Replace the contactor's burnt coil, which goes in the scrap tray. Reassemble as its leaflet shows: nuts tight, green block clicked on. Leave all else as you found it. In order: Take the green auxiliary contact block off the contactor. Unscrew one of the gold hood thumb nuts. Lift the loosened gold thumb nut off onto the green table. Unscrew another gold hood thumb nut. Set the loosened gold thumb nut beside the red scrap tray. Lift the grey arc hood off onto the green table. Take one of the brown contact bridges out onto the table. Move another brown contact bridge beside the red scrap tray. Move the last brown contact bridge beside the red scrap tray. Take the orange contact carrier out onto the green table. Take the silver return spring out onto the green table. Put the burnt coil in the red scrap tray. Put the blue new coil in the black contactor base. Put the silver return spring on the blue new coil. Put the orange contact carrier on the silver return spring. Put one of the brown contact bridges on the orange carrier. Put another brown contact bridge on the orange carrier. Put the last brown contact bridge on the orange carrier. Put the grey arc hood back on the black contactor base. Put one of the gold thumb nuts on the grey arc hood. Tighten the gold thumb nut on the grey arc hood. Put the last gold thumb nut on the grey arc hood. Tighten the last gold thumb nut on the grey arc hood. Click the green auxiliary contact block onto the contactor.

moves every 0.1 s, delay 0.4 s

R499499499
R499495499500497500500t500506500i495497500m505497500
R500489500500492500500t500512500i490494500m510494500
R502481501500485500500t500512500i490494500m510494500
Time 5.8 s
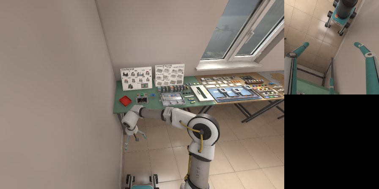C547 R481699317500600500400500501175t500404700i583548700m417548700e557590288

R503474503500478500500t500511500i491495500m509495500
R504470504500472500500t500511500i490495500m510495500
R505470504500468500500t500511500i490495500m510495500
R505473505500466500500t500511500i491495500m509495500
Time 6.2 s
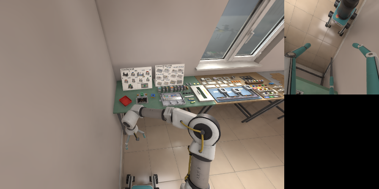C547 R481697318500600500400500495161t500413700i575543700m425543700e558590288

R505477505500465499500t500511500i491494500m509494500
R505483505501465499500t500511500i491494500m509494500
R505487505501465500500t500511500i490494500m509494500
R505491504500465500500t500511500i490495500m510494500
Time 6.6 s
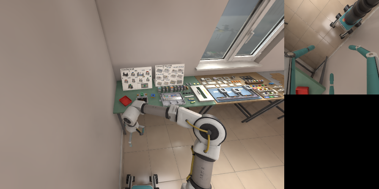C547 R482688319500600500406500465134t500427700i563537700m437537700e563591289

R506494505500465500500t500511500i490495500m510495500
R505495505500465500500t500511500i490494500m510495500e509512508
R504496505500465500500t500512500i490494500m510494500
R505495504500465500500t500501500i497498500m503498500
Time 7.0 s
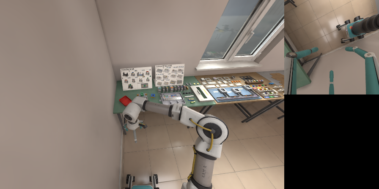C547 R484683321500600500427500431107t500441700i552530700m447530700e567594291

R505495504501465500500t500513498i485491498m516491498
R505496504501466500500t500503500i498499500m502499500
R504496504501468499500t500504500i496498500m504498500
R504496504500473499500i503502501m497502501
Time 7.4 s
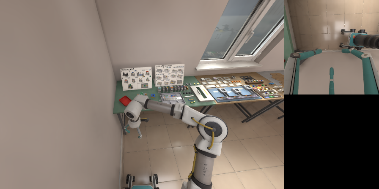C547 R486682323500600500460500409078t500456700i540523700m460523700e570598293

R502497503500479499500t500499500
R501498501500486500500
hold
hold
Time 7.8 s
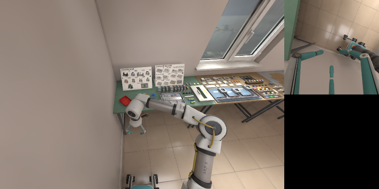C547 R488680325500600500496500400067t500460700i535520700m465520700e572602295

hold
R499499499
hold
hold
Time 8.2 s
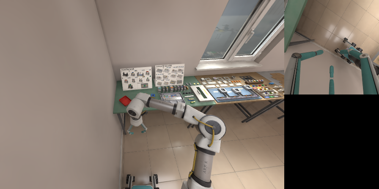C547 R489680325500600500512500401068t500460699i535520700m465520700e573604296

hold
R498498498
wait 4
B502500500
B509499500
B518498500
B527498500
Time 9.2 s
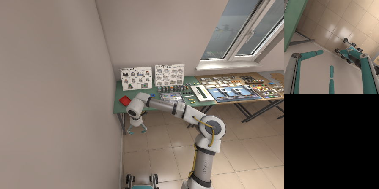C547 R489680325500600500512500401068t500460699i535520700m465520700e573604296

B535497499
B543496499
B549496499
B555495500
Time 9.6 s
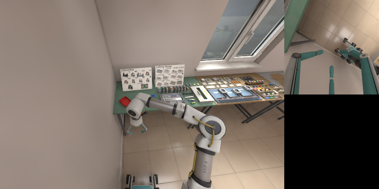C547 R489680326500600501512501401068t500460699i535520700m465521700e574604297

B560495500
B564495499
B566494499
B568494499
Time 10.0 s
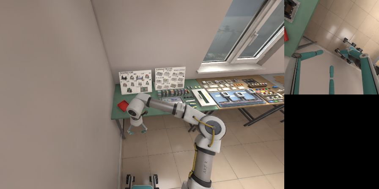C547 R489680325500600500512500401068t500460699i535520700m465521700e574604297

B568494499
B568494499
B565494499
B562495499
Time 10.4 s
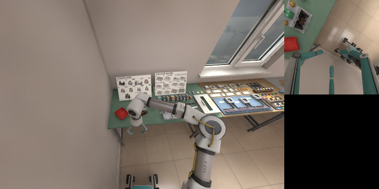C547 R489680325500600500512500401068t500460699i535520700m465521700e573604296

B558495500
B553495500
B546496500
B538497499
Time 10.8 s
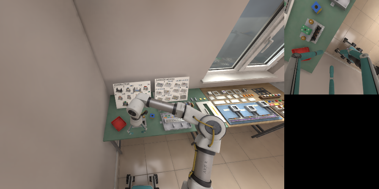C547 R489680325500600500512500401068t500460699i535520700m465521700e573603296

B531498499
B523498500
B514499500
hold
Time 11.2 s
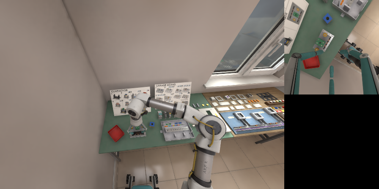C547 R489680325500600500512500401068t500460699i535520700m465521700e573603296

hold
hold
hold
hold
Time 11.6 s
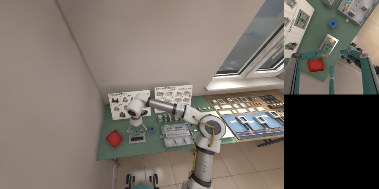C547 R488680325500600500512500401068t500460699i535520700m465521700e573603295

hold
hold
hold
hold
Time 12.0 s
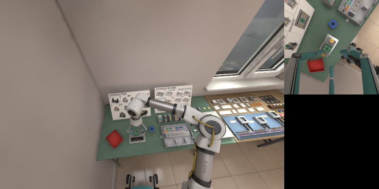C547 R489680325500600500512500401068t500460699i535520700m465521700e573603296

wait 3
R499496500t500503499i496498499m504497499
R498496501t500513497i483490496m517490496
R496511505t500503500i495497499m504497499
R495531510500501500500t500498501i503501501m497502501
R494548514i509505502
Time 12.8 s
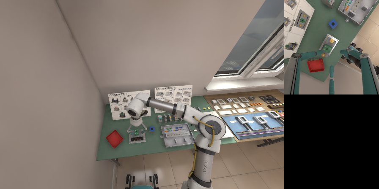C547 R489680325500600500512500401068t500460699i535520700m465520700e573604296

R494554514
R494549512500501500500
R495541509
R496532506e495513509
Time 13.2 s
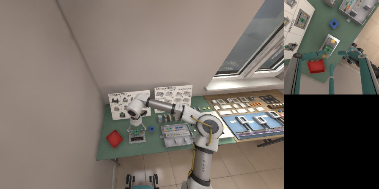C547 R488685328500600500512500401058t500463699i530517699m470517699e572605298

R498526504
R498518502
R499512500
hold
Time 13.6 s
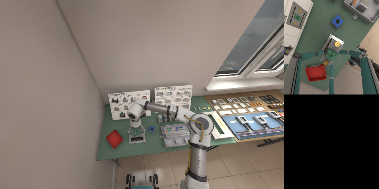C547 R486701331500600500511500401062t500462699i533519699m468519700e570613303

hold
hold
hold
Rt500505500i495498500m505497500
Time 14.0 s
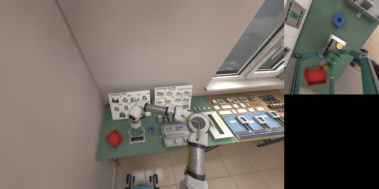C547 R486707333500600500511500401062t500462699i533519699m468519700e569615305

Rt500511500i491495500m510494500
Rt500512500i490494500m510494500
Rt500512500i490494500m510494500
Rt500503499i496498499m505497499
Rt500510496i485491495m517490494
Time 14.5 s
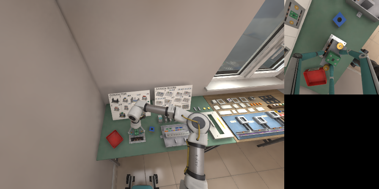C547 R486707333500600500511500401057t500465699i530518699m470518700e569616305

Rt500520492i471484488m531483487
Rt500524491i466481485m536480484
Ri466482485m536481484
hold
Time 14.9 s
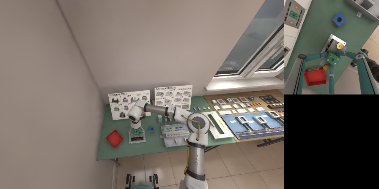C547 R486707333500600500511500401038t500477699i523513699m477513700e569616306

R499497499t500518495i470485488m532484487
R499494499t500515496i473487490m529486489
R499490499
R499486499t500517494i471486488m532485487
R499482499t500521493i466484486m535482485
R499485498t500515495i472487489m529486488
R499485499
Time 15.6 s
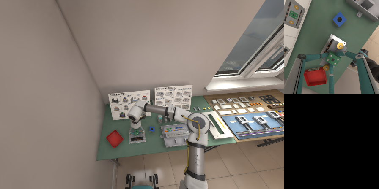C547 R486707333500600500511500401032t500480697i521511698m478511699e569616305

R499484499
R499486499
hold
hold
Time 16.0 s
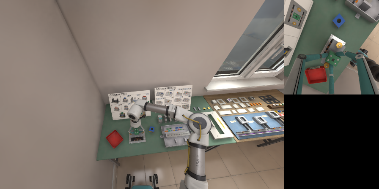C547 R486703333500600500511500401032t500480697i521511698m478511699e569614305

hold
Ri471488489m530486488
hold
R499498499
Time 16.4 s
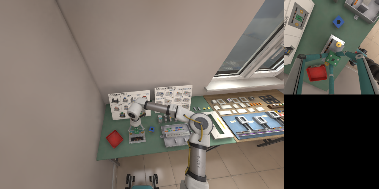C547 R486699333500600500511500401032t500480697i521511698m478511699e569613304

R501494502
R504491506
R512499519
R521512532
R528524543
R532529548i471488489m530487488
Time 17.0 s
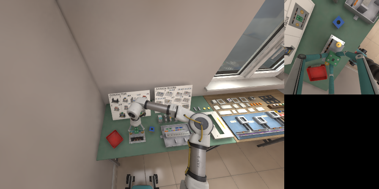C547 R486698333500600500511500401032t500480697i521511698m478511699e569612303

R533531549
R533532548e506524509
R529537543e505525509
R524541536501501499500
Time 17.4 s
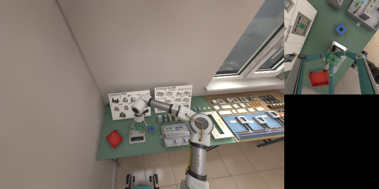C547 R493702344500600499511499401032t500480697i521511698m478511699e572616305

R516546524
R509547514i470489489
R504542506
R501533502m531488489
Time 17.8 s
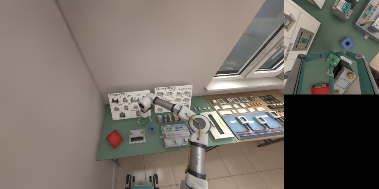C547 R504713359500600499511499401032t500480697i521511698m478512699e575624307

R500521500
R499513499
hold
hold
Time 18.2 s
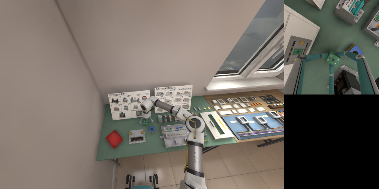C547 R507728364500600499510499401032t500480697i521512698m478512699e575632310

hold
hold
Rt500489500i506504500m495503500
Rt500487500i512507500m487507500
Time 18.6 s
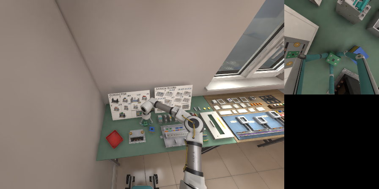C547 R507733364500600500510500400033t500481697i521512698m478512699e575635311

Rt500487500
Rt500493501i512507500m489507500
Rt500498502i501501501m500500501
Rt500500502i497498501m504498500
Rm506497501
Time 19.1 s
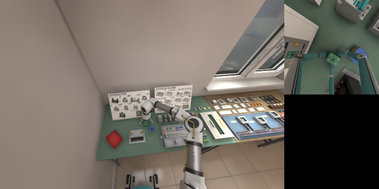C547 R507733364500600500510500400050t500470697i528516698m471516699e575635311

Rt500500501i497498500m504498500
hold
hold
R499489499t500502500i498499500m503499500
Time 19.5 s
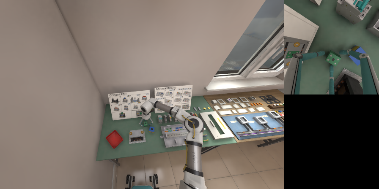C547 R507733364500600500510500400057t500467699i531518699m468518699e575635311

R499478498t500508500i493496500m507496500
R499462497500502500500t500501500i499500500m501499500
R498452495500506500500t500505499i493496499m507496498
R497451490500516500500t500502500i499499500m502499500
R495456484500528500500t500504500i497498500m504498500
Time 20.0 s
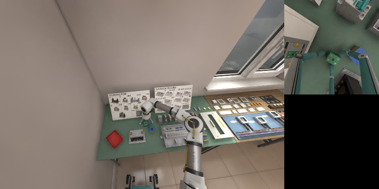C547 R507732364500600500510500400054t500467699i529517699m472516700e575635311

R493464476500542500500t500503501i497498501m502499501e501471488
R491471470500553500500t500503500
R491476467500560500500t500501500i498499500m502499500
R490479465500563500500t500508498i491495497m511494497
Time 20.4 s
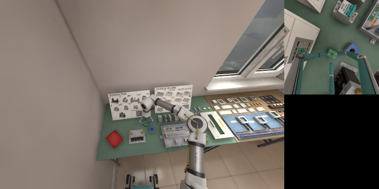C547 R507719363500600500503500400040t500473699i523514699m478512698e576629308

R490480465500565500500t500501500i499500500m501500500
R490480465499565500500t500505499i493496498m506497498e497468482
R490480465499565500500t500497502i504502502m494503502
R490480465500564501500t500498501
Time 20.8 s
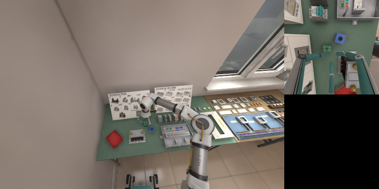C547 R505709355500600501452501412034t500476699i521512700m480511699e577618304

R491486467500561500500
R493493471500555500500
R494506477499542500500
R496516484499529500500
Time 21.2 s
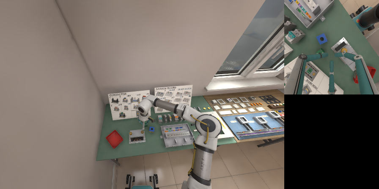C547 R502703344500600501406500466023t500480699i515509698m485509698e576608298

R497522491500516500500
R498522496500508501500
R499518498
R499513499
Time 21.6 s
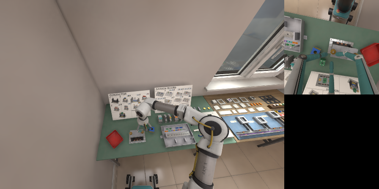C547 R499700335500600501404500528032t500477700i520511700m481511700e573599293

R499507499500500500500
hold
hold
hold
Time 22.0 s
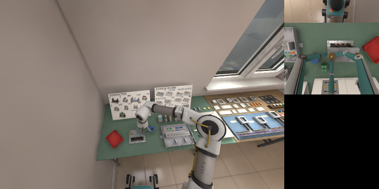C547 R499707332500600500409500541032t500477700i520511700m481511700e572600294

Rt500503500i497498500m503498500
Rt500506500i495497500m505497500
hold
Rt500506500i495497500m505497500
Rt500506500i495497500m501500500
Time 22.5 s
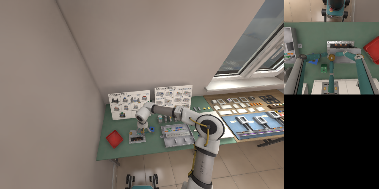C547 R499709332500600500409500541032t500477700i520511700m481511700e572601295

R499499499500496500500t500503499i496498499m504498499
R499499499500477500500t500509496i488493495m512493495
R499499499500454500500t500514494i482489492m520489492e509516509
R499499500500437500500t500512496i486491494m517491494
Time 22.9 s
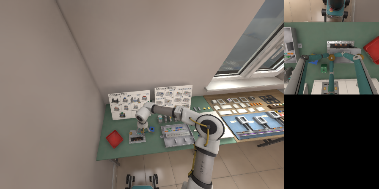C547 R499709332500600500409500541021t500483700i515509700m485509700e572601295

R499498499500429500500
R498498499500427500500i487490494m517493493
R498498499501426500500t500512496i486490494m518493493e511522510
R499498499501425500500
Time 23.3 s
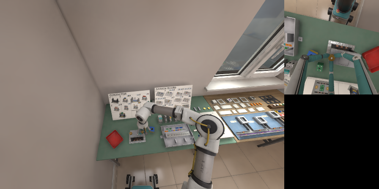C547 R499709332500600500401500512018t500485699i513508699m485507699e573603296

R499498499501425499500t500513496i485490494
R499498499500425499500t500514495i484489493m519492493
R498498499500425499500t500515495i483488492m520491492e507519508
R499498498500425500500m521491492
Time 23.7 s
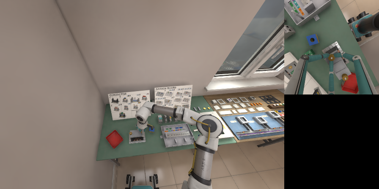C547 R499709332500600500423500436018t500485699i513508699m486507699e577610299

R499498498500425500500i482487492m521490492
R499498498500425500500e508519506
R499498498500425500500t500516494i481487491m522490491
R499498498500425500500
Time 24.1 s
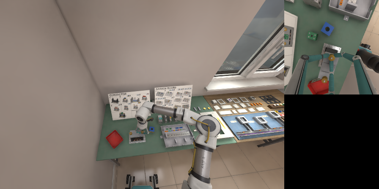C547 R499709332500600500497500400018t500485699i513508699m486507699e580616302

R499498498500424500500e506517505
R499498499500424500500
R499498499500425500500
R499498499500425500500e503513504
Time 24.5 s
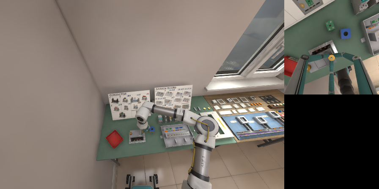C547 R499709332500600500573500431018t500485699i513507699m486507699e582622304

R500498499500425500500
R499498499500425500500
R500498499500425500500
R499498499500425500500e502512503
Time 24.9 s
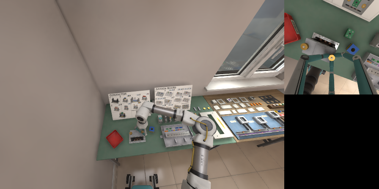C547 R499710333500600500600500509018t500485699i514507699m486508699e583628306

R499498499500425500500
R499498499500425500500
R499498499500425500500
R499498499500425500500e503512502
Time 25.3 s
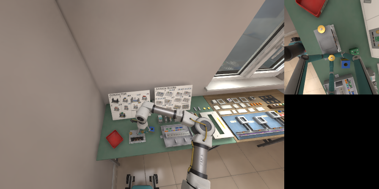C547 R499709332500600500559500580018t500485699i514507699m486508699e584632307

R499498499500428500500
R499498499500448500500
R499498499500470500500
hold
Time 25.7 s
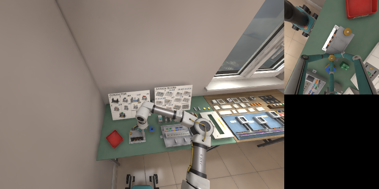C547 R499709332500600500480500598018t500485699i513507699m486508699e584636308

hold
hold
hold
hold
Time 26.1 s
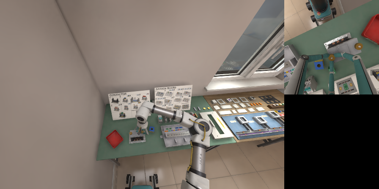C547 R499709333500600500431500573018t500485699i514507699m486508699e584639309

hold
Rt500515495i480488491m521489491
R499497499
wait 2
Rt500508497i490494496m511494496
R499497499501504500500t500501500i500500501m500500501
R499497499501524500500t500499500i501500500m499501500
R499498499500547500500t500499500i501501500m499501500e500492498
R499499499500565500500t500498499i501501499m499501499
R498499499500573500500t500498499i501502499m498501499
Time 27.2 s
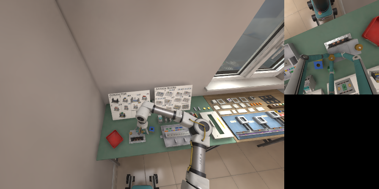C547 R499709333500600500430500571019t500485699i514508699m486508699e584639309

R499499499500576500500t500497500i502501500m497501500
R499499499500576500500m498501500e499488497
R499499499500577500500i502501500
R499499499500577500500m499501500
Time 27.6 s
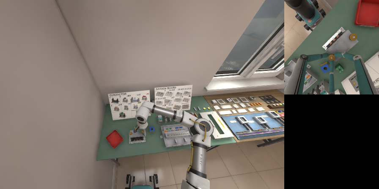C547 R499709333500600500474500597023t500482699i516509699m484509699e584637308

R499499498500577500500t500499500i501501500
R499499498500577500500e500488496
R499499499500577500500
R499498499500576500500
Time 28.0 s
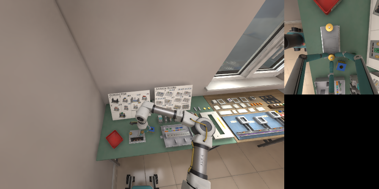C547 R499708332500600500556500583028t500480699i518510699m482510699e584632307

R499499499500576500500e499486495
R500499500500577500500
R499499499501577500500
R499499499501577500500e497484494
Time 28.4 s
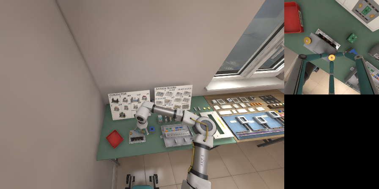C547 R499709333500600500599500511030t500479699i519511699m481511699e583629306

R499499499500577500500
R499498499500577500500
R499499499500577500500e495482493
R499499499500576500500
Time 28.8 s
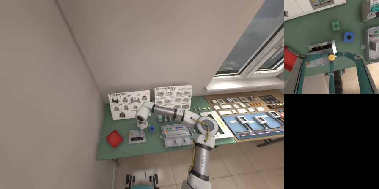C547 R499709332500600500573500432030t500479699i519511699m481511699e582624305

R499499499500576500500
R499499499500577500500e492481492
R499499499500577500500
R499499499500577500500
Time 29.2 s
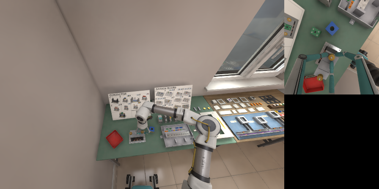C547 R499709332500600500496500400030t500479699i519511699m481511699e580618302

R499499499500577500500e489479490
R499499499500573500500
R499498499500553500500
hold
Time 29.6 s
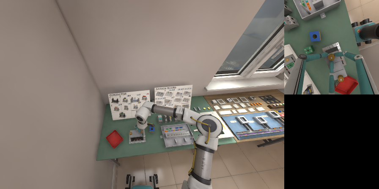C547 R499709332500600500421500438030t500479699i519511699m481511699e578611300

R500499499500512500500
hold
hold
hold
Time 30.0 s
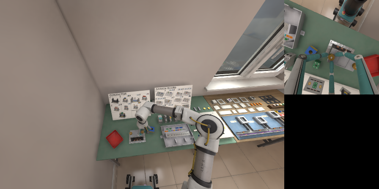C547 R499708332500600500400500507030t500479699i519511699m481511699e574604297

hold
hold
hold
R499500499
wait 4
Rt500503500i496498500m504498500
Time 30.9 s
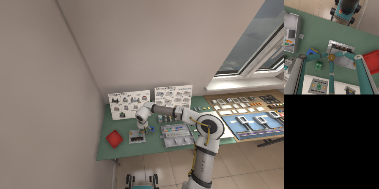C547 R499709332500600500401500513030t500479699i519511699m481511699e574603296

hold
Rt500503501i496498500m504498500
R499499499500496500500t500503501i496497500m504498500
R499499499500476500500t500504500i496497500m504498500
R499499499500453500500t500505500i500499500m499500500
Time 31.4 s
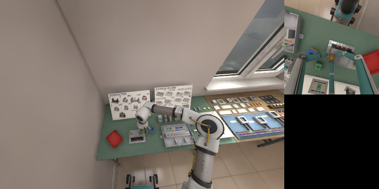C547 R499709332500600500401500513026t500480699i517510699m483510699e574603296

R499499499500435500500t500504498i495497498m505498498e512521510
R499499499500427500500t500510497i488492495m513494495
R498499499500424500500t500515494i480488491m521489491
R498499499500423500500t500516494i479487491m522488491
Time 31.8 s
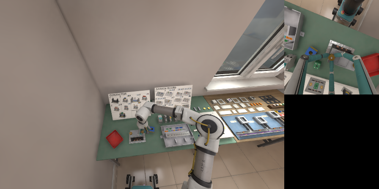C547 R499709333500600500400500499021t500483700i514508700m485508700e574604297

R499499499500423500500m522489491e509521509
R499498499501423500500m521490492
R498498498501423500500
R498498498501423500500
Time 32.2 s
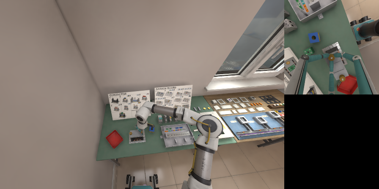C547 R499709332500600500431500427018t500484699i513508699m486507699e578611299

R499499499500423500500e506520507
R499499499500423500500
R499498498500423500500
R499498498500422500500e505517505
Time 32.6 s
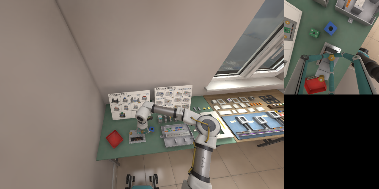C547 R499709333500600500511500401017t500485699i513508699m487508699e580618302

R499498498500422500500
R499498499501422500500
R499498498501423500500e505515503
R499498499500423500500
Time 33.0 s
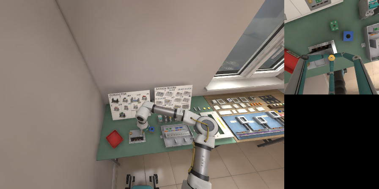C547 R498709332500600500583500444017t500485699i513508699m487508699e582624304

R499498499500423500500
R499499499500423499500e504514503
R499499499500423500500
R499498499500423500500
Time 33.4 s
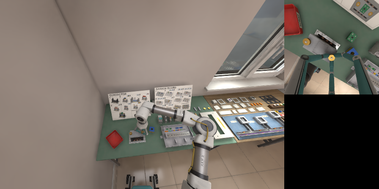C547 R498709332500600500596500527017t500485699i513508699m487508699e583628306

R499498499500423500500e502513503
R499498499500422500500
R499498499500422500500
R499498499500426500500e501510502
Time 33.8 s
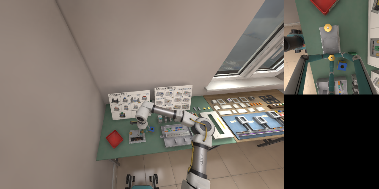C547 R499709332500600500541500591018t500485699i513508699m487508699e584633307

R499498499500447500500
R499498499501470500500
hold
hold
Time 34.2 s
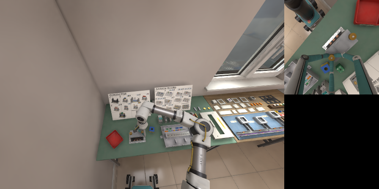C547 R499709332500600500457500590018t500485699i513508699m487508699e584637308

Rt500515495m522490491
hold
Rt500508498i489494496m511495496
Rt500500499i499500500m500499500
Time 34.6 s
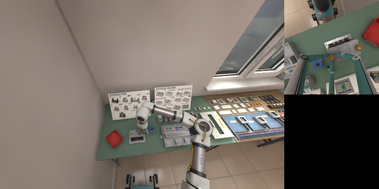C547 R499709332500600500428499569018t500485699i513508699m487508699e584639309

R498499499500513499500t500499500i501501500m499500500
R499499499500536499500t500499500i501501500m498501500
R499499499500558500500t500499500i501501500m498501500
R499499499500570500500t500498500i502501500m498501500e501490497
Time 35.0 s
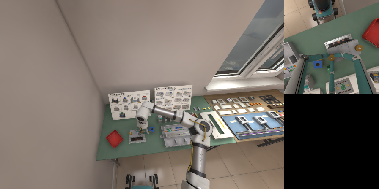C547 R499709332500600500428499569018t500485699i514508699m487508699e584639309

R499499499500575500500t500497500i502502500m498501500
R499499499500576500500t500498500
R498499498500577500500i502501500m498501500
R499499498500577500500t500499500e501488496
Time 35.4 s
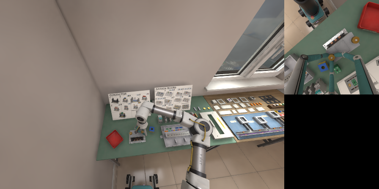C547 R499709333500600500462500592023t500482699i516509700m484509699e584638309

R499499499500577500500
R499499499500577500500
R499498499501577500500
R499498499501577500500e500486495
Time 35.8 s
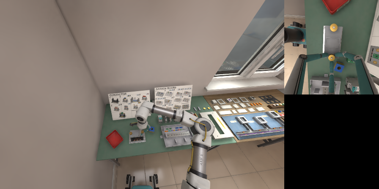C547 R498709332500600500544500590028t500480699i518511700m482511699e583634308

R499499499501577500500
R499499499500577500500
R499500499500577500500e499484494
R499499499500577500500
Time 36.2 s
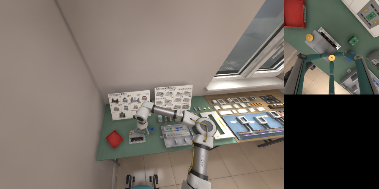C547 R498708332500600500597500524030t500479699i519511700m481511699e583629306

R499499499500577500500
R499498499500577500500
R500499499500578500500e497483493
R499499499500578500500
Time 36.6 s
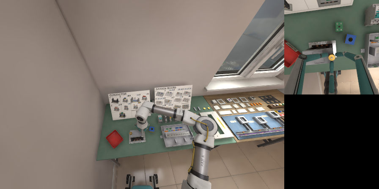C547 R498709332500600500581500442030t500479699i519511700m481511699e582625305

R499499499500577500500
R499499499500577500500
R499499499500577500500e492481492
R499499499500577500500
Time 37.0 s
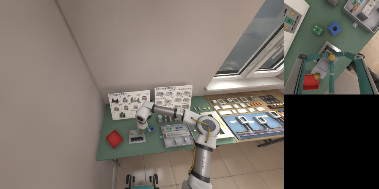C547 R499709332500600500508500400030t500479699i519511700m481511699e581619303

R499498499500577500500
R499499499500577500500
R500499499500564500500e489482491
R499499499500541500500
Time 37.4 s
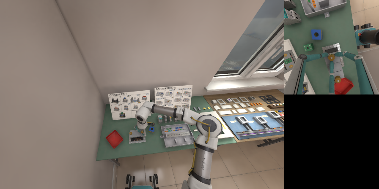C547 R498709332500600500429500429030t500479699i519511700m481511699e579613300

R499499499500520500500
hold
hold
hold
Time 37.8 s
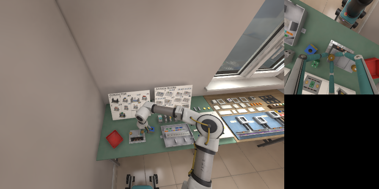C547 R499709332500600500400500501030t500479699i519511700m481511699e575606297

R499498499t500501501i497498500m502499500
Rt500504501i495497500m504498500
hold
R499499499500496500500t500506500i495497500m504498500
R499499499500476500500t500506499i499499499m504497500
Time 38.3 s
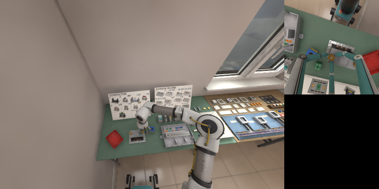C547 R499709332500600500401500512030t500479699i519511700m481511699e574604296

R499499499500453500500t500502499i498499499m501499500
R499499499500435500500t500508497i491494496m509495497
R499499500500427500500t500514495i483490494m517492493e511523511
R499499499501424500500t500513496i485490495m516493494
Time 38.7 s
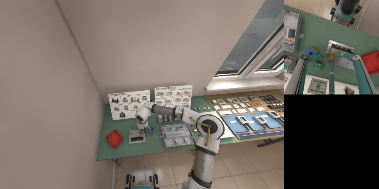C547 R499708332500600500400500509021t500483700i514508700m485509700e574604296

R499499499501424500500
R499498499501423500500
R498499499500423499500e507521509
R498499499500423499500i486490494
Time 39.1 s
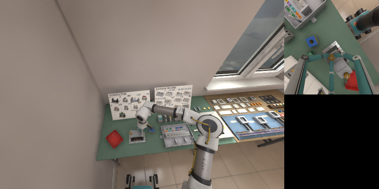C547 R499709332500600500418499443018t500484699i512508699m486508699e577610299

R499499499500423500500
R499498499500423500500e506518506
R499498499500423500500t500513496i484489493m516493494
R498498498500423500500t500511496i486490494m515494494
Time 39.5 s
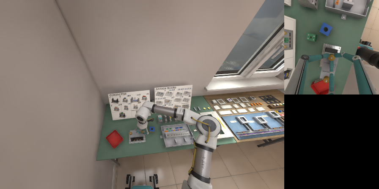C547 R499709332500600500490500401018t500484699i513508700m486508699e580617302

R499499499500423500500e505517505
R499499498500423500500
R499498499500422500500
R499498498500422500500e505517504
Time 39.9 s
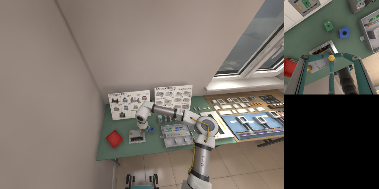C547 R499709332500600500569500428018t500485699i513508699m486508699e582622304

R499498499500423500500
R499498498500423500500e504514503
R499498499500423500500
R499498499500423500500
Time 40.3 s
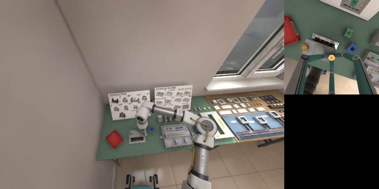C547 R499708332500600500600500506018t500485699i513508699m487508699e583627305

R499498499500423500500e504512502
R499498499500423500500
R499498499500422500500
R499498499500422499500e500511503
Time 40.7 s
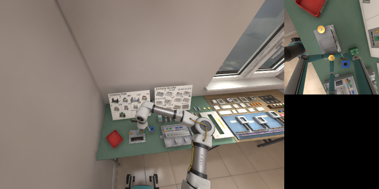C547 R499709333500600500560500580018t500485699i513508699m487509699e584632307

R499498499500427500500
R499498499500447499500
R499498499500470500500
hold
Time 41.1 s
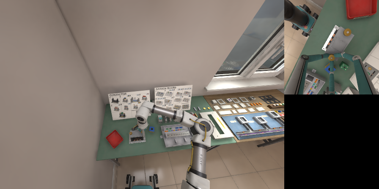C547 R499709332500600500478500597018t500485699i513508699m487508699e584636308

hold
hold
hold
Rt500505498i493495497m507496497
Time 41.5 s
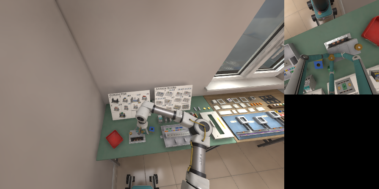C547 R499708332500600500429500571018t500485699i513508699m487508699e584639309

R499498499500504500500t500501500i500500501m501500500
R499498499500524500500t500499500i501500500m499501500
R499499499500547500500t500499500i501501500m499501500e501494498
R499499499500565499500t500498500i501501500m498501500
R499499499500573499500t500498500i502502500m497501500
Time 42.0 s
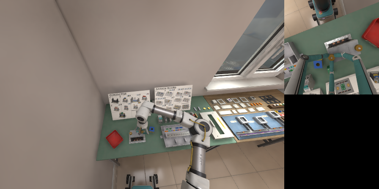C547 R499708332500600500428500569019t500484699i513508699m486508699e584639309

R499499499500576500500t500497500e500489497
R499499499500577500500i503502500
R499499499500577500500m499500500
R499499499500577500500t500499500e500487496
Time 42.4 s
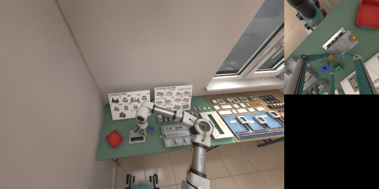C547 R499708332500600500471500596023t500482699i515509700m484510699e584637309

R499499499501577500500m499500500
R499499499501577500500
R499499498500577500500
R499499499500577500500e501489496
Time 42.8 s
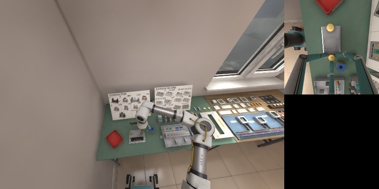C547 R499708332500600500554500584029t500479699i518511700m482511699e584633307

R499499499500577500500
R499499499500577500500e498483494
R499499499500577500500
R499499499500577500500
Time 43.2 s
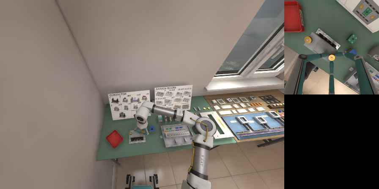C547 R498708332500600500599500514030t500479699i519511700m481511699e583629306

R499499499500577500500
R499499499500577500500e496484494
R499499499500577500500
R499498499500577500500
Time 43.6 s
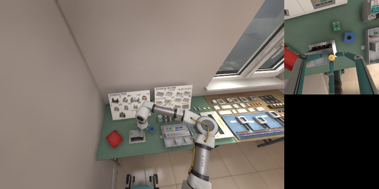C547 R499708332500600500575500433030t500479699i519511700m481511699e582624305

R499499499500577500500
R499499499500578500500e493481492
R499499499500578500500
R499498499500577499500
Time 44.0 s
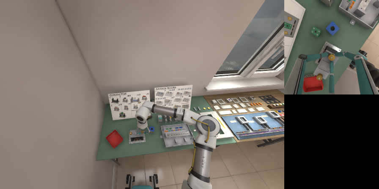C547 R498709333500600500498500400030t500479699i519511700m481511699e581619303

R499498499500577500500e489477489
R500499499500573500500
R500499499500553500500
R499499499500530500500
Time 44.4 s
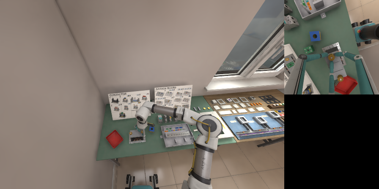C547 R498709333500600500422500438030t500479699i519511700m481511699e578612300

hold
hold
hold
hold
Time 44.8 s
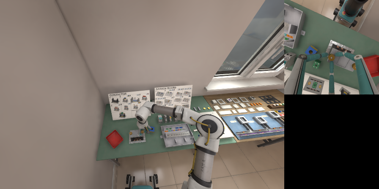C547 R499708333500600500400500506030t500479699i519511700m481511699e575605297

Rt500504500i495497499m504498500
R500500499
Rt500504500i495497499m504498500
R500500498500496500500t500504500i496498500m504498500
R499499499500476500500t500504500i501500500m504497500
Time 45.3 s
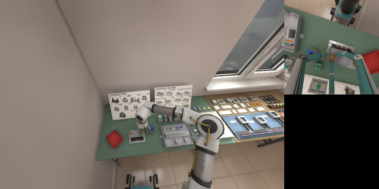C547 R499708333500600500401500512030t500479699i519511700m481511699e574604296

R499499499500453500500t500501500i499499500m501499500
R499499499500435500500t500506497i491494496m510495496
R499499499500427500500t500512495i483490493m517492493
R499499499500424500500t500513495i483490493m518492492e510522510
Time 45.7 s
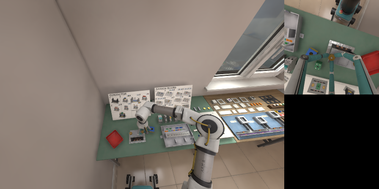C547 R499708332500600500400500509021t500483700i514509700m485509700e574604296

R499499499501423500500t500510497i487492495m516494494
R499498499501423500500t500510497
R499498499501423500500i486491495
R499498499500423499500t500511497
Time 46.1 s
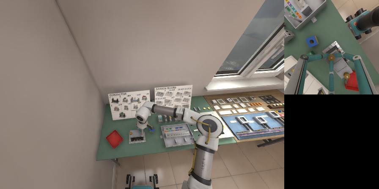C547 R499709332500600500418500443018t500484699i513508699m486507699e578610299

R499498499500423499500i485491494m516493494e506519507
R499499498500423500500m517492494
R499498498500423500500t500512496i484491494
R499498498500423500500m518492494e505516505
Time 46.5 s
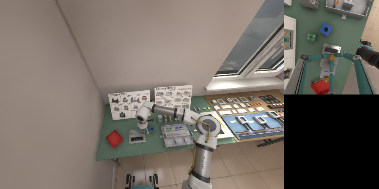C547 R499709333500600500490500400018t500485699i513508699m486508699e581617302

R499498499500423500500t500514495i482490493m518492493
R499498499500423500500i481490492m520491492
R499499499500422500500t500515495i479489492m520490492
R499498499500422500500e503514504
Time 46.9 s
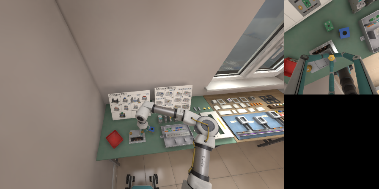C547 R499708332500600500569500428018t500484699i514507699m486508699e582623304

R499498499500423500500
R500498499500423500500
R500498499500423500500
R500498499500423500500e503514503
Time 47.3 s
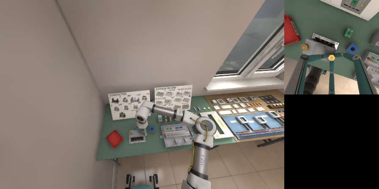C547 R499709332500600500600500507018t500485698i513508699m487508699e583628306

R499498499500423500500
R499498499500423500500e502510502
R499498499500422500500
R499498499500422500500
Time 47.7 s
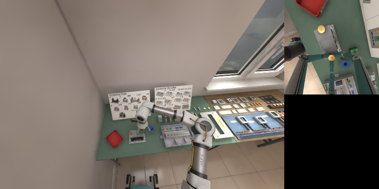C547 R499708332500600500560500580018t500485699i513508699m487508699e584633307

R499499499500426500500
R499498499500447500500
R499498499500470500500
R499498499
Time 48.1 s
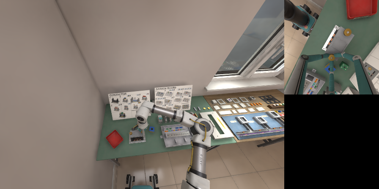C547 R499708332500600500477500597018t500485698i513508699m487508699e584636308

hold
hold
hold
Rt500507498i489494496m511495496
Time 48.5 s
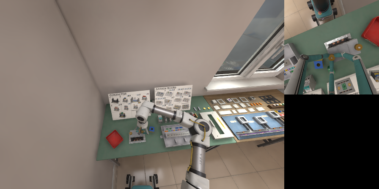C547 R499708332500600500429500570018t500485698i513508699m487508699e584640309

R499498499500504500500t500501500i500500501m500500501e500496499
R499498499500523500500t500499500i501500500m499500500
R499499499500545500500t500498500i501501500m499501500
R499499499500562500500t500498499i501501499m498501499
R499500499500569500500t500498500i502502500m498501500e499491498
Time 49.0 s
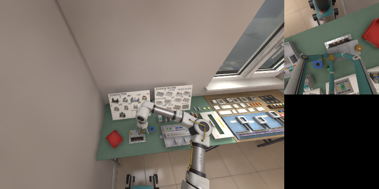C547 R499708332500600500428500569018t500485699i514508699m486508699e584640309

R499499499500572500500t500498500m498501500
R499499499500573500500i502502500m498501500
R499499498500573500500t500498501e500490497
R499499498500573500500
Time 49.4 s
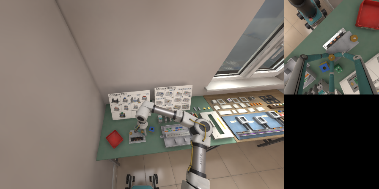C547 R499708332500600500468500595024t500482698i516509699m484510699e584638308

R499499499500573500500m499500500
R499499499500574500500e499488497
R499499499500574500500
R499498499500574500500
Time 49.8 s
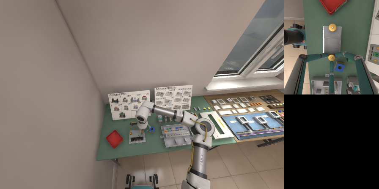C547 R499708332500600500547500588029t500479699i518511699m482511699e584634308

R499499499500573500500e499486495
R499499499500573500500t500499500
R499499499500573500500
R499498499500573500500
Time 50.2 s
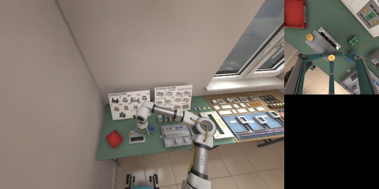C547 R499708332500600500597500525029t500479700i518511699m482511699e583630306

R499499499500573500500
R499499499500574500500e495485495
R499499499500574500500
R499498499500574500500
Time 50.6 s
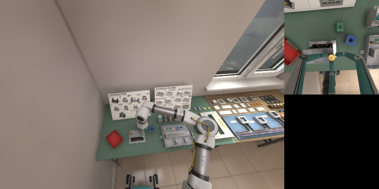C547 R499708332500600500584500446030t500478700i518511699m482511699e583625305

R499499499500573500500e495482493
R499499499500573500500
R499499499500573500500
R499499499500570500500
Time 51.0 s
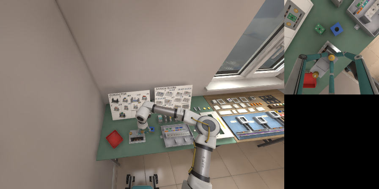C547 R499708332500600500517500401030t500478700i518511699m482511699e582620303

R500499499500550500500
R499499499500528500500
hold
hold
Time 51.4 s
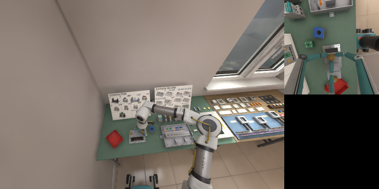C547 R499708333500600500439500421030t500478700i518511699m482511699e579614301

hold
hold
Rt500505500i496497500m504498500
hold
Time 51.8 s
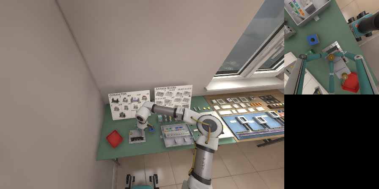C547 R499708333500600500416500445030t500478700i518511699m482511699e578611300

R499500499t500505500i496497500m504498500
R499500499500496500500t500505500i496498500m504498500
R499500499500476500500t500501500i496498500m504498500
R499499499500452499500t500505498i495497498m505497498e506514506
R499499499500434499500t500511496i488492495m513493495
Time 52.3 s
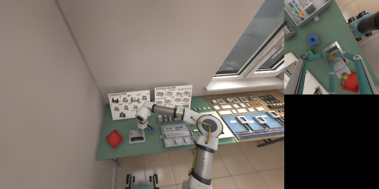C547 R499708333500600500416500446022t500482700i515509699m485509699e578611300

R499499500500425500500t500517493i481487491m521490491e507518507
R499499499500422500500t500517494i481487491m521490491
R499498499500421500500
R499498499500421500500t500515495
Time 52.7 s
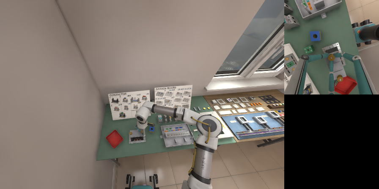C547 R499709333500600500437500422020t500483700i513509700m485508700e579613301

R499498499500421500500i481487492
R499498499500421500500e506519506
R499498499501421500500
R499498498501421500500
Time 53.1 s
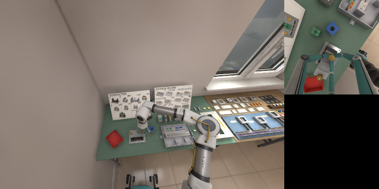C547 R499708332500600500519500402017t500485699i512508699m486508699e581619303

R499498498500421500500e504514504
R499498499500421500500i482486492m521490492
R499498499500421500500
R499498499500421500500
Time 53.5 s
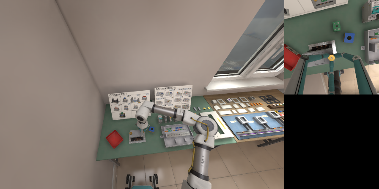C547 R499708332500600500588500453017t500485699i512508699m486508699e583625305

R499498499500421500500e503513503
R499499499500421500500i480487491m519489492
R499499499500421500500
R499500499500421500500
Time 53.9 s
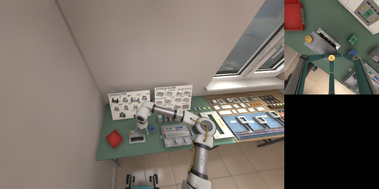C547 R499708332500600500592500538017t500485699i513508699m487508699e583630306

R499499499500421500500e501512503
R499499499500421500500
R499498499501425500500i479489491m518488492
R499496499501445500500
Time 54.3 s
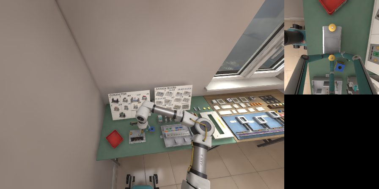C547 R499708333500600500529500596017t500485699i514507699m488509699e584634308

R499495499
R499495498
R499497499500496499500
hold
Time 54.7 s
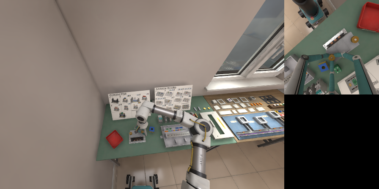C547 R499708332500600500446500584017t500485699i514507699m487508699e584638308

hold
hold
R499489498
R500480498500502500500
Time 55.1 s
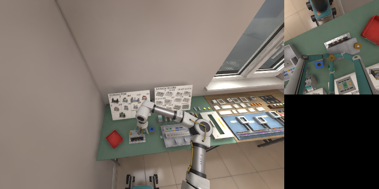C547 R499707332500600500432500573017t500485699i513508699m487508699e584639308

R504479497500512500500e507489494
R509486496500525500500e512490492
R515496495500539500500e517492490
R519504493500548500500
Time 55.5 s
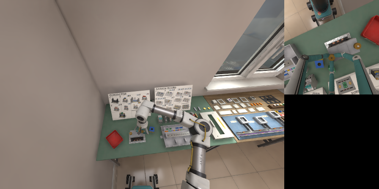C547 R499705332500600500432500573017t500485699i513508699m487508699e584638308

R522509493500553500500
R523510492500555500500
R523511492500556500500
R522511492500557500500t500514495i479487490e522500487
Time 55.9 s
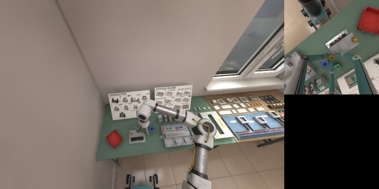C547 R502702331500600500456500590017t500485699i513508699m487508699e586635307

R522511493500557500500e523500486
R522510492500557500500e522498485
R522511492500556500500e521501486
R521513493500554500500e521502486
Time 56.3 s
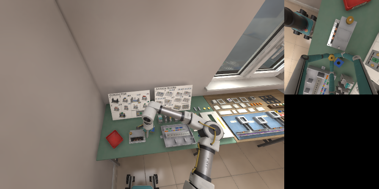C547 R510706329500600500516500599017t500485699i513508699m487508699e593635303

R518522493500546500500e518507489
R514533495500537500500
R509544496500523500500
R504551497500513500500
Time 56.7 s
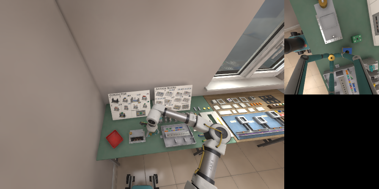C547 R517710327500600500572500570017t500484699i513507699m487508699e600634299

R501548499
R500539499
R499525499
R499515498
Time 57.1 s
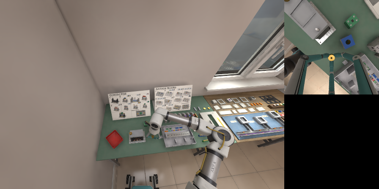C547 R522721326500600500593500537017t500484699i513507699m487508699e605637296

R499508499
R499503499
hold
hold
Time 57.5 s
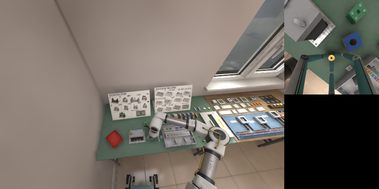C547 R522733325500600500594500534017t500484699i513507699m487508699e605644297

Rt500511497i485491494m515492495
Rt500504499i495497498m505497498
R499499499t500499500i501500500m499500500
R499497499t500499500i501501500m499501500
R499488499t500498500i501501500m499501500e500494498
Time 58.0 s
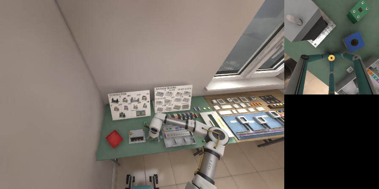C547 R522735325500600500594500534017t500484699i513507699m487508699e605645298

R499476499t500498500i501501500m498501500e503487495
R499459499t500496500i503501500m497502500
R498446499t500497500i504502500m497502500
R497439499500504500500t500498500m497501500
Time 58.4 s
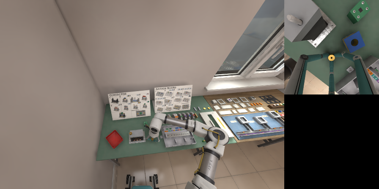C547 R522734325500600500594500534022t500482699i515509699m485509699e605645298

R494440499500510500500t500499500m498501500
R488451499500523499500t500499500i501501500
R480464500500537499500e482475504
R473477501500551500500e477476507
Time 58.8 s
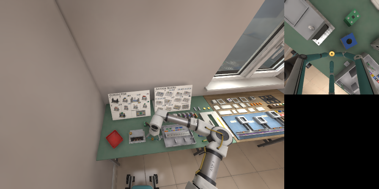C547 R522722326500600500594500534029t500479699i518510699m482511699e605640296

R469485502500560500500e475479509
R468489502500565500500e474480509
R467491501500567500500e470480509
R466493501500568500500e470480508
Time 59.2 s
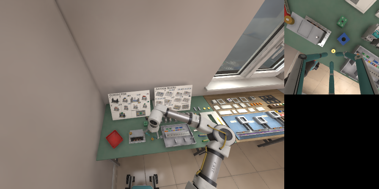C547 R518706326500600500600500506032t500478699i519511699m481511699e602631296

R466493501500568500500e470479506
R466492502501568500500e470480505
R466492502501568500500e468480504
R466492502501569500500e468481503
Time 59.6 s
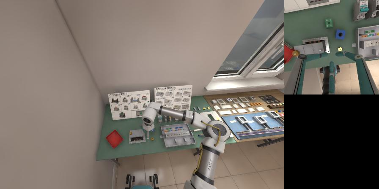C547 R508703327500600500579500439032t500478699i520511699m481511699e593624299

R466492501500569500500e468480501
R466492501500569500500e468479499
R466492502501568500500e466479498
R466492502501568500500e465479496
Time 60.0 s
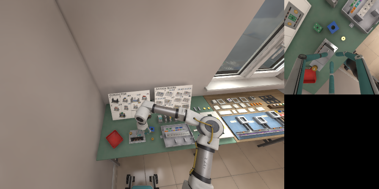C547 R497701328501600500515500401032t500478699i520511699m481511699e582617301

R466493501501568500500e465480495
R468496502501565501500e466483495
R470501501500560501500e468486495
R477511501500547501500e473494499
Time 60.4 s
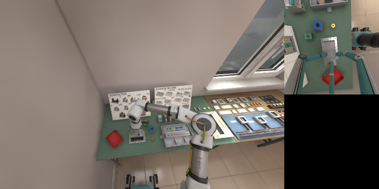C547 R487699329501600500442500419032t500478699i520511699m481511699e570609301

R483521500500534500500
R491526500500520500500
R495526499
R498520499
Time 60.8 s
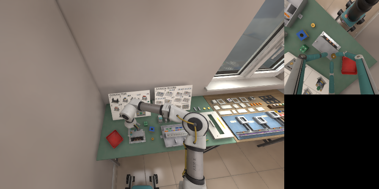C547 R477698329500600500403500477032t500478699i520511699m481511699e559603300

R499513499
R499507499
hold
hold
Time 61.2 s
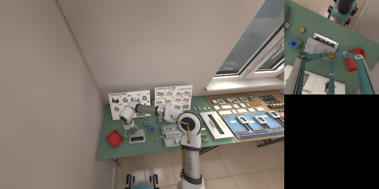C547 R474706330500600499400500500032t500478699i520511699m481511699e553603300

hold
hold
Rt500504500i496498500m504498500
R499499499501501500500
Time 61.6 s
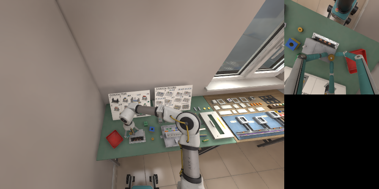C547 R474709330500600500400500500032t500478699i520511699m481511699e552605301

Rt500504500i496498500m504498500
Rt500504500i496498500m504498500
R499499499500500500500t500504500i496498500m504498500
R499499499500496500500t500500501i496498500m500499500
R499499499500476500500t500502499i497498499m504497499
R499500499500453500500t500509497i489493496m512493496
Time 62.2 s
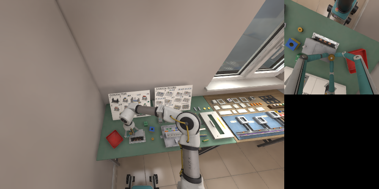C547 R474709330500600500400500501024t500482699i516509699m484509699e552605301

R499500499500435500500t500515494i483489492m519490492
R499499500500427500500t500512496i488491495m516493494
R499499500500425499500t500512496i488490495m516492494
R499499499501424499500i489491495m514492495e509522511
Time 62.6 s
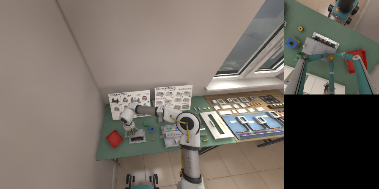C547 R474709330500600500400500494021t500482700i514509700m484508700e553605302

R499499499501423500500t500511497i488491495m513491495
R499499499500423500500i487491495
R499499499500423500500e505520509
R499499499500423499500
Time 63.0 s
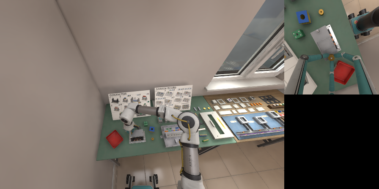C547 R474709330500600500432500427018t500484699i513508699m487509699e556613306

R499499499500423500500
R499499499500423500500
R499499499500423500500t500512496i486491494m514491494
R498499499501423500500t500511497i487491495m513491495e503516506
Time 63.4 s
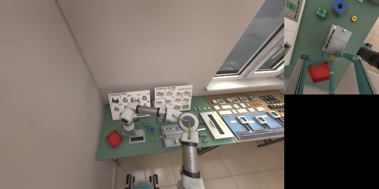C547 R474709329500600500511500401019t500484699i513508699m486508699e559619309

R498499499501423500500
R499498499500423500500
R499498499500423499500t500512496i485489494m516491494
R499499499500423499500t500511497i487491495m514492495e502514504
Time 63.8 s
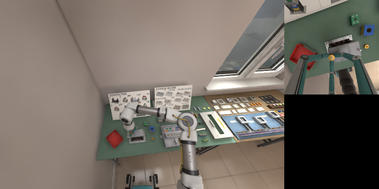C547 R474710330500600500583500444019t500484699i513508699m486508699e560626312

R499499498500423500500
R499499498500423500500
R499499498500423500500
R499499499500423500500e501512503
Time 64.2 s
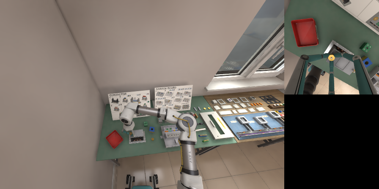C547 R474709329500600500596500527018t500484699i513508699m486508699e561630312

R499499499500423499500
R499499499500423499500
R499499499500423499500
R499499499500427500500
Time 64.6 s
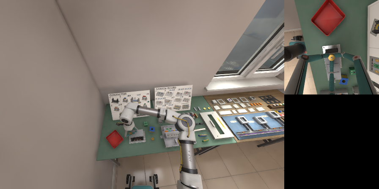C547 R474709330500600500542500591018t500484699i513508699m486508699e561635314

R499499499500447500500
hold
hold
hold
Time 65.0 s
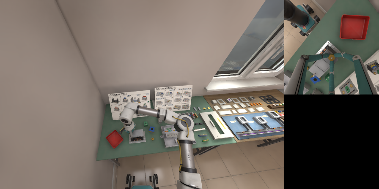C547 R474709330500600500458500591018t500484699i513508699m486508699e561638315

hold
hold
Rt500505498i493495497m507496497
R499499499500504500500t500501500i500500501m500500501
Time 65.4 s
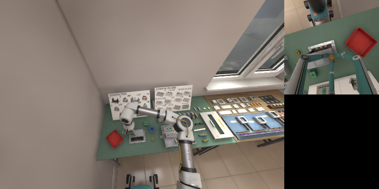C547 R474709330500600500423500563018t500484699i513508699m486508699e561641316

R499499499500524500500t500499500i501500500m499500500e501495499
R499499499500547500500t500498500i501501500m499501500
R499499499500564500500i502501499m498501499
R499499499500572500500t500497500i502502500m497501500
R499499499500575500500t500497500i502502500m497501500e501489497
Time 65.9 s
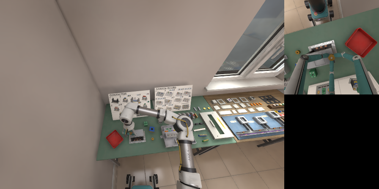C547 R474709330500600500423500563020t500484699i514508699m486509699e561641316

R499499499500576500500i502502500
R499499499501577500500i502501500
R499499498501577500500
R499499499500577500500
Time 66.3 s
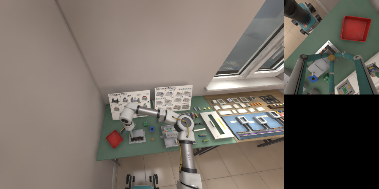C547 R474709329500600500472500596025t500481699i516509699m484510699e561638315

R499499499500577500500e500487496
R499499499500577500500
R499499499500577500500
R499499499500577500500
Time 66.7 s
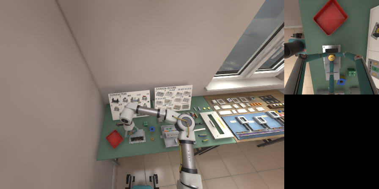C547 R474709330500600500555500584029t500479699i518511699m482511700e561634314

R499499499501577500500e499485495
R500499499501577500500
R499499498501577500500
R499499499500577500500e498482493
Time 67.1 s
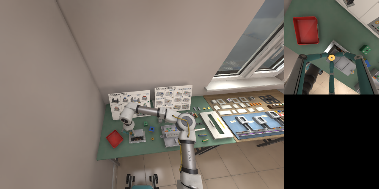C547 R474709330500600500599500513030t500479699i518511699m482511700e560630313

R499499499500576500500
R499499499500576500500
R499498499500577500500
R499499499500577500500
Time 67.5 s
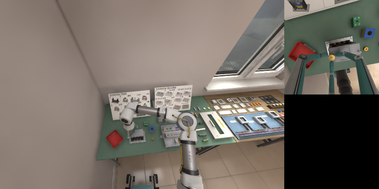C547 R474709330500600501574500433030t500479699i518511699m482511700e560625312

R499499499500577500500
R499499499500577500500e493480490
R499499499501577500500
R499499499501577500500
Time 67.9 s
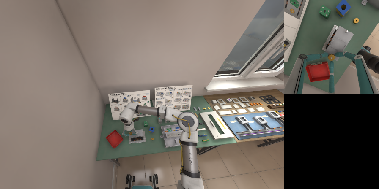C547 R474709330500600500497500400030t500479699i518511699m482511700e558618309

R499499499500573500500
R499499500500553500500
hold
R499499499
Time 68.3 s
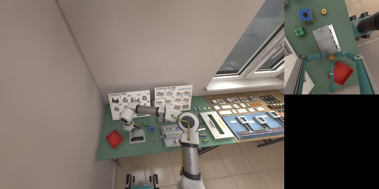C547 R474709330500600500422500437030t500479699i518511699m482511700e556611305

hold
hold
hold
Rt500504500i496497500m504497500
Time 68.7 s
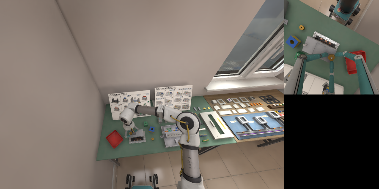C547 R474709330500600500400500497030t500479699i518511699m482511700e553606302

R500499499
Rt500504500i496497500m504497500
R500499499500496500500t500504500i496498500m501500500
R499499499500476500500t500505500i499500500
R499500499500453500500t500502499i496498498m505497498e508515509
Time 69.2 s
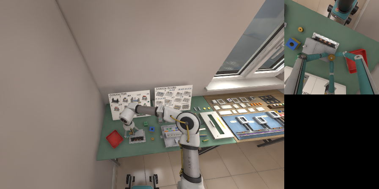C547 R474709330500600500400500500028t500479699i518511699m482510699e553606302

R499500499500436500500t500508497i489492495m513492495
R499499499500428500500t500514495i481488492m521489492
R499499499500424500500t500515494i480487492m523489491
R499498499500423500500i481488492
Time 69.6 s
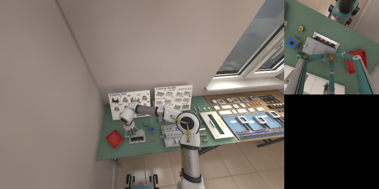C547 R474709330500600500400500493021t500484700i514509700m484509700e554606303

R499498499500423500500e507521510
R499498499500423500500
R499498498501423500500
R499498498501423500500
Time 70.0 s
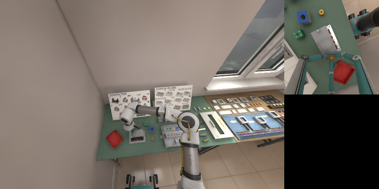C547 R474709330500600500432500427018t500485699i513508699m486507699e557613306

R499498498501423500500e505518507
R499498499500423499500
R499498499500423499500
R499498499500423500500
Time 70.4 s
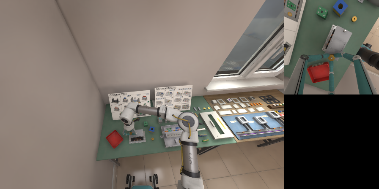C547 R474709330500600500512500401017t500485698i513508699m486507699e559620309

R499498499500423500500t500515495i481488492m521491492
R499498498500423500500e503516505
R499498498500423500500
R499498498500423500500
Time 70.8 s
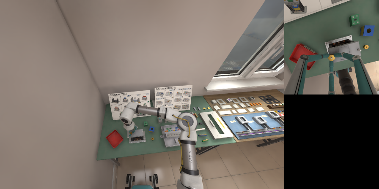C547 R474710330500600500583500445017t500485698i513507699m486507699e560626312

R499498499500423500500e503512503
R499498499500422500500
R499498499500422500500
R499498499500423500500
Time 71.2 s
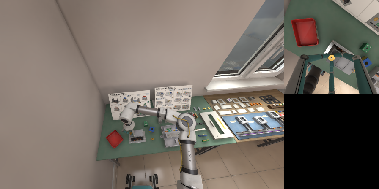C547 R474709330500600500596500528017t500485698i513507699m487508699e561631313

R499498499500423500500
R499498499500423500500e501509502
R499498499500423500500
R499498499500427500500
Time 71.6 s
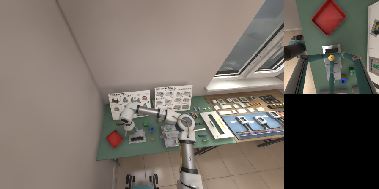C547 R474709330500600500541500591017t500485698i513507699m487508699e561635314

R499498499500447500500
R499498499501470499500
hold
hold
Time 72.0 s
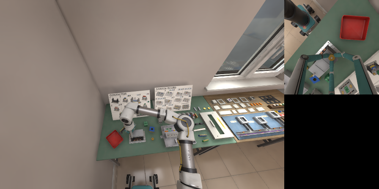C547 R474709330500600500457500590017t500485698i513507699m487508699e562638315

R499498499500499500500
hold
hold
Rt500507498i490494496m511494496
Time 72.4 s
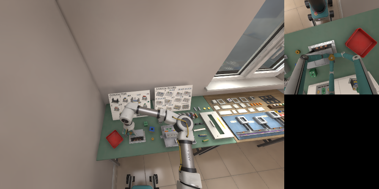C547 R474709330500600500421500562017t500485698i513507699m487508699e561640316

R499498499500504500500t500501500i500500501m500500501
R499498499500524500500t500499500i501500500m499501500
R499499499500547500500t500499500i501501500m499501500
R499499499500565500500t500498499i501501499m498501499
R499499499500573500500t500498500i501502500e500491498
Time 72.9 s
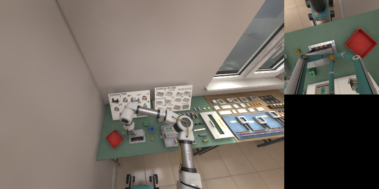C547 R474709330500600500421500561018t500485698i513507699m487508699e561640316

R499499499500576500500i501501500
R499500499500576500500i502502500m498501500
R499499498500577500500t500499500e501489497
R500500499500577500500t500498500i502501500m498501500
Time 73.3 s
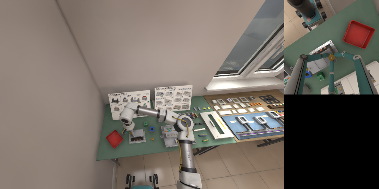C547 R474709330500600500451500587023t500482699i516508699m485509699e561639315

R499499499500577500500
R499499499500577500500e501487496
R499499499501577500500t500499500
R499499499501577500500t500500501
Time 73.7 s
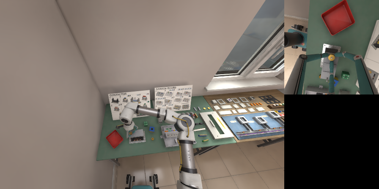C547 R474709330500600500534500594027t500481699i517510699m483510699e561636315

R499499498501577500500
R499499499500577500500e499485495
R499499499500577500500
R499498499500577501500
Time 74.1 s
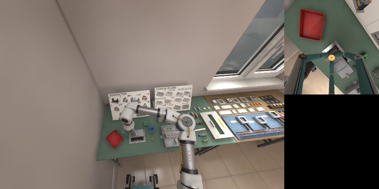C547 R474709330500600500594500535030t500479699i518510699m482511699e561631313

R499499499500577500500i500501500
R500499499500577500500e496482493
R499499499500577500500
R499499499501577500500
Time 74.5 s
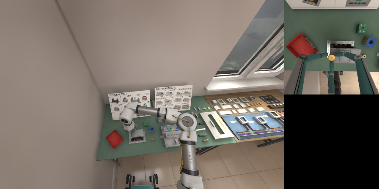C547 R474709330500600500587500451030t500479700i518510699m481511699e560626311

R499499499500577500500
R499499499500577500500
R499499499500577500500
R499499499500577500500e492479489
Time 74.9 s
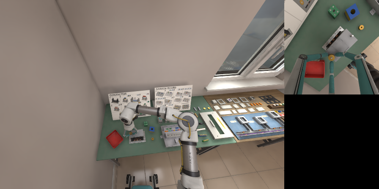C547 R474709330500600500520500402030t500479700i518511699m481511699e559620309

R499499499500577500500
R499499499500573500500
R499499499500553500500
R499499499500530500500
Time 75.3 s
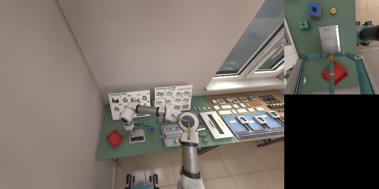C547 R474709330500600500438500422030t500479700i518511699m481511699e557614307

hold
hold
hold
hold
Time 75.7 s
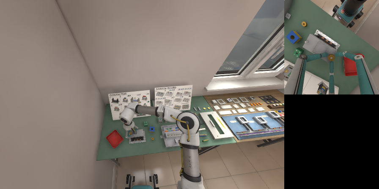C547 R474709330500600500401500489030t500479700i518511699m481511699e554607303

Rt500505500i496497500m503498500
hold
Rt500506500m503498501
R500499499501496500500t500506499i496498500m503498500
R499499499501476500500t500500499i496498500m504498500
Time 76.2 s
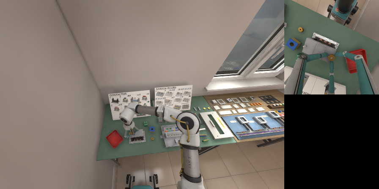C547 R474709330500600500400500500030t500479700i518511699m481511699e553606302

R499499499500453500500t500502499i499499499m502499499
R499499499500436500500t500508498i492494497m509495497
R499499500500428500500t500515496i486491494m517492494
R499499499500425500500m516493495e508521511
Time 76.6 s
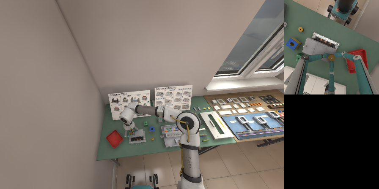C547 R474709330500600500400500499021t500484700i515509699m484509700e553606302

R499499499500423499500i487491495
R499499499500423499500i486490494m515492494
R499499498500423500500t500512496i487491495m514492495
R499499498500423500500
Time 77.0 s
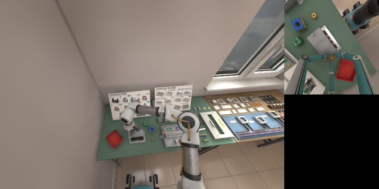C547 R474709330500600500418500443019t500485700i513508699m485508699e556612306

R499499498500423500500t500513495i486490494m515492494
R499498498501423500500e503519507
R499499498500423500500t500515495i484489493m517491493
R499498498500423500500t500517494i481488492m519490492
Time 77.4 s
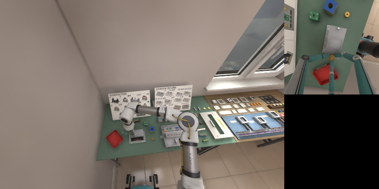C547 R474709330500600500490500400018t500485699i513508699m486508699e559618309

R499498499500422499500i480488491m519489492e502516505
R499498499500422500500
R499498498501423500500
R500499499500423500500t500514495i484489493m516490493
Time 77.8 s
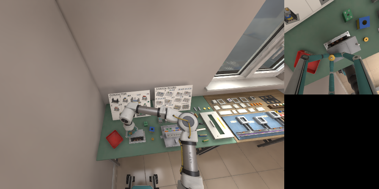C547 R474708329500600500569500428018t500485699i514507699m486508699e560624311

R500499499500423500500
R500498499500423499500t500515495i483489493m517490493
R500498499500423500500
R499498499500423500500t500517495i481489492m518490493e501509503
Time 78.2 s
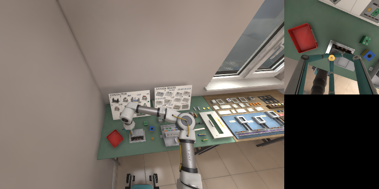C547 R474711332500600500600500507018t500485699i514508699m487508699e561632315

R499498499500423500500t500517494i480488491m519489492
R499498499501423500500
R499498499500423500500
R500498499500423499500
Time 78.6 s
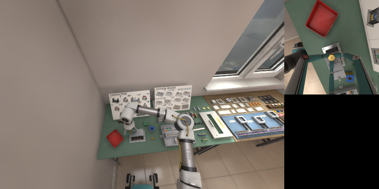C547 R474711332500600500559500580018t500485699i514507699m487508699e561637316

R499498499500426499500t500514495i484489493m516490494
R499498499500446500500t500516495i481488492m518489493
Rt500517494i480487491m519488492
R499498499500488500500
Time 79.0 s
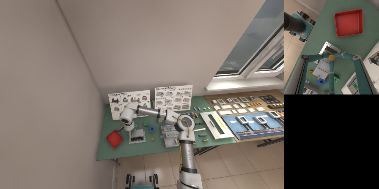C547 R474708329500600500477500597018t500485699i513508699m486508699e562638315

hold
hold
hold
Rt500508497i490493496m510494496
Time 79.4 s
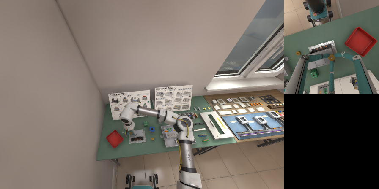C547 R474708329500600500423500563018t500485699i513508699m486508699e562641316

R499498499500504500500t500499500i500500501m500500501
R499499499500524500500i501500500m499500500e500495499
R499499499500547500500t500499500i501501500m499501500
R499499499500565500500t500499500i501501499m498501499
R499499499501573500500t500498500i502502500m498501500
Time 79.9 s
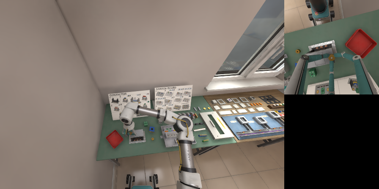C547 R474708329500600500421500561018t500485699i514508699m486508699e561641316

R499499499500576500500t500497500i502502500m497501500e502489497
R499499499500577500500m498501500
R499499499500577500500t500498500
R500500499500577500500i501501500
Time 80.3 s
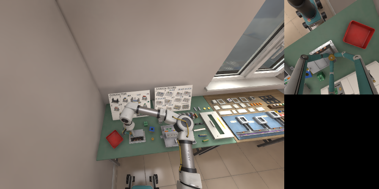C547 R474708330500600500451500587023t500482699i516508699m484509699e561639315

R499499499500577500500t500499500
R499499499500577500500e501487496
R499499499500577500500
R499499499501577500500
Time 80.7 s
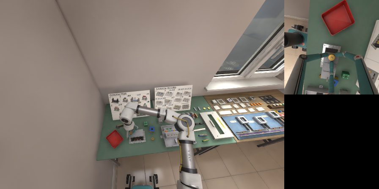C547 R474709330500600500534500594028t500480699i518510699m482511699e561635315

R499499499501577500500
R499499499500577500500
R499499499500577500500e499485495
R499499499500577500500
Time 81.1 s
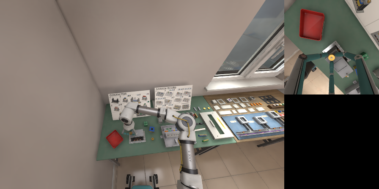C547 R474709330500600500594500535030t500479699i518511699m482511699e561631313

R499498499500577500500
R499499498500577500500e496482493
R500499499500577500500
R499499499500577500500
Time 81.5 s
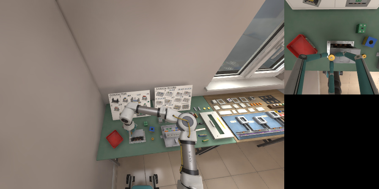C547 R474709330500600500587500451030t500479699i518511699m482511699e560627312

R499499499500577500500
R499499499500577500500
R499499499500577500500
R499499499500577500500e492477488
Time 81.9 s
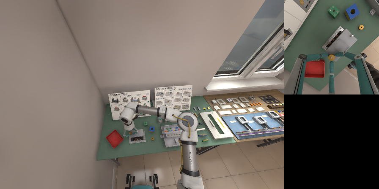C547 R474709330500600500519500402030t500479699i518511699m482511699e559621310

R499499499500577500500
R499499499500574500500
R499499499500554500500
hold
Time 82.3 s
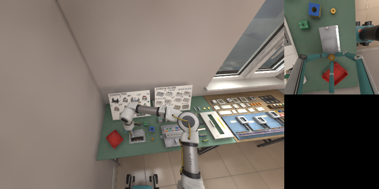C547 R474709330500600500438500422030t500479699i518511699m482511699e557615307

hold
hold
hold
hold
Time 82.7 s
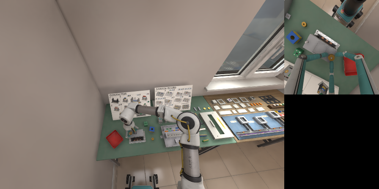C547 R474708330500600500400500490030t500479699i518511699m482511699e554607303

Rt500505500i496498500m504498500
hold
R499500499i496498500
R499500499500496500500t500505500i496498500m504498500
R499500499500476500500t500499500i496497500m499500500
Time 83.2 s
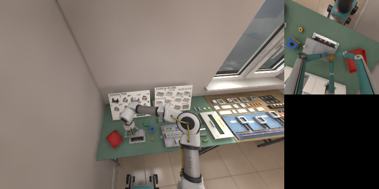C547 R474708330500600500400500501030t500479699i518511699m482511699e554606302

R499499499500453500500t500504498i495497498m505497498
R499499499500436500500t500510496i488492495m513493495
R499499500501428500500t500513496i488492495m516492495
R499499499501424500500t500511497i488491495
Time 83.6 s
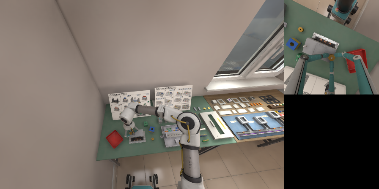C547 R474708330500600500400500500022t500483700i515509700m485509699e554606302

R499499499501423499500m514493495
R499499499500423499500i487490494e506521510
R499499499500423499500t500511496m515492494
R499499499500423500500t500512496
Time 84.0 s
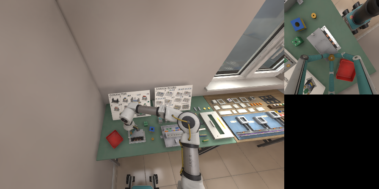C547 R474708330500600500418500443018t500484699i513509699m486508699e557612305

R499499499500423500500i486490494m516492494
R499498499500423500500e504519507
R499498499500423500500t500513496i486489494
R499498499500423500500i485489494m517492494
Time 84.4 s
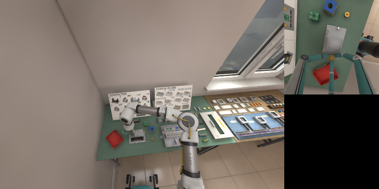C547 R474709330500600500490500400018t500484699i513508699m486508699e559619309

R499498499500423500500i485489493m517491493e502514505
R499498499501423500500i484489493
R499498499501423500500t500514496m518491493
R499499498500423500500t500514495i484488492
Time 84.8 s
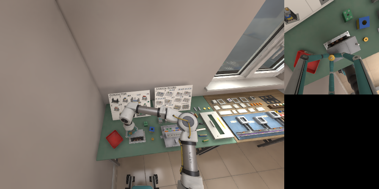C547 R474708329500600500570500428018t500484699i513508699m486508699e560625311

R499499499500422500500i483488492m519490492
R499499499500422500500t500515495
R499498499500423500500i482487492e502512503
R499498499500423499500
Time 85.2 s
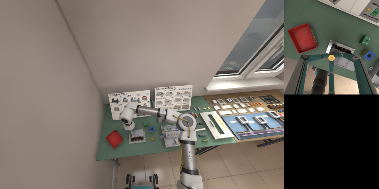C547 R474709330500600500600500506018t500485699i513508699m486508699e561630313

R499498499501423499500
R499498499500423500500
R500498499500423500500
R499498499500423500500e501510502
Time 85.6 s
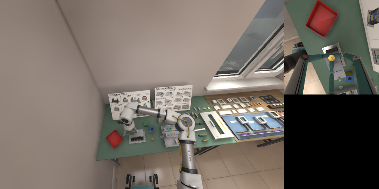C547 R474709330500600500559500580017t500485699i513508699m487508699e561635314

R499498499500426500500
R499498499500446499500
hold
hold
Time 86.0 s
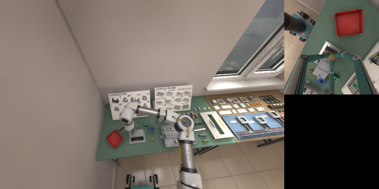C547 R474708330500600500477500597017t500485699i513508699m487508699e561639315

hold
hold
hold
Rt500508498i491493497m510495497
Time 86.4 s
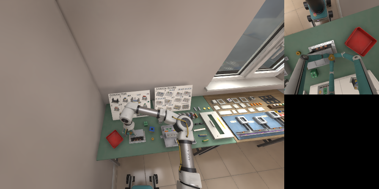C547 R474709330500600500423500563017t500485699i513508699m487508699e561641316

R500498499500504500500t500501500i500500501m500500501
R500499499500524500500t500499500i501500500m499500500
R499499499501548500500t500498500i501501500m499501500
R499499499501565500500t500498499i501501499m498500499e502492498
R499499499501573500500t500498499i501502499m498501499
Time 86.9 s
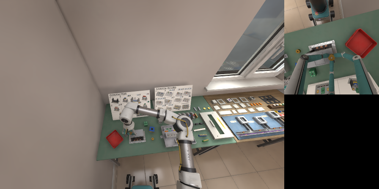C547 R474708330501600500421500561018t500484699i513508699m487508699e561641316

R499499499500576501500t500498500
R499500499500578501500i502501500m498501500e502489497
R499499499500578501500t500498501m498501501
R499499499500578500500i502501501
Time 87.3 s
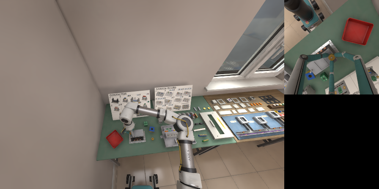C547 R474708330500600500461500592023t500482699i516509699m485509699e561639316

R499499498500578500500
R499499499500578500500
R499499499500578500500e499486496
R499499499500578500500
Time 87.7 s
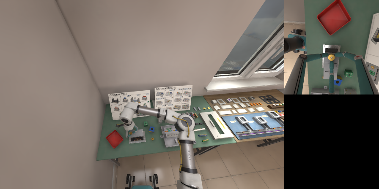C547 R474709330500600500545500589028t500479699i517510699m482510699e561636315

R499499499500578500500
R499499499500578500500
R499499499501578500500
R499499499501578500500e497483494
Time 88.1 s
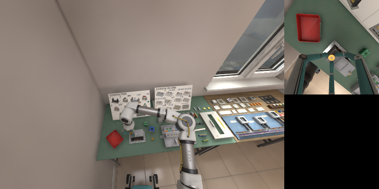C547 R474709330500600500597500522029t500479699i519511700m482511699e561632314

R499499499500578500500
R499499499500578500500
R500499499500578500500
R499499499500578500500e495481492
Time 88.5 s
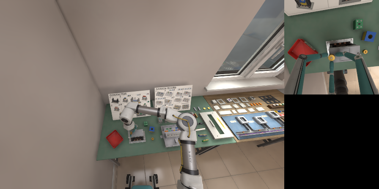C547 R474709330500600500580500439029t500479699i519511700m482511699e560627312

R499498499500578500500
R499499499500578500500
R499499499500578500500
R499499499500574500500
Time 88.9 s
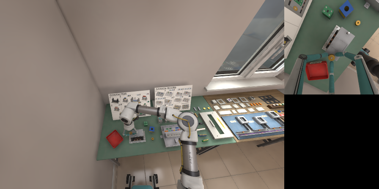C547 R474709330500600500504500400029t500479699i519511700m482511699e559621310

R499499499500554500500
hold
R499499499500512500500t500499500
hold
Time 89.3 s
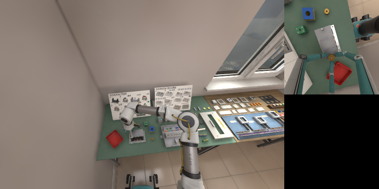C547 R474709330500600500426500433029t500479699i519511700m482511699e557614307

hold
hold
Rt500504500i495497500m504497500
R499500498
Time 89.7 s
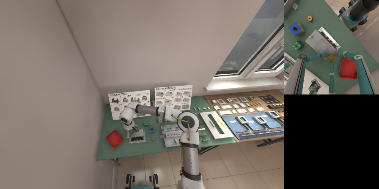C547 R474709330500600500407500463030t500479699i519511700m482511699e556611305

Rt500504500i495497500m504497500
R499500499500496500500t500504500i495497500m504498500
R499499499500476500500t500504501i499499500m501500500
R499499499500453500500t500502499i495497498m505498498e505512506
R500500499500435500500t500508497i488492495m513494495
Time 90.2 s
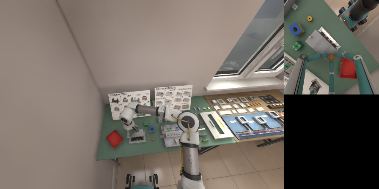C547 R474709330500600500407500464023t500481699i515509700m485509700e556611305

R499499499501427500500t500514494i481488491m521489492
R499499499501425500500t500516494i479487491m522489491
R499499499501424500500
R499499499500423499500
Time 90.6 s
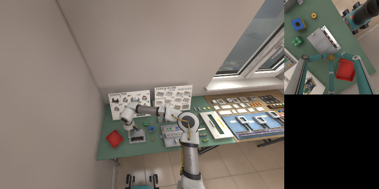C547 R474709330500600500417500444020t500483700i514509700m485508700e557613306

R499498499500423499500e503519508
R499498499500423499500
R499498499500423500500
R499499499500423500500
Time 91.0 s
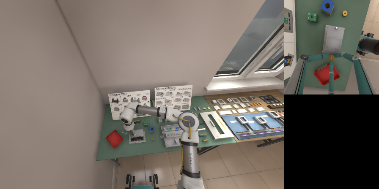C547 R474708330500600500485500401017t500484698i512508699m486507699e559619309

R499499499500423500500
R499498498500423500500e502515505
R499498498500423500500
R499498498500423500500
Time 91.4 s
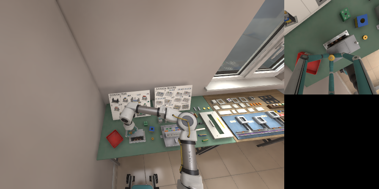C547 R474709331500600500565500424017t500484698i512508699m486507699e560626312

R499498498500423500500
R499498498500423500500t500514495i480486491m521490492e501514504
R499498498500423500500
R499499499500423500500
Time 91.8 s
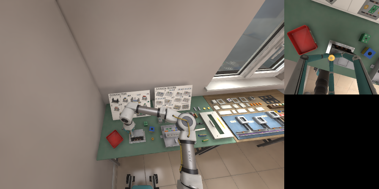C547 R474709330500600500600500501017t500484698i512508699m486507699e561630313

R499500499500423500500e501512503
R499499499500423500500
R499499499500423499500
R499499499500423499500i478488491m520488492
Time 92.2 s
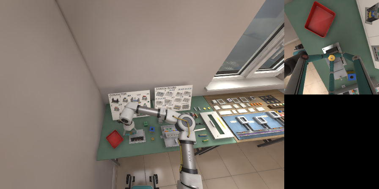C547 R474708329500600500564500576017t500485698i513507699m487508699e561634314

R499498499500426500500
R499497499500446500500
R499495499
hold
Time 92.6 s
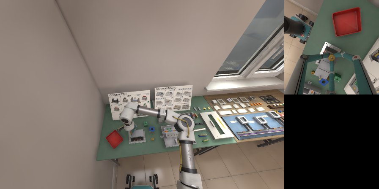C547 R474708329500600500484500599017t500485698i513507699m487508699e561638315

R499496498t500509498i485491494m514491495
hold
hold
Ri485492494m515492494
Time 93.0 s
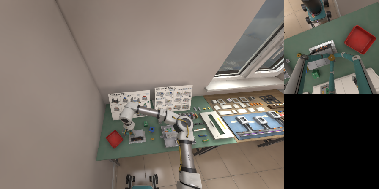C547 R474707329500600500427500568017t500485698i513507699m487508699e561641315

hold
R499494499e500496499
R499485499e500491498
R497480501500506500500e497489498
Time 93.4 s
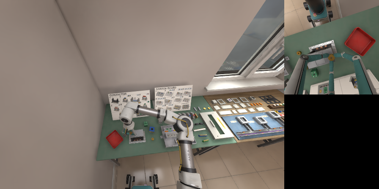C547 R474707329500600500425500566018t500484699i513507699m486507699e561641315

R493484504500517500500e492491499
R488493508500530500500e487493500
R483502512500542500500t500511496i483490493m517491493
R480508514501550500500
R479512516501553500500
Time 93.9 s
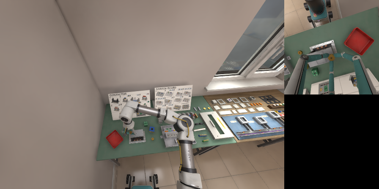C547 R474704330500600500426500567018t500484699i513508699m486507699e561638315

R479513517501555500500t500513496i481489492m518490493
R478513516501555500500t500515495i479488491m520488492
R479513516500556500500
R479513516500555500500
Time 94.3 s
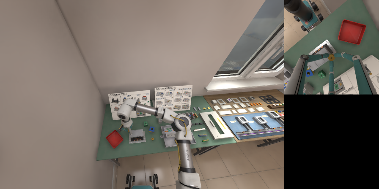C547 R469703333500600500458500591018t500484699i513507699m487507699e556637316

R479513516501555501500
R479513516501555500500e476502499
R480518514501551500500
R483525512501544500500
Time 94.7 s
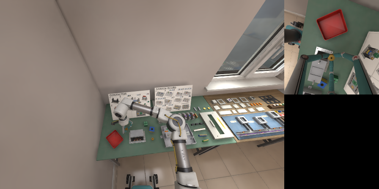C547 R463708339500600500519500598017t500484698i513507699m486507699e548638316

R487536509501533500500
R492545505501520501500
R496547502501510501500
R498540500
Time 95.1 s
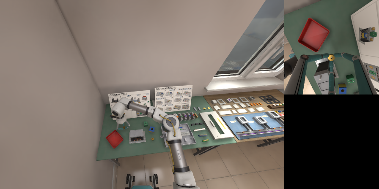C547 R456713345501600500572500569017t500484698i513507699m486507699e540639316

R499530499500501500500
R499520498
R499511499
hold
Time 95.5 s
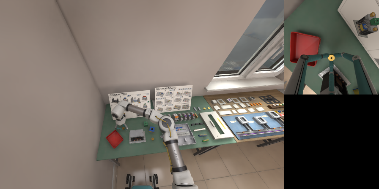C547 R453726347500600500589500546017t500484698i513507699m486507699e537645317

hold
hold
hold
Rt500507498i489494496m511494496
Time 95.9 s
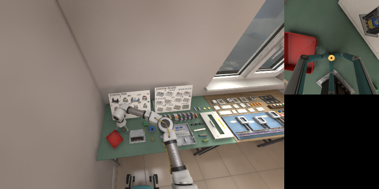C547 R453734347500600500589500545017t500484698i513507699m486507699e537650317

Rt500501500i500500501m500500501
Rt500499500i501500500m499500500
R499497499t500498500i501501500m499501500
R499489499t500498500i501501499m499501499
R499477499t500498499i502501499m498501499
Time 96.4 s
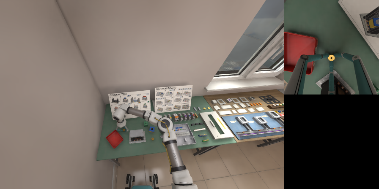C547 R453735347500600500589500545018t500484699i513508699m486507699e537650317

R499461499t500492500i509505500m492504500
R499448498t500486501i513507500m488507500
R500439498500502500500t500482501i516509500m485509500
R502438497500504500500t500481501i516509500m484510500
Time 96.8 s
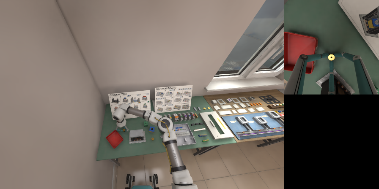C547 R453733347500600500589500545023t500481699i515509700m484509699e537650317

R507446494500512500500t500482500i516509500m484510500
R512457491500521500500t500482500i516509500m484509500
R519472487500533499500t500489500m489506500
R525484484500542499500e528482496
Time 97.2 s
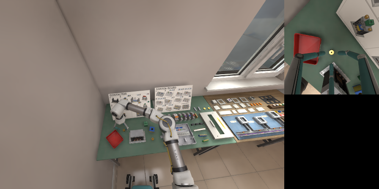C547 R453717347500600500590500544056t500465699i530517700m471517699e537642316

R529492482500548500500
R531495481500551500500
R531495480500552500500
R531496480499553500500
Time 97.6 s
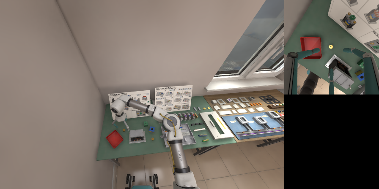C547 R458704345500600501598500520096t500445700i547527700m453527699e541634315

R531496480499553500500
R532496480499553500500
R532496480499553500500e532485489
R531498480500552500500e532483487
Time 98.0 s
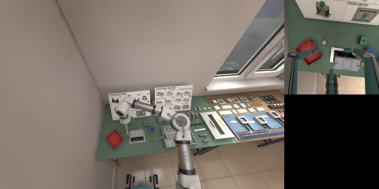C547 R468702338500600501593501464097t500445700i548527700m452527699e552628313

R527503482500548500500
R523510484499541500500
R517518488499530500500
R511522493499519499500
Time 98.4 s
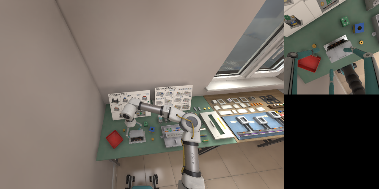C547 R478701332500600501557501418097t500445700i548527700m452527699e563623310

R505524496500510499500
R501523498
R499518498
R499513498
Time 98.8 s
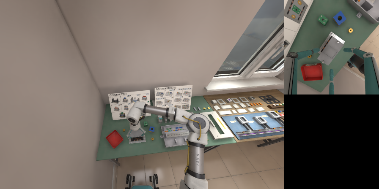C547 R485705328499600501516501401097t500445700i548527700m452527699e571621307

hold
hold
hold
hold
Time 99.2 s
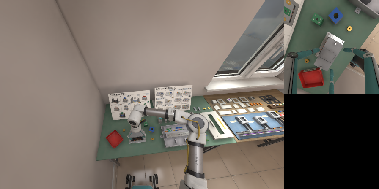C547 R486712327500600500510500401097t500445700i548527700m452527699e572623308

Rt500502500i498499500m503499500
Rt500505500i496498500m505498500
hold
Rt500505500i496498500m504497500
Rt500505500i496497500m504497500
Rt500505500i496497500m504497500
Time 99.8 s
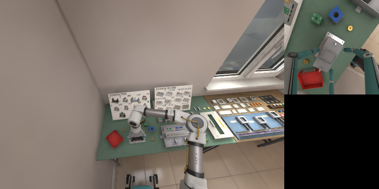C547 R486714327500600500510500401097t500445700i547527700m453527699e572624309

Rt500500499i496497500m504498500
Rt500499500i496498500m504498500
Rt500499500i495498500m504498500
Ri495498500m504498500
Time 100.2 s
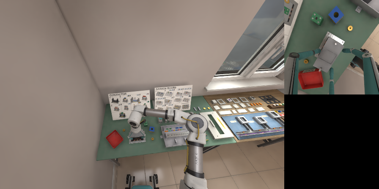C547 R486714327500600500510500401085t500451700i543525700m458524699e572624309

Ri496498500m504498500
Ri496497500m504498500
Ri496497500m504497500
Ri496497500m504497500
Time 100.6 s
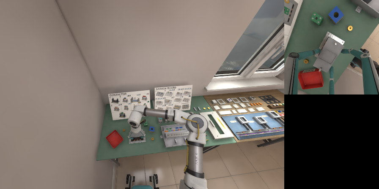C547 R487714327500600500510500401078t500450700i538522700m463521699e572624309

Ri500499500m504497500
Ri499499500m501499500
Rt500510499i489494498m509494498
Rt500518498i479488495m519489495
R499498499t500524496i474484492m526484492
R499491499t500524496i482484493m520484493
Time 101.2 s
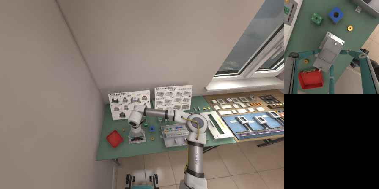C547 R487714327500600500510500401069t500449700i532519700m469518700e572624309

R499482499t500529495i486482494m514483494
R499474499t500526496i490481495m510481495
R499469499i491480495m510480495
R499462501i491479495m509479495
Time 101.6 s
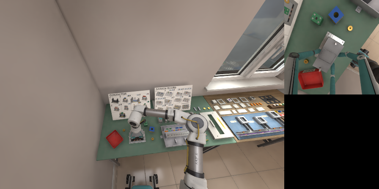C547 R487714327500600500510500401053t500452699i519517697m481517697e572624308

R499459504
R497468512i493480496m507479496e497490496
R496484522e493498501
R494507535i494480496m506480496e488510508
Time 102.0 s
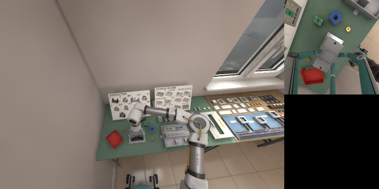C547 R487706327500600500510500401052t500451699i519516697m481516697e572621307

R493525544i495479496m506479496e485520513
R492537549500500500500e482529517
R492543549i496479496m504479496e480533517
R493548542e481533516
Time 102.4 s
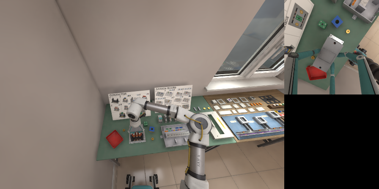C547 R486697332500600500510500401052t500450699i519515698m481515698e571618306

R495552532e485534514
R497554520e491532511
R498552510e494529509
R499545503
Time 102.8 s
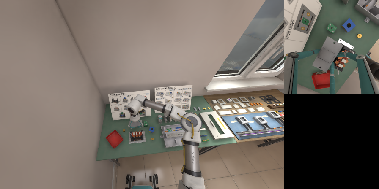C547 R484708348500600499510499401053t500449699i519513698m481514698e565625310

R499533501
R499521499
R499512499
R499506498
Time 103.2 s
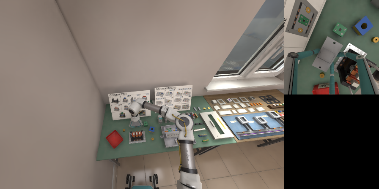C547 R483726355500600500510499401053t500449699i519513698m481513698e561635314

hold
R499500499
hold
hold
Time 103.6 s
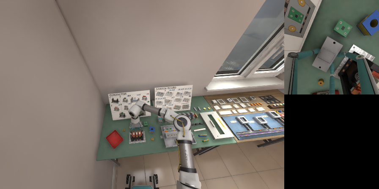C547 R483734355500600500510500401053t500449699i519513698m481513698e560640315

Rt500488500i509505501m491505501
Rt500486499i510506501m490506501
Rt500486500i511507502m489507502
Rt500494500i510507501m490507501
Rt500504501i510505500m490505500
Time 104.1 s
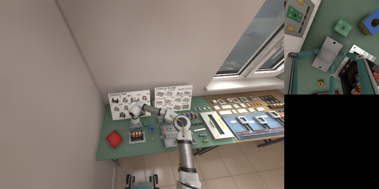C547 R483734355500600500510500401053t500449699i519513698m481513698e560640315

Rt500507501i510504500m491504500
Rm493502500
Rt500503500
Ri501500500
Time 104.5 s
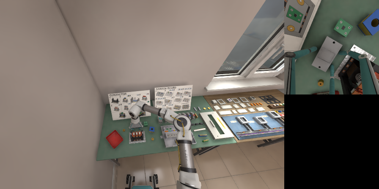C547 R483734355500600500510500401080t500434699i531520700m469520700e560640315

hold
hold
R500489499
R500478499
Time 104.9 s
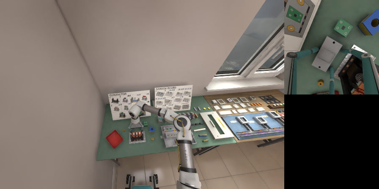C547 R483734355500600500510500401088t500442700i540524700m459524700e560640315

R500462499
R500451497
R501446493
R504446485
R509453473
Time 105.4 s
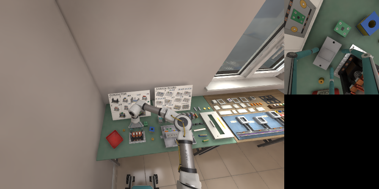C547 R483730355500600500510500401088t500442700i540524700m459524700e561639315

R513460462e525475486
R517467452e532475483
R519472448499500500500e532477482
R518481451e529485485
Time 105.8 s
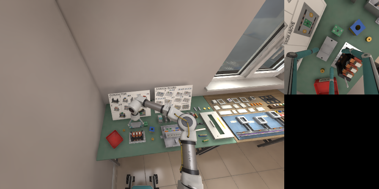C547 R484714352500600500510500401088t500442700i540524700m459524700e563631313

R515492458
R509504472
R504511484
R501510493
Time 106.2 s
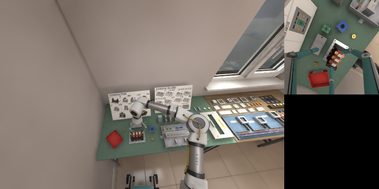C547 R490703338500600501510501401088t500442700i540524700m459524700e572622308

hold
hold
hold
hold
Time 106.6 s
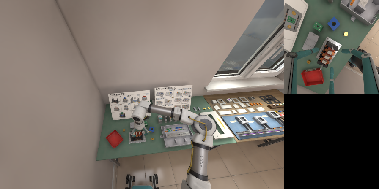C547 R493704329500600500510500401088t500442700i540524700m459524700e578621305

Rt500522500i483490500m517490500
Ri485491501m516491501
Rt500518500i485491501m516491501
Ri485491500m515491500
Ri486492499m514492499
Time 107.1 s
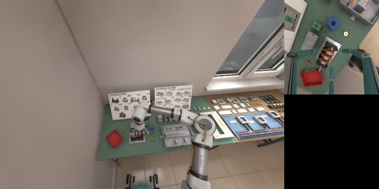C547 R493705329500600500510500401088t500442700i540524700m459524700e578621305

hold
hold
hold
hold
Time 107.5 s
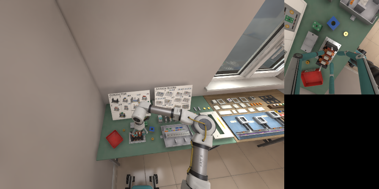C547 R493705329500600500510500401045t500464700i522513701m478513701e578621305

R499507499
R499514499
R499519499
R499519499
R499515499
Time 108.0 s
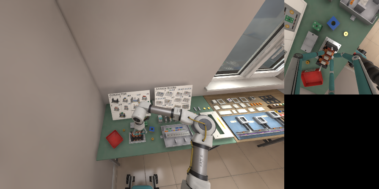C547 R493705329500600500510500401029t500464700i512507699m488507700e578621305

R499510499
hold
hold
hold
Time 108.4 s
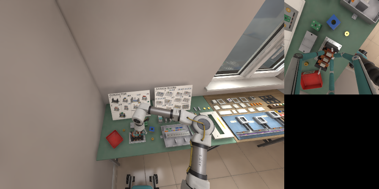C547 R493711329500600500510500401029t500464700i512507699m488507700e578624306

hold
Rt500511500i493496500m506496500
hold
hold
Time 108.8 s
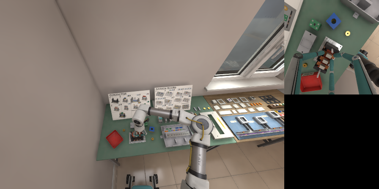C547 R493713329500600500510500401029t500464700i512507699m488507700e578625307

Rt500503500i498499500
Rt500505499i498498499m503498499
Rt500507499i497497499m504498499
Rt500508498i497496498m505497498
Rt500509498i496495498m505496498
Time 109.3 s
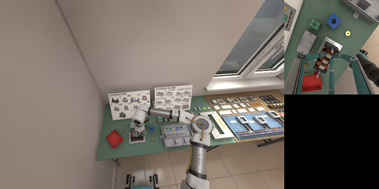C547 R493713329500600500510500401015t500473700i506504700m493504700e578625307

Ri495494498m504494498
Rt500508498i495493498m504493498
hold
hold
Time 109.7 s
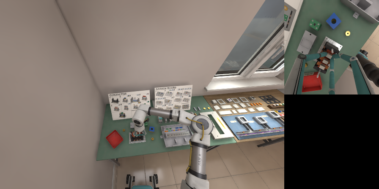C547 R493713329500600500510500401013t500475700i506504700m495505700e578625307

R499490499
R499481498
R501469498
R504463497
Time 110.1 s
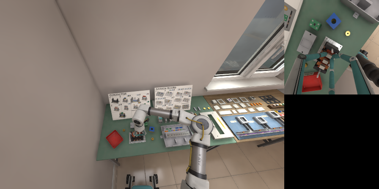C547 R493713329500600500510500401013t500475700i506504700m495504700e578625307

R512465493e516485487
R522474489e525488484
R534489484
R542505481
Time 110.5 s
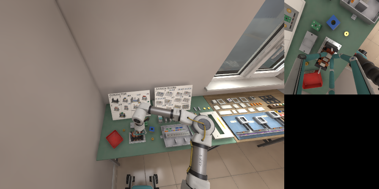C547 R493707329500600500510500401013t500475700i506504700m495504700e578623306

R540522482
R532535484
R519547489
R509555494
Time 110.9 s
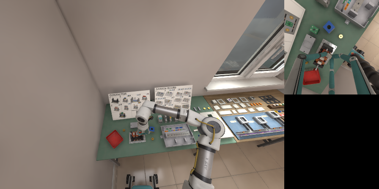C547 R501700326499600500510500401013t500475700i506504700m494504700e585619301

R503556497e503524509
R500552498
R499541498
R499531499
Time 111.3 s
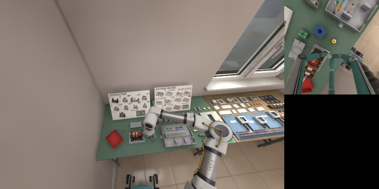C547 R511712321500600500510500401013t500475700i506504700m494504700e595624298

R499520499
R499512499
R499506499
hold
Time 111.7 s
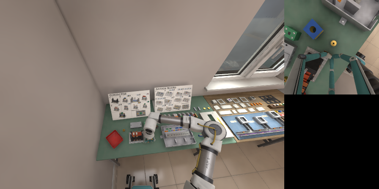C547 R511728321500600499510499401013t500475700i506504700m494504700e595631301

hold
hold
Rt500487500i505503500m495503500
Rt500483500i509505500m492505500
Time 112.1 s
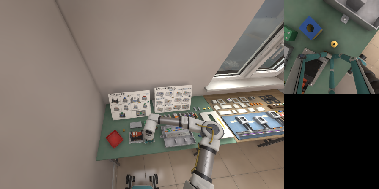C547 R512733321500600500510500401013t500475700i506504700m494504700e594634302

Rt500483499i512507500m488507500
Rt500492499i505503500m495503500
Rt500503500i499499500m501499500
Rt500506501i496497500
Rt500506501i497498500m503498500
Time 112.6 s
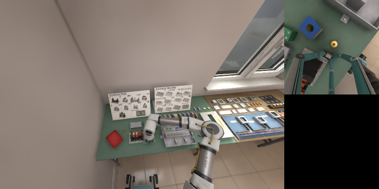C547 R512733321500600500510500401024t500465700i509505700m491505700e594634302

Rt500503500
hold
hold
R499489499
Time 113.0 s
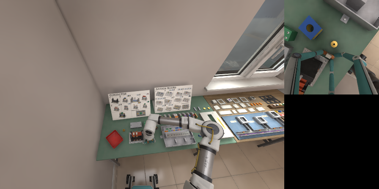C547 R512733321500600500510500401033t500461699i513508700m487508700e594634302

R499477499
R499461499
R499449499e506477488
R497442500
R493441501
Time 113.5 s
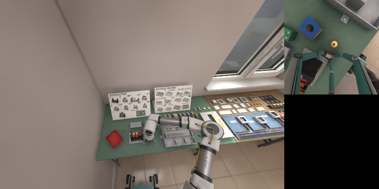C547 R512732321500600500510500401029t500464699i512507700m489507700e595634302

R482449504
R469460507500499500500
R455472511
R447483514e452491519
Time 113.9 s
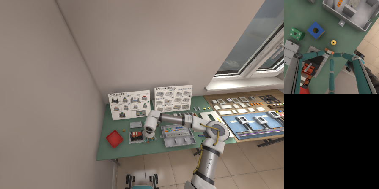C547 R511718321500600500510500401029t500464699i512507700m489507700e596627299

R448496514e452496519
R455507511
R468516507
R480521504
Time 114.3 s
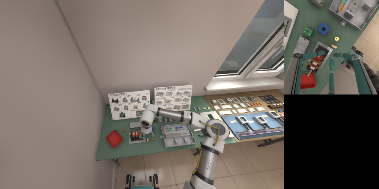C547 R503704323500600500511500401029t500464699i512507700m489507700e588621300

R490522502
R495521500
R498516499
R499511499
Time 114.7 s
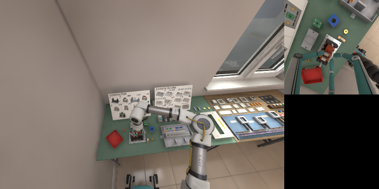C547 R489705328500600499511499401029t500464699i512507700m489507700e575620306

R499506499
hold
hold
hold
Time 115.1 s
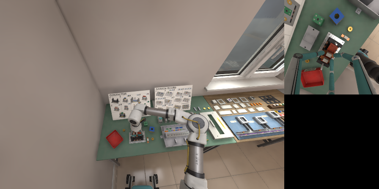C547 R487712328500600500511500401029t500464699i512507700m489507700e572624308

hold
Rt500511500i494497500m506496500
hold
Rm505497500
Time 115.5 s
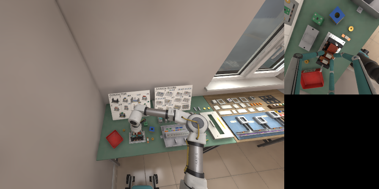C547 R487714328499600500511500401029t500464699i512507700m489507700e572625309

Rt500504500i493496498m507496498
Rt500506500i490494497m511494497
Rt500508499i486492495m514493495
Rt500510498i483491494m517491494
Rt500512497i480489491m520490491
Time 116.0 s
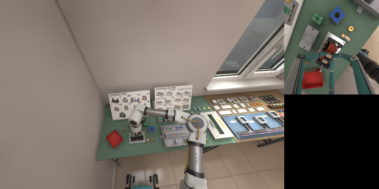C547 R487714328499600500511500401019t500473700i509505701m491505701e572625309

Rt500513496i477488490m521489491
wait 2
R499490500
R498481499
R494470497
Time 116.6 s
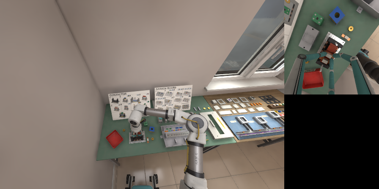C547 R487713328499600500511500401018t500474700i509505701m491505701e572625309

R488465492
R475470485
R461479477e466484500
R451489472500500499500
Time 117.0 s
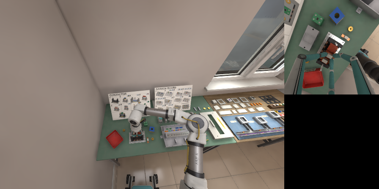C547 R486712328499600500511500401011t500476699i503504699m494504700e572624308

R449499470
R456513474
R467528480
R480544488
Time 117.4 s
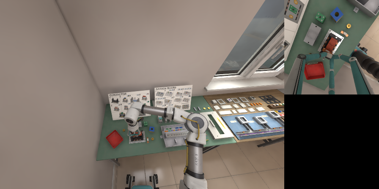C547 R480702325499600500511500401011t500476699i503504699m494504700e566619307

R491555493
R496558497
R499555498
R499544498
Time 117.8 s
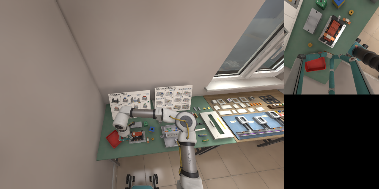C547 R466705317501600500511500401011t500476699i503504699m494504700e553618309

R499533498
R499521499
R499513499
R499507499
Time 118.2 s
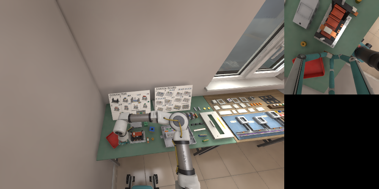C547 R464723315500600500511500401011t500476699i503504699m494504700e549626313

hold
hold
hold
Rt500487500i507504500m495503500
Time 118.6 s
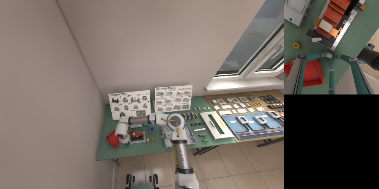C547 R464732315500600500511500401011t500476699i503504699m494504700e548631314

Rt500483500i513507500m491505500
Rt500484499i511507500m492505500
Rt500491500i504502501m497502501
Rt500502500i498498500m501499499
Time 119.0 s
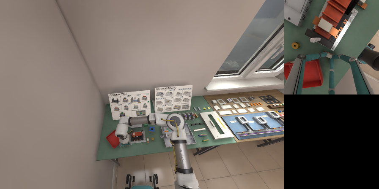C547 R464733315500600500511500401011t500476699i503504699m494504700e548631314

Rt500505501
Rt500506500i499498500m501499499
Rt500503500
hold
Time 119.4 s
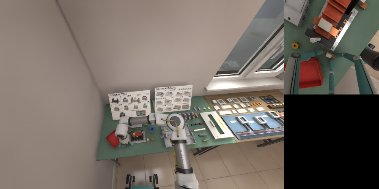C547 R464733315500600500511500401036t500458699i514510699m487508700e548631314

hold
R500488499
R500475499
R499458499
R500446499e508473490
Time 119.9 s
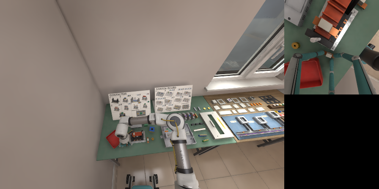C547 R464733315500600500511500401029t500464699i511507699m489507699e548631314

R502439502
R507440505
R518449513
R530462522500501500500
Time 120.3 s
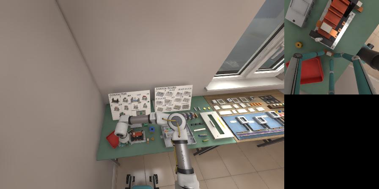C547 R464727315500600500511500401028t500464699i511507699m489507699e549628313

R537479527
R538495528
R529509522
R519519514
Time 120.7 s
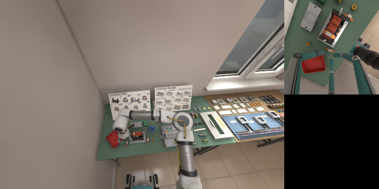C547 R466708317500600500511500401028t500464699i511507699m489507699e554619310

R509522507
R503523502
R500518500
R499513499
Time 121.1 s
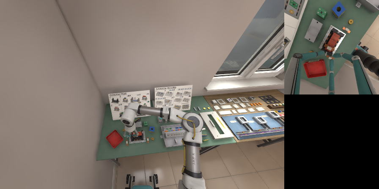C547 R478704326499600500510500401028t500464699i511507699m489507699e564620309

hold
R499503499
hold
hold
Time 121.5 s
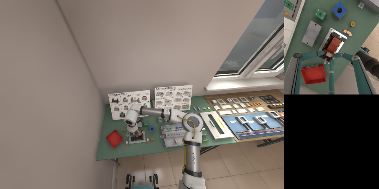C547 R480712327500600500510500401028t500464699i511507699m489507699e566624310

hold
Rt500511500i494497500m506497500
hold
Ri495497500m505497500
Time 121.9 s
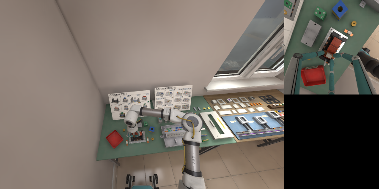C547 R480714328500600500510500401028t500464699i511507699m489507699e566624310

Rt500503500
Rt500504501i498497500m502498500
Rt500506500i497496499m503497499
Rt500508500m503496499
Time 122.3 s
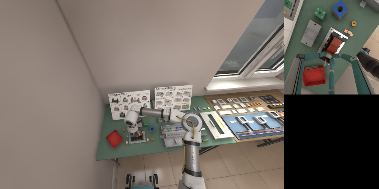C547 R480714328500600500510500401016t500473699i507504700m493504700e566625310

Rt500509499i496495498m504495499
Rt500509498i496494497m504495498
Rt500509496i496493496m504494497
hold
hold
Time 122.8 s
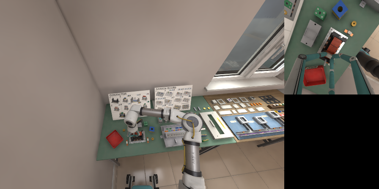C547 R480714328500600500510500401013t500475701i506504700m494504700e566624310

hold
hold
R499489499
R499478499e502489495
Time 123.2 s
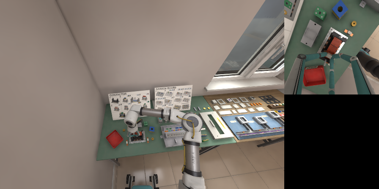C547 R480714328500600500510500401013t500475699i506504699m495504699e566624310

R498464498
R496457496
R490462489
R482476482
R472498471
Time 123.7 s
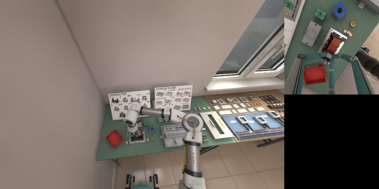C547 R480710327500600500510500401013t500475699i506504699m495504699e566623309

R463516464
R458529458
R457535457
R461540460
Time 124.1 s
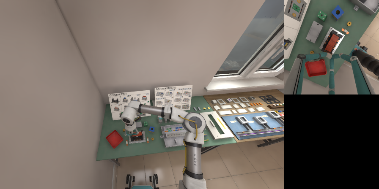C547 R477699324500600500510500401013t500475699i506504699m495504699e564617307

R466545465
R476549475e468519507
R485551484
R493545491
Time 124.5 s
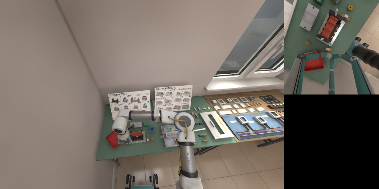C547 R464708311500600500510500401013t500475699i506504699m495504699e553618309

R497535496
R499523498
R499514499
R500507499
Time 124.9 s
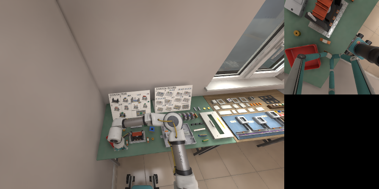C547 R457725304500600500510500401013t500475699i506504699m495504699e541624312

hold
hold
hold
Rt500485500i512507500m488507500
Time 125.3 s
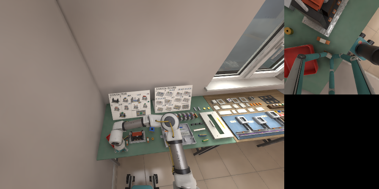C547 R456733304500600500510500401013t500475699i506504699m495504699e539628313

Rt500482500i511506499m490506498
Rt500481500i510506497m491506497
Ri514509500m486508500
Rt500500501i510506501
Rt500504501i507504503m491504503
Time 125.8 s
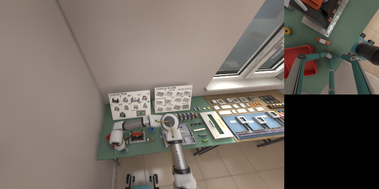C547 R456733304500600500510500401015t500473699i507504698m494504699e539629314

R499500499t500504500m498501501
hold
hold
hold
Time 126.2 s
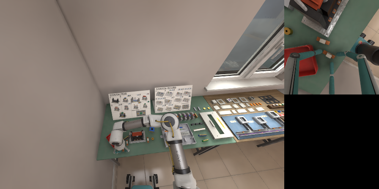C547 R456733304500600500510500401054t500455699i524514698m477514698e539629314

R499488499
R499476499
R499459499
R500447499
R502440501
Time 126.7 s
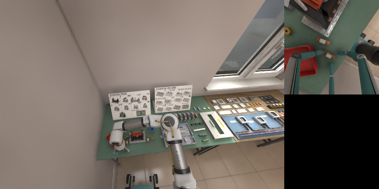C547 R456734304500600500510500401053t500459699i525515700m474515699e539629314

R506441505
R516452514
R527465523
R538478532
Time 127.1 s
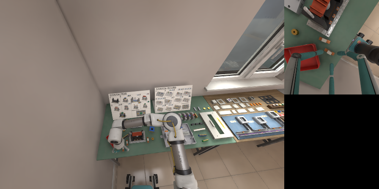C547 R456723304500600500510500401053t500459699i525515700m474515699e541624312

R546488539e546501497
R550494542e548506497
R550497542e545507496
R544506537e539512498
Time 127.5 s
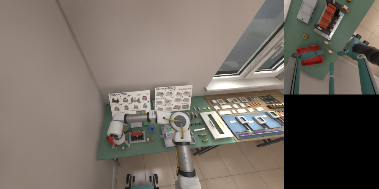C547 R461706308500600500510500401053t500459699i525515700m474515699e549617309

R535515530
R523524519
R513529511
R505528504501500499500
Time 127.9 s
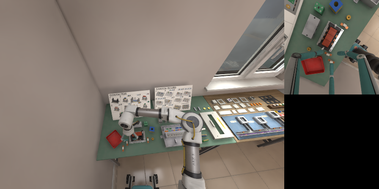C547 R476703321499600500510500401053t500459699i525515700m474515699e564618308

R501525500
R499519499
R499512499
R499506499
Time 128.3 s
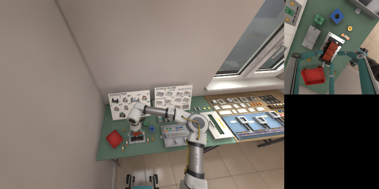C547 R485709329499600500510500401053t500459699i525515700m474515699e571622308

hold
hold
hold
Rt500507500i494496500m506496500
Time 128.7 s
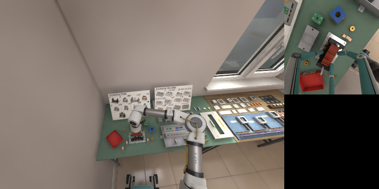C547 R486717329500600500510500401053t500459699i525515700m474515699e571625309

hold
Rt500507500i495497500
Rt500506500i496498499m503498500
Rt500506500i496497499m504497500
Rt500506500i495496499m506496500
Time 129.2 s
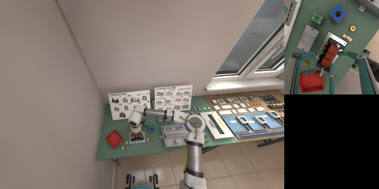C547 R486717329500600500510500401051t500461699i524514700m475514699e571626309

Rt500506501i495495500
Rm505495499
Rt500507500i496494499m503494498
hold
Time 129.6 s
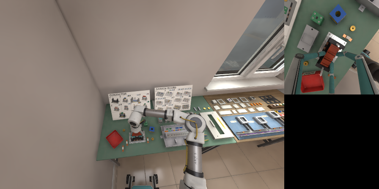C547 R486717329500600500510500401038t500469699i519512699m480512700e571626309

hold
R499491500
R499481499
R499466500
R499455499
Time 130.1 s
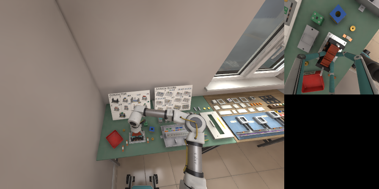C547 R486717329500600500510500401035t500471701i518511700m482512700e571626309

R499447498
R499444496
R499457492e502481490
R500476487e503488493
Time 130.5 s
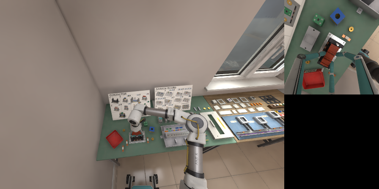C547 R486711329500600500510500401035t500470701i518511700m482511700e571624308

R501505479e505497497
R501528473
R501544468
R501552466
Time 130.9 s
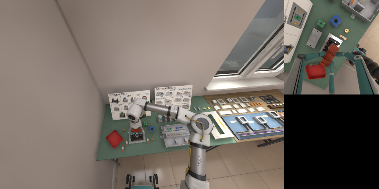C547 R486695328500600501510501401035t500470701i518511700m482511700e572617305

R502555464499500500500
R502555465
R502552467
R501546471e494516508
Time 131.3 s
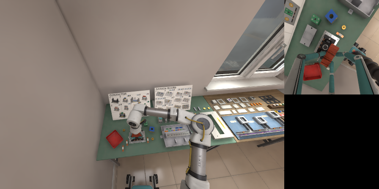C547 R487704320500600501510501401035t500470701i518511700m482511700e573617305

R501536478
R500527486
R500518492
R500511496
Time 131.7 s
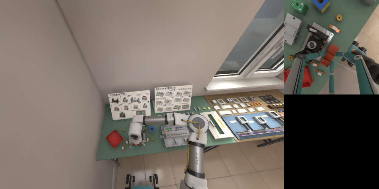C547 R488722309500600500510500401035t500470701i518511700m482511700e573624308

R499505498
hold
R499500499
hold
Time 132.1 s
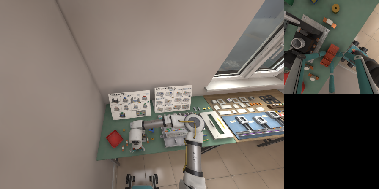C547 R488732305500600500510500401035t500470701i518511700m482511700e571627310

hold
Rt500492500i506503500m494503500
hold
Rt500492500i505503499m495503499
Rt500493500i505503500m496503500
Rt500495499i502501500m498501500
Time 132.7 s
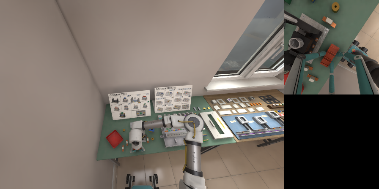C547 R488733305500600500510500401035t500470701i518511700m482511700e570628311

Rt500498498
hold
Rt500501499
Rt500501500
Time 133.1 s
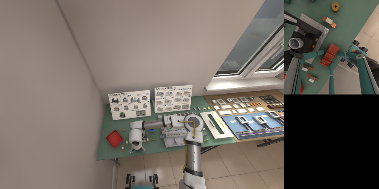C547 R488733305500600500510500401050t500461701i524514700m476514699e570628311

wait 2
R499488499
R499477500
R498464507
R498457516
R497458532
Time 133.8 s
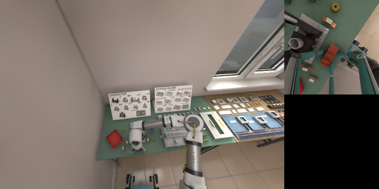C547 R488733305500600500510500401053t500460700i526515700m475515699e570628311

R496464545
R495472553
R495480553e496502502
R496492540e494503503
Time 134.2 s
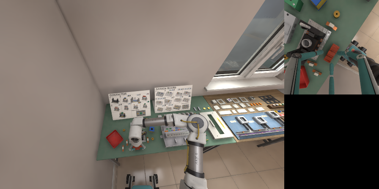C547 R488722308500600500510500401053t500460700i526515700m475515699e572624309

R498502525
R498506511
hold
hold
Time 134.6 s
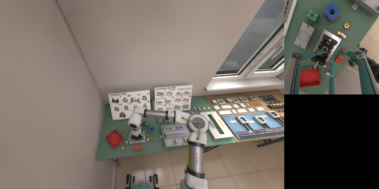C547 R487713324500600499510499401053t500460700i526515700m475515699e572623308

hold
R499499499
hold
Rt500507500i494497500m505497501
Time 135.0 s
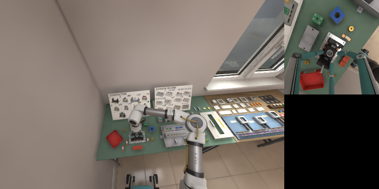C547 R486715329500600499510499401053t500460700i526515700m475515699e571624309

hold
Ri494497500m505497500
Ri494496500m506496499
Rm505497499
hold
Rm502499500
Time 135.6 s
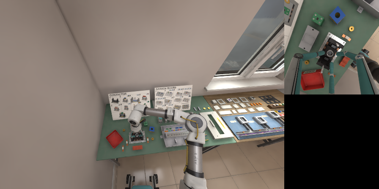C547 R486715329500600500510500401042t500466700i520512700m479512700e571624309

hold
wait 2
R500507499
R500514499
R500519499
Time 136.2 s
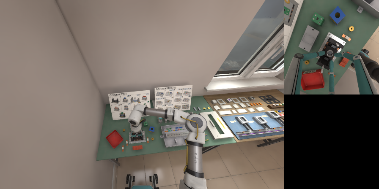C547 R486715329500600500510500401033t500467700i515509700m485509699e571624309

R499519499
R499514499
R499510498
hold
R499502499
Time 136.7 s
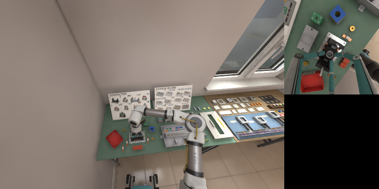C547 R487718329500600500510500401033t500467700i515509700m485509699e571626310

hold
Ri500500499
hold
hold
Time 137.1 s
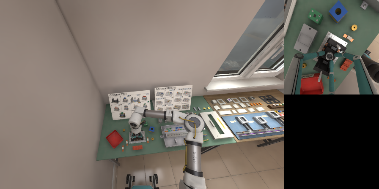C547 R487722329500600500510500401033t500467700i515509700m485509699e571628310

Rt500505501i495497500m505497500
Ri497498501
Rt500505501i496497501m506497500
Rt500507500i495497500m506497499
Rt500508499i494496498m507496498
Rt500509498i492495497m508496497
Rt500510498i492495497
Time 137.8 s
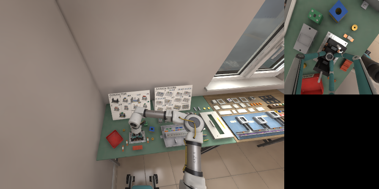C547 R487723329500600500510500401025t500470700i512507699m488507700e571628311

Rm507495498
Rt500510498m506495498
hold
Ri494494497
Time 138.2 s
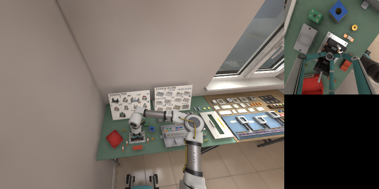C547 R487723329500600500510500401020t500473701i510506700m490506700e571628311

hold
hold
R499490499
R499479499
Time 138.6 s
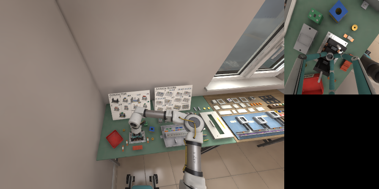C547 R487723329500600500510500401020t500475701i510507700m490507700e571628311

R499464499
R499454499
R495451502
R491456506
R481474515
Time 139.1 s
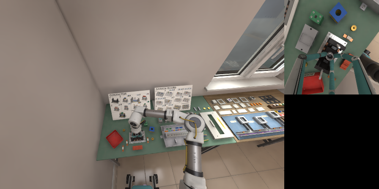C547 R487719329500600500510500401020t500475701i510507700m490507700e571627310

R472495523
R463514531
R458526536e454519515
R456532538
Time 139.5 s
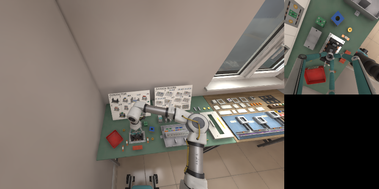C547 R485704331500600500510500401020t500475701i510507700m490507700e571621308

R455535538
R456536538
R459538535
R467539528
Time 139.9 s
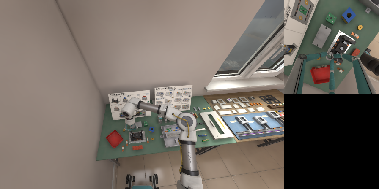C547 R474709341500600499510499401020t500475701i510507700m490507700e559624311

R476540520
R486535512
R492528506
R496518502
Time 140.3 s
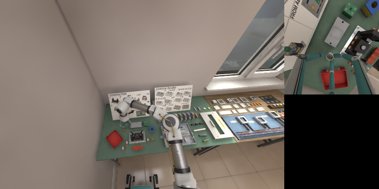C547 R460721353501600499510499401020t500475701i510507700m490507700e541634315

R498512500
hold
R499503499501500500500
hold
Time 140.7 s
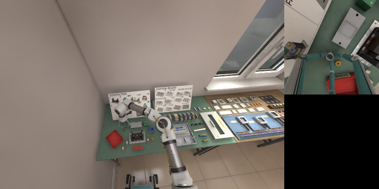C547 R456732357500600499510499401020t500475701i510507700m490507700e533643316

hold
hold
Rt500491501i503502499m497502499
Rt500490502
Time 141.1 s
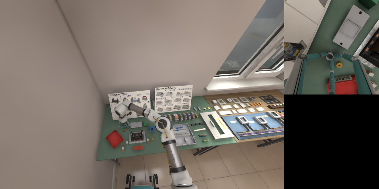C547 R455734358500600500510500401020t500475701i510507700m490507700e533645316

Rt500490502i503502499
Rt500491501i505503500m495502500
Rt500495499i506503500m494502500
Rt500496499i506503501
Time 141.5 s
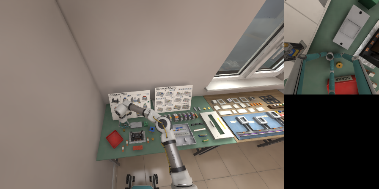C547 R455734358500600500510500401024t500471701i511508699m490507699e533644316

Rt500496499i507503501m494503501
Rt500495499i507503500m494503500
Rt500495499i505502500m494503500
Rt500494499m496502500
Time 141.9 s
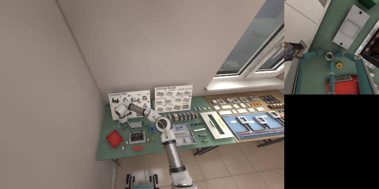C547 R455734358500600500510500401040t500460702i517511699m483510699e533645316

Rt500493499
Rt500493499m499501500
Rt500493499
hold
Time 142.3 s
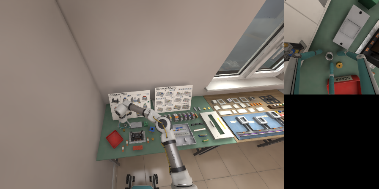C547 R455734358500600500510500401054t500455701i524514699m477513699e533645316

R499493499
R499483499
R500468499
R501453498
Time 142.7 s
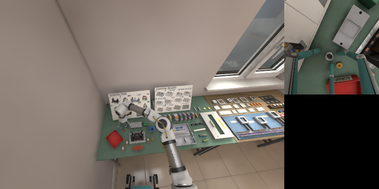C547 R455734358500600500510500401061t500446700i525514699m475514699e533645316

R505447493
R513448485
R523456475
R533464466
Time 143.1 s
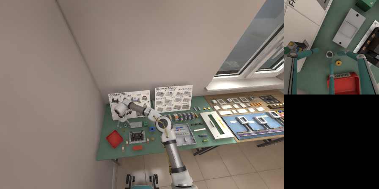C547 R456728357500600500510500401062t500445699i525514699m475514699e533642316

R540472458
R544476454e556473489
R546479453
R546480453
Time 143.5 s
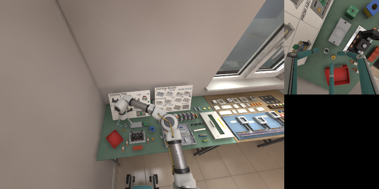C547 R461713353500600501510501401062t500445699i525514699m475514699e539633314

R542488456
R535501463
R525520473
R514539484
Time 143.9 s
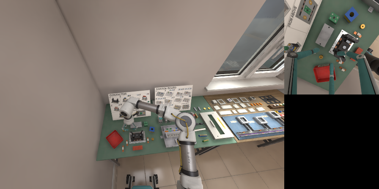C547 R475705338500600501510501401062t500445699i525514699m475514699e557623311

R506548491
R501547496
R500541498
R499533499500499500500
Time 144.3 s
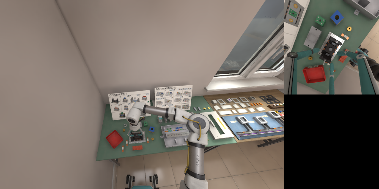C547 R485706327500600501510501401062t500445699i525514699m475514699e571620307

R499525499
R499517499e499508503
R499510499e500503501
hold
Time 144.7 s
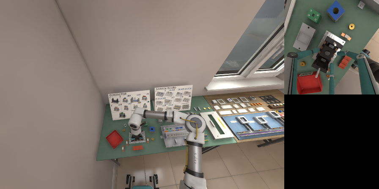C547 R487721326500600500510500401062t500445699i525514699m475514699e571627309

hold
hold
hold
Rt500513500i491495500m509495500
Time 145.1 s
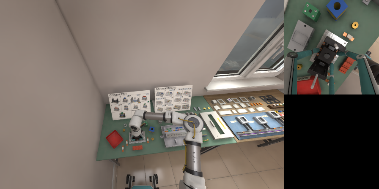C547 R487727326500600500511500401062t500445699i525514699m475514699e571630311

Rt500515500i489494499m510494499
Rt500515500i489494499m511494499
Rt500514500i489493498m511493498
Rt500515499i490491497m510492498
Ri492491498m507492499
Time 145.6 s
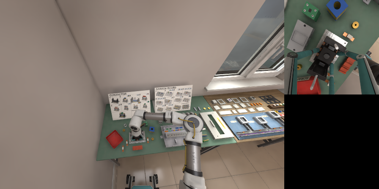C547 R487728326500600500511500401058t500447699i523514700m477514699e571630311

Ri495492498m504493498
Ri497492499m502493499
Ri498492499m501493499
hold
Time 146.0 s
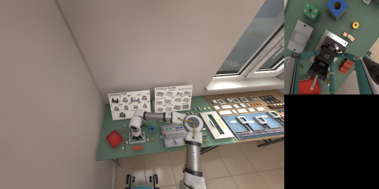C547 R487728326500600500511500401040t500455700i514511700m486511700e571630311

hold
R499490498
R499481498
R499472498
R499465498
R499458498
R498451498
R496446498
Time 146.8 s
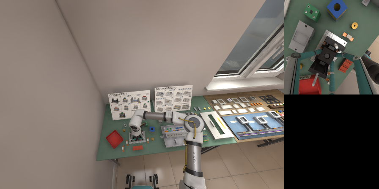C547 R487724326500600500511500401041t500454700i514511700m485510700e571629310

R491446499
R479457499
R465472498e470487501
R451489497e456494506
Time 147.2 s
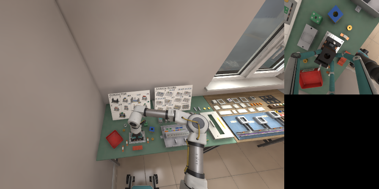C547 R487711326500600500511500401041t500455700i514511700m485511700e572624308

R441501497e445499508
R435509496
R433512496
R433513495
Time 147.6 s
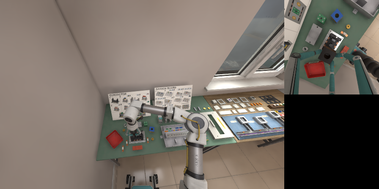C547 R479698326500600500511500401041t500455700i514511700m485511700e567618307

R434514496
R440517496
R448524496
R462533497
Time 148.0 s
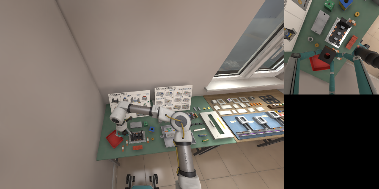C547 R459702325501600500511500401041t500455700i514511700m485511700e548618309

R476540498
R488538498
R494531499
R498519499
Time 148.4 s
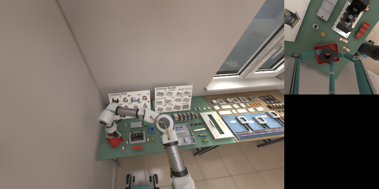C547 R441708325501600500511500401041t500455700i514511700m485511700e529623310

hold
hold
hold
hold
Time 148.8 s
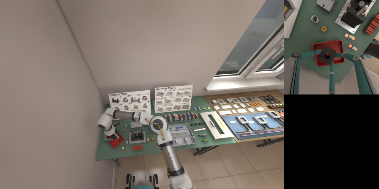C547 R437720325500600500511500401041t500455700i514511700m485511700e523630311

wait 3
R500507499
R501515499
R501520498
R500519499
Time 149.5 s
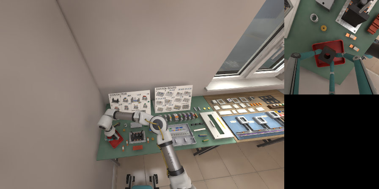C547 R436722324500600500511500401041t500455700i514511700m485511700e523632311

R500513498
hold
hold
hold
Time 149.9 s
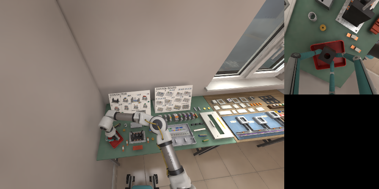C547 R437727324500600500511500401041t500455700i514511700m485511700e523634312

hold
R499500499
R499502499
R499504499
R500506499
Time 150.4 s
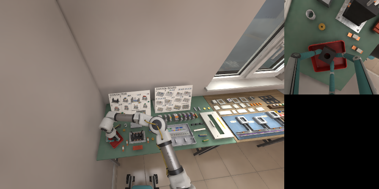C547 R437729324500600500511500401041t500455700i514511700m485511700e523635312

R500506499
R500506499
R500498499
hold
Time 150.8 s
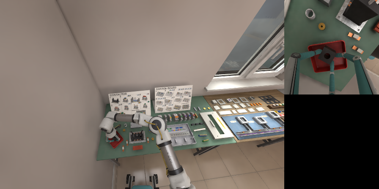C547 R436731324500600500511500401041t500455700i514511700m485511700e522636312

hold
hold
hold
hold
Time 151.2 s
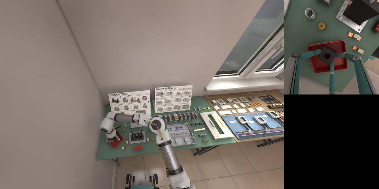C547 R436731325500600500511500401041t500455700i514511700m485511700e522636313

Rt500483500i509505500m491505500
Rt500481500
Rt500481500i508505499m492505499
Rt500493499i506503499m494503499
R500500499t500504499i503500499m498500499
Rt500508499i502499500m499499500
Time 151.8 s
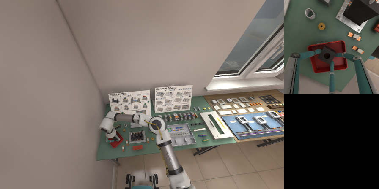C547 R437731324500600500511500401050t500448701i517512700m482512700e522636312

Rt500507500
Rt500504500
hold
R499499499
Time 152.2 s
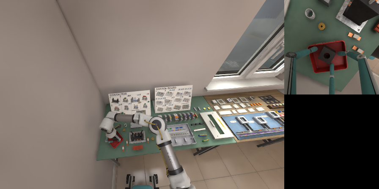C547 R437731324500600500511500401068t500438700i525516699m475516699e522636312

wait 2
R499488499
R500476499
R500459499
R501447499
R506443500500501500500
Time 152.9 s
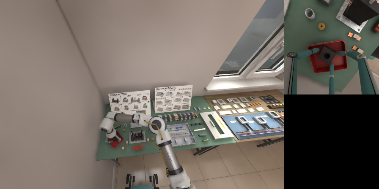C547 R437731324500600500511500401063t500444699i525515700m475515699e522636312

R514446502
R529459506500503500500
R543473509500504500500
R555485511500505500500
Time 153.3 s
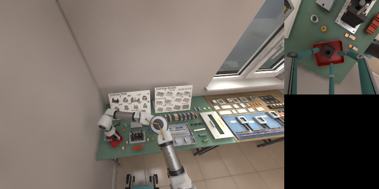C547 R437718324500600500511500401063t500444699i525515700m475515699e524631311

R562492512500506500500
R566496513500506500500
R567497514499507499500e562497498
R568498514499507499500e560498495
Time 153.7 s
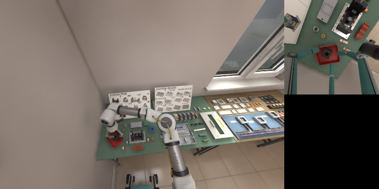C547 R447705327500600501508501400063t500444699i525515700m475515699e532623310

R567498514499506499500e559499492
R567498513500506499500
R567498513500506499500
R567498514500507499500
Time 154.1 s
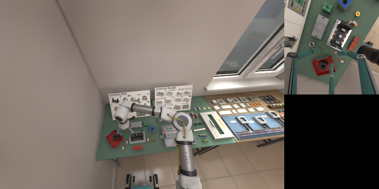C547 R468704331499600501500501400063t500444699i525515700m475515699e552621311

R566498514500507500500
R566498514500506500500
R564500513500506499500e549506479
R557508511500505499500
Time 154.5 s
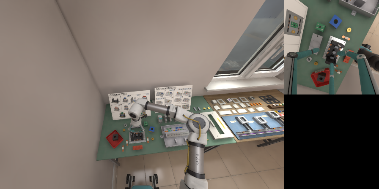C547 R490704336500600500493500400063t500444699i525515700m475515699e572621307

R546519509500504499500
R530535506500503499500
R516547503
R506548501
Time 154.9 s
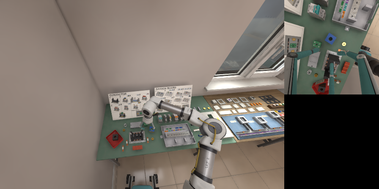C547 R511704341499600500486500401063t500444699i525515700m475515699e589623301

R501542499
R499528499
R499517499
R499508499
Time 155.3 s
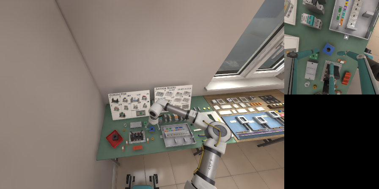C547 R521715343500600500483500401063t500444699i525515700m475515699e597628299

hold
hold
hold
R499499499
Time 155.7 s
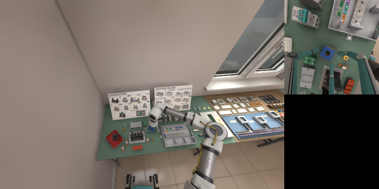C547 R521725343500600500483500401063t500444699i525515700m475515699e597633300

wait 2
R499505499
R498512498500501500500
R498516498e500506502
R498515498
R499510499
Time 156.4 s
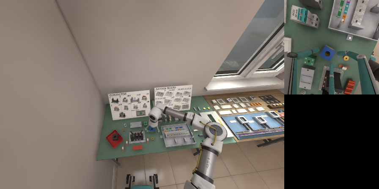C547 R521726343500600500483500401063t500444699i525515700m475515699e597634300

R499507499
hold
hold
R499499499500500500500
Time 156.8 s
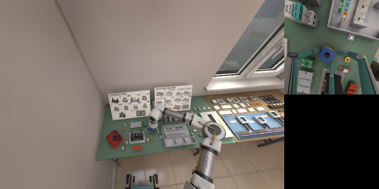C547 R521730343500600500482500402063t500444699i525515700m475515699e597635301

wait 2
Rt500516500i491495500m510494499
Ri489494499
Rt500515500i489494499m510494499
Rt500515499i489492498m510493499
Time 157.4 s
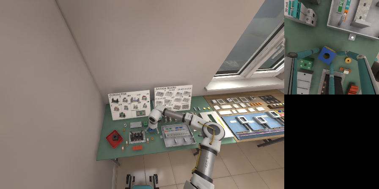C547 R521732343500600500482500402063t500444699i525515700m475515699e597636301

Rt500516498m510492498
Rt500518498m507492499
Ri494491498m504492499
Rt500518497i495491498
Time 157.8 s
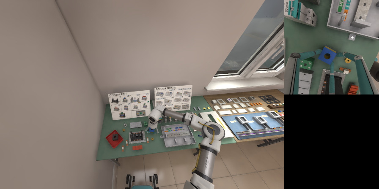C547 R521732343500600500482500402045t500455700i517512700m483512699e597636301

Rt500518497i496491498m504492498
hold
hold
R499489499
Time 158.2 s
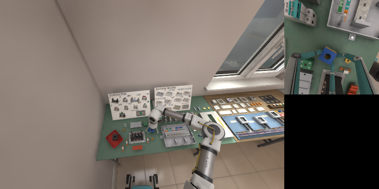C547 R521732343500600500482500402043t500457700i515513700m484513701e597636301

R499477499
R499459499
R498446498
R496438498500499500500
R491439495500498500500e496474492
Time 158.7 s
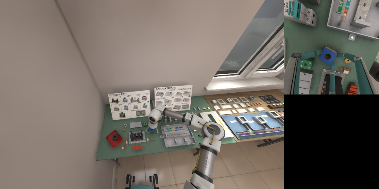C547 R521731343500600500482500402043t500458700i515513700m484513701e597636301

R480447490500495500500
R468458485500492500500
R454471479500489499500
R445480475500487499500
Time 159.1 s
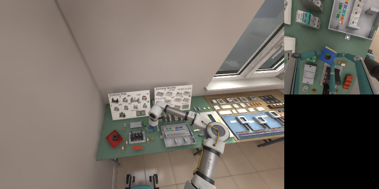C547 R521717343500600500482500402043t500458700i515514700m484513701e597630299

R440485473500486500500
R440489472500486500500e459491514
R447500475500488500500e462495513
R457513480500490500500e469503513
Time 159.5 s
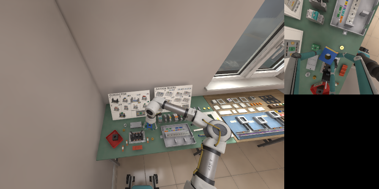C547 R512702339500600500490500401043t500458700i515514700m484513701e591622299

R472529487e480513513
R485540492500496501500e490520512
R494541496e496518509
R497535498e497515507
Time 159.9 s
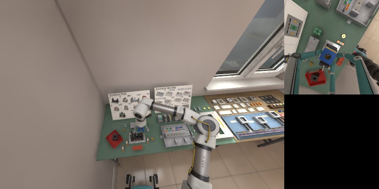C547 R494699331500600500505500400043t500458700i515514700m484513701e578619304

R498523498e499512505
R499514498
R499507499
hold
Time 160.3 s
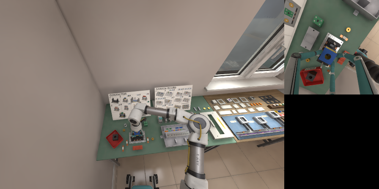C547 R487710328500600500511500401043t500458700i515514700m484513701e573623308

hold
hold
hold
R499499499
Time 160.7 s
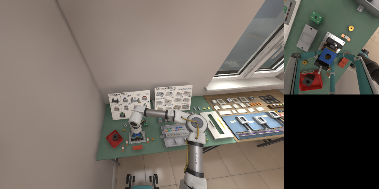C547 R487717328500600500511500401043t500458700i515514700m484513701e572626309

R499500499
R499502499500500499500
R499504499
R499505499
R499505499
R500505499
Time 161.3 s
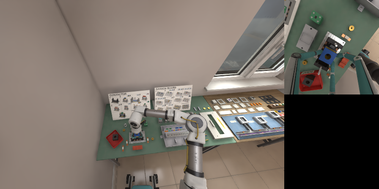C547 R487717328500600500511500401043t500458700i515514700m484513701e572626309

R500506499
R499506499
R499506499
R499506499
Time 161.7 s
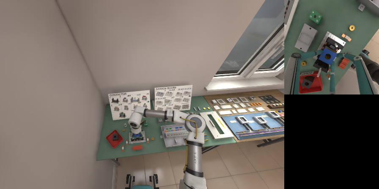C547 R487719328500600500511500401043t500458700i515514700m484513701e571627310

R500506499
R500506499
R499506499
R499506499
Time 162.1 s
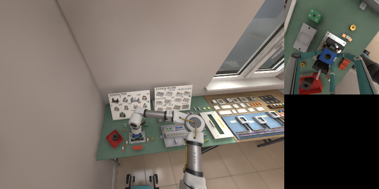C547 R487722328500600500511500401043t500458700i515514700m484513701e571628310

R499506499
R499506499
R499506499
R499506499
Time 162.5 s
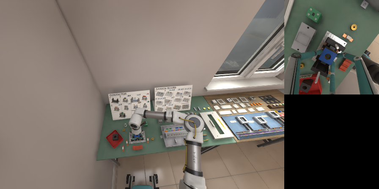C547 R487724328500600500511500401043t500458700i515514700m484513701e571629311

R500505499
R500503499
hold
hold
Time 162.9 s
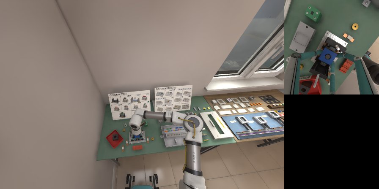C547 R487726328500600500511500401043t500458700i515514700m484513701e571630311

hold
Rt500483500i510506500m490506500
Rt500482501i509505500m491505500
R499499499t500481500i509505499m491506499
Ri505502499m496502499
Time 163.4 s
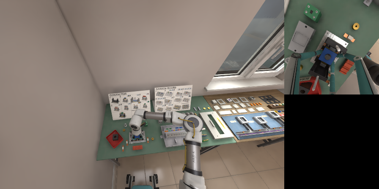C547 R487728328500600500511500401043t500458700i515514700m484513701e571631311

Rt500501499i501498499m500498499
Rt500505500i500497500m501496500
Rt500505500i499497500
Rt500503500i500498500
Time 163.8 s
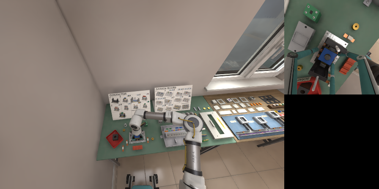C547 R487728328500600500511500401069t500439700i524518700m475519700e571631311

Rm500499500
Ri500499500
hold
hold
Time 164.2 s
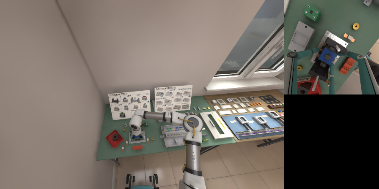C547 R487728328500600500511500401063t500444700i525515699m475515700e571631312

R499489499t500505500i501500500m498500500
R499477499t500511500
R499460499t500512500
R499448499t500512500
R497443501t500512500e504474489
R493445504t500512500
R485460512t500502499i497498499m504498499
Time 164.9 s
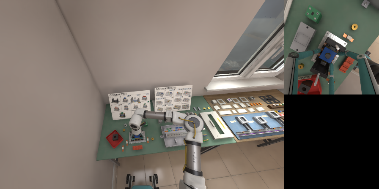C547 R487724328500600500511500401059t500452700i526515699m474515700e571630311

R475477521t500505499i491495498m510495498
R466497531t500501500i499500500m501500500
R458510538t500508499i496498499m504498499
R455518541500501500500t500501500i506504501m494504501
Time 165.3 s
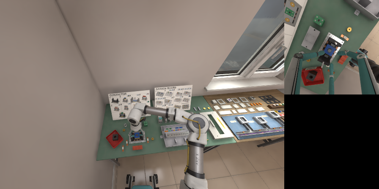C547 R486706329500600500511500401049t500467700i526515699m473515700e572622308

R453522542
R454524541t500498501i505503501
R456525539
R463530533
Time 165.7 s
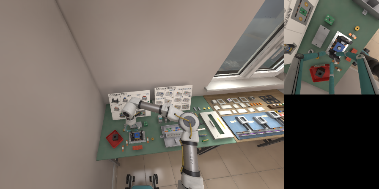C547 R475705339501600499511499401039t500471699i521512698m479512699e561622310

R472534525
R483534515
R491528507
R496518502
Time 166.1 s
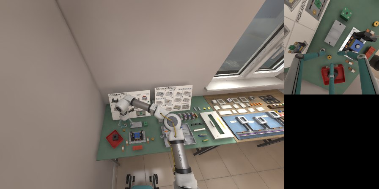C547 R461713352501600498510498401048t500469699i526515699m474515699e543631314

hold
hold
hold
hold
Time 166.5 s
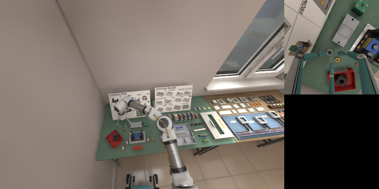C547 R456724358501600499511499401048t500469699i526515699m474515699e534639315

Rt500497500i496497501m504497501
hold
Rt500498500i496497500m505497500
Ri494497500m506497500
Ri494497499m506496499
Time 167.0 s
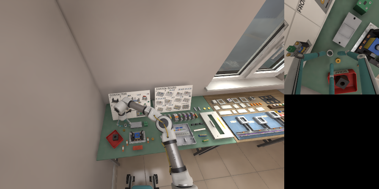C547 R456725358500600500510500401048t500469699i526515699m474515699e533641315

Ri494497500m505497500
hold
hold
hold
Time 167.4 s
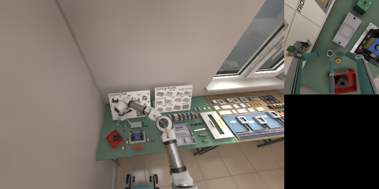C547 R456725358500600500510500401039t500467699i520511700m481511700e533641315

hold
R499508499
R499517499
R499523499
R500522499
R499516499
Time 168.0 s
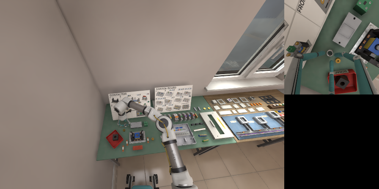C547 R456725358500600500510500401033t500467699i515509700m484509700e533641315

R499511498
hold
hold
hold
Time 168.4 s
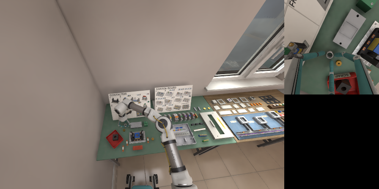C547 R456731358500600499510499401033t500467699i515509700m484509700e533644316

hold
Rt500505501i494497500m506497500
hold
Rt500505500i494496499m506497499
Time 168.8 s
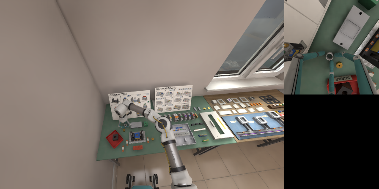C547 R456734358500600500510499401033t500467699i515509700m484509700e533646316

Rt500506499i494496498m507496498
Rt500507500i493495498m508496498
Rt500506500m508495497
Rm506495498
Rt500506499m504495498
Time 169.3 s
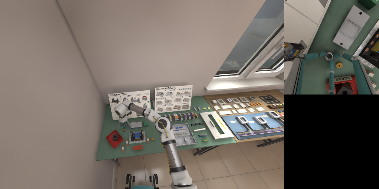C547 R456734358500600500510500401023t500471700i510506700m489506700e533646316

Ri495495498
Ri496495498
hold
hold
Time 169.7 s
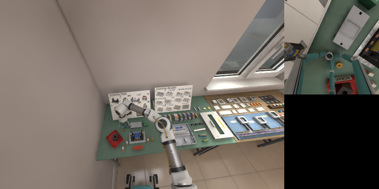C547 R456734358500600500510500401019t500472701i509506700m492506699e533646316

R500489499
R501477498
R505462494e508478497
R511455488e516471496
R521455479
R531460469
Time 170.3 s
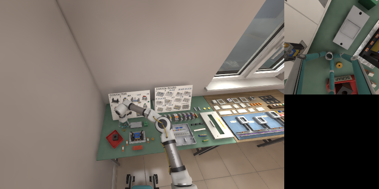C547 R456734358500600500510500401019t500472701i509505700m492505699e533645316

R539465462
R543468457500500500500
R545470456
R546473456
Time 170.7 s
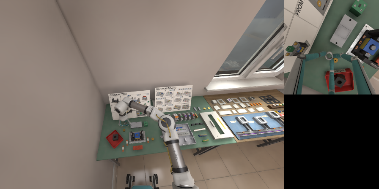C547 R459721355500600500511500401019t500472701i509505700m492505699e538636315

R542480459
R536492464
R526511473
R516528483
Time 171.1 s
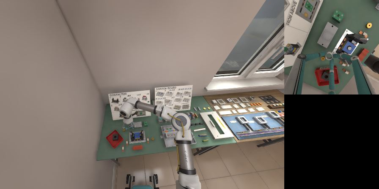C547 R472710343500600501511501401019t500472701i509505700m492505699e556626312

R507535491e508514504
R502533496
R500523498
R499515499
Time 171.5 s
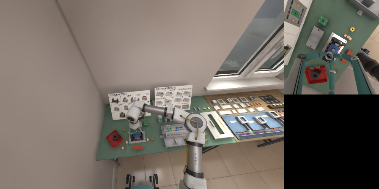C547 R484707331500600501511501401019t500472701i509505700m492505699e570622308

hold
R499503499
hold
hold
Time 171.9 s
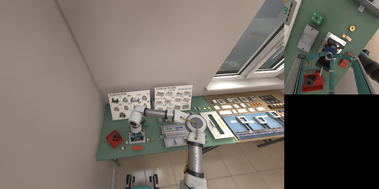C547 R486717328500600500510500401019t500472701i509505700m492505699e571626309

hold
hold
R499500499
hold
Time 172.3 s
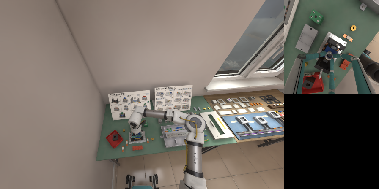C547 R486719328500600500510500401019t500472701i509505700m492505699e571627309

R499502499
R499503499
R499504498
R499504498
R499504499
R499504499
R499503499
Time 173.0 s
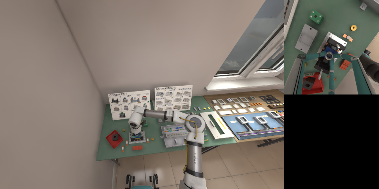C547 R486720328500600500510500401019t500472701i509505700m492505699e571627310

hold
hold
Rt500494500i504502500m496502500
Ri503502499m497502499
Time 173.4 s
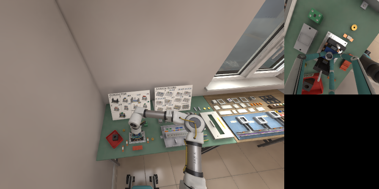C547 R486722328500600500510500401019t500472701i509505700m492505699e571628310

Ri503502499m497502499
Rt500495499i505503500m495503500
Rt500498499
Rt500500499i503501501m497501501
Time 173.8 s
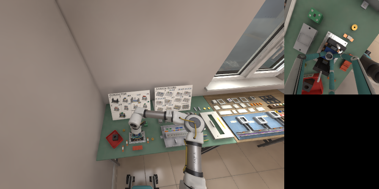C547 R486722328500600500510500401020t500471701i509505700m491506699e571628310

Rt500502499
hold
Rt500501500
hold
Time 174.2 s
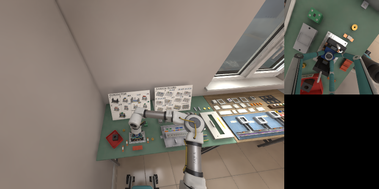C547 R486722328500600500510500401034t500464700i515509699m486509699e571628310

hold
R499488499
R499478498
R500470492
R500472483
R501486469
R502504457500501500500
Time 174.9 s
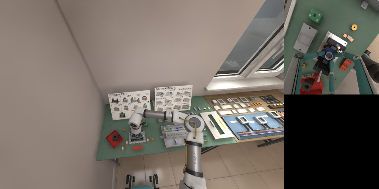C547 R486721328500600500511500401033t500466700i516509700m485509700e571628310

R503519448e505498498
R503526447e502501500
R502526457e499504502
R501523471e497506503
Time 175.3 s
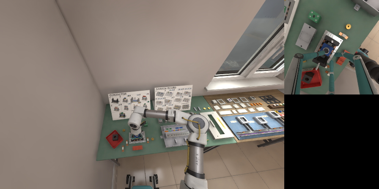C547 R487714322500600500510500401033t500466700i516509700m485509700e572624308

R500515485e499507503
Re500503501
hold
hold
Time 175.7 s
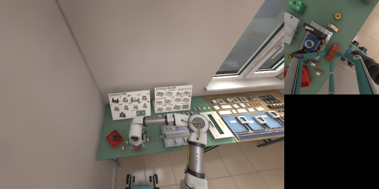C547 R488722308500600501510501400033t500466700i516509700m485509700e573623308

hold
hold
Rt500496500i505503500m494503500
hold
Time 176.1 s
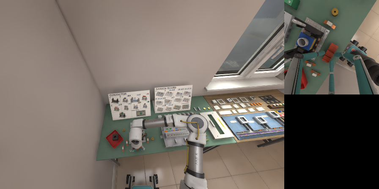C547 R488725305500600500510500400033t500466700i516509700m485509700e572624308

Ri505503500m494503500
Ri506504500m494504500
Ri506504500m494504500
Ri506504500m494504500
Ri505503500m495503500
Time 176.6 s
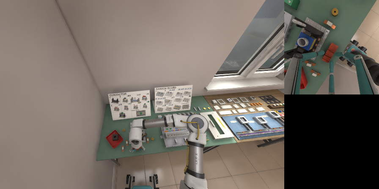C547 R488725304500600500510500400041t500463700i519511700m481511700e572624308

hold
hold
hold
R499507499
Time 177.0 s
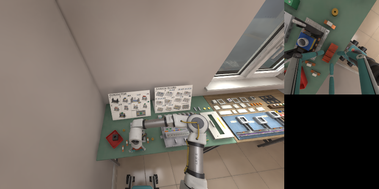C547 R488725304500600500510500400052t500462700i526515700m474515700e572624308

R499514499
R499519499
R499518499
R499514499
R499509499
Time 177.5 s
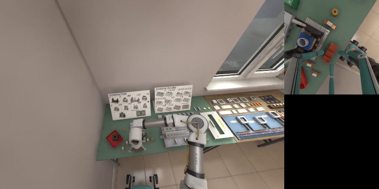C547 R488725305500600500510500400057t500462700i529517700m471517700e572624308

hold
hold
hold
R500500499
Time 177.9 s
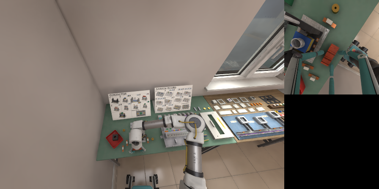C547 R488731304500600500510500400057t500462700i529517700m471517700e571627310

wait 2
R499499499
Rt500508500i493496500m507496500
Rt500507500
Rt500507500i493496500m507496500
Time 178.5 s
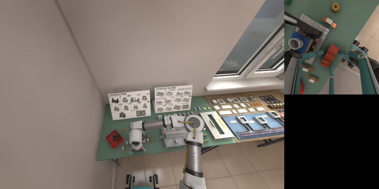C547 R488733305500600500510500400057t500462700i529517700m471517700e571628310

Rt500507500i495497500m505497500
Rt500507500
Rt500508499i496497499m503498499
Rt500509499i494495498m505496499
Rt500511498i493493497m507493498
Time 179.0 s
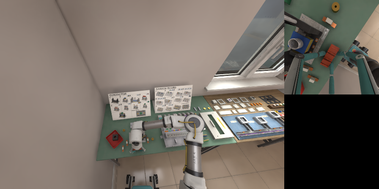C547 R488733305500600500510500400043t500469700i523513700m477513700e571628310

Rt500511497i492491497m507492498
Rt500512497i493490497m506490497
Ri494489497m506489497
hold
hold
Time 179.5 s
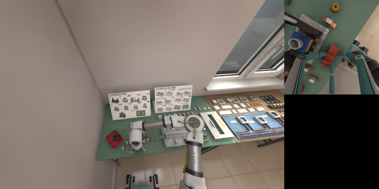C547 R488733305500600500510500400038t500473700i520513700m480514700e571628310

R499490500
R499479503
R498464512
R497454521
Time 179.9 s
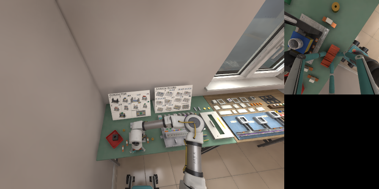C547 R488733305500600500510500400037t500473700i520512699m480512700e571628310

R496447528
R496444531
R496442533
R496443533e501483492
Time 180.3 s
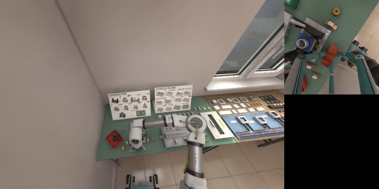C547 R488726307500600500510500400037t500472700i520512699m480512700e572626309

R496446532e496483493
R496455529
R497475524
R497498518
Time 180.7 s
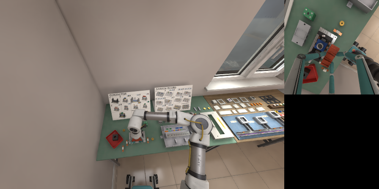C547 R487708317500600500510500400037t500472700i520512699m480512700e574621306

R498523510
R499538505
R499540501
R499534499
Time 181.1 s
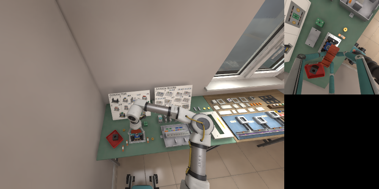C547 R486696327500600500510500400037t500472700i520512699m480512700e572616305

R499523499
R499514498
hold
hold
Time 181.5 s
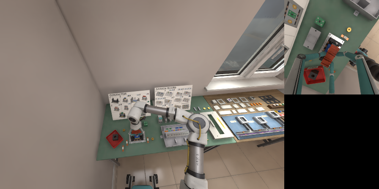C547 R486707329500600500510500400037t500472700i520512699m480512700e571621307

hold
hold
hold
hold
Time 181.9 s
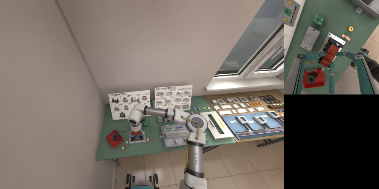C547 R486712329500600500510500400037t500472700i520512699m480512700e571624309

hold
R499499499
R499500499
R499501499
R499503498
R499504498
R499505499
R499505499
R499506499
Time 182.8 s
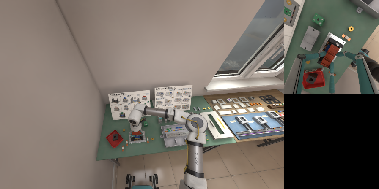C547 R486713329500600500510500400037t500472700i520512699m480512700e571625309

R499505499
R500505499
R500505499
R499505499
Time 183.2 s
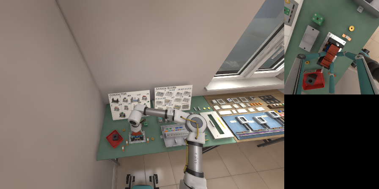C547 R486715329500600500510500400037t500472700i520512699m480512700e571625309

R499504499
hold
hold
R499500499
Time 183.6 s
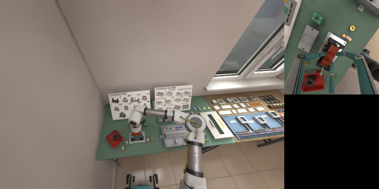C547 R486717329500600500510500400037t500472700i520512699m480512699e571626310

hold
hold
Rt500492500i506504500m494504500
hold
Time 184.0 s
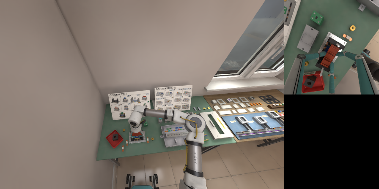C547 R486718329500600500510500400037t500472700i520512699m480512699e571627310

Rt500492501
Rt500492500i503502500m497502500
Rt500494499i500499500m500499500
Rt500496499
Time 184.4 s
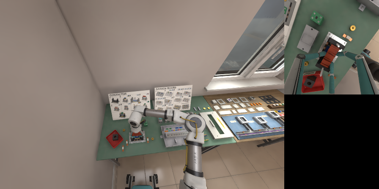C547 R486718329500600500510500400041t500469700i522513699m478513699e571627310

Rt500500499i499499500
hold
hold
R499489499e501493497
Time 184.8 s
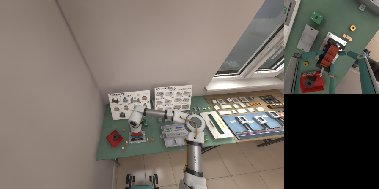C547 R486718329500600500510500400054t500459700i526515699m474515699e571627310

R498477498
R495464496
R490458491
R480464482
R469476473500499499500
R458489464
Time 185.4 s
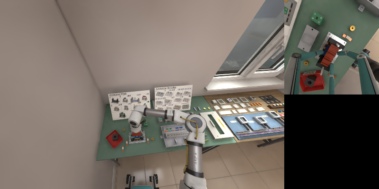C547 R486715329500600500510500400053t500460699i525515699m475515699e571625309

R452498459
R449503456
R450508456
R457517461
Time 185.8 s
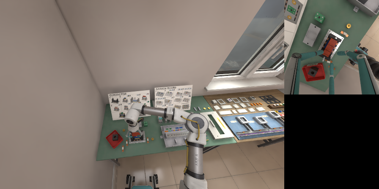C547 R481704324500600500510500400053t500460699i525515699m475515699e567619307

R465527469e465505503
R477539480e475513506
R488547489
R495545494
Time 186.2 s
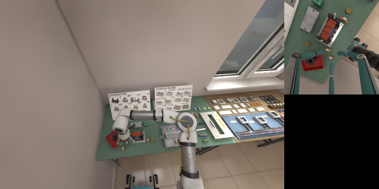C547 R465704311501600500511500401053t500460699i525515699m475515699e552616308

R498536497
R499522498
hold
hold
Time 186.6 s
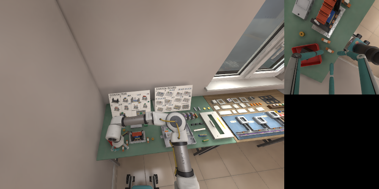C547 R457716304501600500510500401053t500460699i525515699m475515699e542620310

hold
hold
hold
Rt500504500i486492500m514492500
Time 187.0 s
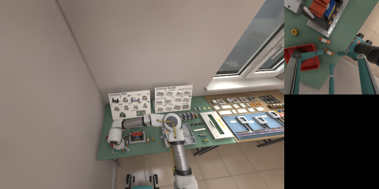C547 R457725303500600500511500401053t500460699i525515699m475515699e540624312

hold
hold
hold
hold
hold
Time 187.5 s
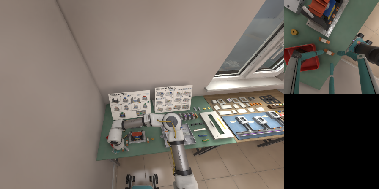C547 R457725303500600500511500401049t500461699i523513699m477513700e540624312

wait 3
R499507499
R499515499
R499520499
R499518499
R499514499
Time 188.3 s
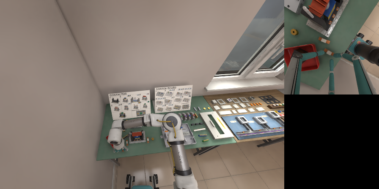C547 R457725303500600500511500401029t500464699i512507699m489507699e540624312

R500509499
R500505499
hold
R499500499
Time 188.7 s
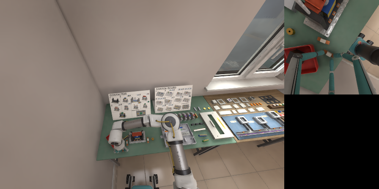C547 R456731303500600500511500401029t500464699i512507699m489507699e539627313

hold
hold
Rt500512500i494497500m506496500
hold
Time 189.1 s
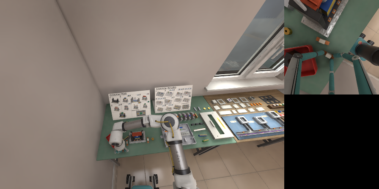C547 R457733303500600500511500401029t500464699i512507699m489507699e539628313

Ri495497500m505497500
hold
Rt500504500i498498500m503498500
Rt500506500i497497500m504497499
Rt500507499i496496499m505495498
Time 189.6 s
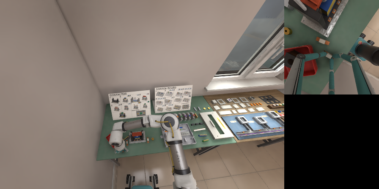C547 R457733303500600500511500401016t500474700i507505700m493504700e539628313

Rt500508498i496495498
Rt500508497i496494497m505493497
Rt500508497i496493497
hold
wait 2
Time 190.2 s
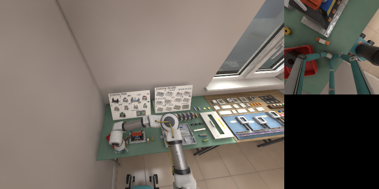C547 R457733303500600500511500401013t500475700i506504700m494504700e539628313

R499489499
R499477499
R500461500
R502450501
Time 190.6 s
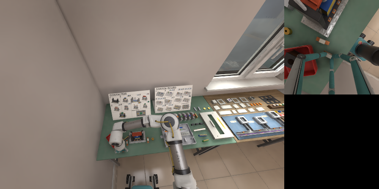C547 R457733303500600500511500401013t500475699i506503700m495504700e539628313

R506446507
R513448513
R523455524
R531461532
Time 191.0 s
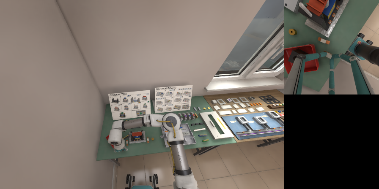C547 R457725303500600500510500401013t500475699i506503700m495504700e540625312

R537466539
R539470541500500500500e541495494
R537477540
R533487535
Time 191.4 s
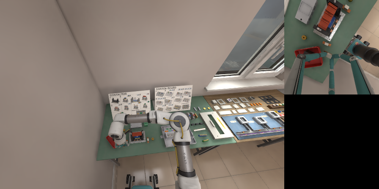C547 R462709309500600500511500401013t500475699i506503700m495504700e547619310

R524504526
R516520517
R508528509
R503528504
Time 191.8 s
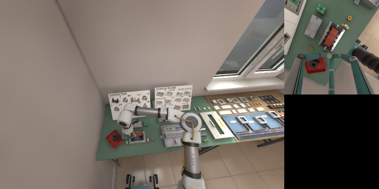C547 R474700322500600500511500401013t500475699i506503700m495504700e560617308

R500521500
R499514499
hold
hold
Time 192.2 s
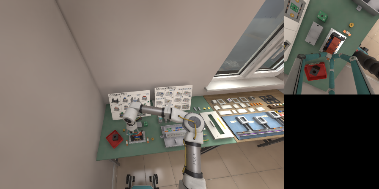C547 R479706328500600500511500401013t500475699i506503700m495504700e565620308

hold
hold
hold
hold
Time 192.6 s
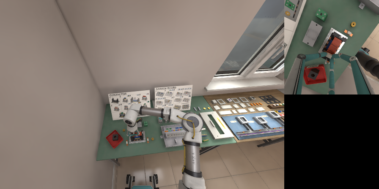C547 R480711328500600500511500401013t500475699i506503700m495504700e565623309

hold
R499499499
R498500499
R498501499
R498503499
R498504499
R499504498
hold
R500501499
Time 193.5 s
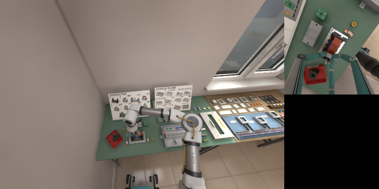C547 R479711328500600500511500401013t500475699i506503700m495504700e565623310

R501500499
R502500500
hold
R500501499
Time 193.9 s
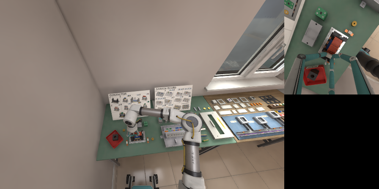C547 R479713328500600500511500401012t500475699i506503700m495503700e565624310

hold
R498501499
R498501499
hold
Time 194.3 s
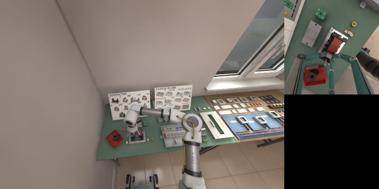C547 R480713328500600500511500401012t500475699i506503700m495503700e566624310

hold
hold
Rt500489500i505503500m493504500
Rt500483500i508505500m487507500
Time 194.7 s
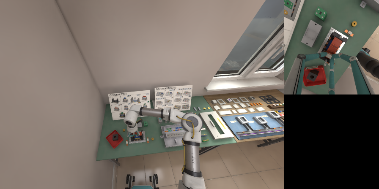C547 R480713328500600500511500401012t500475699i506503700m495503700e565624310

Rt500483500i511507500m488507499
Rt500493500i506504500m494504500
Rt500503500i499499500m502499500
Rt500506500m505497501
Rt500505500i496498500
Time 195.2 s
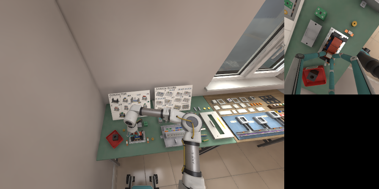C547 R480714328500600500511500401025t500466699i509505699m490506699e565624310

Rt500503500m503498500
hold
hold
hold
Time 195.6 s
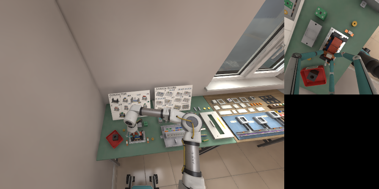C547 R480714328500600500511500401034t500462699i513507699m486509699e565624310

R499489499
R498478498
R494469494500499500500
R487467489500497500500
R476477480500494500500e482486497
R467491472500492500500e474493501
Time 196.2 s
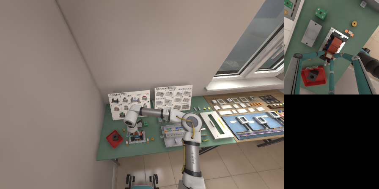C547 R480713328500600500511500401028t500464699i511507699m488507700e565624310

R464509469500492500500e469500504
R466524471500492500500
R475539479
R485547486
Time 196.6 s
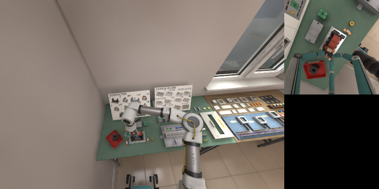C547 R476704325500600500513500401028t500464699i511507699m488507700e563620309

R492545493
R496538496500499500500
R499526498
R499516498
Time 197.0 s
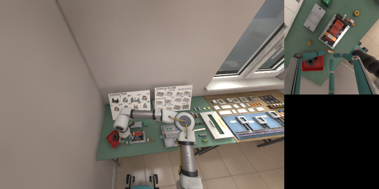C547 R466710317500600500522500402028t500464699i511507699m488507700e553621310

hold
hold
hold
hold
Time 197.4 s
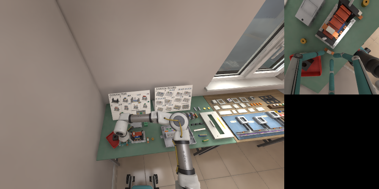C547 R464723315500600500523500403028t500464699i511507699m488507700e550627313

R499507500
R499515500
R499519500
R499518499
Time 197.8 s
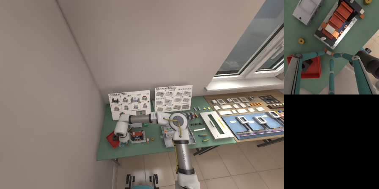C547 R464725315500600500523500403028t500465699i511507699m488507700e550628313

R499514499
R500509499
R500505499
hold
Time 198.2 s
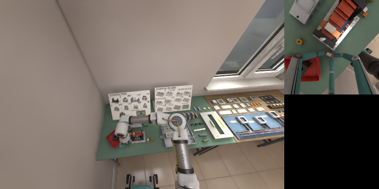C547 R464730315500600500523500403028t500464699i511507699m488507700e549630314

hold
hold
Rt500511500i495496500m506496500
hold
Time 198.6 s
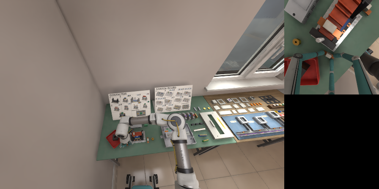C547 R464733315500600500523500403028t500464699i511507699m488507700e549632315

hold
Rt500503500i498499500
Rt500505500i497498500m503498500
Rt500506500i496498500m504497499
Rt500508499i495496499m505496498
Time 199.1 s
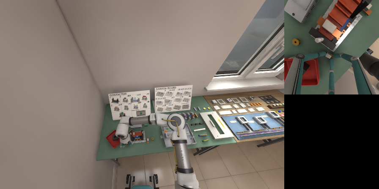C547 R465733315500600500523500403017t500473699i508504699m492504700e549632315

Rt500508498i495495498
Rt500508498i495494497m505495497
Rt500509497i495493496m505494496
hold
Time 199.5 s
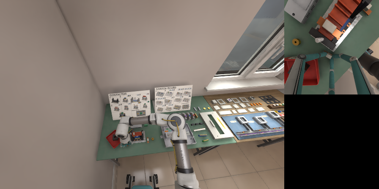C547 R464733315500600500523500403014t500475700i506504701m494504700e549632315

hold
hold
hold
R499488499
R499474499
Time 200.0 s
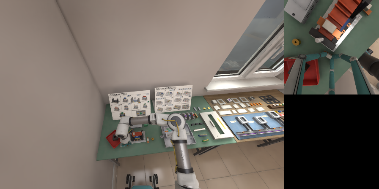C547 R465733315500600500523500403012t500476700i505504699m495504699e549632315

R499456499
R499443499e509472490
R500435500e510469488
R503433502e511470487
R512443507499502500500e520477489
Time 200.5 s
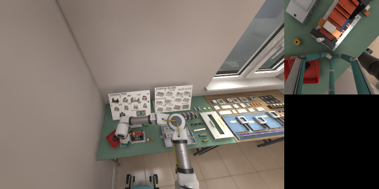C547 R465730315500600500523500403012t500476699i505504699m495504699e549631314

R523456514499504500500
R537474523500506500500
R547490529500507500500
R547507528500507500500
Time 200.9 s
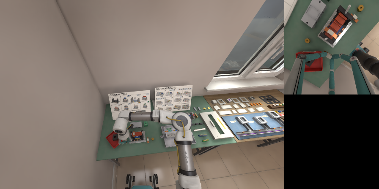C547 R465711315500600500523500403012t500476700i505504699m495504699e552621311

R540518524500506500500
R527525516
R515525509500502499500
R506521503
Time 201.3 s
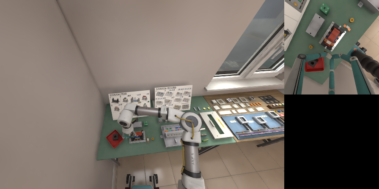C547 R475701322500600500518500402012t500476700i505504699m495504699e563618308

R501514501
R499507500
hold
hold
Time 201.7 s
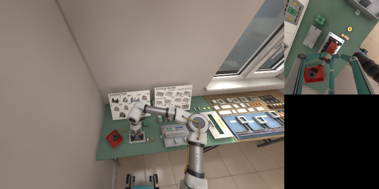C547 R486707329499600500513500401012t500476700i505504699m495504699e571622308

hold
hold
hold
hold
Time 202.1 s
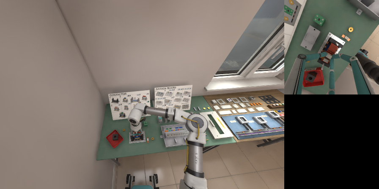C547 R486711329500600500512500401012t500476700i505504699m495504699e572624309

R500499499500501500500
R500500499501502500500
R500502499
R499503499
R499504499
R499505499
R499505499
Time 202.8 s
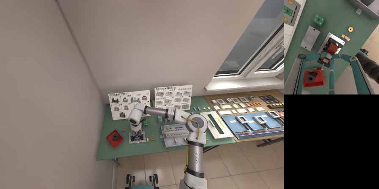C547 R486712329500600500511500401012t500476699i505504699m495504699e572624309

hold
hold
hold
hold
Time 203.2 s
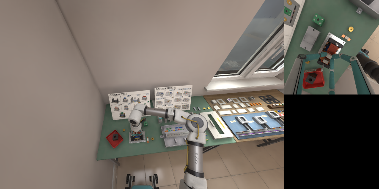C547 R487713329500600500511500401012t500476700i505504699m495504699e572625309

Rt500483500i507504500m490506500
Ri510506500m488507499
Rt500483499i513508500m489507498
Rt500496499i504503500m496502500
Rt500503500i498498500m503498501
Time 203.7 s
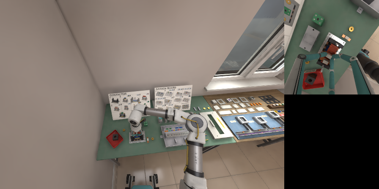C547 R486714329500600500511500401012t500476700i505504699m495504699e572625309

Rt500506501i495496500m505497502
Rt500505501
Rm502498500
Rm501499500
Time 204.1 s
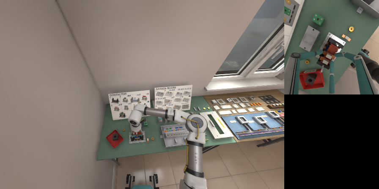C547 R486714329500600500511500401041t500458699i517511699m484510697e572625309

hold
hold
R499490499
R500480498
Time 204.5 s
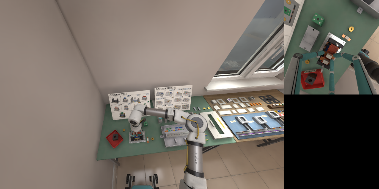C547 R486714329500600500511500401029t500464700i512507699m488507699e572625309

R504470497
R511467494500501500500e514485489
R524473491e525486485
R536484487e536493483
R546497483499501500500
R550508482499502500500
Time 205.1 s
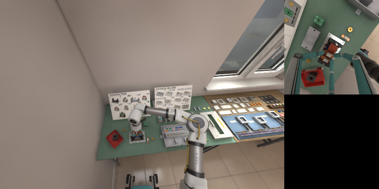C547 R487709329500600500511500401029t500464700i512507699m489507699e573623308

R546519483
R537529486
R523540490
R512545494e509521503
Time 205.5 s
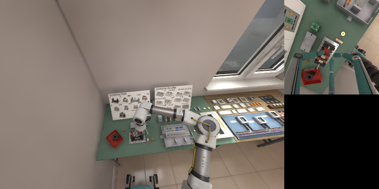C547 R497703326499600500510501400029t500464700i512507699m489507699e583619302

R504542497e503519506
R501534498e500513505
R499523499e501510504
R499514499e501506502
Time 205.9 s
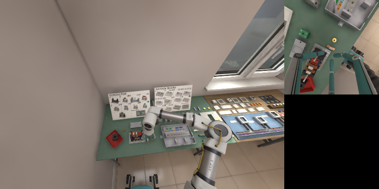C547 R510711321499600500508500400029t500464700i512507699m489507699e595625298

Re501505501
hold
hold
hold
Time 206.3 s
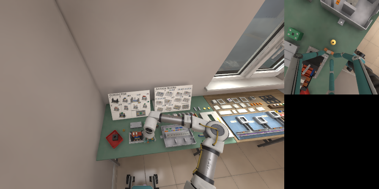C547 R511723320500600499508500400029t500464700i512507699m489507699e595629300

hold
R499507499
R499514499501500499500
R499519499
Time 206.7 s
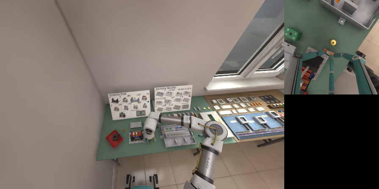C547 R511725320500600500508500400029t500464700i512507699m489507699e595630300

R499518499
R499513499
R499509499
hold
hold
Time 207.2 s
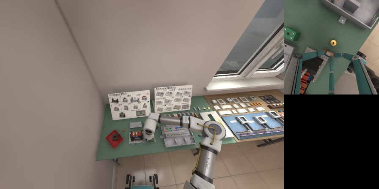C547 R511729320500600500508500400029t500464700i512507699m489507699e594631301

hold
hold
Rt500511500i494496501m506496501
hold
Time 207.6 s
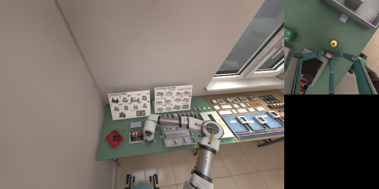C547 R511733320500600500508500400029t500464700i512507699m489507699e594633302

Rt500509500i495497500m505497500
Rt500503500
Rt500505500i497498499m502498499
Rt500506499i496497499m503497499
Rt500508498i495496498m503497498
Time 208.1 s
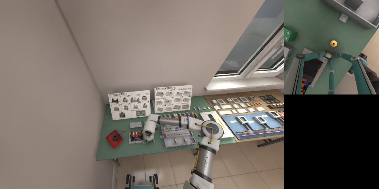C547 R511733320500600500508500400017t500473700i508504700m493504700e594633302

Rt500508497i495495497m504496498
Rt500508497i495494497m504495498
Rt500508497i495492497m505494498
hold
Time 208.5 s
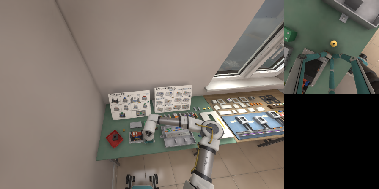C547 R511733320500600500508500400014t500475700i506505700m494504700e594633302

hold
R499488499
R499476499
R499458499
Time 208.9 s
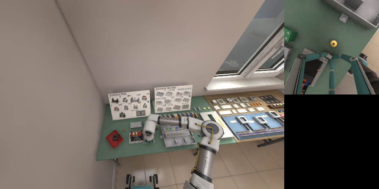C547 R511733320500600500508500400013t500476699i505504700m494504700e594633302

R499446499
R496439500e505474487
R491438502e499474490
R480443508500499500500e484476498
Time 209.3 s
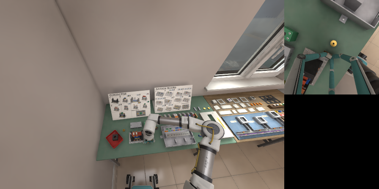C547 R511730320500600500508500400013t500475699i506504700m495504700e594632302

R468453513499498500500e473480506
R459466518499497500500
R455480519500497500500
R462500516500497500500
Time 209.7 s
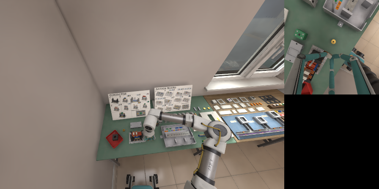C547 R510712321500600501508501400013t500475699i506504700m495504700e595624298

R472518512
R484528506
R493529503
R497522500
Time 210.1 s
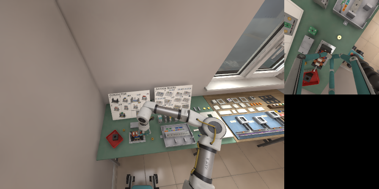C547 R499700327500600500511500401013t500475699i506504700m495504700e584619302

R499514499
R499507498
hold
R499500499
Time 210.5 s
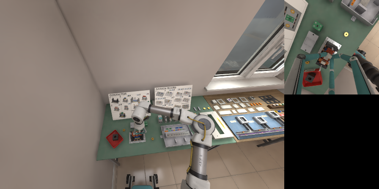C547 R493707330500600499512499401013t500475699i506504700m495504700e578622306

hold
hold
hold
hold
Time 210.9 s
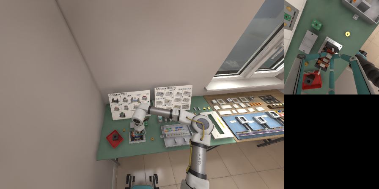C547 R493711330500600500512500401013t500475699i506504700m495504700e577624307

R500500499
R501500499501501500500
R501501500
R501502500
R500504499500501500500
R499504499
R498503499
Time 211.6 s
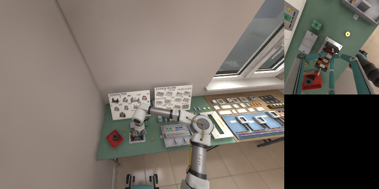C547 R493711330500600500512500401013t500475699i506504700m495504700e578624307

hold
R497500499
R497500498
R497500498
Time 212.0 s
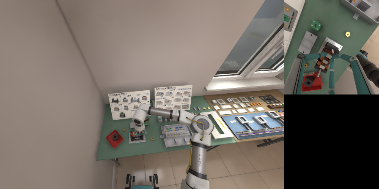C547 R493713330500600500511500401013t500475699i506504700m495504700e578625307

R498501499
R499501499
R500501499
hold
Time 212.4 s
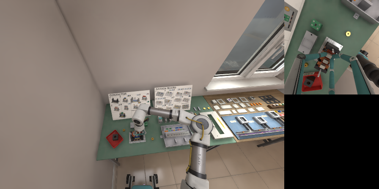C547 R493713330500600500511500401012t500475699i506504699m495504700e577625307

hold
hold
hold
Rt500485500i507504500m493504500
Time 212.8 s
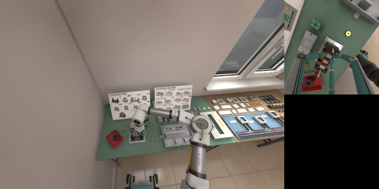C547 R493714330500600500511500401012t500475699i506504699m495504700e577625307

Rt500483500i510506500m490506500
Rt500483500i513508500m487508500
Rt500496500i504503500m496502500
Rt500504500i498498500m502498500
Rt500506501i495496500m505496500
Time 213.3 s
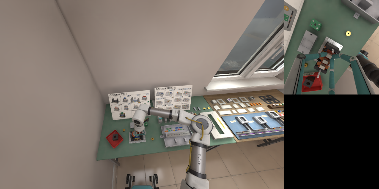C547 R493714330500600500511500401014t500473699i506504699m494504699e577625307

hold
Ri498499500
Rt500501500
hold
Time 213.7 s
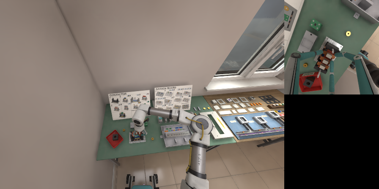C547 R493714330500600500511500401037t500460699i515509699m485509699e578625307

hold
R499490499t500506500i515508500m485509500
R499480500t500499500i520511500m480511500
R497470505t500493500i522513500m478513500
R495467511t500485500i518511500m482510500e495487496
R490475523t500484500i516510500m484509500
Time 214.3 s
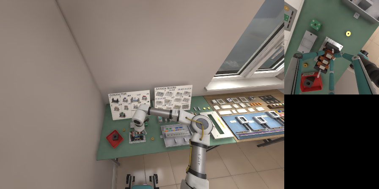C547 R493714330500600500511500401029t500464700i512507699m488507699e578625307

R486487534t500488500m489507500
R482500545
R480510551i502501500
R480520548
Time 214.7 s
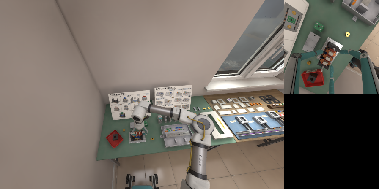C547 R492705332500600500511500401074t500456700i537522700m463521700e577622306

R483527541i501500500
R487537529
R492542518
R496540509
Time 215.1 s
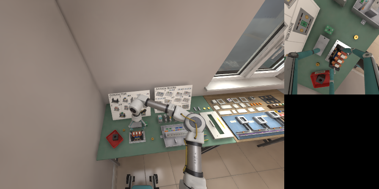C547 R487705347500600500511500401093t500447700i545527700m454527700e569624309

R498533503
R499522500
R499514499
hold
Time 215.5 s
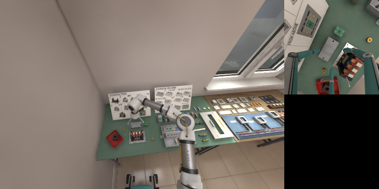C547 R483717356500600500511500401093t500447700i546526700m454527700e561632313

hold
hold
hold
R500508499
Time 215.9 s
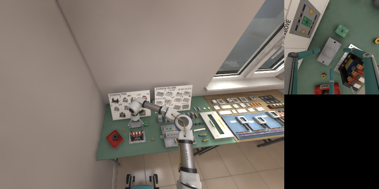C547 R483725357500600500511500401093t500447700i546526700m454527700e561636315

R500517499e499508502
R500523499e497510503
R499523499
R499518499
R499512499
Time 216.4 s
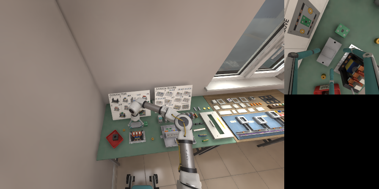C547 R483727357500600500511500401093t500447700i546526700m454527700e561637315

hold
hold
hold
hold
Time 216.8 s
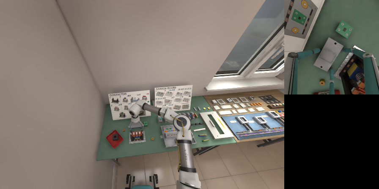C547 R483734357500600500511500401093t500447700i546526700m454527700e560640316

Rt500505500i496498500m504497500
hold
Rt500505500i496498500m504497500
Rt500505500i496497500m504498500
Rt500505500i496497500m504498500
Rt500505500i496497500m504498500
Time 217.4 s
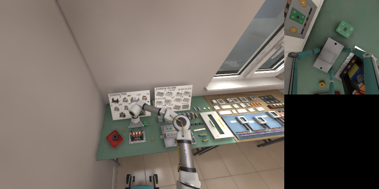C547 R483735357500600500511500401092t500448700i546526700m455526700e560641316

Rt500500499i496498500m504497500
Rt500499500i500501500m504497500
Ri501500500m504497500
Rt500506500i494496499m504497499
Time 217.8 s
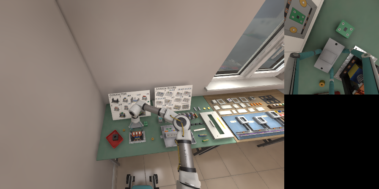C547 R483735357500600500511500401079t500454700i540523700m460523700e560641316

Rt500516498i483490497m513492497
Rt500523495i474485494m523486494
R499494499t500524496i478485495m524483494
R499485499t500527495i482481495m520481495
R499470499t500525496i488480496m512481496
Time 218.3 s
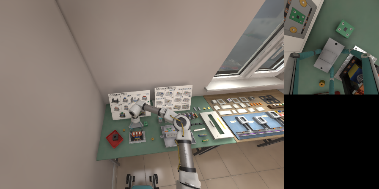C547 R483735357500600500511500401074t500454700i537522699m464521700e560641316

R499456499i489479496m510480496
R499447496i490478496m510479496
R500443493
R501447484i491479496m509479496
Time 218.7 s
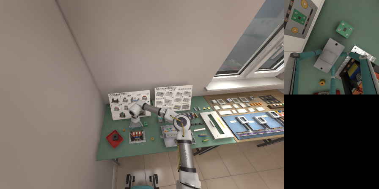C547 R483732357500600500511500401060t500456699i526521698m475521698e560640316

R503454473i492479496m507479496
R504464460
R505473449i493479496m506480496
R506479444499500499500i494479496m505480496e520479487
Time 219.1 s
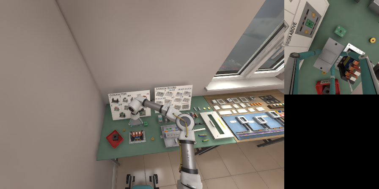C547 R483716356500600501511501401060t500454699i526519698m475519698e561633314

R506483444
R505489453t500528495i495479496m504479496
R504496466
R502502480
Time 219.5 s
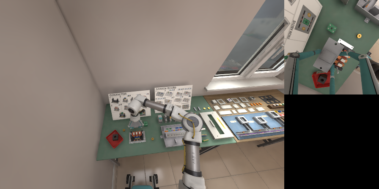C547 R485705343500600501511501401061t500453699i527518698m474518698e566625310

R500505490
R499504496
hold
hold
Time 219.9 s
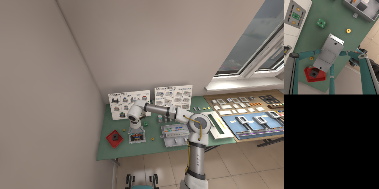C547 R486702329500600500511500401061t500452699i527517698m474517698e571619307

hold
hold
R499500498
R500500498
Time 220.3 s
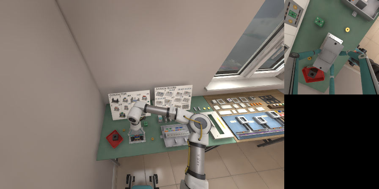C547 R486703328500600500511500401061t500452699i527517698m474517698e572619306

R500502498501499500500
R500503498
R499505498
R499505499500500500500
R499506499
R499506499
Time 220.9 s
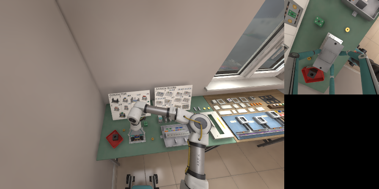C547 R487704327500600500511500401061t500452699i527517698m474517698e572620307

R499506499
R499506499
R499506499
R499506499
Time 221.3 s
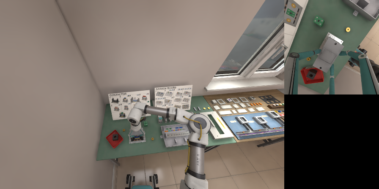C547 R487706327500600500511500401061t500452699i527517698m474517698e572621307

R499506499
R499506499
R499506499
R499506498
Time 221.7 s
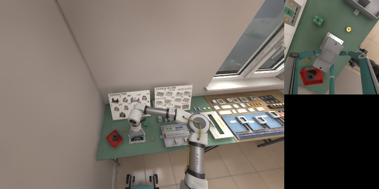C547 R487709327500600500511500401061t500452699i527517698m474517698e572622307

R499506498
R499505499
R499505499
R499506499
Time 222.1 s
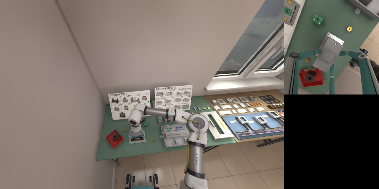C547 R487711328500600500511500401061t500452699i527517698m474517698e572623308

R499505499
hold
hold
Rt500494500i510506500m491505500
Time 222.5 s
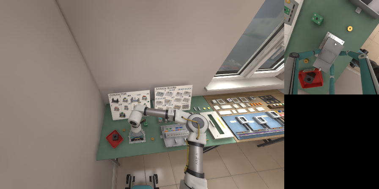C547 R487713327500600500511500401061t500452699i527517698m474517698e572624308

Rt500490500i512507502m488507502
Rt500487500m488507502
Rt500491500i512507501m488507501
Rt500501500i510505499m490505499
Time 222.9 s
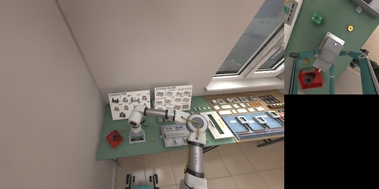C547 R487714328500600500511500401061t500452699i527517698m474517698e572624309

Rt500506500i507503499m492504499
Rm496501500
Ri500499500
hold
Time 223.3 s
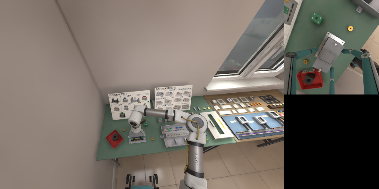C547 R487714327500600500511500401092t500440699i542526700m459525700e572625309

hold
R499490499t500506500i495497500m505497500
R499478499t500512500i490494500m510494500
R497464500500499500500t500512500i489494500m510494500
R494457501500496500500t500499500i490494500m510494500
R486462505500487500500t500497500i490494500m510494500
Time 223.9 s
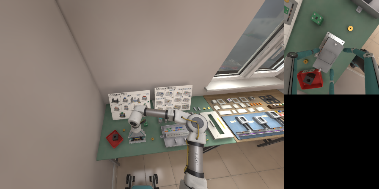C547 R487714327500600500511500401095t500446699i546527699m453527699e572625309

R477475512500478500500i490494500m510494500e479497504
R465494519500467500500i490494500m510494500e467508511
R455510524500459500500t500501500i495497500m505497500e456518516
R449520527501453500500t500507500i496497499m505497499
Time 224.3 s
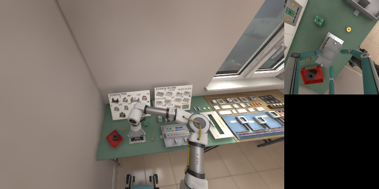C547 R486705328500600500513500401071t500456699i535521699m464521700e572621307

R447524528501450500500t500502500i499499500m502499500
R449527528501451500500t500506500i497498500m504498500
R452529526501453500500t500509500i497499501
R460534522501461500500t500512500
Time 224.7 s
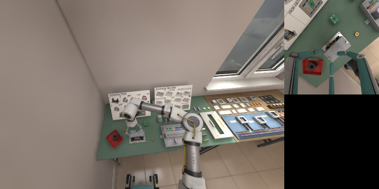C547 R477701334500600500543500410056t500451699i524514699m476514700e562622310

R470538515501471501500t500512500
R482537509501482501500t500512500
R490532504t500502500i496497499m504497499
R496522501501496500500t500507498i488493496m512493496
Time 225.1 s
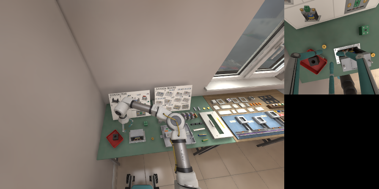C547 R461711344501600499584499445047t500459699i521512699m479512699e545633315

R498514499t500503500i501500500m499500500
R499507499t500506499i498499499m502499499
Rt500501501i507504502m493504502
hold
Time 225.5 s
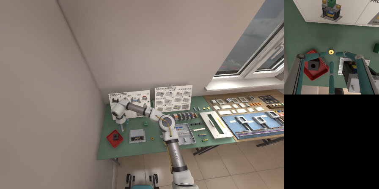C547 R454722348500600500595500469035t500473699i520511700m481511699e537641317

hold
Rm498501501
hold
hold
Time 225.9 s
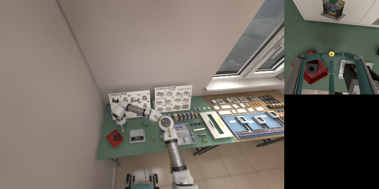C547 R453726348500600500595500470027t500478699i516509698m484509698e536643317

R499508499
R499517499
R499524499
R499523499
R499518499
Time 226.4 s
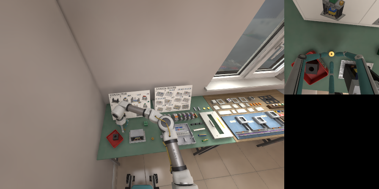C547 R453726348500600500595500470033t500477699i519511699m480511700e536643317

R500512499
hold
hold
hold
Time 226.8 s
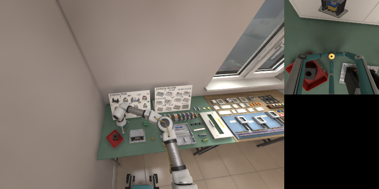C547 R453734348500600500595500470033t500477699i519511699m480511700e536647318

hold
Rt500504500i496498500m504498500
hold
Rt500504500m504498500
Rt500504500i496498500m504497500
Rt500504500i496498500m504497500
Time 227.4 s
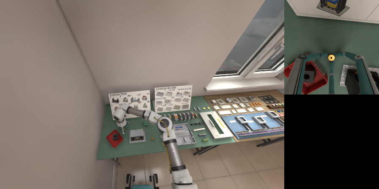C547 R453736348500600500595500470033t500477699i519511699m480511700e536649318

Rt500504500m505497500
R499499499t500503499i497498499m504498498
Rt500509497i489493496m512493495
Rt500515494i481489492m519489491
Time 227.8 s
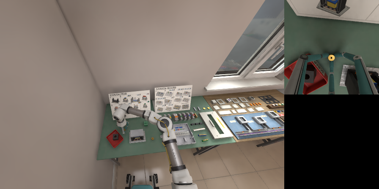C547 R453736348500600500595500470022t500482699i515509699m485509700e536649318

Rt500516494i479488491m521488491
R499493499
R499482499t500514495
R499466499
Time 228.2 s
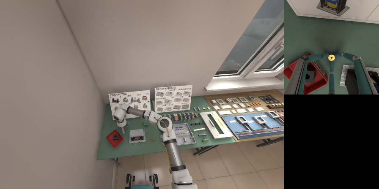C547 R453736348500600500595500470019t500484699i514508699m486508699e536649318

R500450498500499500500
R501443497499494500500
R503445495500487500500
R506456493500475500500
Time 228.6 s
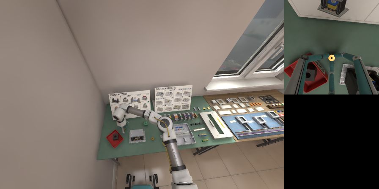C547 R453733348500600500595500470018t500485698i513508699m486508699e536648318

R510469489500463500500e514485498
R513480487500453500500
R515487487500448500500
R515489486500445500500
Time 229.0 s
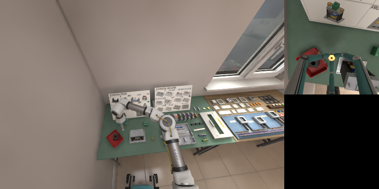C547 R454716348500600500598500478018t500485698i513508699m486508699e537640317

R516490486500444500500
R516491485500444499500
R516492485500444499500
R515491485500444500500
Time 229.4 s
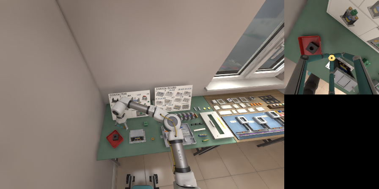C547 R458709343499600500596500529018t500485698i513508699m486508699e543635315

R516491485499444500500
R516491485499444500500e518503500
R516491485500443500500e519501499
R515491485500444500500
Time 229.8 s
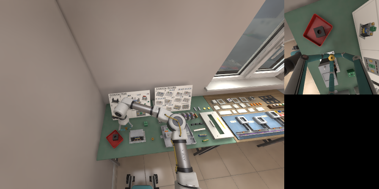C547 R464706339500600500560500580018t500485698i513508699m486508699e549635316

R515491485500445499500
R513494488500452499500t500513496i480487491
R509499490500462500500
R506503493500475500500
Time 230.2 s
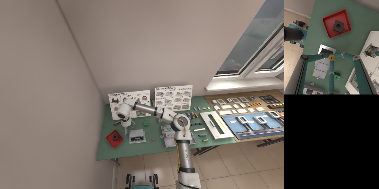C547 R469703334499600500500500600018t500485698i513508699m486508699e556636315

R503506496
R500505498500494499500
hold
hold
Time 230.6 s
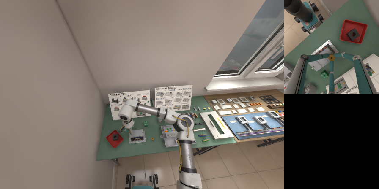C547 R473702330499600500451500587018t500485698i513508699m486508699e560637315

R499500499500500500500
hold
hold
hold
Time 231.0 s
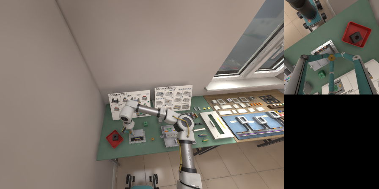C547 R474704330500600500444500583018t500485698i513508699m486508699e561638315

hold
R499499498
R499500498
R499501498
R499503498
R499504498
R499505498
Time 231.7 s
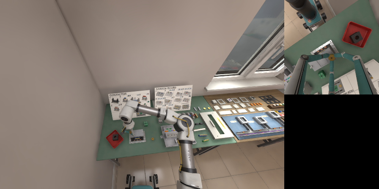C547 R474704330500600500444500583018t500485698i513508699m486508699e561638315

R499505499
R499505499
R499506499
R499506499
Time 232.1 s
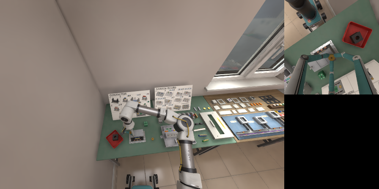C547 R474705329500600500444500583018t500485698i513508699m486508699e561639315

hold
R499502499
hold
hold
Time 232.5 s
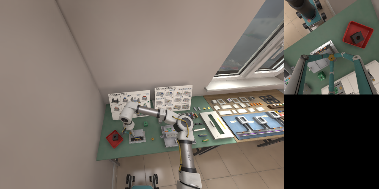C547 R474707329500600500444500583018t500485698i513508699m486508699e561640316

R499499498500525500500
R499499498500549500500e502493498
R499499498500568500500
R499499498500575500500
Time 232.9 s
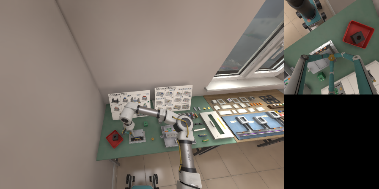C547 R474708330500600500444500583018t500485698i513508699m486508699e561640316

R499500499500578500500i479488491
R499499499500579500500e501488497
R499499499500579500500
R499499498500579500500
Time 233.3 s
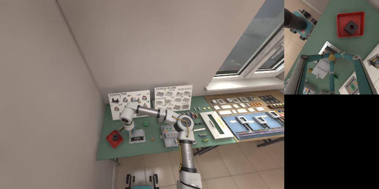C547 R474709330500600500493500600018t500485698i513508699m487509699e561639315

R499499498500580500500
R499500498500580500500e499486496
R499499498499579500500
R499499499499579500500
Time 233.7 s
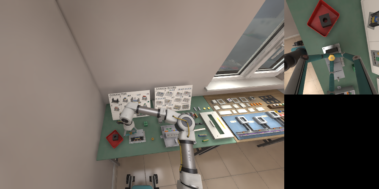C547 R474708330500600500572500569018t500485698i513508699m487509699e561635314

R499499499500579500500
R499499499500579500500i478490490m519488492
R499500498500579500500e498483494
R499500499500579500500
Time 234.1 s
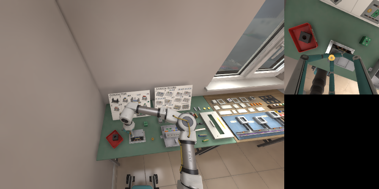C547 R474708330500600500599500487018t500485699i514507699m487508699e561630313

R499499498500580500500
R499499499500580500500
R499499499500580500500
R499499499500579500500e494480491
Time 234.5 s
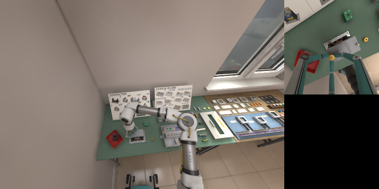C547 R474709330500600500553500415018t500484699i513508698m487508699e560626312

R499499499499579500500
R499499499499579500500
R499499499500579500500
R499499499500575500500
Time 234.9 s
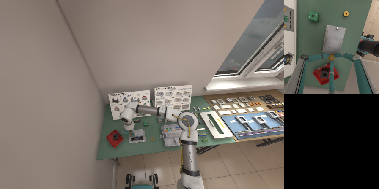C547 R474709331500600500466500406018t500484699i513508698m487508699e559620310

R499499499500555500500
hold
Ri480488492
hold
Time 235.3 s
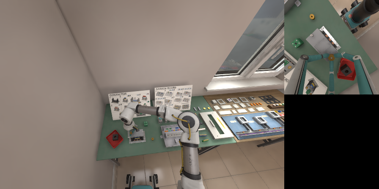C547 R474709330500600500406500466018t500484699i512508698m486508699e557613306

hold
hold
Rt500507498i489494496m510494496
R499500499500497500500t500499500i499500500m500500501
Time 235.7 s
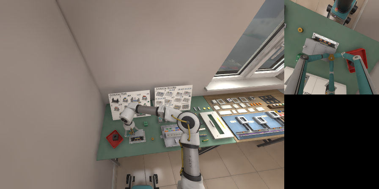C547 R474709330500600500400500502018t500484699i513508698m486508699e555609304

R499500499500476500500i501500500m499500500
R499500499500453500500t500498500i501501500m499501500
R500500499500435500500t500498500i502501500m499501499e508519510
R499499499501427500500t500498500i502501500m499502500
R499498499501424500500m499501500
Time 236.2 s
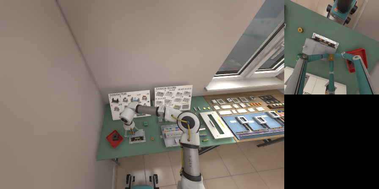C547 R474709330500600500400500500020t500483699i513509699m485508700e555609304

R499499499501423500500i502500500m498501500
R500499500501423500500t500499500i502501500m498501500
R500500499501423499500t500498500
R499499499501423499500i502501500e505520508
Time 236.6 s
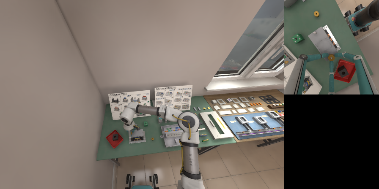C547 R474709330499600500423499436025t500481699i516510699m484509699e557614307

R499499499500422500500
R499499499500422500500e504516506
R499499499500422500500
R499499499501423500500
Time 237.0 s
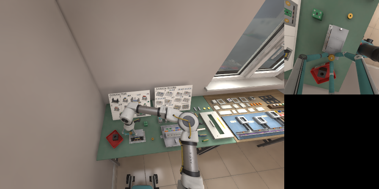C547 R474709330500600500499500400029t500479699i518511699m482510699e560621310

R498499498501423500500
R499500500500423500500
R499499499500422500500
R499499499500422500500e501514504
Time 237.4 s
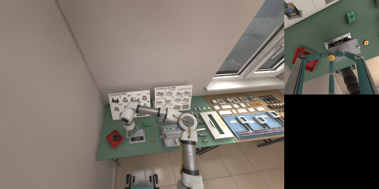C547 R474709330499600500576500435030t500479699i519511699m482510699e561626312

R499499499501422500500
R499499499501423500500
R499499499501423500500
R499499499500423500500
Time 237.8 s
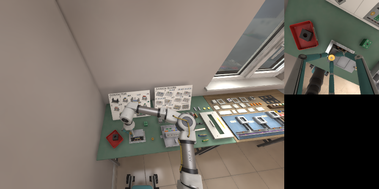C547 R474709330500600500599501517030t500479699i519511699m482510699e561632314

R499499499500422500500e500512503
R499499499500422500500
R499499499501422500500
R499499499501423500500
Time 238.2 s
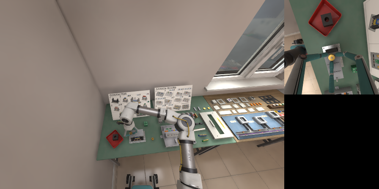C547 R474709330500600500551500586030t500479699i519511699m482510699e562636315

R499499499501427500500e499509502
R499499499500447499500
R499499499500470499500
hold
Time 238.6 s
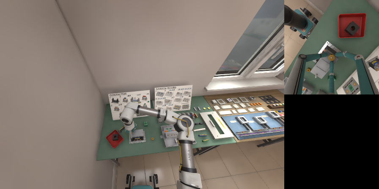C547 R474709330499600500466500594030t500479699i519511699m482510699e562640316

R499499499500496500500
hold
hold
hold
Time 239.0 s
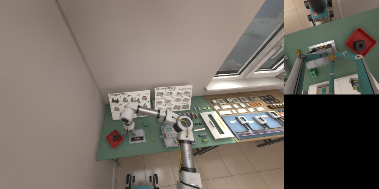C547 R474709330500600500422500562030t500479699i519511699m482510699e561642316

R499500498t500503500i497498500m504498500
hold
Rt500503500m504498500
R499499499500504500500t500503500i497498500m504498500
R499499499500524500500t500503501i497498501m499500500
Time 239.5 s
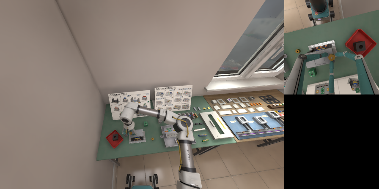C547 R474709330500600500420500560030t500479699i519511699m482510699e561642316

R499499499500547500500t500503501m499500500
R499500499500565500500t500501499i497499499m505497498e501491498
R499500499500573500500t500507497i490495496m512493496
R499499499500576500500t500512495i482491492m519489493
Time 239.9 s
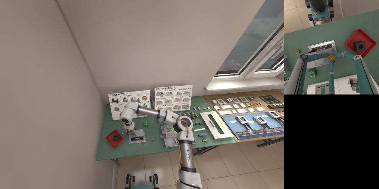C547 R474709330500600500422500563022t500483699i515509699m485509700e561642316

R499499499500577500500t500510497i485494494m514491495
R499499499500578500500
R499499499500578500500e500488497
R499499499500578500500m513491495
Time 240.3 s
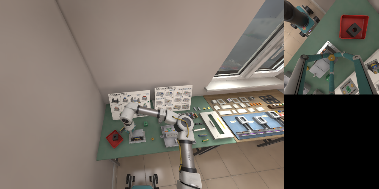C547 R474709330500600500480500598019t500484699i515507699m486508699e562640316

R499499499500578500500
R499499499500577500500
R499499499500577500500
R499499498500577500500e500487496
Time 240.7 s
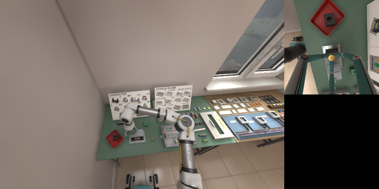C547 R474709330500600500563500578018t500484699i514507699m487508699e561636315

R499499498500578500500
R499499499500578500500
R499498499500578500500
R499499499500578500500e497483494
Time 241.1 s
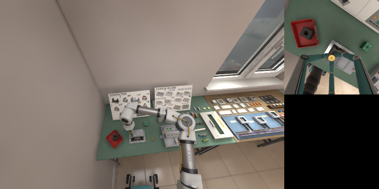C547 R474709330500600500600500503018t500484699i514507699m487508699e561633314

R499499498500577500500
R499499498500577500500m512491495
R499499499500577500500
R499499499500578500500
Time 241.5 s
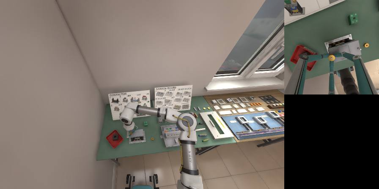C547 R474709330500600500566500425018t500484699i514507699m487508699e561628312

R499499499500578500500e494481492
R499499499500578500500
R499499498500578500500t500510497i485494495m514490495
R499499499500577500500i486495495m513491495
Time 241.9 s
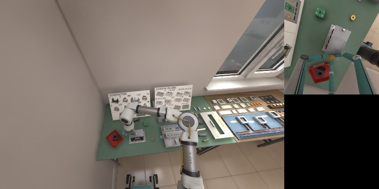C547 R474709329500600500486500401018t500484699i514507699m486507699e559621310

R499499499500573500500
R499499499500553500500i487494495
R499499499500530500500
hold
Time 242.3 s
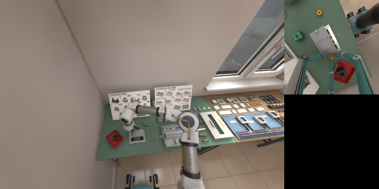C547 R474709330500600500415500448018t500484699i513507699m486507699e557615307

hold
hold
hold
Rt500505499i494497498m507496498
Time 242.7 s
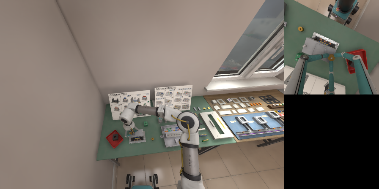C547 R474709330500600500400500501018t500484699i513507699m486507699e555610305

R499499499500497500500t500499500i500500501m500500501
R499499499500476500500i501501500m499500500
R499499499500453500500t500498500i501501500m499501500
R499499499500435500500t500498500i502501499m499501499e507519510
R499499499500427500500t500498500m498502500
R499499499500424500500
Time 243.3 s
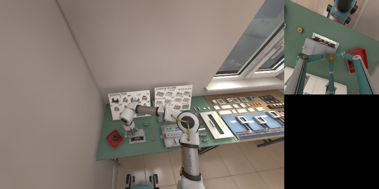C547 R474709330500600500400500502020t500484699i514508699m485507700e555610305

R499499499500423500500t500499500i502501500m498502500
R499500499500422500500i502501501
R499499499501422500500t500498501i502501501
R499499499501422500500m500501500e506518507
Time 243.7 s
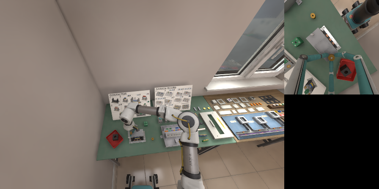C547 R474709330500600500417500444024t500481699i516509699m483508699e557615307

R500499499501423500500
R500499499500423500500
R499499499500423500500
R499499499500422500500
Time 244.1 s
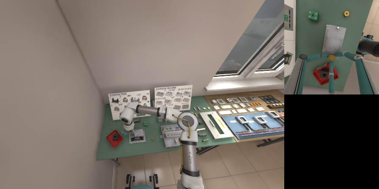C547 R474709330500600500489500401029t500480699i518510699m481510699e560622311

R499499499501422500500e501515505
R499499499501422500500
R499499499501422500500
R499499499500422500500
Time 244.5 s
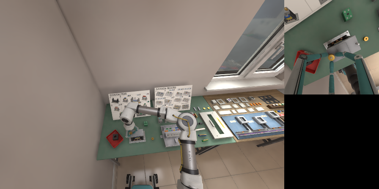C547 R474710330500600500569500428030t500478700i518510699m482511699e561628313

R499499499500422500500e502512503
R499499499500423500500
R499499499501423500500
R499499499501423500500
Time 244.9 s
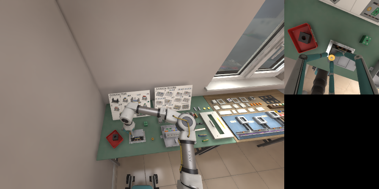C547 R474709330500600500600500507030t500478700i518510699m482511699e561632314

R499499499500422500500
R499500499500422500500
R499499499500422500500e500509502
R499500499501422500500
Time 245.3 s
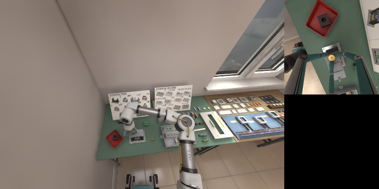C547 R474709330500600500559500581030t500478700i518510699m482511699e562636315

R499499499501426500500
R499499499500447499500
R499499499500470499500
hold
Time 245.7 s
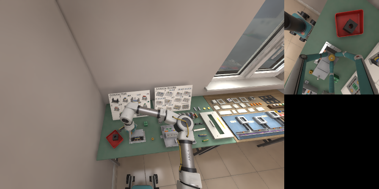C547 R474709330499600500476500597030t500478700i518510699m482511699e562640316

hold
hold
hold
Rt500506500i496498500m504498500
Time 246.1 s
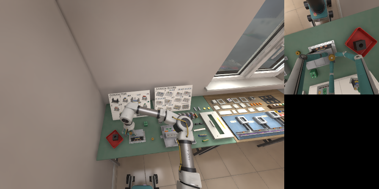C547 R474709330500600500422500562030t500478700i518510699m482511699e561642316

hold
Rt500506500i496498500m504497500
R499499499500504500500t500502500i496498500m504497500
R499499499500524500500i499500500m501499500
R499499499500547500500t500508497i492495497m508495497
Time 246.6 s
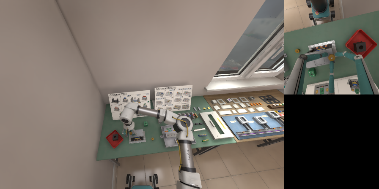C547 R474709330500600500419500559028t500479700i518510699m482510699e561642316

R499499499500565500500t500515494i484491493m516491493
R499499499500574500500t500516494i481490492m518489492e502491498
R499499499500577500500t500512496i484494494m514490494
R499498499500578500500t500512496i482495494m514489494
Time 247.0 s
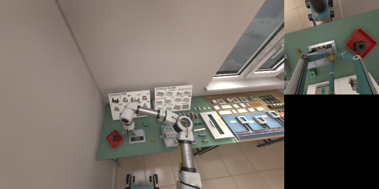C547 R474709330500600500424500565021t500483700i515508700m485509700e561642316

R499499500500577500500t500511497i483496495m513489495
R499498500500577500500t500513496i481494494m515488494e500488497
R499498499500578500500t500511496i483495494m513490494
R500499499500578500500t500512496i483495494m515490494
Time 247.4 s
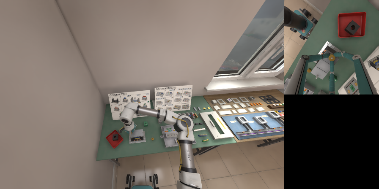C547 R474709329500600500490500600018t500486699i515506699m487509699e561639315

R500499499500578500500t500514495i481494493m517489493
R500499499500578500500t500511496i484496494m514490494e500486496
R500499499500578500500t500513496i481495494m516489494
R500499498500578500500t500514495i479494492m518487492
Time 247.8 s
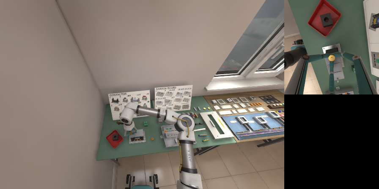C547 R474709330500600500570500572018t500485699i514507699m486508699e561636315

R500499498500577500500t500516494i477493491m520486491
R500498498499577500500
R499499498499578500500i478493492
R499498497499578500500t500516495m521487491e496483494
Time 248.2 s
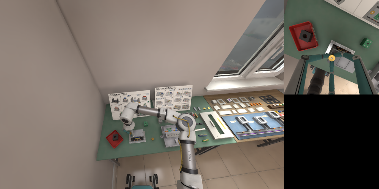C547 R474709330499600500600501492018t500485699i514507699m486508699e561631313

R499499497500578499500
R499498497500577499500
R498499498500577500500
R498499498500578500500
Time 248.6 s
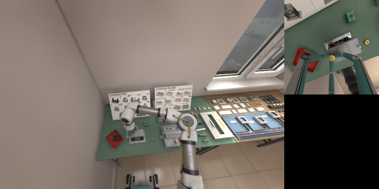C547 R474709330499600500558500419018t500486699i514507699m486508699e561627312

R498499498500578500500e494481492
R498499498500578500500
R498498498500578500500t500510497i484497495m515491494
R498499498500574500500
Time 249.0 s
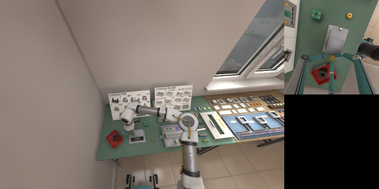C547 R474709330500600500475500403018t500486699i514507699m486508699e559620309

R498499499500553500500t500512496i482496494m518490493
R498499499500530500500t500514495i480494493m520489492
Rt500516495i478493492m522488491
hold
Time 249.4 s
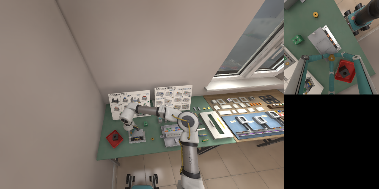C547 R474710330500600500410500457018t500485699i514507699m485508699e557614307

hold
hold
Rt500508498i489497497m511494496
R498498499500496500500t500500499i500500501m500500501
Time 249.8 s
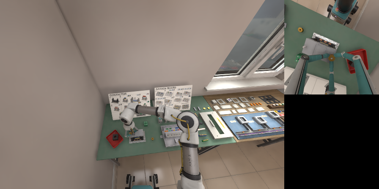C547 R474710330500600500400500502018t500485699i513507699m485508699e555611305

R498499499500475500500t500499500i501501500m499500500
R498499499500452500500t500499500i501501500m499501500e507514507
R499499499500434500500t500499500i502501499m499501499
R499499499500426500500t500499500i503501500m498502500
R499499499500423500500t500498500i503501500
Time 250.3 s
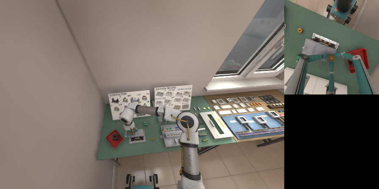C547 R473710330500600500400500503019t500485699i514508699m485508700e555611305

R500499500500423500500t500498499
R500499499500423500500e506519508
R499499499501422500500t500499500i500501500
R499499499501422500500i501501500
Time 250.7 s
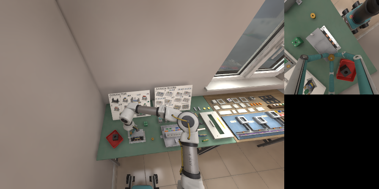C547 R473709330500600500417500444025t500481700i516509699m483509699e557616308

R499500499501422500500t500499501
R500500499500422500500
R499499499500422500500
R499499499500422500500e503516505
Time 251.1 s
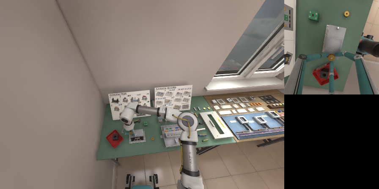C547 R474710330500600500490500401028t500479699i518509699m482510700e559622311

R499499499500423500500
R499499500501423500500
R499498499501422500500m499501500
R499499499501422500500
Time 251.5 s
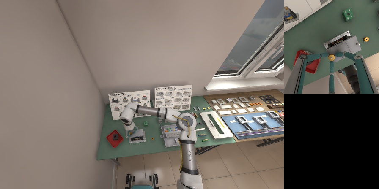C547 R474710330500600500570500428029t500478700i519510699m482510700e561629313

R499499499500422500500e501512503
R499500499500422500500
R499499499500422500500
R499499498500422500500
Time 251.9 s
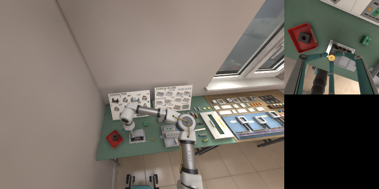C547 R474709330500600500600500507029t500478700i519510699m482510700e561633314

R499499499500422500500
R499499499501422500500
R499499499501422500500e500509502
R499499499501422500500
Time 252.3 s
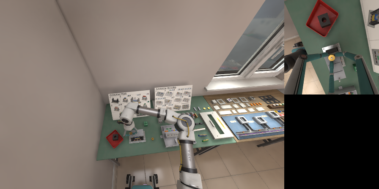C547 R474710330500600500558500581030t500478700i519510699m481511700e562637315

R499499499500427500500
R499499499500447500500
R499499499500470500500
R499499499
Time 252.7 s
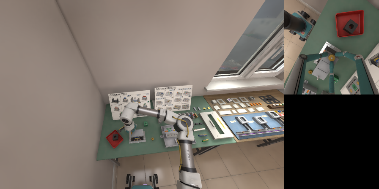C547 R474710330499600500474500597030t500478700i519510699m481511700e562641316

hold
hold
hold
Rt500506500i496498500m505497500
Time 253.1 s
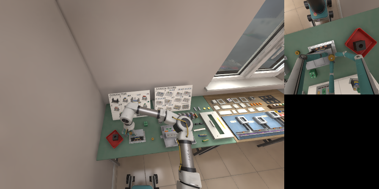C547 R474709330499600500421500561030t500478700i519510699m481511700e562643316

hold
Rt500506500
R499498499500504499500t500501500i496498501m501500500
R499499499500524499500i496498500
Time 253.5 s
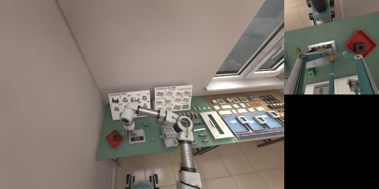C547 R474709330499600500419500558030t500479700i519510699m481511700e562643316

R499499499500547500500t500503499i499500499m502499499
R499499499500565500500t500509497i493496496m509494496e503492498
R500499499500574500500t500513496i487494495m514490495
R499499499500577500500t500513496i485493495m514489495
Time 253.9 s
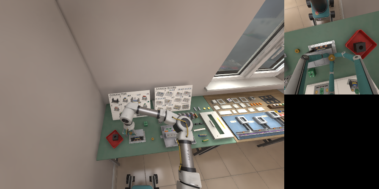C547 R474709330500600500420500561022t500483700i515508700m485509700e561643316

R499499499500578500500i484493495m514489495
R499499500500578500500i484492494m514489494e502488497
R499499500500578500500t500513496
R499499499500578500500i484492494m515489494
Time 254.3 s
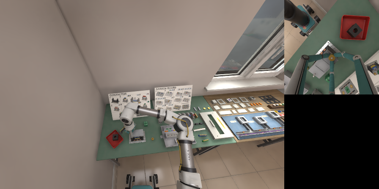C547 R474709330500600500478500598018t500485699i514507699m487509699e561641316

R499499499500578500500t500514495i483492494
R500499499500578500500t500516495i481491493m517488493
R500499499500578500500t500516494m518487492
R500499499500578500500t500517494i480490492m519486492e499486496
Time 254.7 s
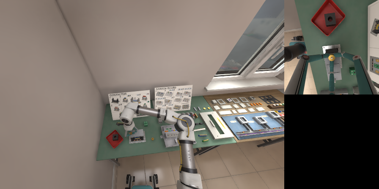C547 R474709330500600500561500579018t500485699i514507699m487508699e562637315

R500499499500578500500i479490492
R500499499500577500500
R499499499500577500500
R499499499499578500500
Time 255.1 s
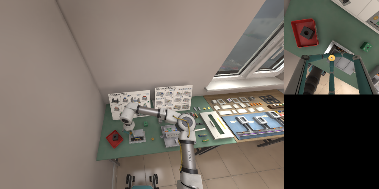C547 R474709330499600500600501504018t500485699i514507699m487508699e562633314

R499499498499578500500e497483494
R499499498500578500500
R499499498500578500500
R499499498500578500500
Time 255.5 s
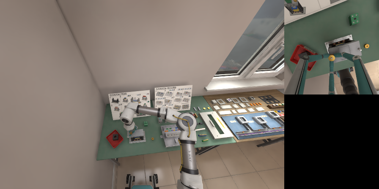C547 R474710330500600500568501426017t500485699i513508699m486508699e561629313

R499499498499578500500
R499499499499578500500
R499499499500578500500
R499499499500578500500e491478490
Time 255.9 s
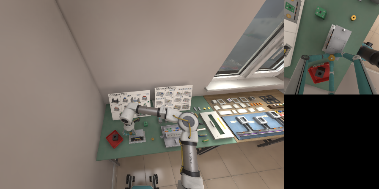C547 R474709329500600500486500401017t500485699i513508699m486508699e560622310

R498499499500574500500
R499499499500553500500
R499499499500530500500
Ri481489492m520487491
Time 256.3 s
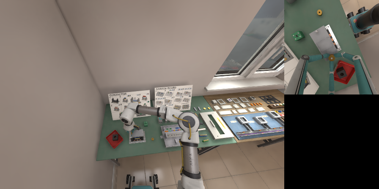C547 R474709329500600500415500447017t500485699i513508699m486508699e558616308

hold
hold
hold
Rt500508497i490494496m510493496
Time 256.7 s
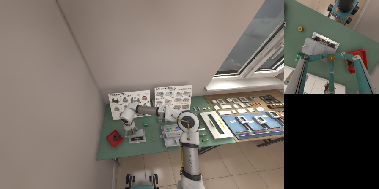C547 R474710330500600500400500500017t500485699i513508699m486508699e556611305

R499499499500496500500t500499500i499500500m500500501
R499499499500476500500i501501500m499500500
R499499499500453500500t500499500i501501500m499501500
R499500499500435500500t500499500i502501500m499502500
R499499500500427500500t500498500i503501500m498502500
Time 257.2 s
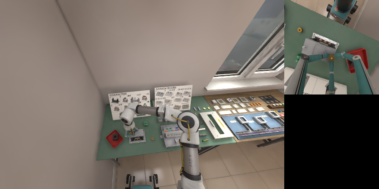C547 R474710330500600500400500502018t500485699i514508699m486508699e556611305

R499499499500424500500t500497500i503501500m497502500
R499499499501423499500t500497500m498501500
R499499499501422500500e505520508
R499499499501422500500t500499500
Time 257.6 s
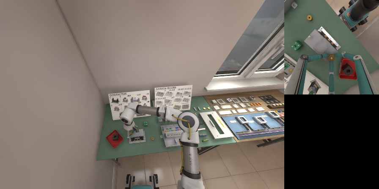C547 R474710330499600500412499453023t500483699i515509699m484509700e557614307

R499499499500422500500t500499500i501501500
R499499499501422500500
R499499499501423500500e503517506
R499499499501423500500
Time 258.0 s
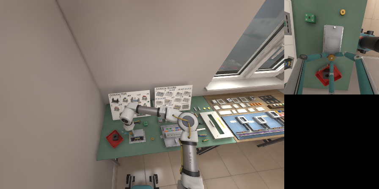C547 R474709330500600500479500402029t500479699i518510699m481511700e559621310

R499499499501422500500
R499500499500422500500
R499500500500422500500e501513504
R499500499500423500500
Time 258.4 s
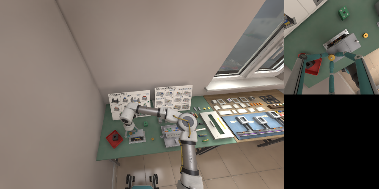C547 R474709330499600500561500421030t500478700i519511699m481511700e561627312

R499499499501422500500m500501500
R499499499501422500500
R499499499501422500500
R499499499501422500500
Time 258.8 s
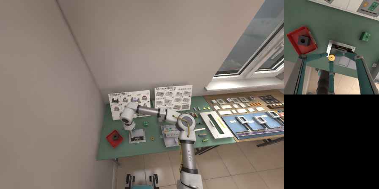C547 R474710330499600500600501496030t500478700i519511699m482510700e561632314

R499499499500423500500e502510502
R500500499500423500500
R499499499500422500500
R499499499501422500500
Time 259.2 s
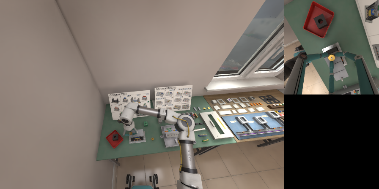C547 R474709330500600500567500574030t500478700i519511699m482511700e561636315

R499499499501422500500
R499499499501426500500
R499500499500447499500
R499500499500470499500
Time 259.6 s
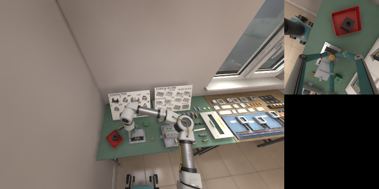C547 R474709330499600500486500599030t500478700i519511699m482511700e562639316

R499499499
hold
hold
hold
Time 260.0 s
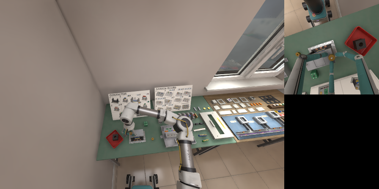C547 R474709330499600500423500564030t500478700i519511699m482510699e562643316

Rt500505500i496498500m504498500
hold
Rt500505500i496498500m504497500
R499499499500504500500t500505500i496498500m504497500
R499499499500524500500t500501500i496497500m501500500e502496499
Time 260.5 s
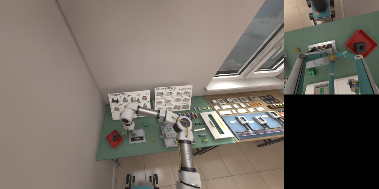C547 R474709330500600500419500559030t500478700i519511699m482510700e561643316

R499499499500548500500t500504498i496497498m505497498
R499499499500566500500t500510496i488493495m512492495
R499499499500574500500t500515494i481491492m518488492
R499499499500577500500t500512496i484494494m514490494e501491498
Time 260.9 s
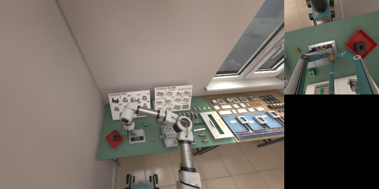C547 R474709330500600500421500561021t500484700i515509700m485509700e561643316

R499498499500578500500i484495495m513490495
R499498499500579500500m512489495
R499498499500579500500t500511497
R499498499500579500500e502489497
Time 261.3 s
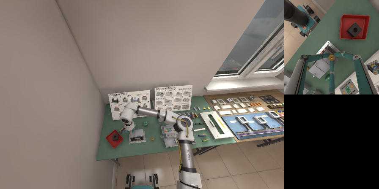C547 R474709330500600500479500598018t500485699i515507699m487509699e561641316

R499498499500578500500
R499498499500578500500
R499498499500578500500t500512496i484494494m514489494
R499498499500579500500i483494494m515489494e498485496
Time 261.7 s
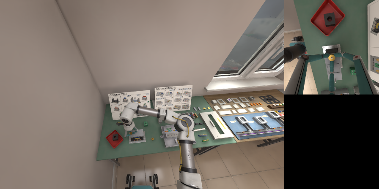C547 R474709330500600500562500578018t500485699i514508699m487508699e561638315

R499498499500576500500t500513496
R499498499500565500500i483493494m516488494
R499499498500552500500m516488493
R499498498500543500500i482492493m517487493
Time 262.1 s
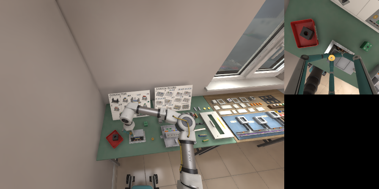C547 R474709330500600500600500502018t500485699i514508699m486508699e561634314

R499498498500538500500t500513496
R499498498500536500500t500514495i481492492m517487492
R499498499500535500500
R499498499500535500500i480492492m518487492
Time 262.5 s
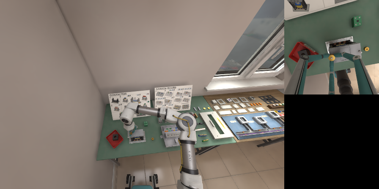C547 R474710330499600500577500436018t500485699i514508699m487508699e561630313

R499498499500535500500t500515495m518486492e498492497
R499498498500536500500i479492492
R499498498500536500500m519486491
R499498498500535500500
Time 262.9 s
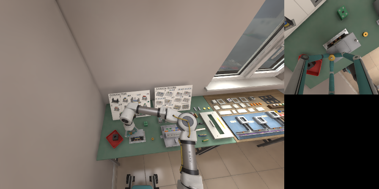C547 R474710330499600500545500411018t500485699i514508699m487508699e561627312

R499498499500535500500
R499498499500535500500
R499498499499535500500
R499498498499535500500e497490496
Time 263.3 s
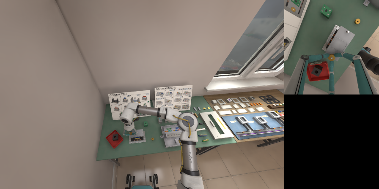C547 R474709330499600500506500400018t500485699i514508699m487508699e560624311

R499498498500536500500
R499498498500536500500
R499498498500534499500i478494492m517484492
R499498498500528500500
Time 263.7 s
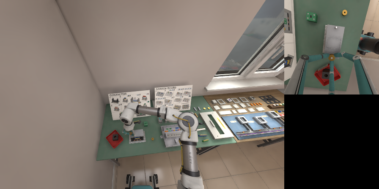C547 R474710330499600500468500405018t500485699i514507699m487508699e560622310

R499498498500521500500i477495492m516482492
R499498498500516500500
R499499499500500500500i476497492
Rm515481491
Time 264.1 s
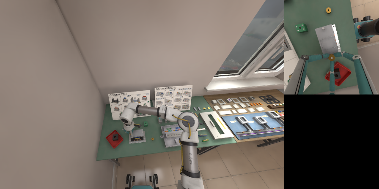C547 R474710330500600500434500425018t500485699i514506699m488509699e559618308

hold
hold
hold
Ri479494492m516484492
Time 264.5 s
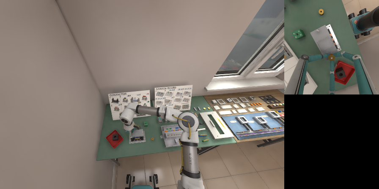C547 R474710330500600500425500434017t500485699i514506699m488509699e558617308

Rt500507498i489499497m507491497
Rt500499500i500500501m499500500
Ri501501500m499500500
R499497499t500498500i501501500m498500500
R499488499t500498500i501502500m498501500
R500477498500499500500t500497500i502502500m497501500
R505468498500493500500t500496500i503503500m496502500
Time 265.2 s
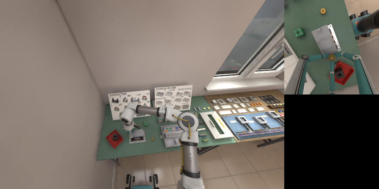C547 R473709330499600500427500431020t500483699i515506699m487510699e558618308

R511466497500485500500m496501500
R522475497500473500500t500498500i502502500
R532487497500462500500
R540499496500453499500t500499500
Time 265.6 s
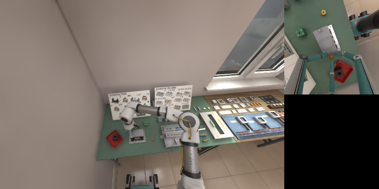C547 R474705330499600500428500431026t500480699i517508699m484511700e559616308

R544506496500448499500i500501500e544516496
R545509495501445499500
R545510495501444499500
R545510494500444499500
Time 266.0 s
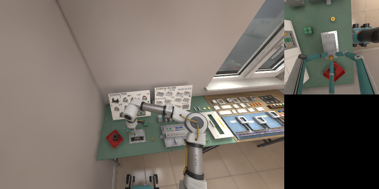C547 R481698329499600500453500412032t500478699i520511699m481511700e566615306

R545510495500444499500
R545510495500444499500
R545510495500444499500e542522485
R543513495500446499500e542520483
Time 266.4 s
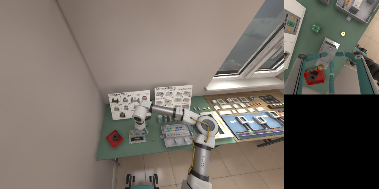C547 R496701328500600501512501401032t500477699i520511699m481511700e580620304

R540517495500450499500
R532528496500460500500
R522538497500472500500
R512543498500484499500
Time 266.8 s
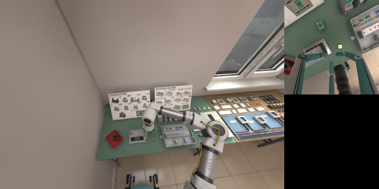C547 R511705327500600501568500427032t500477699i520511699m481511700e594628300

R505540499500492499500
R501530499
R499519498
R499509499
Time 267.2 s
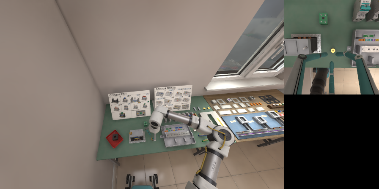C547 R521715326500600500593501462032t500477699i520512699m481511700e604636296

hold
R499500499
hold
hold
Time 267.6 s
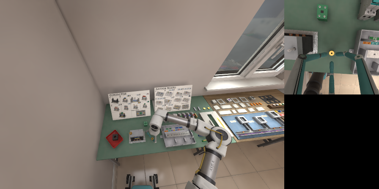C547 R522725326500600500594500466032t500477699i520512699m481511700e605641297

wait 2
R499509500e501503500
R500518500e501508501
R500524500e501512502
R500524500e501513502
R499518499e501508501
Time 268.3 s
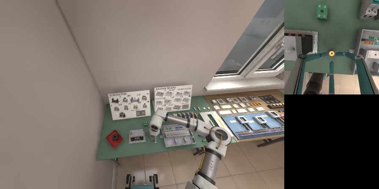C547 R522725326500600500594500466032t500477699i520512699m481511700e605642297

R499511499
hold
R499502499
hold
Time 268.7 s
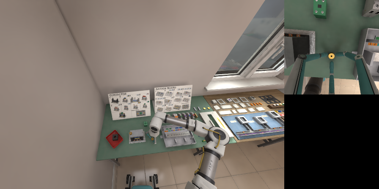C547 R522733326500600500594500466032t500477699i520512699m481511700e605644298

hold
hold
Rt500504500i496497500m504497500
hold
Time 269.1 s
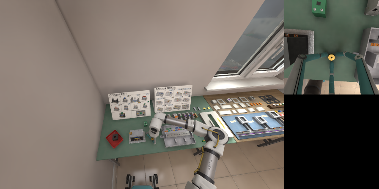C547 R522735326500600500594500466032t500477699i520512699m481511700e605645298

Rt500504500i496497500m504497500
Rt500504500i496498500m505498500
Rt500504500i496498500m505498500
Rt500504500i499500500m501500500
Rt500505498i492496497m507495497
Rt500510496i484491493m515491493
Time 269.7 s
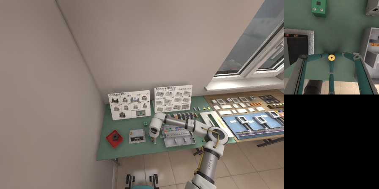C547 R522735326500600500594500466023t500481699i516509700m484509700e605645298

Rt500515494i478487490m522487490
hold
R499493499i480488492
R499483499m521489491
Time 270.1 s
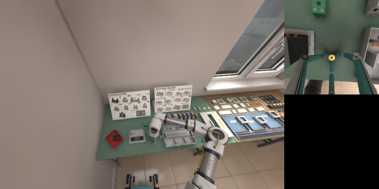C547 R522735326500600500594500466020t500484699i514509700m486508700e605645298

R499468499
R499454499
R498446499500496500500
R496446500500490500500
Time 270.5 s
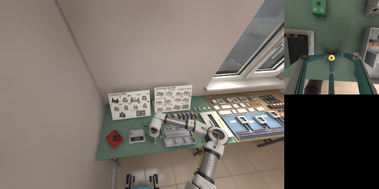C547 R522734326500600500594500466018t500485698i513508699m486507699e605645298

R492455501500480500500
R489467502500469500500e493489502
R485478503500459500500e490495506
R483486503500452500500e488498508
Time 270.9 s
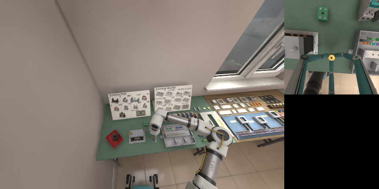C547 R522720326500600500595500468018t500485698i513508699m486507699e605640297

R482489504500449500500e486501510
R482491504500448500500e486502510
R482492503500448500500
R482492504500447500500
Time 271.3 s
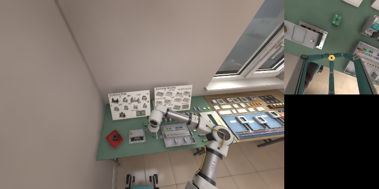C547 R519710327500600500600500503018t500485698i513508699m486507699e603636297

R482492503500447500500
R481491504500447500500i481487492m522490491
R481491504500447500500e486503509
R482491503501447500500e486501508
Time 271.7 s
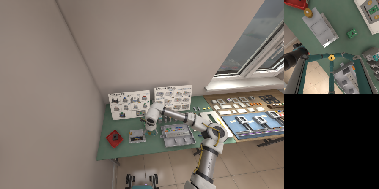C547 R513707329500600500582500558018t500485698i513508699m486507699e598636301

R482491503501447500500
R482491503501447500500
R482492504500448500500
R482492504500449500500i479489492m520488492
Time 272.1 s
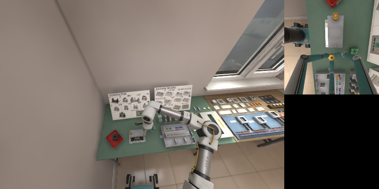C547 R508705330500600500535500594018t500485698i514507699m487508699e593637304

R485495503500456500500
R488500501500467500500
R493504500500479500500
R496505500e499502501
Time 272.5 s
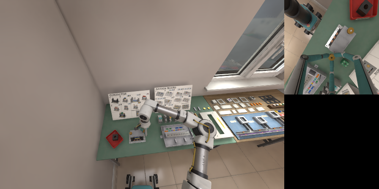C547 R502702332500600500476500597018t500485698i514507699m487508699e588638307

R498505499
hold
hold
R499499499
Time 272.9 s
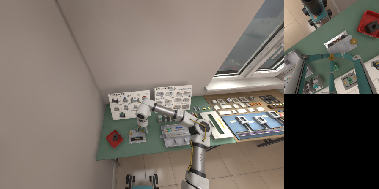C547 R499702332500600500443500582018t500485698i513508699m487508699e584639309

hold
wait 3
R498499499
R498500499m522489491
R498501499
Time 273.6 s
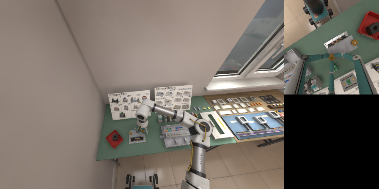C547 R499703332500600500442500581018t500485698i513508699m487508699e584639309

R499503499
R499505499
R499506499
R499506499
R499505499
R499505499
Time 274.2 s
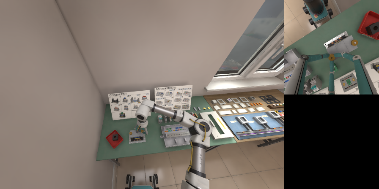C547 R499704332500600500442500581018t500485698i513508699m487508699e584639309

R499505499
R499505499
hold
hold
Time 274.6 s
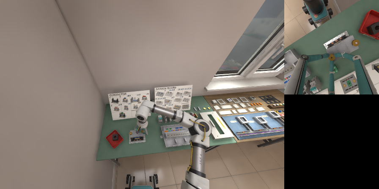C547 R499706332500600500442500581018t500485698i513508699m487508699e584640309

hold
R499499499500523499500
R499499499500546499500
R498499499500564499500e501493498
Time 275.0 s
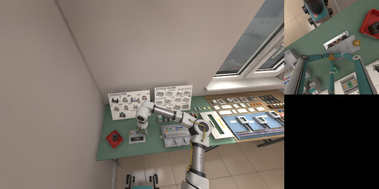C547 R499708332500600500442500581018t500485698i513508699m487508699e584641309

R499500499500571500500
R499500499501574500500
R499500499501575500500e502491497
R499499499500575500500
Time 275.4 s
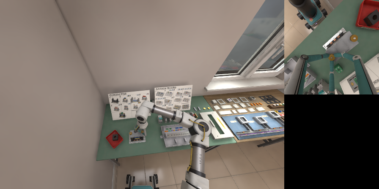C547 R499708332500600500468500595018t500485698i514507699m487508699e584641309

R499499499500575500500
R499499499500575500500e501490497
R499500499500575500500
R499500499500575500500
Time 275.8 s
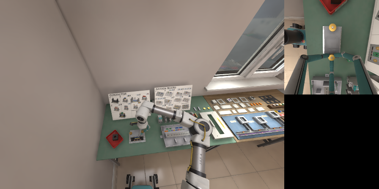C547 R499708333500600500547500588018t500485698i514507699m487508699e584638309

R499500499500575500500e500490497
R499499499500575500500t500513496i479489491m520487491
R499500499500575500500
R499499499500575500500e500486495
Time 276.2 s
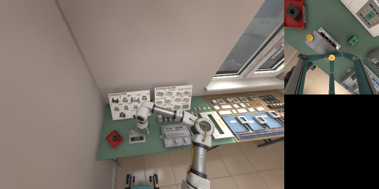C547 R499708333500600500597500523018t500485698i514507699m487508699e584635308

R499500499500575500500
R499499499500575500500
R499500499500575500500
R499500499500575500500e498486495
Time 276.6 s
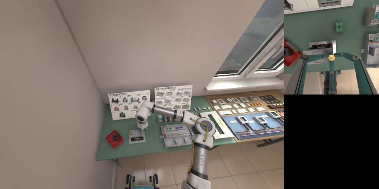C547 R499708332500600500582500443018t500484698i514507699m487508699e583631307

R499499499500575499500
R499500499500575500500
R499500499500575500500
R499500499500575500500e497485494
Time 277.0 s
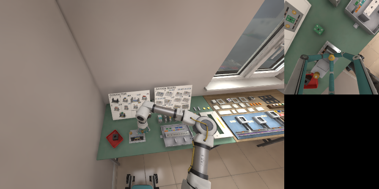C547 R499709333500600500512500401018t500484698i513507699m487507699e583627306

R499500499500575500500
R499500499500575500500
R499500499500571500500e493482493
R499500499500551500500
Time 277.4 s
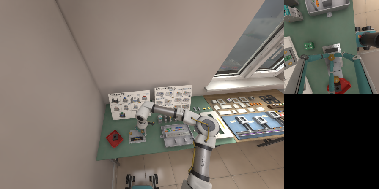C547 R499709333500600500434500425018t500484698i513507699m487507699e582621304

R499499499500529500500
hold
Ri480489492m521489492
hold
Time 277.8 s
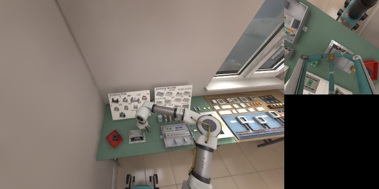C547 R499708333500600500400500497018t500484698i513507699m487507699e579615301

hold
Rt500507498i490494496m511494496
R499500499500496500500t500499500i500500501m500499500
R499500499500476500500i501500500m499500500
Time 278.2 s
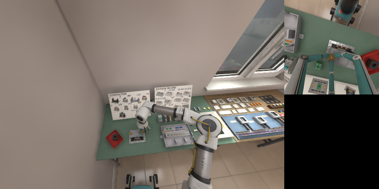C547 R499709333500600500401500513018t500484698i513507699m487507699e579613301

R499500499500453500500t500498500i501501500m499501500
R499500499500435500500t500498500i502501500m499502500
R499499499500426500500t500498500i502501500m499502500
R499498499500423500500e506519507
R499498499500422500500i502501500m498501500
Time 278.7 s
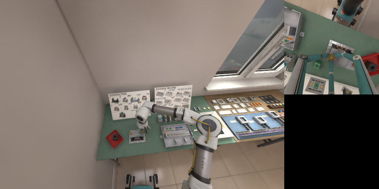C547 R499709333500600500400500500021t500483699i514508699m484507699e579613301

R499499499501422500500t500499500i502501500m498501500
R499500499501422500500t500499501
R499500499501422500500t500498501m499501500e505517505
R499499499500422499500
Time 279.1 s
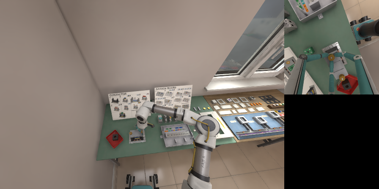C547 R499709333500600500432499427025t500480699i516509699m483509699e581620303

R499498499500422500500
R499499499500422500500
R499499499500422500500e503515504
R499499499501422500500
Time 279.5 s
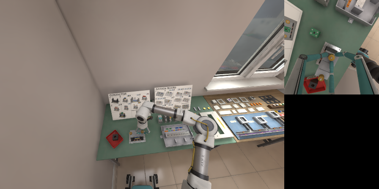C547 R499709333500600500512500401029t500479700i518510699m482510699e583625305

R499499499501422500500
R499499499500422500500e503514503
R499499499500422500500
R499499499500422500500
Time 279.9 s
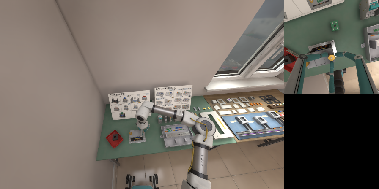C547 R499709332500600500584500446030t500478700i518510699m481511699e583630307

R499499499500422500500e503511502
R499499499500422500500
R499499499500422500500
R499499499500422500500
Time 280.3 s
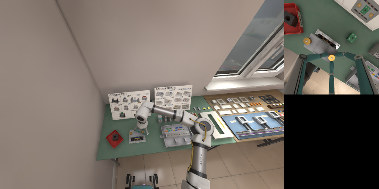C547 R499709333500600500595500530030t500478700i518510699m481511699e584635308

R499499499500422500500e501511502
R499500499500421500500
R499499499501421500500
R499499499500426500500e501507501
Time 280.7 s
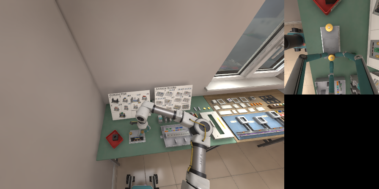C547 R499708332500600500538500593030t500478700i518510699m481511699e584638308

R499499499500446500500
hold
hold
hold
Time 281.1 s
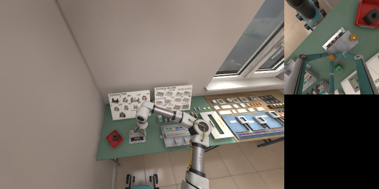C547 R499709333500600500452500588030t500478700i518510699m481511699e584642310

hold
hold
Rt500505500i496498500m504497500
hold
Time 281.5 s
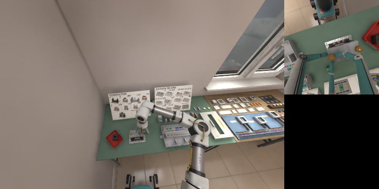C547 R499709333500600500424500565030t500478700i518510699m481511699e584642310

Rt500505500i496498500m504498500
R499499499500504500500t500505500i496498500m505498500
R499499499500524500500t500502499i499499499m502499499
R499499499500547500500t500508497i491495496m509494496
R499499499500565500500t500514495i483491493m516489493
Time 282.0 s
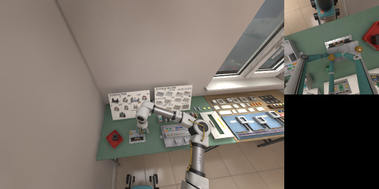C547 R499709333500600500424500565022t500482700i515509699m484509700e584642310

R499499499500574499500t500517494i478489492m520487492
R499499499500577500500i479490492m519487492e500492498
R499499499500578500500
R499499499501578500500
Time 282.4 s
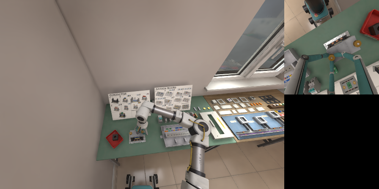C547 R499709333500600500448500585019t500484699i515507699m486509699e584642310

R499498499500578500500i479491492m518486492e500488497
R499499499500578500500
R499499499500578500500
R499499499500578500500
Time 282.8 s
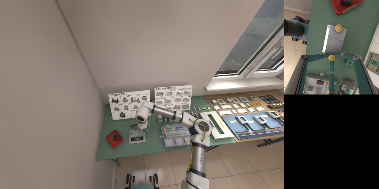C547 R499709333500600500530500595018t500485699i514507699m487508699e584640309

R499499499500578500500e500490497
R499499499500578500500
R499498499500578499500
R499499499500578500500
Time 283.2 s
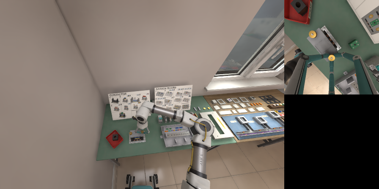C547 R499709332500600500593500538018t500485699i514508699m487508699e584636308

R499499499500579500500
R499499499500579500500
R499499499500578500500e498482494
R499499499500578500500
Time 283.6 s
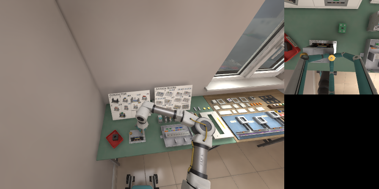C547 R499709333500600500588500453018t500485699i514508699m487508699e584632307

R499499498500578500500
R499499498500578500500
R499499499500578500500e496483494
R499499499500578500500
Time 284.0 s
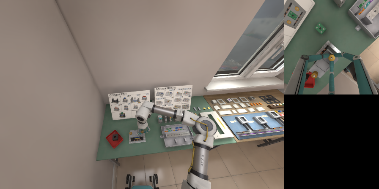C547 R499709332500600500520500402018t500485699i514508699m487508699e583628306

R499499499500578500500
R499499499500578500500
R499499499500575500500
R499498499500554500500
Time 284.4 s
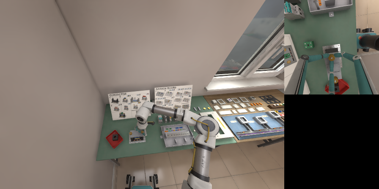C547 R499709332500600500438500422018t500485699i513508699m487508699e582622304

R499499499500531500500
hold
hold
Rt500515495i479491492m519486492
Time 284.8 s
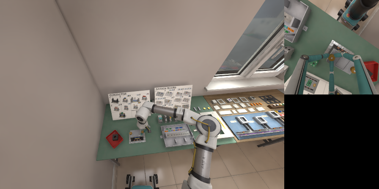C547 R499709332500600500400500496018t500485699i513508699m487508699e580616302

hold
hold
Rt500508497i489495496m510493496
R499499499500496500500t500499500i500499500m501500500
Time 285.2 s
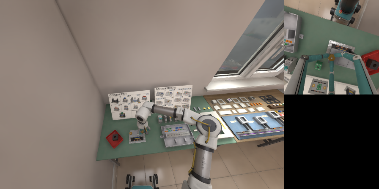C547 R499709332500600500401500513018t500485699i513508699m487508699e579614301

R499499499500476500500i501500500m499501500e502505502
R499499499500452500500t500499500i501501500m499501500
R499499499500434500500t500499500i502501500m499501500
R499499499500426500500t500498500i502501500m499501500
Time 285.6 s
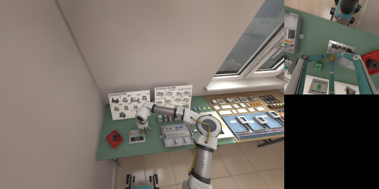C547 R499709332500600500401500513018t500485699i513508699m486508699e579614301

R499499499500423500500t500497500m498501500
R499499499500422500500t500498500e506518506
R499499499501422500500i501500500
R499499499501422500500t500499500i501501500m499501500
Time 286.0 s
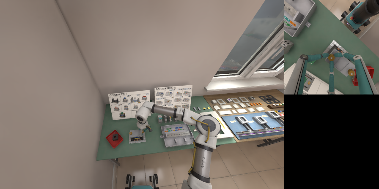C547 R499709333500600500407500462023t500482699i516509699m484509699e580617302

R499499499501422500500
R499499499500422499500i501501500
R499499499500422500500e503514505
R499499499500422500500
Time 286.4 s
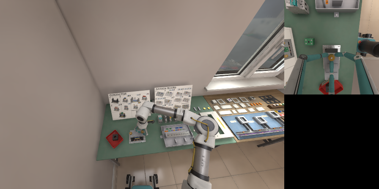C547 R499709333500600500470500405027t500480699i517510699m482510699e582623304

R499499499500422500500
R499499499500422500500
R499499499501421500500e504515503
R499499499500421500500
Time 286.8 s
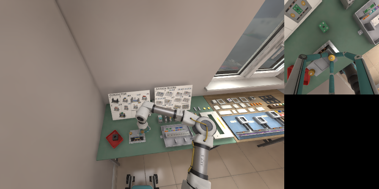C547 R499709332500600500554500416029t500479699i518511699m482511699e583629306

R499498499500421500500
R499499499500422500500e501512503
R499499499500422500500
R499499499500422500500
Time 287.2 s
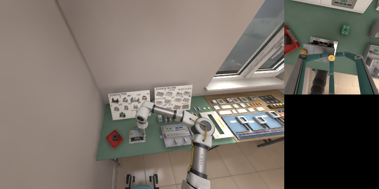C547 R499709333500600500599500488029t500479699i518511699m482511699e584633308

R499499499500422500500e501510502
R499499499500422500500
R499499499500422500500
R499499499500421500500
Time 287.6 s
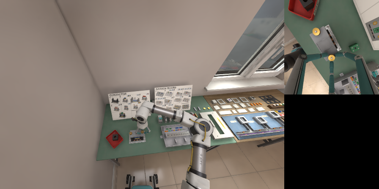C547 R499709332500600500573500569029t500479699i518511699m482511699e584637308

R499499499500421500500e503510501
R499500499500426500500
R499499498500446500500
hold
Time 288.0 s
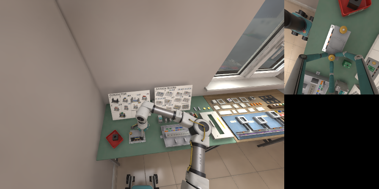C547 R499709333500600500493500600029t500479699i518511699m482511700e584640309

R499499499
hold
hold
hold
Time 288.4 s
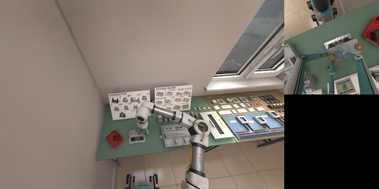C547 R499709332500600500427500569029t500479699i518511699m482511700e584643310

Rt500504500i497498500m504497500
hold
Rt500504500i497498500m504497500
R499498499500504500500t500504500i497498500m504498500
R499498499500524500500t500504500i496498500m501500500
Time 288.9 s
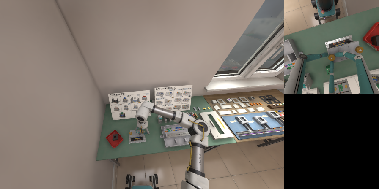C547 R499709332500600500423500564029t500479699i518511699m482511700e584643310

R499499499500547500500t500499500i496498500
R498499499501565500500t500504498i495497498m506496497e501492498
R499499499500574500500t500510496i488494495m514490494
R499499499500577500500t500513496i486494494m515489494
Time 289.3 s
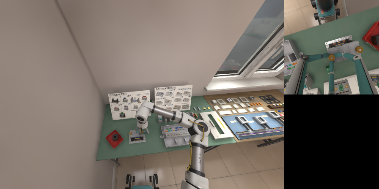C547 R499709332500600500425500566021t500483699i515509699m485508700e584643310

R499499499500578500500i486495495e501489497
R499499499500578500500
R499498499500578500500i485494495m515489494
R499499499500579500500t500512496
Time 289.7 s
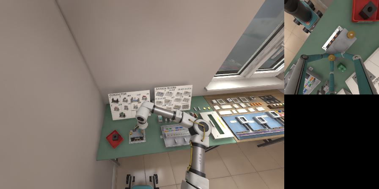C547 R499709332500600500486500599019t500484699i514507699m487509699e584641309

R499499499500579500500i484493494m516488493
R499499499500578499500e500489497
R499499499500578500500t500513496i483492494m517487493
R499499499500578500500t500514495i482492493m518487492
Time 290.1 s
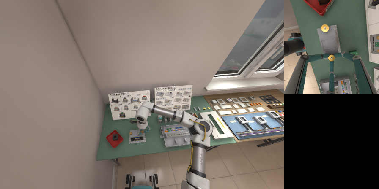C547 R499709333500600500567500574018t500485699i514507699m487508699e584638309

R499498499500579500500m518486492e500487496
R499499499500579500500i481492493
R499498498500578500500m519486492
R499499498500578500500t500515495i481491492m520486491
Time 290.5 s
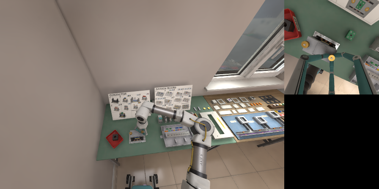C547 R499709333500600500600500496018t500485699i513507699m487508699e584634308

R499499498500578500500i480490492e498485495
R499499498500578499500m520485491
R499498499500578499500
R498498499500579500500
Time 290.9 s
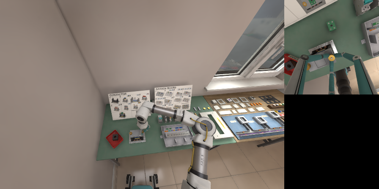C547 R499709333500600500560500420018t500485698i513508699m486508699e583630307

R498499499500579500500e498484494
R499499499500579500500
R498499499500578500500
R498499499500578500500
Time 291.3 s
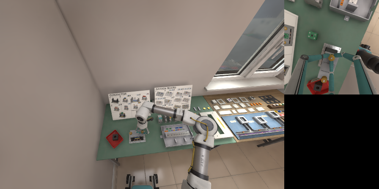C547 R499710333500600500477500403018t500485698i513508699m486507699e582625305

R499498499500574500500
R499498499500554500500
R499499499500531500500
hold
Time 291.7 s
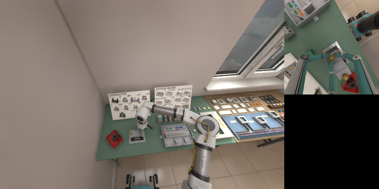C547 R498709332500600500410500456018t500485698i513508699m486507699e581619303

hold
Ri481490492m521487491
hold
hold
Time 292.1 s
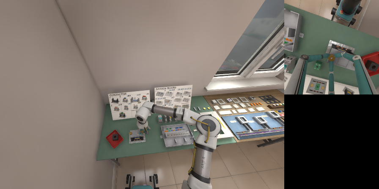C547 R499709332500600500401500511018t500485698i513508699m486507699e579615302

Rt500508498i490495497m511493497
R499498499500496500500t500499500i499500500m500499500
R499499499500475500500i501500500m499500500e501505502
R499499500500452500500t500499500i501501500m499501500
R499499500500434500500t500499500i502501500m499501500
R499499499500426500500t500498500i502501500m498502500
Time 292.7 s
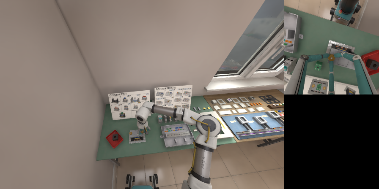C547 R499709332500600500401500513018t500484699i513508699m486507700e579615302

R499499499501423500500t500498499
R499499499501422500500t500498500i502501500e505518506
R499499499501422500500m499501500
R499499499500422499500t500499501i502500500
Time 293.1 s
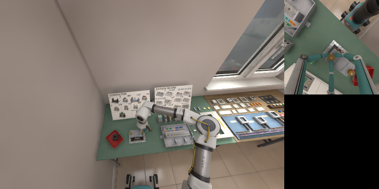C547 R499709333500600500408500462023t500482699i515510699m484508700e580618303

R499499499500422500500i502500500m500501500
R499499499500422500500e505516505
R499499499500422500500t500499500m500501500
R499499499501422500500
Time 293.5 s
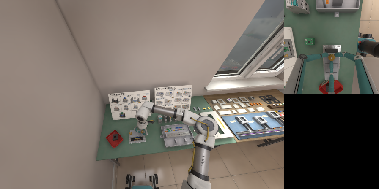C547 R499709333500600500470500405028t500480699i517511699m482510700e582624305

R499499499501422500500
R500499499500422500500e503513503
R499499499500421500500
R499499498500421500500
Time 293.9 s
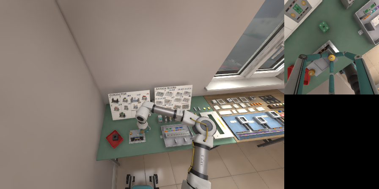C547 R498709333500600500554500416030t500479699i519511699m482510700e583629306

R499499498500421500500
R499499499500422500500e503512502
R499499499500422500500
R498499499500422500500
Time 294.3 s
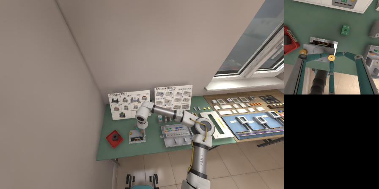C547 R499709333500600500599500488030t500478699i519511699m482511700e584633307

R499500499501422500500
R499499499500422500500e501510502
R499499499500422500500
R499499499500421500500
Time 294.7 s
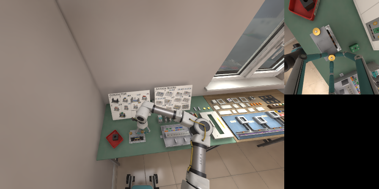C547 R499709333500600500572500569030t500478699i519511699m482511700e584637309

R499499499500421500500
R499499499500425500500e501507501
R499498499500446500500
R499499499
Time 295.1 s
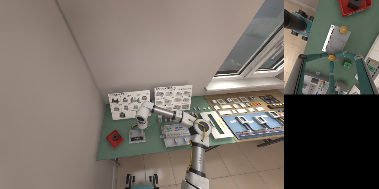C547 R499709333500600500493500600030t500478699i519511699m482511700e584640309

hold
hold
hold
hold
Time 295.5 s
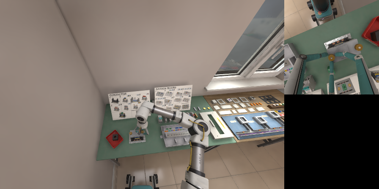C547 R499709333500600500427500568030t500478699i519511699m482511700e584643310

Rt500504500i496498500m505497500
hold
Rt500504500i496498500m505497500
R499499499501504500500t500504500i496498500m505497499
R499499498501524500500t500504500i496498500m501499499
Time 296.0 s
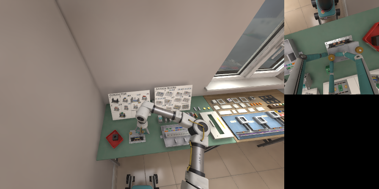C547 R499709333500600500423500564030t500478699i519511699m482511700e584643310

R499499498500547500500t500501500i499500500m502498499
R499499499500565500500t500506498i491496497m510493497
R499499499500574500500t500512496i484491494m518489493e501493498
R499499499500577500500t500511496i485492494m516489494
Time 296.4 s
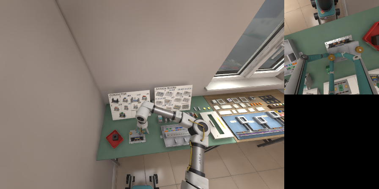C547 R499709333500600500425500566021t500483700i515508700m486508700e584643310

R499498498500578500500
R499499499500578500500e502490497
R499499499500578500500
R499498499500579500500i485493494
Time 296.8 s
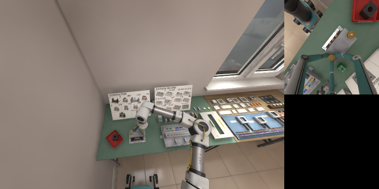C547 R499709333500600500485500599018t500484699i514507699m487508700e584642309

R499499499500579500500
R499499499500579500500e500489497
R499499499500578500500
R499498498500578500500
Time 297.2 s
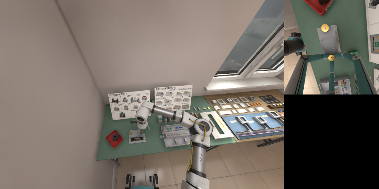C547 R499709333500600500567500575018t500484699i514507699m487508700e584638309

R499499499500578500500
R499499499500578500500e500487496
R499499499500579500500
R499499499500579500500
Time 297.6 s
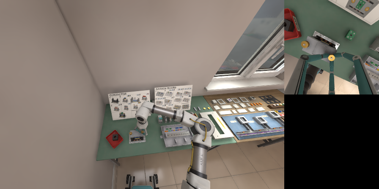C547 R499709332500600500600500496018t500484699i514508699m487508700e584634308

R499499499500579499500
R499499499500578499500
R499499499500578499500e497484495
R499499499500578500500
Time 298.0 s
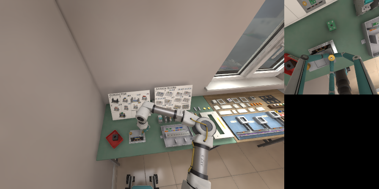C547 R499709332500600500561500420018t500484699i514508699m487508700e583630306

R499499499500579500500
R499499499500579500500
R499499499500578499500
R499499499500578499500e495481493
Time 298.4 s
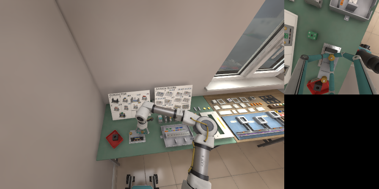C547 R499709332500600500477500403018t500484699i514507699m487508700e582626305

R499499499500574500500
R500499499500554500500i485494495m514489494
R500499499500531500500
hold
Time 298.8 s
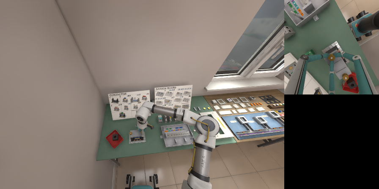C547 R499709332500600500410500455018t500484699i513507699m487508700e581620303

hold
hold
hold
Rt500505498i492497497m507494497
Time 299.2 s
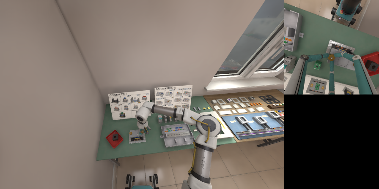C547 R499710333500600500401500511018t500484699i514508699m487508700e580615302

R499499499500496500500t500499500i500499500m501500500
R499499499500476500500i501500500m499501500
R499499499500452500500t500498500i501501500m499501500
R499499499500434499500t500498500i502501500m499501500
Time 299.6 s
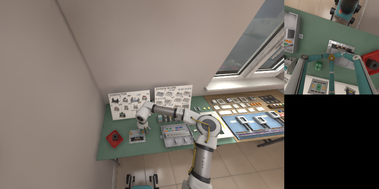C547 R499709333500600500401500513018t500484699i513508699m487508700e580615302

R499499499500426500500t500497500i502501500m498502500e506517506
R499499499500424500500i503501500
R499499499501423500500t500499500m497502500
R499499499501422500500m497502500
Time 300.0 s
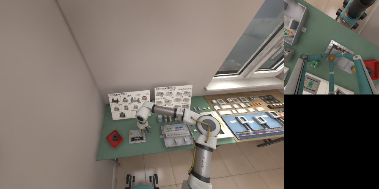C547 R499709333500600500402500481022t500482699i515509700m485508700e580617302

R499499499501422500500t500499500m498501500
R499499499500422500500e505517505
R499499499500422500500
R499499499500421499500
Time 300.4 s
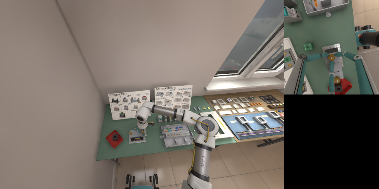C547 R499709332500600500449500414028t500480699i518510700m482510700e582622304

R499499499501421500500
R499499499500422500500e504514503
R499499499500422500500
R499499498500422500500
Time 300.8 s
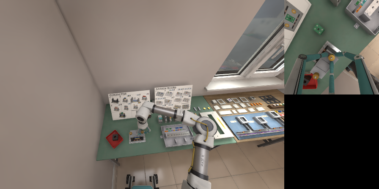C547 R499709332500600500534500406030t500479699i518510700m481511700e583628306

R498499498500422500500
R499500499500422500500e501512503
R499499499500422500500
R499499499500421500500
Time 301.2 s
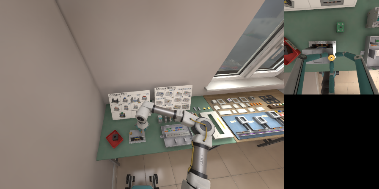C547 R499709333500600500594500467030t500479699i518510700m481511700e584633307

R499499499500421500500
R499499499500422500500e501510502
R499499499500422500500
R499499499500422500500
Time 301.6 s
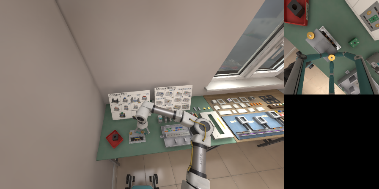C547 R499709332500600500586500551030t500479699i518510700m481511700e584636308

R499499499500422500500
R499499499500422500500e502509501
R499499499500426500500
R499499499500446500500
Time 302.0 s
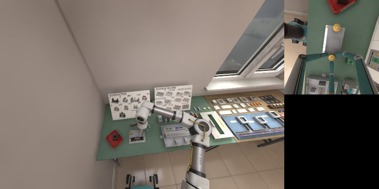C547 R499709332500600500515500599030t500479699i518510700m481511700e584640309

R499500499500469500500
hold
hold
hold
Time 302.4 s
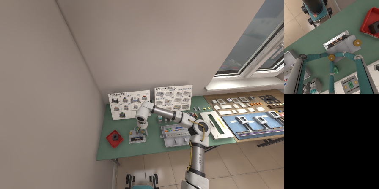C547 R499709332500600500436500577030t500479699i518510699m481511700e584643310

Rm501500500
hold
R499499499t500504501i496498500m505498500
hold
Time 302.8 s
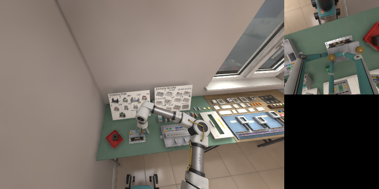C547 R499709333500600500423500564030t500479699i518510699m481510700e584644310

R499498499t500504500i496498500
Rt500506500i496497500m504497500
R499498499500512500500t500506500i499500500m505497500
R499499499500534500500t500503499i496498499m504498499
R498499499500553500500t500508496i488493495m511493495e502494498
R498499499500565500500t500514494i480489492m518488492
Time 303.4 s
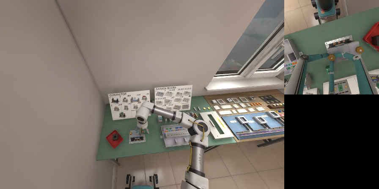C547 R499709333500600500423500564022t500482700i515509700m485509700e584644310

R498499498500569500500t500512496i484492494m514491494
R499498498500571500500t500512496
R499498499500572500500i484492494m515491494e500491498
R499498499500572500500
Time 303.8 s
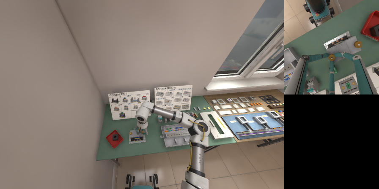C547 R499709333500600500445500583020t500484700i515508700m487509700e584643310

R499498499500572500500t500512496m515490493
R499498499500571500500i483491493m516490493
R499498499500572500500t500513496m516489493e500489497
R499498499500572500500i482491493
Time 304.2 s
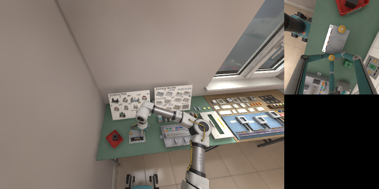C547 R498709332500600500520500598018t500485699i514508699m487508699e584640309

R499498499500572499500m517489493
R499498499500571500500t500514495
R499498499500565500500i481490492m518489492
R499498499500554500500
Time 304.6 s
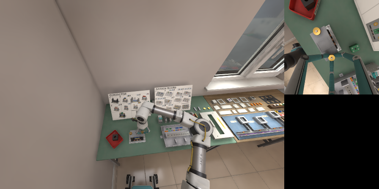C547 R498709332500600500584500554018t500485699i514508699m487508699e584637308

R499498499500544500500t500514495i480489492m519488492e499492498
R499498499500538500500t500515495
R499498499500536500500
R499498499500535500500i479489491m520487491
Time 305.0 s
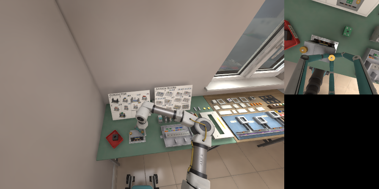C547 R499709332500600500598500478018t500485699i514508699m487508699e584634307

R499498499500534500500
R499498498500534499500
R499498498500534499500
R499498499500534499500
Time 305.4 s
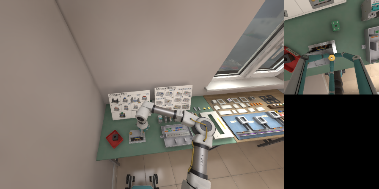C547 R499709332500600500577500436018t500485699i514508699m487508699e584631307

R499498499500534500500
R499498499501535500500e501492497
R499498498501531500500i477492491m518485491
R499498498500524500500m517483491
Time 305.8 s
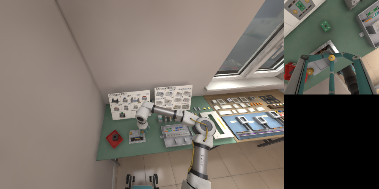C547 R499709332500600500547500412018t500485699i514507699m487508699e583629306

R499498499500517500500i475495491m516482491
R500498499500513500500
R499498499500512500500
R499498499500512500500
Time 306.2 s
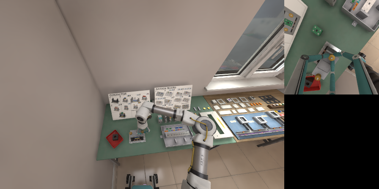C547 R498710333500600500511500401018t500485699i515505699m489510699e583628306

R499498499500512500500i475496491m515482492
R499498499500512500500
R499498498500511500500m515480492
R499498498500511500500
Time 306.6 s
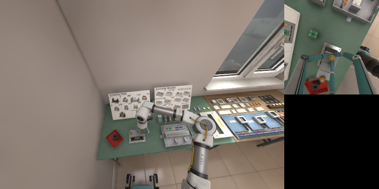C547 R499711333500600500493500400018t500485699i515505699m488510699e583627306

R499498498500512500500i474497491
R499498499500512500500
R499499499500500500500
hold
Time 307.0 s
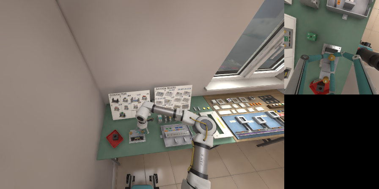C547 R499711333500600500480500402018t500485699i515506699m488510699e583627306

hold
hold
Ri476495491m515481491
Rt501514495i479494492m516485492
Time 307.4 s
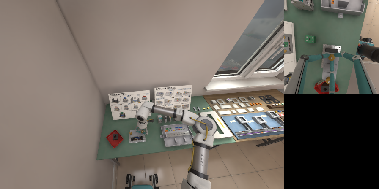C547 R499710333500600500471500404017t500485699i514507699m488509699e583626306

Rt500506498i490498497m506492497
Rt500499500i500500501m500501500
Rt500499500i501501500m499500500
Rt500499500i501501500m498500500
R499493499t500498500i501502499m498500500
R499483500500499500500t500496500i503502500m497502500
R501477506500498500500t500490500i508505500m491505500
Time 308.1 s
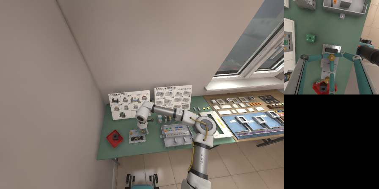C547 R499710334500600500475500403020t500483699i515508700m487510699e583627306

R503478513500495500500t500486500i512507500m487507500
R507492526500492500500
R509508538500489500500
R512523547501486499500
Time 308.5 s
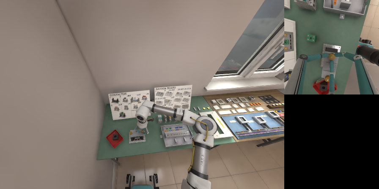C547 R498708334500600500475500403026t500480699i517510699m484511699e583626306

R513532551501484499500
R514535551501484499500
R513536550501485500500e491526511
R511534540501488500500
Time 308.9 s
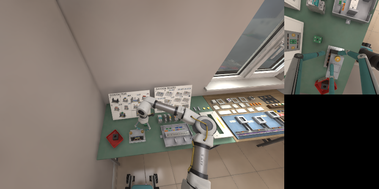C547 R501706343499600499484499401052t500467699i528516699m472517699e582627307

R507531527501492500500
R503523514501495500500
R501515505
R500508501
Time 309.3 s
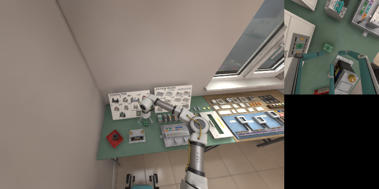C547 R506718359500600499501499400053t500467699i528516699m472517699e580635310

hold
hold
hold
R499507499
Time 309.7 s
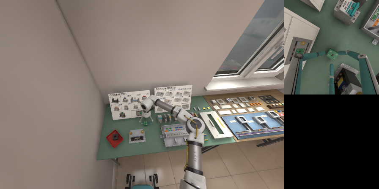C547 R507725365500600500507500400053t500467699i528516699m472517699e578640312

R499514499
R499518499
R499517499
R499513499
R499508499
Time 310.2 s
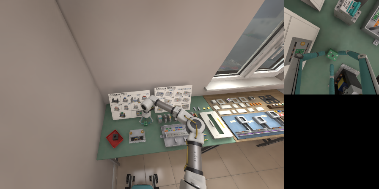C547 R507726365500600500507500400053t500467699i528516699m472517699e578641312

R499504499
hold
hold
hold
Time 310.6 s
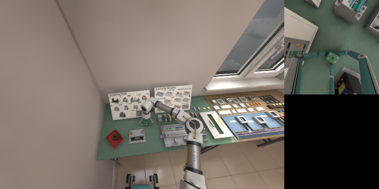C547 R507732365500600500507500400053t500467699i528516699m472517699e578644313

Rt500502500i498499500m502498500
Rt500507500i493496500m507495500
Rt500511500i490494500m510494500
Rt500502500i499500500m501499500
Rt500507498i489494497m512494497
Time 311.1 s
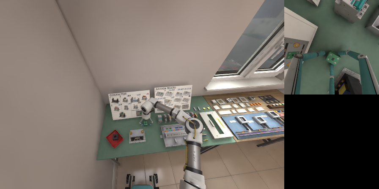C547 R507734365500600500507500400053t500467699i528516699m472517699e578645313

Rt500519493i473485489m528485489
Rt500533487i457476479m544476478
Rt500532487i454476477m545476477
R499497499m545476477
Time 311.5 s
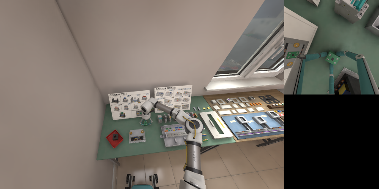C547 R507734365500600500507500400038t500476699i523513700m477512700e578645313

R499487499t500528490i454476477
R499475498
R497459496
R495448492
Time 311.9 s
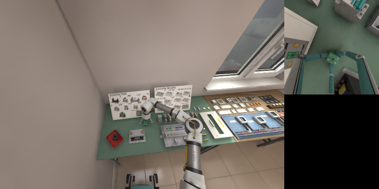C547 R507734365500600500507500400032t500480696i522511698m479511699e578645313

R488447483
R481451472
R473458460500499499500e494473494
R467464452i454477477
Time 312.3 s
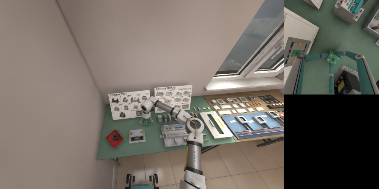C547 R507727365500600500507500400032t500480696i521511698m479511699e578642312

R464467447500498500500m546477476
R464471446
R467479451
R472488457499499500500t500527490i453478476
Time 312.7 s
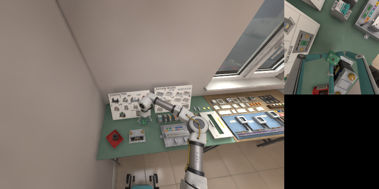C547 R502712357500600500507500400032t500480696i521511698m479511699e578633310

R480500470
R488509482
R494512491
R497511496
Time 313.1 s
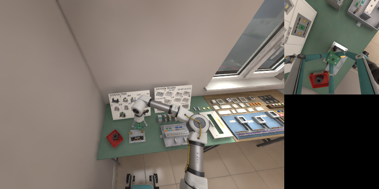C547 R491702342500600501509501400032t500480696i521511698m479511699e574626309

Rm547478476
hold
hold
hold
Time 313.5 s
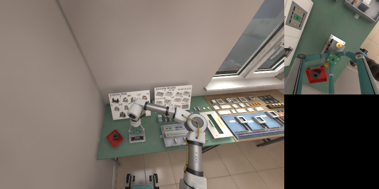C547 R486704334500600500510500400032t500481696i521512698m479511699e572626310

hold
hold
Rt500526491i452479476m547479476
hold
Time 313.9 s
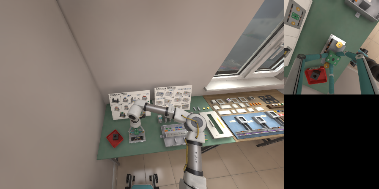C547 R486706334500600500510500400032t500481696i521512698m479511699e571626311

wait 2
R499500500498499500500
R500500500497499500500i452478475m548479475
R500500501496499501500
R500501501497499501500
R499503500
R499505499
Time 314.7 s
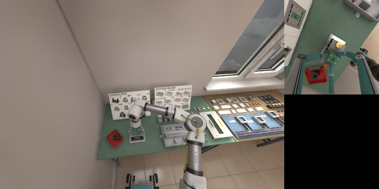C547 R486706334500600499510499400032t500481696i521512698m479511699e571627311

R499506499t500525492i451479475m549479475
R499506499
R499506499
R499507499
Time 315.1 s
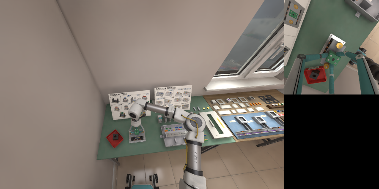C547 R486707334499600496511496401032t500481696i521512698m479511699e572629311

R499509499
R499511499
R499513499t500524492i452480476
R499515499t500529488i456475478m544475477
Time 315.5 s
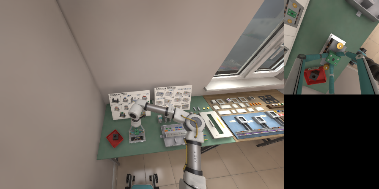C547 R486708334499600496511496401032t500481696i521512698m479512699e572630312

R499517499
R499519499
R499500500500500500500
R499499498
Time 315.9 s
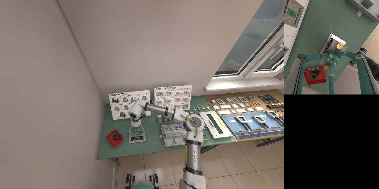C547 R486709335499600496511496401032t500481696i521512698m479511698e571630313

hold
Rt500526491
hold
hold
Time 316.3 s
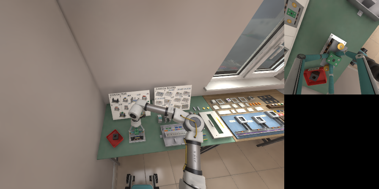C547 R486710336498600496511496401029t500483695i522510697m480510698e571631313

R499500498499500499500
R499500497
R499499497
R499498497t500527490i456478479m543478479
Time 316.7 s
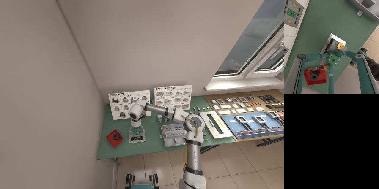C547 R486709335498600496511496401030t500482695i522509698m480509698e572630312

R499497497
hold
hold
R499499498500500500500
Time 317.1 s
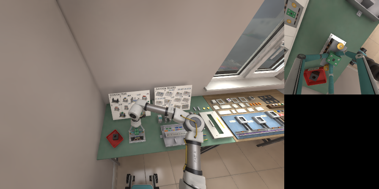C547 R486709334499600495511495401030t500482695i522509698m480509698e571630312

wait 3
R499498498t500517494i472486489m527486489
Rt500503499i495498499m505497499
Rt500499500i501500500m499500500
R499496498t500499500i501501500m499501500
R499488498t500499500i501501500m499501500
R499477498t500499500i501501500m499501500
R499462496t500491501i506505500m493506500
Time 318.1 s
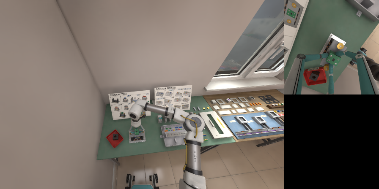C547 R486709334499600495511496401032t500481695i523510698m478510699e572630312

R499450493t500480503i511509501m488509501
R500444486501499499500t500477504i514511501m485511501
R501443478502500499500t500485502
R502445471503500499500
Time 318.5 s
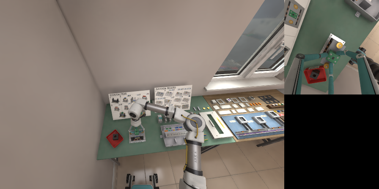C547 R486705334499600495511495401037t500478696i525511698m476511699e572629311

R502450467504500499500i502502500
R502460470503500499500t500499500
R501471476502500499500e504481488
R500483485
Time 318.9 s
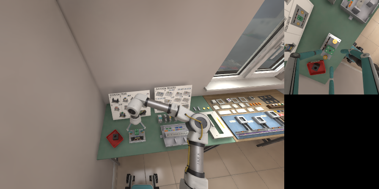C547 R486687330499600497511497401077t500455699i539522699m461522700e572621308

hold
hold
hold
R499499499
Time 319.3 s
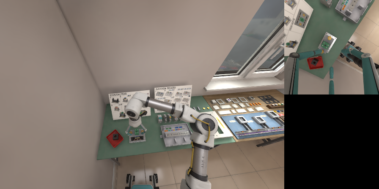C547 R487675321500600500511500401079t500454699i540523699m461522700e574613304

hold
hold
hold
hold
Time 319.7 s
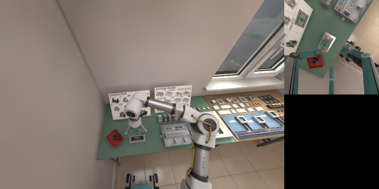C547 R487674320500600500511500401079t500454699i540523699m461522700e574611302

hold
hold
hold
hold
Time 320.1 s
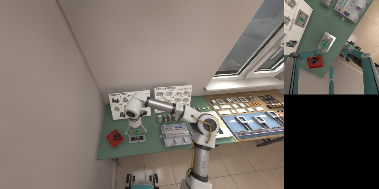C547 R487674320500600500511500401079t500454699i540523699m461522700e574611302

hold
hold
hold
hold
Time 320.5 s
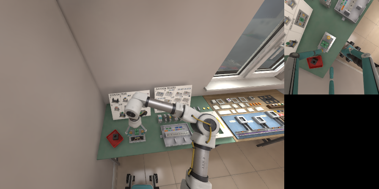C547 R487674320500600500511500401079t500454699i540523699m461522700e574611302

done
